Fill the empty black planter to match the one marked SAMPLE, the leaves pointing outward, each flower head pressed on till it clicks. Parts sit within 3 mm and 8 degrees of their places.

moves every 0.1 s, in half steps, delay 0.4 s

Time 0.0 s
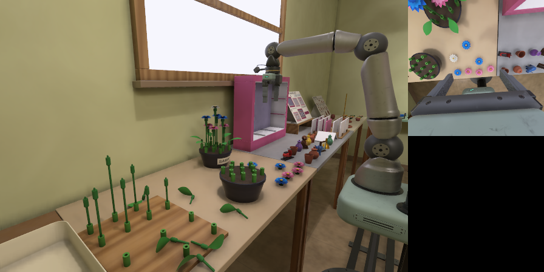C513 R583520512500600500566500575110e657467460

hold
B500503500
B500511500
B500522500
B500532500
B500542500
B500550500
B501557500
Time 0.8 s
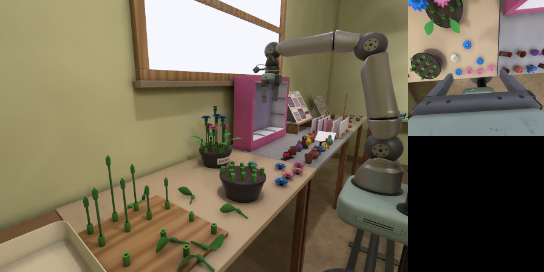C513 R581520510500600500566500575110e656467459

B501561500
B500564500
B500566500
B500565500
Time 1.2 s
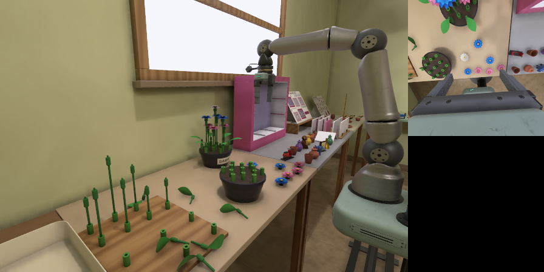C513 R566520493500600500566500575110e640467441

B500562500
B501558500
B501552500
B500545500
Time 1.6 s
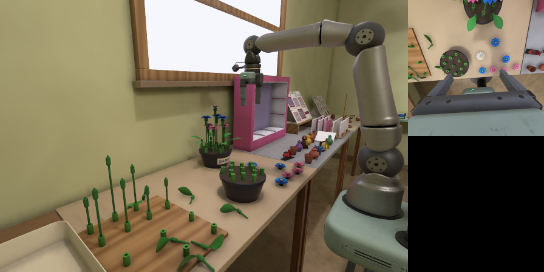C513 R546520471500600500566500575110e620467419

B500536500
B500527500
B500516500
hold
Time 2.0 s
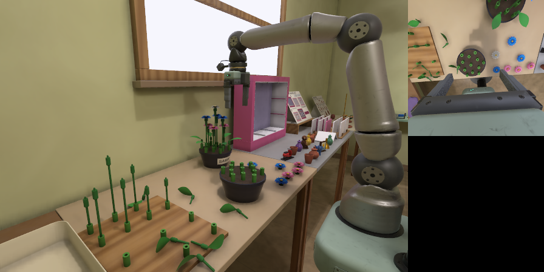C513 R531520453500600500566500575110e605467402

hold
hold
hold
hold
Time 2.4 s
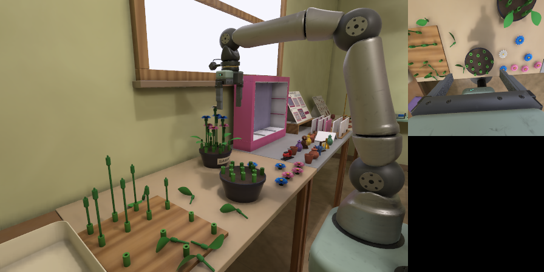C513 R525520447500600500566500575110e599467396

R498500496
R494498481502500499500
R486498460504500500460
R477518440504500500460
R474542428507500501460
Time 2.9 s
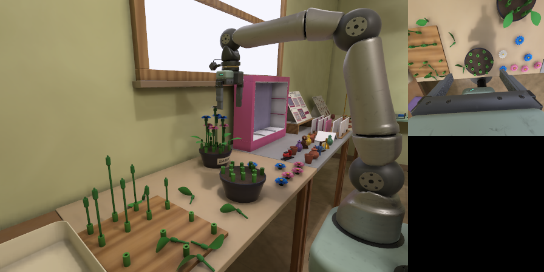C513 R526520448500600500566500575110e600467396

R474556424509498500460
R479558419508498503460
R480562421506496504484
R483562422507494506500
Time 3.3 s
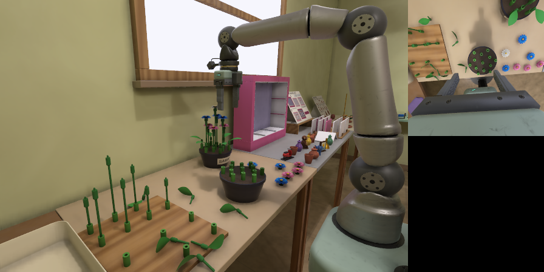C513 R523521440500600502566498575069e601466393

R483564422505494506500
R483564424505496506500
R482562425502494505500
R482562420501494506500
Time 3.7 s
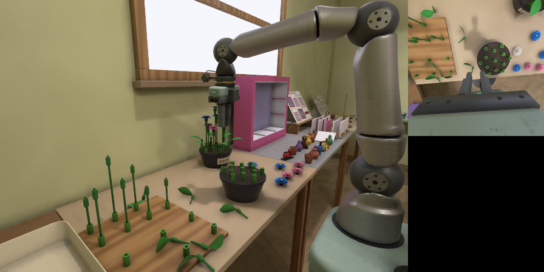C513 R518534423499600509565494576019e603465388

R481566423500494504500
R481566423500494504500
R478566427500494504500
R480568426498496505500
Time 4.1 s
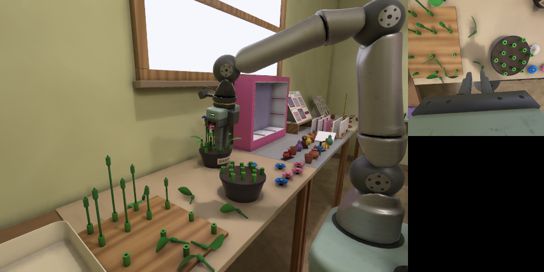C513 R513550403493599512562495578019e602465385

R478570427497496503500
R479570428497494503500
R478574431497494503500
R478574437497496503500
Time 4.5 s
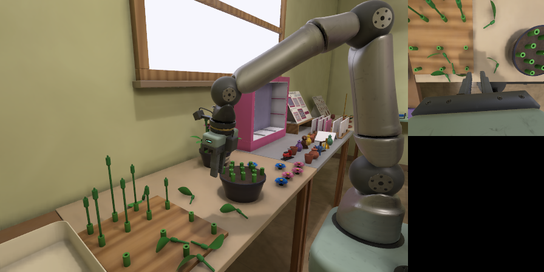C513 R509565387490599512559496581019e594467386

R481566454
R487552471499498503500
R493532485
R498514495
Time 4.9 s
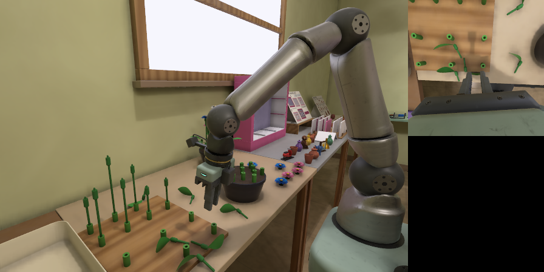C513 R505579373487599510556499583019e584470387

hold
R497500499
hold
R500500500
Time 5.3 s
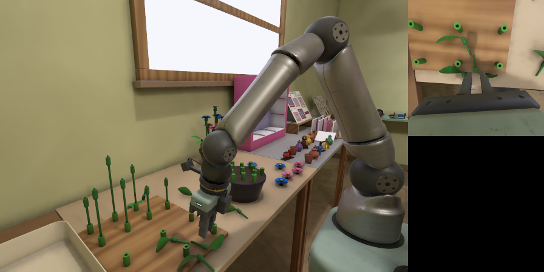C513 R502591365486599509555500584019e574474385

hold
hold
hold
R498516501
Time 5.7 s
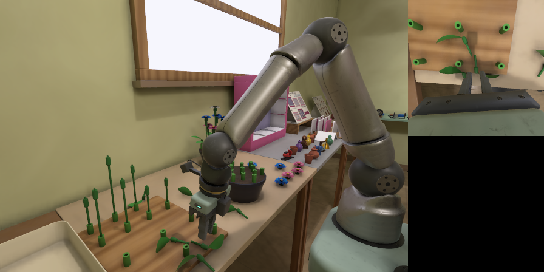C513 R501591365485599509555500584019e573474385

R497532503500502500500
R495540504
R495536504
R496526502
R496516502
R498508501
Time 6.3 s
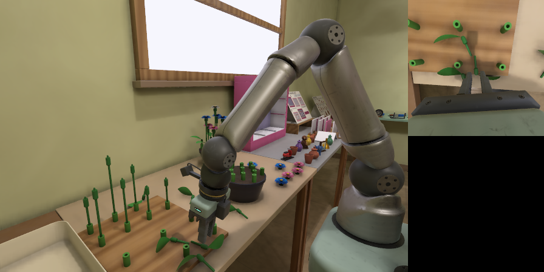C513 R501595366486599509555500583019e571475385

hold
hold
R500500500500500500481
hold
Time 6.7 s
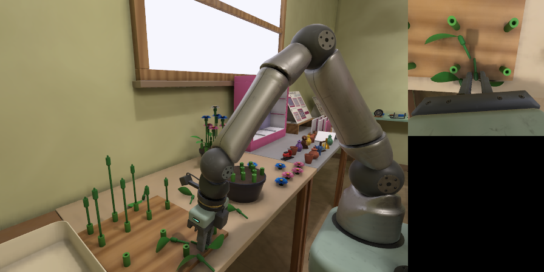C513 R500601366486599509556500583019e566478385

hold
hold
hold
hold
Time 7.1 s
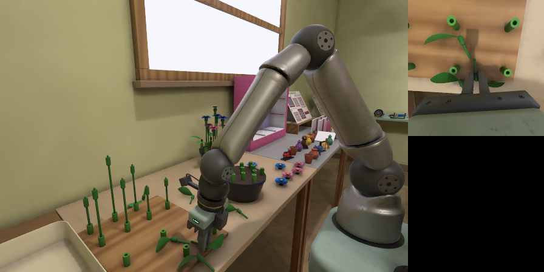C513 R500601366485598509555500583011e566478385

R500498500
R500488500e498490505
R500474500e497476503
R501464502e498464501
R500454500e503458501
R500448500e505456502
R500454500e503458501
R500460500e499460498
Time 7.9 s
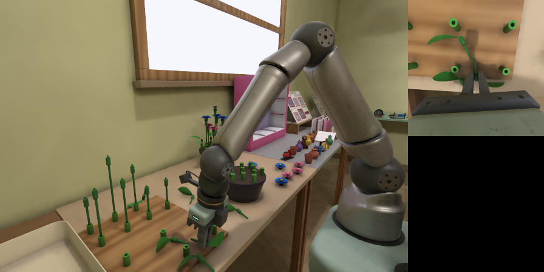C513 R500598366486599509555500583011e566475385

R500460500e499460498
R500460500e500460500
R500460500e498460501
R500458500e500458500
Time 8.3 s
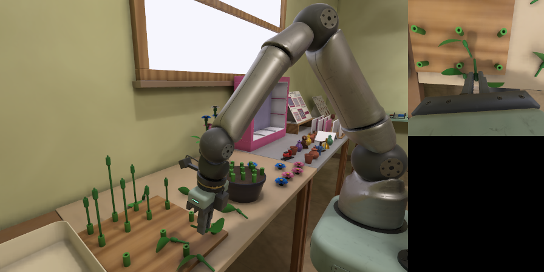C513 R500588366486599509556500583011e567466386

R500458500e499460498
R500460500e497460499
R500460500e497460499
R500458500e498460501
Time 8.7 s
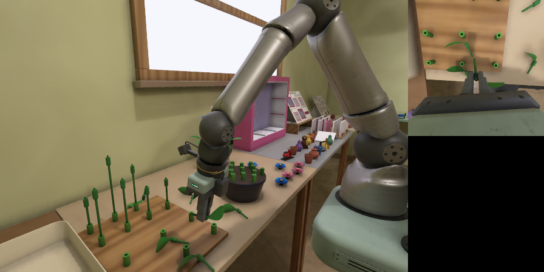C513 R500579366486599509556500583011e567457386

R500462500e496462500
R500474500e490466498
R499488498e492480497
R500496500
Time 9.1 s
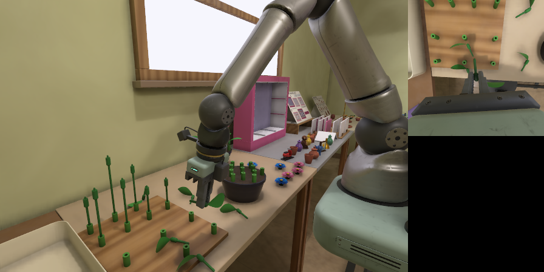C513 R500570366486599509556500583011e567447386

hold
hold
hold
R500498500501502497500
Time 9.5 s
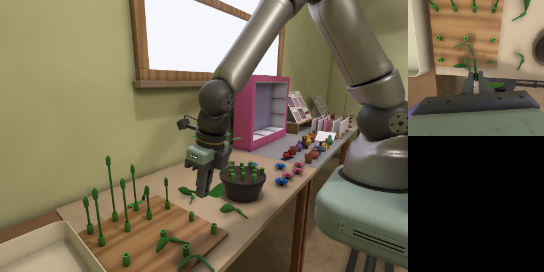C513 R500564366486599509555500583011e566440385

R503486501499506492500
R504472500498512486500
R512472501495524474500
R517478503490534463500
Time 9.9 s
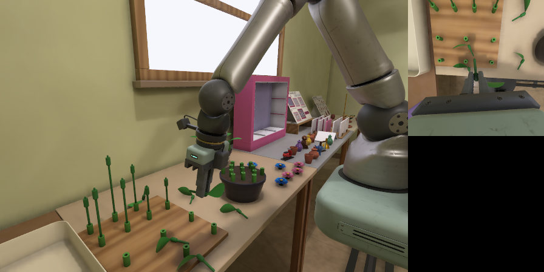C513 R500564366486599510556500583011e566440385

R521484508484538459500
R527488512480538461500
R531490515475538465500
R532492516472538467500
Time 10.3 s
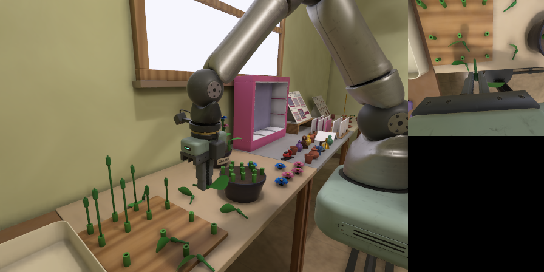C513 R502559367502600507566493575011e565441387

R533494520467540471500
R533494525467542475500
R537494529465542481500
R536496532465542485500
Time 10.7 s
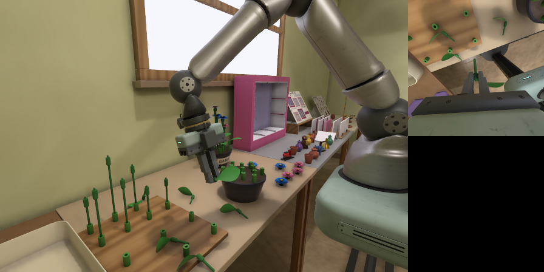C513 R508556369529595486582482555011e561445395

R535496535465544490500
R535498539464544492500
R535498543464546499500e553506573
R534498546467548504500
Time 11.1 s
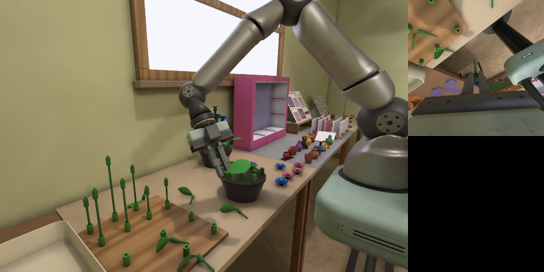C513 R516555375535581453592479532011e562447408

R536498550470548507500
R535502552473550508500
R536504556476550511500
R536502561480552514500
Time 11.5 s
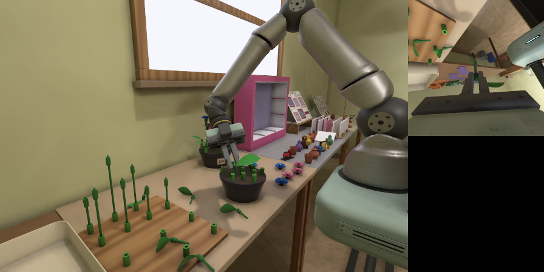C513 R524554385511561421598481500011e575448427

R535504563483552516500
R534506566486552517500
R534508566490554516500
R532510567494556516500
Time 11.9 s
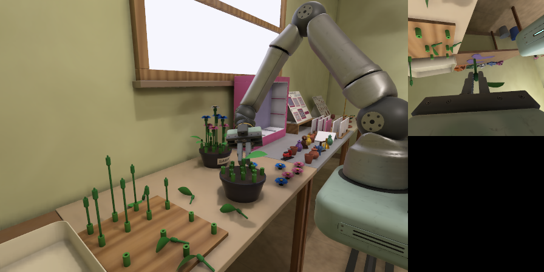C513 R531554396479546414594486470011e586449436

R532514567498556516500
R529516564502552514500
R522522549502540510500
R517524534502526505500e545530526
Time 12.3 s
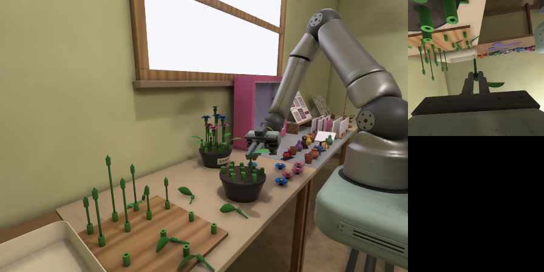C513 R539556410440533427575492435011e604451445

R509516520503514503500
R504506509
R501504502500502500500
hold
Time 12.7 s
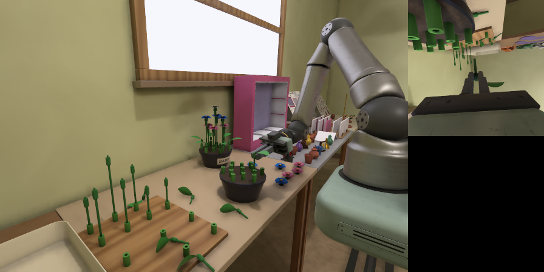C513 R545560423415527454548499412011e621458453

hold
hold
hold
R497506499500496500500
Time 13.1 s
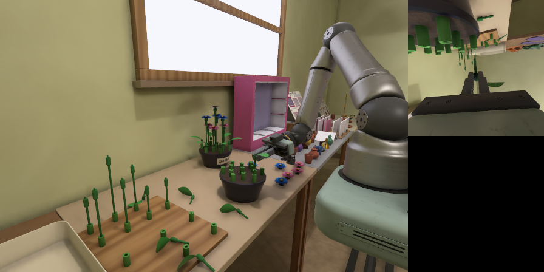C513 R545562424414526457545500411011e623460453

R497514499499492498500
R497520499499494498500
R499520498502496499500
R500520500
R500520500
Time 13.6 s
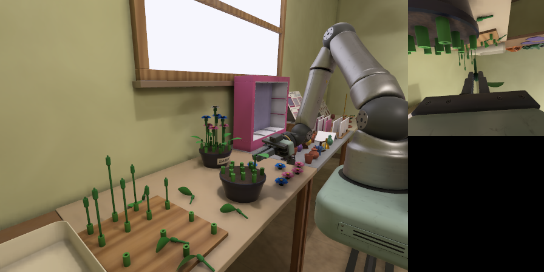C513 R545562424414527456546500411011e623460454

R500524500
R500526500
R500528500
R500528500
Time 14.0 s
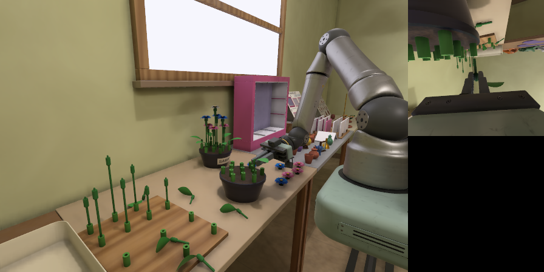C513 R545566424416527453549500413011e621464457

R500518500
hold
hold
R500502500500500500510
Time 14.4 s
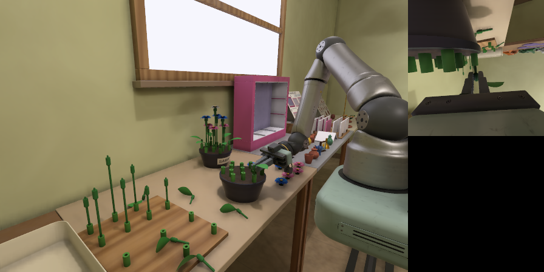C513 R545573424416527453549500413011e621472463

R500502500500500500507
hold
hold
hold
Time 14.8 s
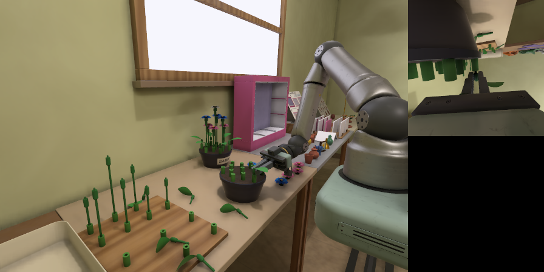C513 R545574424416527453549500413011e621473463

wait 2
R520494511
R539486522
R551478530
R549474531502494499500
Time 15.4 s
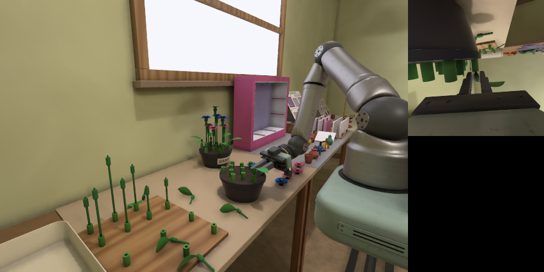C513 R545574424416527453549500413018e621473463

R530468522510476502500
R506464508517456503500
R482466495520446504500
R467472484520446506500
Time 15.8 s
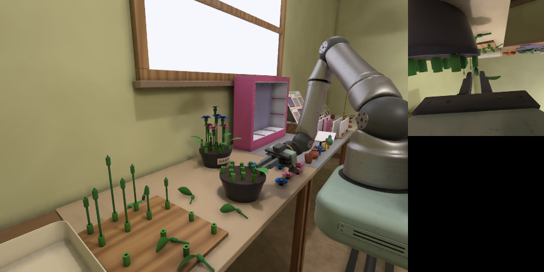C513 R552572428416527453549500413018e625468460

R454480475520446506500
R444486468520446504500
R436494461521446504500
R433500458521448504500
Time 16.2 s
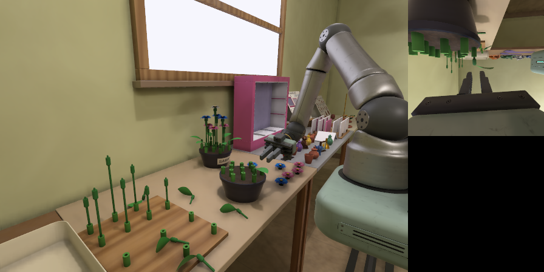C513 R554564431431532435571510430018e618459454

R428504453521448504500
R424510449522448505500
R421516446524448505500
R420520444524448505500
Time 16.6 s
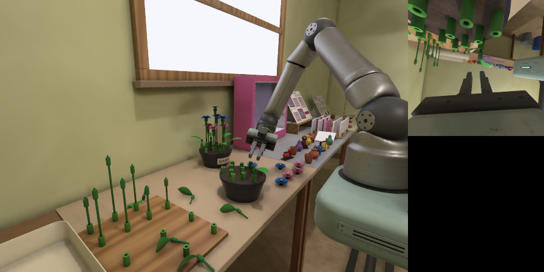C513 R543561424461542418592521468018e602457450

R419522442524450505500
R418526440525450506500
R418528440527452506500
R420532440527454507500
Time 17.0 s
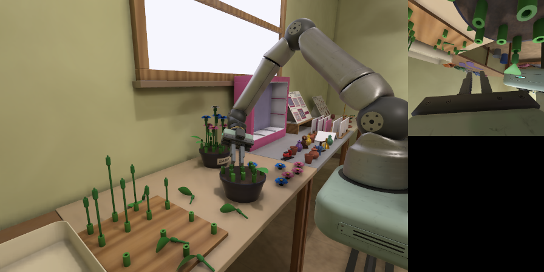C513 R526563413494555417596526510018e582459444

R422536439526454510500
R424538438526454510500
R424540438529454511500
R427544436530454513500
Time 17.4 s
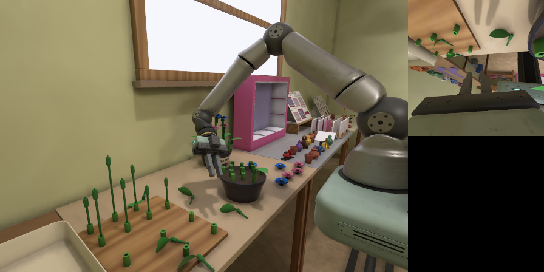C513 R506570398524572435580523555018e555466429

R433548440529454515500
R443550447529456515500
R464548459521468512500
R484542474513482509500
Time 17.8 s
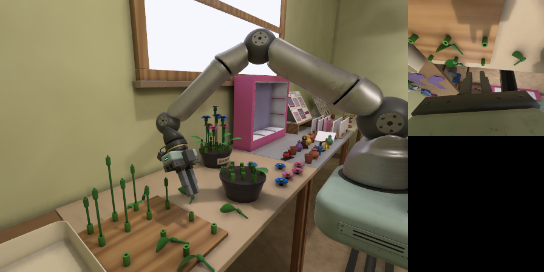C513 R491577386536584459558515580018e542473416

R494526492507492506500
R498512496503496501500
R499506498
hold
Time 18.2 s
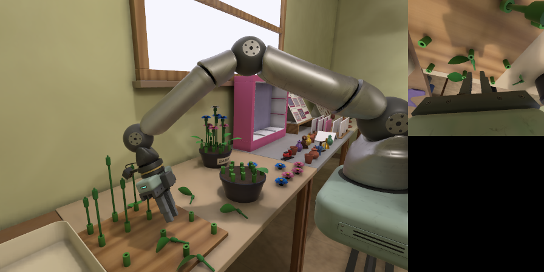C513 R479587374536593487529502596018e531481397

hold
hold
hold
hold
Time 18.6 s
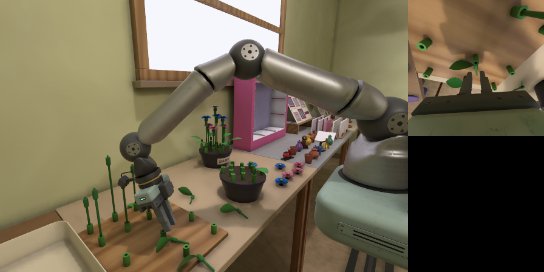C513 R478591373534594492524500597018e530483394

hold
hold
R501500502
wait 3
R505514498501500502500e499504507
R510530498
R513538499
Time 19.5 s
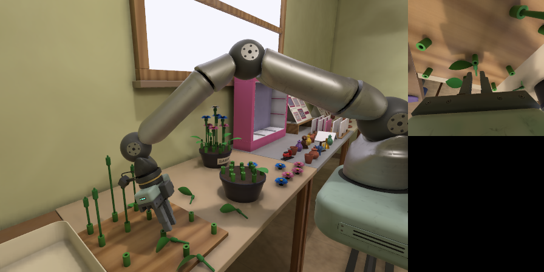C513 R478591373534594492525500597018e530483395

R512534497
R510524498
R506514499
R502508499
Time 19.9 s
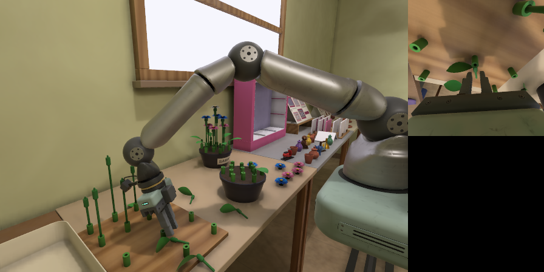C513 R480596373533594492525500597018e529484396

R502504499
hold
R500500500
R498500501500500500482
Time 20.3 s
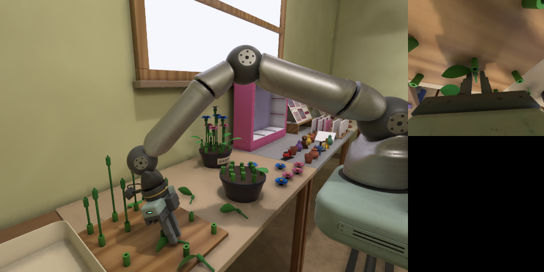C513 R481601372533594492525500597018e528487395

hold
hold
hold
hold
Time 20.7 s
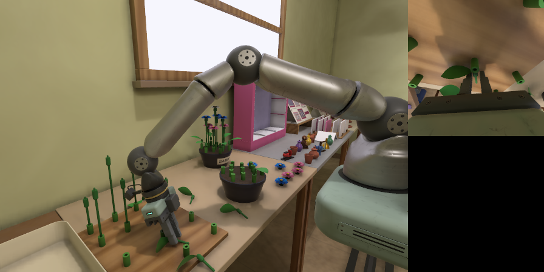C513 R482601372533594492525500597016e528487395

hold
R506476504497496503500
R514450511492492506500
R529430526480484514500
R543424538469476523500
R552422547465472529500
R559428552465470529500
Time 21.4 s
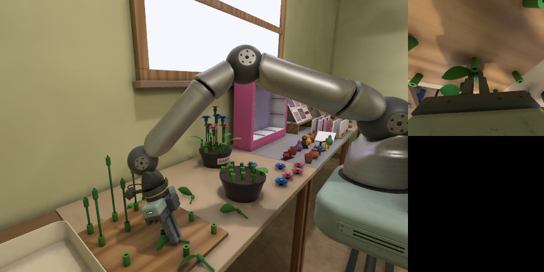C513 R482597373532594491522502597011e531481398

R563438557467468530500
R565442561467468534500
R568448564468470536500
R570454567471470537500e631494605
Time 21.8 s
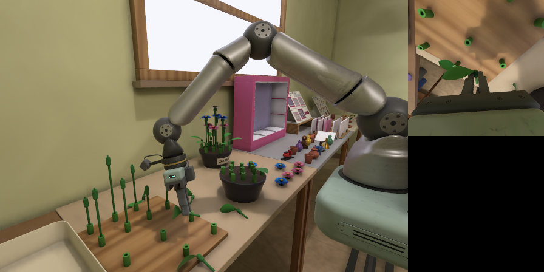C513 R492581382518595475502525597011e550463417

R572460566472470541500
R574464567473472543500
R575468569475474542500
R575474569478476543500
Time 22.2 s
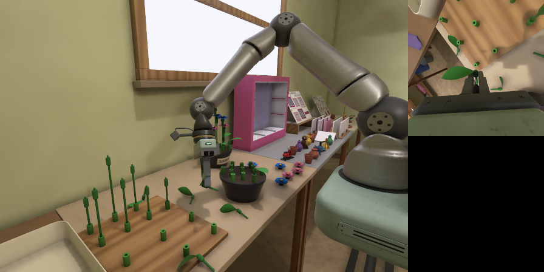C513 R505570393503590457474542587011e569457434

R578478570479476545500
R579482572479478547500
R579488572482480548500
R580492569482482548500
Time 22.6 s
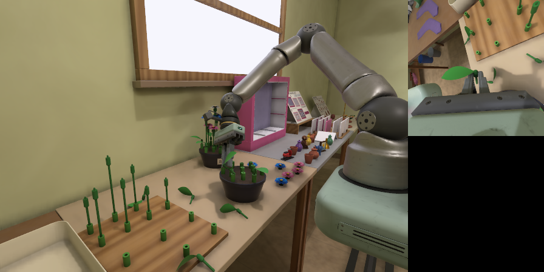C513 R521562408487579440443543570011e601461454

R579498568485482549500
R575508565486486548500
R556520547490490535500
R535528528494494520500
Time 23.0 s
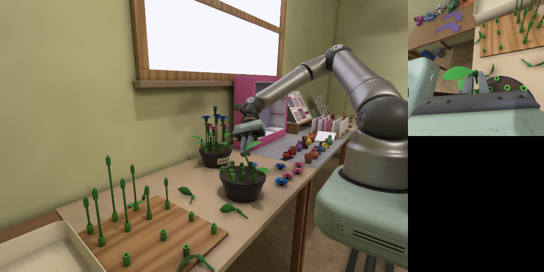C513 R538558424472562426420528553011e634478465

R516522515498496510500
R508512507
R503504501500500500500
hold
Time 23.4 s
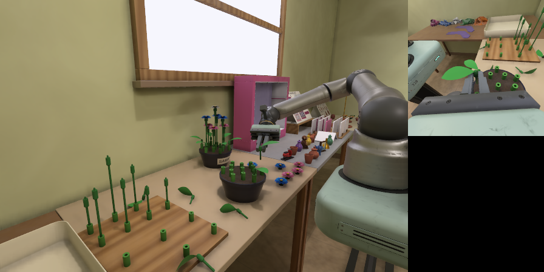C513 R555560438462541417409502542011e659503465

R500500500
hold
hold
hold
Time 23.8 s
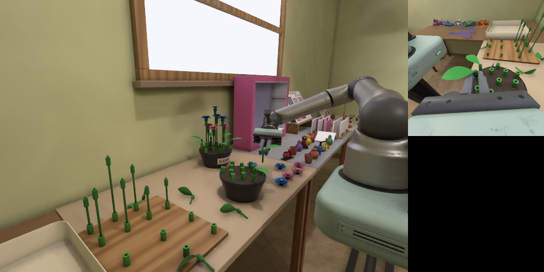C513 R556562439462540416409499541011e659505465

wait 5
R500510500
R501518502501502502500
R501522502
R502522499500500500500
R500520500
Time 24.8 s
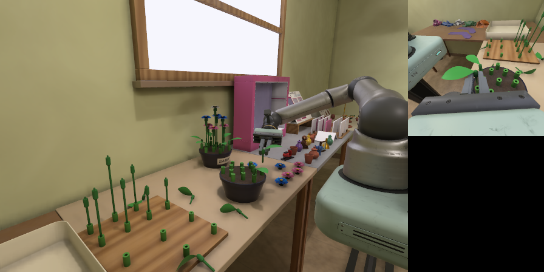C513 R556562439462540417409500541011e659505465

R498518501
R500520500e497516503
R500524500e497520503
R500528500e497518503
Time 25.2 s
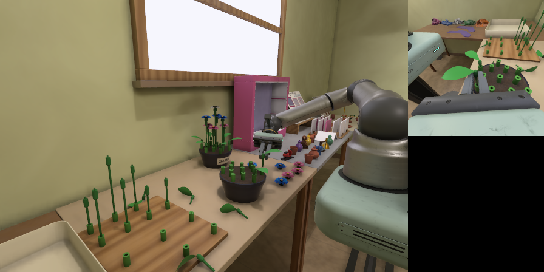C513 R557567439461540417409499542011e659508465

R500526500e497516503
R500514500e501510502
hold
hold
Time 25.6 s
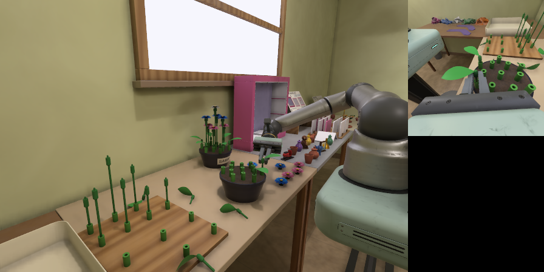C513 R557573439461540417409499542011e659512466

hold
R500500500500500500510
R500500500500500500507
hold
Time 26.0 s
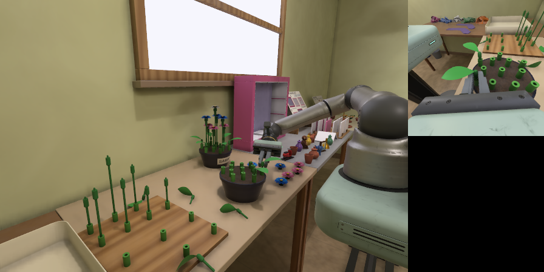C513 R556574439461540417409499542011e659513467

hold
hold
hold
R509490520
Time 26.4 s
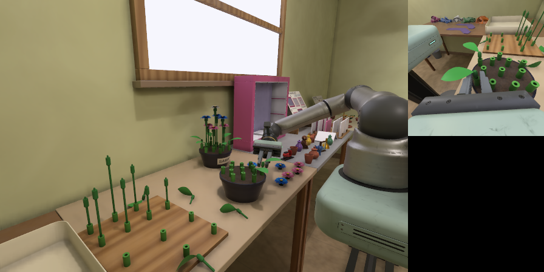C513 R556575439461540417409499542018e659513467

R518480540
R523476551
R519474546502498499500
R494466520507484492500
R465462485513470485500
R443466451520460480500
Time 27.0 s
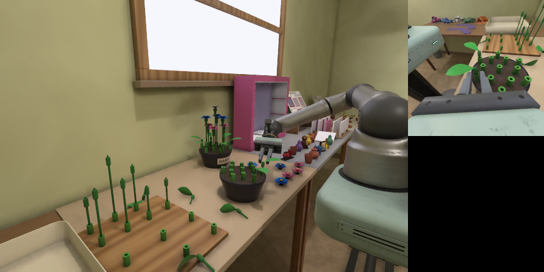C513 R560571447461540417409499542018e660511466

R437474429525458482500
R438482416527458486500
R441488413528458489500
R442494410531460495500e378452492
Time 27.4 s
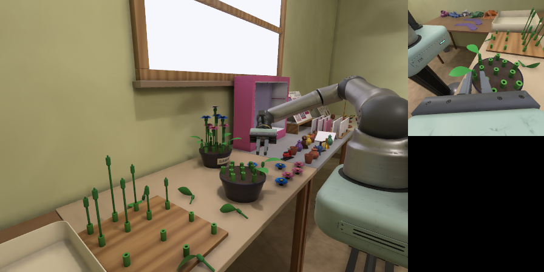C513 R556564447477548415404503528018e652504469

R444500409530460499500e381458484
R448504409531460501500e380458473
R447510407531460506500
R449514407529462511500
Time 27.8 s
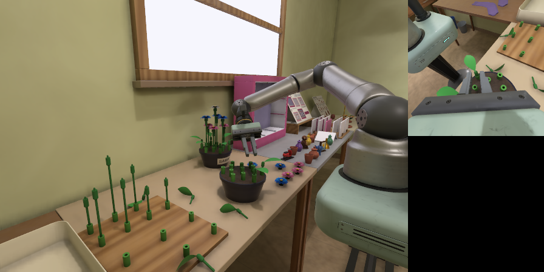C513 R541561426512568428401511494018e617487471

R449518407528462514500
R449524407527462516500
R447528407526462519500
R448532409522464521500e399492432
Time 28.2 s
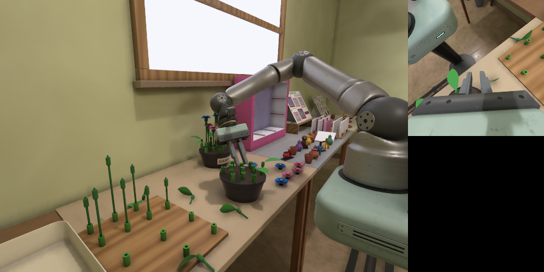C513 R529563405528583452407512466018e591479463

R447536407519464522500e404502429
R446542410518464525500e411504424
R444546411514464527500
R444554415512464527500
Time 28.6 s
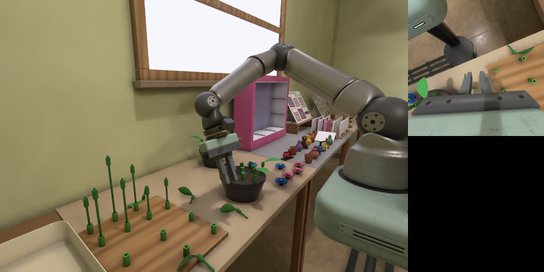C513 R518569385526594478419509443018e566475448

R448560423510468526500
R460558441506478519500
R475550465503488512500
R487532486501494506500
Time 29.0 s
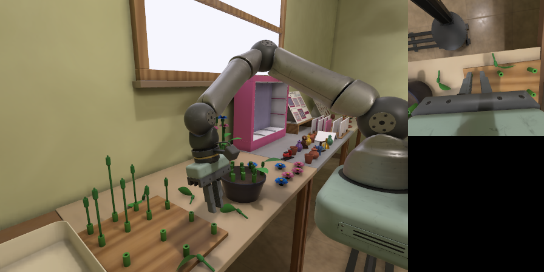C513 R507578367514599493434504425018e552476435

R496514495
R499504498
hold
hold
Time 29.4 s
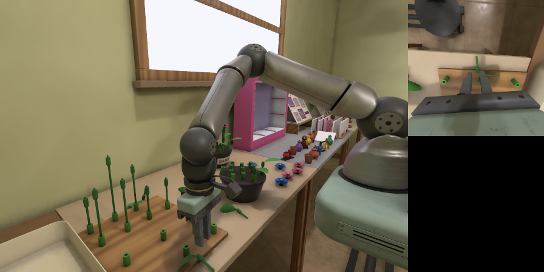C513 R500590356503600499446500416018e539481421

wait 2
R498518501e493516503
R496534502500502500500e487526501
R498540501
R502538499
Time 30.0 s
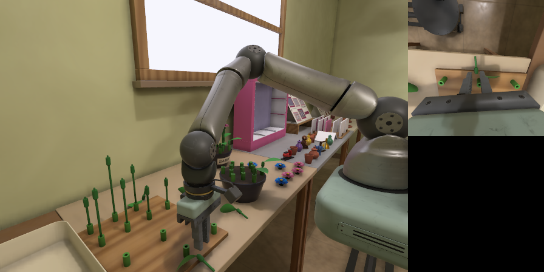C513 R499591356502600499446500416018e538482421

R499528498
R500516500
R500506500
R500502500
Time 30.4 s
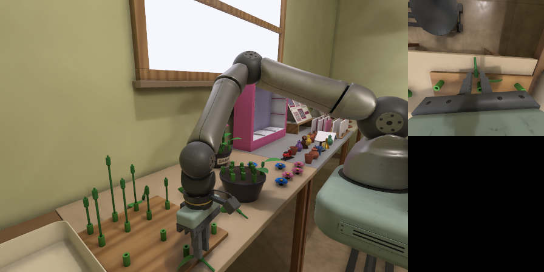C513 R499597356502600499445500416018e536486421

hold
R500500500500500500482
hold
hold
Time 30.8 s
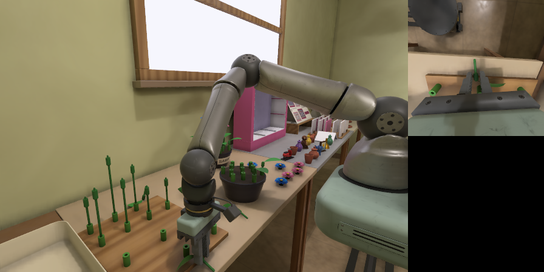C513 R499601356502600499445500416018e535489420

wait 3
R499478503504506498500
R498456505506514495500
R501450513512530488500
R507454525520544482500
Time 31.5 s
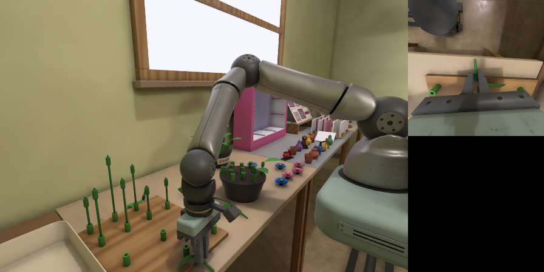C513 R499601356502600499445500416011e535489420

R513458534526550480500e502480479
R517460543526552480500
R522462554526552480500
R526460563526552480500
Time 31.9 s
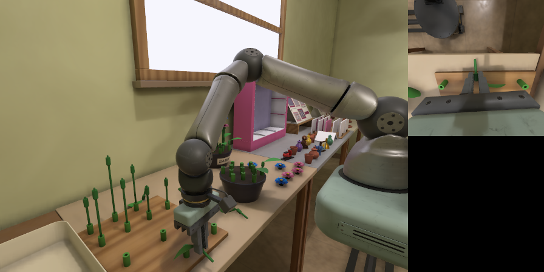C513 R499592358508600505432509427011e536482416

R531462569526552480500
R534462575527552481500
R538462579527550481500e521480521
R540462583527550481500e523482527
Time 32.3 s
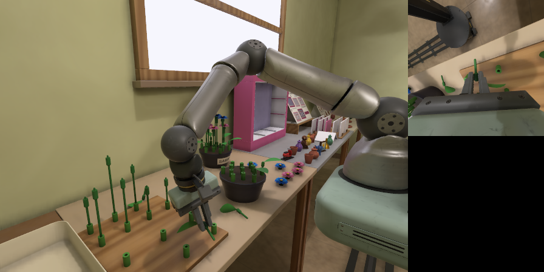C513 R503584367525595516415530457011e537479415

R542464589527552481500
R546462591529552481500
R548464592529550481500
R548466592527550481500
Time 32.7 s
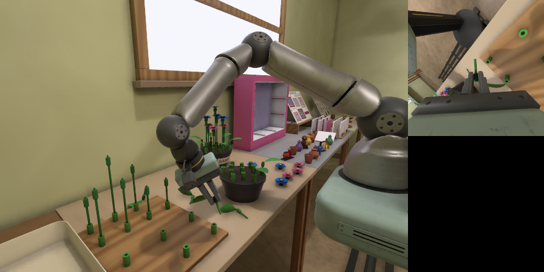C513 R510575383546587520411546500011e542474418

R547466595527552481500
R548466597526552480500e532494536
R549470594526550480500e532498536
R550472592528550479500e527498532
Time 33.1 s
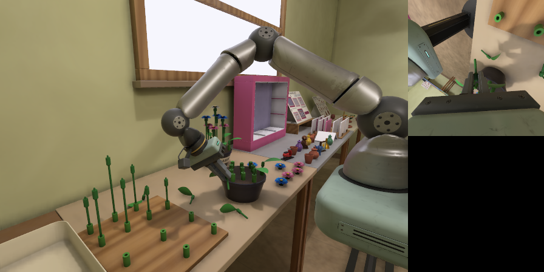C513 R520567403564575515427553544011e548469423

R548474588528550479500e525500531
R546478587526550480500
R543482581526550480500
R540486574525550478500
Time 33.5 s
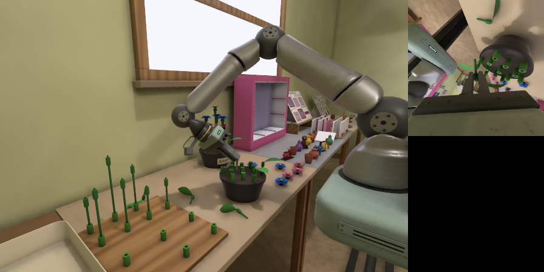C513 R531560424578563500460549577011e556467431

R536492565523550479500
R532498556523550479500
R526508543522552477500
R518520529521550478500
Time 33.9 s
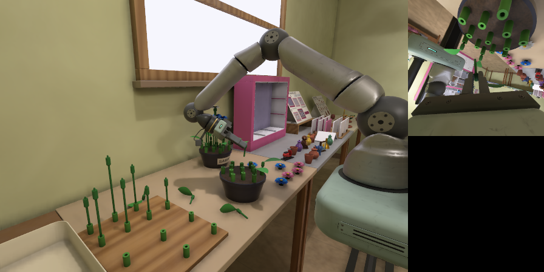C513 R542555445583551477506532594011e562469439

R509534516515536484500
R503538503509522491500
R499528498505512496500
R500514500
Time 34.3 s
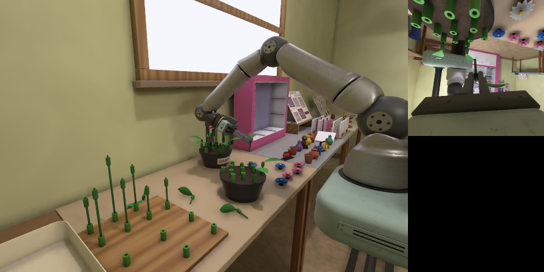C513 R548555456577543453547511588011e563475446

hold
R500500500500500500500
hold
hold
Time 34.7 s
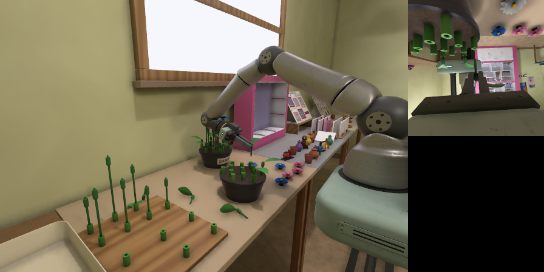C513 R549561457572541444560503580011e562479448

hold
R499510498502500499500
R499520498
R500522500
R501522502
R500518500500500500500
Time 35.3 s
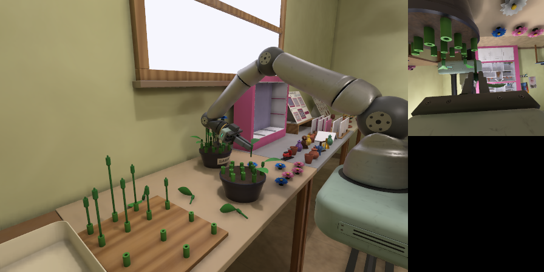C513 R549562457572541444560503580011e563479448

R500516500
R500520500
R500526500
R500528500
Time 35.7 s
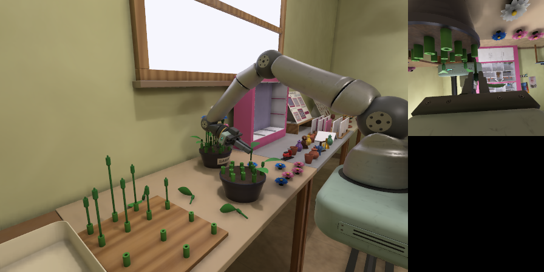C513 R549566457572541444560502580011e561482449

R500526500e500520509
R500516500
hold
hold
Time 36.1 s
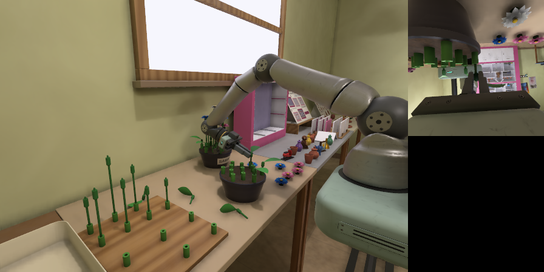C513 R549571457572541444560502580011e560485450

R500502500500500500510
R500502500500500500507
hold
hold
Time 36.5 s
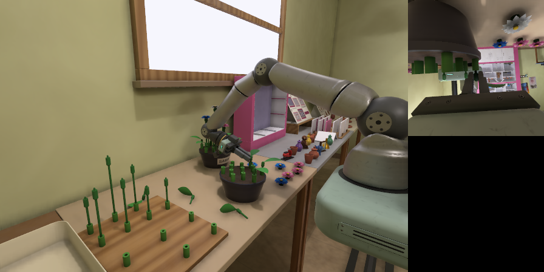C513 R549574457572541444561502580011e560488451

hold
hold
R484490514
R466480526
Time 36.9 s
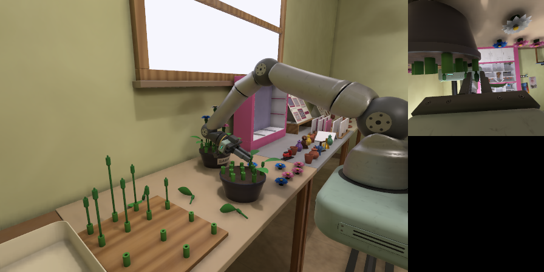C513 R549574457572541444561502580018e560488451

R451470528499498503500
R447462524495496509500
R441456511486490526500
R436454500478484543500e497478488
R435454492476480548500
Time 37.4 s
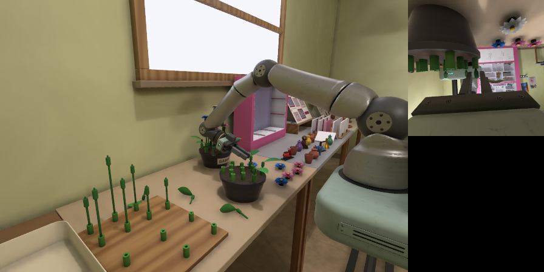C513 R545572460572541444561502580018e559490451

R434460486477476550500
R440470483477476550500
R443478480478476549500
R444488479481474550500
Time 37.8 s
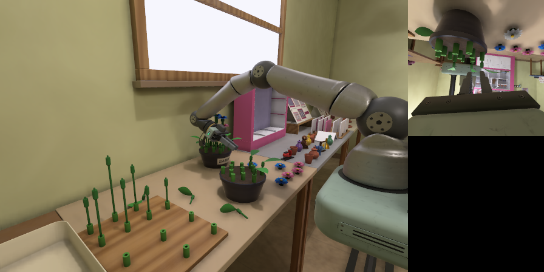C513 R533563463568549445552521583018e557490449

R446496478483472549500
R452504476485470549500
R454514475487468550500
R457522473489468549500
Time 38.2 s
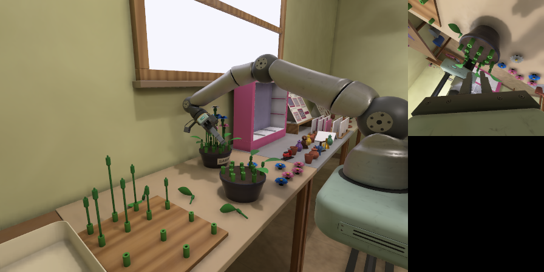C513 R519556459556563447523550583018e558485448

R460528474491466548500
R462536473493466547500
R465544472495464546500
R468552473497464547500
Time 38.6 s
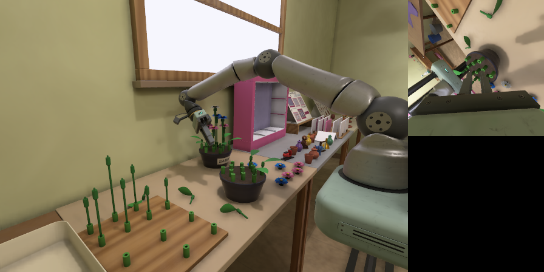C513 R508557454542576450482561577018e560481447

R471556474499462547500
R474562472501462546500e521512521
R477568473505462544500e520516524
R480572474509460544500
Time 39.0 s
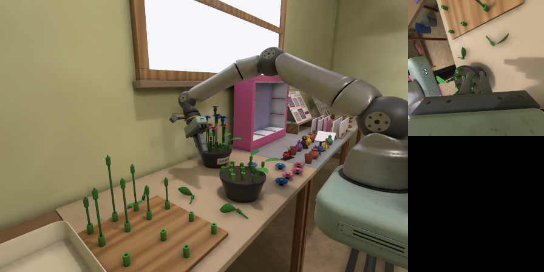C513 R499565448526585454442552563018e563479449

R480574474510462542500
R486564478508470532500
R492550486506482519500
R496530491504492509500
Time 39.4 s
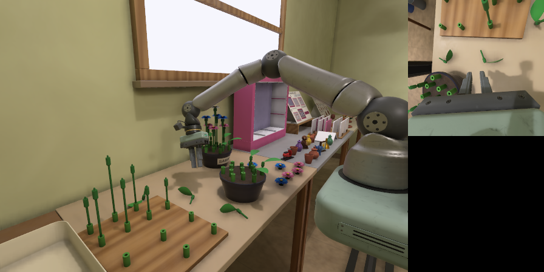C513 R493581441506592461410522538018e568483454

R498514495502496504500
R500506500
hold
R500500500
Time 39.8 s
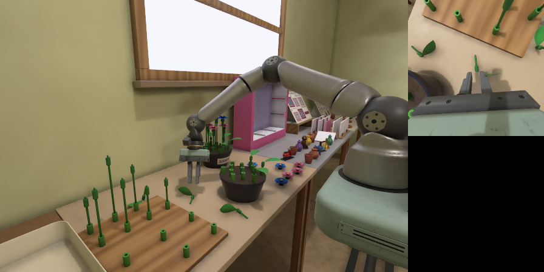C513 R490592437495594466402502520018e568486456

hold
hold
hold
R499516494
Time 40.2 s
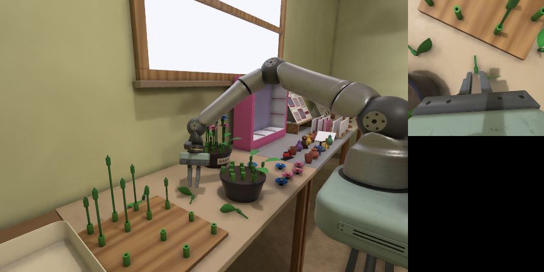C513 R490594436494594466402500518018e568487456

R499530487
R498536486
R497534488
R499526492
R499516494
hold
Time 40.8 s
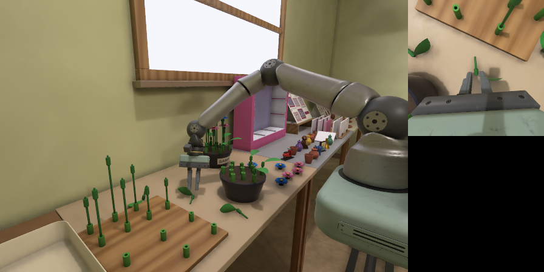C513 R489599434494594466402500518018e565490456

R500502500
R500502500498500501482
hold
hold
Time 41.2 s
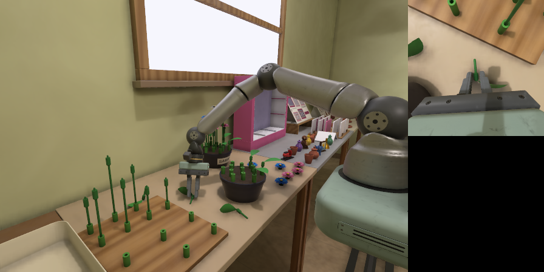C513 R489603433494594466402500518018e564492456

hold
hold
hold
R503478503503504492500
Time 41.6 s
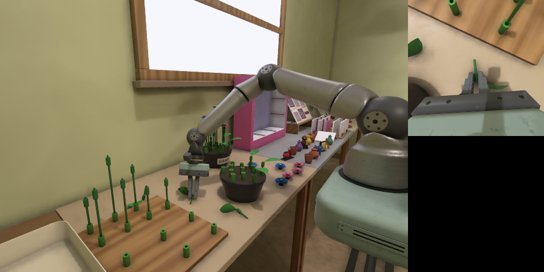C513 R489604433493594465402500518011e564493456

R509456505506510484500
R513436505509520472500
R519426507513526461500
R523418512519528454500
R525416513521530453500
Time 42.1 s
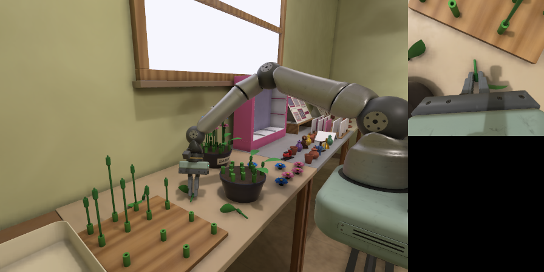C513 R490601433496594467402503521011e564491456

R527420516523530454500
R530424517526528455500
R531428519529528456500
R534434522529528458500
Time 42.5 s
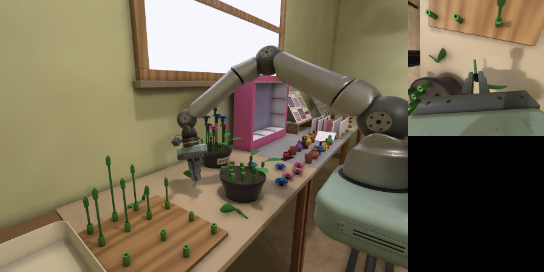C513 R494584435518596477413527541011e559479445

R538442527532528459500
R542448529534526458500e480504476
R546458530537524459500
R551470534539522460500
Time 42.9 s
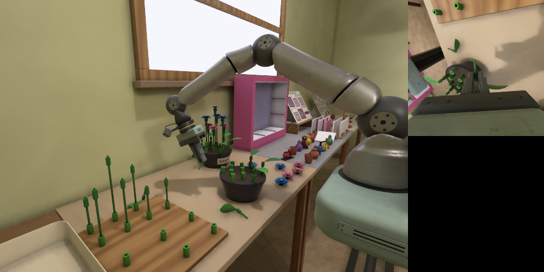C513 R502566440547588489439541568011e552472432

R556482536540520462500
R560494541541520464500
R565508543543518465500
R565520541542514468500
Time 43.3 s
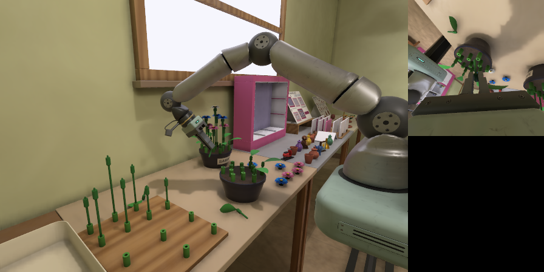C513 R510557446567574499463535586011e549472428

R552528532533508476500
R537530523521504484500
R519522513512502492500
R507510506
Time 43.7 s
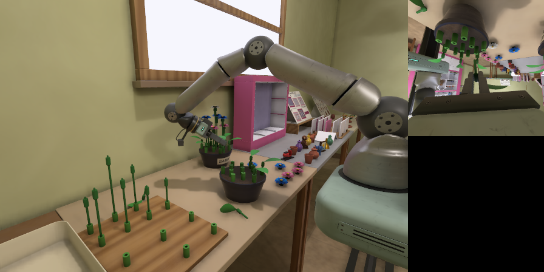C513 R524557454585552508483513598011e545475426

R503504501
R503502501500500500500
hold
R500500500
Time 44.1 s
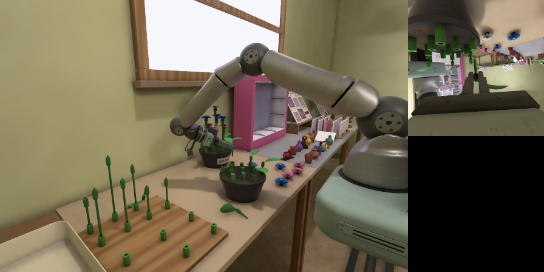C513 R531562459590542512487500599011e543480426

hold
hold
R500510500499500498500
R500518500
R500522500
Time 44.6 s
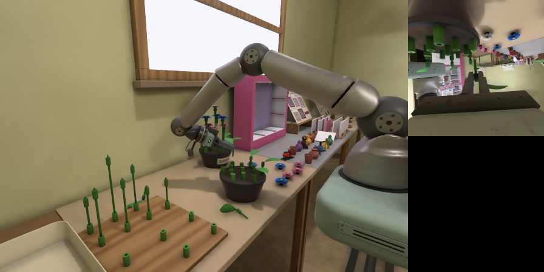C513 R531562459590542512487500599011e543480426

R500520500
R500520500
R500518500
R500520500
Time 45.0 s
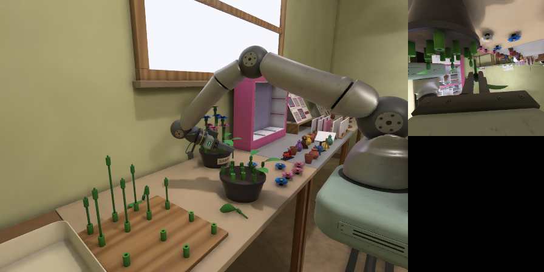C513 R531565459591541512487500599011e542482427

R500524500
R500528500
R500526500
R500514500
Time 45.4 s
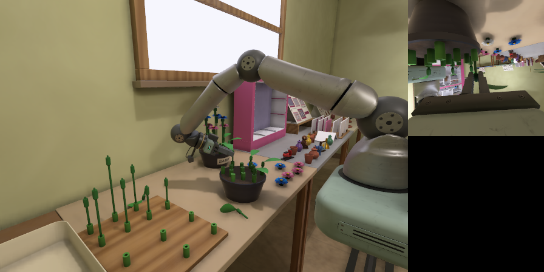C513 R531570459590541512487500599011e540485427

hold
R500502500
hold
R500502500498498501510
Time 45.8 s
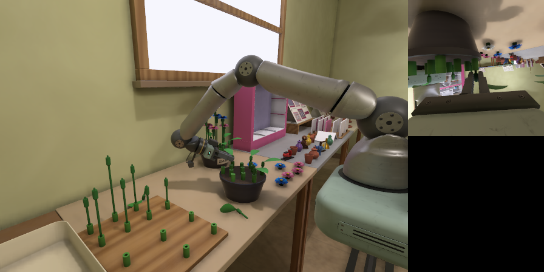C513 R531574459591541512487500599011e539488428

R500502500498498501507
R502500499500500500500
hold
R500500500
hold
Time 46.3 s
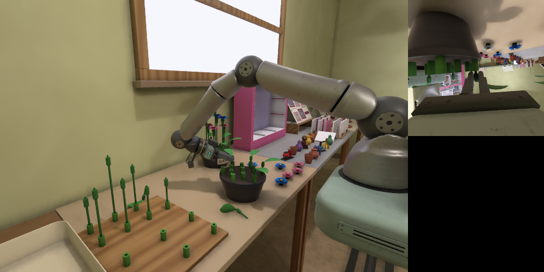C513 R531575459590541512486500599021e539489428

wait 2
R479490498
R458480495
R446478492497498503500
R448478493494492505500
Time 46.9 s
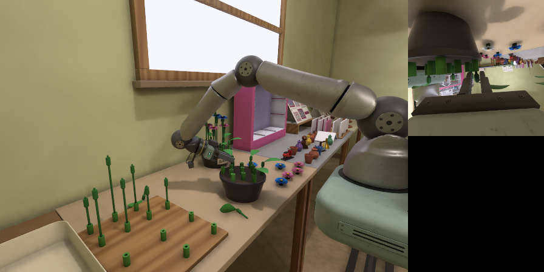C513 R531575459590541512486500599018e539489428

R459482492483478510500
R473490488470464516500e518456496
R482492480467458519500e528440498
R488492473466458517500
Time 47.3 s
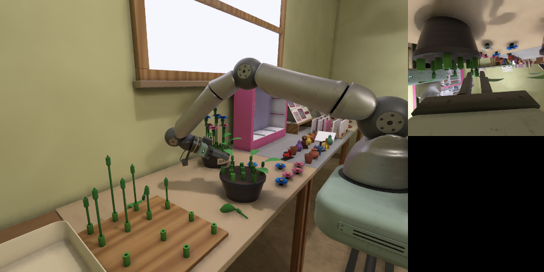C513 R522571458590543513485502599018e537491425

R490492463466456517500
R494494457466456517500
R499494450467456515500
R501498445467454515500
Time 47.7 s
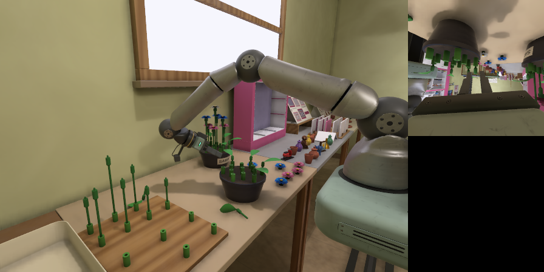C513 R517569455581554523463517591018e540483424

R504502441469454514500
R508506439468454512500
R511514436468452512500
R514518434471452513500
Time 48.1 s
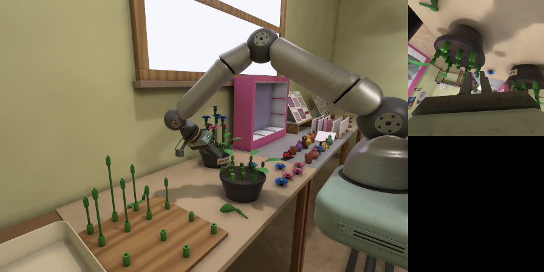C513 R515567444561572532429532563018e550466422

R519524435473452512500
R521532436473452512500e533478509
R527542439471452513500
R531552442472452515500
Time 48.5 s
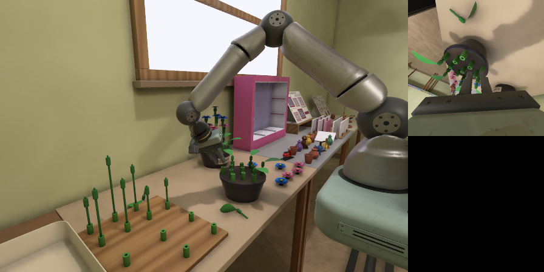C513 R517569432544584533411535529018e557458421

R533562448473452514500
R533568457475452513500
R529564472483464510500
R521552484490480507500
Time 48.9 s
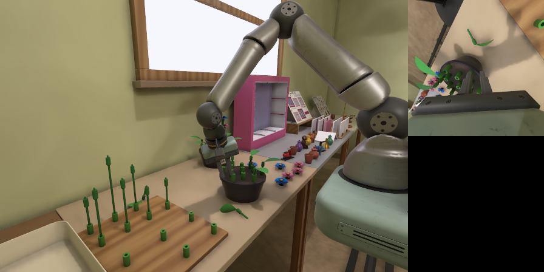C513 R522576418524593527405528487018e564453422

R511532491494490505500
R505512498
hold
R500502500500500500500
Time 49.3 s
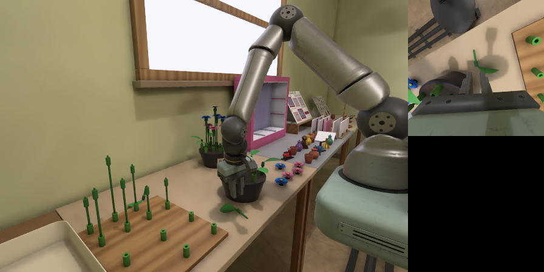C513 R529591408506599515414513451018e563456426

hold
hold
hold
R499516503
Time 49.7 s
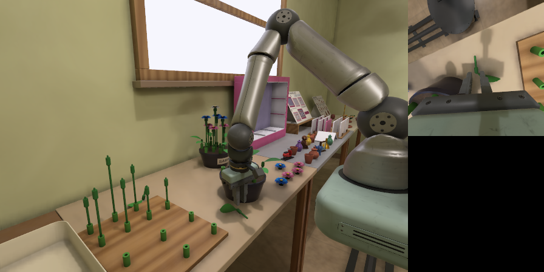C513 R530594408504599513415510448018e562457426

R501532506499500498500
R501540506
R502536504
R502526504
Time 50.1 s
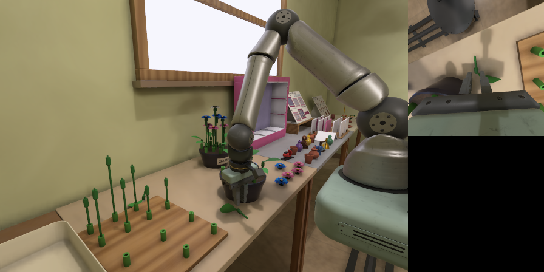C513 R530595408504599513415510448018e562457426

R501514502
R501506502
R500504500
hold
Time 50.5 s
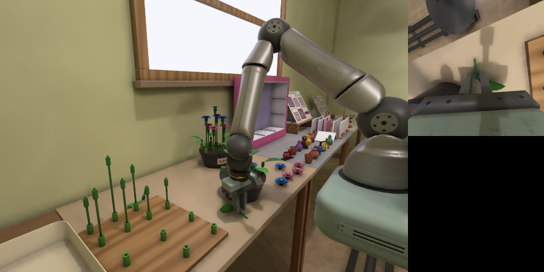C513 R531603409505599512415511448018e557462427

hold
R500500500500500500482
hold
hold
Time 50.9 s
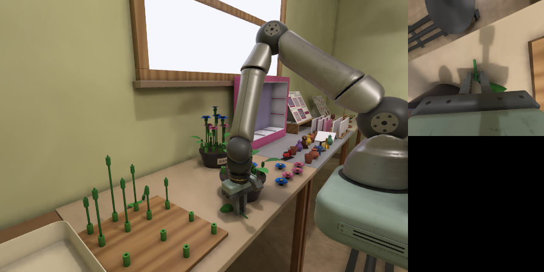C513 R531604409505599512415511448018e555464428

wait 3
R501476502507504497500
R502448504517510494500
R501428508531520490500e511458456
R501420513543528487500
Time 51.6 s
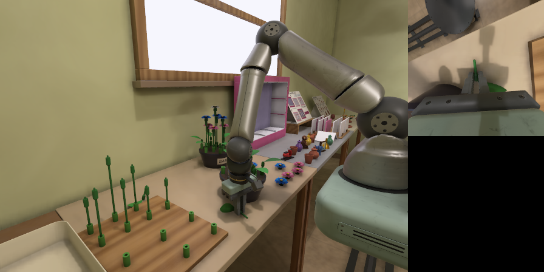C513 R531604409505599512415511448011e555464428

R498420516547530488500
R497426519552528490500
R494434527553528491500
R492440530554526493500
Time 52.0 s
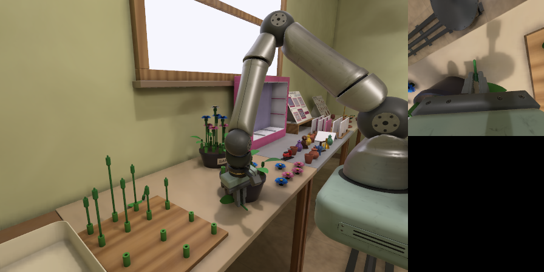C513 R531592410512595528411523461011e557456418

R490448535556526497500
R488454541559524500500
R484462547559520500500
R481466550558518502500
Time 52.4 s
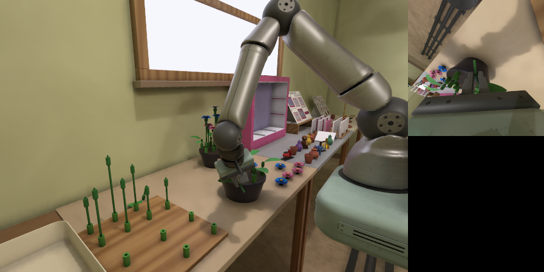C513 R530577415527577557408538493011e553454406

R479470556558516507500
R480474557558514507500
R478478563559512509500
R477484561557510509500
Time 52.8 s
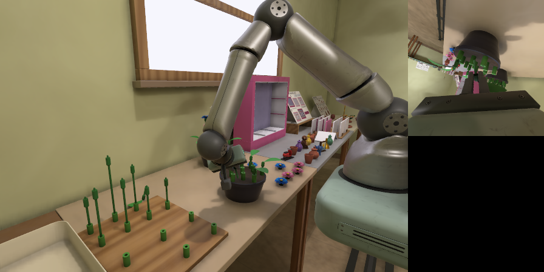C513 R528568423538552576409536521011e546460399

R483494549545508508500
R486504537531504506500e471548480
R493504523517502503500e484528479
R497502508507500501500
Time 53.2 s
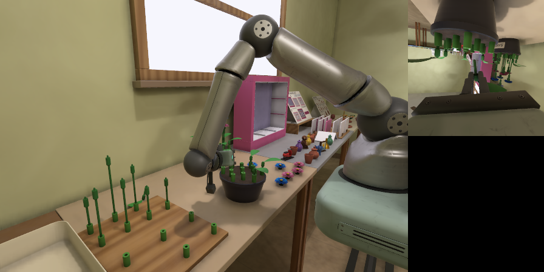C513 R522562437547514587412513545011e534475394

hold
hold
R500500500
hold
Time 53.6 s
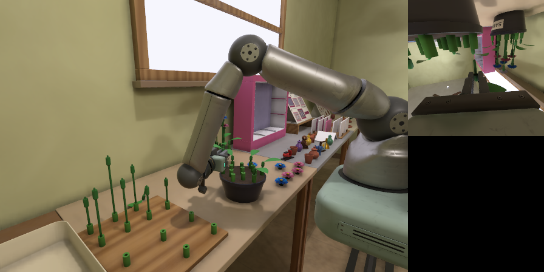C513 R520562444550498587413500550011e530482391

hold
R501510502498498501500
R502520504
R501524502
R500522500
R500518500
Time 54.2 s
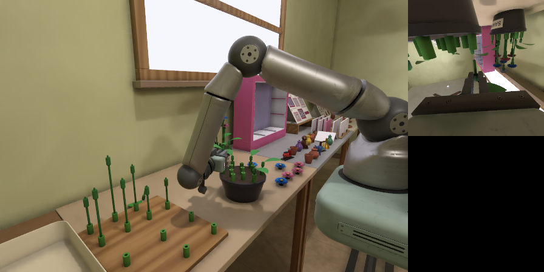C513 R520562444549497587413500549011e530482391

R500518500
R500522500
R500526500
R500526500
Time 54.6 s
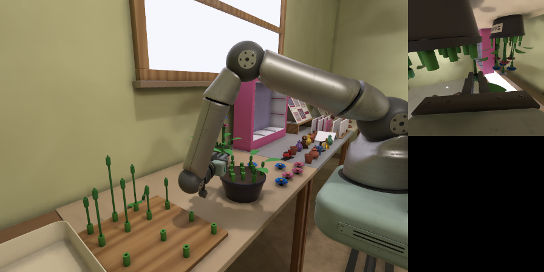C513 R520566445549498587413500549011e528485392

R500526500
R501516502
hold
hold
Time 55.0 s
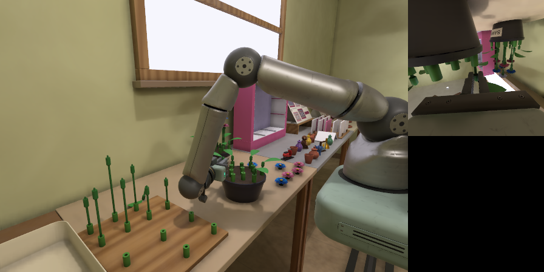C513 R520571445549498587413500549011e527489392

R501504502498500501510
R501504502498500501507
R500500500
hold
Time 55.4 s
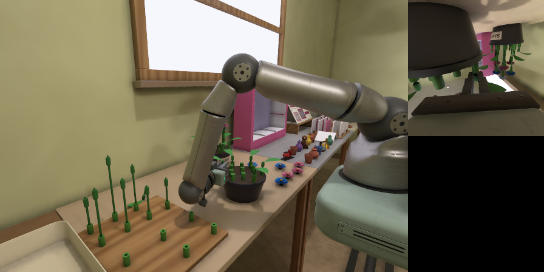C513 R520574445549497587413500549011e526492392

hold
hold
R488500479
R476500456
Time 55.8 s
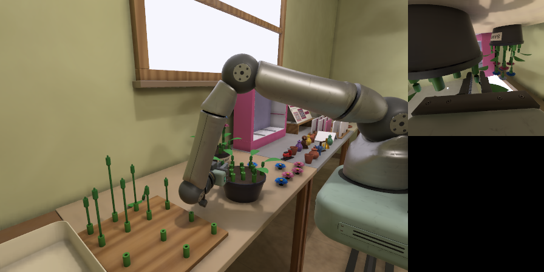C513 R520575445549498587413500549018e526492392

R472502447495502504500
R473506451487504510500
R475508465476510524500
R479514479465518535500
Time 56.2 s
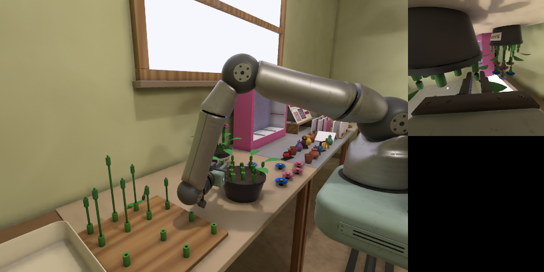C513 R518575442549498587413500549018e526492391

R475516489462522541500
R468516492463522545500e527454556
R460516494464524547500
R455516498466524546500
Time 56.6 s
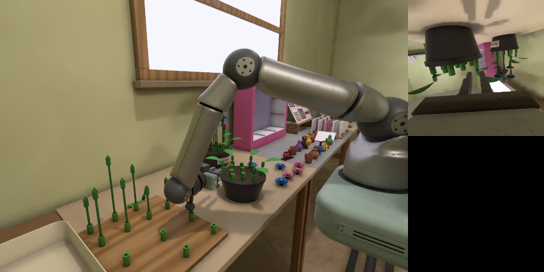C513 R512576432553516583416495554018e526490388

R449516499468526545500
R445516499469528547500
R441516500471528548500
R440514498473528547500
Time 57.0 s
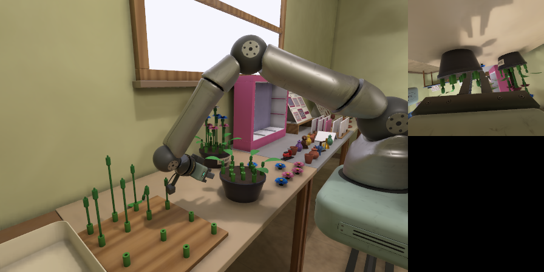C513 R504580431552560561433485572018e534478402

R436512500473530547500
R437512502473532547500
R437512502476532548500
R435512503478532549500
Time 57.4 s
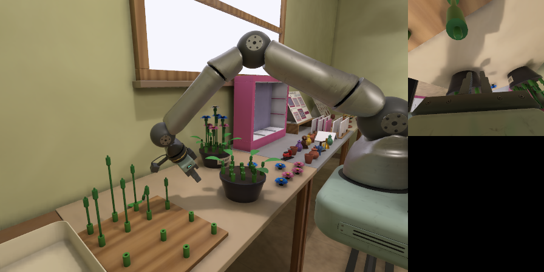C513 R492583430539584538453483586018e538475409

R437510502478534549500
R440508503479534547500
R443508504479534547500
R444508503480536548500
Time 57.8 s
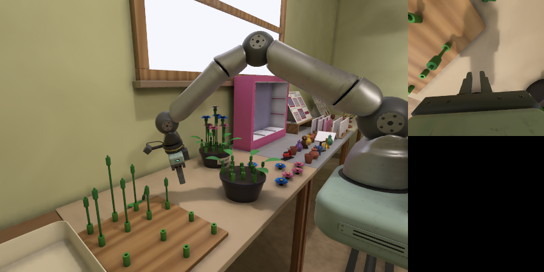C513 R476586431507599512484489598018e544473421

R450508505483536549500
R453506504485536549500
R460508503484536547500
R466510502485534544500
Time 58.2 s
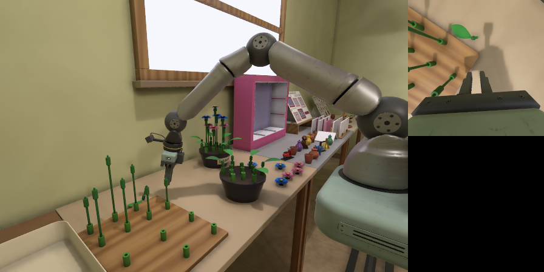C513 R465587431478598501509502600018e547473426

R472514502488528536500
R478514501492520526500
R487510501498510514500
R496506500501504506500
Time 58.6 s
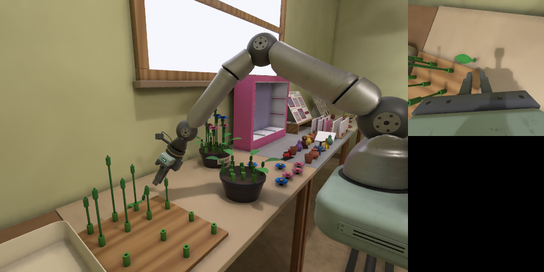C513 R455588432445583500532521592018e548472427

hold
hold
hold
hold
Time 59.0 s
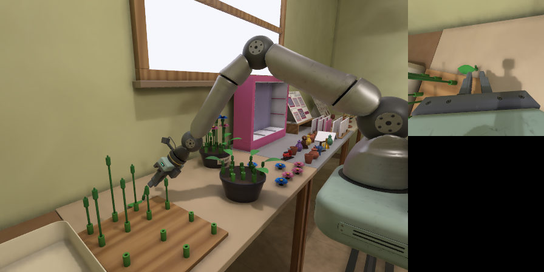C513 R451591433432573505539531586018e544475424

hold
R491512500500502500500
R480526500
R476530500500502500500
R478526501
R483518501
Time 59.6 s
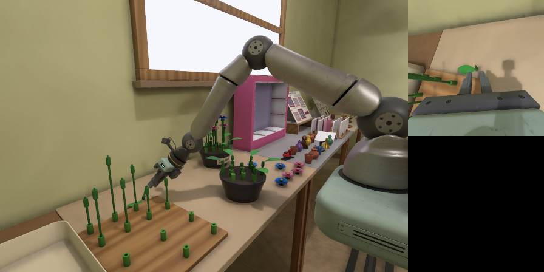C513 R450591433432573505540531586018e544475424

R490512502
hold
R497502499
R498502501500500500482
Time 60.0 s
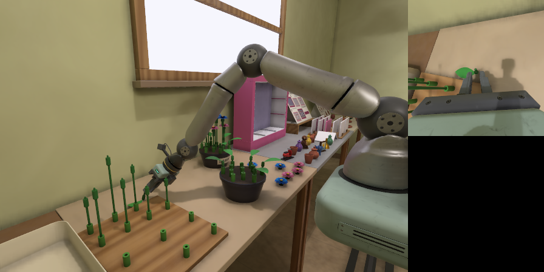C513 R446597433432573506541531586018e540481423

hold
hold
hold
hold
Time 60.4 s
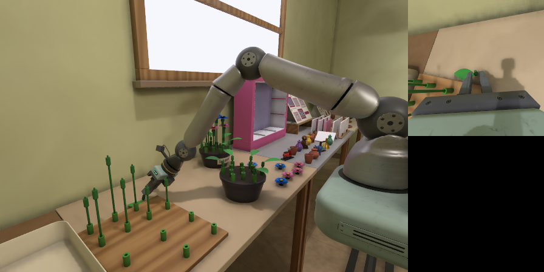C513 R444598433432573506541531586018e539483423

hold
R509480500504494494500
R519458503509486487500
R527448506513478476500
R530448508519470465500
R533444509522464461500
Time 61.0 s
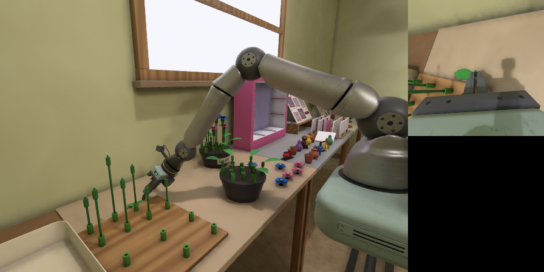C513 R444598433432573506541531586005e539483423

R537444510524462461500
R538446511526462460500
R535450510527462462500
R535452510527462462500
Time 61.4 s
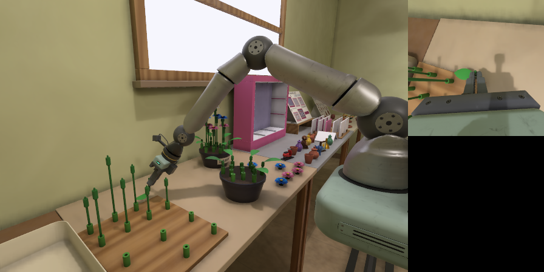C513 R450588434444583504530516594005e545474424

R534456511527462462500e501490487
R533460509527462462500
R532464512527462462500
R530468513527460464500
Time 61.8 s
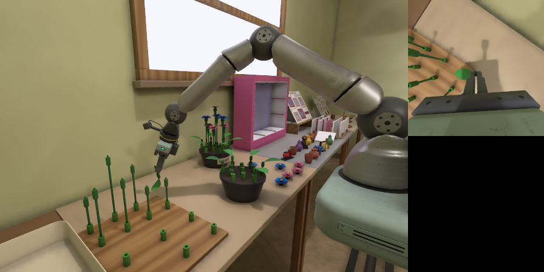C513 R458576436469595508503492600005e549468423

R530474513527460463500
R527478512526460466500
R525484511526460466500
R525490511527458468500
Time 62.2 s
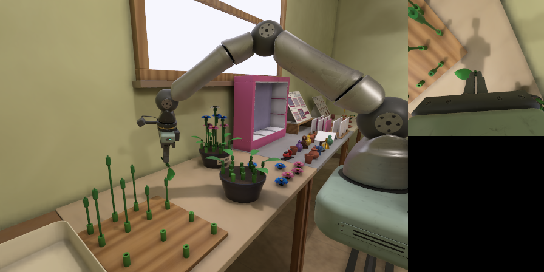C513 R466566439494597524465475590005e548465418

R522496510527456468500
R521502508525456469500
R519508507524456470500
R517516508522456470500
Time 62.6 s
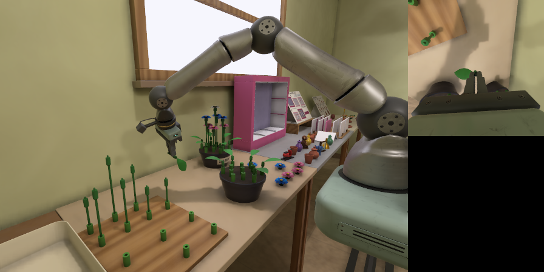C513 R472562442507591541437472572005e547465414

R516524506522454470500
R515532504520452471500
R515540504518452472500
R514548502518452472500
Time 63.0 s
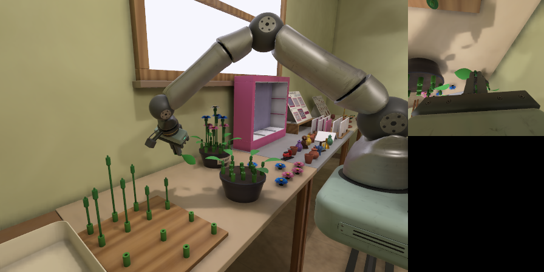C513 R477563444509577563409481537005e544464407

R511556500515452471500e481522493
R511562500515452471500e479528496
R511568500514452472500
R510572498513452470500
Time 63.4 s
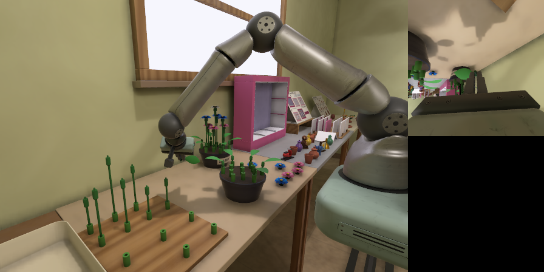C513 R480570445500566575400500500005e541466403

R511572495513454470500
R510564498510466478500
R507552497507478486500
R504532498503488492500
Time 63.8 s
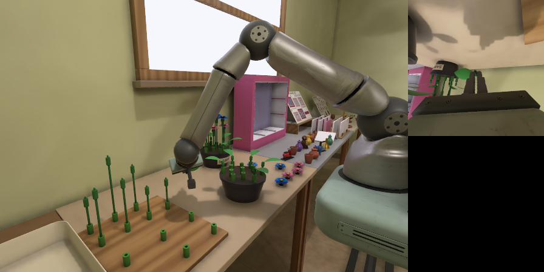C513 R482583445487559580407521469005e538471403

R503512501
R501504502
R500502500499500498500
hold
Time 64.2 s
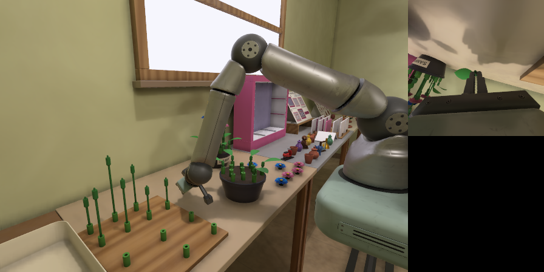C513 R484597444476556579424539449005e532480401

hold
hold
R500504500503500501500
R500506500504500500500
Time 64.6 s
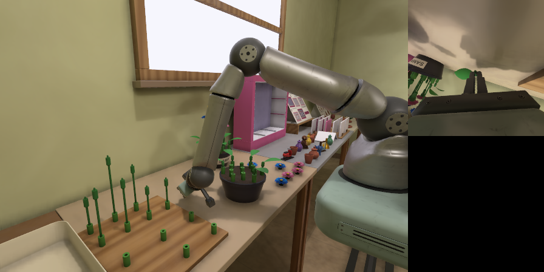C513 R484599444475557579426541447005e532481401

R500508500504502498500
R500510500
R499510498502500499500
R499508498
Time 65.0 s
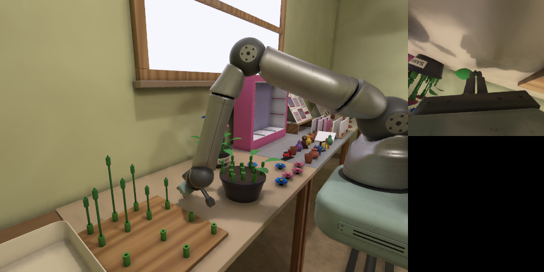C513 R484599444475556579425541447005e532481401

hold
hold
hold
R500500500500500500514
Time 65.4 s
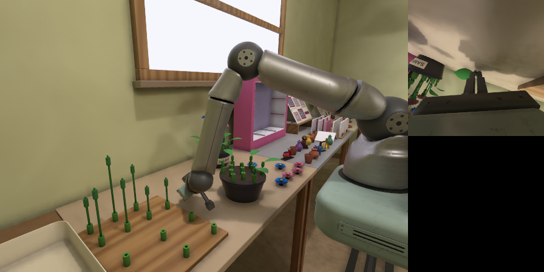C513 R484601444476555580425542449005e530484400

hold
hold
hold
hold
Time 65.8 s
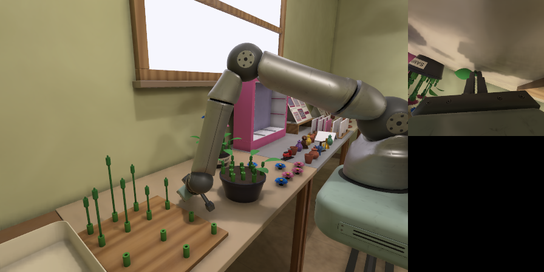C513 R484601444476555580425543449019e530484400

hold
hold
R507488481
R510474465497500499500
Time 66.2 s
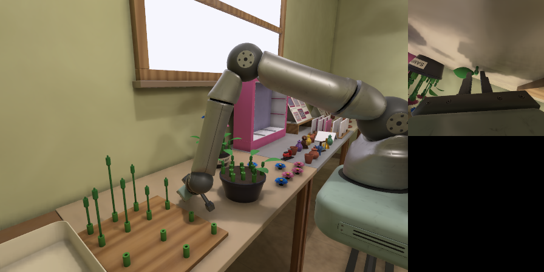C513 R484601444476554580425543449019e530484400

R508466468491502500500
R503466488481504497500
R494468511465508491500e545442552
R489468529450510487500e559444581
R487470534441510487500e563458592
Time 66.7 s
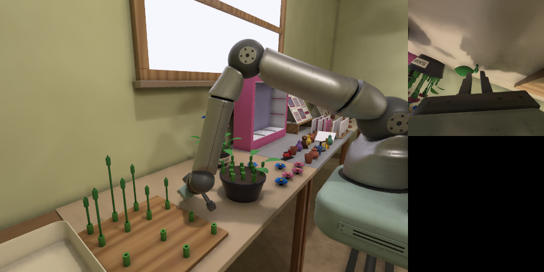C513 R485598440476555580426542448019e531481398

R486474528441512487500e559482601
R487482524443512486500e552510610
R489492520441512485500
R494500516440514483500
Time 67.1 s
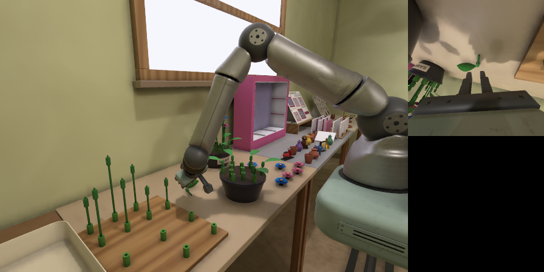C513 R485591441484574565425533443019e540470408

R495508513442514482500
R496520511443514482500
R498526510447514480500
R500530509457512482500
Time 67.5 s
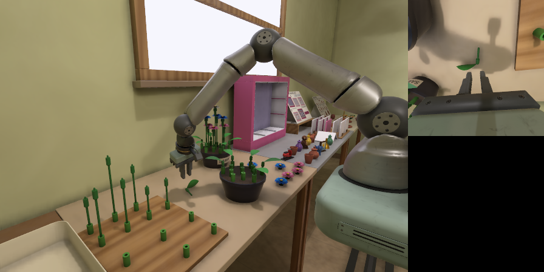C513 R482587447497596528422516440019e551471430

R500530504467508486500
R501520502481504493500
R500508500494502496500
hold
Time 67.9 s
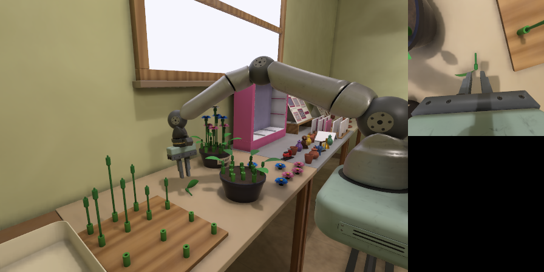C513 R481591449514597482416502446019e552495448

R500500500500500500500
hold
hold
hold
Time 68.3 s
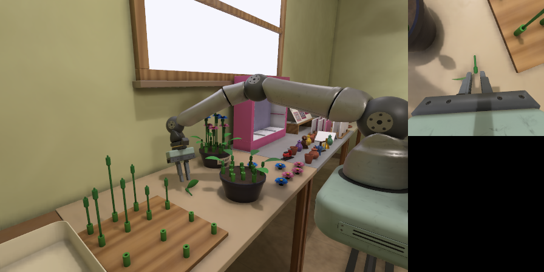C513 R481594450518594470415500448019e551502449

R505516496505500502500
R510530489509502505500
R509536487506502504500
R507534490
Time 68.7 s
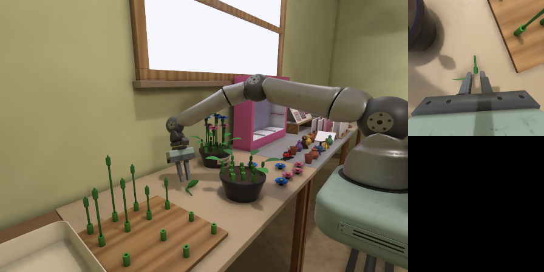C513 R481594450518594470415500448019e551502449

R503528492
R503514497
R502506499
R500504500
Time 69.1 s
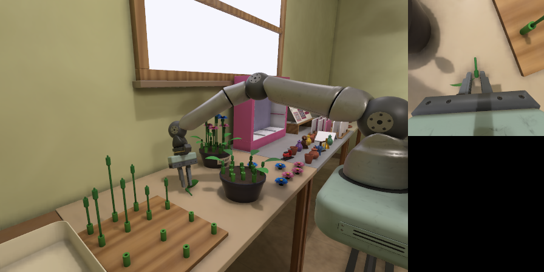C513 R483602447516595474414500449019e552502449

hold
R500500500500500500481
hold
hold
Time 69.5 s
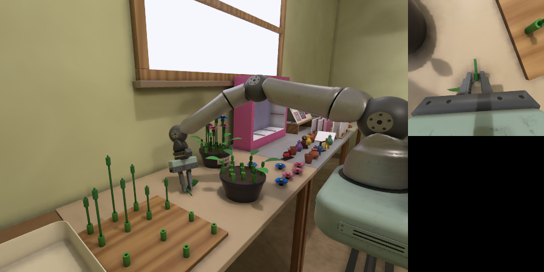C513 R483604447516595474414500449019e552503449

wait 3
R502478499504506494500
R504454498507514486500
R507434497510524474500
R509428496515534465500
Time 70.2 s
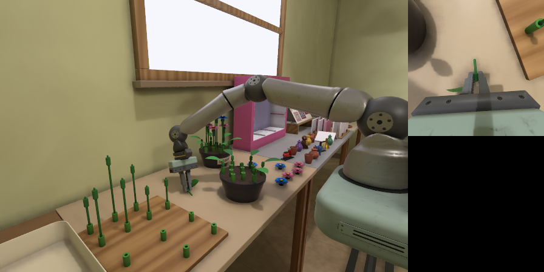C513 R483604447516595474414500449011e552503449

R511424495519538460500
R514424492524538461500
R517432490527538462500
R519434489529538463500
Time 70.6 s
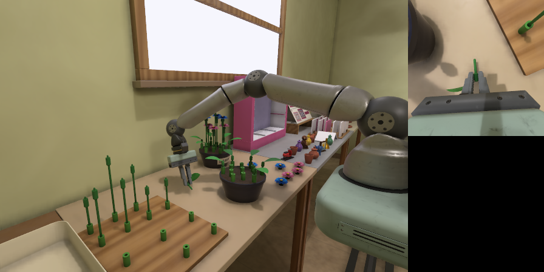C513 R484595447523594476410512459011e550498446

R523440487532538464500
R524444485535536467500
R528450485536536468500
R530456484537536470500
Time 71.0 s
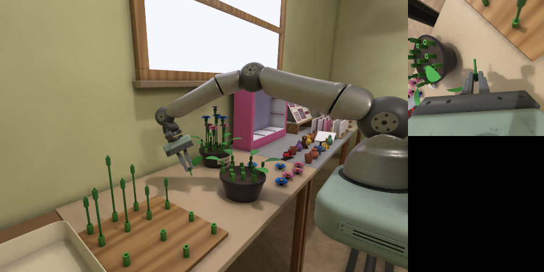C513 R487579445543588483410542491011e543493436

R534462483540534471500
R538466478542532472500
R541470479543532474500
R544476480544532476500e500478480
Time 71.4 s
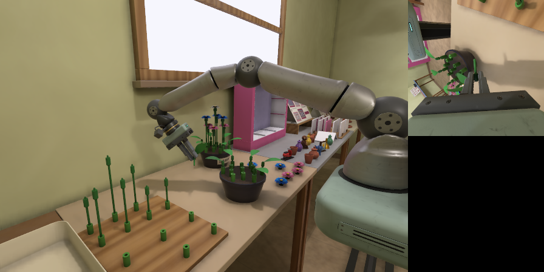C513 R493566442561579490426561529011e539489428

R547484479545532478500
R553490476547530477500
R557494475547528479500
R557502475548528480500
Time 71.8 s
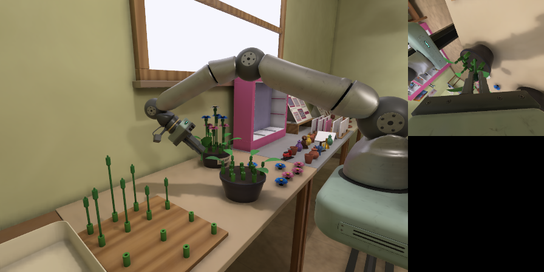C513 R501559438574567496451559564011e538483421

R559510476548528480500
R557518476547526483500
R548524480538520487500
R535526486525512491500
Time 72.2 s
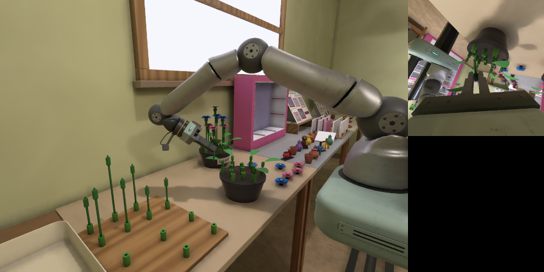C513 R514556432585553500480533592011e539476415

R519518494513506494500
R507508497
hold
R500500500500500500500
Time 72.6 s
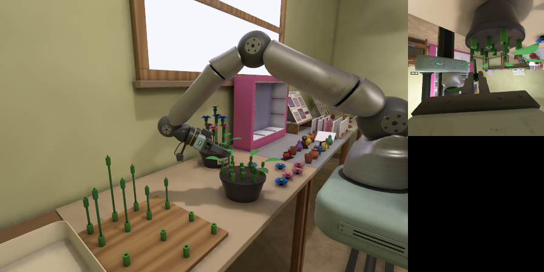C513 R525560428590544500498505600011e538475411

R500500500
hold
hold
R500510500501500502500
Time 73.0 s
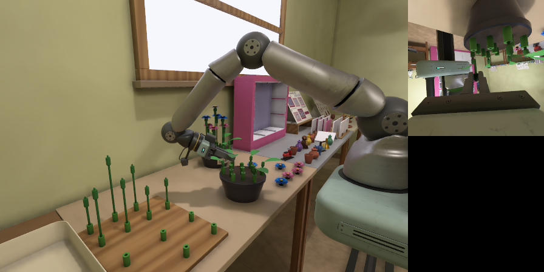C513 R527562427591541500501499600011e537476410

R500520500
R500522500
R500520500
R500518500
R498518501
R498520501
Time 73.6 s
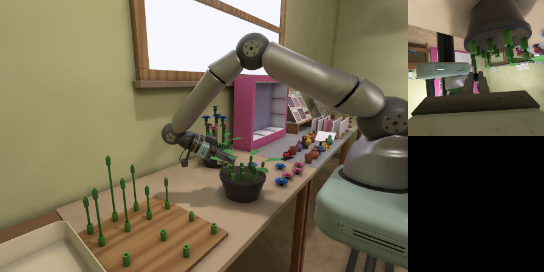C513 R527565427591542500501499600011e537477410

R500524500
R501528502
R500526500
R500514500
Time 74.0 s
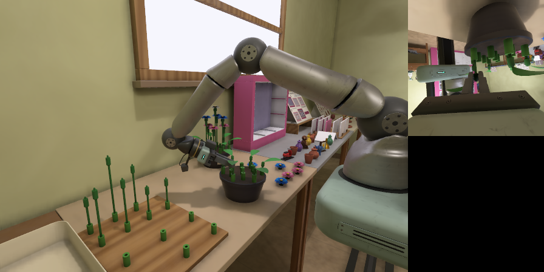C513 R527569427591542500501499600011e535480411

hold
hold
R500502500500500500510
R500502500500500500507
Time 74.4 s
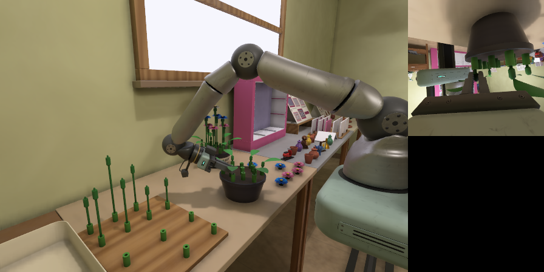C513 R527574427591542500501499600011e534483411

hold
hold
R500500500
hold
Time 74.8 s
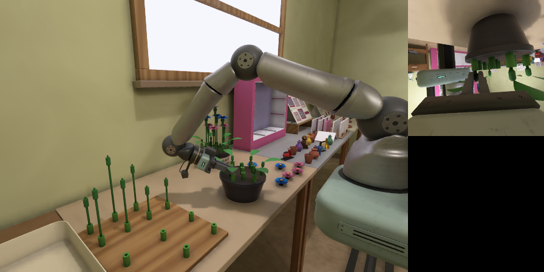C513 R527574427591542500501499600020e534484411

hold
R478490501
R459480501503502501500
R459476501507504506500
R472476502512508512500
R487476501523518522500
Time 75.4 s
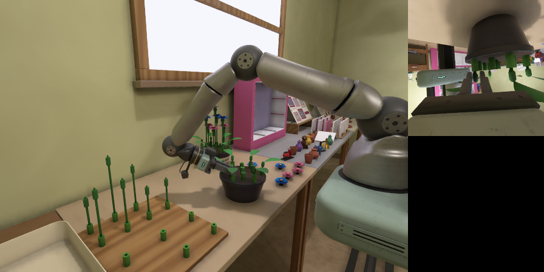C513 R527575427591542500501499600018e534484411

R499480503533528529500
R506482504536532532500
R505486502534536533504
R504488500533538534500
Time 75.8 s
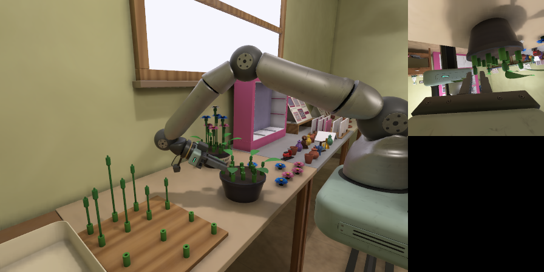C513 R519569427588548499506491599018e535480409

R505492502532538532500
R503496501531540530500
R503498501529544531500
R504498500527544530500
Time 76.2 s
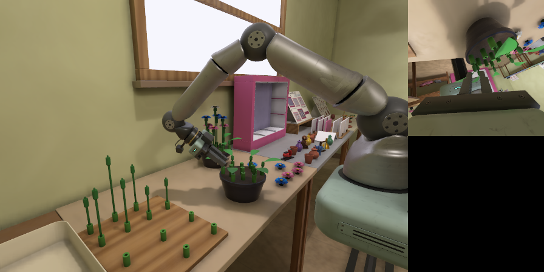C513 R520566427575566494531473591018e541469408

R506500499524546529500
R506502499522546530500
R509502500522546530500
R511502500519548529500
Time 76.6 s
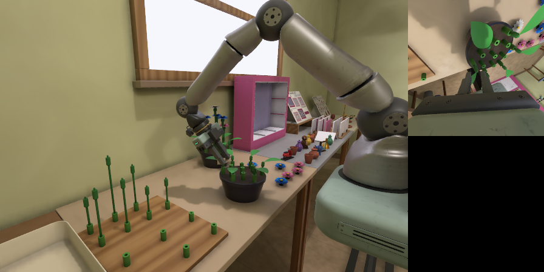C513 R521565428552585492568465564022e553453403

R513504499517550528500
R513504501517550528500
R514502498514548527500
R513502499511540524500
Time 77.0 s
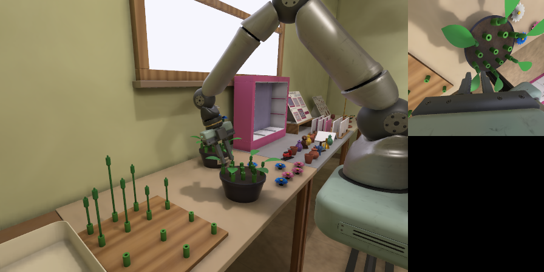C513 R522565428532595493590472534022e560446400

R512502501508530518500
R507500501504516509500
R504500498500506504500
hold
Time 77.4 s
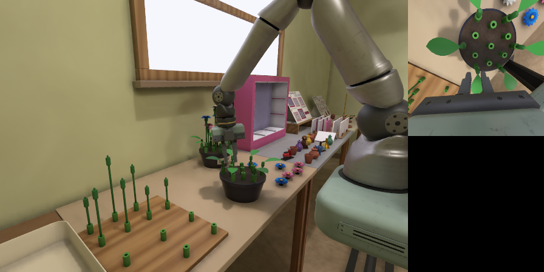C513 R525566427509600497599491495022e570440396

R500500500500500500500
hold
hold
hold
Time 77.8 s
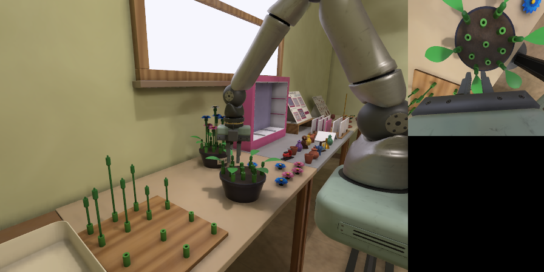C513 R527566427500600500598500480022e574437395

R499512498500498500500
R498526496500496500500
R499532498
R500530500
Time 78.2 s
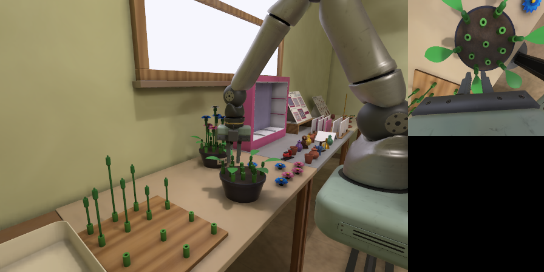C513 R527566427500600500598500480022e574437395

R502522499
R500514500
R500506500
R500504500
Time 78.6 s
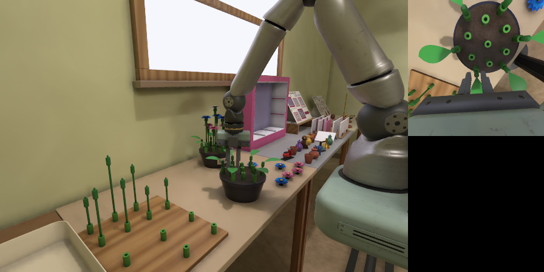C513 R527572427500600500598500482022e571439396

hold
R500500500500500500478
hold
hold
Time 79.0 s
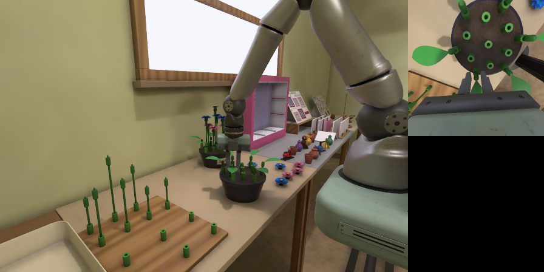C513 R527574427500600500598500482022e568441398

hold
hold
hold
R500500500500514500500
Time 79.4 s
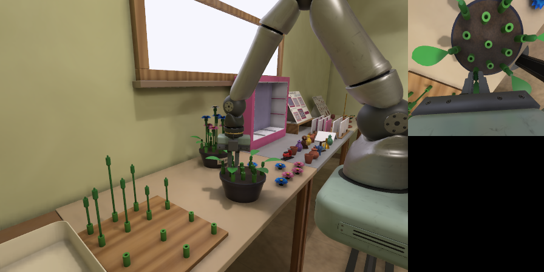C513 R527575427500600500598500482011e568441398

R500500500500530500500
R502500499500542500500
R502500499500548500500
R502500499500544500500
R502500499500532500500
R502500499500516500500
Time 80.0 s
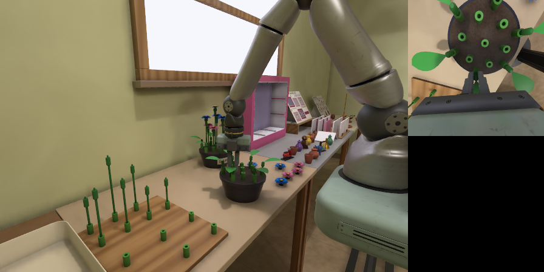C513 R527574427500600500594500467011e568441397

hold
hold
R500500500499500498511
hold
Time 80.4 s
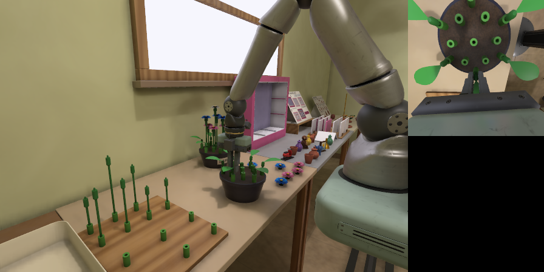C513 R527574427499600500581501441011e567441394

hold
hold
hold
hold
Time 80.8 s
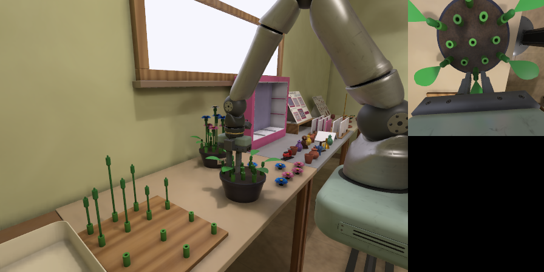C513 R527575427500600500581500441022e567441394

R500478500
R503454501
R508442503
R518440510500500500540
R544448524502498499540
R571462540502496499534
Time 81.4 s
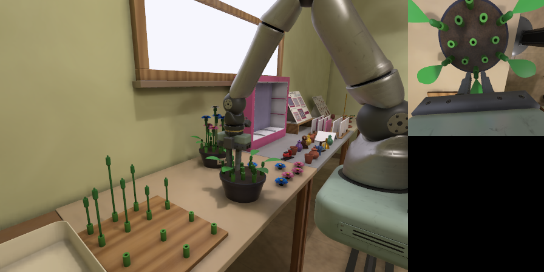C513 R527571427500600500581500441022e568440393

R584476550499494498500
R587488553499494498500
R588498555
R586506555502496499500
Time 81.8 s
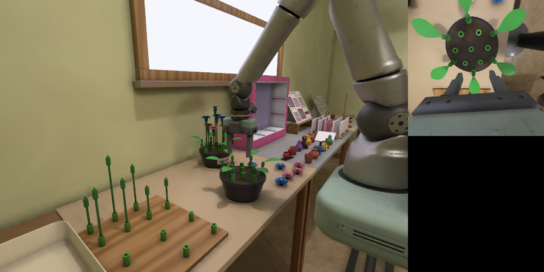C513 R534559431500600501581501442073e579434391

R583514557502494499500
R580522556499494498500
R578530557499494498500
R576536558500494500500
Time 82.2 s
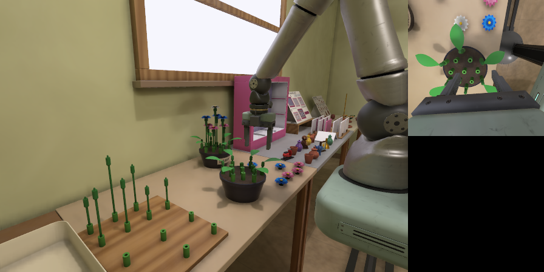C513 R554557442500600500583500445073e590431394

R574544557500494500500
R569550556
R564558554502496499500
R561562552502494499500
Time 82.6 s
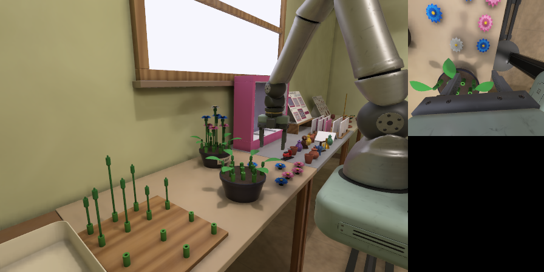C513 R571563455501600500586500449073e591432401

R557568549500496500500
R550572543500496500500
R536566532
R520554520501498502500
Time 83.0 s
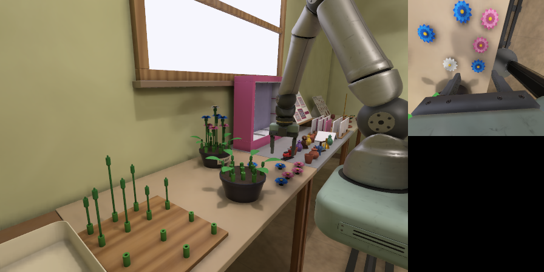C513 R586574467500600500588500452073e589438417

R510534508
R504514505
R501504502
hold
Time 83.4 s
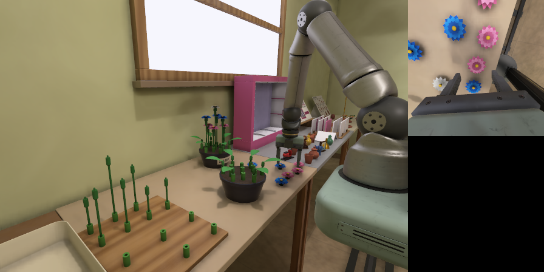C513 R596589475500600500589499455073e591447436

hold
hold
hold
R499520498
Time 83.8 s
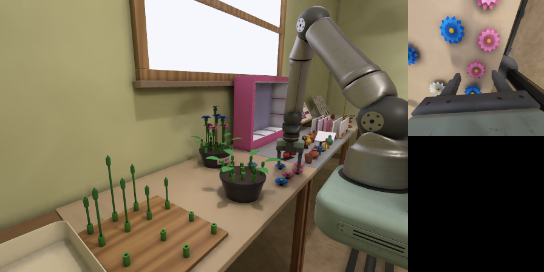C513 R597593476500600500589500455073e593451441

R498540496
R499548498
R500542500
R500530500
R500516500
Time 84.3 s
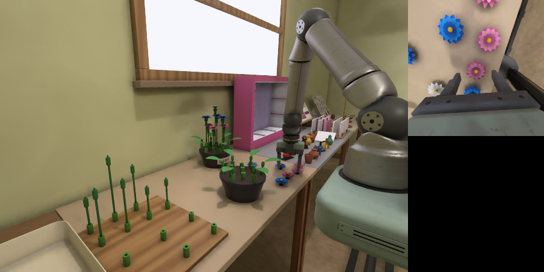C513 R597596476500600500589500455073e593452442

hold
R500500500
R500500500502500499497
hold
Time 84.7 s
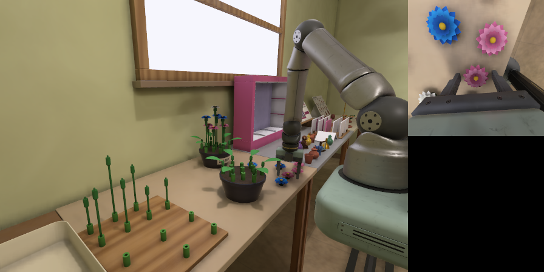C513 R597604476500600500589500455073e594458450

R500500500
R500500500500500500497
hold
R500500500498500501497
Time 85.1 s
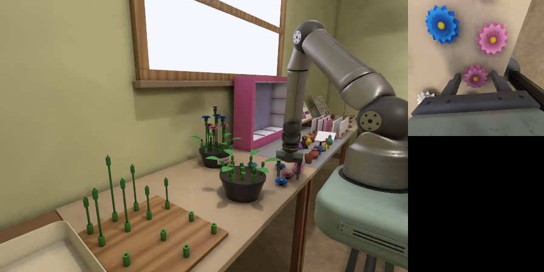C513 R597604476500600501589500455070e594458450

hold
R500500500500500500497
hold
R500500500500500500497
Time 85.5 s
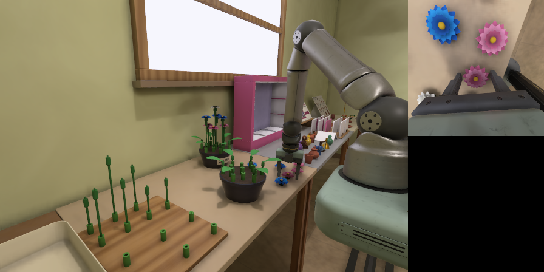C513 R597604476500600500589500455064e594459450

hold
R500500500500500500497
hold
hold
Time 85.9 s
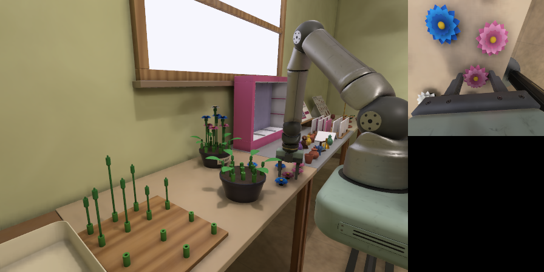C513 R597604476500600500589500455058e594459450

hold
R500500500500500500497
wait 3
R500472500500500500497
R497442497
R489420490
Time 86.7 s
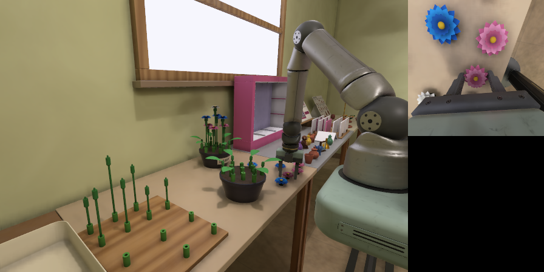C513 R597604476500600500589500455054e594459450

R479410483
R464408474499500498497
R454414466
R443422460
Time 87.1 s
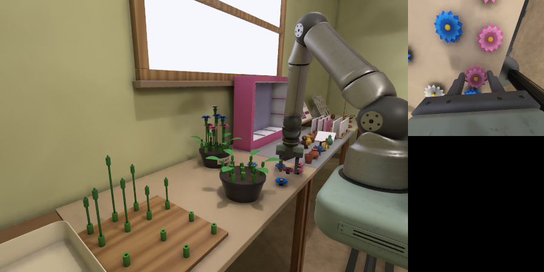C513 R595593475500600500589500455052e592451440

R436432454500500500500
R428442451500500500497
R423452451
R417462452
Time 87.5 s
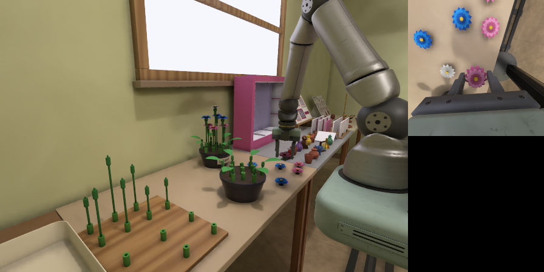C513 R588576469500600500589500455050e589441424

R412470452
R408476452
R407482454498498501497
R405490455
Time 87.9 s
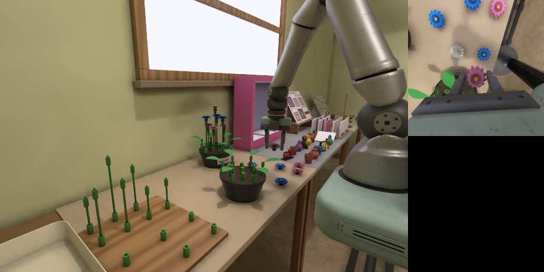C513 R571563459500600501589500455049e589434407

R404494458
R402494458501500502500
R403496460
R401498461500500500497
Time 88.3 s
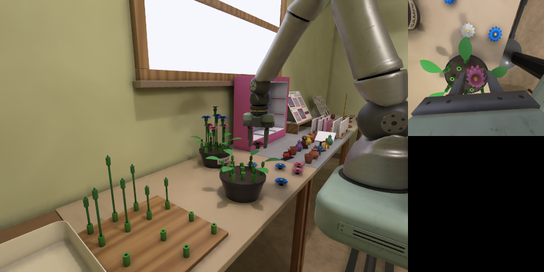C513 R551559448501600500590499456047e586433399

R401498461
R400498464499498503500
R400498464
R402498463
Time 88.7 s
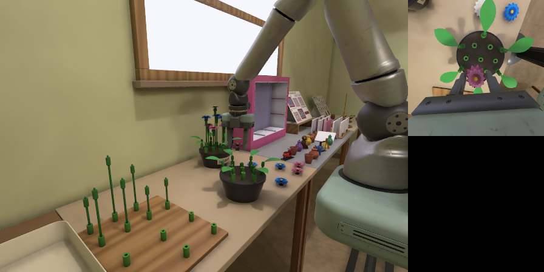C513 R530558439500600500590500456046e578435395

R402496463
R402496463500500500497
R401498461500500500496
R401500461501500502508
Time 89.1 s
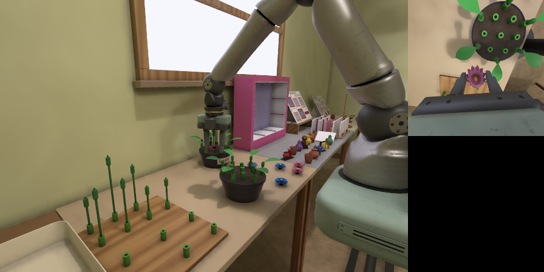C513 R508557431500600500590500456045e567440392

R405504464
R423514471501498502508
R446522478
R472518486
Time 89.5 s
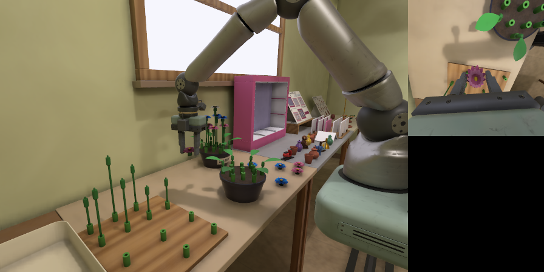C513 R483556421500600500590500456043e553451388

R489508494
hold
R498500501
hold
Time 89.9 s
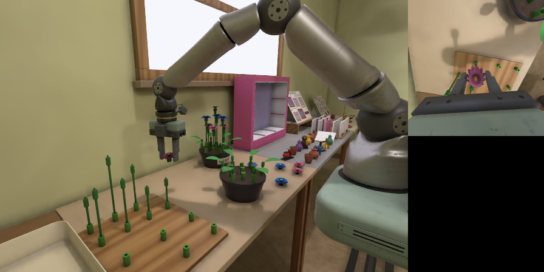C513 R471560416500600501590500457043e546458386

hold
hold
R498514490
R494530481
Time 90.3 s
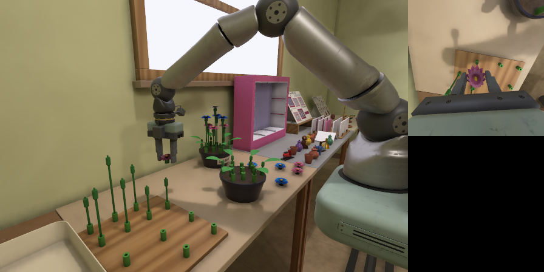C513 R470560416500600501590501457043e544459386

R492540482
R495540489
R498536495
R500532496
R502524499
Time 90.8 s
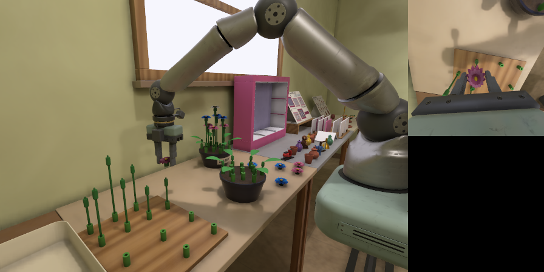C513 R469563414500600500590501457043e543460385

R500514500
R500508500
R500506500500502500510
R500504500500502500505
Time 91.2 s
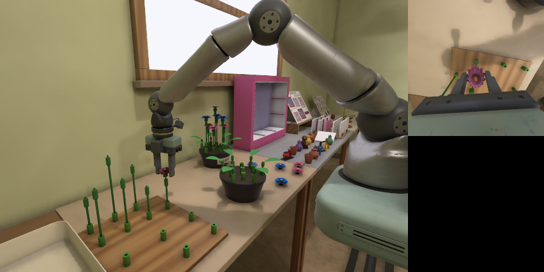C513 R469572412500600501590500457043e540464385

R500502500500500500497
hold
R500500500500500500497
hold
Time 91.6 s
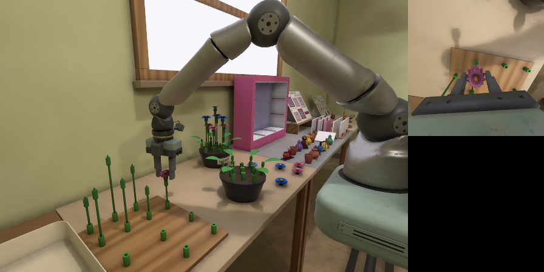C513 R469573412499600501590501456053e540465385

hold
hold
hold
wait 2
R500500500500500500490
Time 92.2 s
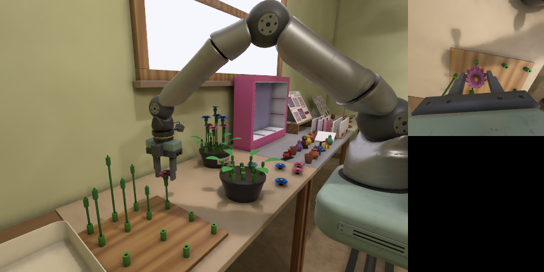C513 R469574413499600501590501456049e539465385

R500500500500500500490
R500500500500500500490
R500500500500500500490
R500504500500500500490
R502510499500500500490
R502518499500500500490
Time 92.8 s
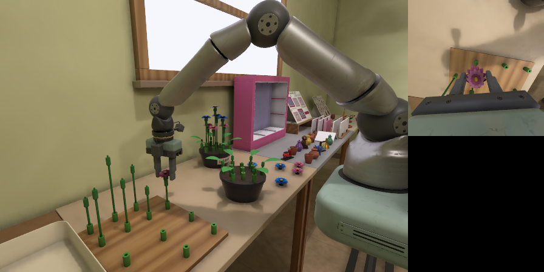C513 R469574413499600501590501456044e539465385

R504526498499500498490
R505532498501500497490
R505540498500500496490
R505540498498500496490
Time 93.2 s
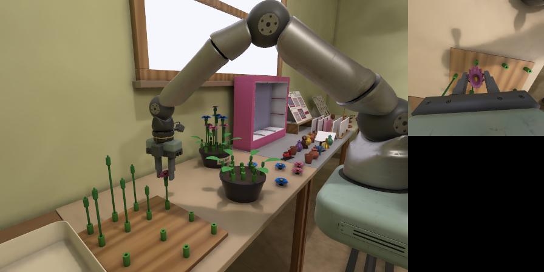C513 R469574413499600501590501456036e539465385

R504536500499500498490
R504530500499500498490
R505530498498500496490
hold
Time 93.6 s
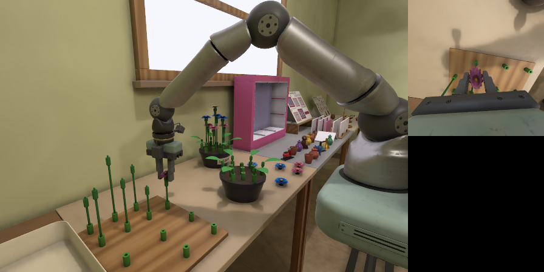C513 R469576412499600501590501456031e539466385

hold
hold
R500506500500500500500
R496482502
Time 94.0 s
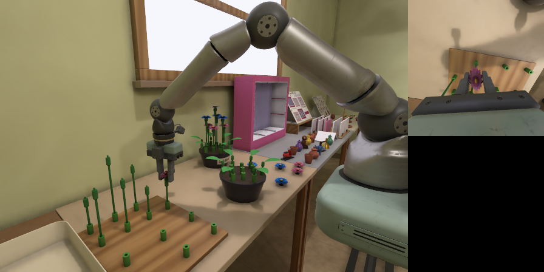C513 R469576412499600501590501456028e539466385

R496458502
R498436501
R503426503501500502500
R512418508
R531416519
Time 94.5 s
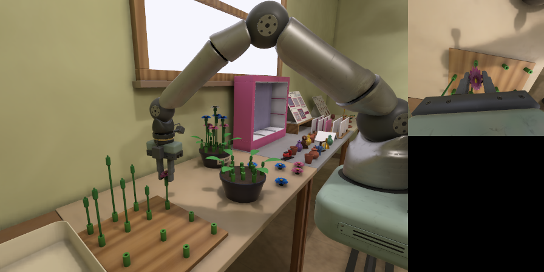C513 R469575412500600501590501456028e539465385

R546420530497500499500
R562430536
R571440540496500500500
R580454545496498500500
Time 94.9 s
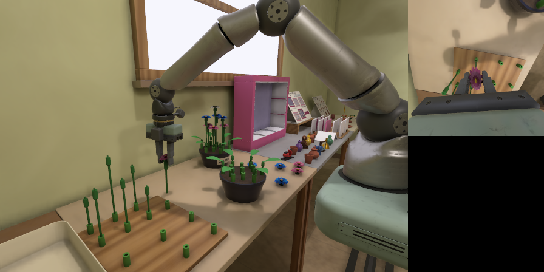C513 R470559413499600501590502456028e546457384

R584464550
R587474551499496498500
R587484553500494500500
R586492555502494499500
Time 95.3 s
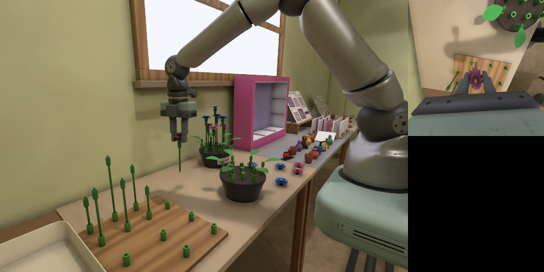C513 R483543421498600499590501456028e558446387

R586496555504496498500
R586502555504496498500
R584508554504496498500
R569516546
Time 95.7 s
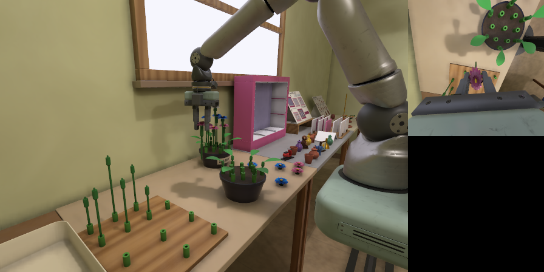C513 R502537432498600498591501459028e572438391

R550520532501498497500
R526514519
R510506508
R503502503
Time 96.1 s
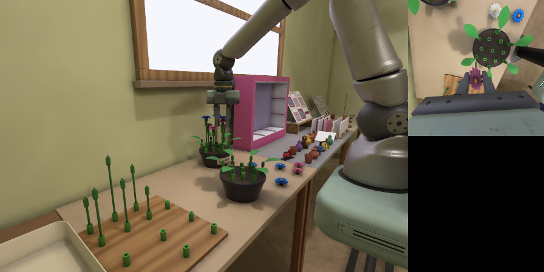C513 R523537445499600500593501463028e583433394

hold
hold
R500500500
hold
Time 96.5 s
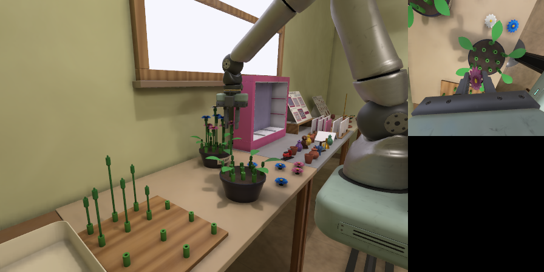C513 R528540449500600500593500463028e583433395

hold
R500516500
R500532500
R500540500
R502540499
R500532500
R500524500
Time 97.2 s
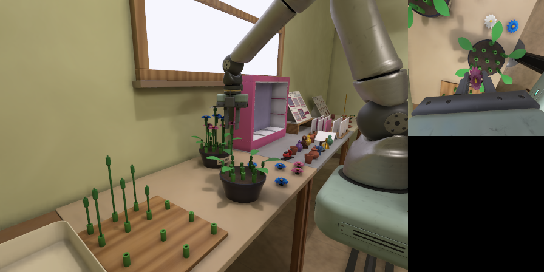C513 R528541449500600500593500463028e582434396

R500522500
R500526500
R500528500
R500526500
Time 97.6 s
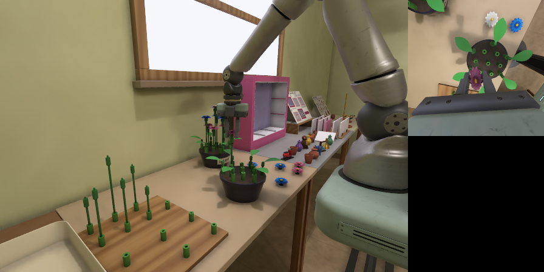C513 R528550449500600500593500463028e578436398

R500516500
R500506500
hold
hold
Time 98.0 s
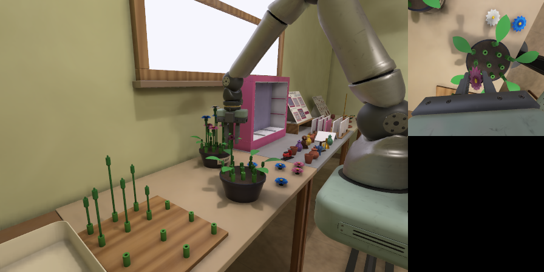C513 R528555449500600500593500463028e575437399

R500500500501500497540
R500500500501500497540
R500500500500500500540
R500500500500500500512
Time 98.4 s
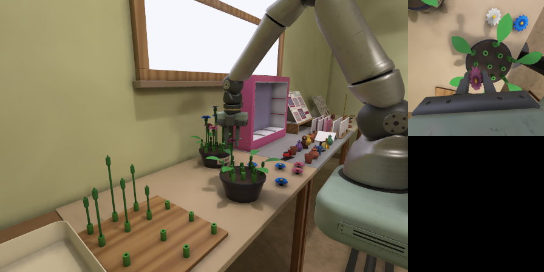C513 R528557449500600500593500463028e574438399

hold
hold
hold
R500500500500500500497
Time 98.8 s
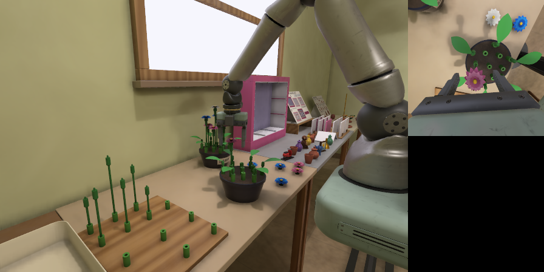C513 R528557449501600501593500463080e574438399

hold
hold
R500500500500500500497
hold
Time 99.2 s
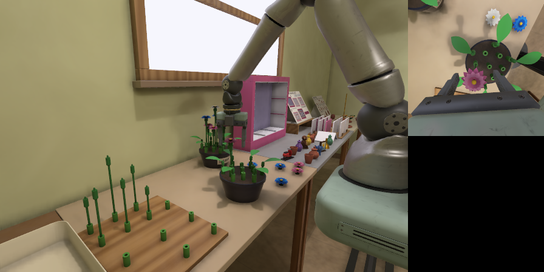C513 R528557449501600501593499463080e573438399

R500500500500500500497
hold
R500500500500500500497
hold
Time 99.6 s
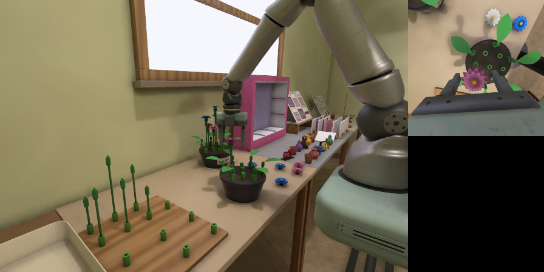C513 R528557449501600501593499463074e573438399

R500500500500500500497
hold
R500500500500500500497
hold
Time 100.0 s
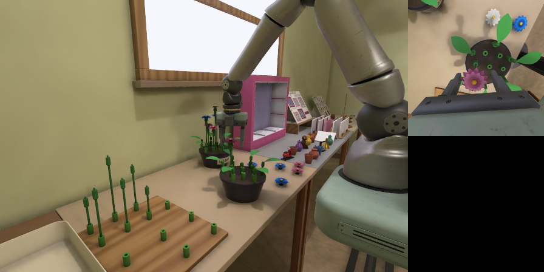C513 R528557449501600501593499463068e573438399

R500500500500500500497
hold
R500500500500500500497
hold
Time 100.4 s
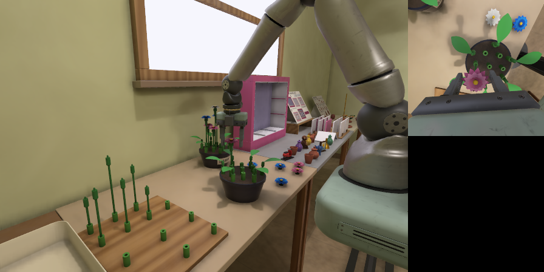C513 R528557449501600501593499463062e573438399

hold
R500500500500500500497
hold
hold
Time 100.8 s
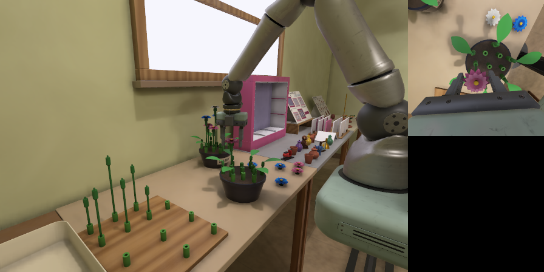C513 R528557449501600501593499463057e573438399

hold
R502500505500500500497
R503500507
R501500506
hold
R500500500500500500497
hold
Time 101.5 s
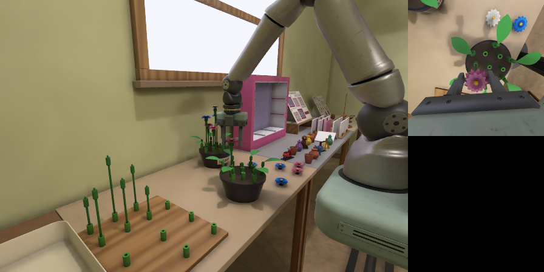C513 R528557450501600501593499463054e573438399

hold
hold
R500500500500500500529
hold
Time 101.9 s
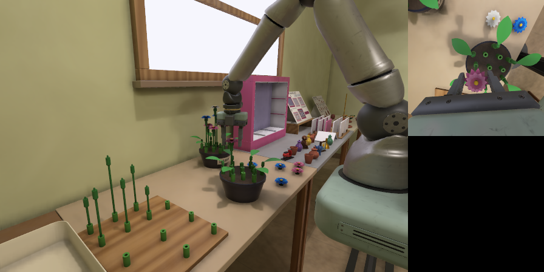C513 R528557450501600501593499463052e573438400

hold
hold
hold
hold
hold
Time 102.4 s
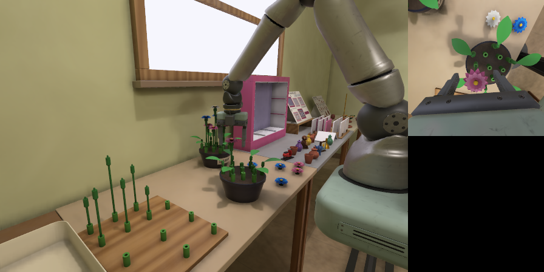C513 R528557450501600501593499463080e573438400

hold
R500476500
R503450501
R519438507500498500500
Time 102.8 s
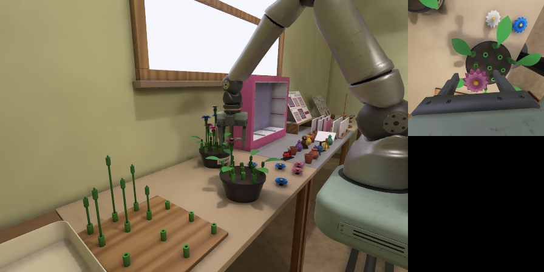C513 R528557450501600501593499463080e573438400

R538444516500494500497
R566462529500488500500
R590482539501484497497
R599504543500478496500
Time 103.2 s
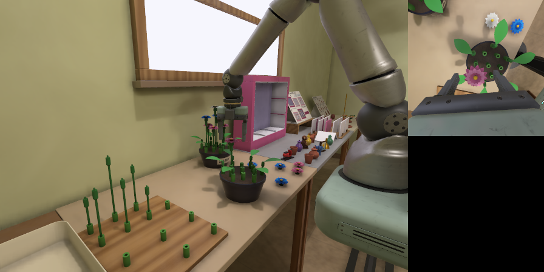C513 R530548451501600501593500464080e579435398

R597522540498476496500
R592540538499476498500
R587552538499476498500
R583558537499480498500
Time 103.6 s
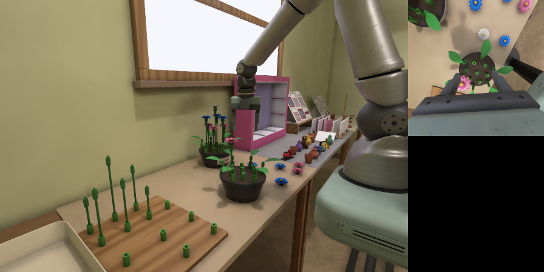C513 R545543457501600502596499473074e588432398

R581562538498482501497
R581562538498484501500
R581562538500486500500
R580560536501488502500
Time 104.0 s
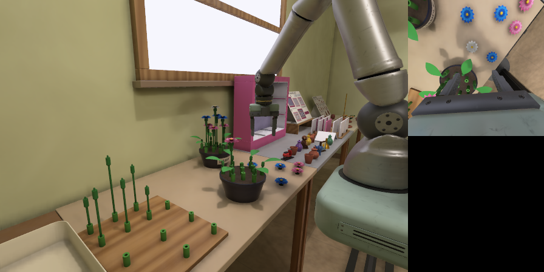C513 R567554467502600501600498493074e590433406

R581560538501488502500
R582560540500490500500
R582560540500490500500
R581562538501490502500
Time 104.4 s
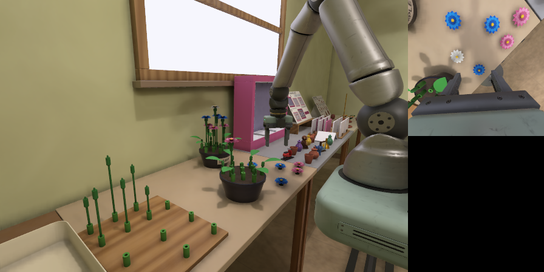C513 R583567474502600500600498503071e590437416

R576562538501492502500
R560556530
R542548520502498499500
R522530510e512522526
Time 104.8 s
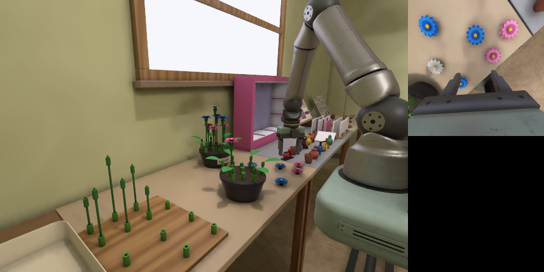C513 R601580483501600499599500511071e595444432

R509512505e502510510
R503502501e499502503
hold
hold
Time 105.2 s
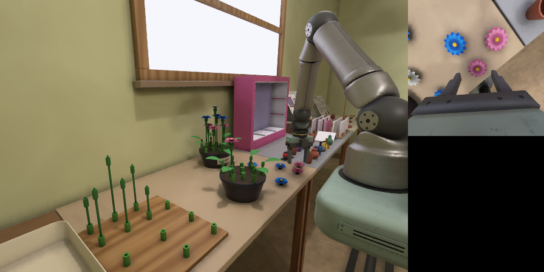C513 R613592488500600500599500515071e603453446

R500500500
hold
hold
R501520497
R500540496
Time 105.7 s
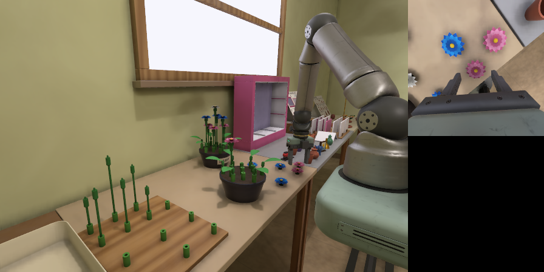C513 R613593489500600500599500515071e603454447

R499548498
R497544499
R500530500501500502500
R500514500
R500506500
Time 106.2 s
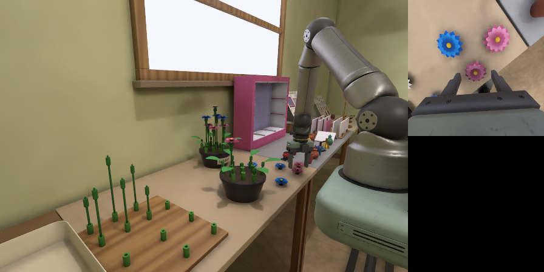C513 R613598488500600500599500514071e604457450

R500502500
hold
R500498500500500500497
R500500500500500500496
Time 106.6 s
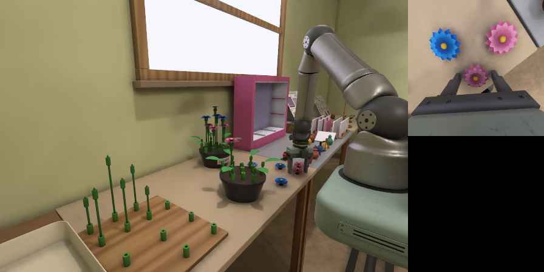C513 R613604488500600500599500515071e606461455

hold
R500500500500500500497
hold
R500500500500500500497
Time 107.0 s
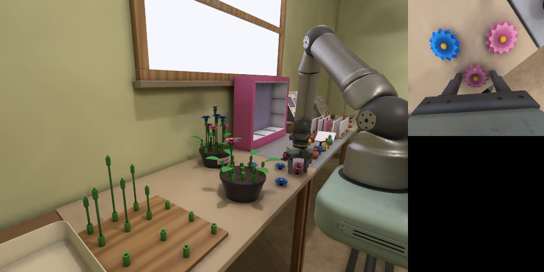C513 R613604488500600500599500515067e606461455

hold
R500500500500500500497
hold
R500500500500500500497
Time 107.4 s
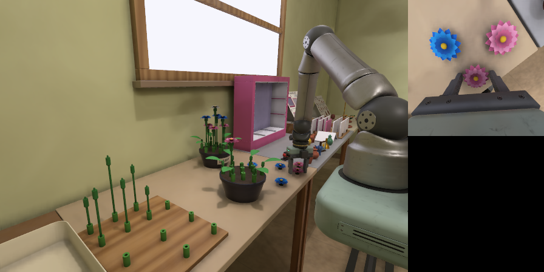C513 R613604488500600500599500515061e606461455

hold
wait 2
R500500500500500500497
hold
hold
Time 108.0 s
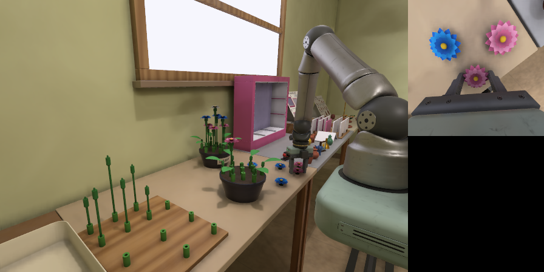C513 R613604488500600500599500515056e606461455

R497472499
R494440496500498500497
R483418486
R466412474499496503500
R450414463499492503500
R443422456497492503497
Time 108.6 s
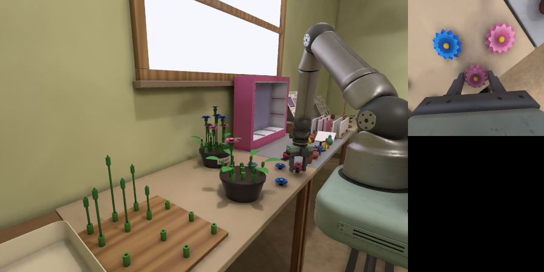C513 R613600488500600501599500515054e605460453

R433430449498490505500
R430436446498490505500
R428442443497490503500
R423448441496488502500
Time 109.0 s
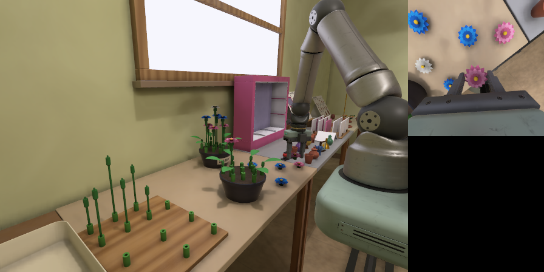C513 R603579480497600500598503520052e600443433

R421452441496488502497
R420454440497490503500
R418458440497490503500
R416462441496490502500
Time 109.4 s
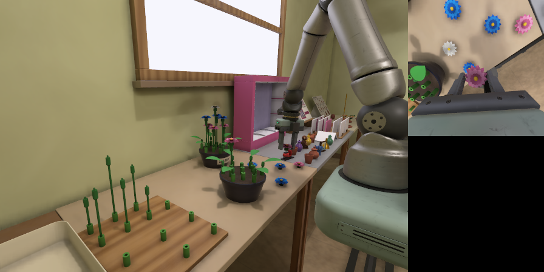C513 R587566468495600498596505528051e599434416

R415466442497490499500
R413470443497490499497
R410472442498490501500
R407476445498492501500
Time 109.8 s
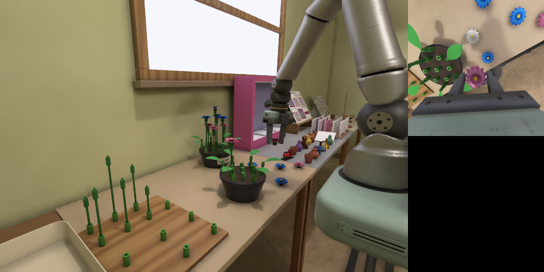C513 R571557456494600496594507534049e600431405

R408478447497492499500
R406482448499492498500
R404486449500492500500
R404490449500492500497
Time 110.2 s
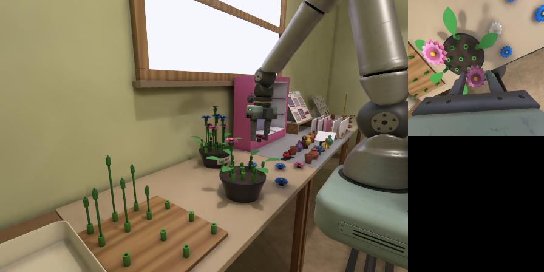C513 R551550443495600495591507541048e599429398

R404492453502494499496
R402496454502494499508
R401498455500494500500
R401502455502494499508
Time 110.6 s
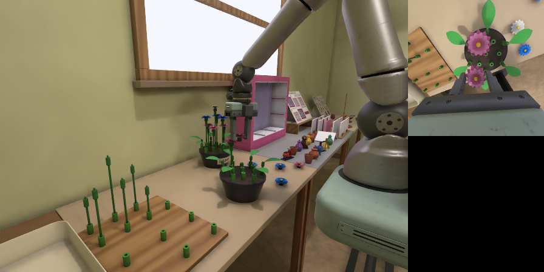C513 R530547432496600494588506546047e592431397

R401504457502494499500
R400508458502496499500e430536490
R400512459502496499500
R400514459503496501500
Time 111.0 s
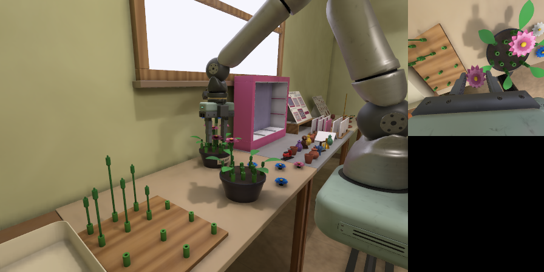C513 R509546422498600495586504550045e581434397

R400516464503496501508
R400522464503496501500
R400528464503496501500
R406532466503496501500
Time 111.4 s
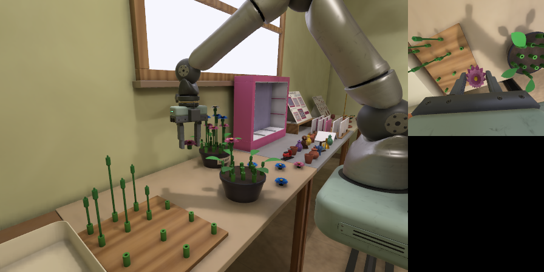C513 R484548411499600497584502554045e561445395

R425538475503498501500
R446538483
R472524491501500502508
R488512497
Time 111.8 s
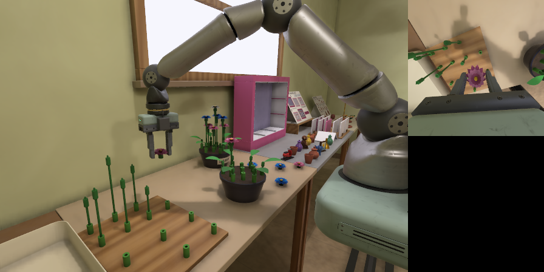C513 R465553404500600499583501556044e549455393

hold
hold
hold
hold
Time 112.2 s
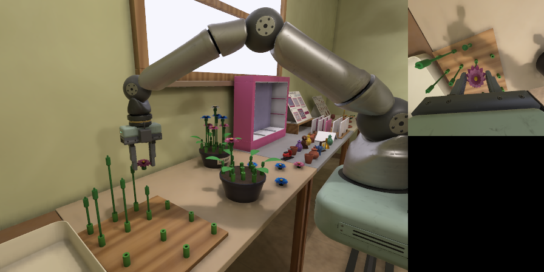C513 R455560401500600500583500556044e539467391

hold
R506516493
R511530486498500501508
R510540484
R508542490501500502500
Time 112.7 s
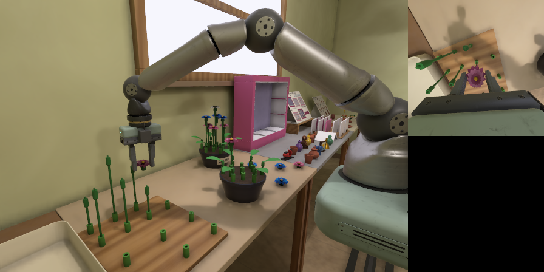C513 R455560401499600500583501556043e538467391

R504540494
R502532499
R500522500
R500514500
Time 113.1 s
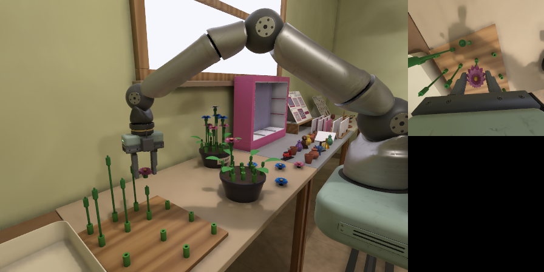C513 R456567398499600499583502556043e538467390

hold
R502506499499500498510
R500504500499500498505
R500504500500500500500
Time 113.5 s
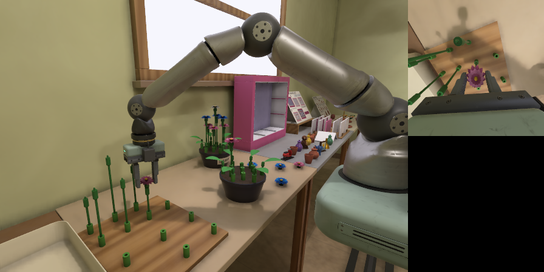C513 R457573398498600500583502556043e536470390

hold
hold
hold
hold
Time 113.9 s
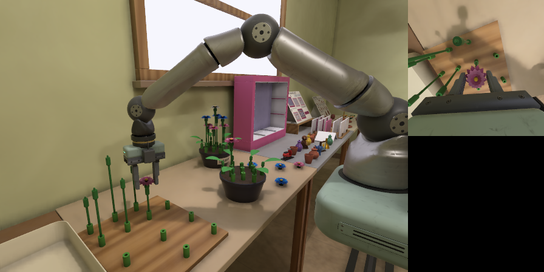C513 R457574398499600500583501556048e536470390

hold
R500500500500500500490
R500500500500500500490
R500500500500500500490
R500500500500500500490
R502504499500500500490
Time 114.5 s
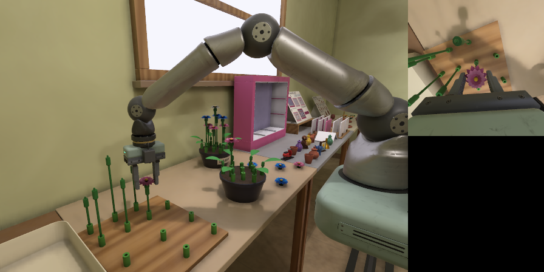C513 R457574398498600500583502556048e536470390

R502512499499500498490
R504522498499500498490
R504532500499500498490
R506540499498500496490
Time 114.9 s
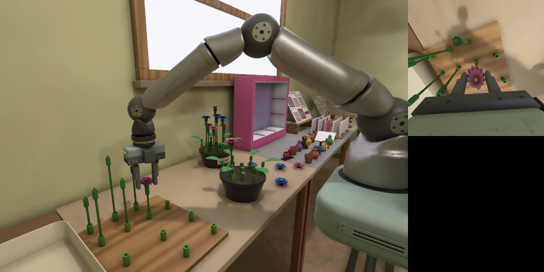C513 R457574398498600500583502556041e536470390

R506548499500500496490
R508548499500500496490
R508542499500500496490
R504534500498500496490
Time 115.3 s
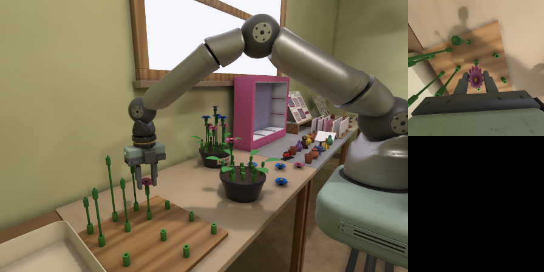C513 R457574398498600499583502556034e536471390

R504532500498500496490
R504532500498500496490
hold
hold
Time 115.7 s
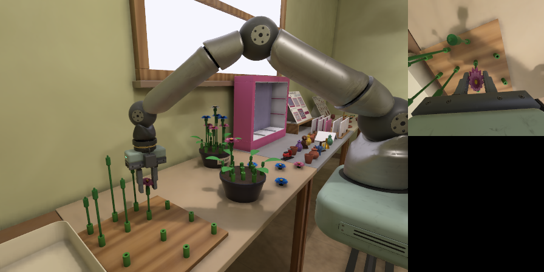C513 R457577398499600500583501556031e535472390

R505530498500500496490
hold
hold
hold
R500508500499500498500
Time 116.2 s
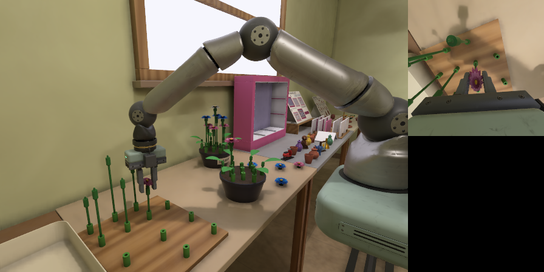C513 R457577398499600499583502556028e535472390

R497484499498500501500
R496456500
R500436500
R510432502
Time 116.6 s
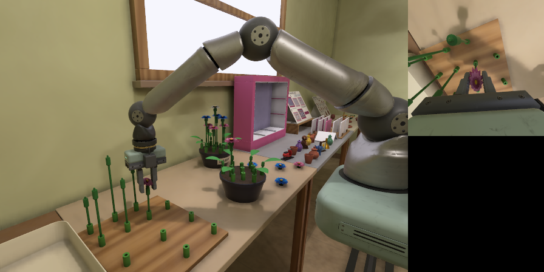C513 R457577398499600500583501556028e535472390

R527432506
R555436515500498500500
R578446522
R589452528
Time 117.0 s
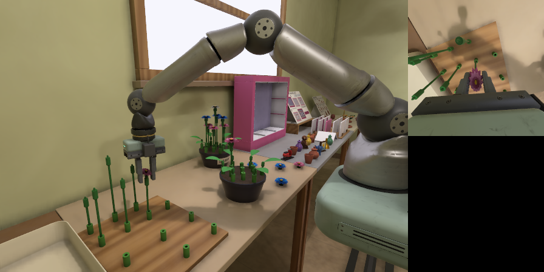C513 R458565398498600499583502556028e539466390

R592456529501498497500
R591458531
R592460533499498498500
R593462535499498498500
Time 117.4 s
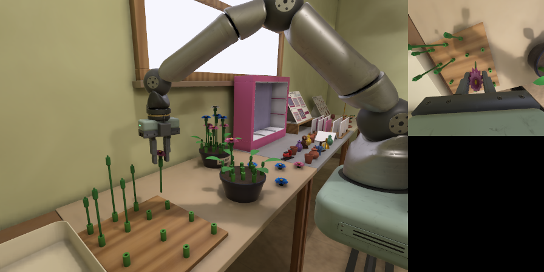C513 R473553402498600499582502557028e553451391

R592464538499498498500
R591468540501496497500
R592472544
R595478545499498498500
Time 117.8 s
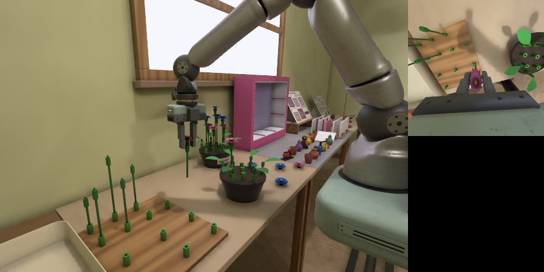C513 R493544409498600499581502558028e570439392

R595484545499498498500
R594494543501498497500
R591506540501498497500
R574518532501498497500
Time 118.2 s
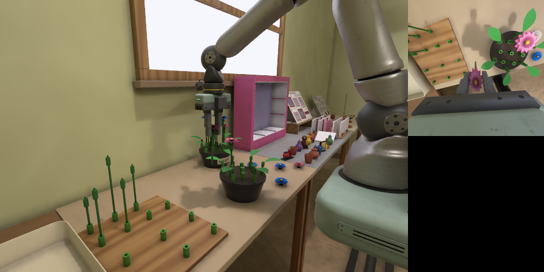C513 R511538417499600499580501560028e583433392

R552526523499498498500
R527520512
R511510504
R504504500
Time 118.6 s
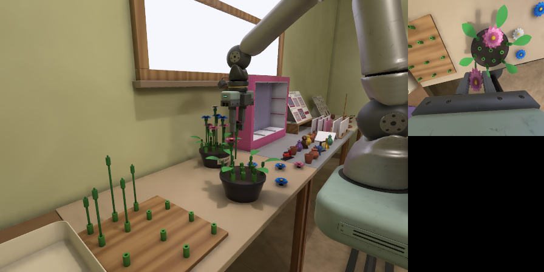C513 R531538427500600499579501561028e597429391

hold
hold
hold
hold
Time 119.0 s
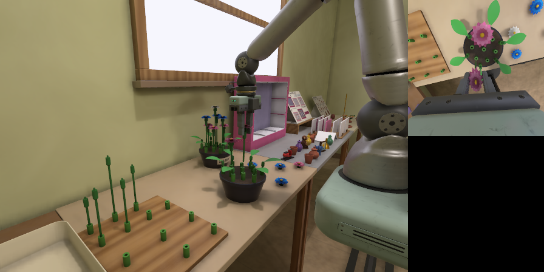C513 R537541429500600499578500562028e599429391

R499516503502500499500
R499532503504500498500
R500540500
R500540500
R500532500
R500524500
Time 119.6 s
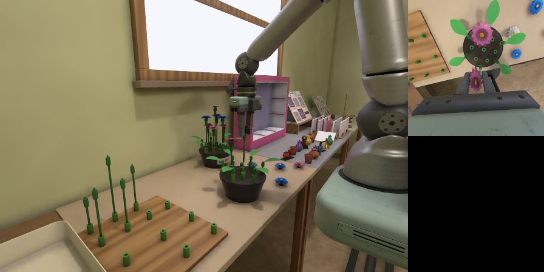C513 R537543429501600499579500562028e598429392

R500522500
R500526500
R500530500
R500526500
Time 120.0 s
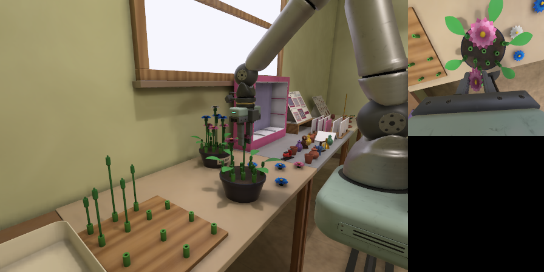C513 R537551429501600500579499562028e593430394

R500516500
hold
hold
hold
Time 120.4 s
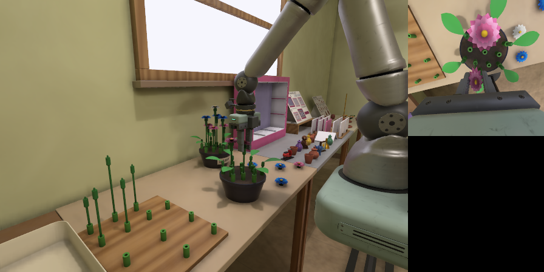C513 R537557429501600501578499562028e589432396

R500500500500500500540
R500500500500500500540
R501500502500500500536
hold
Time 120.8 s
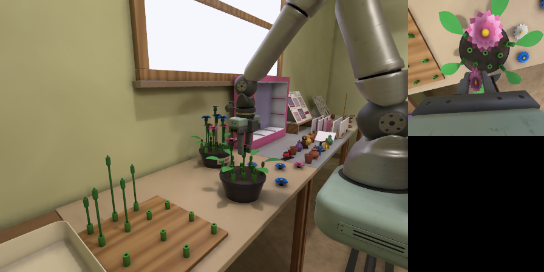C513 R537559429501600501578499562028e587432397

R504504509502500499500
hold
hold
hold
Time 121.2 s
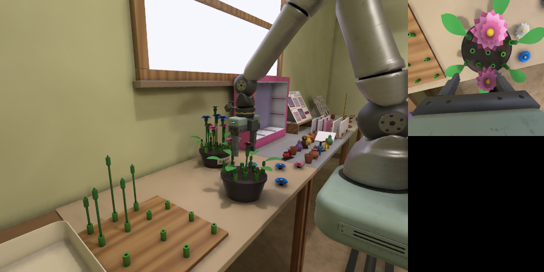C513 R537558428501600499578500562078e587432397

hold
R503504507504500500490
R504504505504500500479
R500502500
R498500496
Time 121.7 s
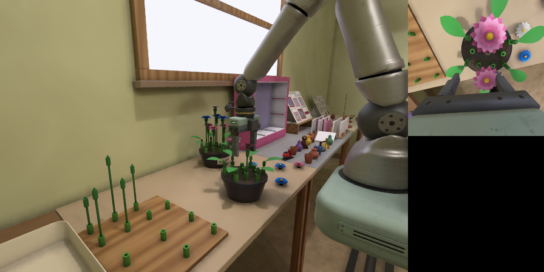C513 R537558428501600499578500562078e587432397

hold
hold
hold
hold
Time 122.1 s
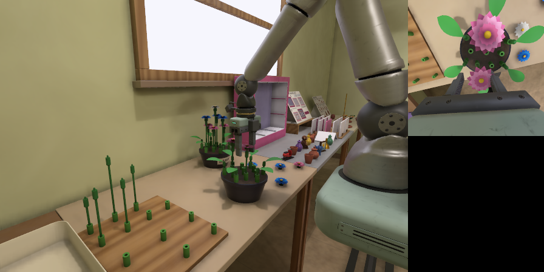C513 R537558427502600499578499562056e588432396

hold
hold
hold
hold
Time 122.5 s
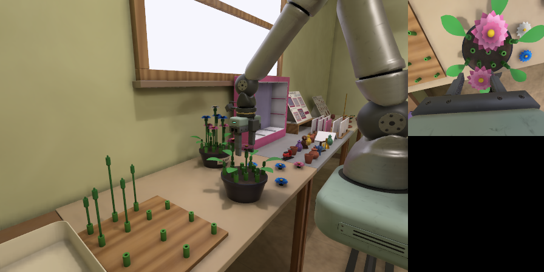C513 R537558427500600499578501562056e588432396

hold
hold
hold
hold
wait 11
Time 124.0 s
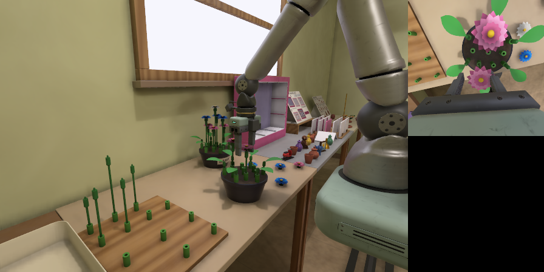C513 R537558427500600499578501562056e588432396

hold
hold
hold
hold
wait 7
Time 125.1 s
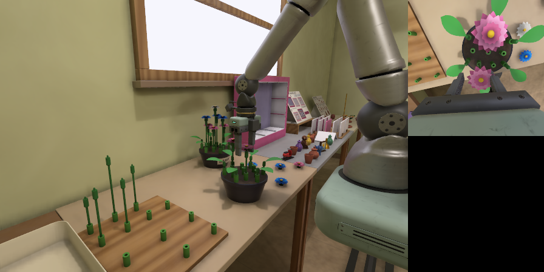C513 R537558427500600499578501562056e588432396

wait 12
R504512505
R504518505503500497505
R505524506
R508528507503502497505
R510532507
R510534507
R509534505
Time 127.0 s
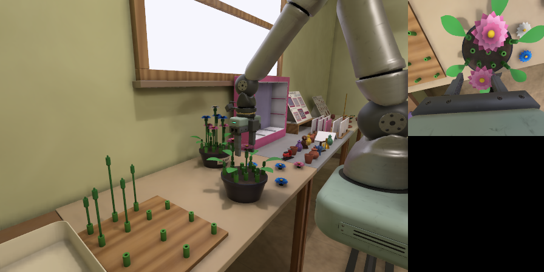C513 R537558427500600500578500563060e588432397

R508536507
hold
hold
R510536507
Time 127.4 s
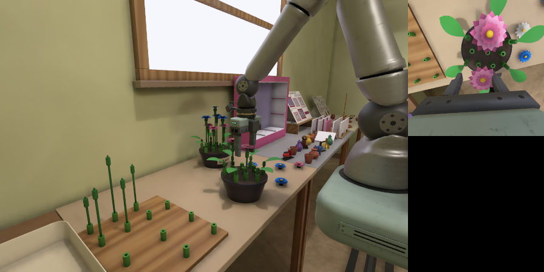C513 R537559428500600500578500562064e587432397

hold
hold
hold
hold
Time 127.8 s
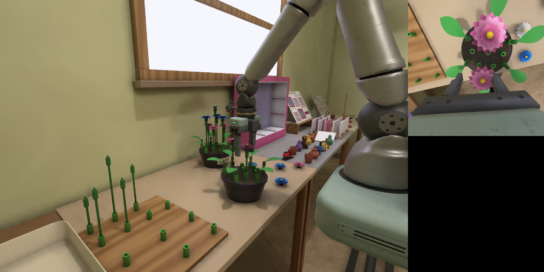C513 R537559428500600499578501562063e588432397

hold
hold
hold
hold
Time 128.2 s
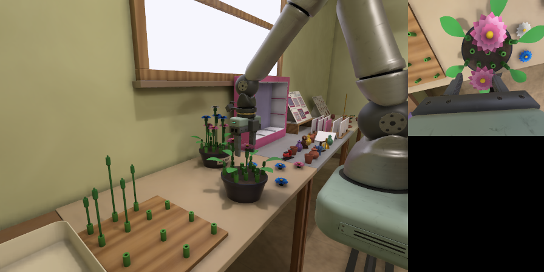C513 R537559428500600499578501562064e588432397

hold
hold
hold
hold
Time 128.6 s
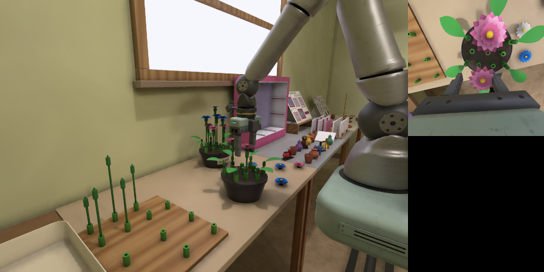C513 R537559428500600499578501562063e588432397

hold
hold
hold
hold
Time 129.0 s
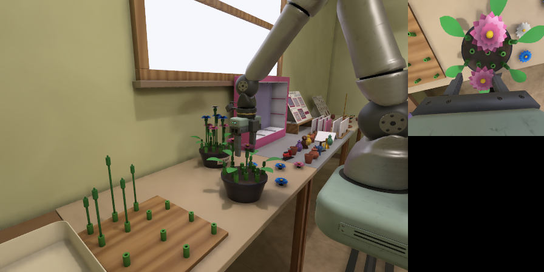C513 R537559427500600500578501562063e588432397

hold
hold
hold
hold
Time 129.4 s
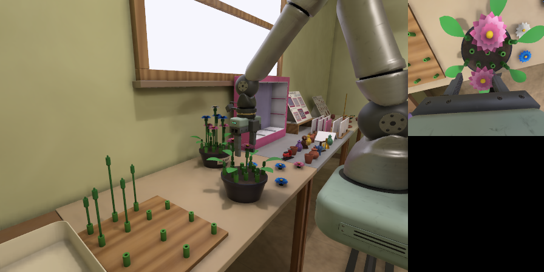C513 R537559428500600500578501562063e588432397

hold
hold
hold
hold
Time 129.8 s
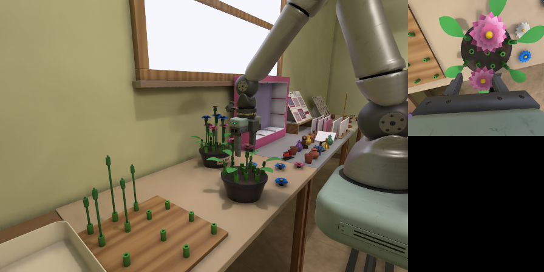C513 R537559428500600500578500562063e587432397

hold
hold
hold
hold
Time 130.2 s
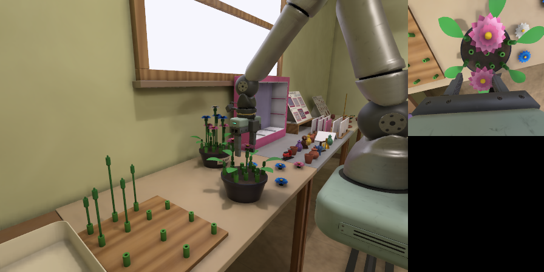C513 R537559428500600500578500562063e587432397

hold
hold
hold
hold
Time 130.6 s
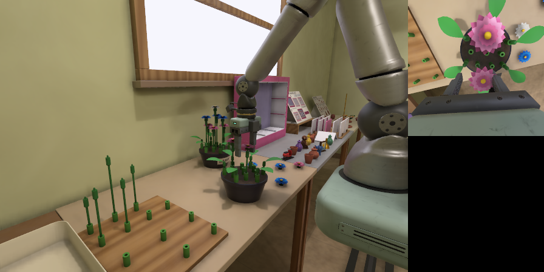C513 R537559428500600500578500562063e588432397

hold
hold
hold
hold
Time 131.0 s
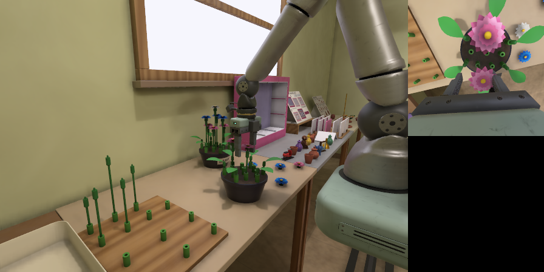C513 R537559428500600500578500562063e588432397

hold
hold
hold
hold
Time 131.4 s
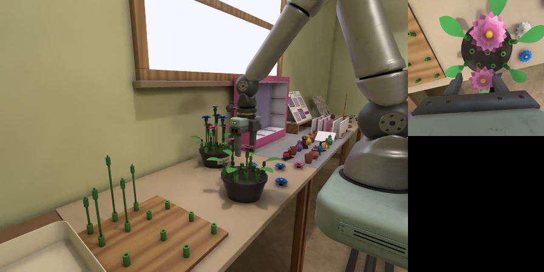C513 R538559428500600500579500562064e587432397

hold
R506520499501500497492
R507512501501500497485
R506506504
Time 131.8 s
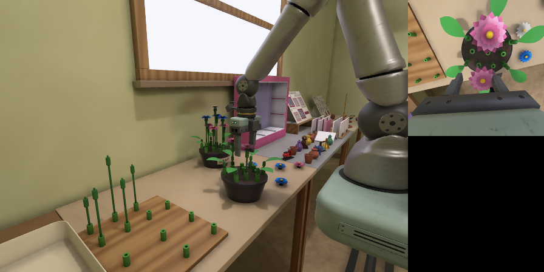C513 R537559428500600499578500562064e588432397

R502502499503500497488
R503502503
R506504504502500499500
R506504504
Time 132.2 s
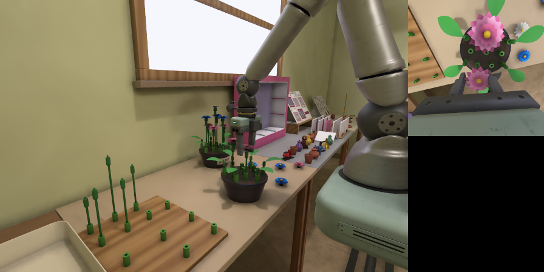C513 R538558428501600500578500562048e588432396

hold
hold
hold
hold
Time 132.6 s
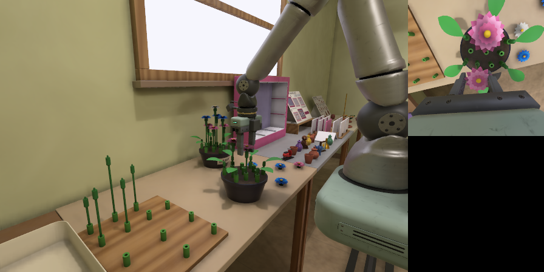C513 R538558428500600500578500562047e589432396

hold
hold
hold
hold
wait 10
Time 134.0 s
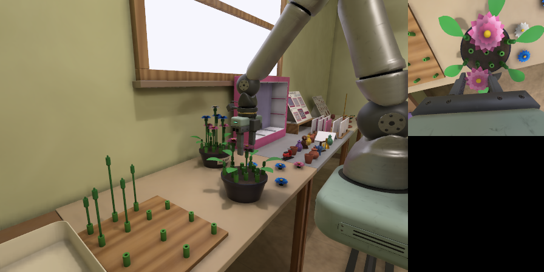C513 R538558428500600500578500562047e589432396

hold
hold
hold
hold
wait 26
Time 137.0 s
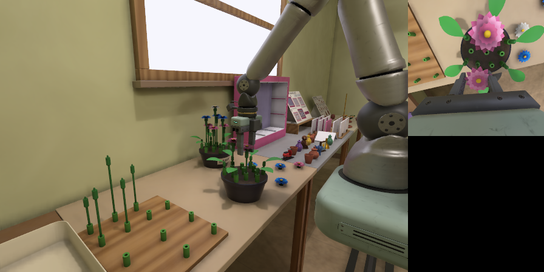C513 R538558428500600500578500562047e589432396

hold
hold
hold
hold
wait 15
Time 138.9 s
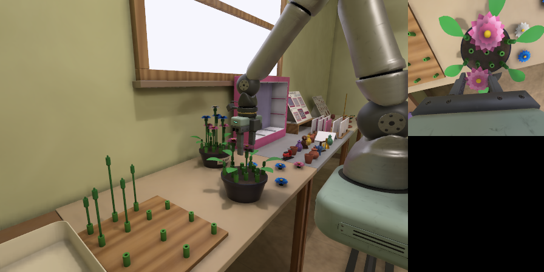C513 R538558428500600500578500562047e589432396

hold
hold
hold
hold
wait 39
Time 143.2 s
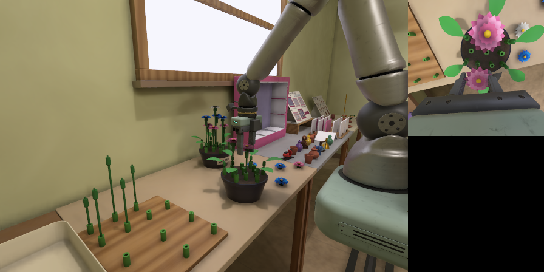C513 R538558428500600500578500562047e589432396

hold
hold
hold
hold
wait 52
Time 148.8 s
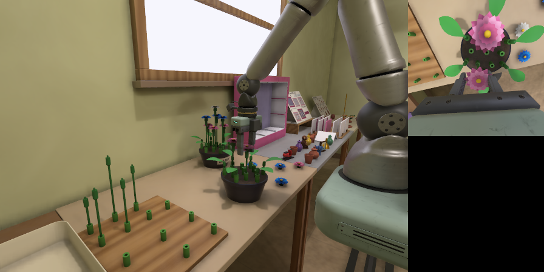C513 R538558428500600500578500562047e589432396

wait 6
R502504499498500501510
R499502498494500505507
R497502497490500511500
R499500498486500517500
R499500498483500521500
R496498495479500522500
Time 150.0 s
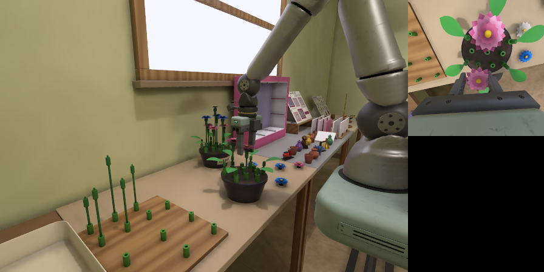C513 R537558427497600498578503562056e589431396

R495498494478500525500
R495496494479500527500
R493496494477500528500
R493494494477500528500
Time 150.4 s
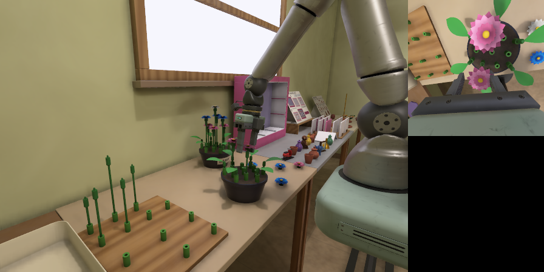C513 R537557428484598487577520561055e593431399

R493498494483500521500
hold
hold
hold
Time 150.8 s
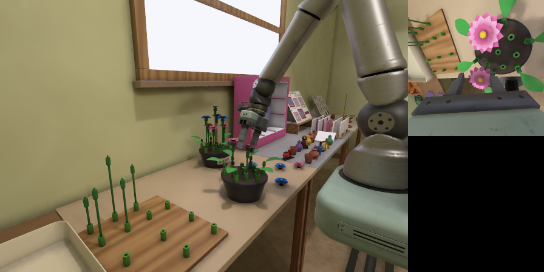C513 R537555427466590473571543556054e597431404

hold
hold
hold
hold
hold
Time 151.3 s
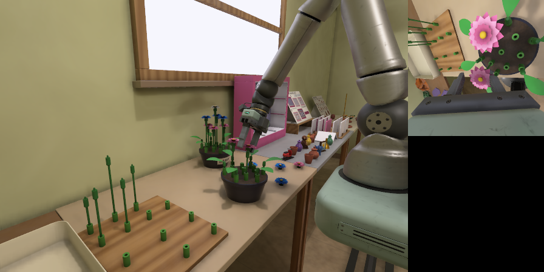C513 R537555427463588471569547555054e597431405

hold
hold
hold
hold
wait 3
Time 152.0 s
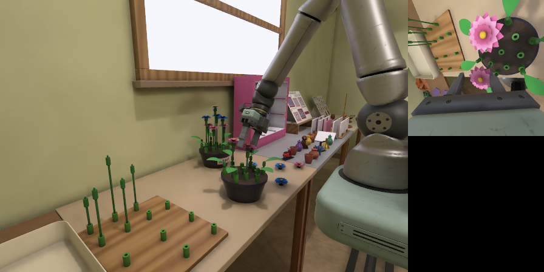C513 R537555427463588471569547555054e597431405

hold
hold
hold
hold
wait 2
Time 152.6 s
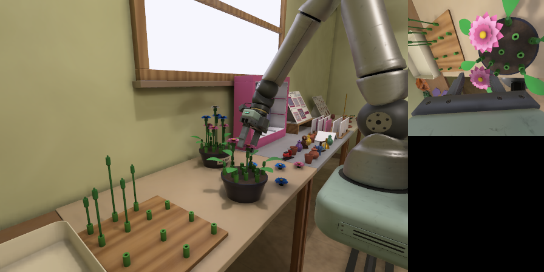C513 R537555427463588471569547555054e597431405

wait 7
R496502495492500510500
R497500497484500518500
R497498499481500522500
R498498496481500522500
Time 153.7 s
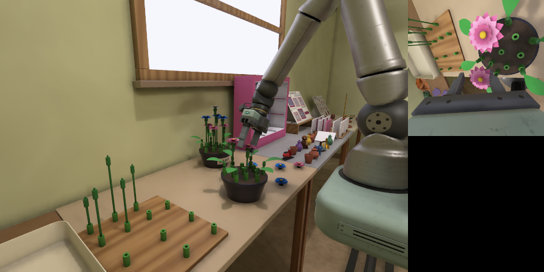C513 R537555427463588471569547555054e597431405

R499498498484500523500
R500496500484500523500
R497498499486500517500
hold
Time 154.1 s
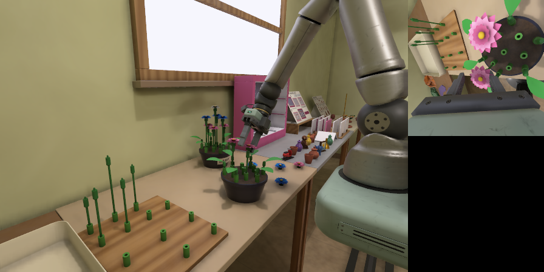C513 R537554427456583465565556551053e598432408

hold
hold
R496504495491500509494
R496506495491500509486
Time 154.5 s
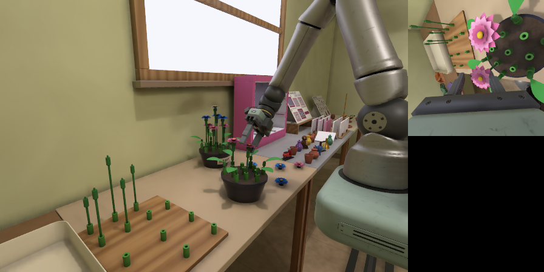C513 R538553428448575459559566547053e598433412

R496510495
R496506491
R497506493492498510490
R495506494491498509490
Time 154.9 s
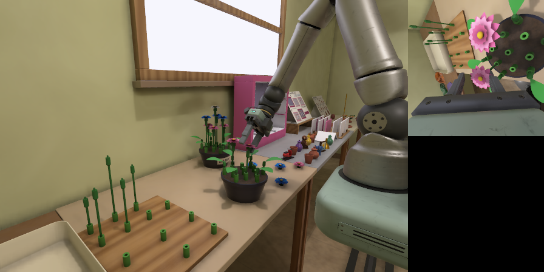C513 R538554428449576460560565547042e598434413

R494506492489500509460
hold
hold
hold
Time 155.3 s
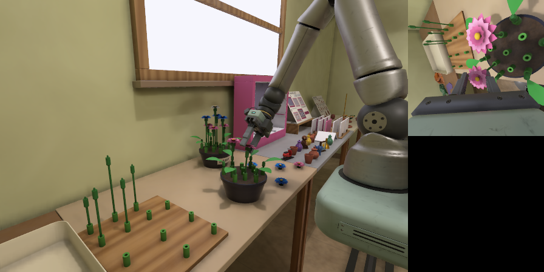C513 R538554428448576460559565547040e598434413

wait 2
R494506492489498509510
R494508492488498512507
R493508490486500513500
R494512492486500513505
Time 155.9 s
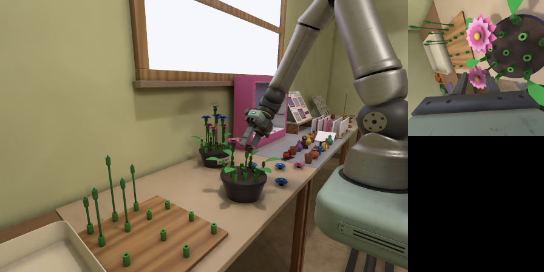C513 R538554428448576460559566547039e598434413

R494512492485498516500
R495512494484500514500
R493514494478510505500
R490514498471520498500
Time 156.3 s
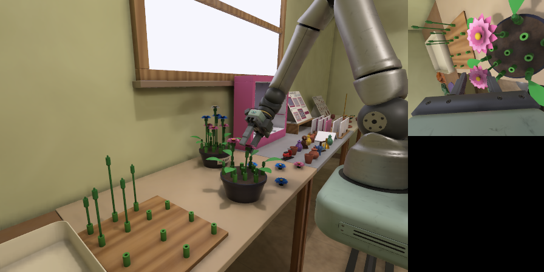C513 R537554428447574459558567546044e598434414

R490514498467524495500
R492514497468522497500
R494514492481504506500
R498514486497486517500
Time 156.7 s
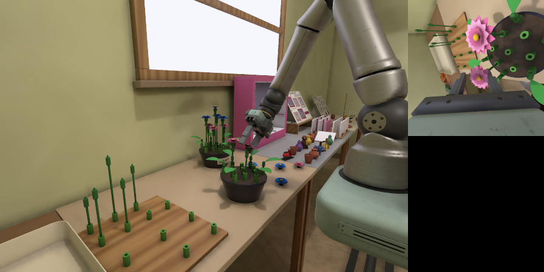C513 R537554428445572458561569539046e598434415

R500512485504478523500
R500512485504474524500
R500514485505474526500
R501514487508474527500
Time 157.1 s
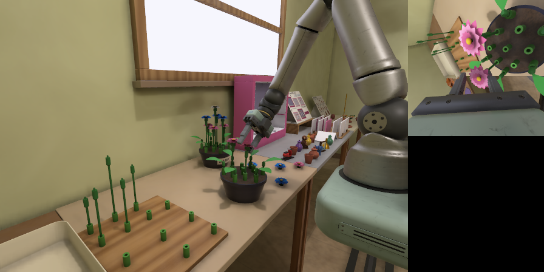C513 R536554429445572458566569530047e597435415

R501514487510472526500
R499514487507476525500
R494514492494494516500
R489512496480512505500
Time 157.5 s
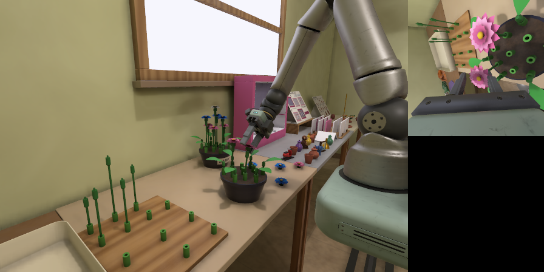C513 R538554427445571457551570550046e598434415

R488512499473522499500
R488512499473522499500
R491512495477514504500
hold
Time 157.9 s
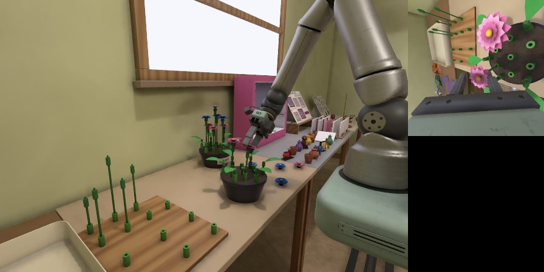C513 R538554427446572456544568558047e598434415

R494514492
hold
hold
hold
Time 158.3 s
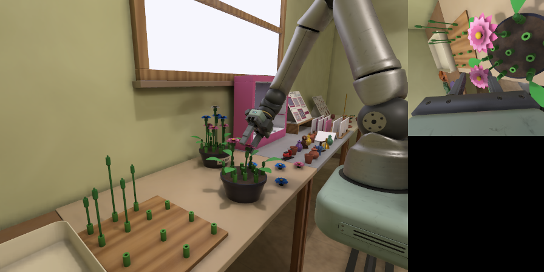C513 R537554428445572457556570545047e598434415

hold
hold
R494514492490500511509
R491514491
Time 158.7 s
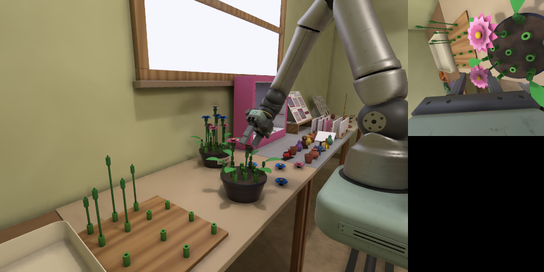C513 R537553428445572457556570545047e598434415

R491516491489498509512
R491516491487498510500
R491520491488500512511
R491520489
R489522490487500510511
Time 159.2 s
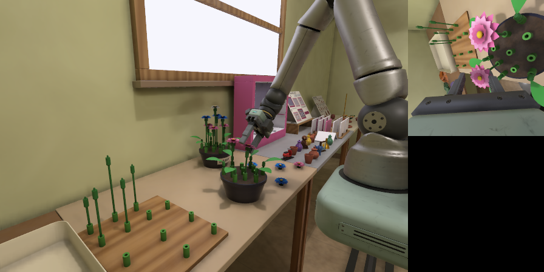C513 R537553427445571457556570545054e598434415

R488522488
R488524488488500512500
R488524488487498515500
R487526486485498516500
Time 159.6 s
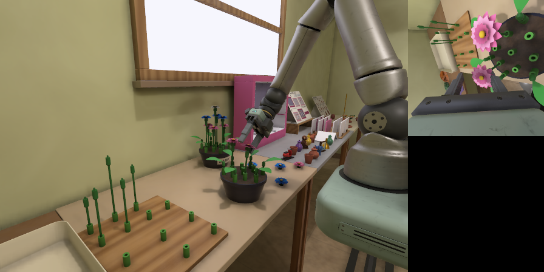C513 R537552427444571457555571544062e598434414

hold
hold
hold
hold
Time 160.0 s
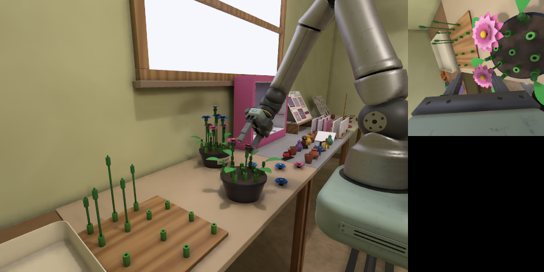C513 R536552427444570456555571544063e598434414

R485526487
hold
hold
hold
hold
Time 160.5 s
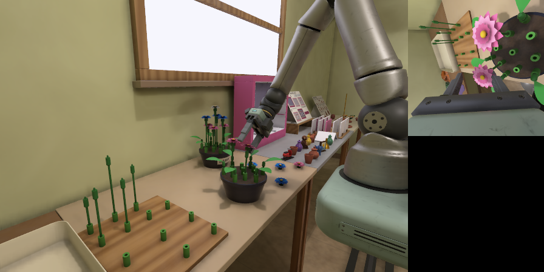C513 R536552427444570456555571544063e598434415

hold
hold
hold
hold
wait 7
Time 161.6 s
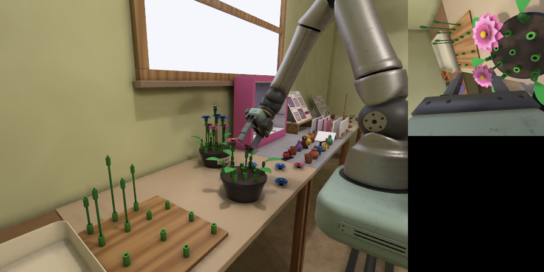C513 R536552427444570456555572543063e598434415

hold
hold
hold
hold
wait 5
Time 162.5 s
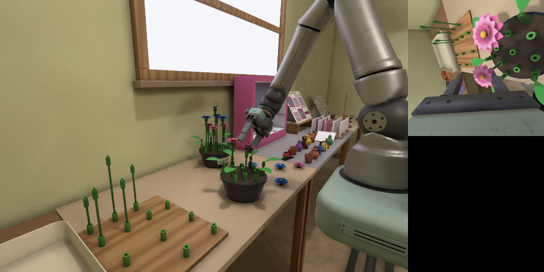C513 R536552427444570456555572543063e598434415

hold
hold
hold
R487528486492500506500
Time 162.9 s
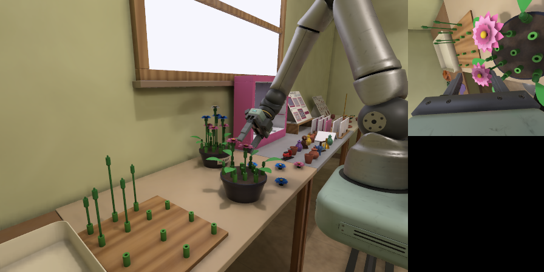C513 R536552427442568455553573542064e598435416

hold
R493510494
hold
hold
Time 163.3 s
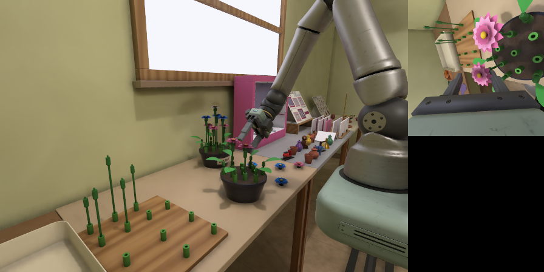C513 R536552427441567454552574542064e598435417

R515486513
R530470524
R537462529
R542462534
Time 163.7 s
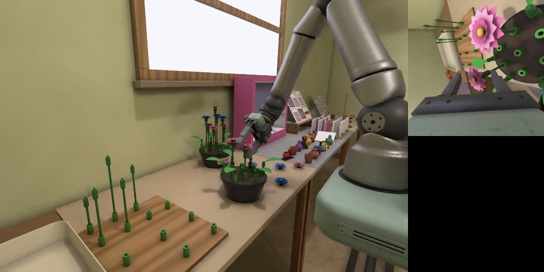C513 R535555425440564452550577540070e596437421

R555462545504498500500
R571468556512498497503
R579486563522498495500
R580506565531496495500
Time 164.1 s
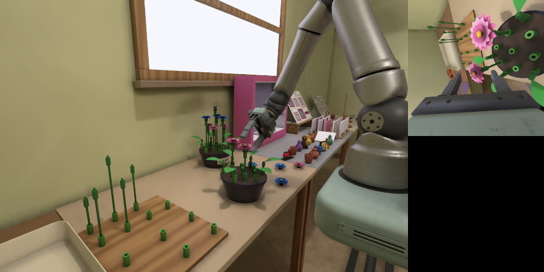C513 R540549429440564452550577539070e600435417

R574522561534494493500
R568534557535494491500
R565542556535494491500
R567548560535494491500
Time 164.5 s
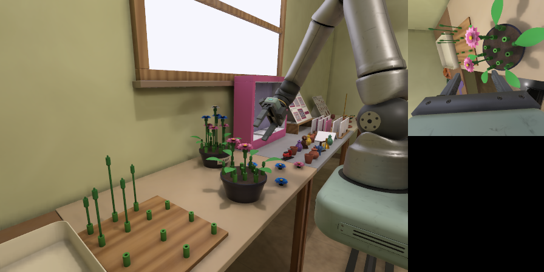C513 R555543441441569458551572547073e607432412

R571550565534494489500
R573552566533494490500
R574552567529494491500
R576552567525496491500
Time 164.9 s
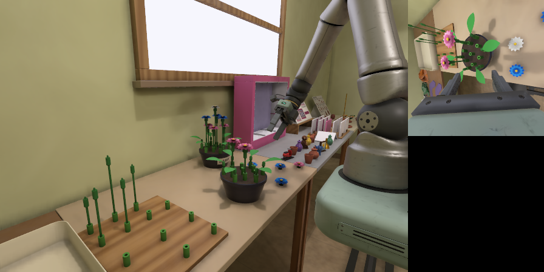C513 R572550456447582477552552568073e610432413

R576550567522496490500
R576548567520496491500
R574548567519498494500
R573550566517498494500
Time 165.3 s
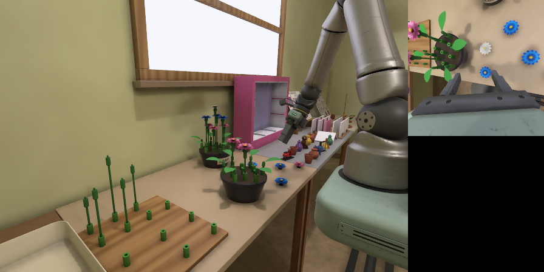C513 R586560468453588493551534579073e612435420

R573550566516496493500
R573550566516498493500
R571552565515498493500e537548553
R566554563513498494500e536550552
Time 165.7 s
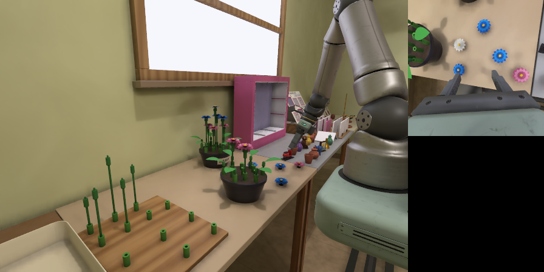C513 R603571483458591505550518585073e618441433

R548552553511498495500e533548544
R531546539
R513528523504500498500
R504512509
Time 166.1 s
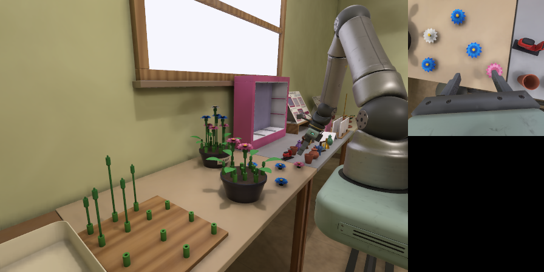C513 R619582498462591515548506587073e627451445

R503502501
R501502502
hold
hold
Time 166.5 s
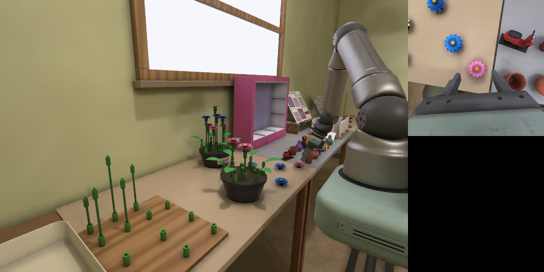C513 R627592507464591519547500588073e632460453

hold
R493518503
R488538508501502502500
R484546509
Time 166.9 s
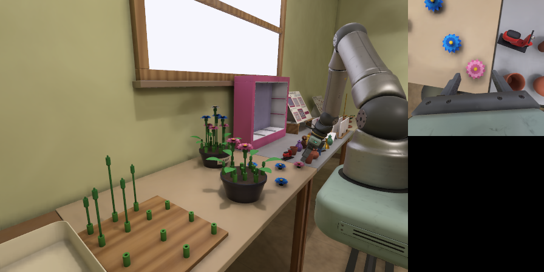C513 R627592507465591519548500588073e632460453

R484542509500500500500
R487528506
R493514503
hold
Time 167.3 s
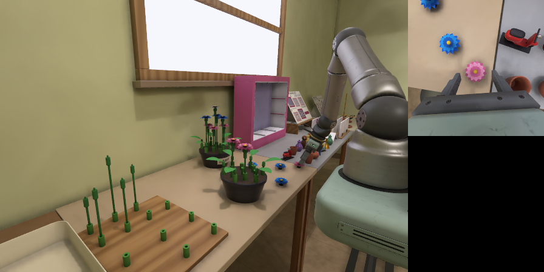C513 R625598508464591520548500588073e633463455

hold
R500500500500500500497
R500500500500500500496
hold
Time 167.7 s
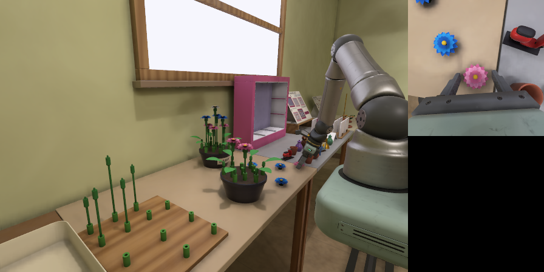C513 R623603509464591520548500588073e634468459

R500500500500500500497
hold
R500500500500500500497
hold
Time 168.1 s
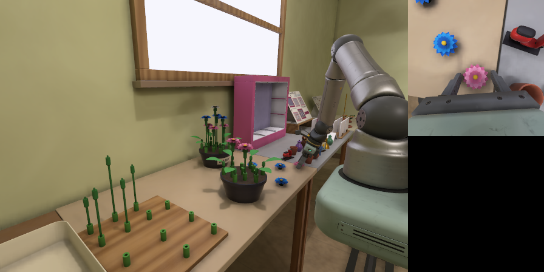C513 R623603509464591520548500588069e634468459

R500500500500500500497
hold
R500500500500500500497
hold
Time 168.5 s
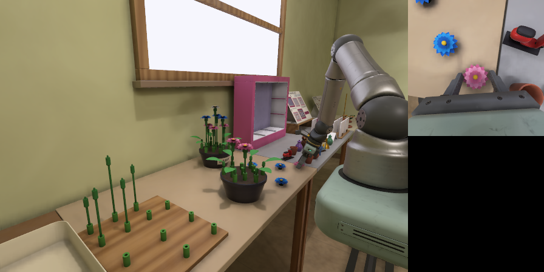C513 R623603509464591520548500588063e634468459

hold
R500500500500500500497
hold
hold
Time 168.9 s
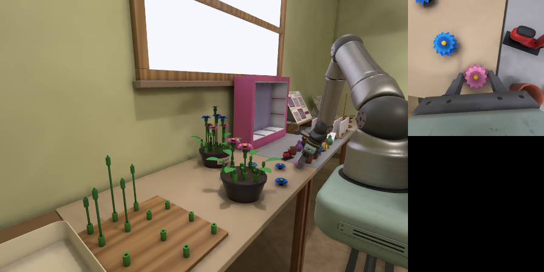C513 R623603509464591520548500588057e634468459

hold
R499472498500500500497
R497442497
R482420489
R466412478498498501500
R454412466495494502497
R442420458493492503500
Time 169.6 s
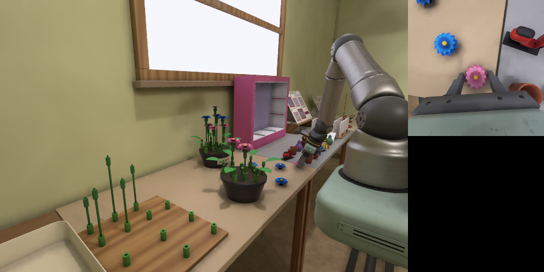C513 R623599509464591520548500588054e632464456

R434430455493492503500
R429438451494494501500
R425444446494494501497
R423448445492494501500
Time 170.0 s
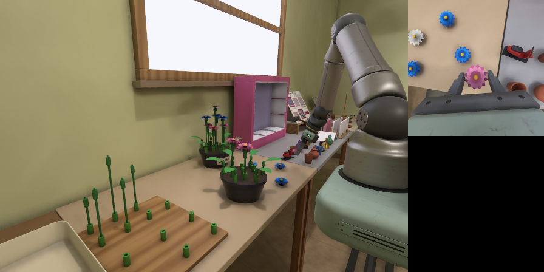C513 R615580503463591517546502589052e623449443

R420454444491492500500
R417458443493492499500
R416462441493494499497
R419466442492494497500
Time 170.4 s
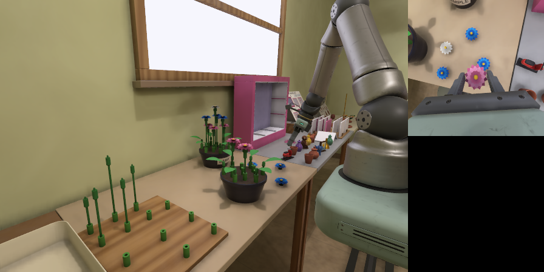C513 R599566492461592511542507591050e614439430

R417468443494494496500
R415470442496496495500
R415470442496496495500
R415472442494496496497
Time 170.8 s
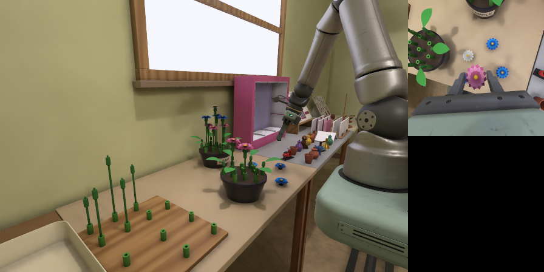C513 R583558481462592505538511592049e610435420

R415474442497496497500
R415476442498496496500
R415476442498496495500
R413478443498498495500
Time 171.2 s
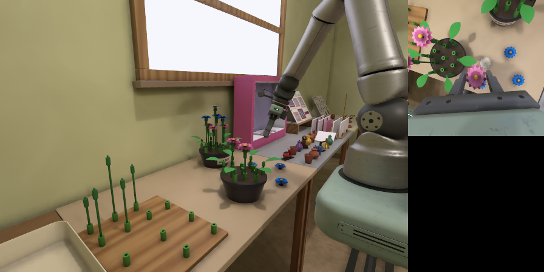C513 R564551468465594500535513593048e605431409

R413478443498498496497
R413480443500498496500
R412480445
R412482445501500497500
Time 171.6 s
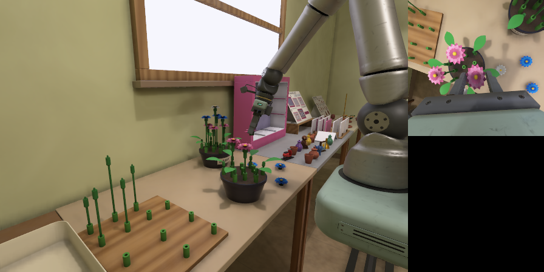C513 R543545454470595497533513594046e601429401

R414482445502500495500
R411482444502500495500
R410482446504500498497
R410484446504500498496
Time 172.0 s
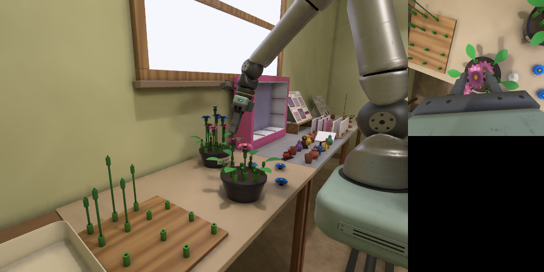C513 R526541443472596497532512594045e597430399

R410486446504502498508
R410486446504502500500
R410486446504502500508
R409488449504502500500e440526479
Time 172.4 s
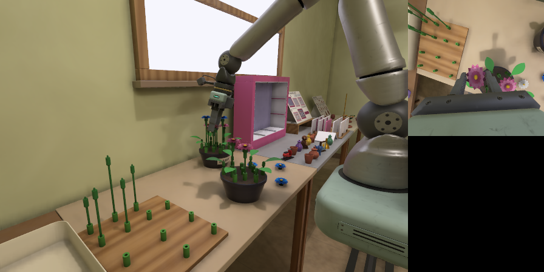C513 R504537429476597499533509594044e586432397

R407490450507502501500e438528475
R408490447508502503500
R407494450506502504500
R405498451504504505500
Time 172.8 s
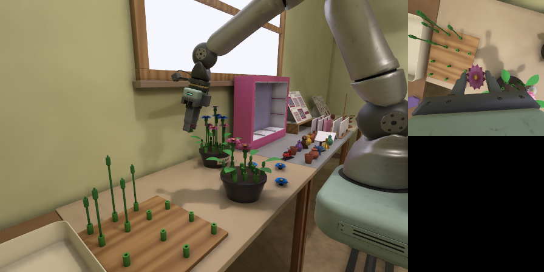C513 R484534417477597503534505594043e574437394

R405500451505504506500
R407504450507504506500
R405512451506504508500
R405520451504504509500
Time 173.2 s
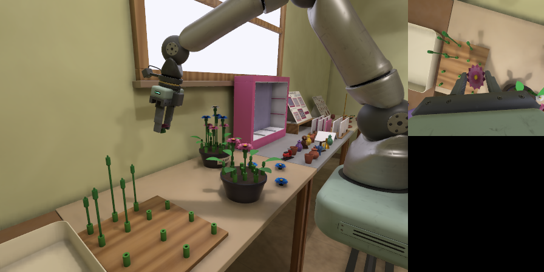C513 R463532406476597508536501593043e560445390

R410528455505504511500
R413540458505504511500
R419556462505504511500
R431572468502504510500
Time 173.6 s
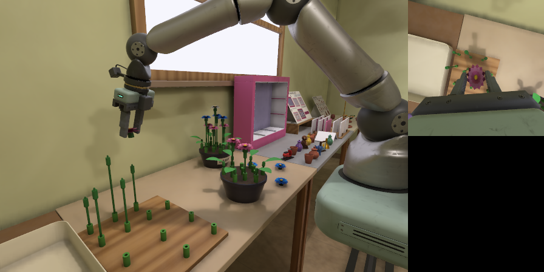C513 R445533396473595512539499592043e549454385

R447586476501502508500
R464588483
R481558493
R494520501
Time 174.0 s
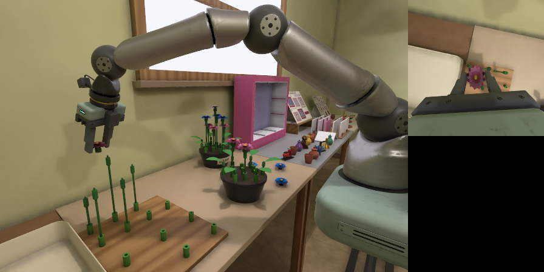C513 R426542387467593517542499591043e535472378

R501500502
hold
R500506500500502500500
R499526498
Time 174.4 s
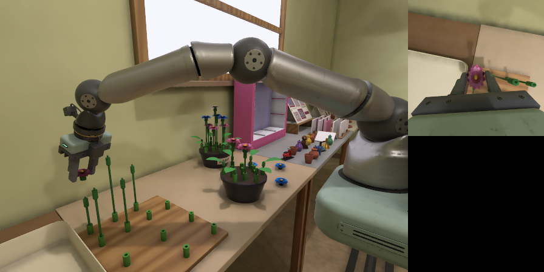C513 R417559383464591518543499590043e527487375

R497548499
R496540500
R498518501
hold
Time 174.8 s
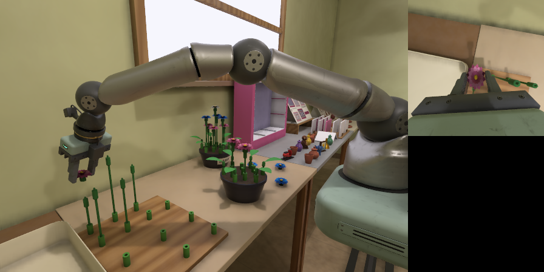C513 R417559383464591518543500590043e527487375

R500502500
hold
hold
hold
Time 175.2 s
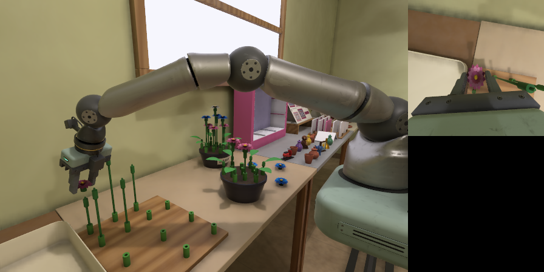C513 R417566383464591518544500590043e526491375

R502512499498500501500
R504524498
R504524500
R500518500
R500514500
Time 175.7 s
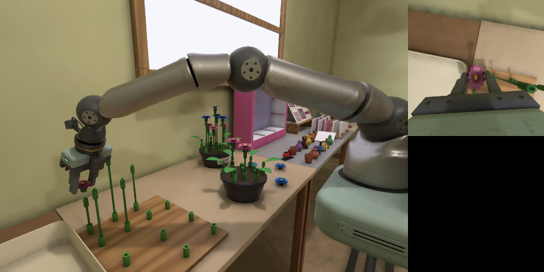C513 R417567383463591518544500590043e526491375

R498512501
hold
R500506500500500500510
R500504500500500500505
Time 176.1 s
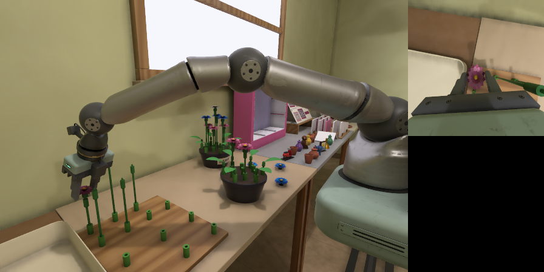C513 R417571382463591517544501590043e526492375

R500500500500500500497
hold
R500500500500500500497
R500500500
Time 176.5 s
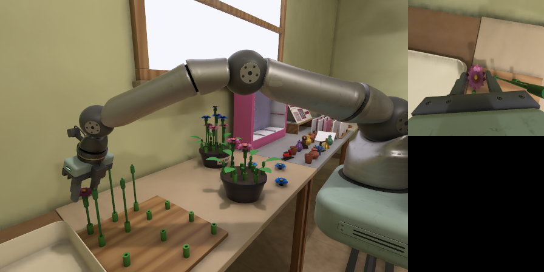C513 R417573382463591517544501590053e525493375

hold
hold
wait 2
R500500500500500500490
R500500500500500500490
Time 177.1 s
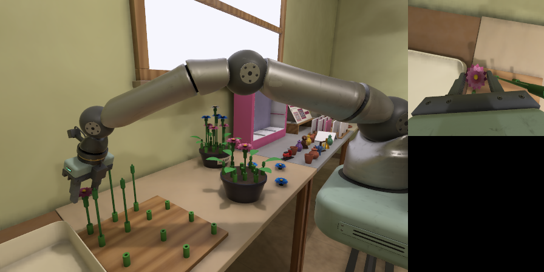C513 R417573383463591517544501590049e525492375

R500500500500500500490
R500500500500500500490
R500504500500500500490
R502510499500500500490
R503518501499500498490
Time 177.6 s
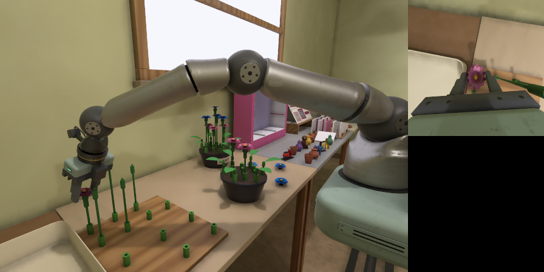C513 R417573383463591517544501590044e525492375

R503528501498500496490
R504536500500500496490
R506544499499500494490
R505546502499500494490
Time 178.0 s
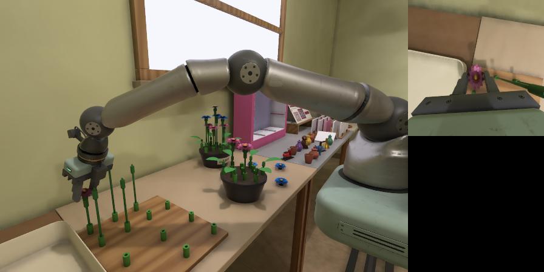C513 R417573382463591517544501590036e525492375

R505546502499500494490
R505544502499500492490
hold
hold
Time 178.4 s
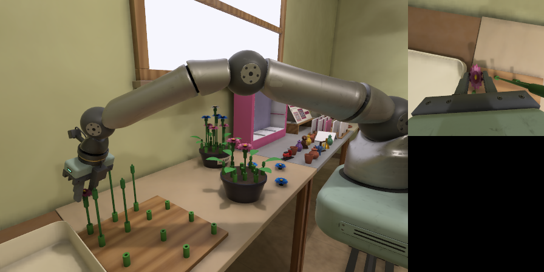C513 R417573382462591517543501590031e525493375

hold
R504520500498500496500
R502494499500500500500
R499466498
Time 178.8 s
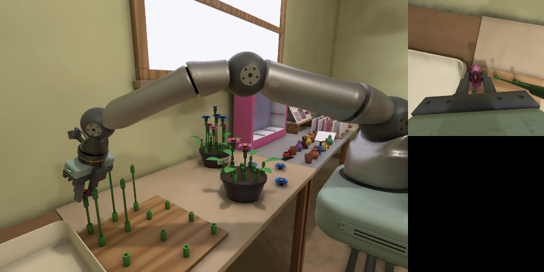C513 R417574383463591517543501590028e525494375

R500438500
R506420504
R517414508
R538416520500490496500
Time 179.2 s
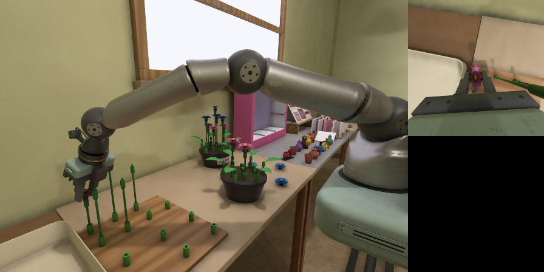C513 R417573383462591517543501590028e526492375

R558422531500482496500
R573434540498478496500
R582446542499476494500
R586456545499474494500
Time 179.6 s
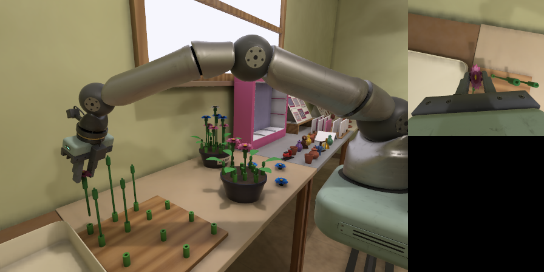C513 R419557383462591517543501590028e529483376

R588460544499474494500
R592464544498476496500
R592466544498476496500
R592466544498476496500
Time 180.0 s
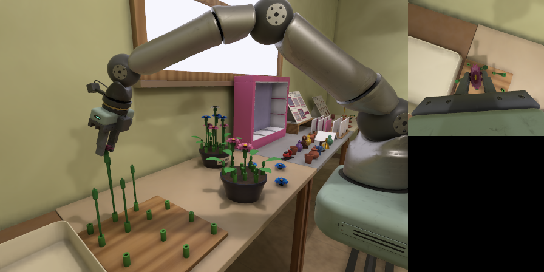C513 R436541392463592510526500597028e546457386

R592468544498476496500
R592468544498476496500
R592468544499476498500
R593470546499476498500
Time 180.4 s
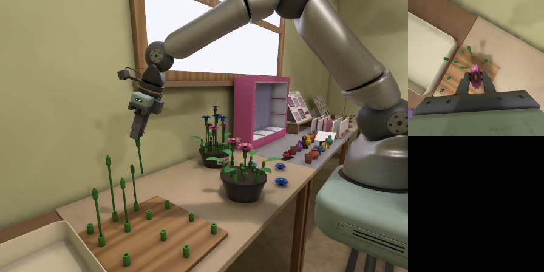C513 R454534401464593504510500600028e559446393

R595472545499476498500
R595476545497476499500
R595476545497476499500
R595478545498476501500
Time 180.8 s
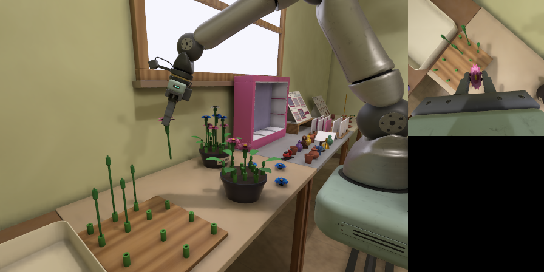C513 R474527411465594496491500600028e577436399

R595482545498476501500
R598488546498476501500
R598494546498476501500
R597500544499476503500
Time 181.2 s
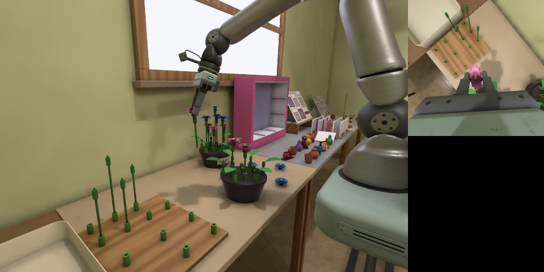C513 R495521420466594489473501596028e593430398

R598508546499476503500
R596518547499478503500
R591532542499478503500
R583550537499478503500
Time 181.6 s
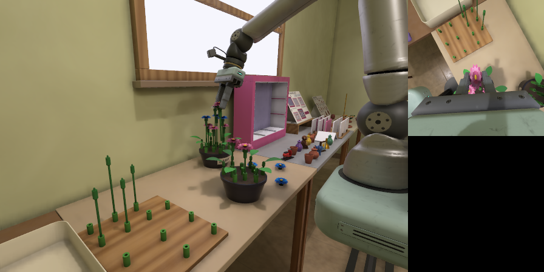C513 R517518430467593482456502590028e604428393

R570564534497480503500
R546568523
R525560513
R511538504502500499500
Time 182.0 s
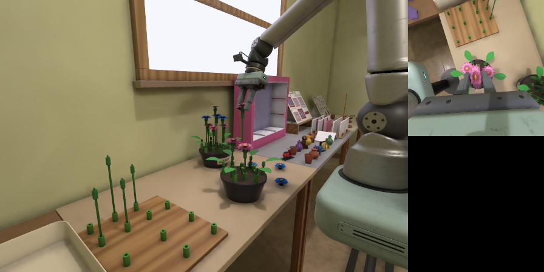C513 R540523441468592475439501579028e608427394

R503518503
hold
hold
hold
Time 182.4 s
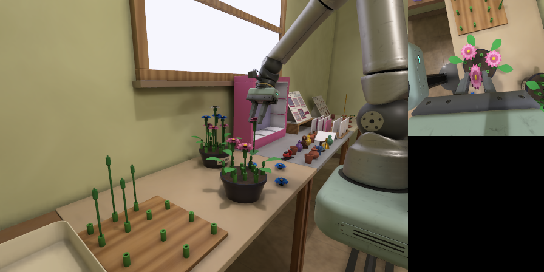C513 R549536445469591471434501575028e606429400

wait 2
R499516503500498500500
R498532505
R500540504
R501538502502500499500
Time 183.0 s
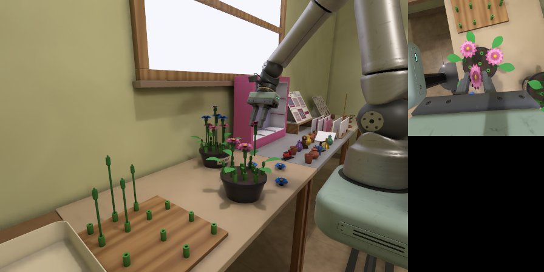C513 R549538445469591472434501575028e606429401

R501532502
R500524500
R500522500
R500526500
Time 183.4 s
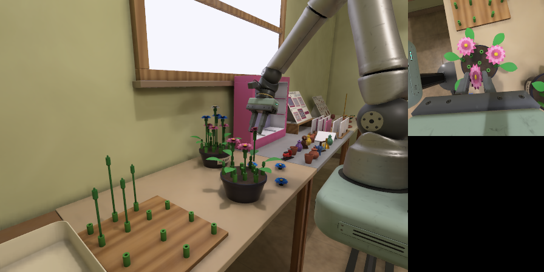C513 R549545446469591472433501575028e604430406

R500528500
R500526500
R500516500
hold
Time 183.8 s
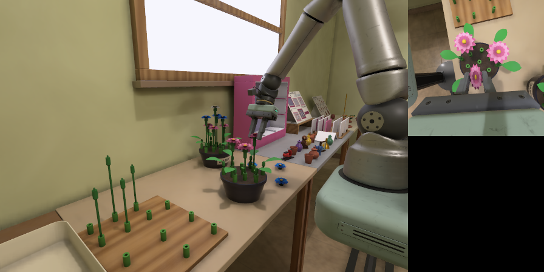C513 R549551446470591472433500574028e602432411

hold
hold
R500500500500500500540
R500500500500500500540
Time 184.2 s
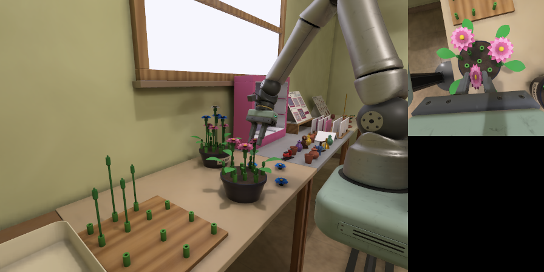C513 R549555446470591472433501574028e601433414

R500500500500500500540
R500500500500500500517
hold
hold
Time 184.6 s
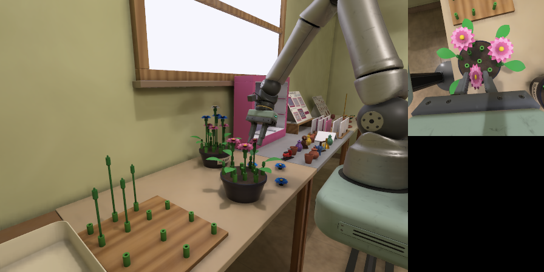C513 R549555446470591472433500574048e601433414

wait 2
R504476505
R505454506
R491452504503498492500
R474462501506496484488
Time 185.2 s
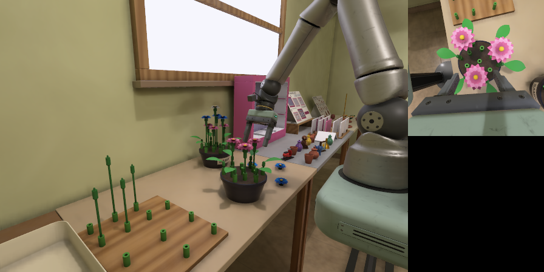C513 R549555446470591472433500574080e601433414

R455474498512496477500
R447482500516496473500
R441490500523498472500
R440494503527502477500
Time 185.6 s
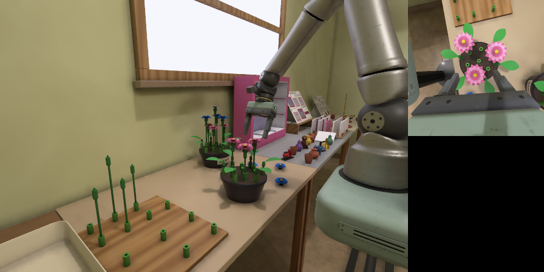C513 R548546447474593474433502574080e602431408

R447494504526502484500
R456494505520502491500
R473496503511502495500
R489500500505502498500
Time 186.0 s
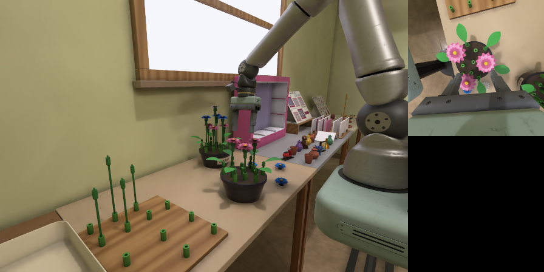C513 R536543447493599487432505573068e596432406

R496500502
hold
hold
hold
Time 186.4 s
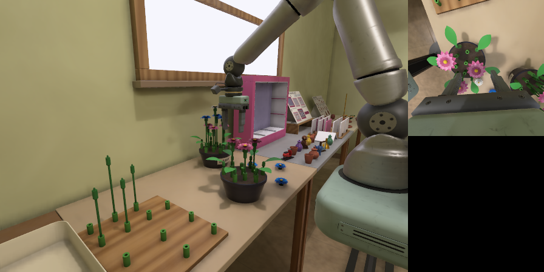C513 R528542448500600499433500574068e590433405

hold
R503514501
R506528504
R506536504
R503536501
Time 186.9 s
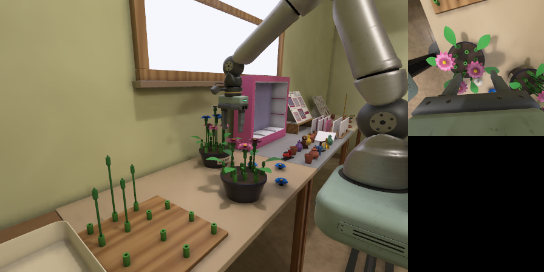C513 R528542448500600500433500575068e590433405

R500536500
R500532500
R500522500
R500512500
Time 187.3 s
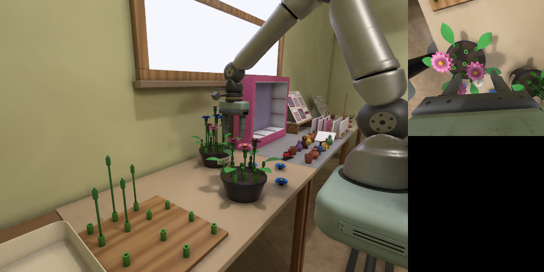C513 R529548448500600500433500575068e589434407

hold
R500502500
hold
hold
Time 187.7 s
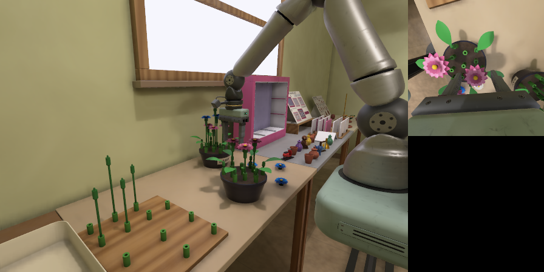C513 R529554448500600500433500575068e586436409

hold
R500500500500500500497
R500500500500500500496
R500500500500500500497
hold
R500500500500500500497
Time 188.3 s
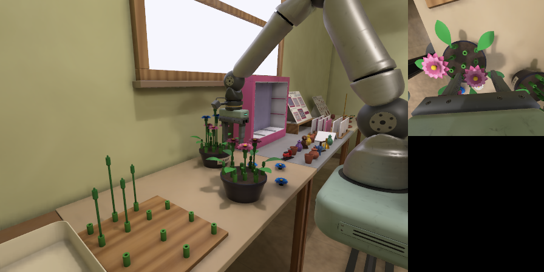C513 R529554448500600500433500575068e585436410

hold
R500500500500500500497
hold
hold
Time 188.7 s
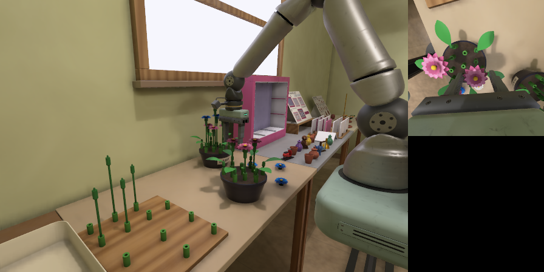C513 R529554448500600500433500575059e585436410

R500500500500500500497
hold
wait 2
R500500500500500500497
hold
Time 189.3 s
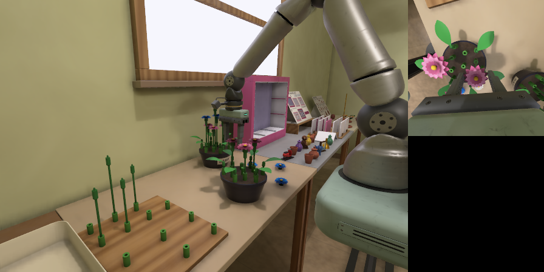C513 R529554448500600500433500575055e585436410

hold
hold
R497500497500500500497
R493500494
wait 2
R499500498500500500497
hold
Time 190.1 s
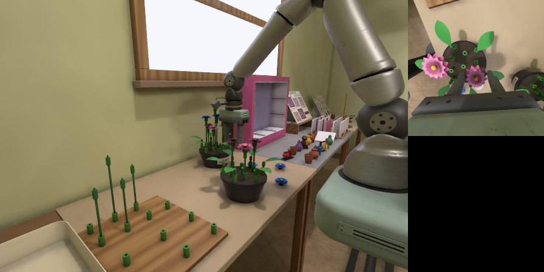C513 R529554448500600500433500575052e585436410

hold
hold
R500500500500500500519
hold
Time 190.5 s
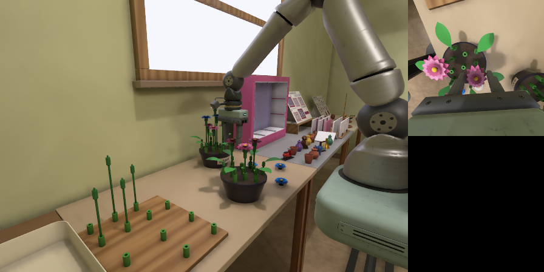C513 R528554448500600500433500575050e585436409

hold
hold
hold
hold
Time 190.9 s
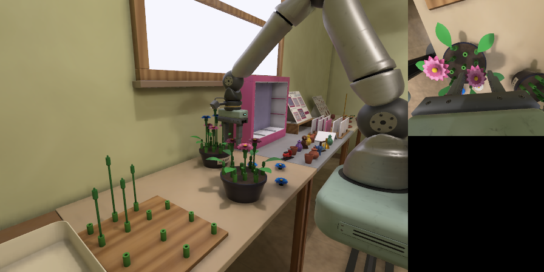C513 R528554447500600500433500575067e585436409

hold
hold
R500480500
R502458499500498500500
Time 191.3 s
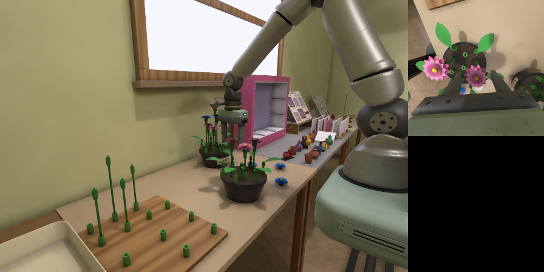C513 R528554448500600500433500575069e585436409

R505454491500494500500
R509464481500488500500
R516478468500478500500
R522486461502470499500
R521492460502468499500
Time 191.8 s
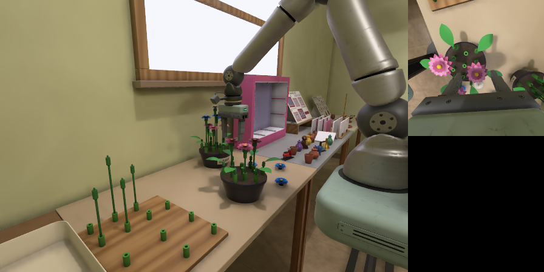C513 R529549447500600500432500574069e587435408

R520494462499466498500
R520494462497466499500
R518492463498468501500
R516494467500474500500
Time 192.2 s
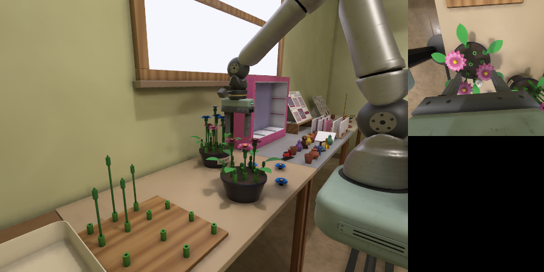C513 R533544439500600501418499558069e594431400

R514496472500480500500
R508498483500488500500
R505498491500494500500
hold
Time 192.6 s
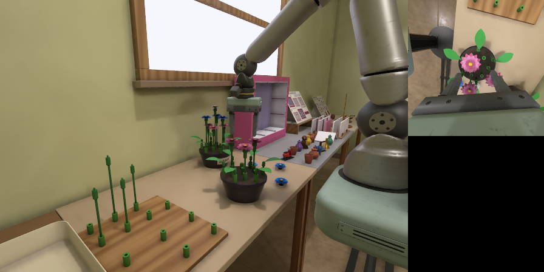C513 R536542432500600500408500539069e598429396

hold
hold
hold
hold
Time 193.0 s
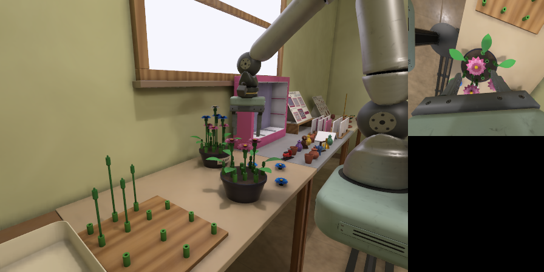C513 R538542428500600501405500531069e601428393

R498514496
R496528495
R496536495
R499536498
R500536500
R500532500
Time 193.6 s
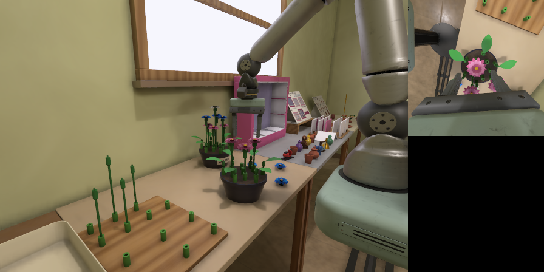C513 R538544428500600501405500531069e600428394

R500522500
R500510500
R500504500
R500502500
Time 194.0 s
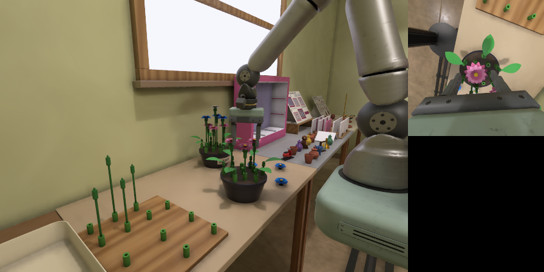C513 R537553428500600500405500531069e595430399

hold
hold
hold
R500500500500500500497
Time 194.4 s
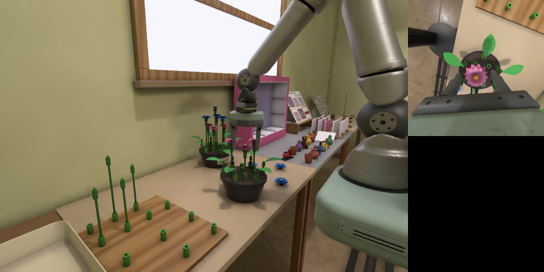C513 R537554428500600501405500531069e594431399

R500500500500500500496
R500500500500500500497
hold
R500500500500500500497
hold
R500500500500500500497
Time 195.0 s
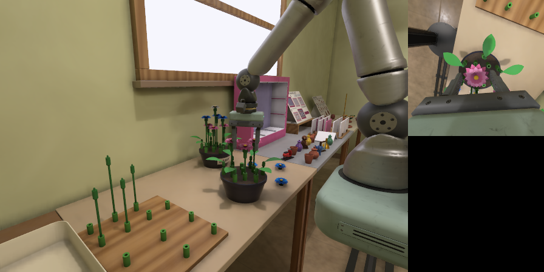C513 R537554428500600501405500531062e594431399

hold
hold
R500500500500500500497
hold
hold
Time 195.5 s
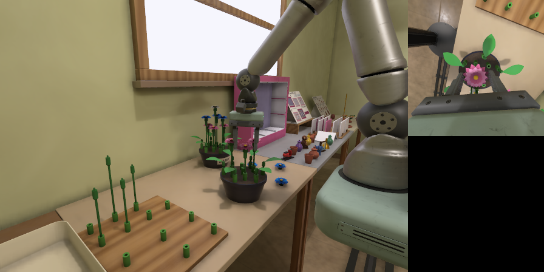C513 R537554428500600501405500531058e594431399

R501500502
R502500505500500500497
hold
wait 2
R503502501499500498527
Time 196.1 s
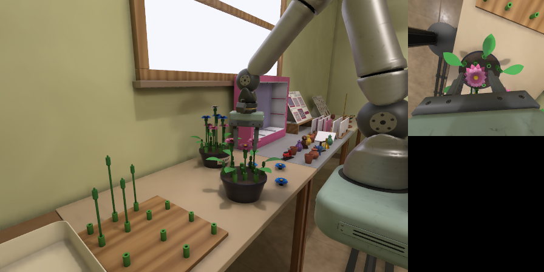C513 R538554428500600501405500531055e594431399

hold
R500500500500500500500
hold
hold
hold
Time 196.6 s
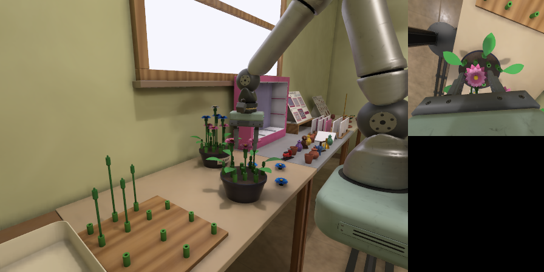C513 R538554428500600500405500531053e594431400

R500500500500500500497
R500500500500500500496
R500500500500500500497
hold
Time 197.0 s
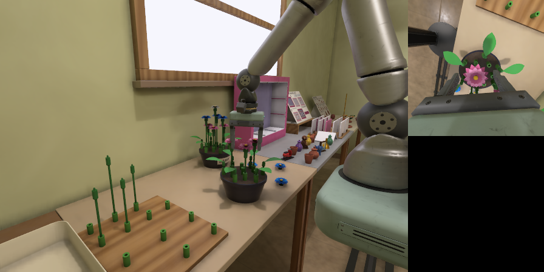C513 R538554428500600500405500531080e594431400

R500500500500500500497
hold
R500500500500500500497
hold
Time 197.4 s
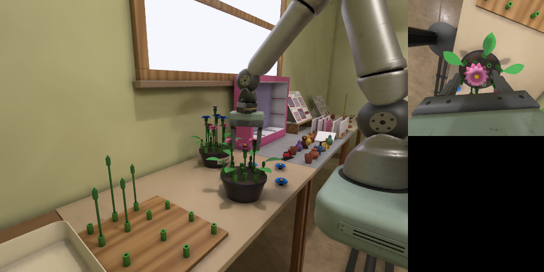C513 R538554428500600500405500531074e594431400

R500500500500500500497
hold
R500500500500500500497
hold
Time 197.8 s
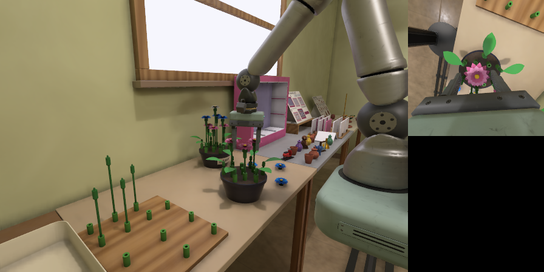C513 R538554428500600500405500531068e594431400

R500500500500500500497
hold
R500500500500500500497
hold
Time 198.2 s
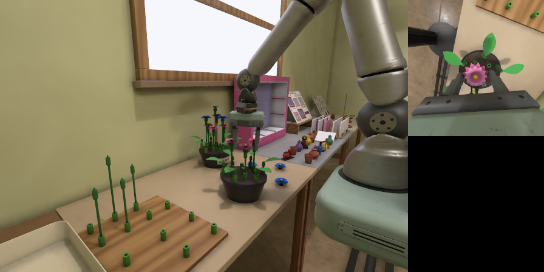C513 R538554428500600500405500531062e594431400

hold
R500500500500500500497
hold
hold
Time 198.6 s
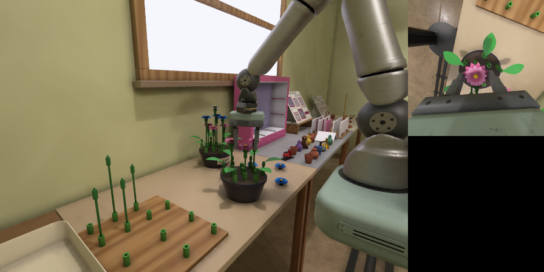C513 R538554428500600500405500531057e594431400

hold
R500496500500500500497
R500494500
R500492500
R500494500
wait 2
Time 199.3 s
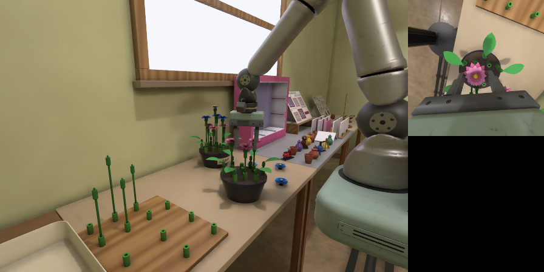C513 R538554428500600500405500531054e594430399

R501502502
R502504504
R501504506
R500506504500500500497
R501506502500500500496
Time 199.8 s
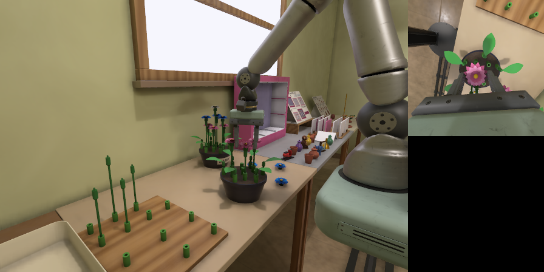C513 R538553428500600500405500531053e595430399

R501504502500500500490
hold
R500500500500500500503
hold
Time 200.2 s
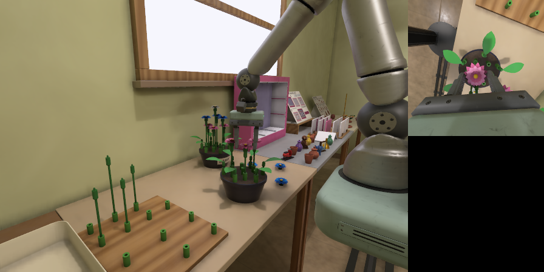C513 R538554429500600500405500531052e594431400

hold
R500500500500500500528
hold
hold
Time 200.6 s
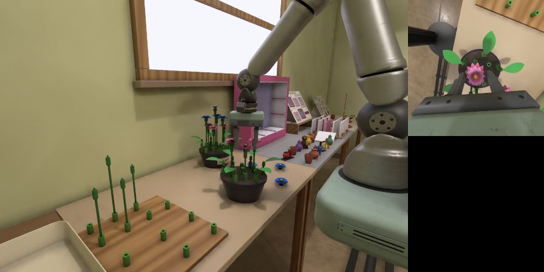C513 R538554429500600500405500531052e594431400

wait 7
R499478498
R500456500
R513444509
R527446521497500499497
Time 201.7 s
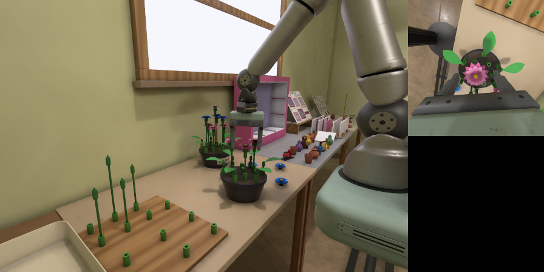C513 R538554429500600500405500531080e594431400

R550458537496500500496
R571476551496500500500
R583494557494500501497
R583506557494502501500
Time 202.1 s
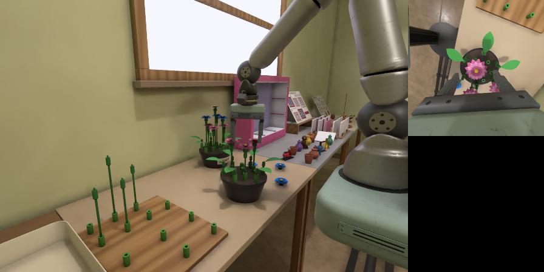C513 R539547430500600500405500531080e599429396

R581520553493502499500
R578534551494500501500
R570552548496500502500
R561566543496502502500
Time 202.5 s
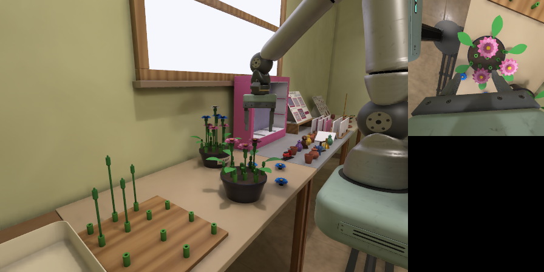C513 R555541442499600496405500531073e607427393

R551578536496502500500
R543586531496500502500
R534592526497500503500
R528594523
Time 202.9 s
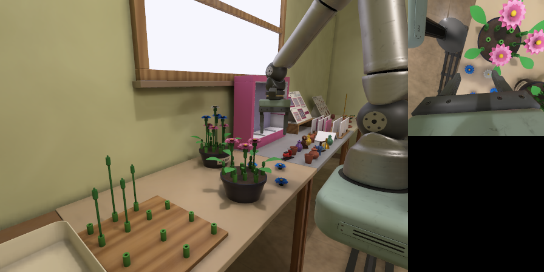C513 R570548451498600492405501532073e606428399

R522596519498502501500
R517594514
R512582508
R504562500501500502500
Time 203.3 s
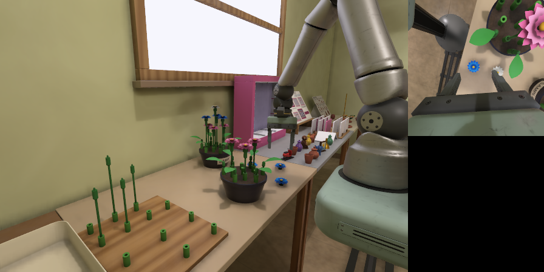C513 R580567458496599488405500532073e602434417

R502536499
R501516502
R500504500
hold
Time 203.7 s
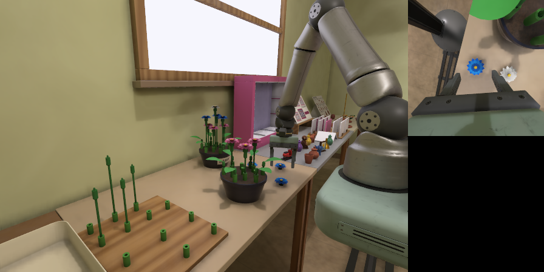C513 R584587462496599487406501533073e599445436

hold
hold
hold
R499520498
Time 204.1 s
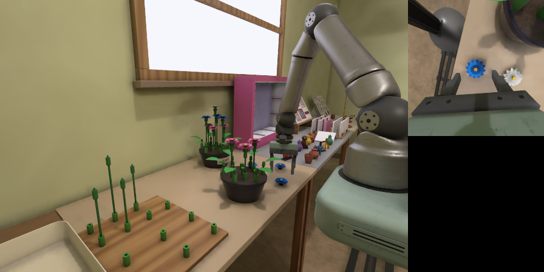C513 R584592462495599487406500533073e599449441

R499540494
R499548492
R499542494
R498528496
R499514498
R499506498
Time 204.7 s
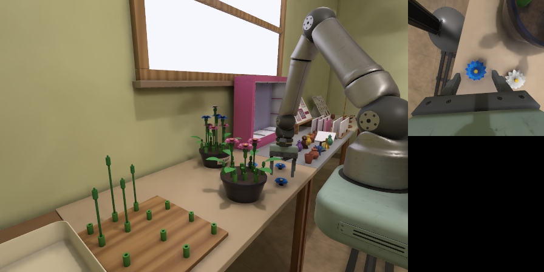C513 R584596461495599487406500533073e599452444

hold
hold
R500498500500500500497
hold
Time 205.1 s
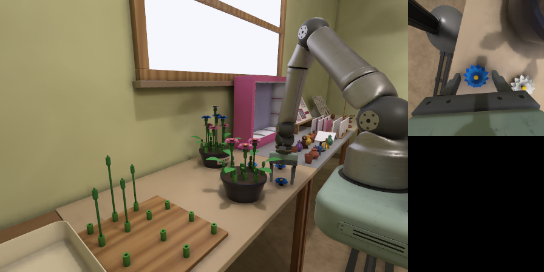C513 R584603460495599487406500533073e598457449

R500500500499500498497
hold
R500500500500500500497
hold
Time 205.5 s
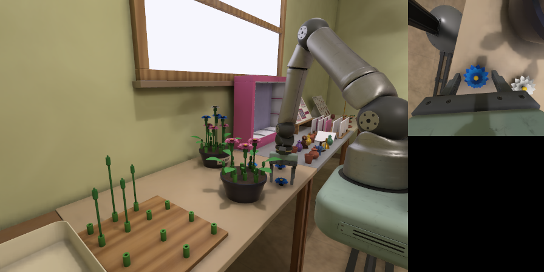C513 R584603460495599487406500533070e597457449

R500500500500500500497
hold
R500500500500500500497
hold
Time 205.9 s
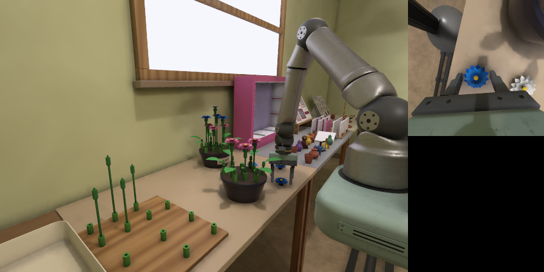C513 R584603460496599487406500533064e597457449

R500500500500500500497
hold
hold
hold
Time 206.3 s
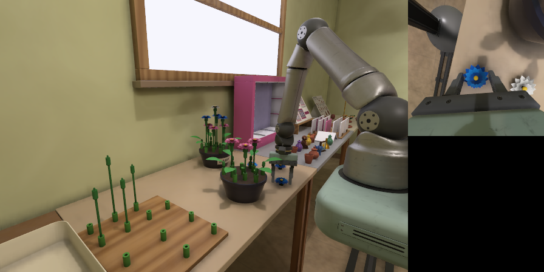C513 R584603460496599487406500533057e597457449

R500472500500500500497
R498440501
R497414499
R495398498
R489390496500502500497
R483392492500504500500
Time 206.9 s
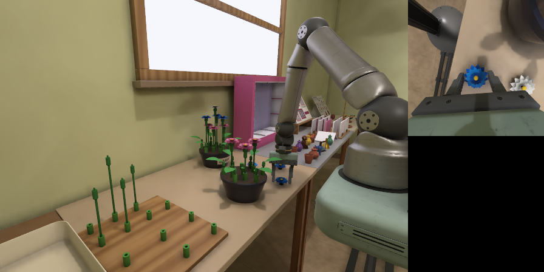C513 R584599460496599487406500533055e598452444

R474396492500506500500
R465398490500508500500
R451404483500510500497
R437412478500512500500
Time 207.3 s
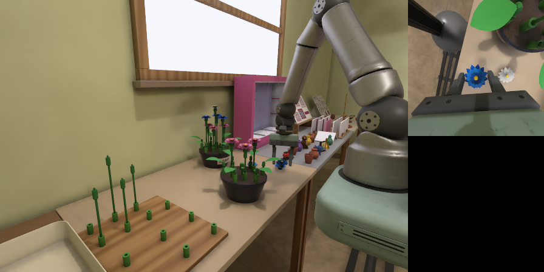C513 R582576459495599488406500534053e602437424

R424428473499512498500
R414442471500512500500
R406456466500512500497
R402466463500514500500
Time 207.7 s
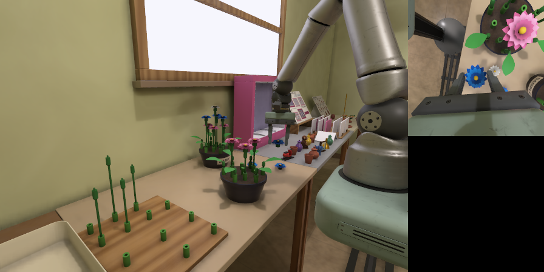C513 R575557457495599489408500539051e605431409

R399476462500514500500
R398484463498512501500
R397488461498512501500
R397492461501512502497
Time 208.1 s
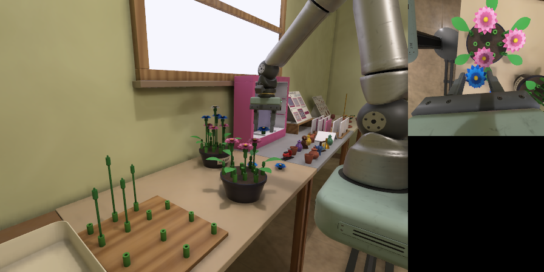C513 R556543450494599490412500548050e604429400

R397496461501512502500
R395500462500510500500
R395502462500510500500
R397502461501512502500
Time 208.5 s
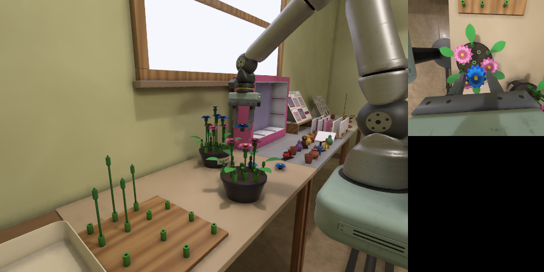C513 R534539442494599490417501556048e597430402

R398502463501512502497
R396504464499510503500
R396506464499510503500
R396508464500512500500
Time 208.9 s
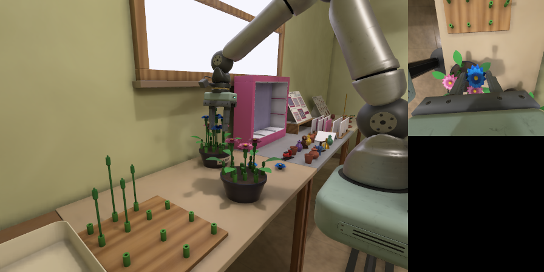C513 R511538433493599491422501563047e586434406

R397508465500512500500
R395510466499512503500
R397510465499512503497
R395514466499512503496
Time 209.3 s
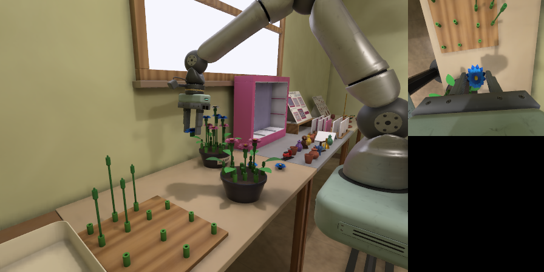C513 R488539425492599491428500570045e571442408

R396518468499512503508
R401522470499514503500
R421532476501510502508
R445536485501506502500
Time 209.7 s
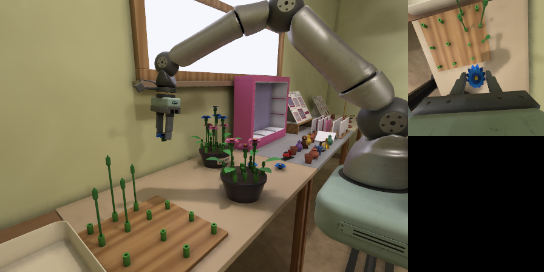C513 R465541417491599492435500576045e554453407

R470524496499504503500
R488510499
R497502499
hold
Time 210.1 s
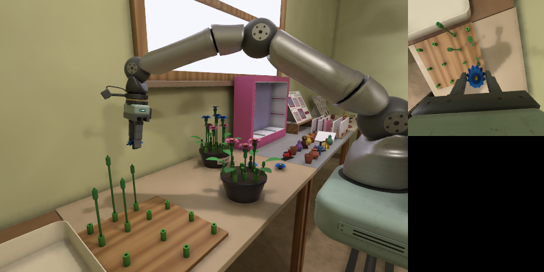C513 R443548410490599492442500582044e536474403

hold
R500500500
hold
R500500500500500500508
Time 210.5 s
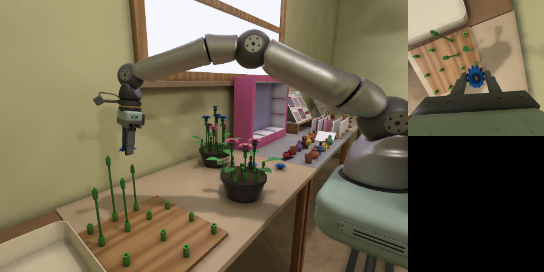C513 R440550410488599492444500583043e535476403

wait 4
R506514504502500499500
R510528508
R510534508
R506534504503500501500
R502528499
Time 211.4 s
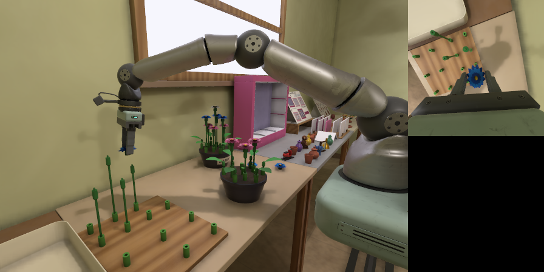C513 R440551410489599493443500582042e535476403

R499520498
R501514497
R502508495
R502508495
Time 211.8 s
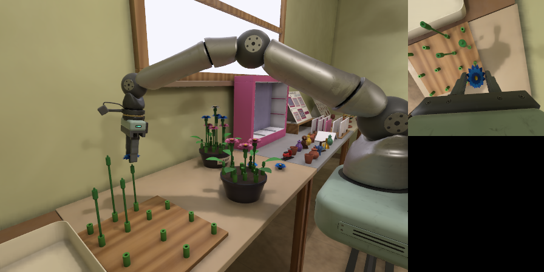C513 R442557411488599494443499582042e535476403

R501506497499500498510
R502506499499500498506
R499504498
hold
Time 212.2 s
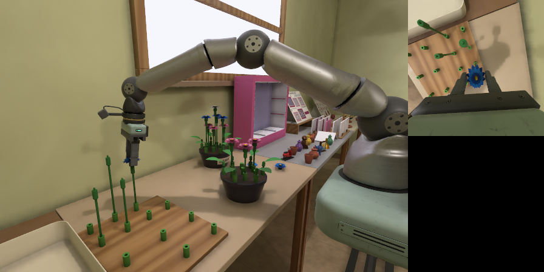C513 R442559410488599494443498582042e535476403

R500498500500500500497
hold
R500500500500500500496
R500500500500500500490
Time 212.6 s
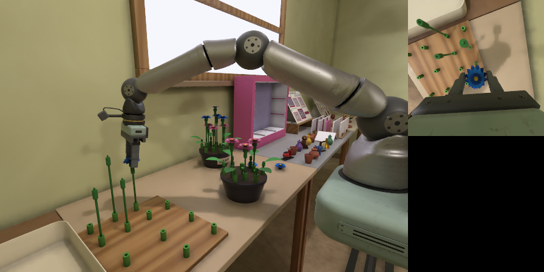C513 R442560410489599494443499582049e535476403

hold
R500500500500500500503
hold
hold
hold
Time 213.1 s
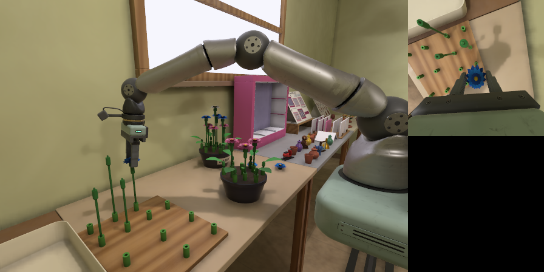C513 R442560410489599494443499582044e535476403

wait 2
R500500500500500500490
R500500500500500500490
R500500500500500500490
R500500500500500500490
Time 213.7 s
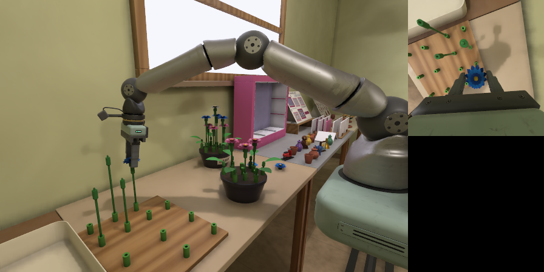C513 R442560410489599494443499582049e535476403

R500504500500500500490
R500512500500500500490
R502520499499500498490
R504528500500500496490
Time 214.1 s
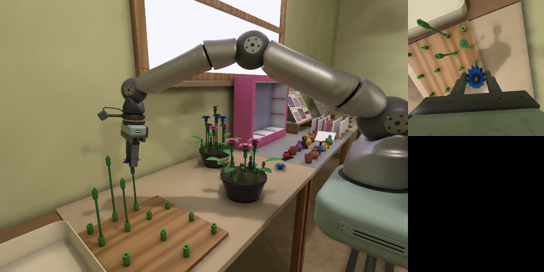C513 R442560410489599494443499582042e535476403

R504536500500500496490
R504544498500500496490
R504546500499500494490
R504540500499500494490
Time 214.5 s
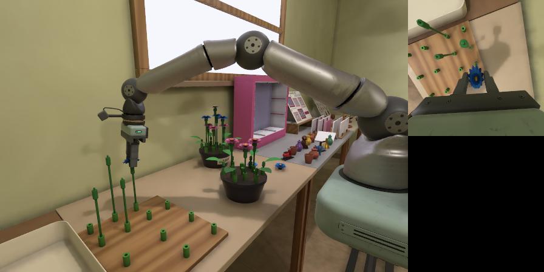C513 R442561410489599494443499582035e535477403

R504538500500500496490
R504538498500500496490
R505536498498500496490
R504536500498500496490
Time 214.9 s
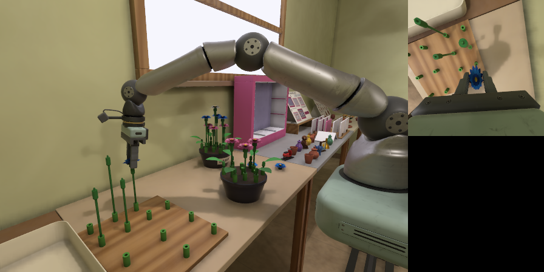C513 R442562410489599494443499583030e534478403

R504536500
hold
hold
R502512499
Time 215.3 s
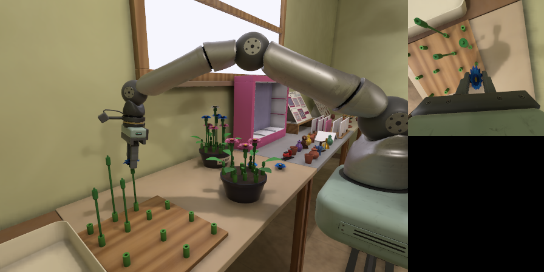C513 R442562410489599494444499583028e534477403

R500488500499500498500
R499460498500500500500
R502434499
R513426505
R530426513499498498500
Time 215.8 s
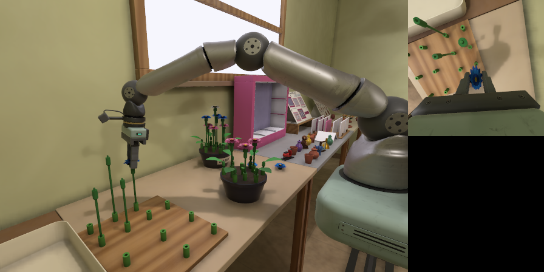C513 R442562410489599494444499583028e534477403

R554428517502494499500
R573436522502492499500
R587446527501492497500
R592456529501494497500
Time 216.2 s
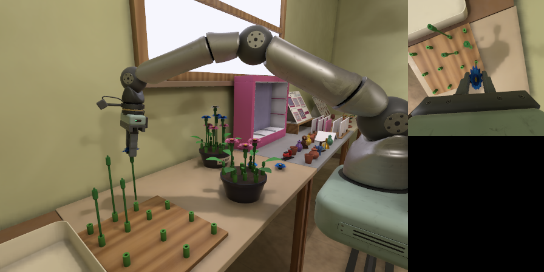C513 R443550411489599494444499583028e537472403

R597466526503494497500
R601474525501494497500
R601480525501494497500
R600484527
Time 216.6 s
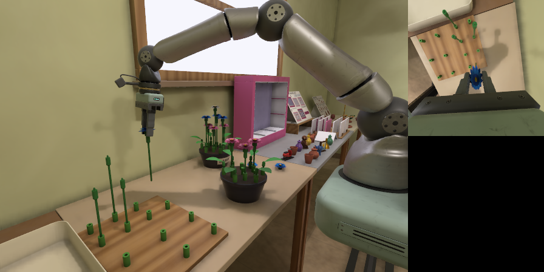C513 R461535416490599495439498579028e555452405

R602484526499496498500
R602486526
R601486529499498498500
R599486530
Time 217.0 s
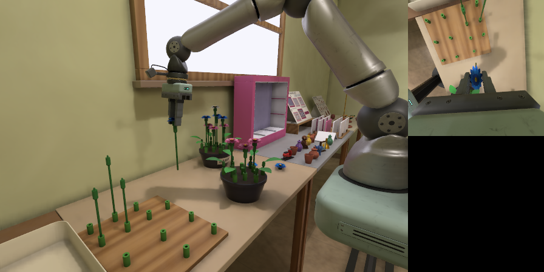C513 R480530421491599495436498577028e569442404

R600488532498498501500
R597490531
R580500526
R557512518
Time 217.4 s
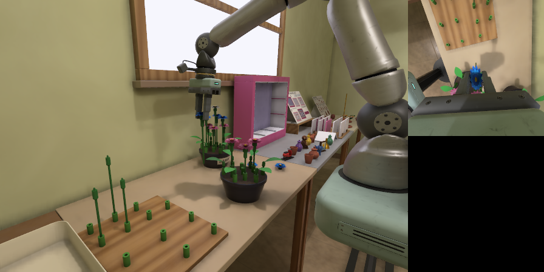C513 R502526427491599495434498575028e586433401

R532512512
R514504507
hold
hold
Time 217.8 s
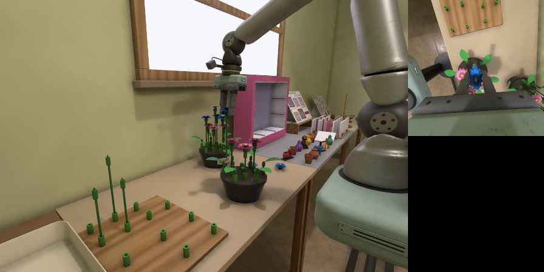C513 R523525433490599494434498575028e599429395

hold
hold
hold
R502516499498500501500
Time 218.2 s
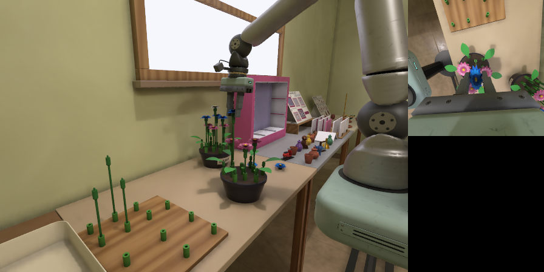C513 R527526435491599494434498575028e601428394

R502534499
R500540500498500501500
R499538498
R500532500
R498524501
R500524500
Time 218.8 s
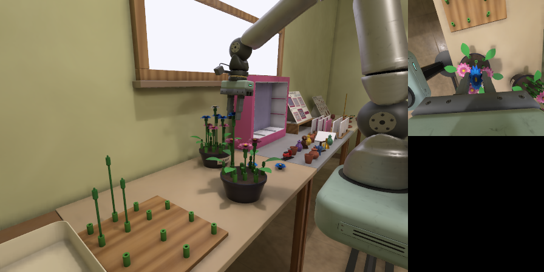C513 R527530435491599493434499575028e600429395

R502526499
R500528500
R500526500
R500518500
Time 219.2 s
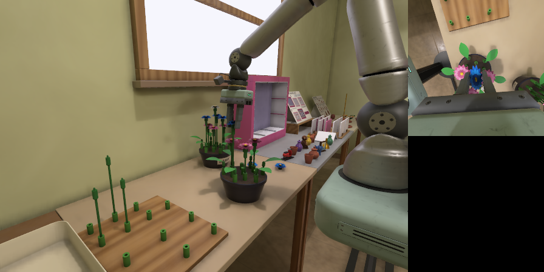C513 R527537435490599493434499575028e597430398

hold
hold
hold
R500500500500500500540
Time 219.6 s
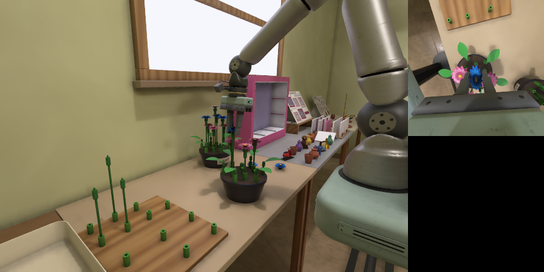C513 R527543435490599493434499575028e595431400

R500500500500500500540
R500500500500500500540
R500500500500500500517
hold
hold
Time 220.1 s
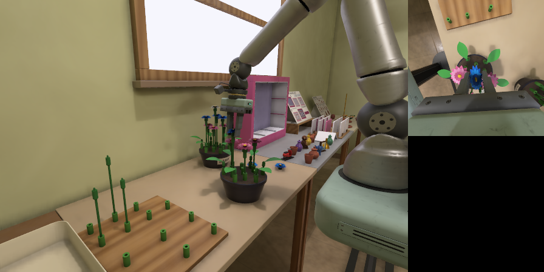C513 R527544435490599493434499575031e594431401

hold
hold
R502478499
R503454503
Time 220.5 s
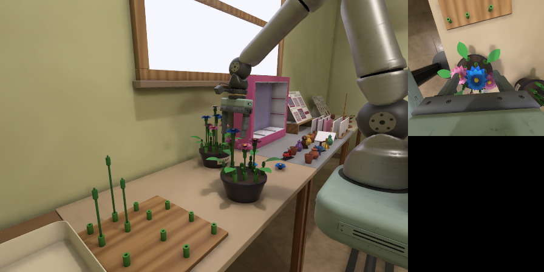C513 R527544435490599493434499575080e594431401

R510446507500508500500
R518450511499518498500
R530458517499534494500
R540470519499548492488
R538484511500554491500
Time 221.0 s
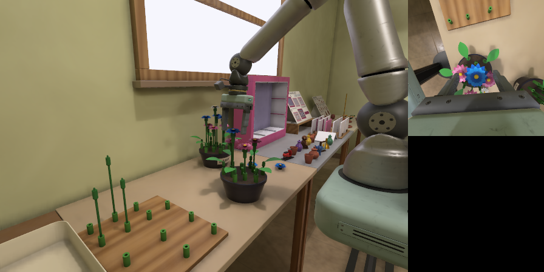C513 R528537435490599493434499575080e598429397

R533496500500556491500
R522510490500556491500
R513522481501556493500
R506536469501556493500
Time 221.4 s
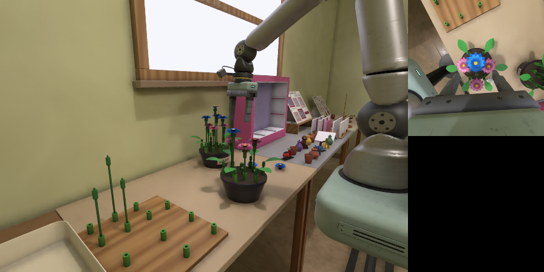C513 R534530438492600495454501589067e602428394

R500544461502552495500
R492544464502542495500
R492538473503530497500
R495524485502518499500
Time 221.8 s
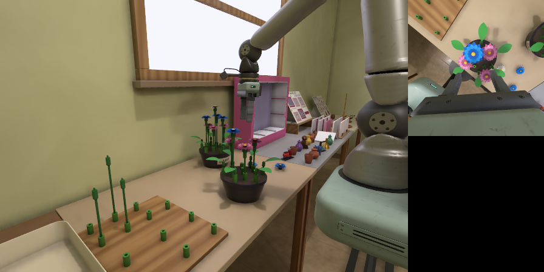C513 R539531437497600498496502600068e604428391

R499508494500508500500
R499502498
hold
hold
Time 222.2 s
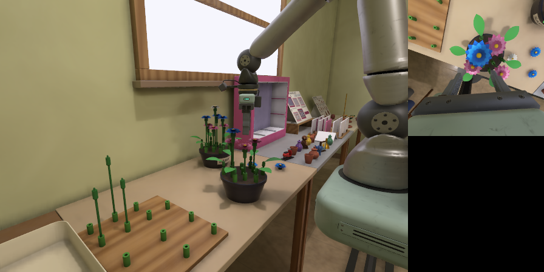C513 R538541429500600500528500596068e601428392

hold
hold
R497514497
R495528494
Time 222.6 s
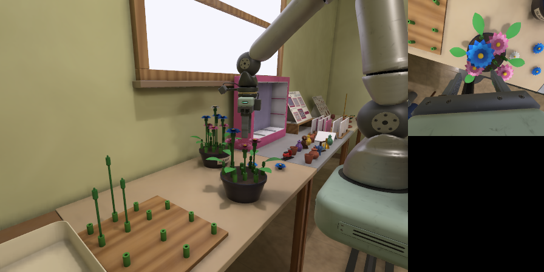C513 R538542428500600500531500595068e600428393

R496536495
R497536499
R500536500
R500532500
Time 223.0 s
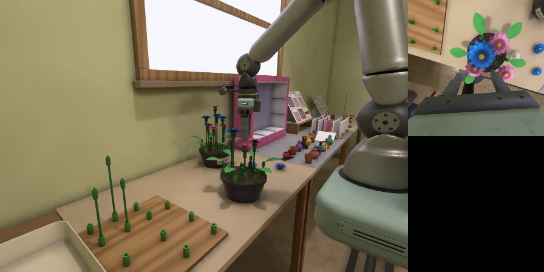C513 R538544428500600500531500595068e600428393

R500522500
R500512500
R500506500
hold
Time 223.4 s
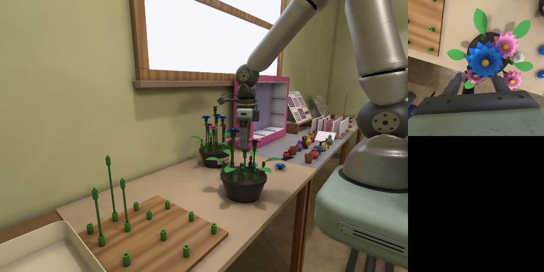C513 R537553428500600500531500595068e594430397

R500500500
R500500500500500500497
hold
R500500500500500500497
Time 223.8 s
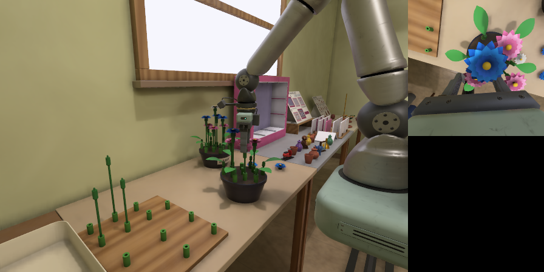C513 R537554428500600500531500595068e593431398

hold
R500500500500500500497
hold
R500500500500500500497
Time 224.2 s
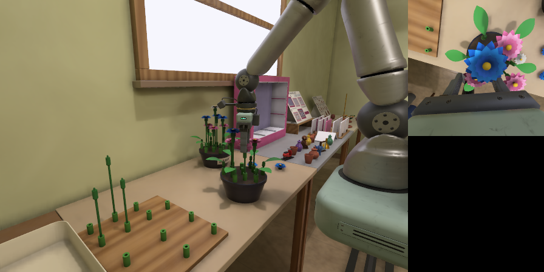C513 R537554428500600500531500595062e593431398

hold
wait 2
R503500503500500500497
R507500506
hold
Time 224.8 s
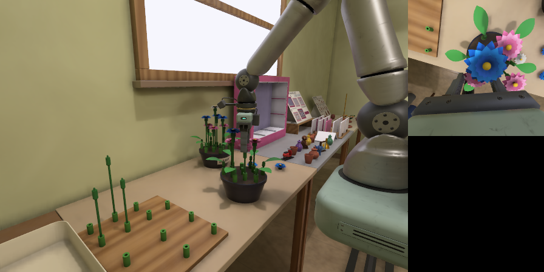C513 R537554428500600500531500595057e593431398

R502500504
R499500503500500500497
hold
hold
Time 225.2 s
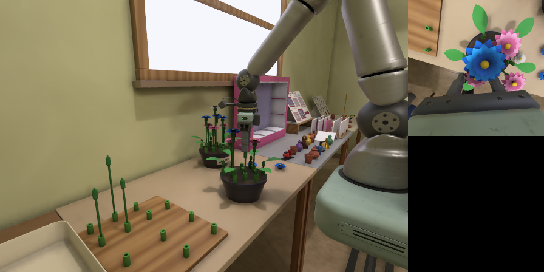C513 R538554428500600500531500595055e593431398

hold
R500500500502500499497
R503500501
hold
hold
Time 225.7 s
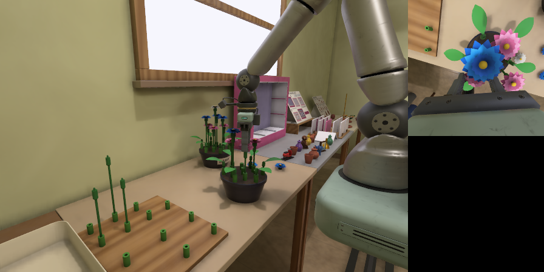C513 R538554428500600499531501595053e593431398

hold
R500500500500500500517
hold
hold
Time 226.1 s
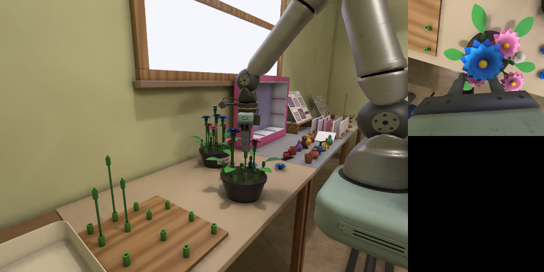C513 R538554428500600500531500595051e593431398

hold
hold
hold
hold
hold
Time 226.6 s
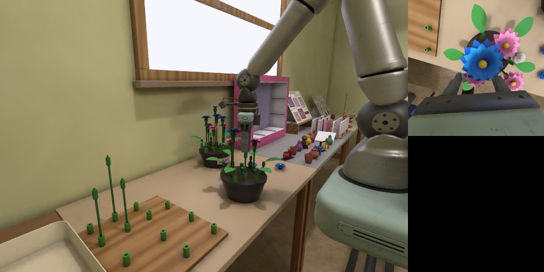C513 R538554428500600500531500595068e593431398

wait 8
R500476500
R502452504
R511442515
R523444531500500500504
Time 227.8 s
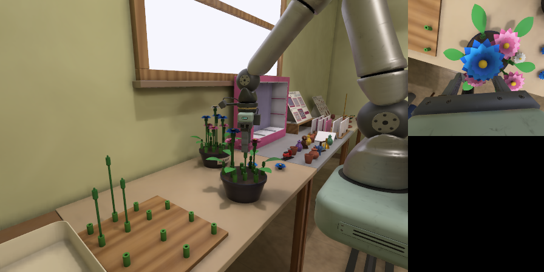C513 R538554428500600500531500595068e593431398

R539460557
R552480577
R551496593
R545506596
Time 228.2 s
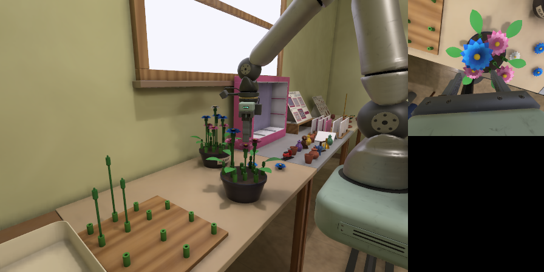C513 R541543432500600500531500595072e601428393

R537520597
R530532596502502499500
R523544595
R517552591
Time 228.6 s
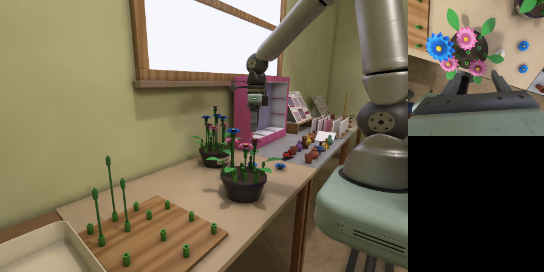C513 R551541451500600499531501595072e602429398

R515560587
R514566584
R512570580
R511574578e471552577
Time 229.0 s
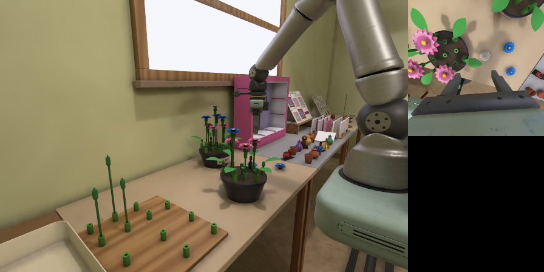C513 R557550472500600500532500595072e595434413

R511576574e475556575
R512578571e483562574
R511582568e486566572
R510582561e488568567
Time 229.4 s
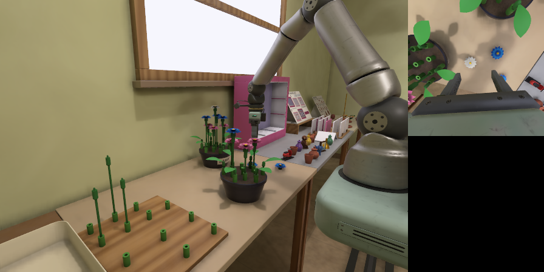C513 R560565490500600500532500595072e589445431

R506572548
R506558532
R503536516
R501516506
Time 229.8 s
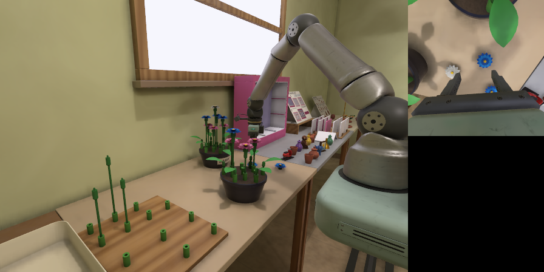C513 R562581503500600500532500595072e586455443

hold
R498500501
hold
hold
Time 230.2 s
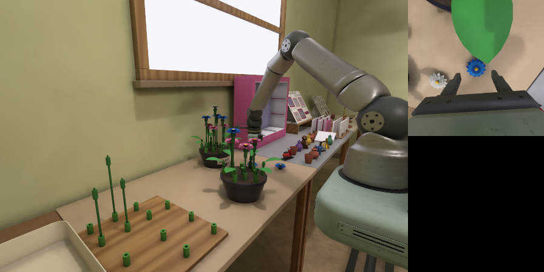C513 R563592509500600500532500595072e585466452

hold
R500520500
R500540500
R500548500
R500544500
R500530500
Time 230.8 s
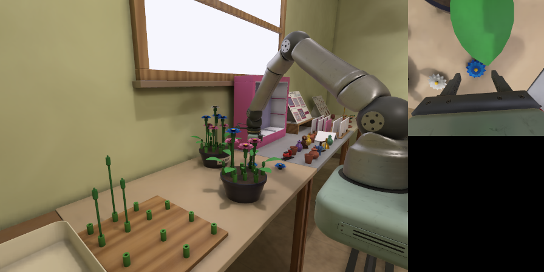C513 R563592510500600500532500595072e585466452

R498514501
R500506500
hold
hold
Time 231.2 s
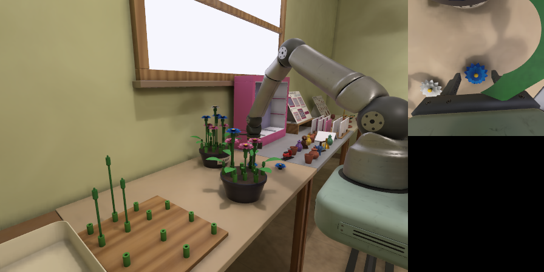C513 R563602509500600500532500595072e583473457

R499498498500500500497
hold
R500500500
R500500500500500500497
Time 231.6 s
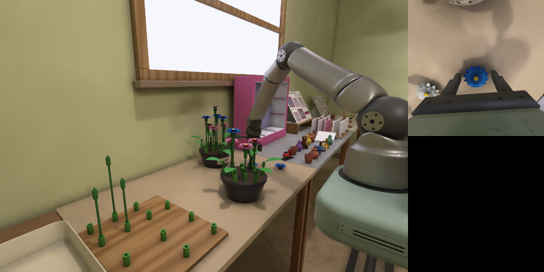C513 R563603510500600500532500595072e583474457

hold
R500500500500500500497
hold
R500500500500500500497
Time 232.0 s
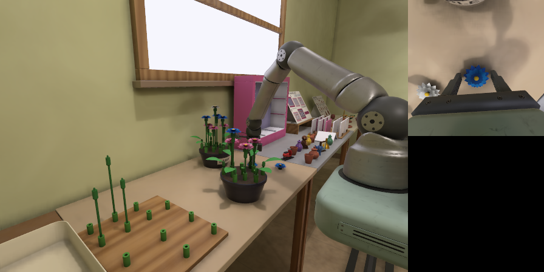C513 R563603509500600500532500595066e583473457

hold
R500500500500500500497
hold
R500500500500500500497
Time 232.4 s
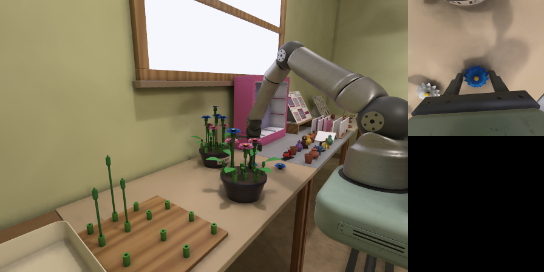C513 R563603509500600500532500595063e583473457

hold
hold
hold
R500500500500500500497
hold
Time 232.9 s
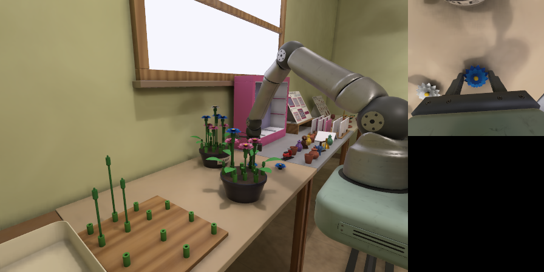C513 R563603509500600500532500595057e583473457

hold
R502472499
R500442500500500500497
R498418496
R494404492
R488398483
R483398477498500501497
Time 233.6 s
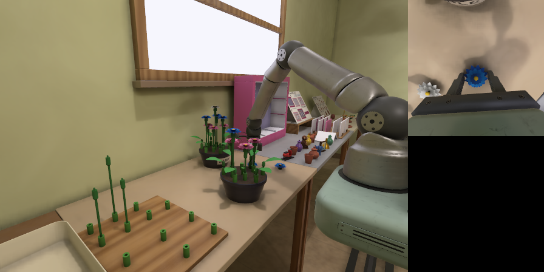C513 R563599509500600500532500595054e584469454

R473406468
R463412457
R452424447
R444436440
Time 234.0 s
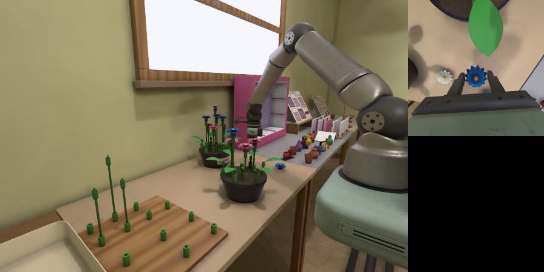C513 R562581507500600501532499595052e586459447

R436450437500500500497
R428460434497500499500
R427470430491500495500
R427476430483502492500
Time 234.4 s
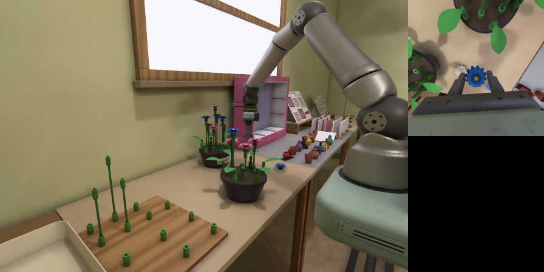C513 R554561498500600500532500595051e587448434

R434482431476502487500
R437484434474502481497
R438488436475502474500
R435488435481502471500
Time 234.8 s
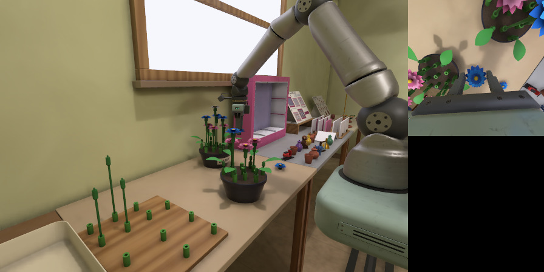C513 R539552484501600498532502595049e583443424

R430488433491500471500
R428488432502500475500
R423492432513502485500
R422494434521502497497
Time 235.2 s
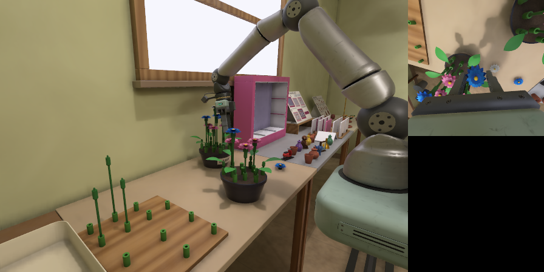C513 R525548469515597480535514593048e573448425

R420492435525502511496
R417492437523504522508
R417492437519504529500
R418494434515504533508
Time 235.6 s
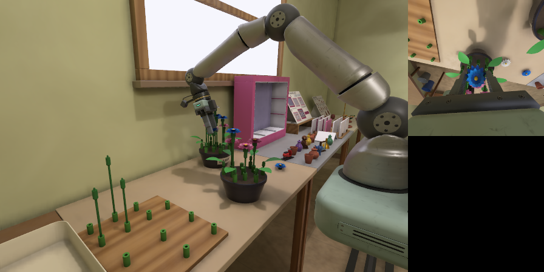C513 R506545452532593482538505592047e558455417

R418494430510504531500
R419492427504504524500
R421492426500502515500
R424494424
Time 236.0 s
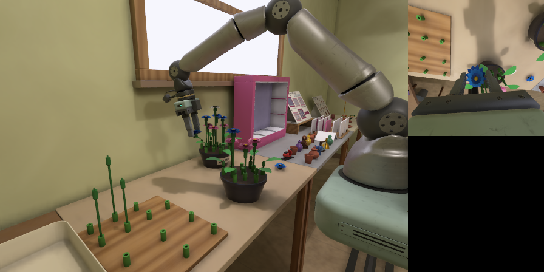C513 R488544438516599497541496591045e557451406

R426496424
R428498423500500500508
R429498420
R431500419
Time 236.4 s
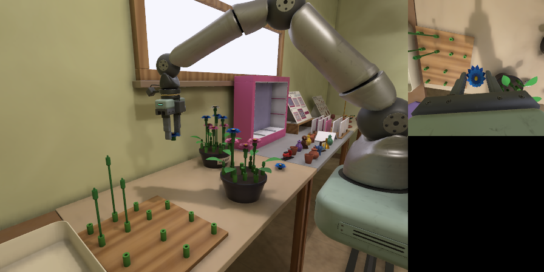C513 R472542424501600500543499590045e554452401

R433506419
R436510421
R450520437
R465528457
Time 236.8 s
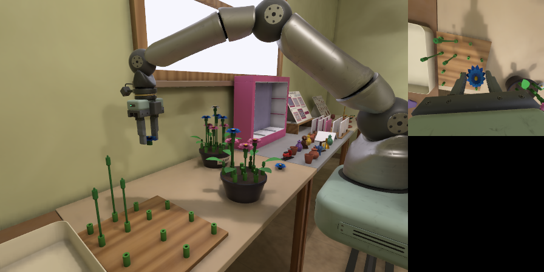C513 R454541404501600500543500590044e540465392

R480522476501500502508
R492510488
hold
R500500500
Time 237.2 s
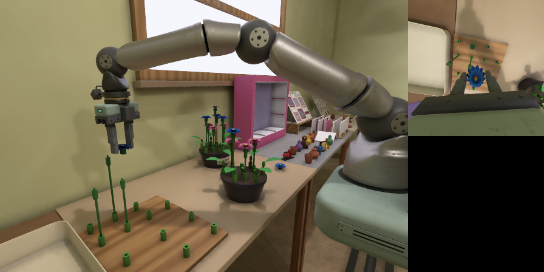C513 R443544390501600500543499590044e533476387

hold
hold
hold
R507512497
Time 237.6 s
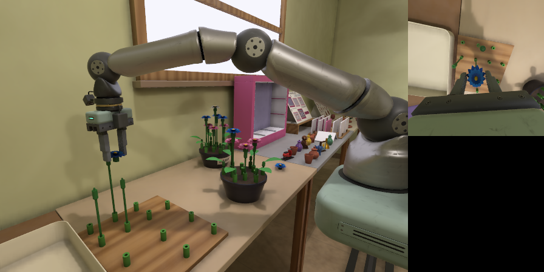C513 R440547387500600501544499590043e531479385

R515526493
R515532493
R511534495501500497508
R507536497
R503534497
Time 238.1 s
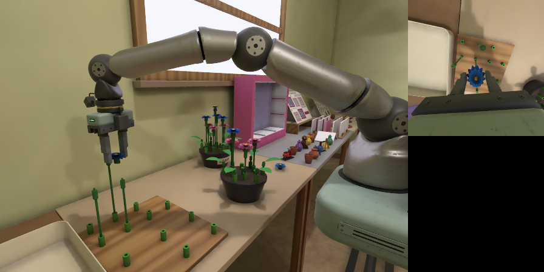C513 R442549386500600501543499590043e531479385

R502526499
R502516499
R501510497
R502508495
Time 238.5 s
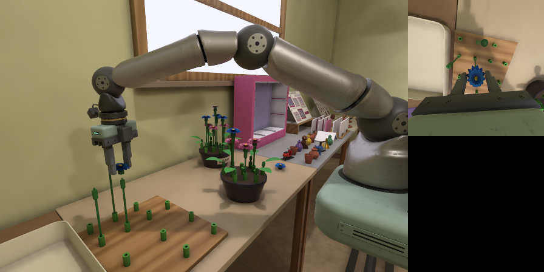C513 R444556385501600501543498590043e531478384

R502508495
R501506497500500500510
R500504500500500500506
hold
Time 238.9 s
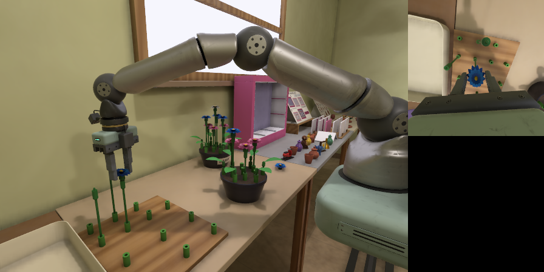C513 R444559385501600501543499590042e531478384

hold
R500500500500500500497
hold
R500500500500500500496
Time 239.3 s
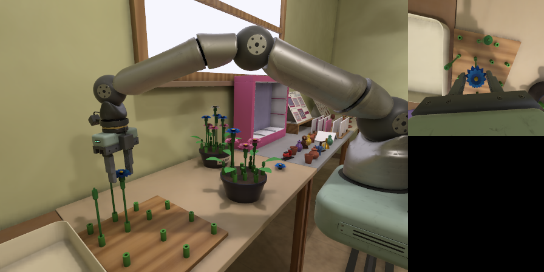C513 R444560384501600501543499590049e531478384

R500500500500500500490
hold
R500500500500500500503
hold
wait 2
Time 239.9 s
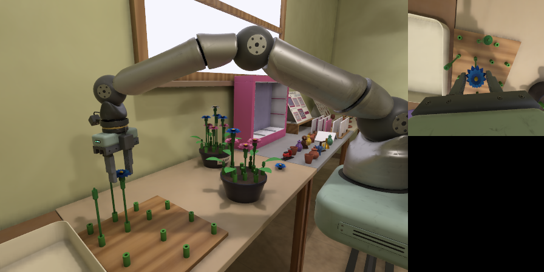C513 R444560384501600501543499590044e531478384

R500500500500500500497
hold
R500500500500500500509
R500500500500500500490
hold
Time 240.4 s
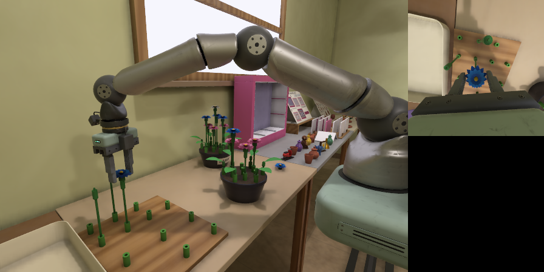C513 R444560384501600501543499590048e531478384

hold
R500500500500500500490
R500504500500500500490
R500510500500500500490
R503518501501500497490
R503526501501500497490
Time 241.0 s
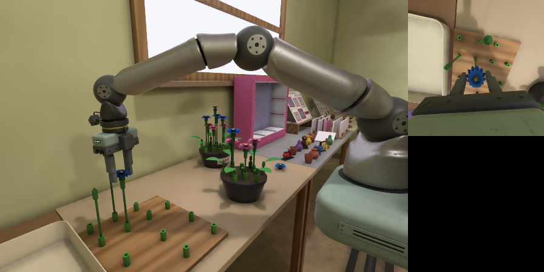C513 R444560384501600501543499590043e531478384

R504534498499500498490
R504540500498500496490
R504544500500500496490
R503540501500500496490
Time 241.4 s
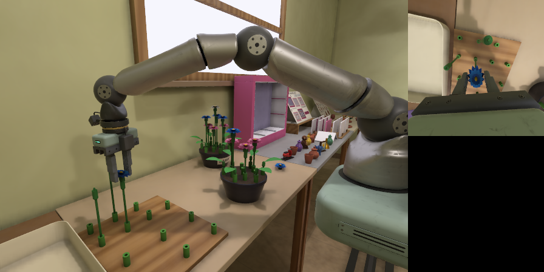C513 R444560384501600501543498590037e531479384

R504536498500500496490
R504536498498500496490
R504536498499500498490
R503536501501500497490
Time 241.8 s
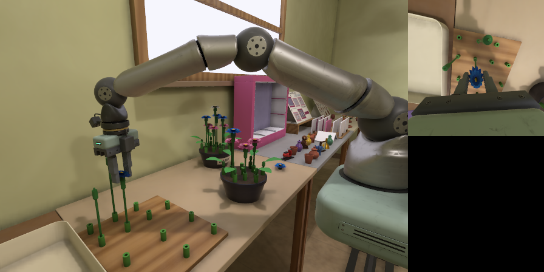C513 R444562384501600501543498590033e531479384

hold
hold
hold
R500512500499500498500
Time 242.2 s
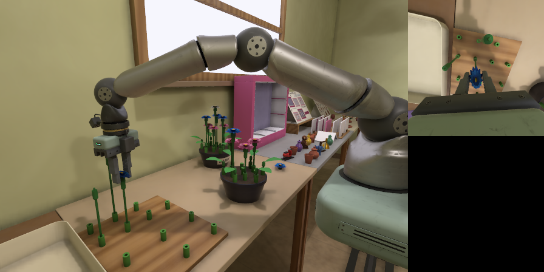C513 R445562384501600501543498590029e531479384

R497488499
R497460499498500501500
R500436500
R510424507
R520422515
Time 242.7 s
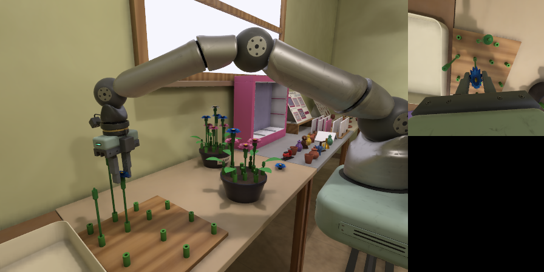C513 R444562384501600502543498590028e531479384

R543420527500498500500
R560426536502496499500
R572434542501496497500
R578442542499496498500
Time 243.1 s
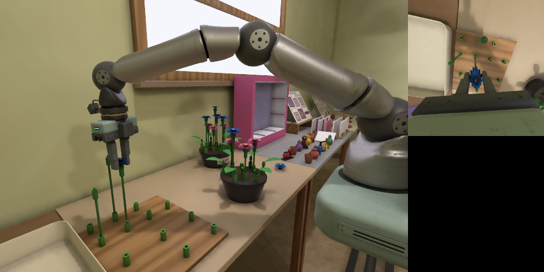C513 R445550385501600501543499590028e533474384

R583448539499496498500
R587452538
R589456537502496499500
R591456536
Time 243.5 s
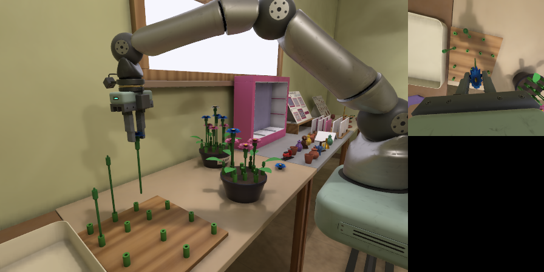C513 R457533392501600501541498591028e545458387

R592456533499496498500
R590458534
R590456534501498497500
R590454534501498497500
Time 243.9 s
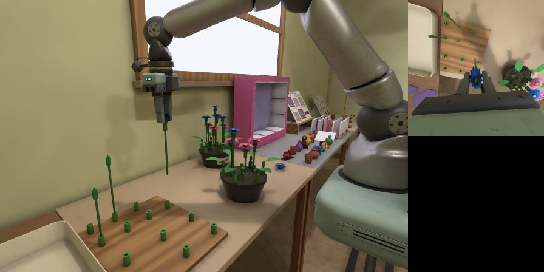C513 R476523400501600501539498592028e563443390

R588454535499496498500
R589456537
R589456537500498500500
R590456538
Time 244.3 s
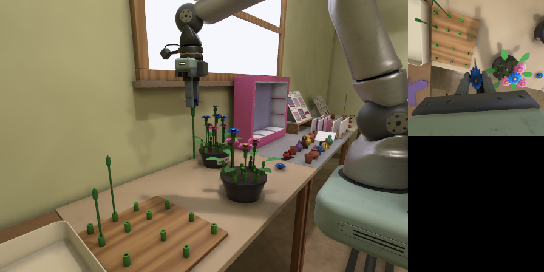C513 R498512409501600502536498593028e586432389

R589460541499498498500
R589468546499496498500
R588486548
R586508549501498497500
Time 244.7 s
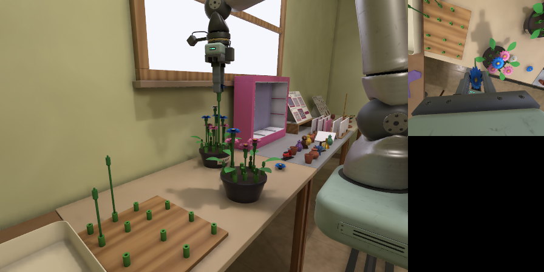C513 R518502417501600501534498594028e604427386

R571542545501498497500
R551574536500498500500
R532592523
R519596513
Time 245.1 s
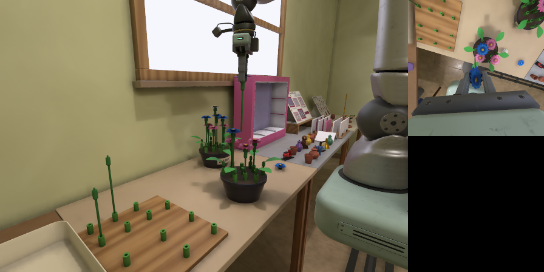C513 R538497427501600501532499595028e617426382

R510586507
R503566503
R500540500
R500516500
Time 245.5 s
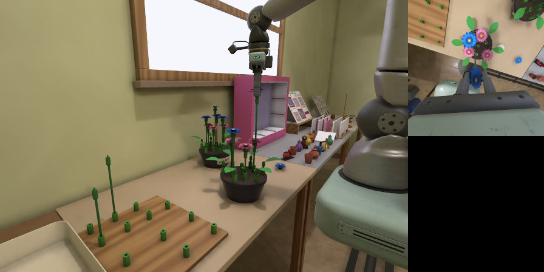C513 R548511433501600501531499595028e617426382

hold
R500500500
hold
hold
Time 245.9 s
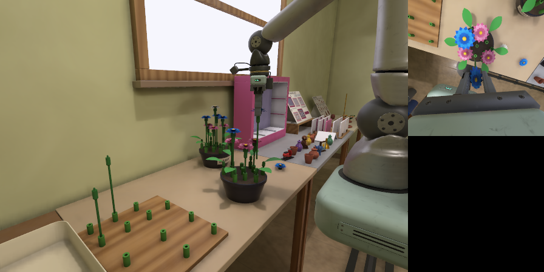C513 R549526434502600501531499595028e613427385

hold
R500516500
R500534500502500499500
R501540502
R500538500
R502532499
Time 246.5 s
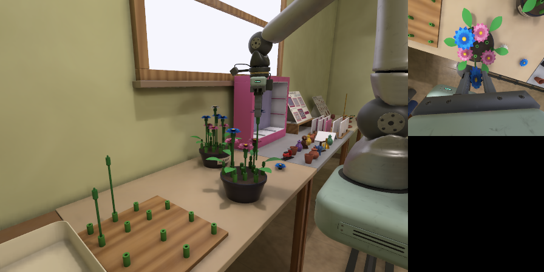C513 R549526434501600501531499595028e613427385

R500524500
R500522500
R500526500
R500528500
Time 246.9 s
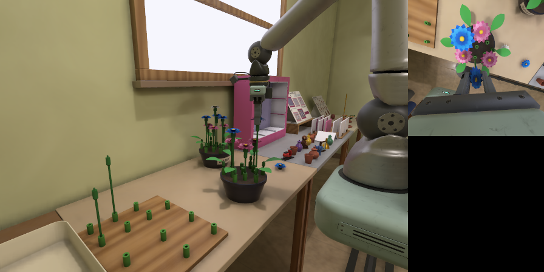C513 R549534434502600502531498595028e609427387

R500526500
R500516500
hold
hold
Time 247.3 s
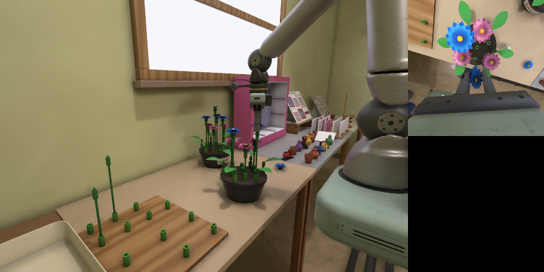C513 R549541434502600502531498595028e605427389

hold
R500500500500500500540
R500500500500500500540
R500500500500500500535
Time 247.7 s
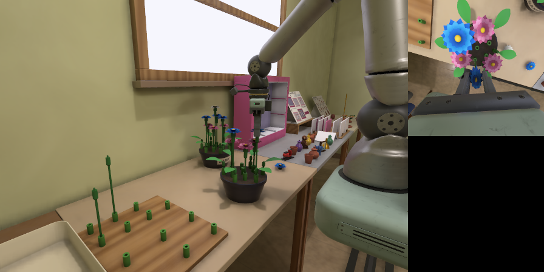C513 R549543434502600502531498595028e603428390

hold
hold
hold
hold
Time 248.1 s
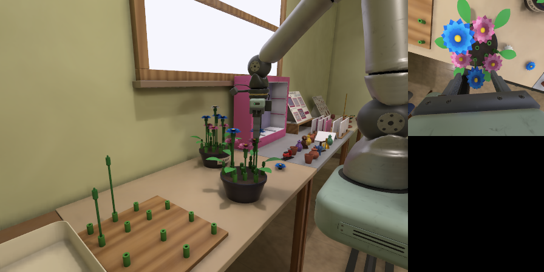C513 R549543434502600502531498595068e603428390

hold
R500478500
R501454502
R509442509501498502500
R518446525501496502492
R534468551500494504500
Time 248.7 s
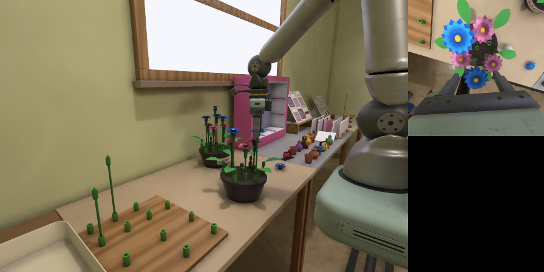C513 R549543434502600502531498595080e603428390

R548494573500492509500
R556514580500492511500
R560526578500492509500
R556538576500490509500
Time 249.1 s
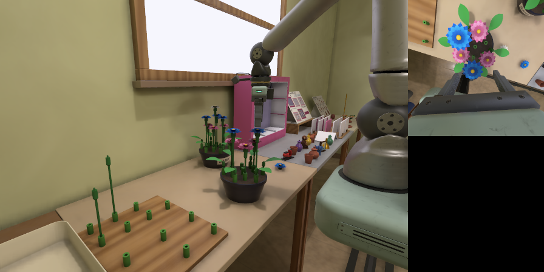C513 R551532437501600502530497595076e611427387

R555544574502490510500
R555550569502492510500
R552554567501492508500e458514558
R549560566501492508500
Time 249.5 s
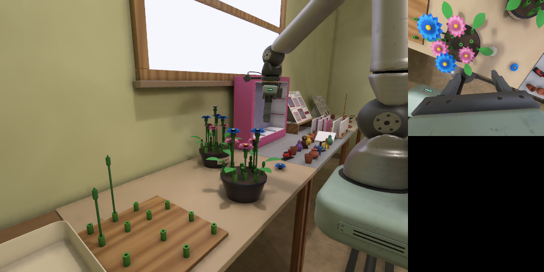C513 R563534453493600501524500597072e610427390

R548562562503492507500
R551564560503492507500
R548566557501492506500
R546570558501494506500
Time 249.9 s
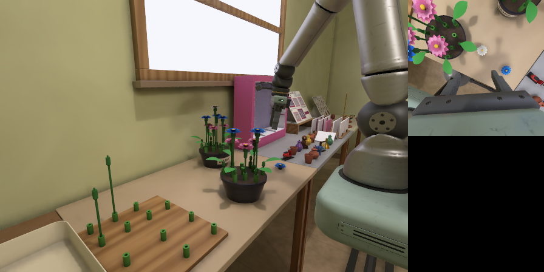C513 R575545469486599501517501598072e602429401

R545572556502494505500
R544572555502494505500
R542572554502494505500
R539576553502496505500
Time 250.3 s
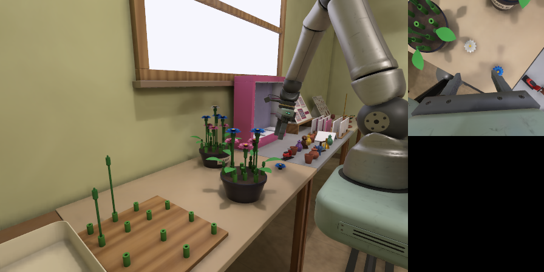C513 R585559482480598501511502599072e597436419

R534576551502496505500
R524568539e518556560
R513554525502498504500e510544542
R504532514e506526524
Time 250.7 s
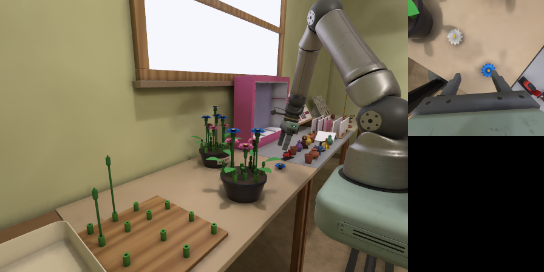C513 R595575495476597500507501600072e600447439

R502514505e504510509
Re501502502
R498500501
hold
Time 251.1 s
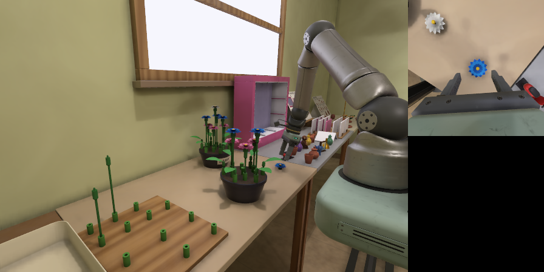C513 R600590503473596501504501600072e605459453

R500500500
hold
hold
hold
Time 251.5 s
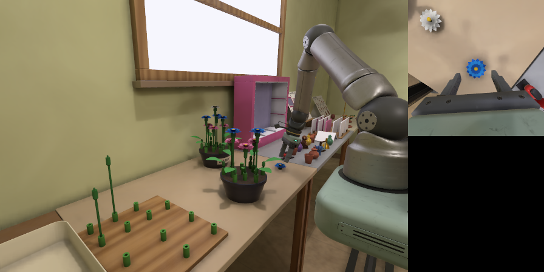C513 R601592504472596501504500600072e605461454

R496520500
R488540499
R487546499
R488542499
R494530501
R496514502
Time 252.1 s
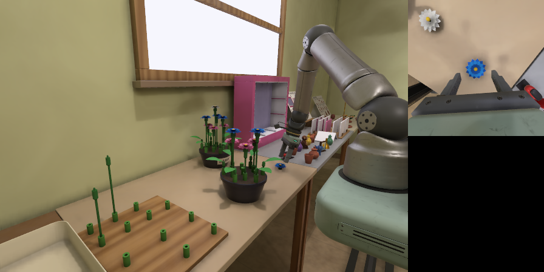C513 R600594504472596501504500600072e605462455

R498504501
hold
R500500500500500500497
R500500500500500500496
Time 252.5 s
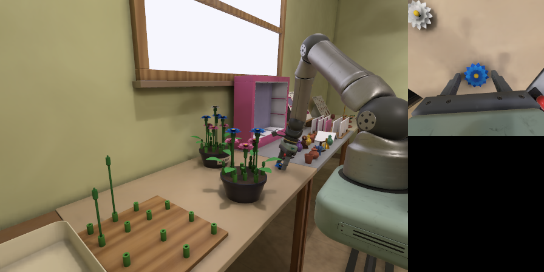C513 R598603504472596501504500600072e605468460

R500500500500500500497
hold
R500500500500500500497
hold
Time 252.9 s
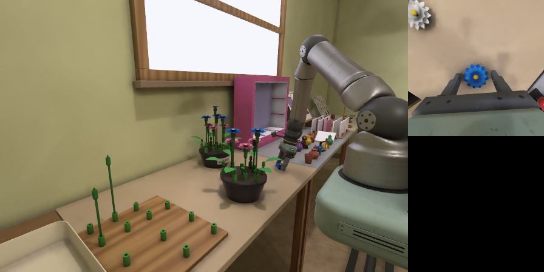C513 R598603504472596501504500600069e605468460

R500500500500500500497
hold
R500500500500500500497
hold
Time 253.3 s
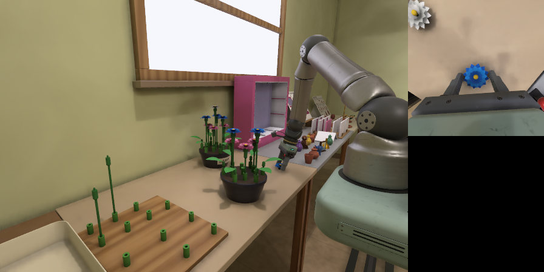C513 R597603504472596501504500600063e605468460

R500500500500500500497
hold
hold
hold
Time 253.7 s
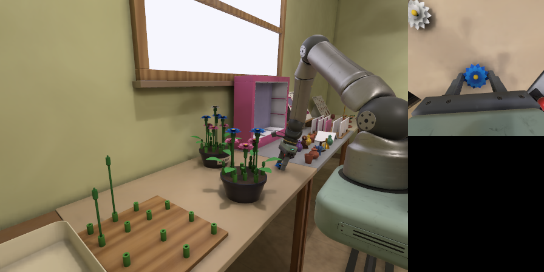C513 R597603504472596501504500600057e605468460

R495472498500500500497
R487444495
R469424485
R451416478
R437416472500498500497
R430420470e457448434
R427426469
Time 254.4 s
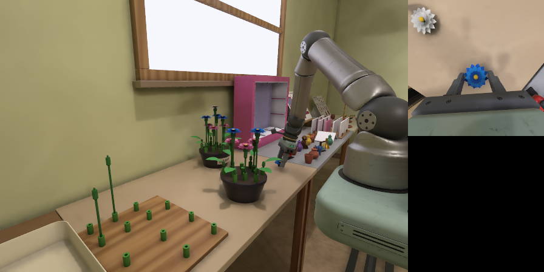C513 R596597504472596501504500600055e604463456

R424430464499498498500
R425432461500498500497
R423434460498498501500
R419438457
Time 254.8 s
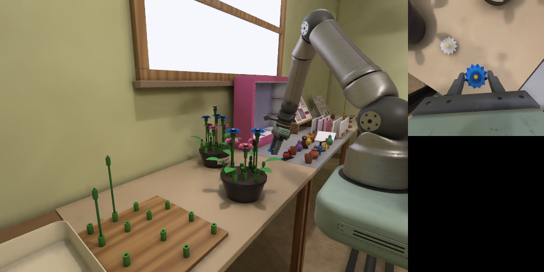C513 R583579498472596501503500600053e596451442

R419442456500498500500
R419444451
R419448451500498500497
R417452447
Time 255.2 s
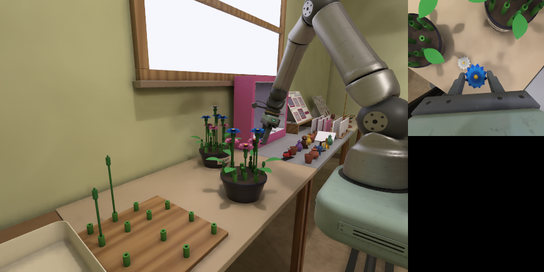C513 R564562489473596501502500600051e590440424

R416456446498498501500
R417458443
R416464441500496500500
R417468437500496500497
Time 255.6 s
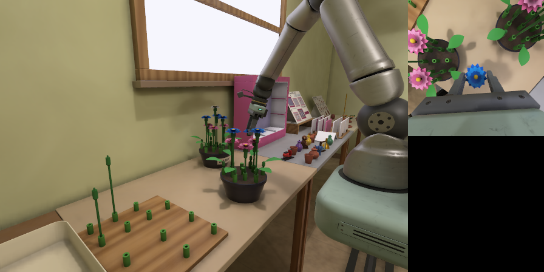C513 R549551479473596501501500600050e589436414

R416472435
R417476432e482500469
R418478430500498500500e478502470
R418482430e478504475
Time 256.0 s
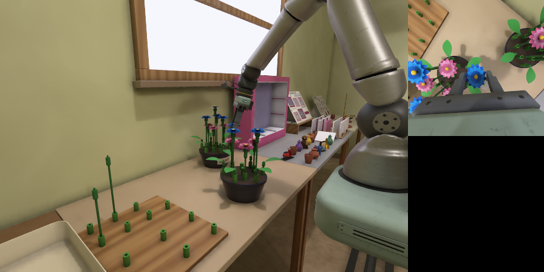C513 R528541465473596500499500600048e587433404

R418486430501498502500e473506479
R419492427499498503497
R421494426498498501496
R421498426500498500508
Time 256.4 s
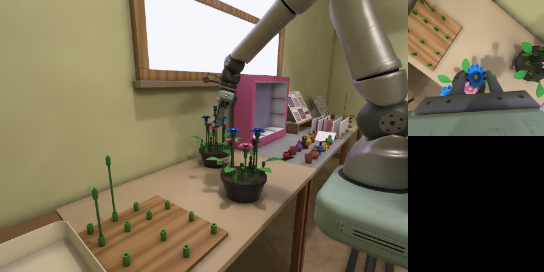C513 R512536452473596499498500600047e584433399

R420500424
R422502423500498500508
R423506423
R423508423499498503500
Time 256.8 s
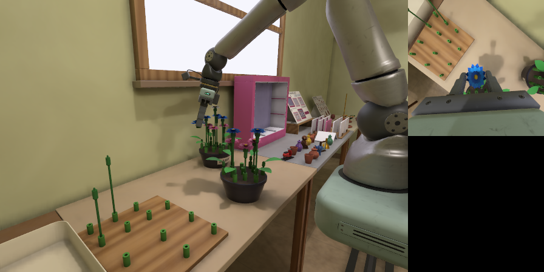C513 R492534434473596499497500600045e576436393

R423510421501498502500
R423512423500498500500e447534465
R423516423
R425518422501498502508
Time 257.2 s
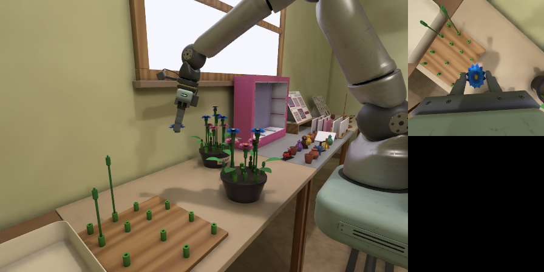C513 R477535419474596499496500600045e568439390

R426520424501498502500
R427522421
R428526423498498501500
R428530423
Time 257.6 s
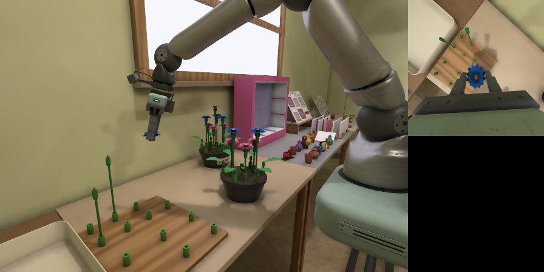C513 R457538399473596498495500600044e554449381

R430534428
R445540441
R463540462
R478526481501498502508
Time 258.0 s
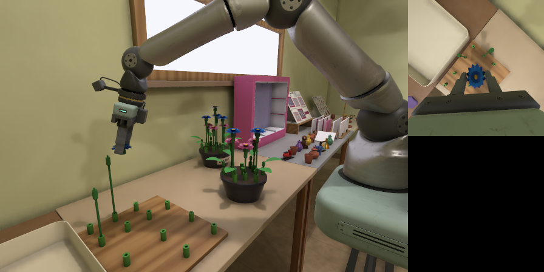C513 R443542384473596498493500600044e545458376

R492510493
R499500498
R500500500
hold
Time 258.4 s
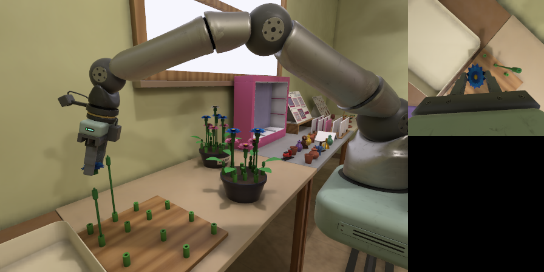C513 R431550372473596498493500600044e535472371

hold
R500500500
hold
hold
R505512502
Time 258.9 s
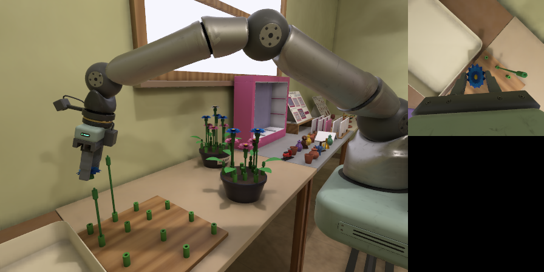C513 R430552370473596498492500600043e534474370

R510524502
R507528501
R503528501502502499500
R502522499
R501514497500500500500
R501510497
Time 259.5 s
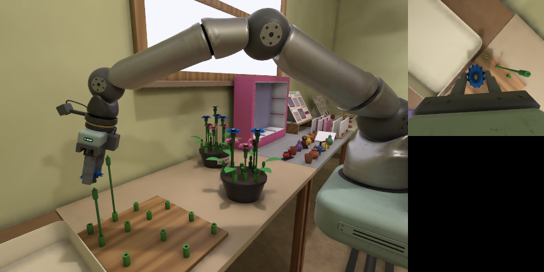C513 R431556371473596498492500600043e534474370

R503510497
R502510495
R501506497500500500510
R500504500500500500505
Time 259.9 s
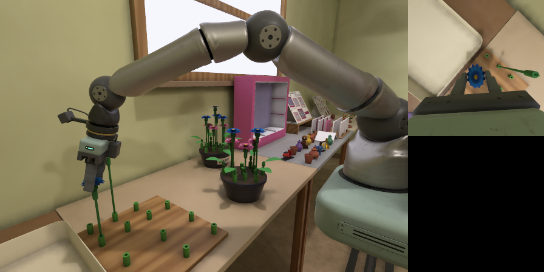C513 R431559370473596499493499600043e534475370

hold
hold
hold
R500500500
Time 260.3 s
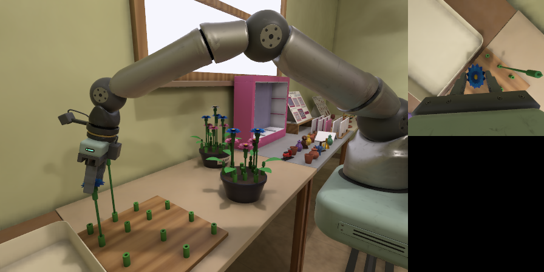C513 R432560370473596499493499600053e534475369

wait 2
R500500500500500500490
R500500500500500500490
R500500500500500500490
R500500500500500500490
R500504500499500498490
R500512500499500498490
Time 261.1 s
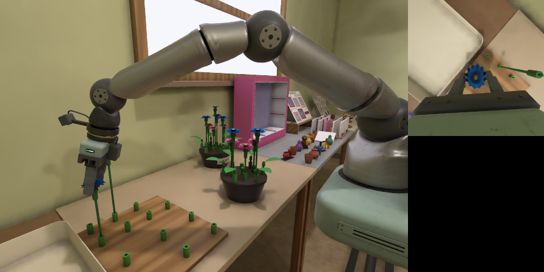C513 R432560370473596499493499600048e534475369

R502520499501500497490
R504528500501500497490
R504536500500500496490
R504544500499500494490
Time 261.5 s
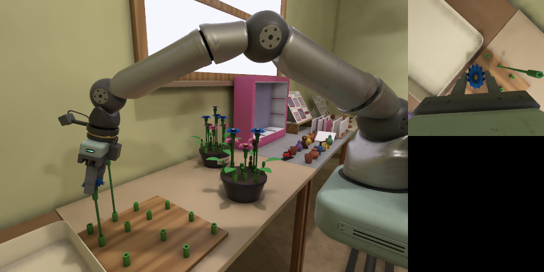C513 R432560370473596498493500600041e533475370

R504546500499500494490
R504542500501500493490
R503536501502500495490
R503536501500500496490
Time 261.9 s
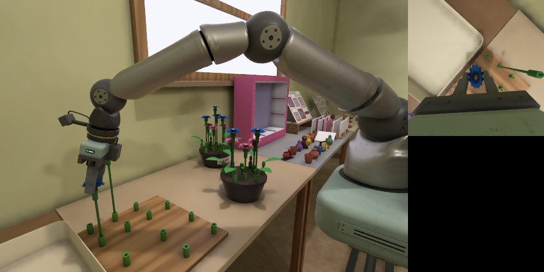C513 R432561370472596499493499600034e533476370

R504536500499500494490
hold
hold
R503512501501500497500
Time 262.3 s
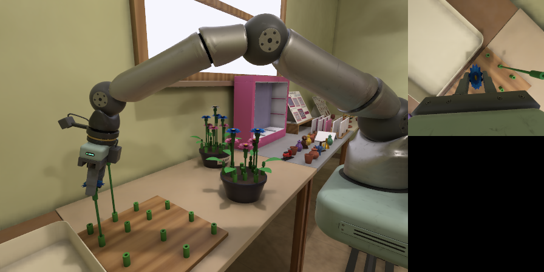C513 R432562370473596499493499600029e533476370

R501486502500500500500
R500458500e510484493
R500432500
R505422502500504500500
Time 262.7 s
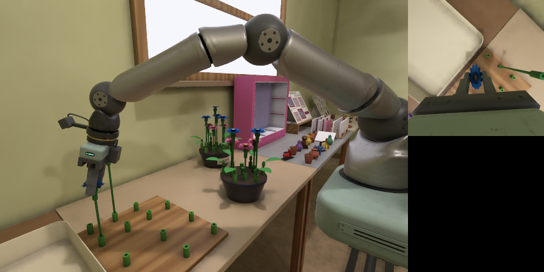C513 R432562370473596499493499600028e533476370

R511416510500508500500
R529414526499518498500
R546420543497530497500
R559436559497532497500
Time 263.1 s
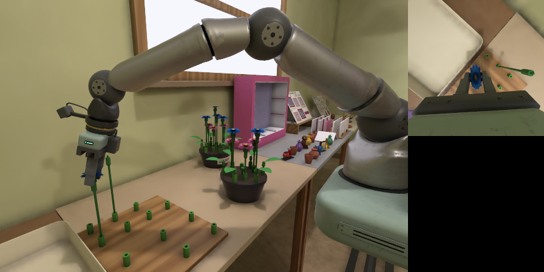C513 R432554370473596499493499600028e535473369

R565448567498532496500
R570458572498530496500
R572464573498526496500
R574468576499526498500
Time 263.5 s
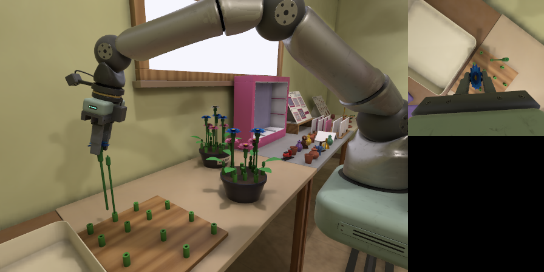C513 R439534377474596501510501600028e545459371

R575472574499524498500
R575474574499524498500
R575474574499524498500e550466513
R575474574499522498500e549470511
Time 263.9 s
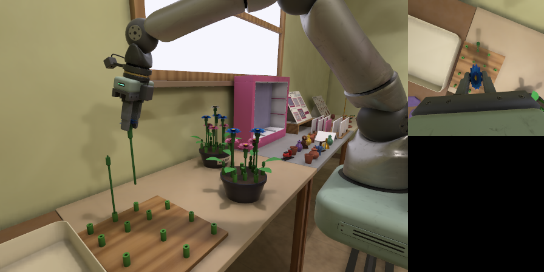C513 R455525393476597506531502595028e558447374

R574476572499522498500
R578476575499522498500
R578476575499522498500
R577476573501522497500
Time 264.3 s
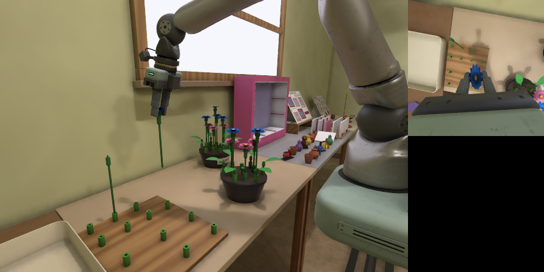C513 R470520407478597509546503589028e567440377

R578476570501522497500
R580476569501522497500
R580476569500524500500
R581474569500524500500
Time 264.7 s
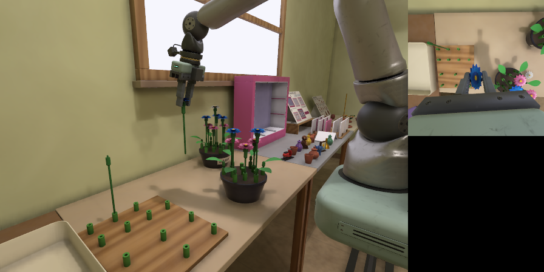C513 R487514424480597511560503580028e578434381

R584472565501524497500
R585474562501528497500
R585476558502530499500
R586478549502532499500
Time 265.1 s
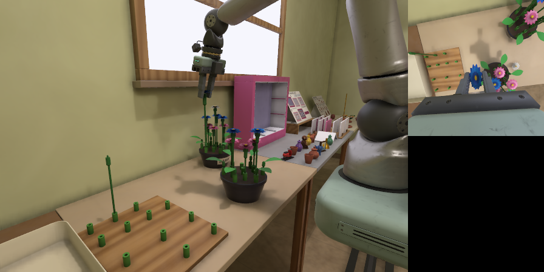C513 R506508441483597515575503566028e592429385

R582488536504534498500
R567516512505536498500
R551544490505534498500
R527574481504526498500
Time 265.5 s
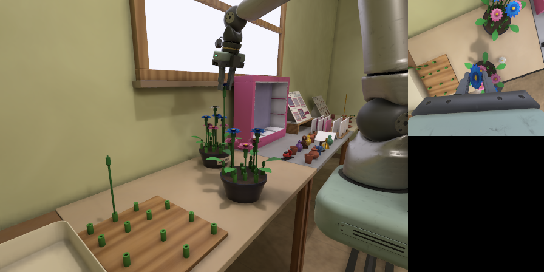C513 R523503453487597519586502551028e600428387

R511592480502516499500
R502586486
R501568493
R501540497
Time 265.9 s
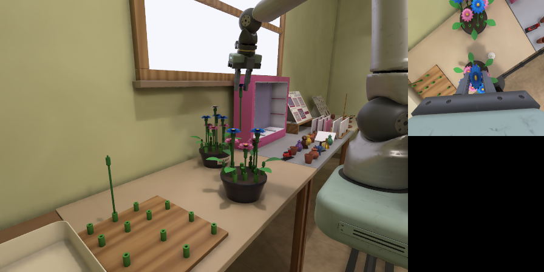C513 R538506456494597524596500527028e610427388

R499516498
R500504500
hold
hold
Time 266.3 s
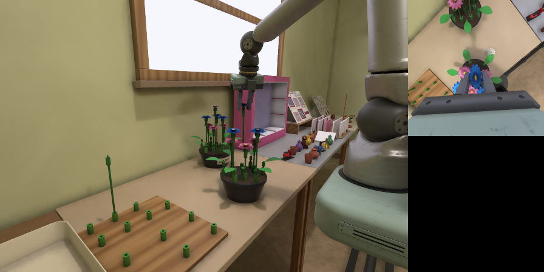C513 R540524453496597526598499520028e605427387

R500500500
hold
hold
hold
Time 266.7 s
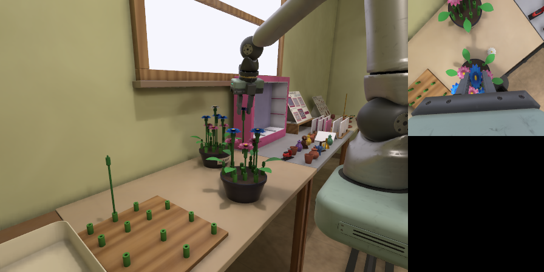C513 R539526453496597525598499520028e604427387

R500516500501500502500
R499532503
R499540503503500501500
R500540500
R502530499
R502524499e478504495
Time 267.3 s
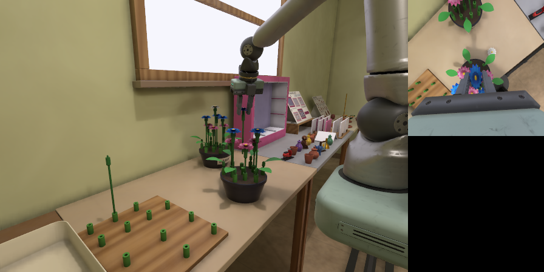C513 R539528453495597526598499520028e603427387

R500524500
R498526501
R501528502
R500526500
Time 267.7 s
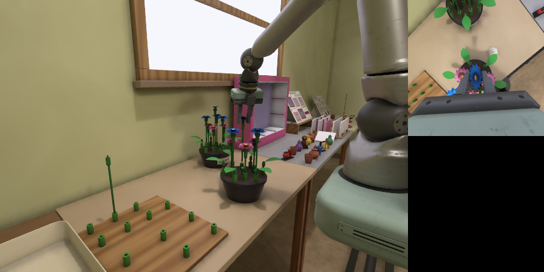C513 R540536454495596527598500520028e597428387

R499516498
hold
hold
R500500500500500500540
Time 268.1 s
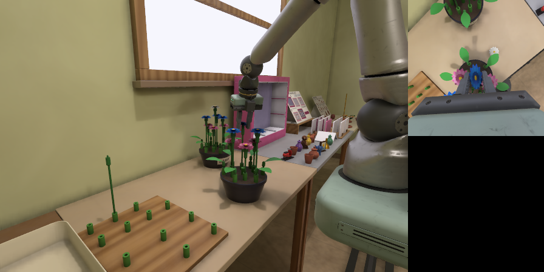C513 R539541454495596527598500520028e592429387

R500500500500500500540
R500500500500500500535
hold
hold
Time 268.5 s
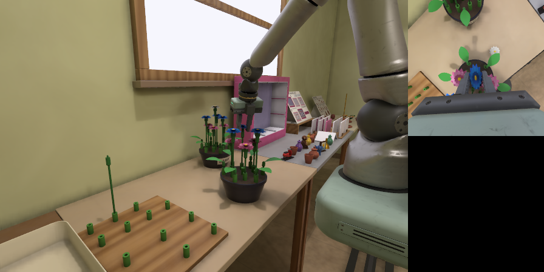C513 R539544454495596527598500520028e591430387

hold
hold
hold
R501478497
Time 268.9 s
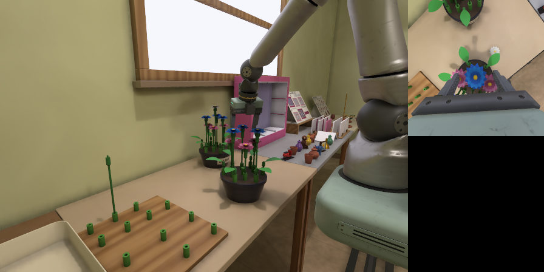C513 R539544454495596527598500520080e591430387

R504454494
R505438491499494498500
R507436490499486494500
R514444496496470486500
R522456501494456481492
R530476508491448480500
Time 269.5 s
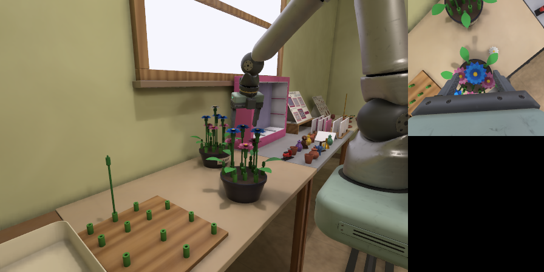C513 R540535452495596527597499522080e599428387

R538492516487446482500
R541508523486446484500
R542524529485446487500
R543538533482446490500
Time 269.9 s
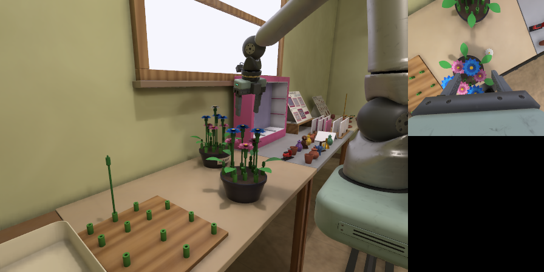C513 R545525452499598522586490551072e606427388

R545548537482446495500
R544560539482446499500
R543570542482444504500
R538580544483444510500
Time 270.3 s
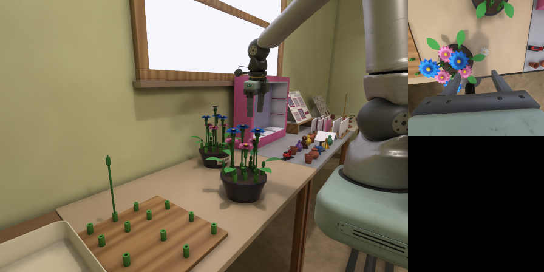C513 R553529458502599512561489579072e604427389

R535586543484446514500
R530592541488448517500
R524598538490448522500e472550603
R516602535493448527500
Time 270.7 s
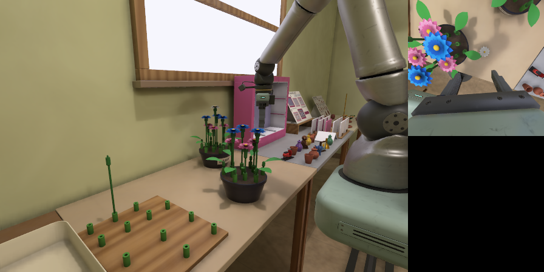C513 R562543466499600498524502597072e591431397

R507604530494450531500
R498604525500454533500
R488600517505458535500
R481580506506468528500
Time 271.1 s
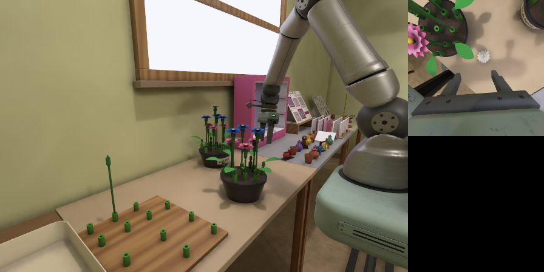C513 R568564475488598485483513598072e582440418

R480558500504480518500
R486532498502490510500e502524523
R495514498
hold
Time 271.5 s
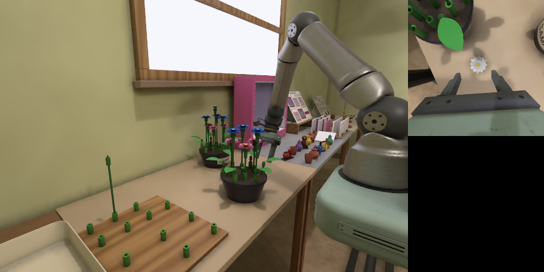C513 R567586480471593478450505587072e586454442

hold
hold
hold
hold
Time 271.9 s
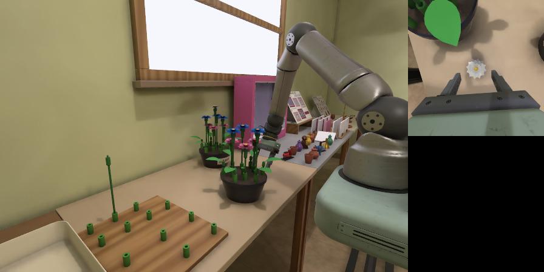C513 R565593479466591477444500583072e587460449

R492520497
R486538493
R484542490
R486538489
R490526493
R495514498
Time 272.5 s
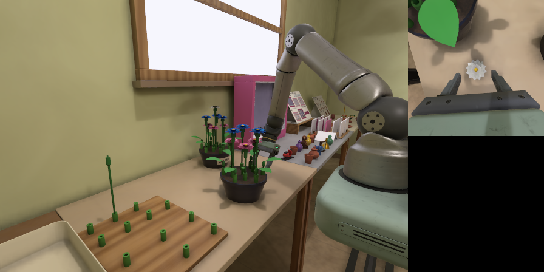C513 R563597479466591477444501583072e586463451

R497504499503500501500
R500502500
hold
R500500500500500500497
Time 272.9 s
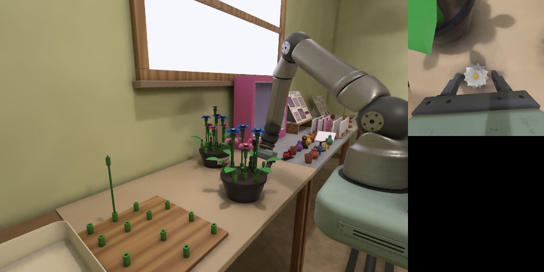C513 R561603477466591477444501583072e585466453

R500500500500500500496
hold
R500500500500500500497
hold
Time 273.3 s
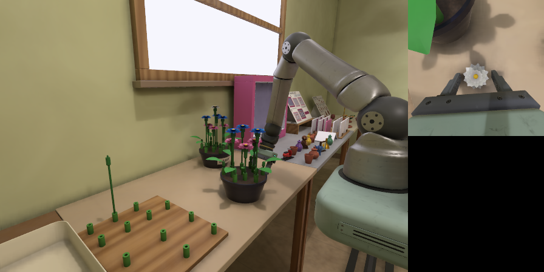C513 R561603477466591478444499583071e586467454

R500500500500500500497
hold
R500500500500500500497
hold
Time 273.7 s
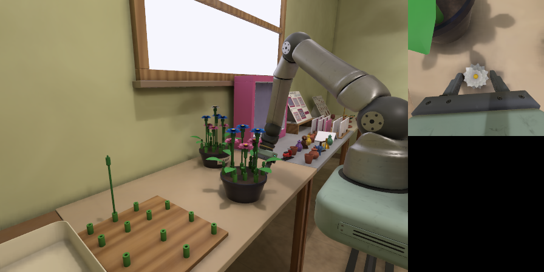C513 R561603477466591478444499583065e586467454

R500500500500500500497
hold
hold
hold
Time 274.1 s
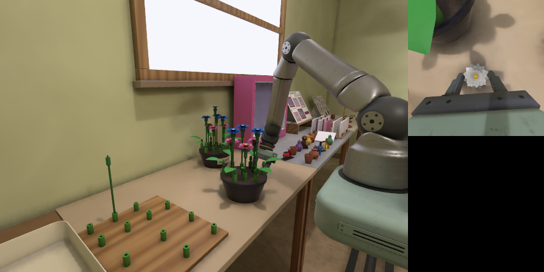C513 R561603477466591478444499583059e586467454

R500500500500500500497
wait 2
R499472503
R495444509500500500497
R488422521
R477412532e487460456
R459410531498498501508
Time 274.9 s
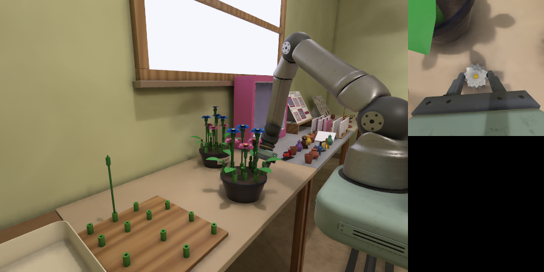C513 R561603477466591478444499583055e586467454

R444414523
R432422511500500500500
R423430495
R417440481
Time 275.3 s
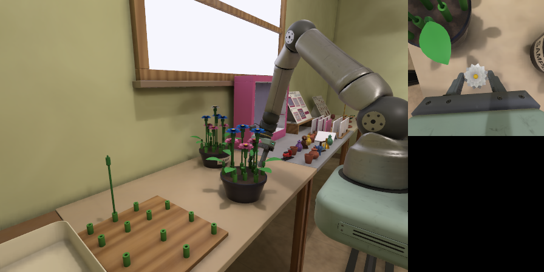C513 R558587482466591478444499583056e585458445

R414450469500500500508
R411458459
R411462454e472486458
R413466449501500502508e472488458
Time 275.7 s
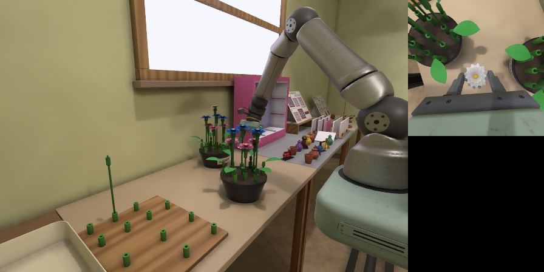C513 R544570484466591477444500583054e581452436

R415470444
R416474441
R416476439500500500508
R417476437
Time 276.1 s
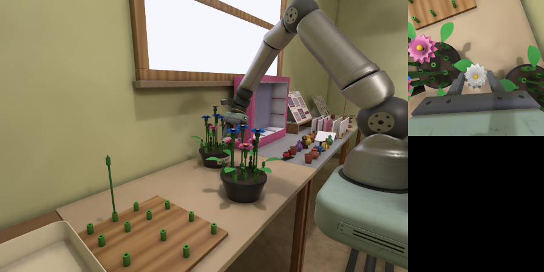C513 R522559474466591478444500583053e574447424

R418478436
R418480436500500500508
R419482433e468506464
R419480433e468508462
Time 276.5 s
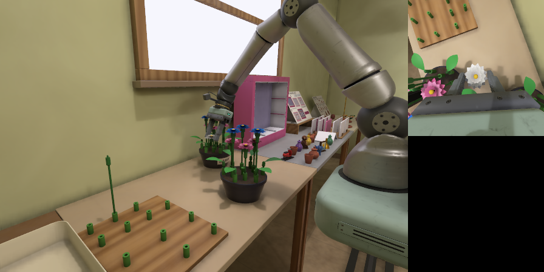C513 R506554463466591478444499583052e571446419

R421480432501500502508
R421482432
R420484431
R420484431500498500508
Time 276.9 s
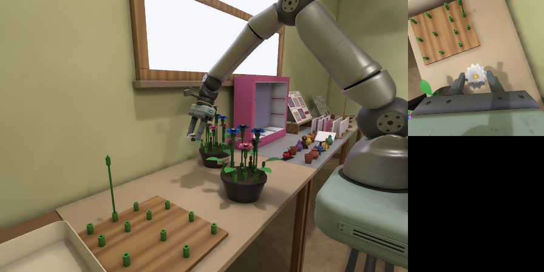C513 R488549448466592478444499583051e565447411

R422484430
R422484430
R422484430500500500508e459528463
R422484430e457534462
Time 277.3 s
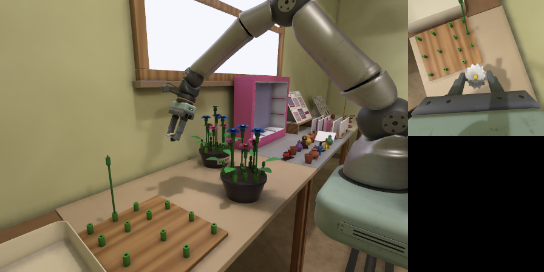C513 R470545433466592478444499583050e558449404

R422486430
R420490431501500502508
R424494433
R438508445
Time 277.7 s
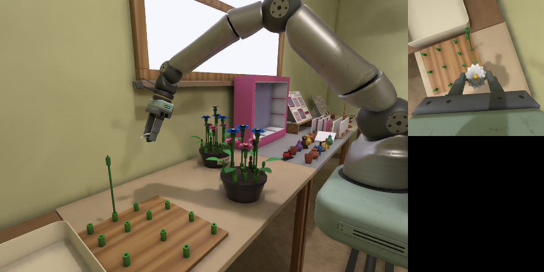C513 R451541416467592478443499582049e547457395

R457518462498500501508
R476516480
R490508492
hold
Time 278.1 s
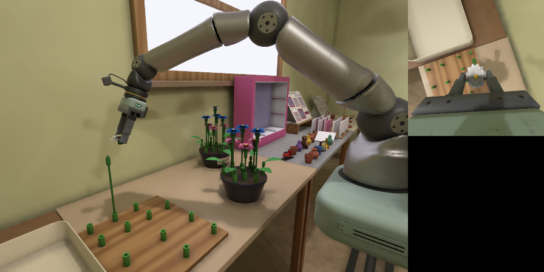C513 R436539402467592478443499582048e540465391

R499500498501500502508
hold
hold
hold
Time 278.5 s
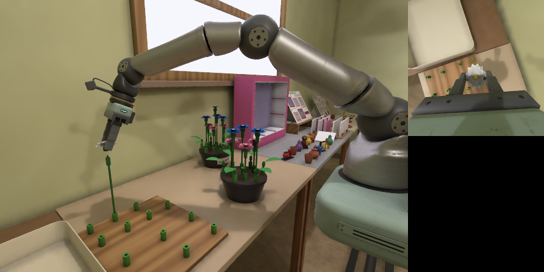C513 R429542397466592478443499582047e535471389

R499514503499502498508
R499526503498502496500
R501524502
R501516497
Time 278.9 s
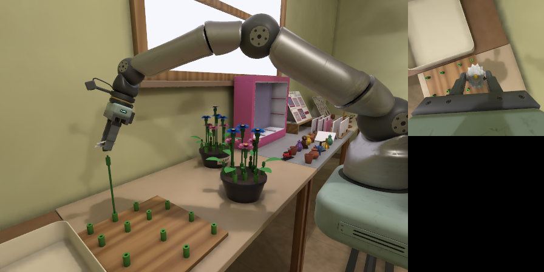C513 R429542397466591478443498582046e536471389

R499510494500500500508
R499510492
hold
R501504497500500500510
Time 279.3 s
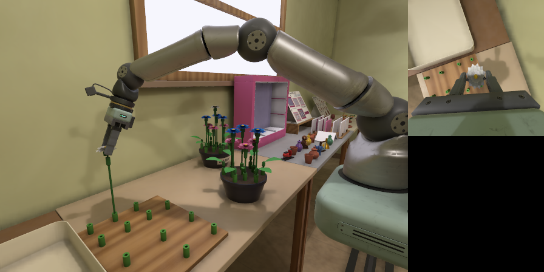C513 R429546397467592478444500583046e534473389

R500504500500500500503
R500502500500500500497
hold
R500498500500500500497
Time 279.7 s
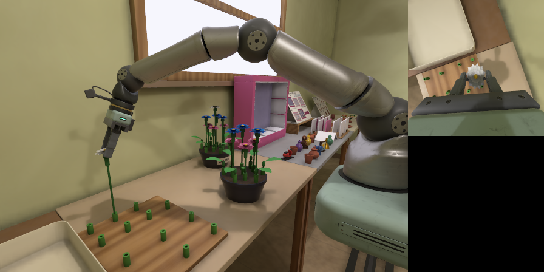C513 R429547396467592478444500583045e534473389

hold
hold
hold
hold
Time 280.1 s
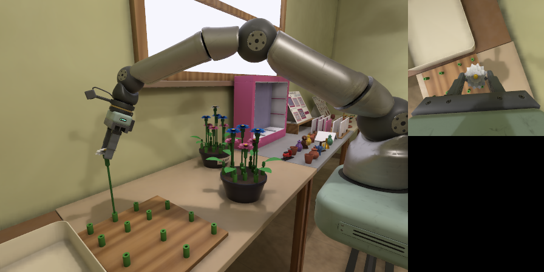C513 R429548396467592478444500583053e534473389

hold
hold
R500500500500500500490
R500500500500500500490
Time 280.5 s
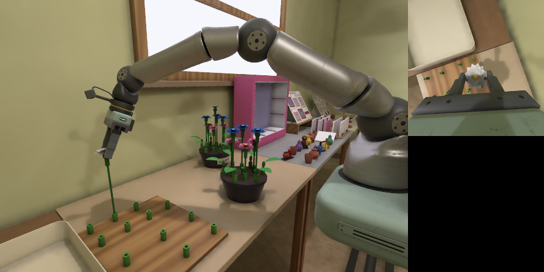C513 R429548396467592478444500583050e534473389

R500500500500500500490
R500500500500500500490
R500504500500500500490
R503512501502500499490
R503520501501500497490
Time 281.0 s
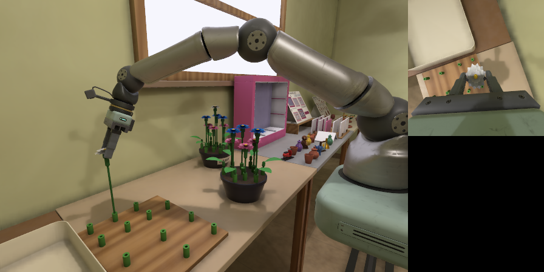C513 R429548396467592478444500583046e534473389

R502526499500500496490
R502534499500500496490
R504540498502500495490
R504544498501500493490
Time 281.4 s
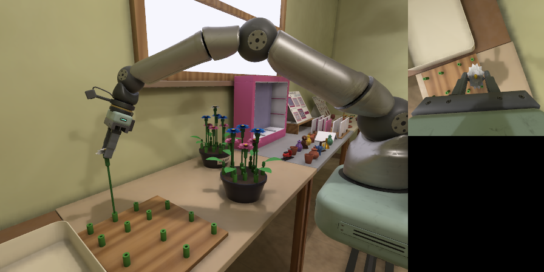C513 R429548396467592478444500583038e534473389

R502544499501500493490
R503540501501500493490
R502538499499500494490
R502538499499500494490
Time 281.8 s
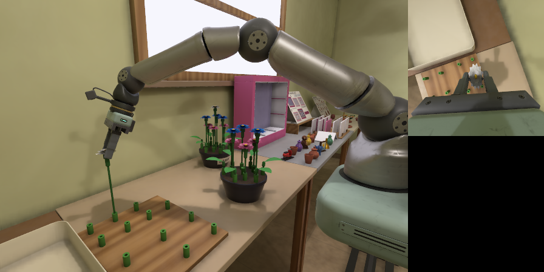C513 R429549396467592478444499583033e534473389

R502538499502500495490
hold
hold
hold
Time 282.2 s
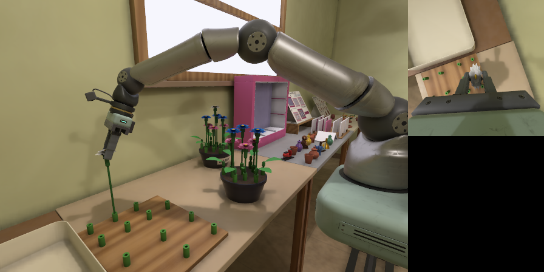C513 R429549396467592478444500583029e534474389

R503512501500500496500
R501488502499500498500e504494494
R500460500
R502432499
R507418501
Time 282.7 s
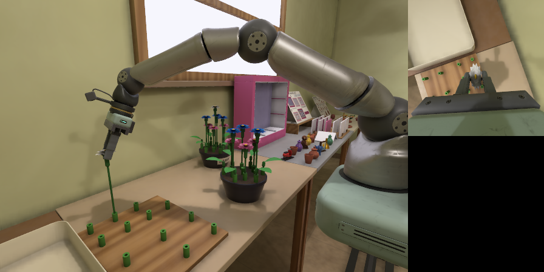C513 R429549396467592478444499583028e534473389

R513412501
R535408500
R554412502
R573422507
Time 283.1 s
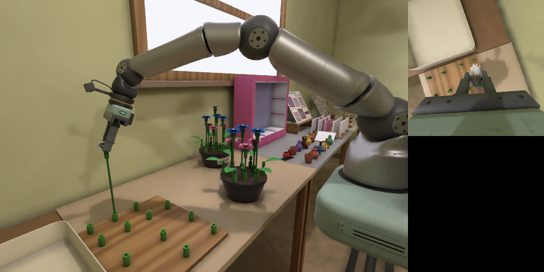C513 R429541396467592478444500583028e535471388

R585434512
R592444515499498498500
R595452521e578438493
R597458524498498496500
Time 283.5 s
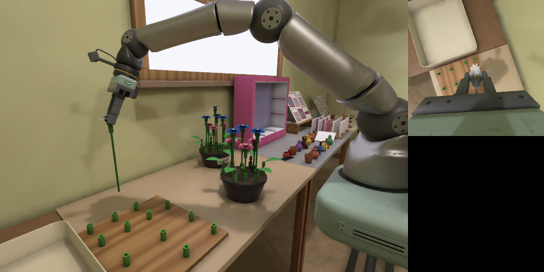C513 R437521396467592478444500583028e544460387

R597460524
R599462530499498498500
R600462532502496499500
R598462533502496499500
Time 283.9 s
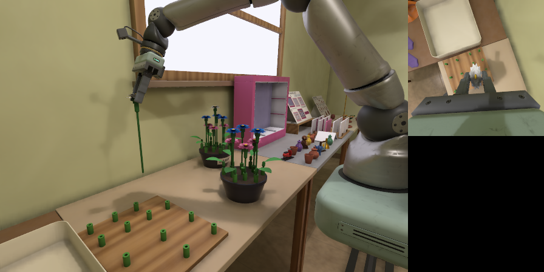C513 R456508400467592478444500583028e561444386

R594464534499496498500
R594464539
R595462541499496498500
R593460541500496500500
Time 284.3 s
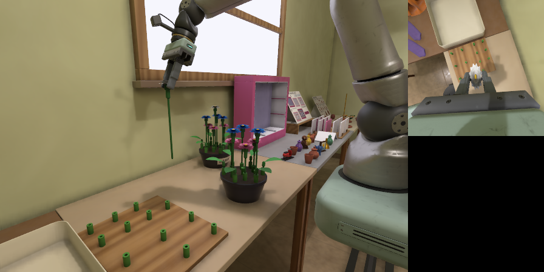C513 R478500406468592477442501582028e580433387

R592460544500496500500
R589460547500496500500
R588460550500496500500
R586462554502494499500
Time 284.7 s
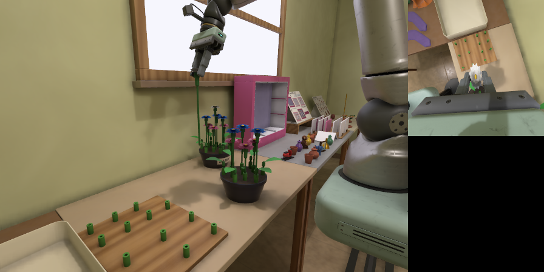C513 R499491413469592476440501580028e598428387

R584468559502494499500
R576492562502494499500
R566522563500494500500
R543562546
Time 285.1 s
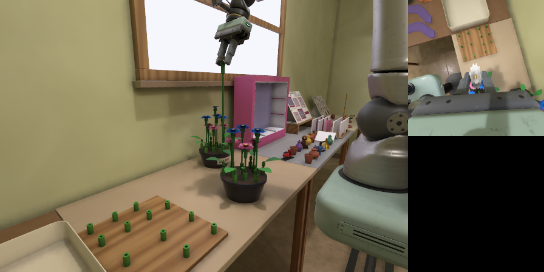C513 R519482423469592475438501579028e611427386

R519590527502498499500
R506586513
R502568505
R501542502
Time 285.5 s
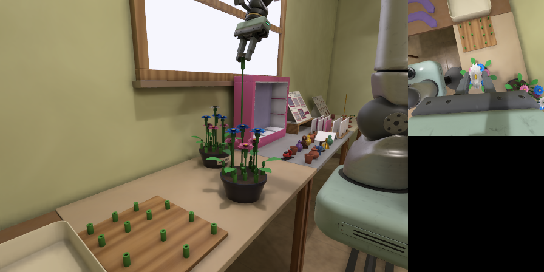C513 R537482438470592474434500575028e615426387

R500518500500500500500
hold
hold
R500500500
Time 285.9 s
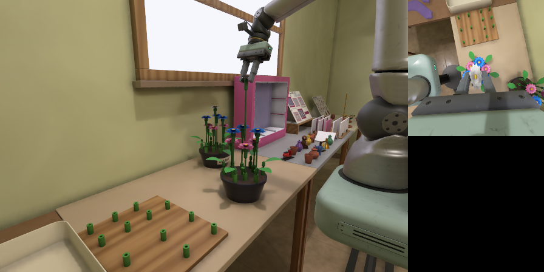C513 R539498440470592474434500575028e613427388

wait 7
R499524498
R497550499
R498566501
R500574500
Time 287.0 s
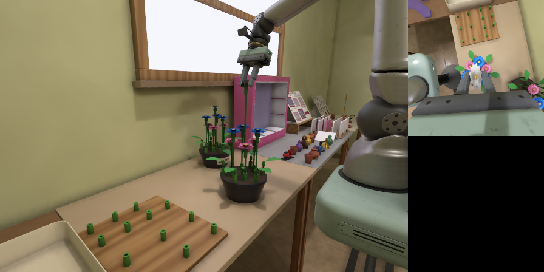C513 R539501441470592474434500575028e613427388

R500566500
R500554500
R500530500
hold
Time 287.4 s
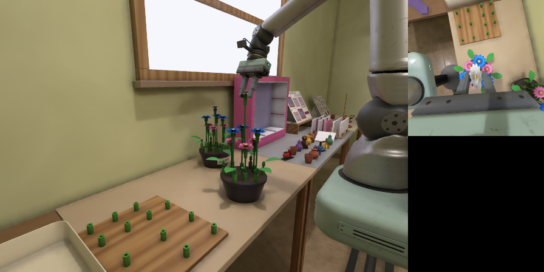C513 R538514440470592474434500575028e608427390

hold
hold
R500506500
R498514501
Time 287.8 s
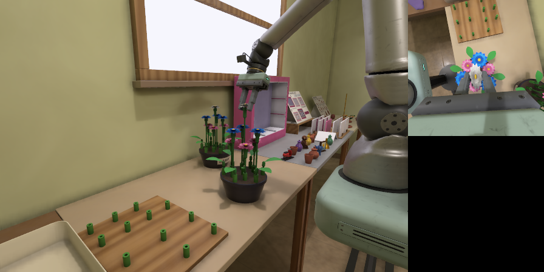C513 R538521440470592474434500575028e605427391

R498518501
R500516500
R502520499
R502524499
R500526500
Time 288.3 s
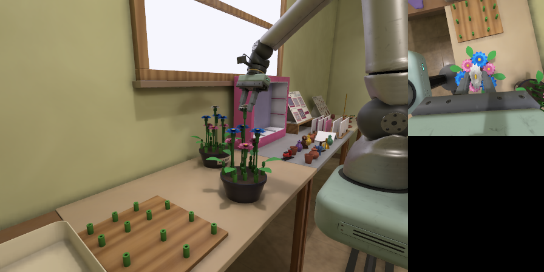C513 R538523440470592474434500575028e604428392

R501522502
R501514502
hold
hold
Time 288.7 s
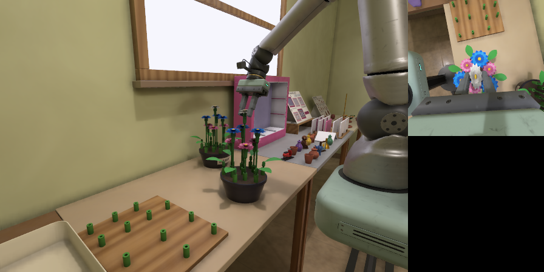C513 R538527440470592474434500575028e602428393

hold
R502500499500500500540
R502500499500500500540
R500500500500500500535
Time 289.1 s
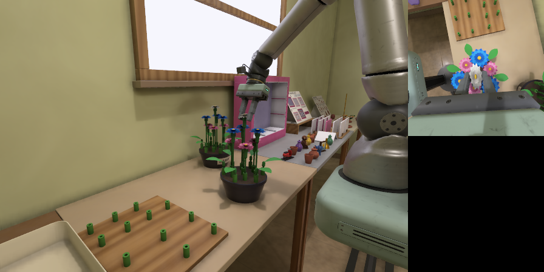C513 R538531440470592474434499575028e600428393

hold
hold
hold
hold
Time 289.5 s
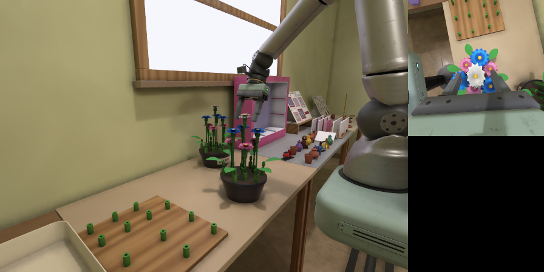C513 R538531440470592474434499575079e601428393

hold
hold
hold
hold
hold
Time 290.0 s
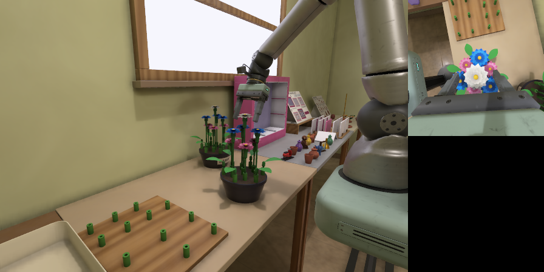C513 R538531440470592474434499575080e600428393

R503476503
R511452506
R531442510498500501500
R551446510498500501520
R577456509499498503500
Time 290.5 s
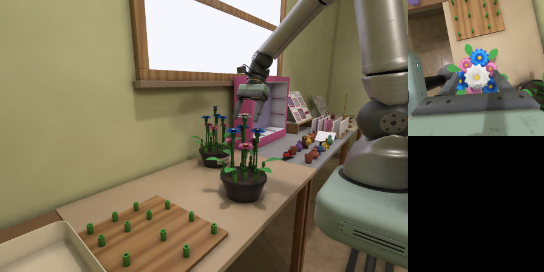C513 R538531440470592474434499575080e600428393

R598468508499498503500
R608478511e565500479
R605486510
R591492507501500497500
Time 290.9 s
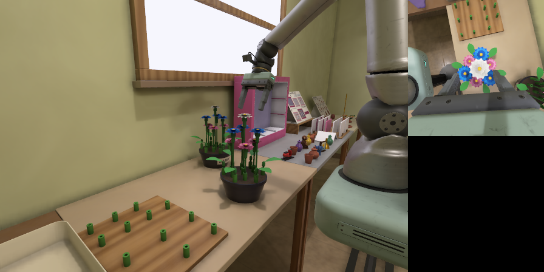C513 R545519442470591473434500575081e609427390

R573494507
R544498504501500497500
R519500503
hold
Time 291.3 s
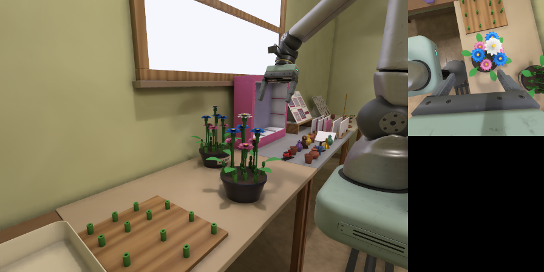C513 R570514444468591473433499574100e626427384

R500500500
hold
hold
hold
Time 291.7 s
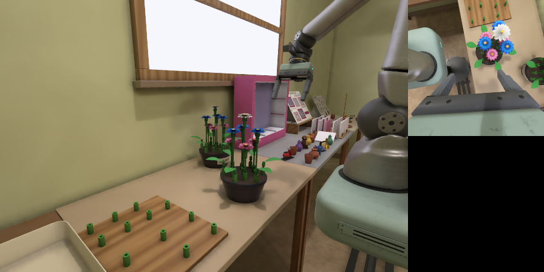C513 R578513445469591474433499575100e628427382

hold
hold
hold
hold
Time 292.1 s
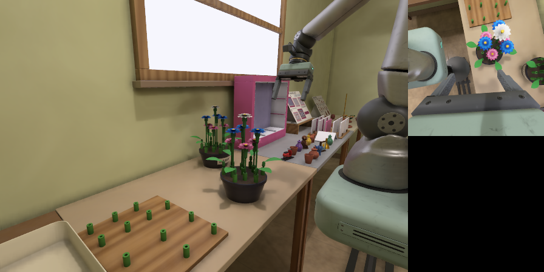C513 R578513445470592474433499575100e628427382

hold
hold
hold
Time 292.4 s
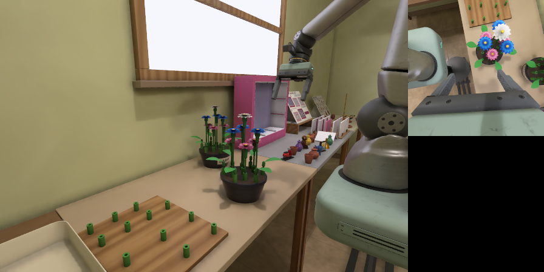C513 R578513445470592474433499575100e628427382

hold
hold
hold
hold
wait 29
done
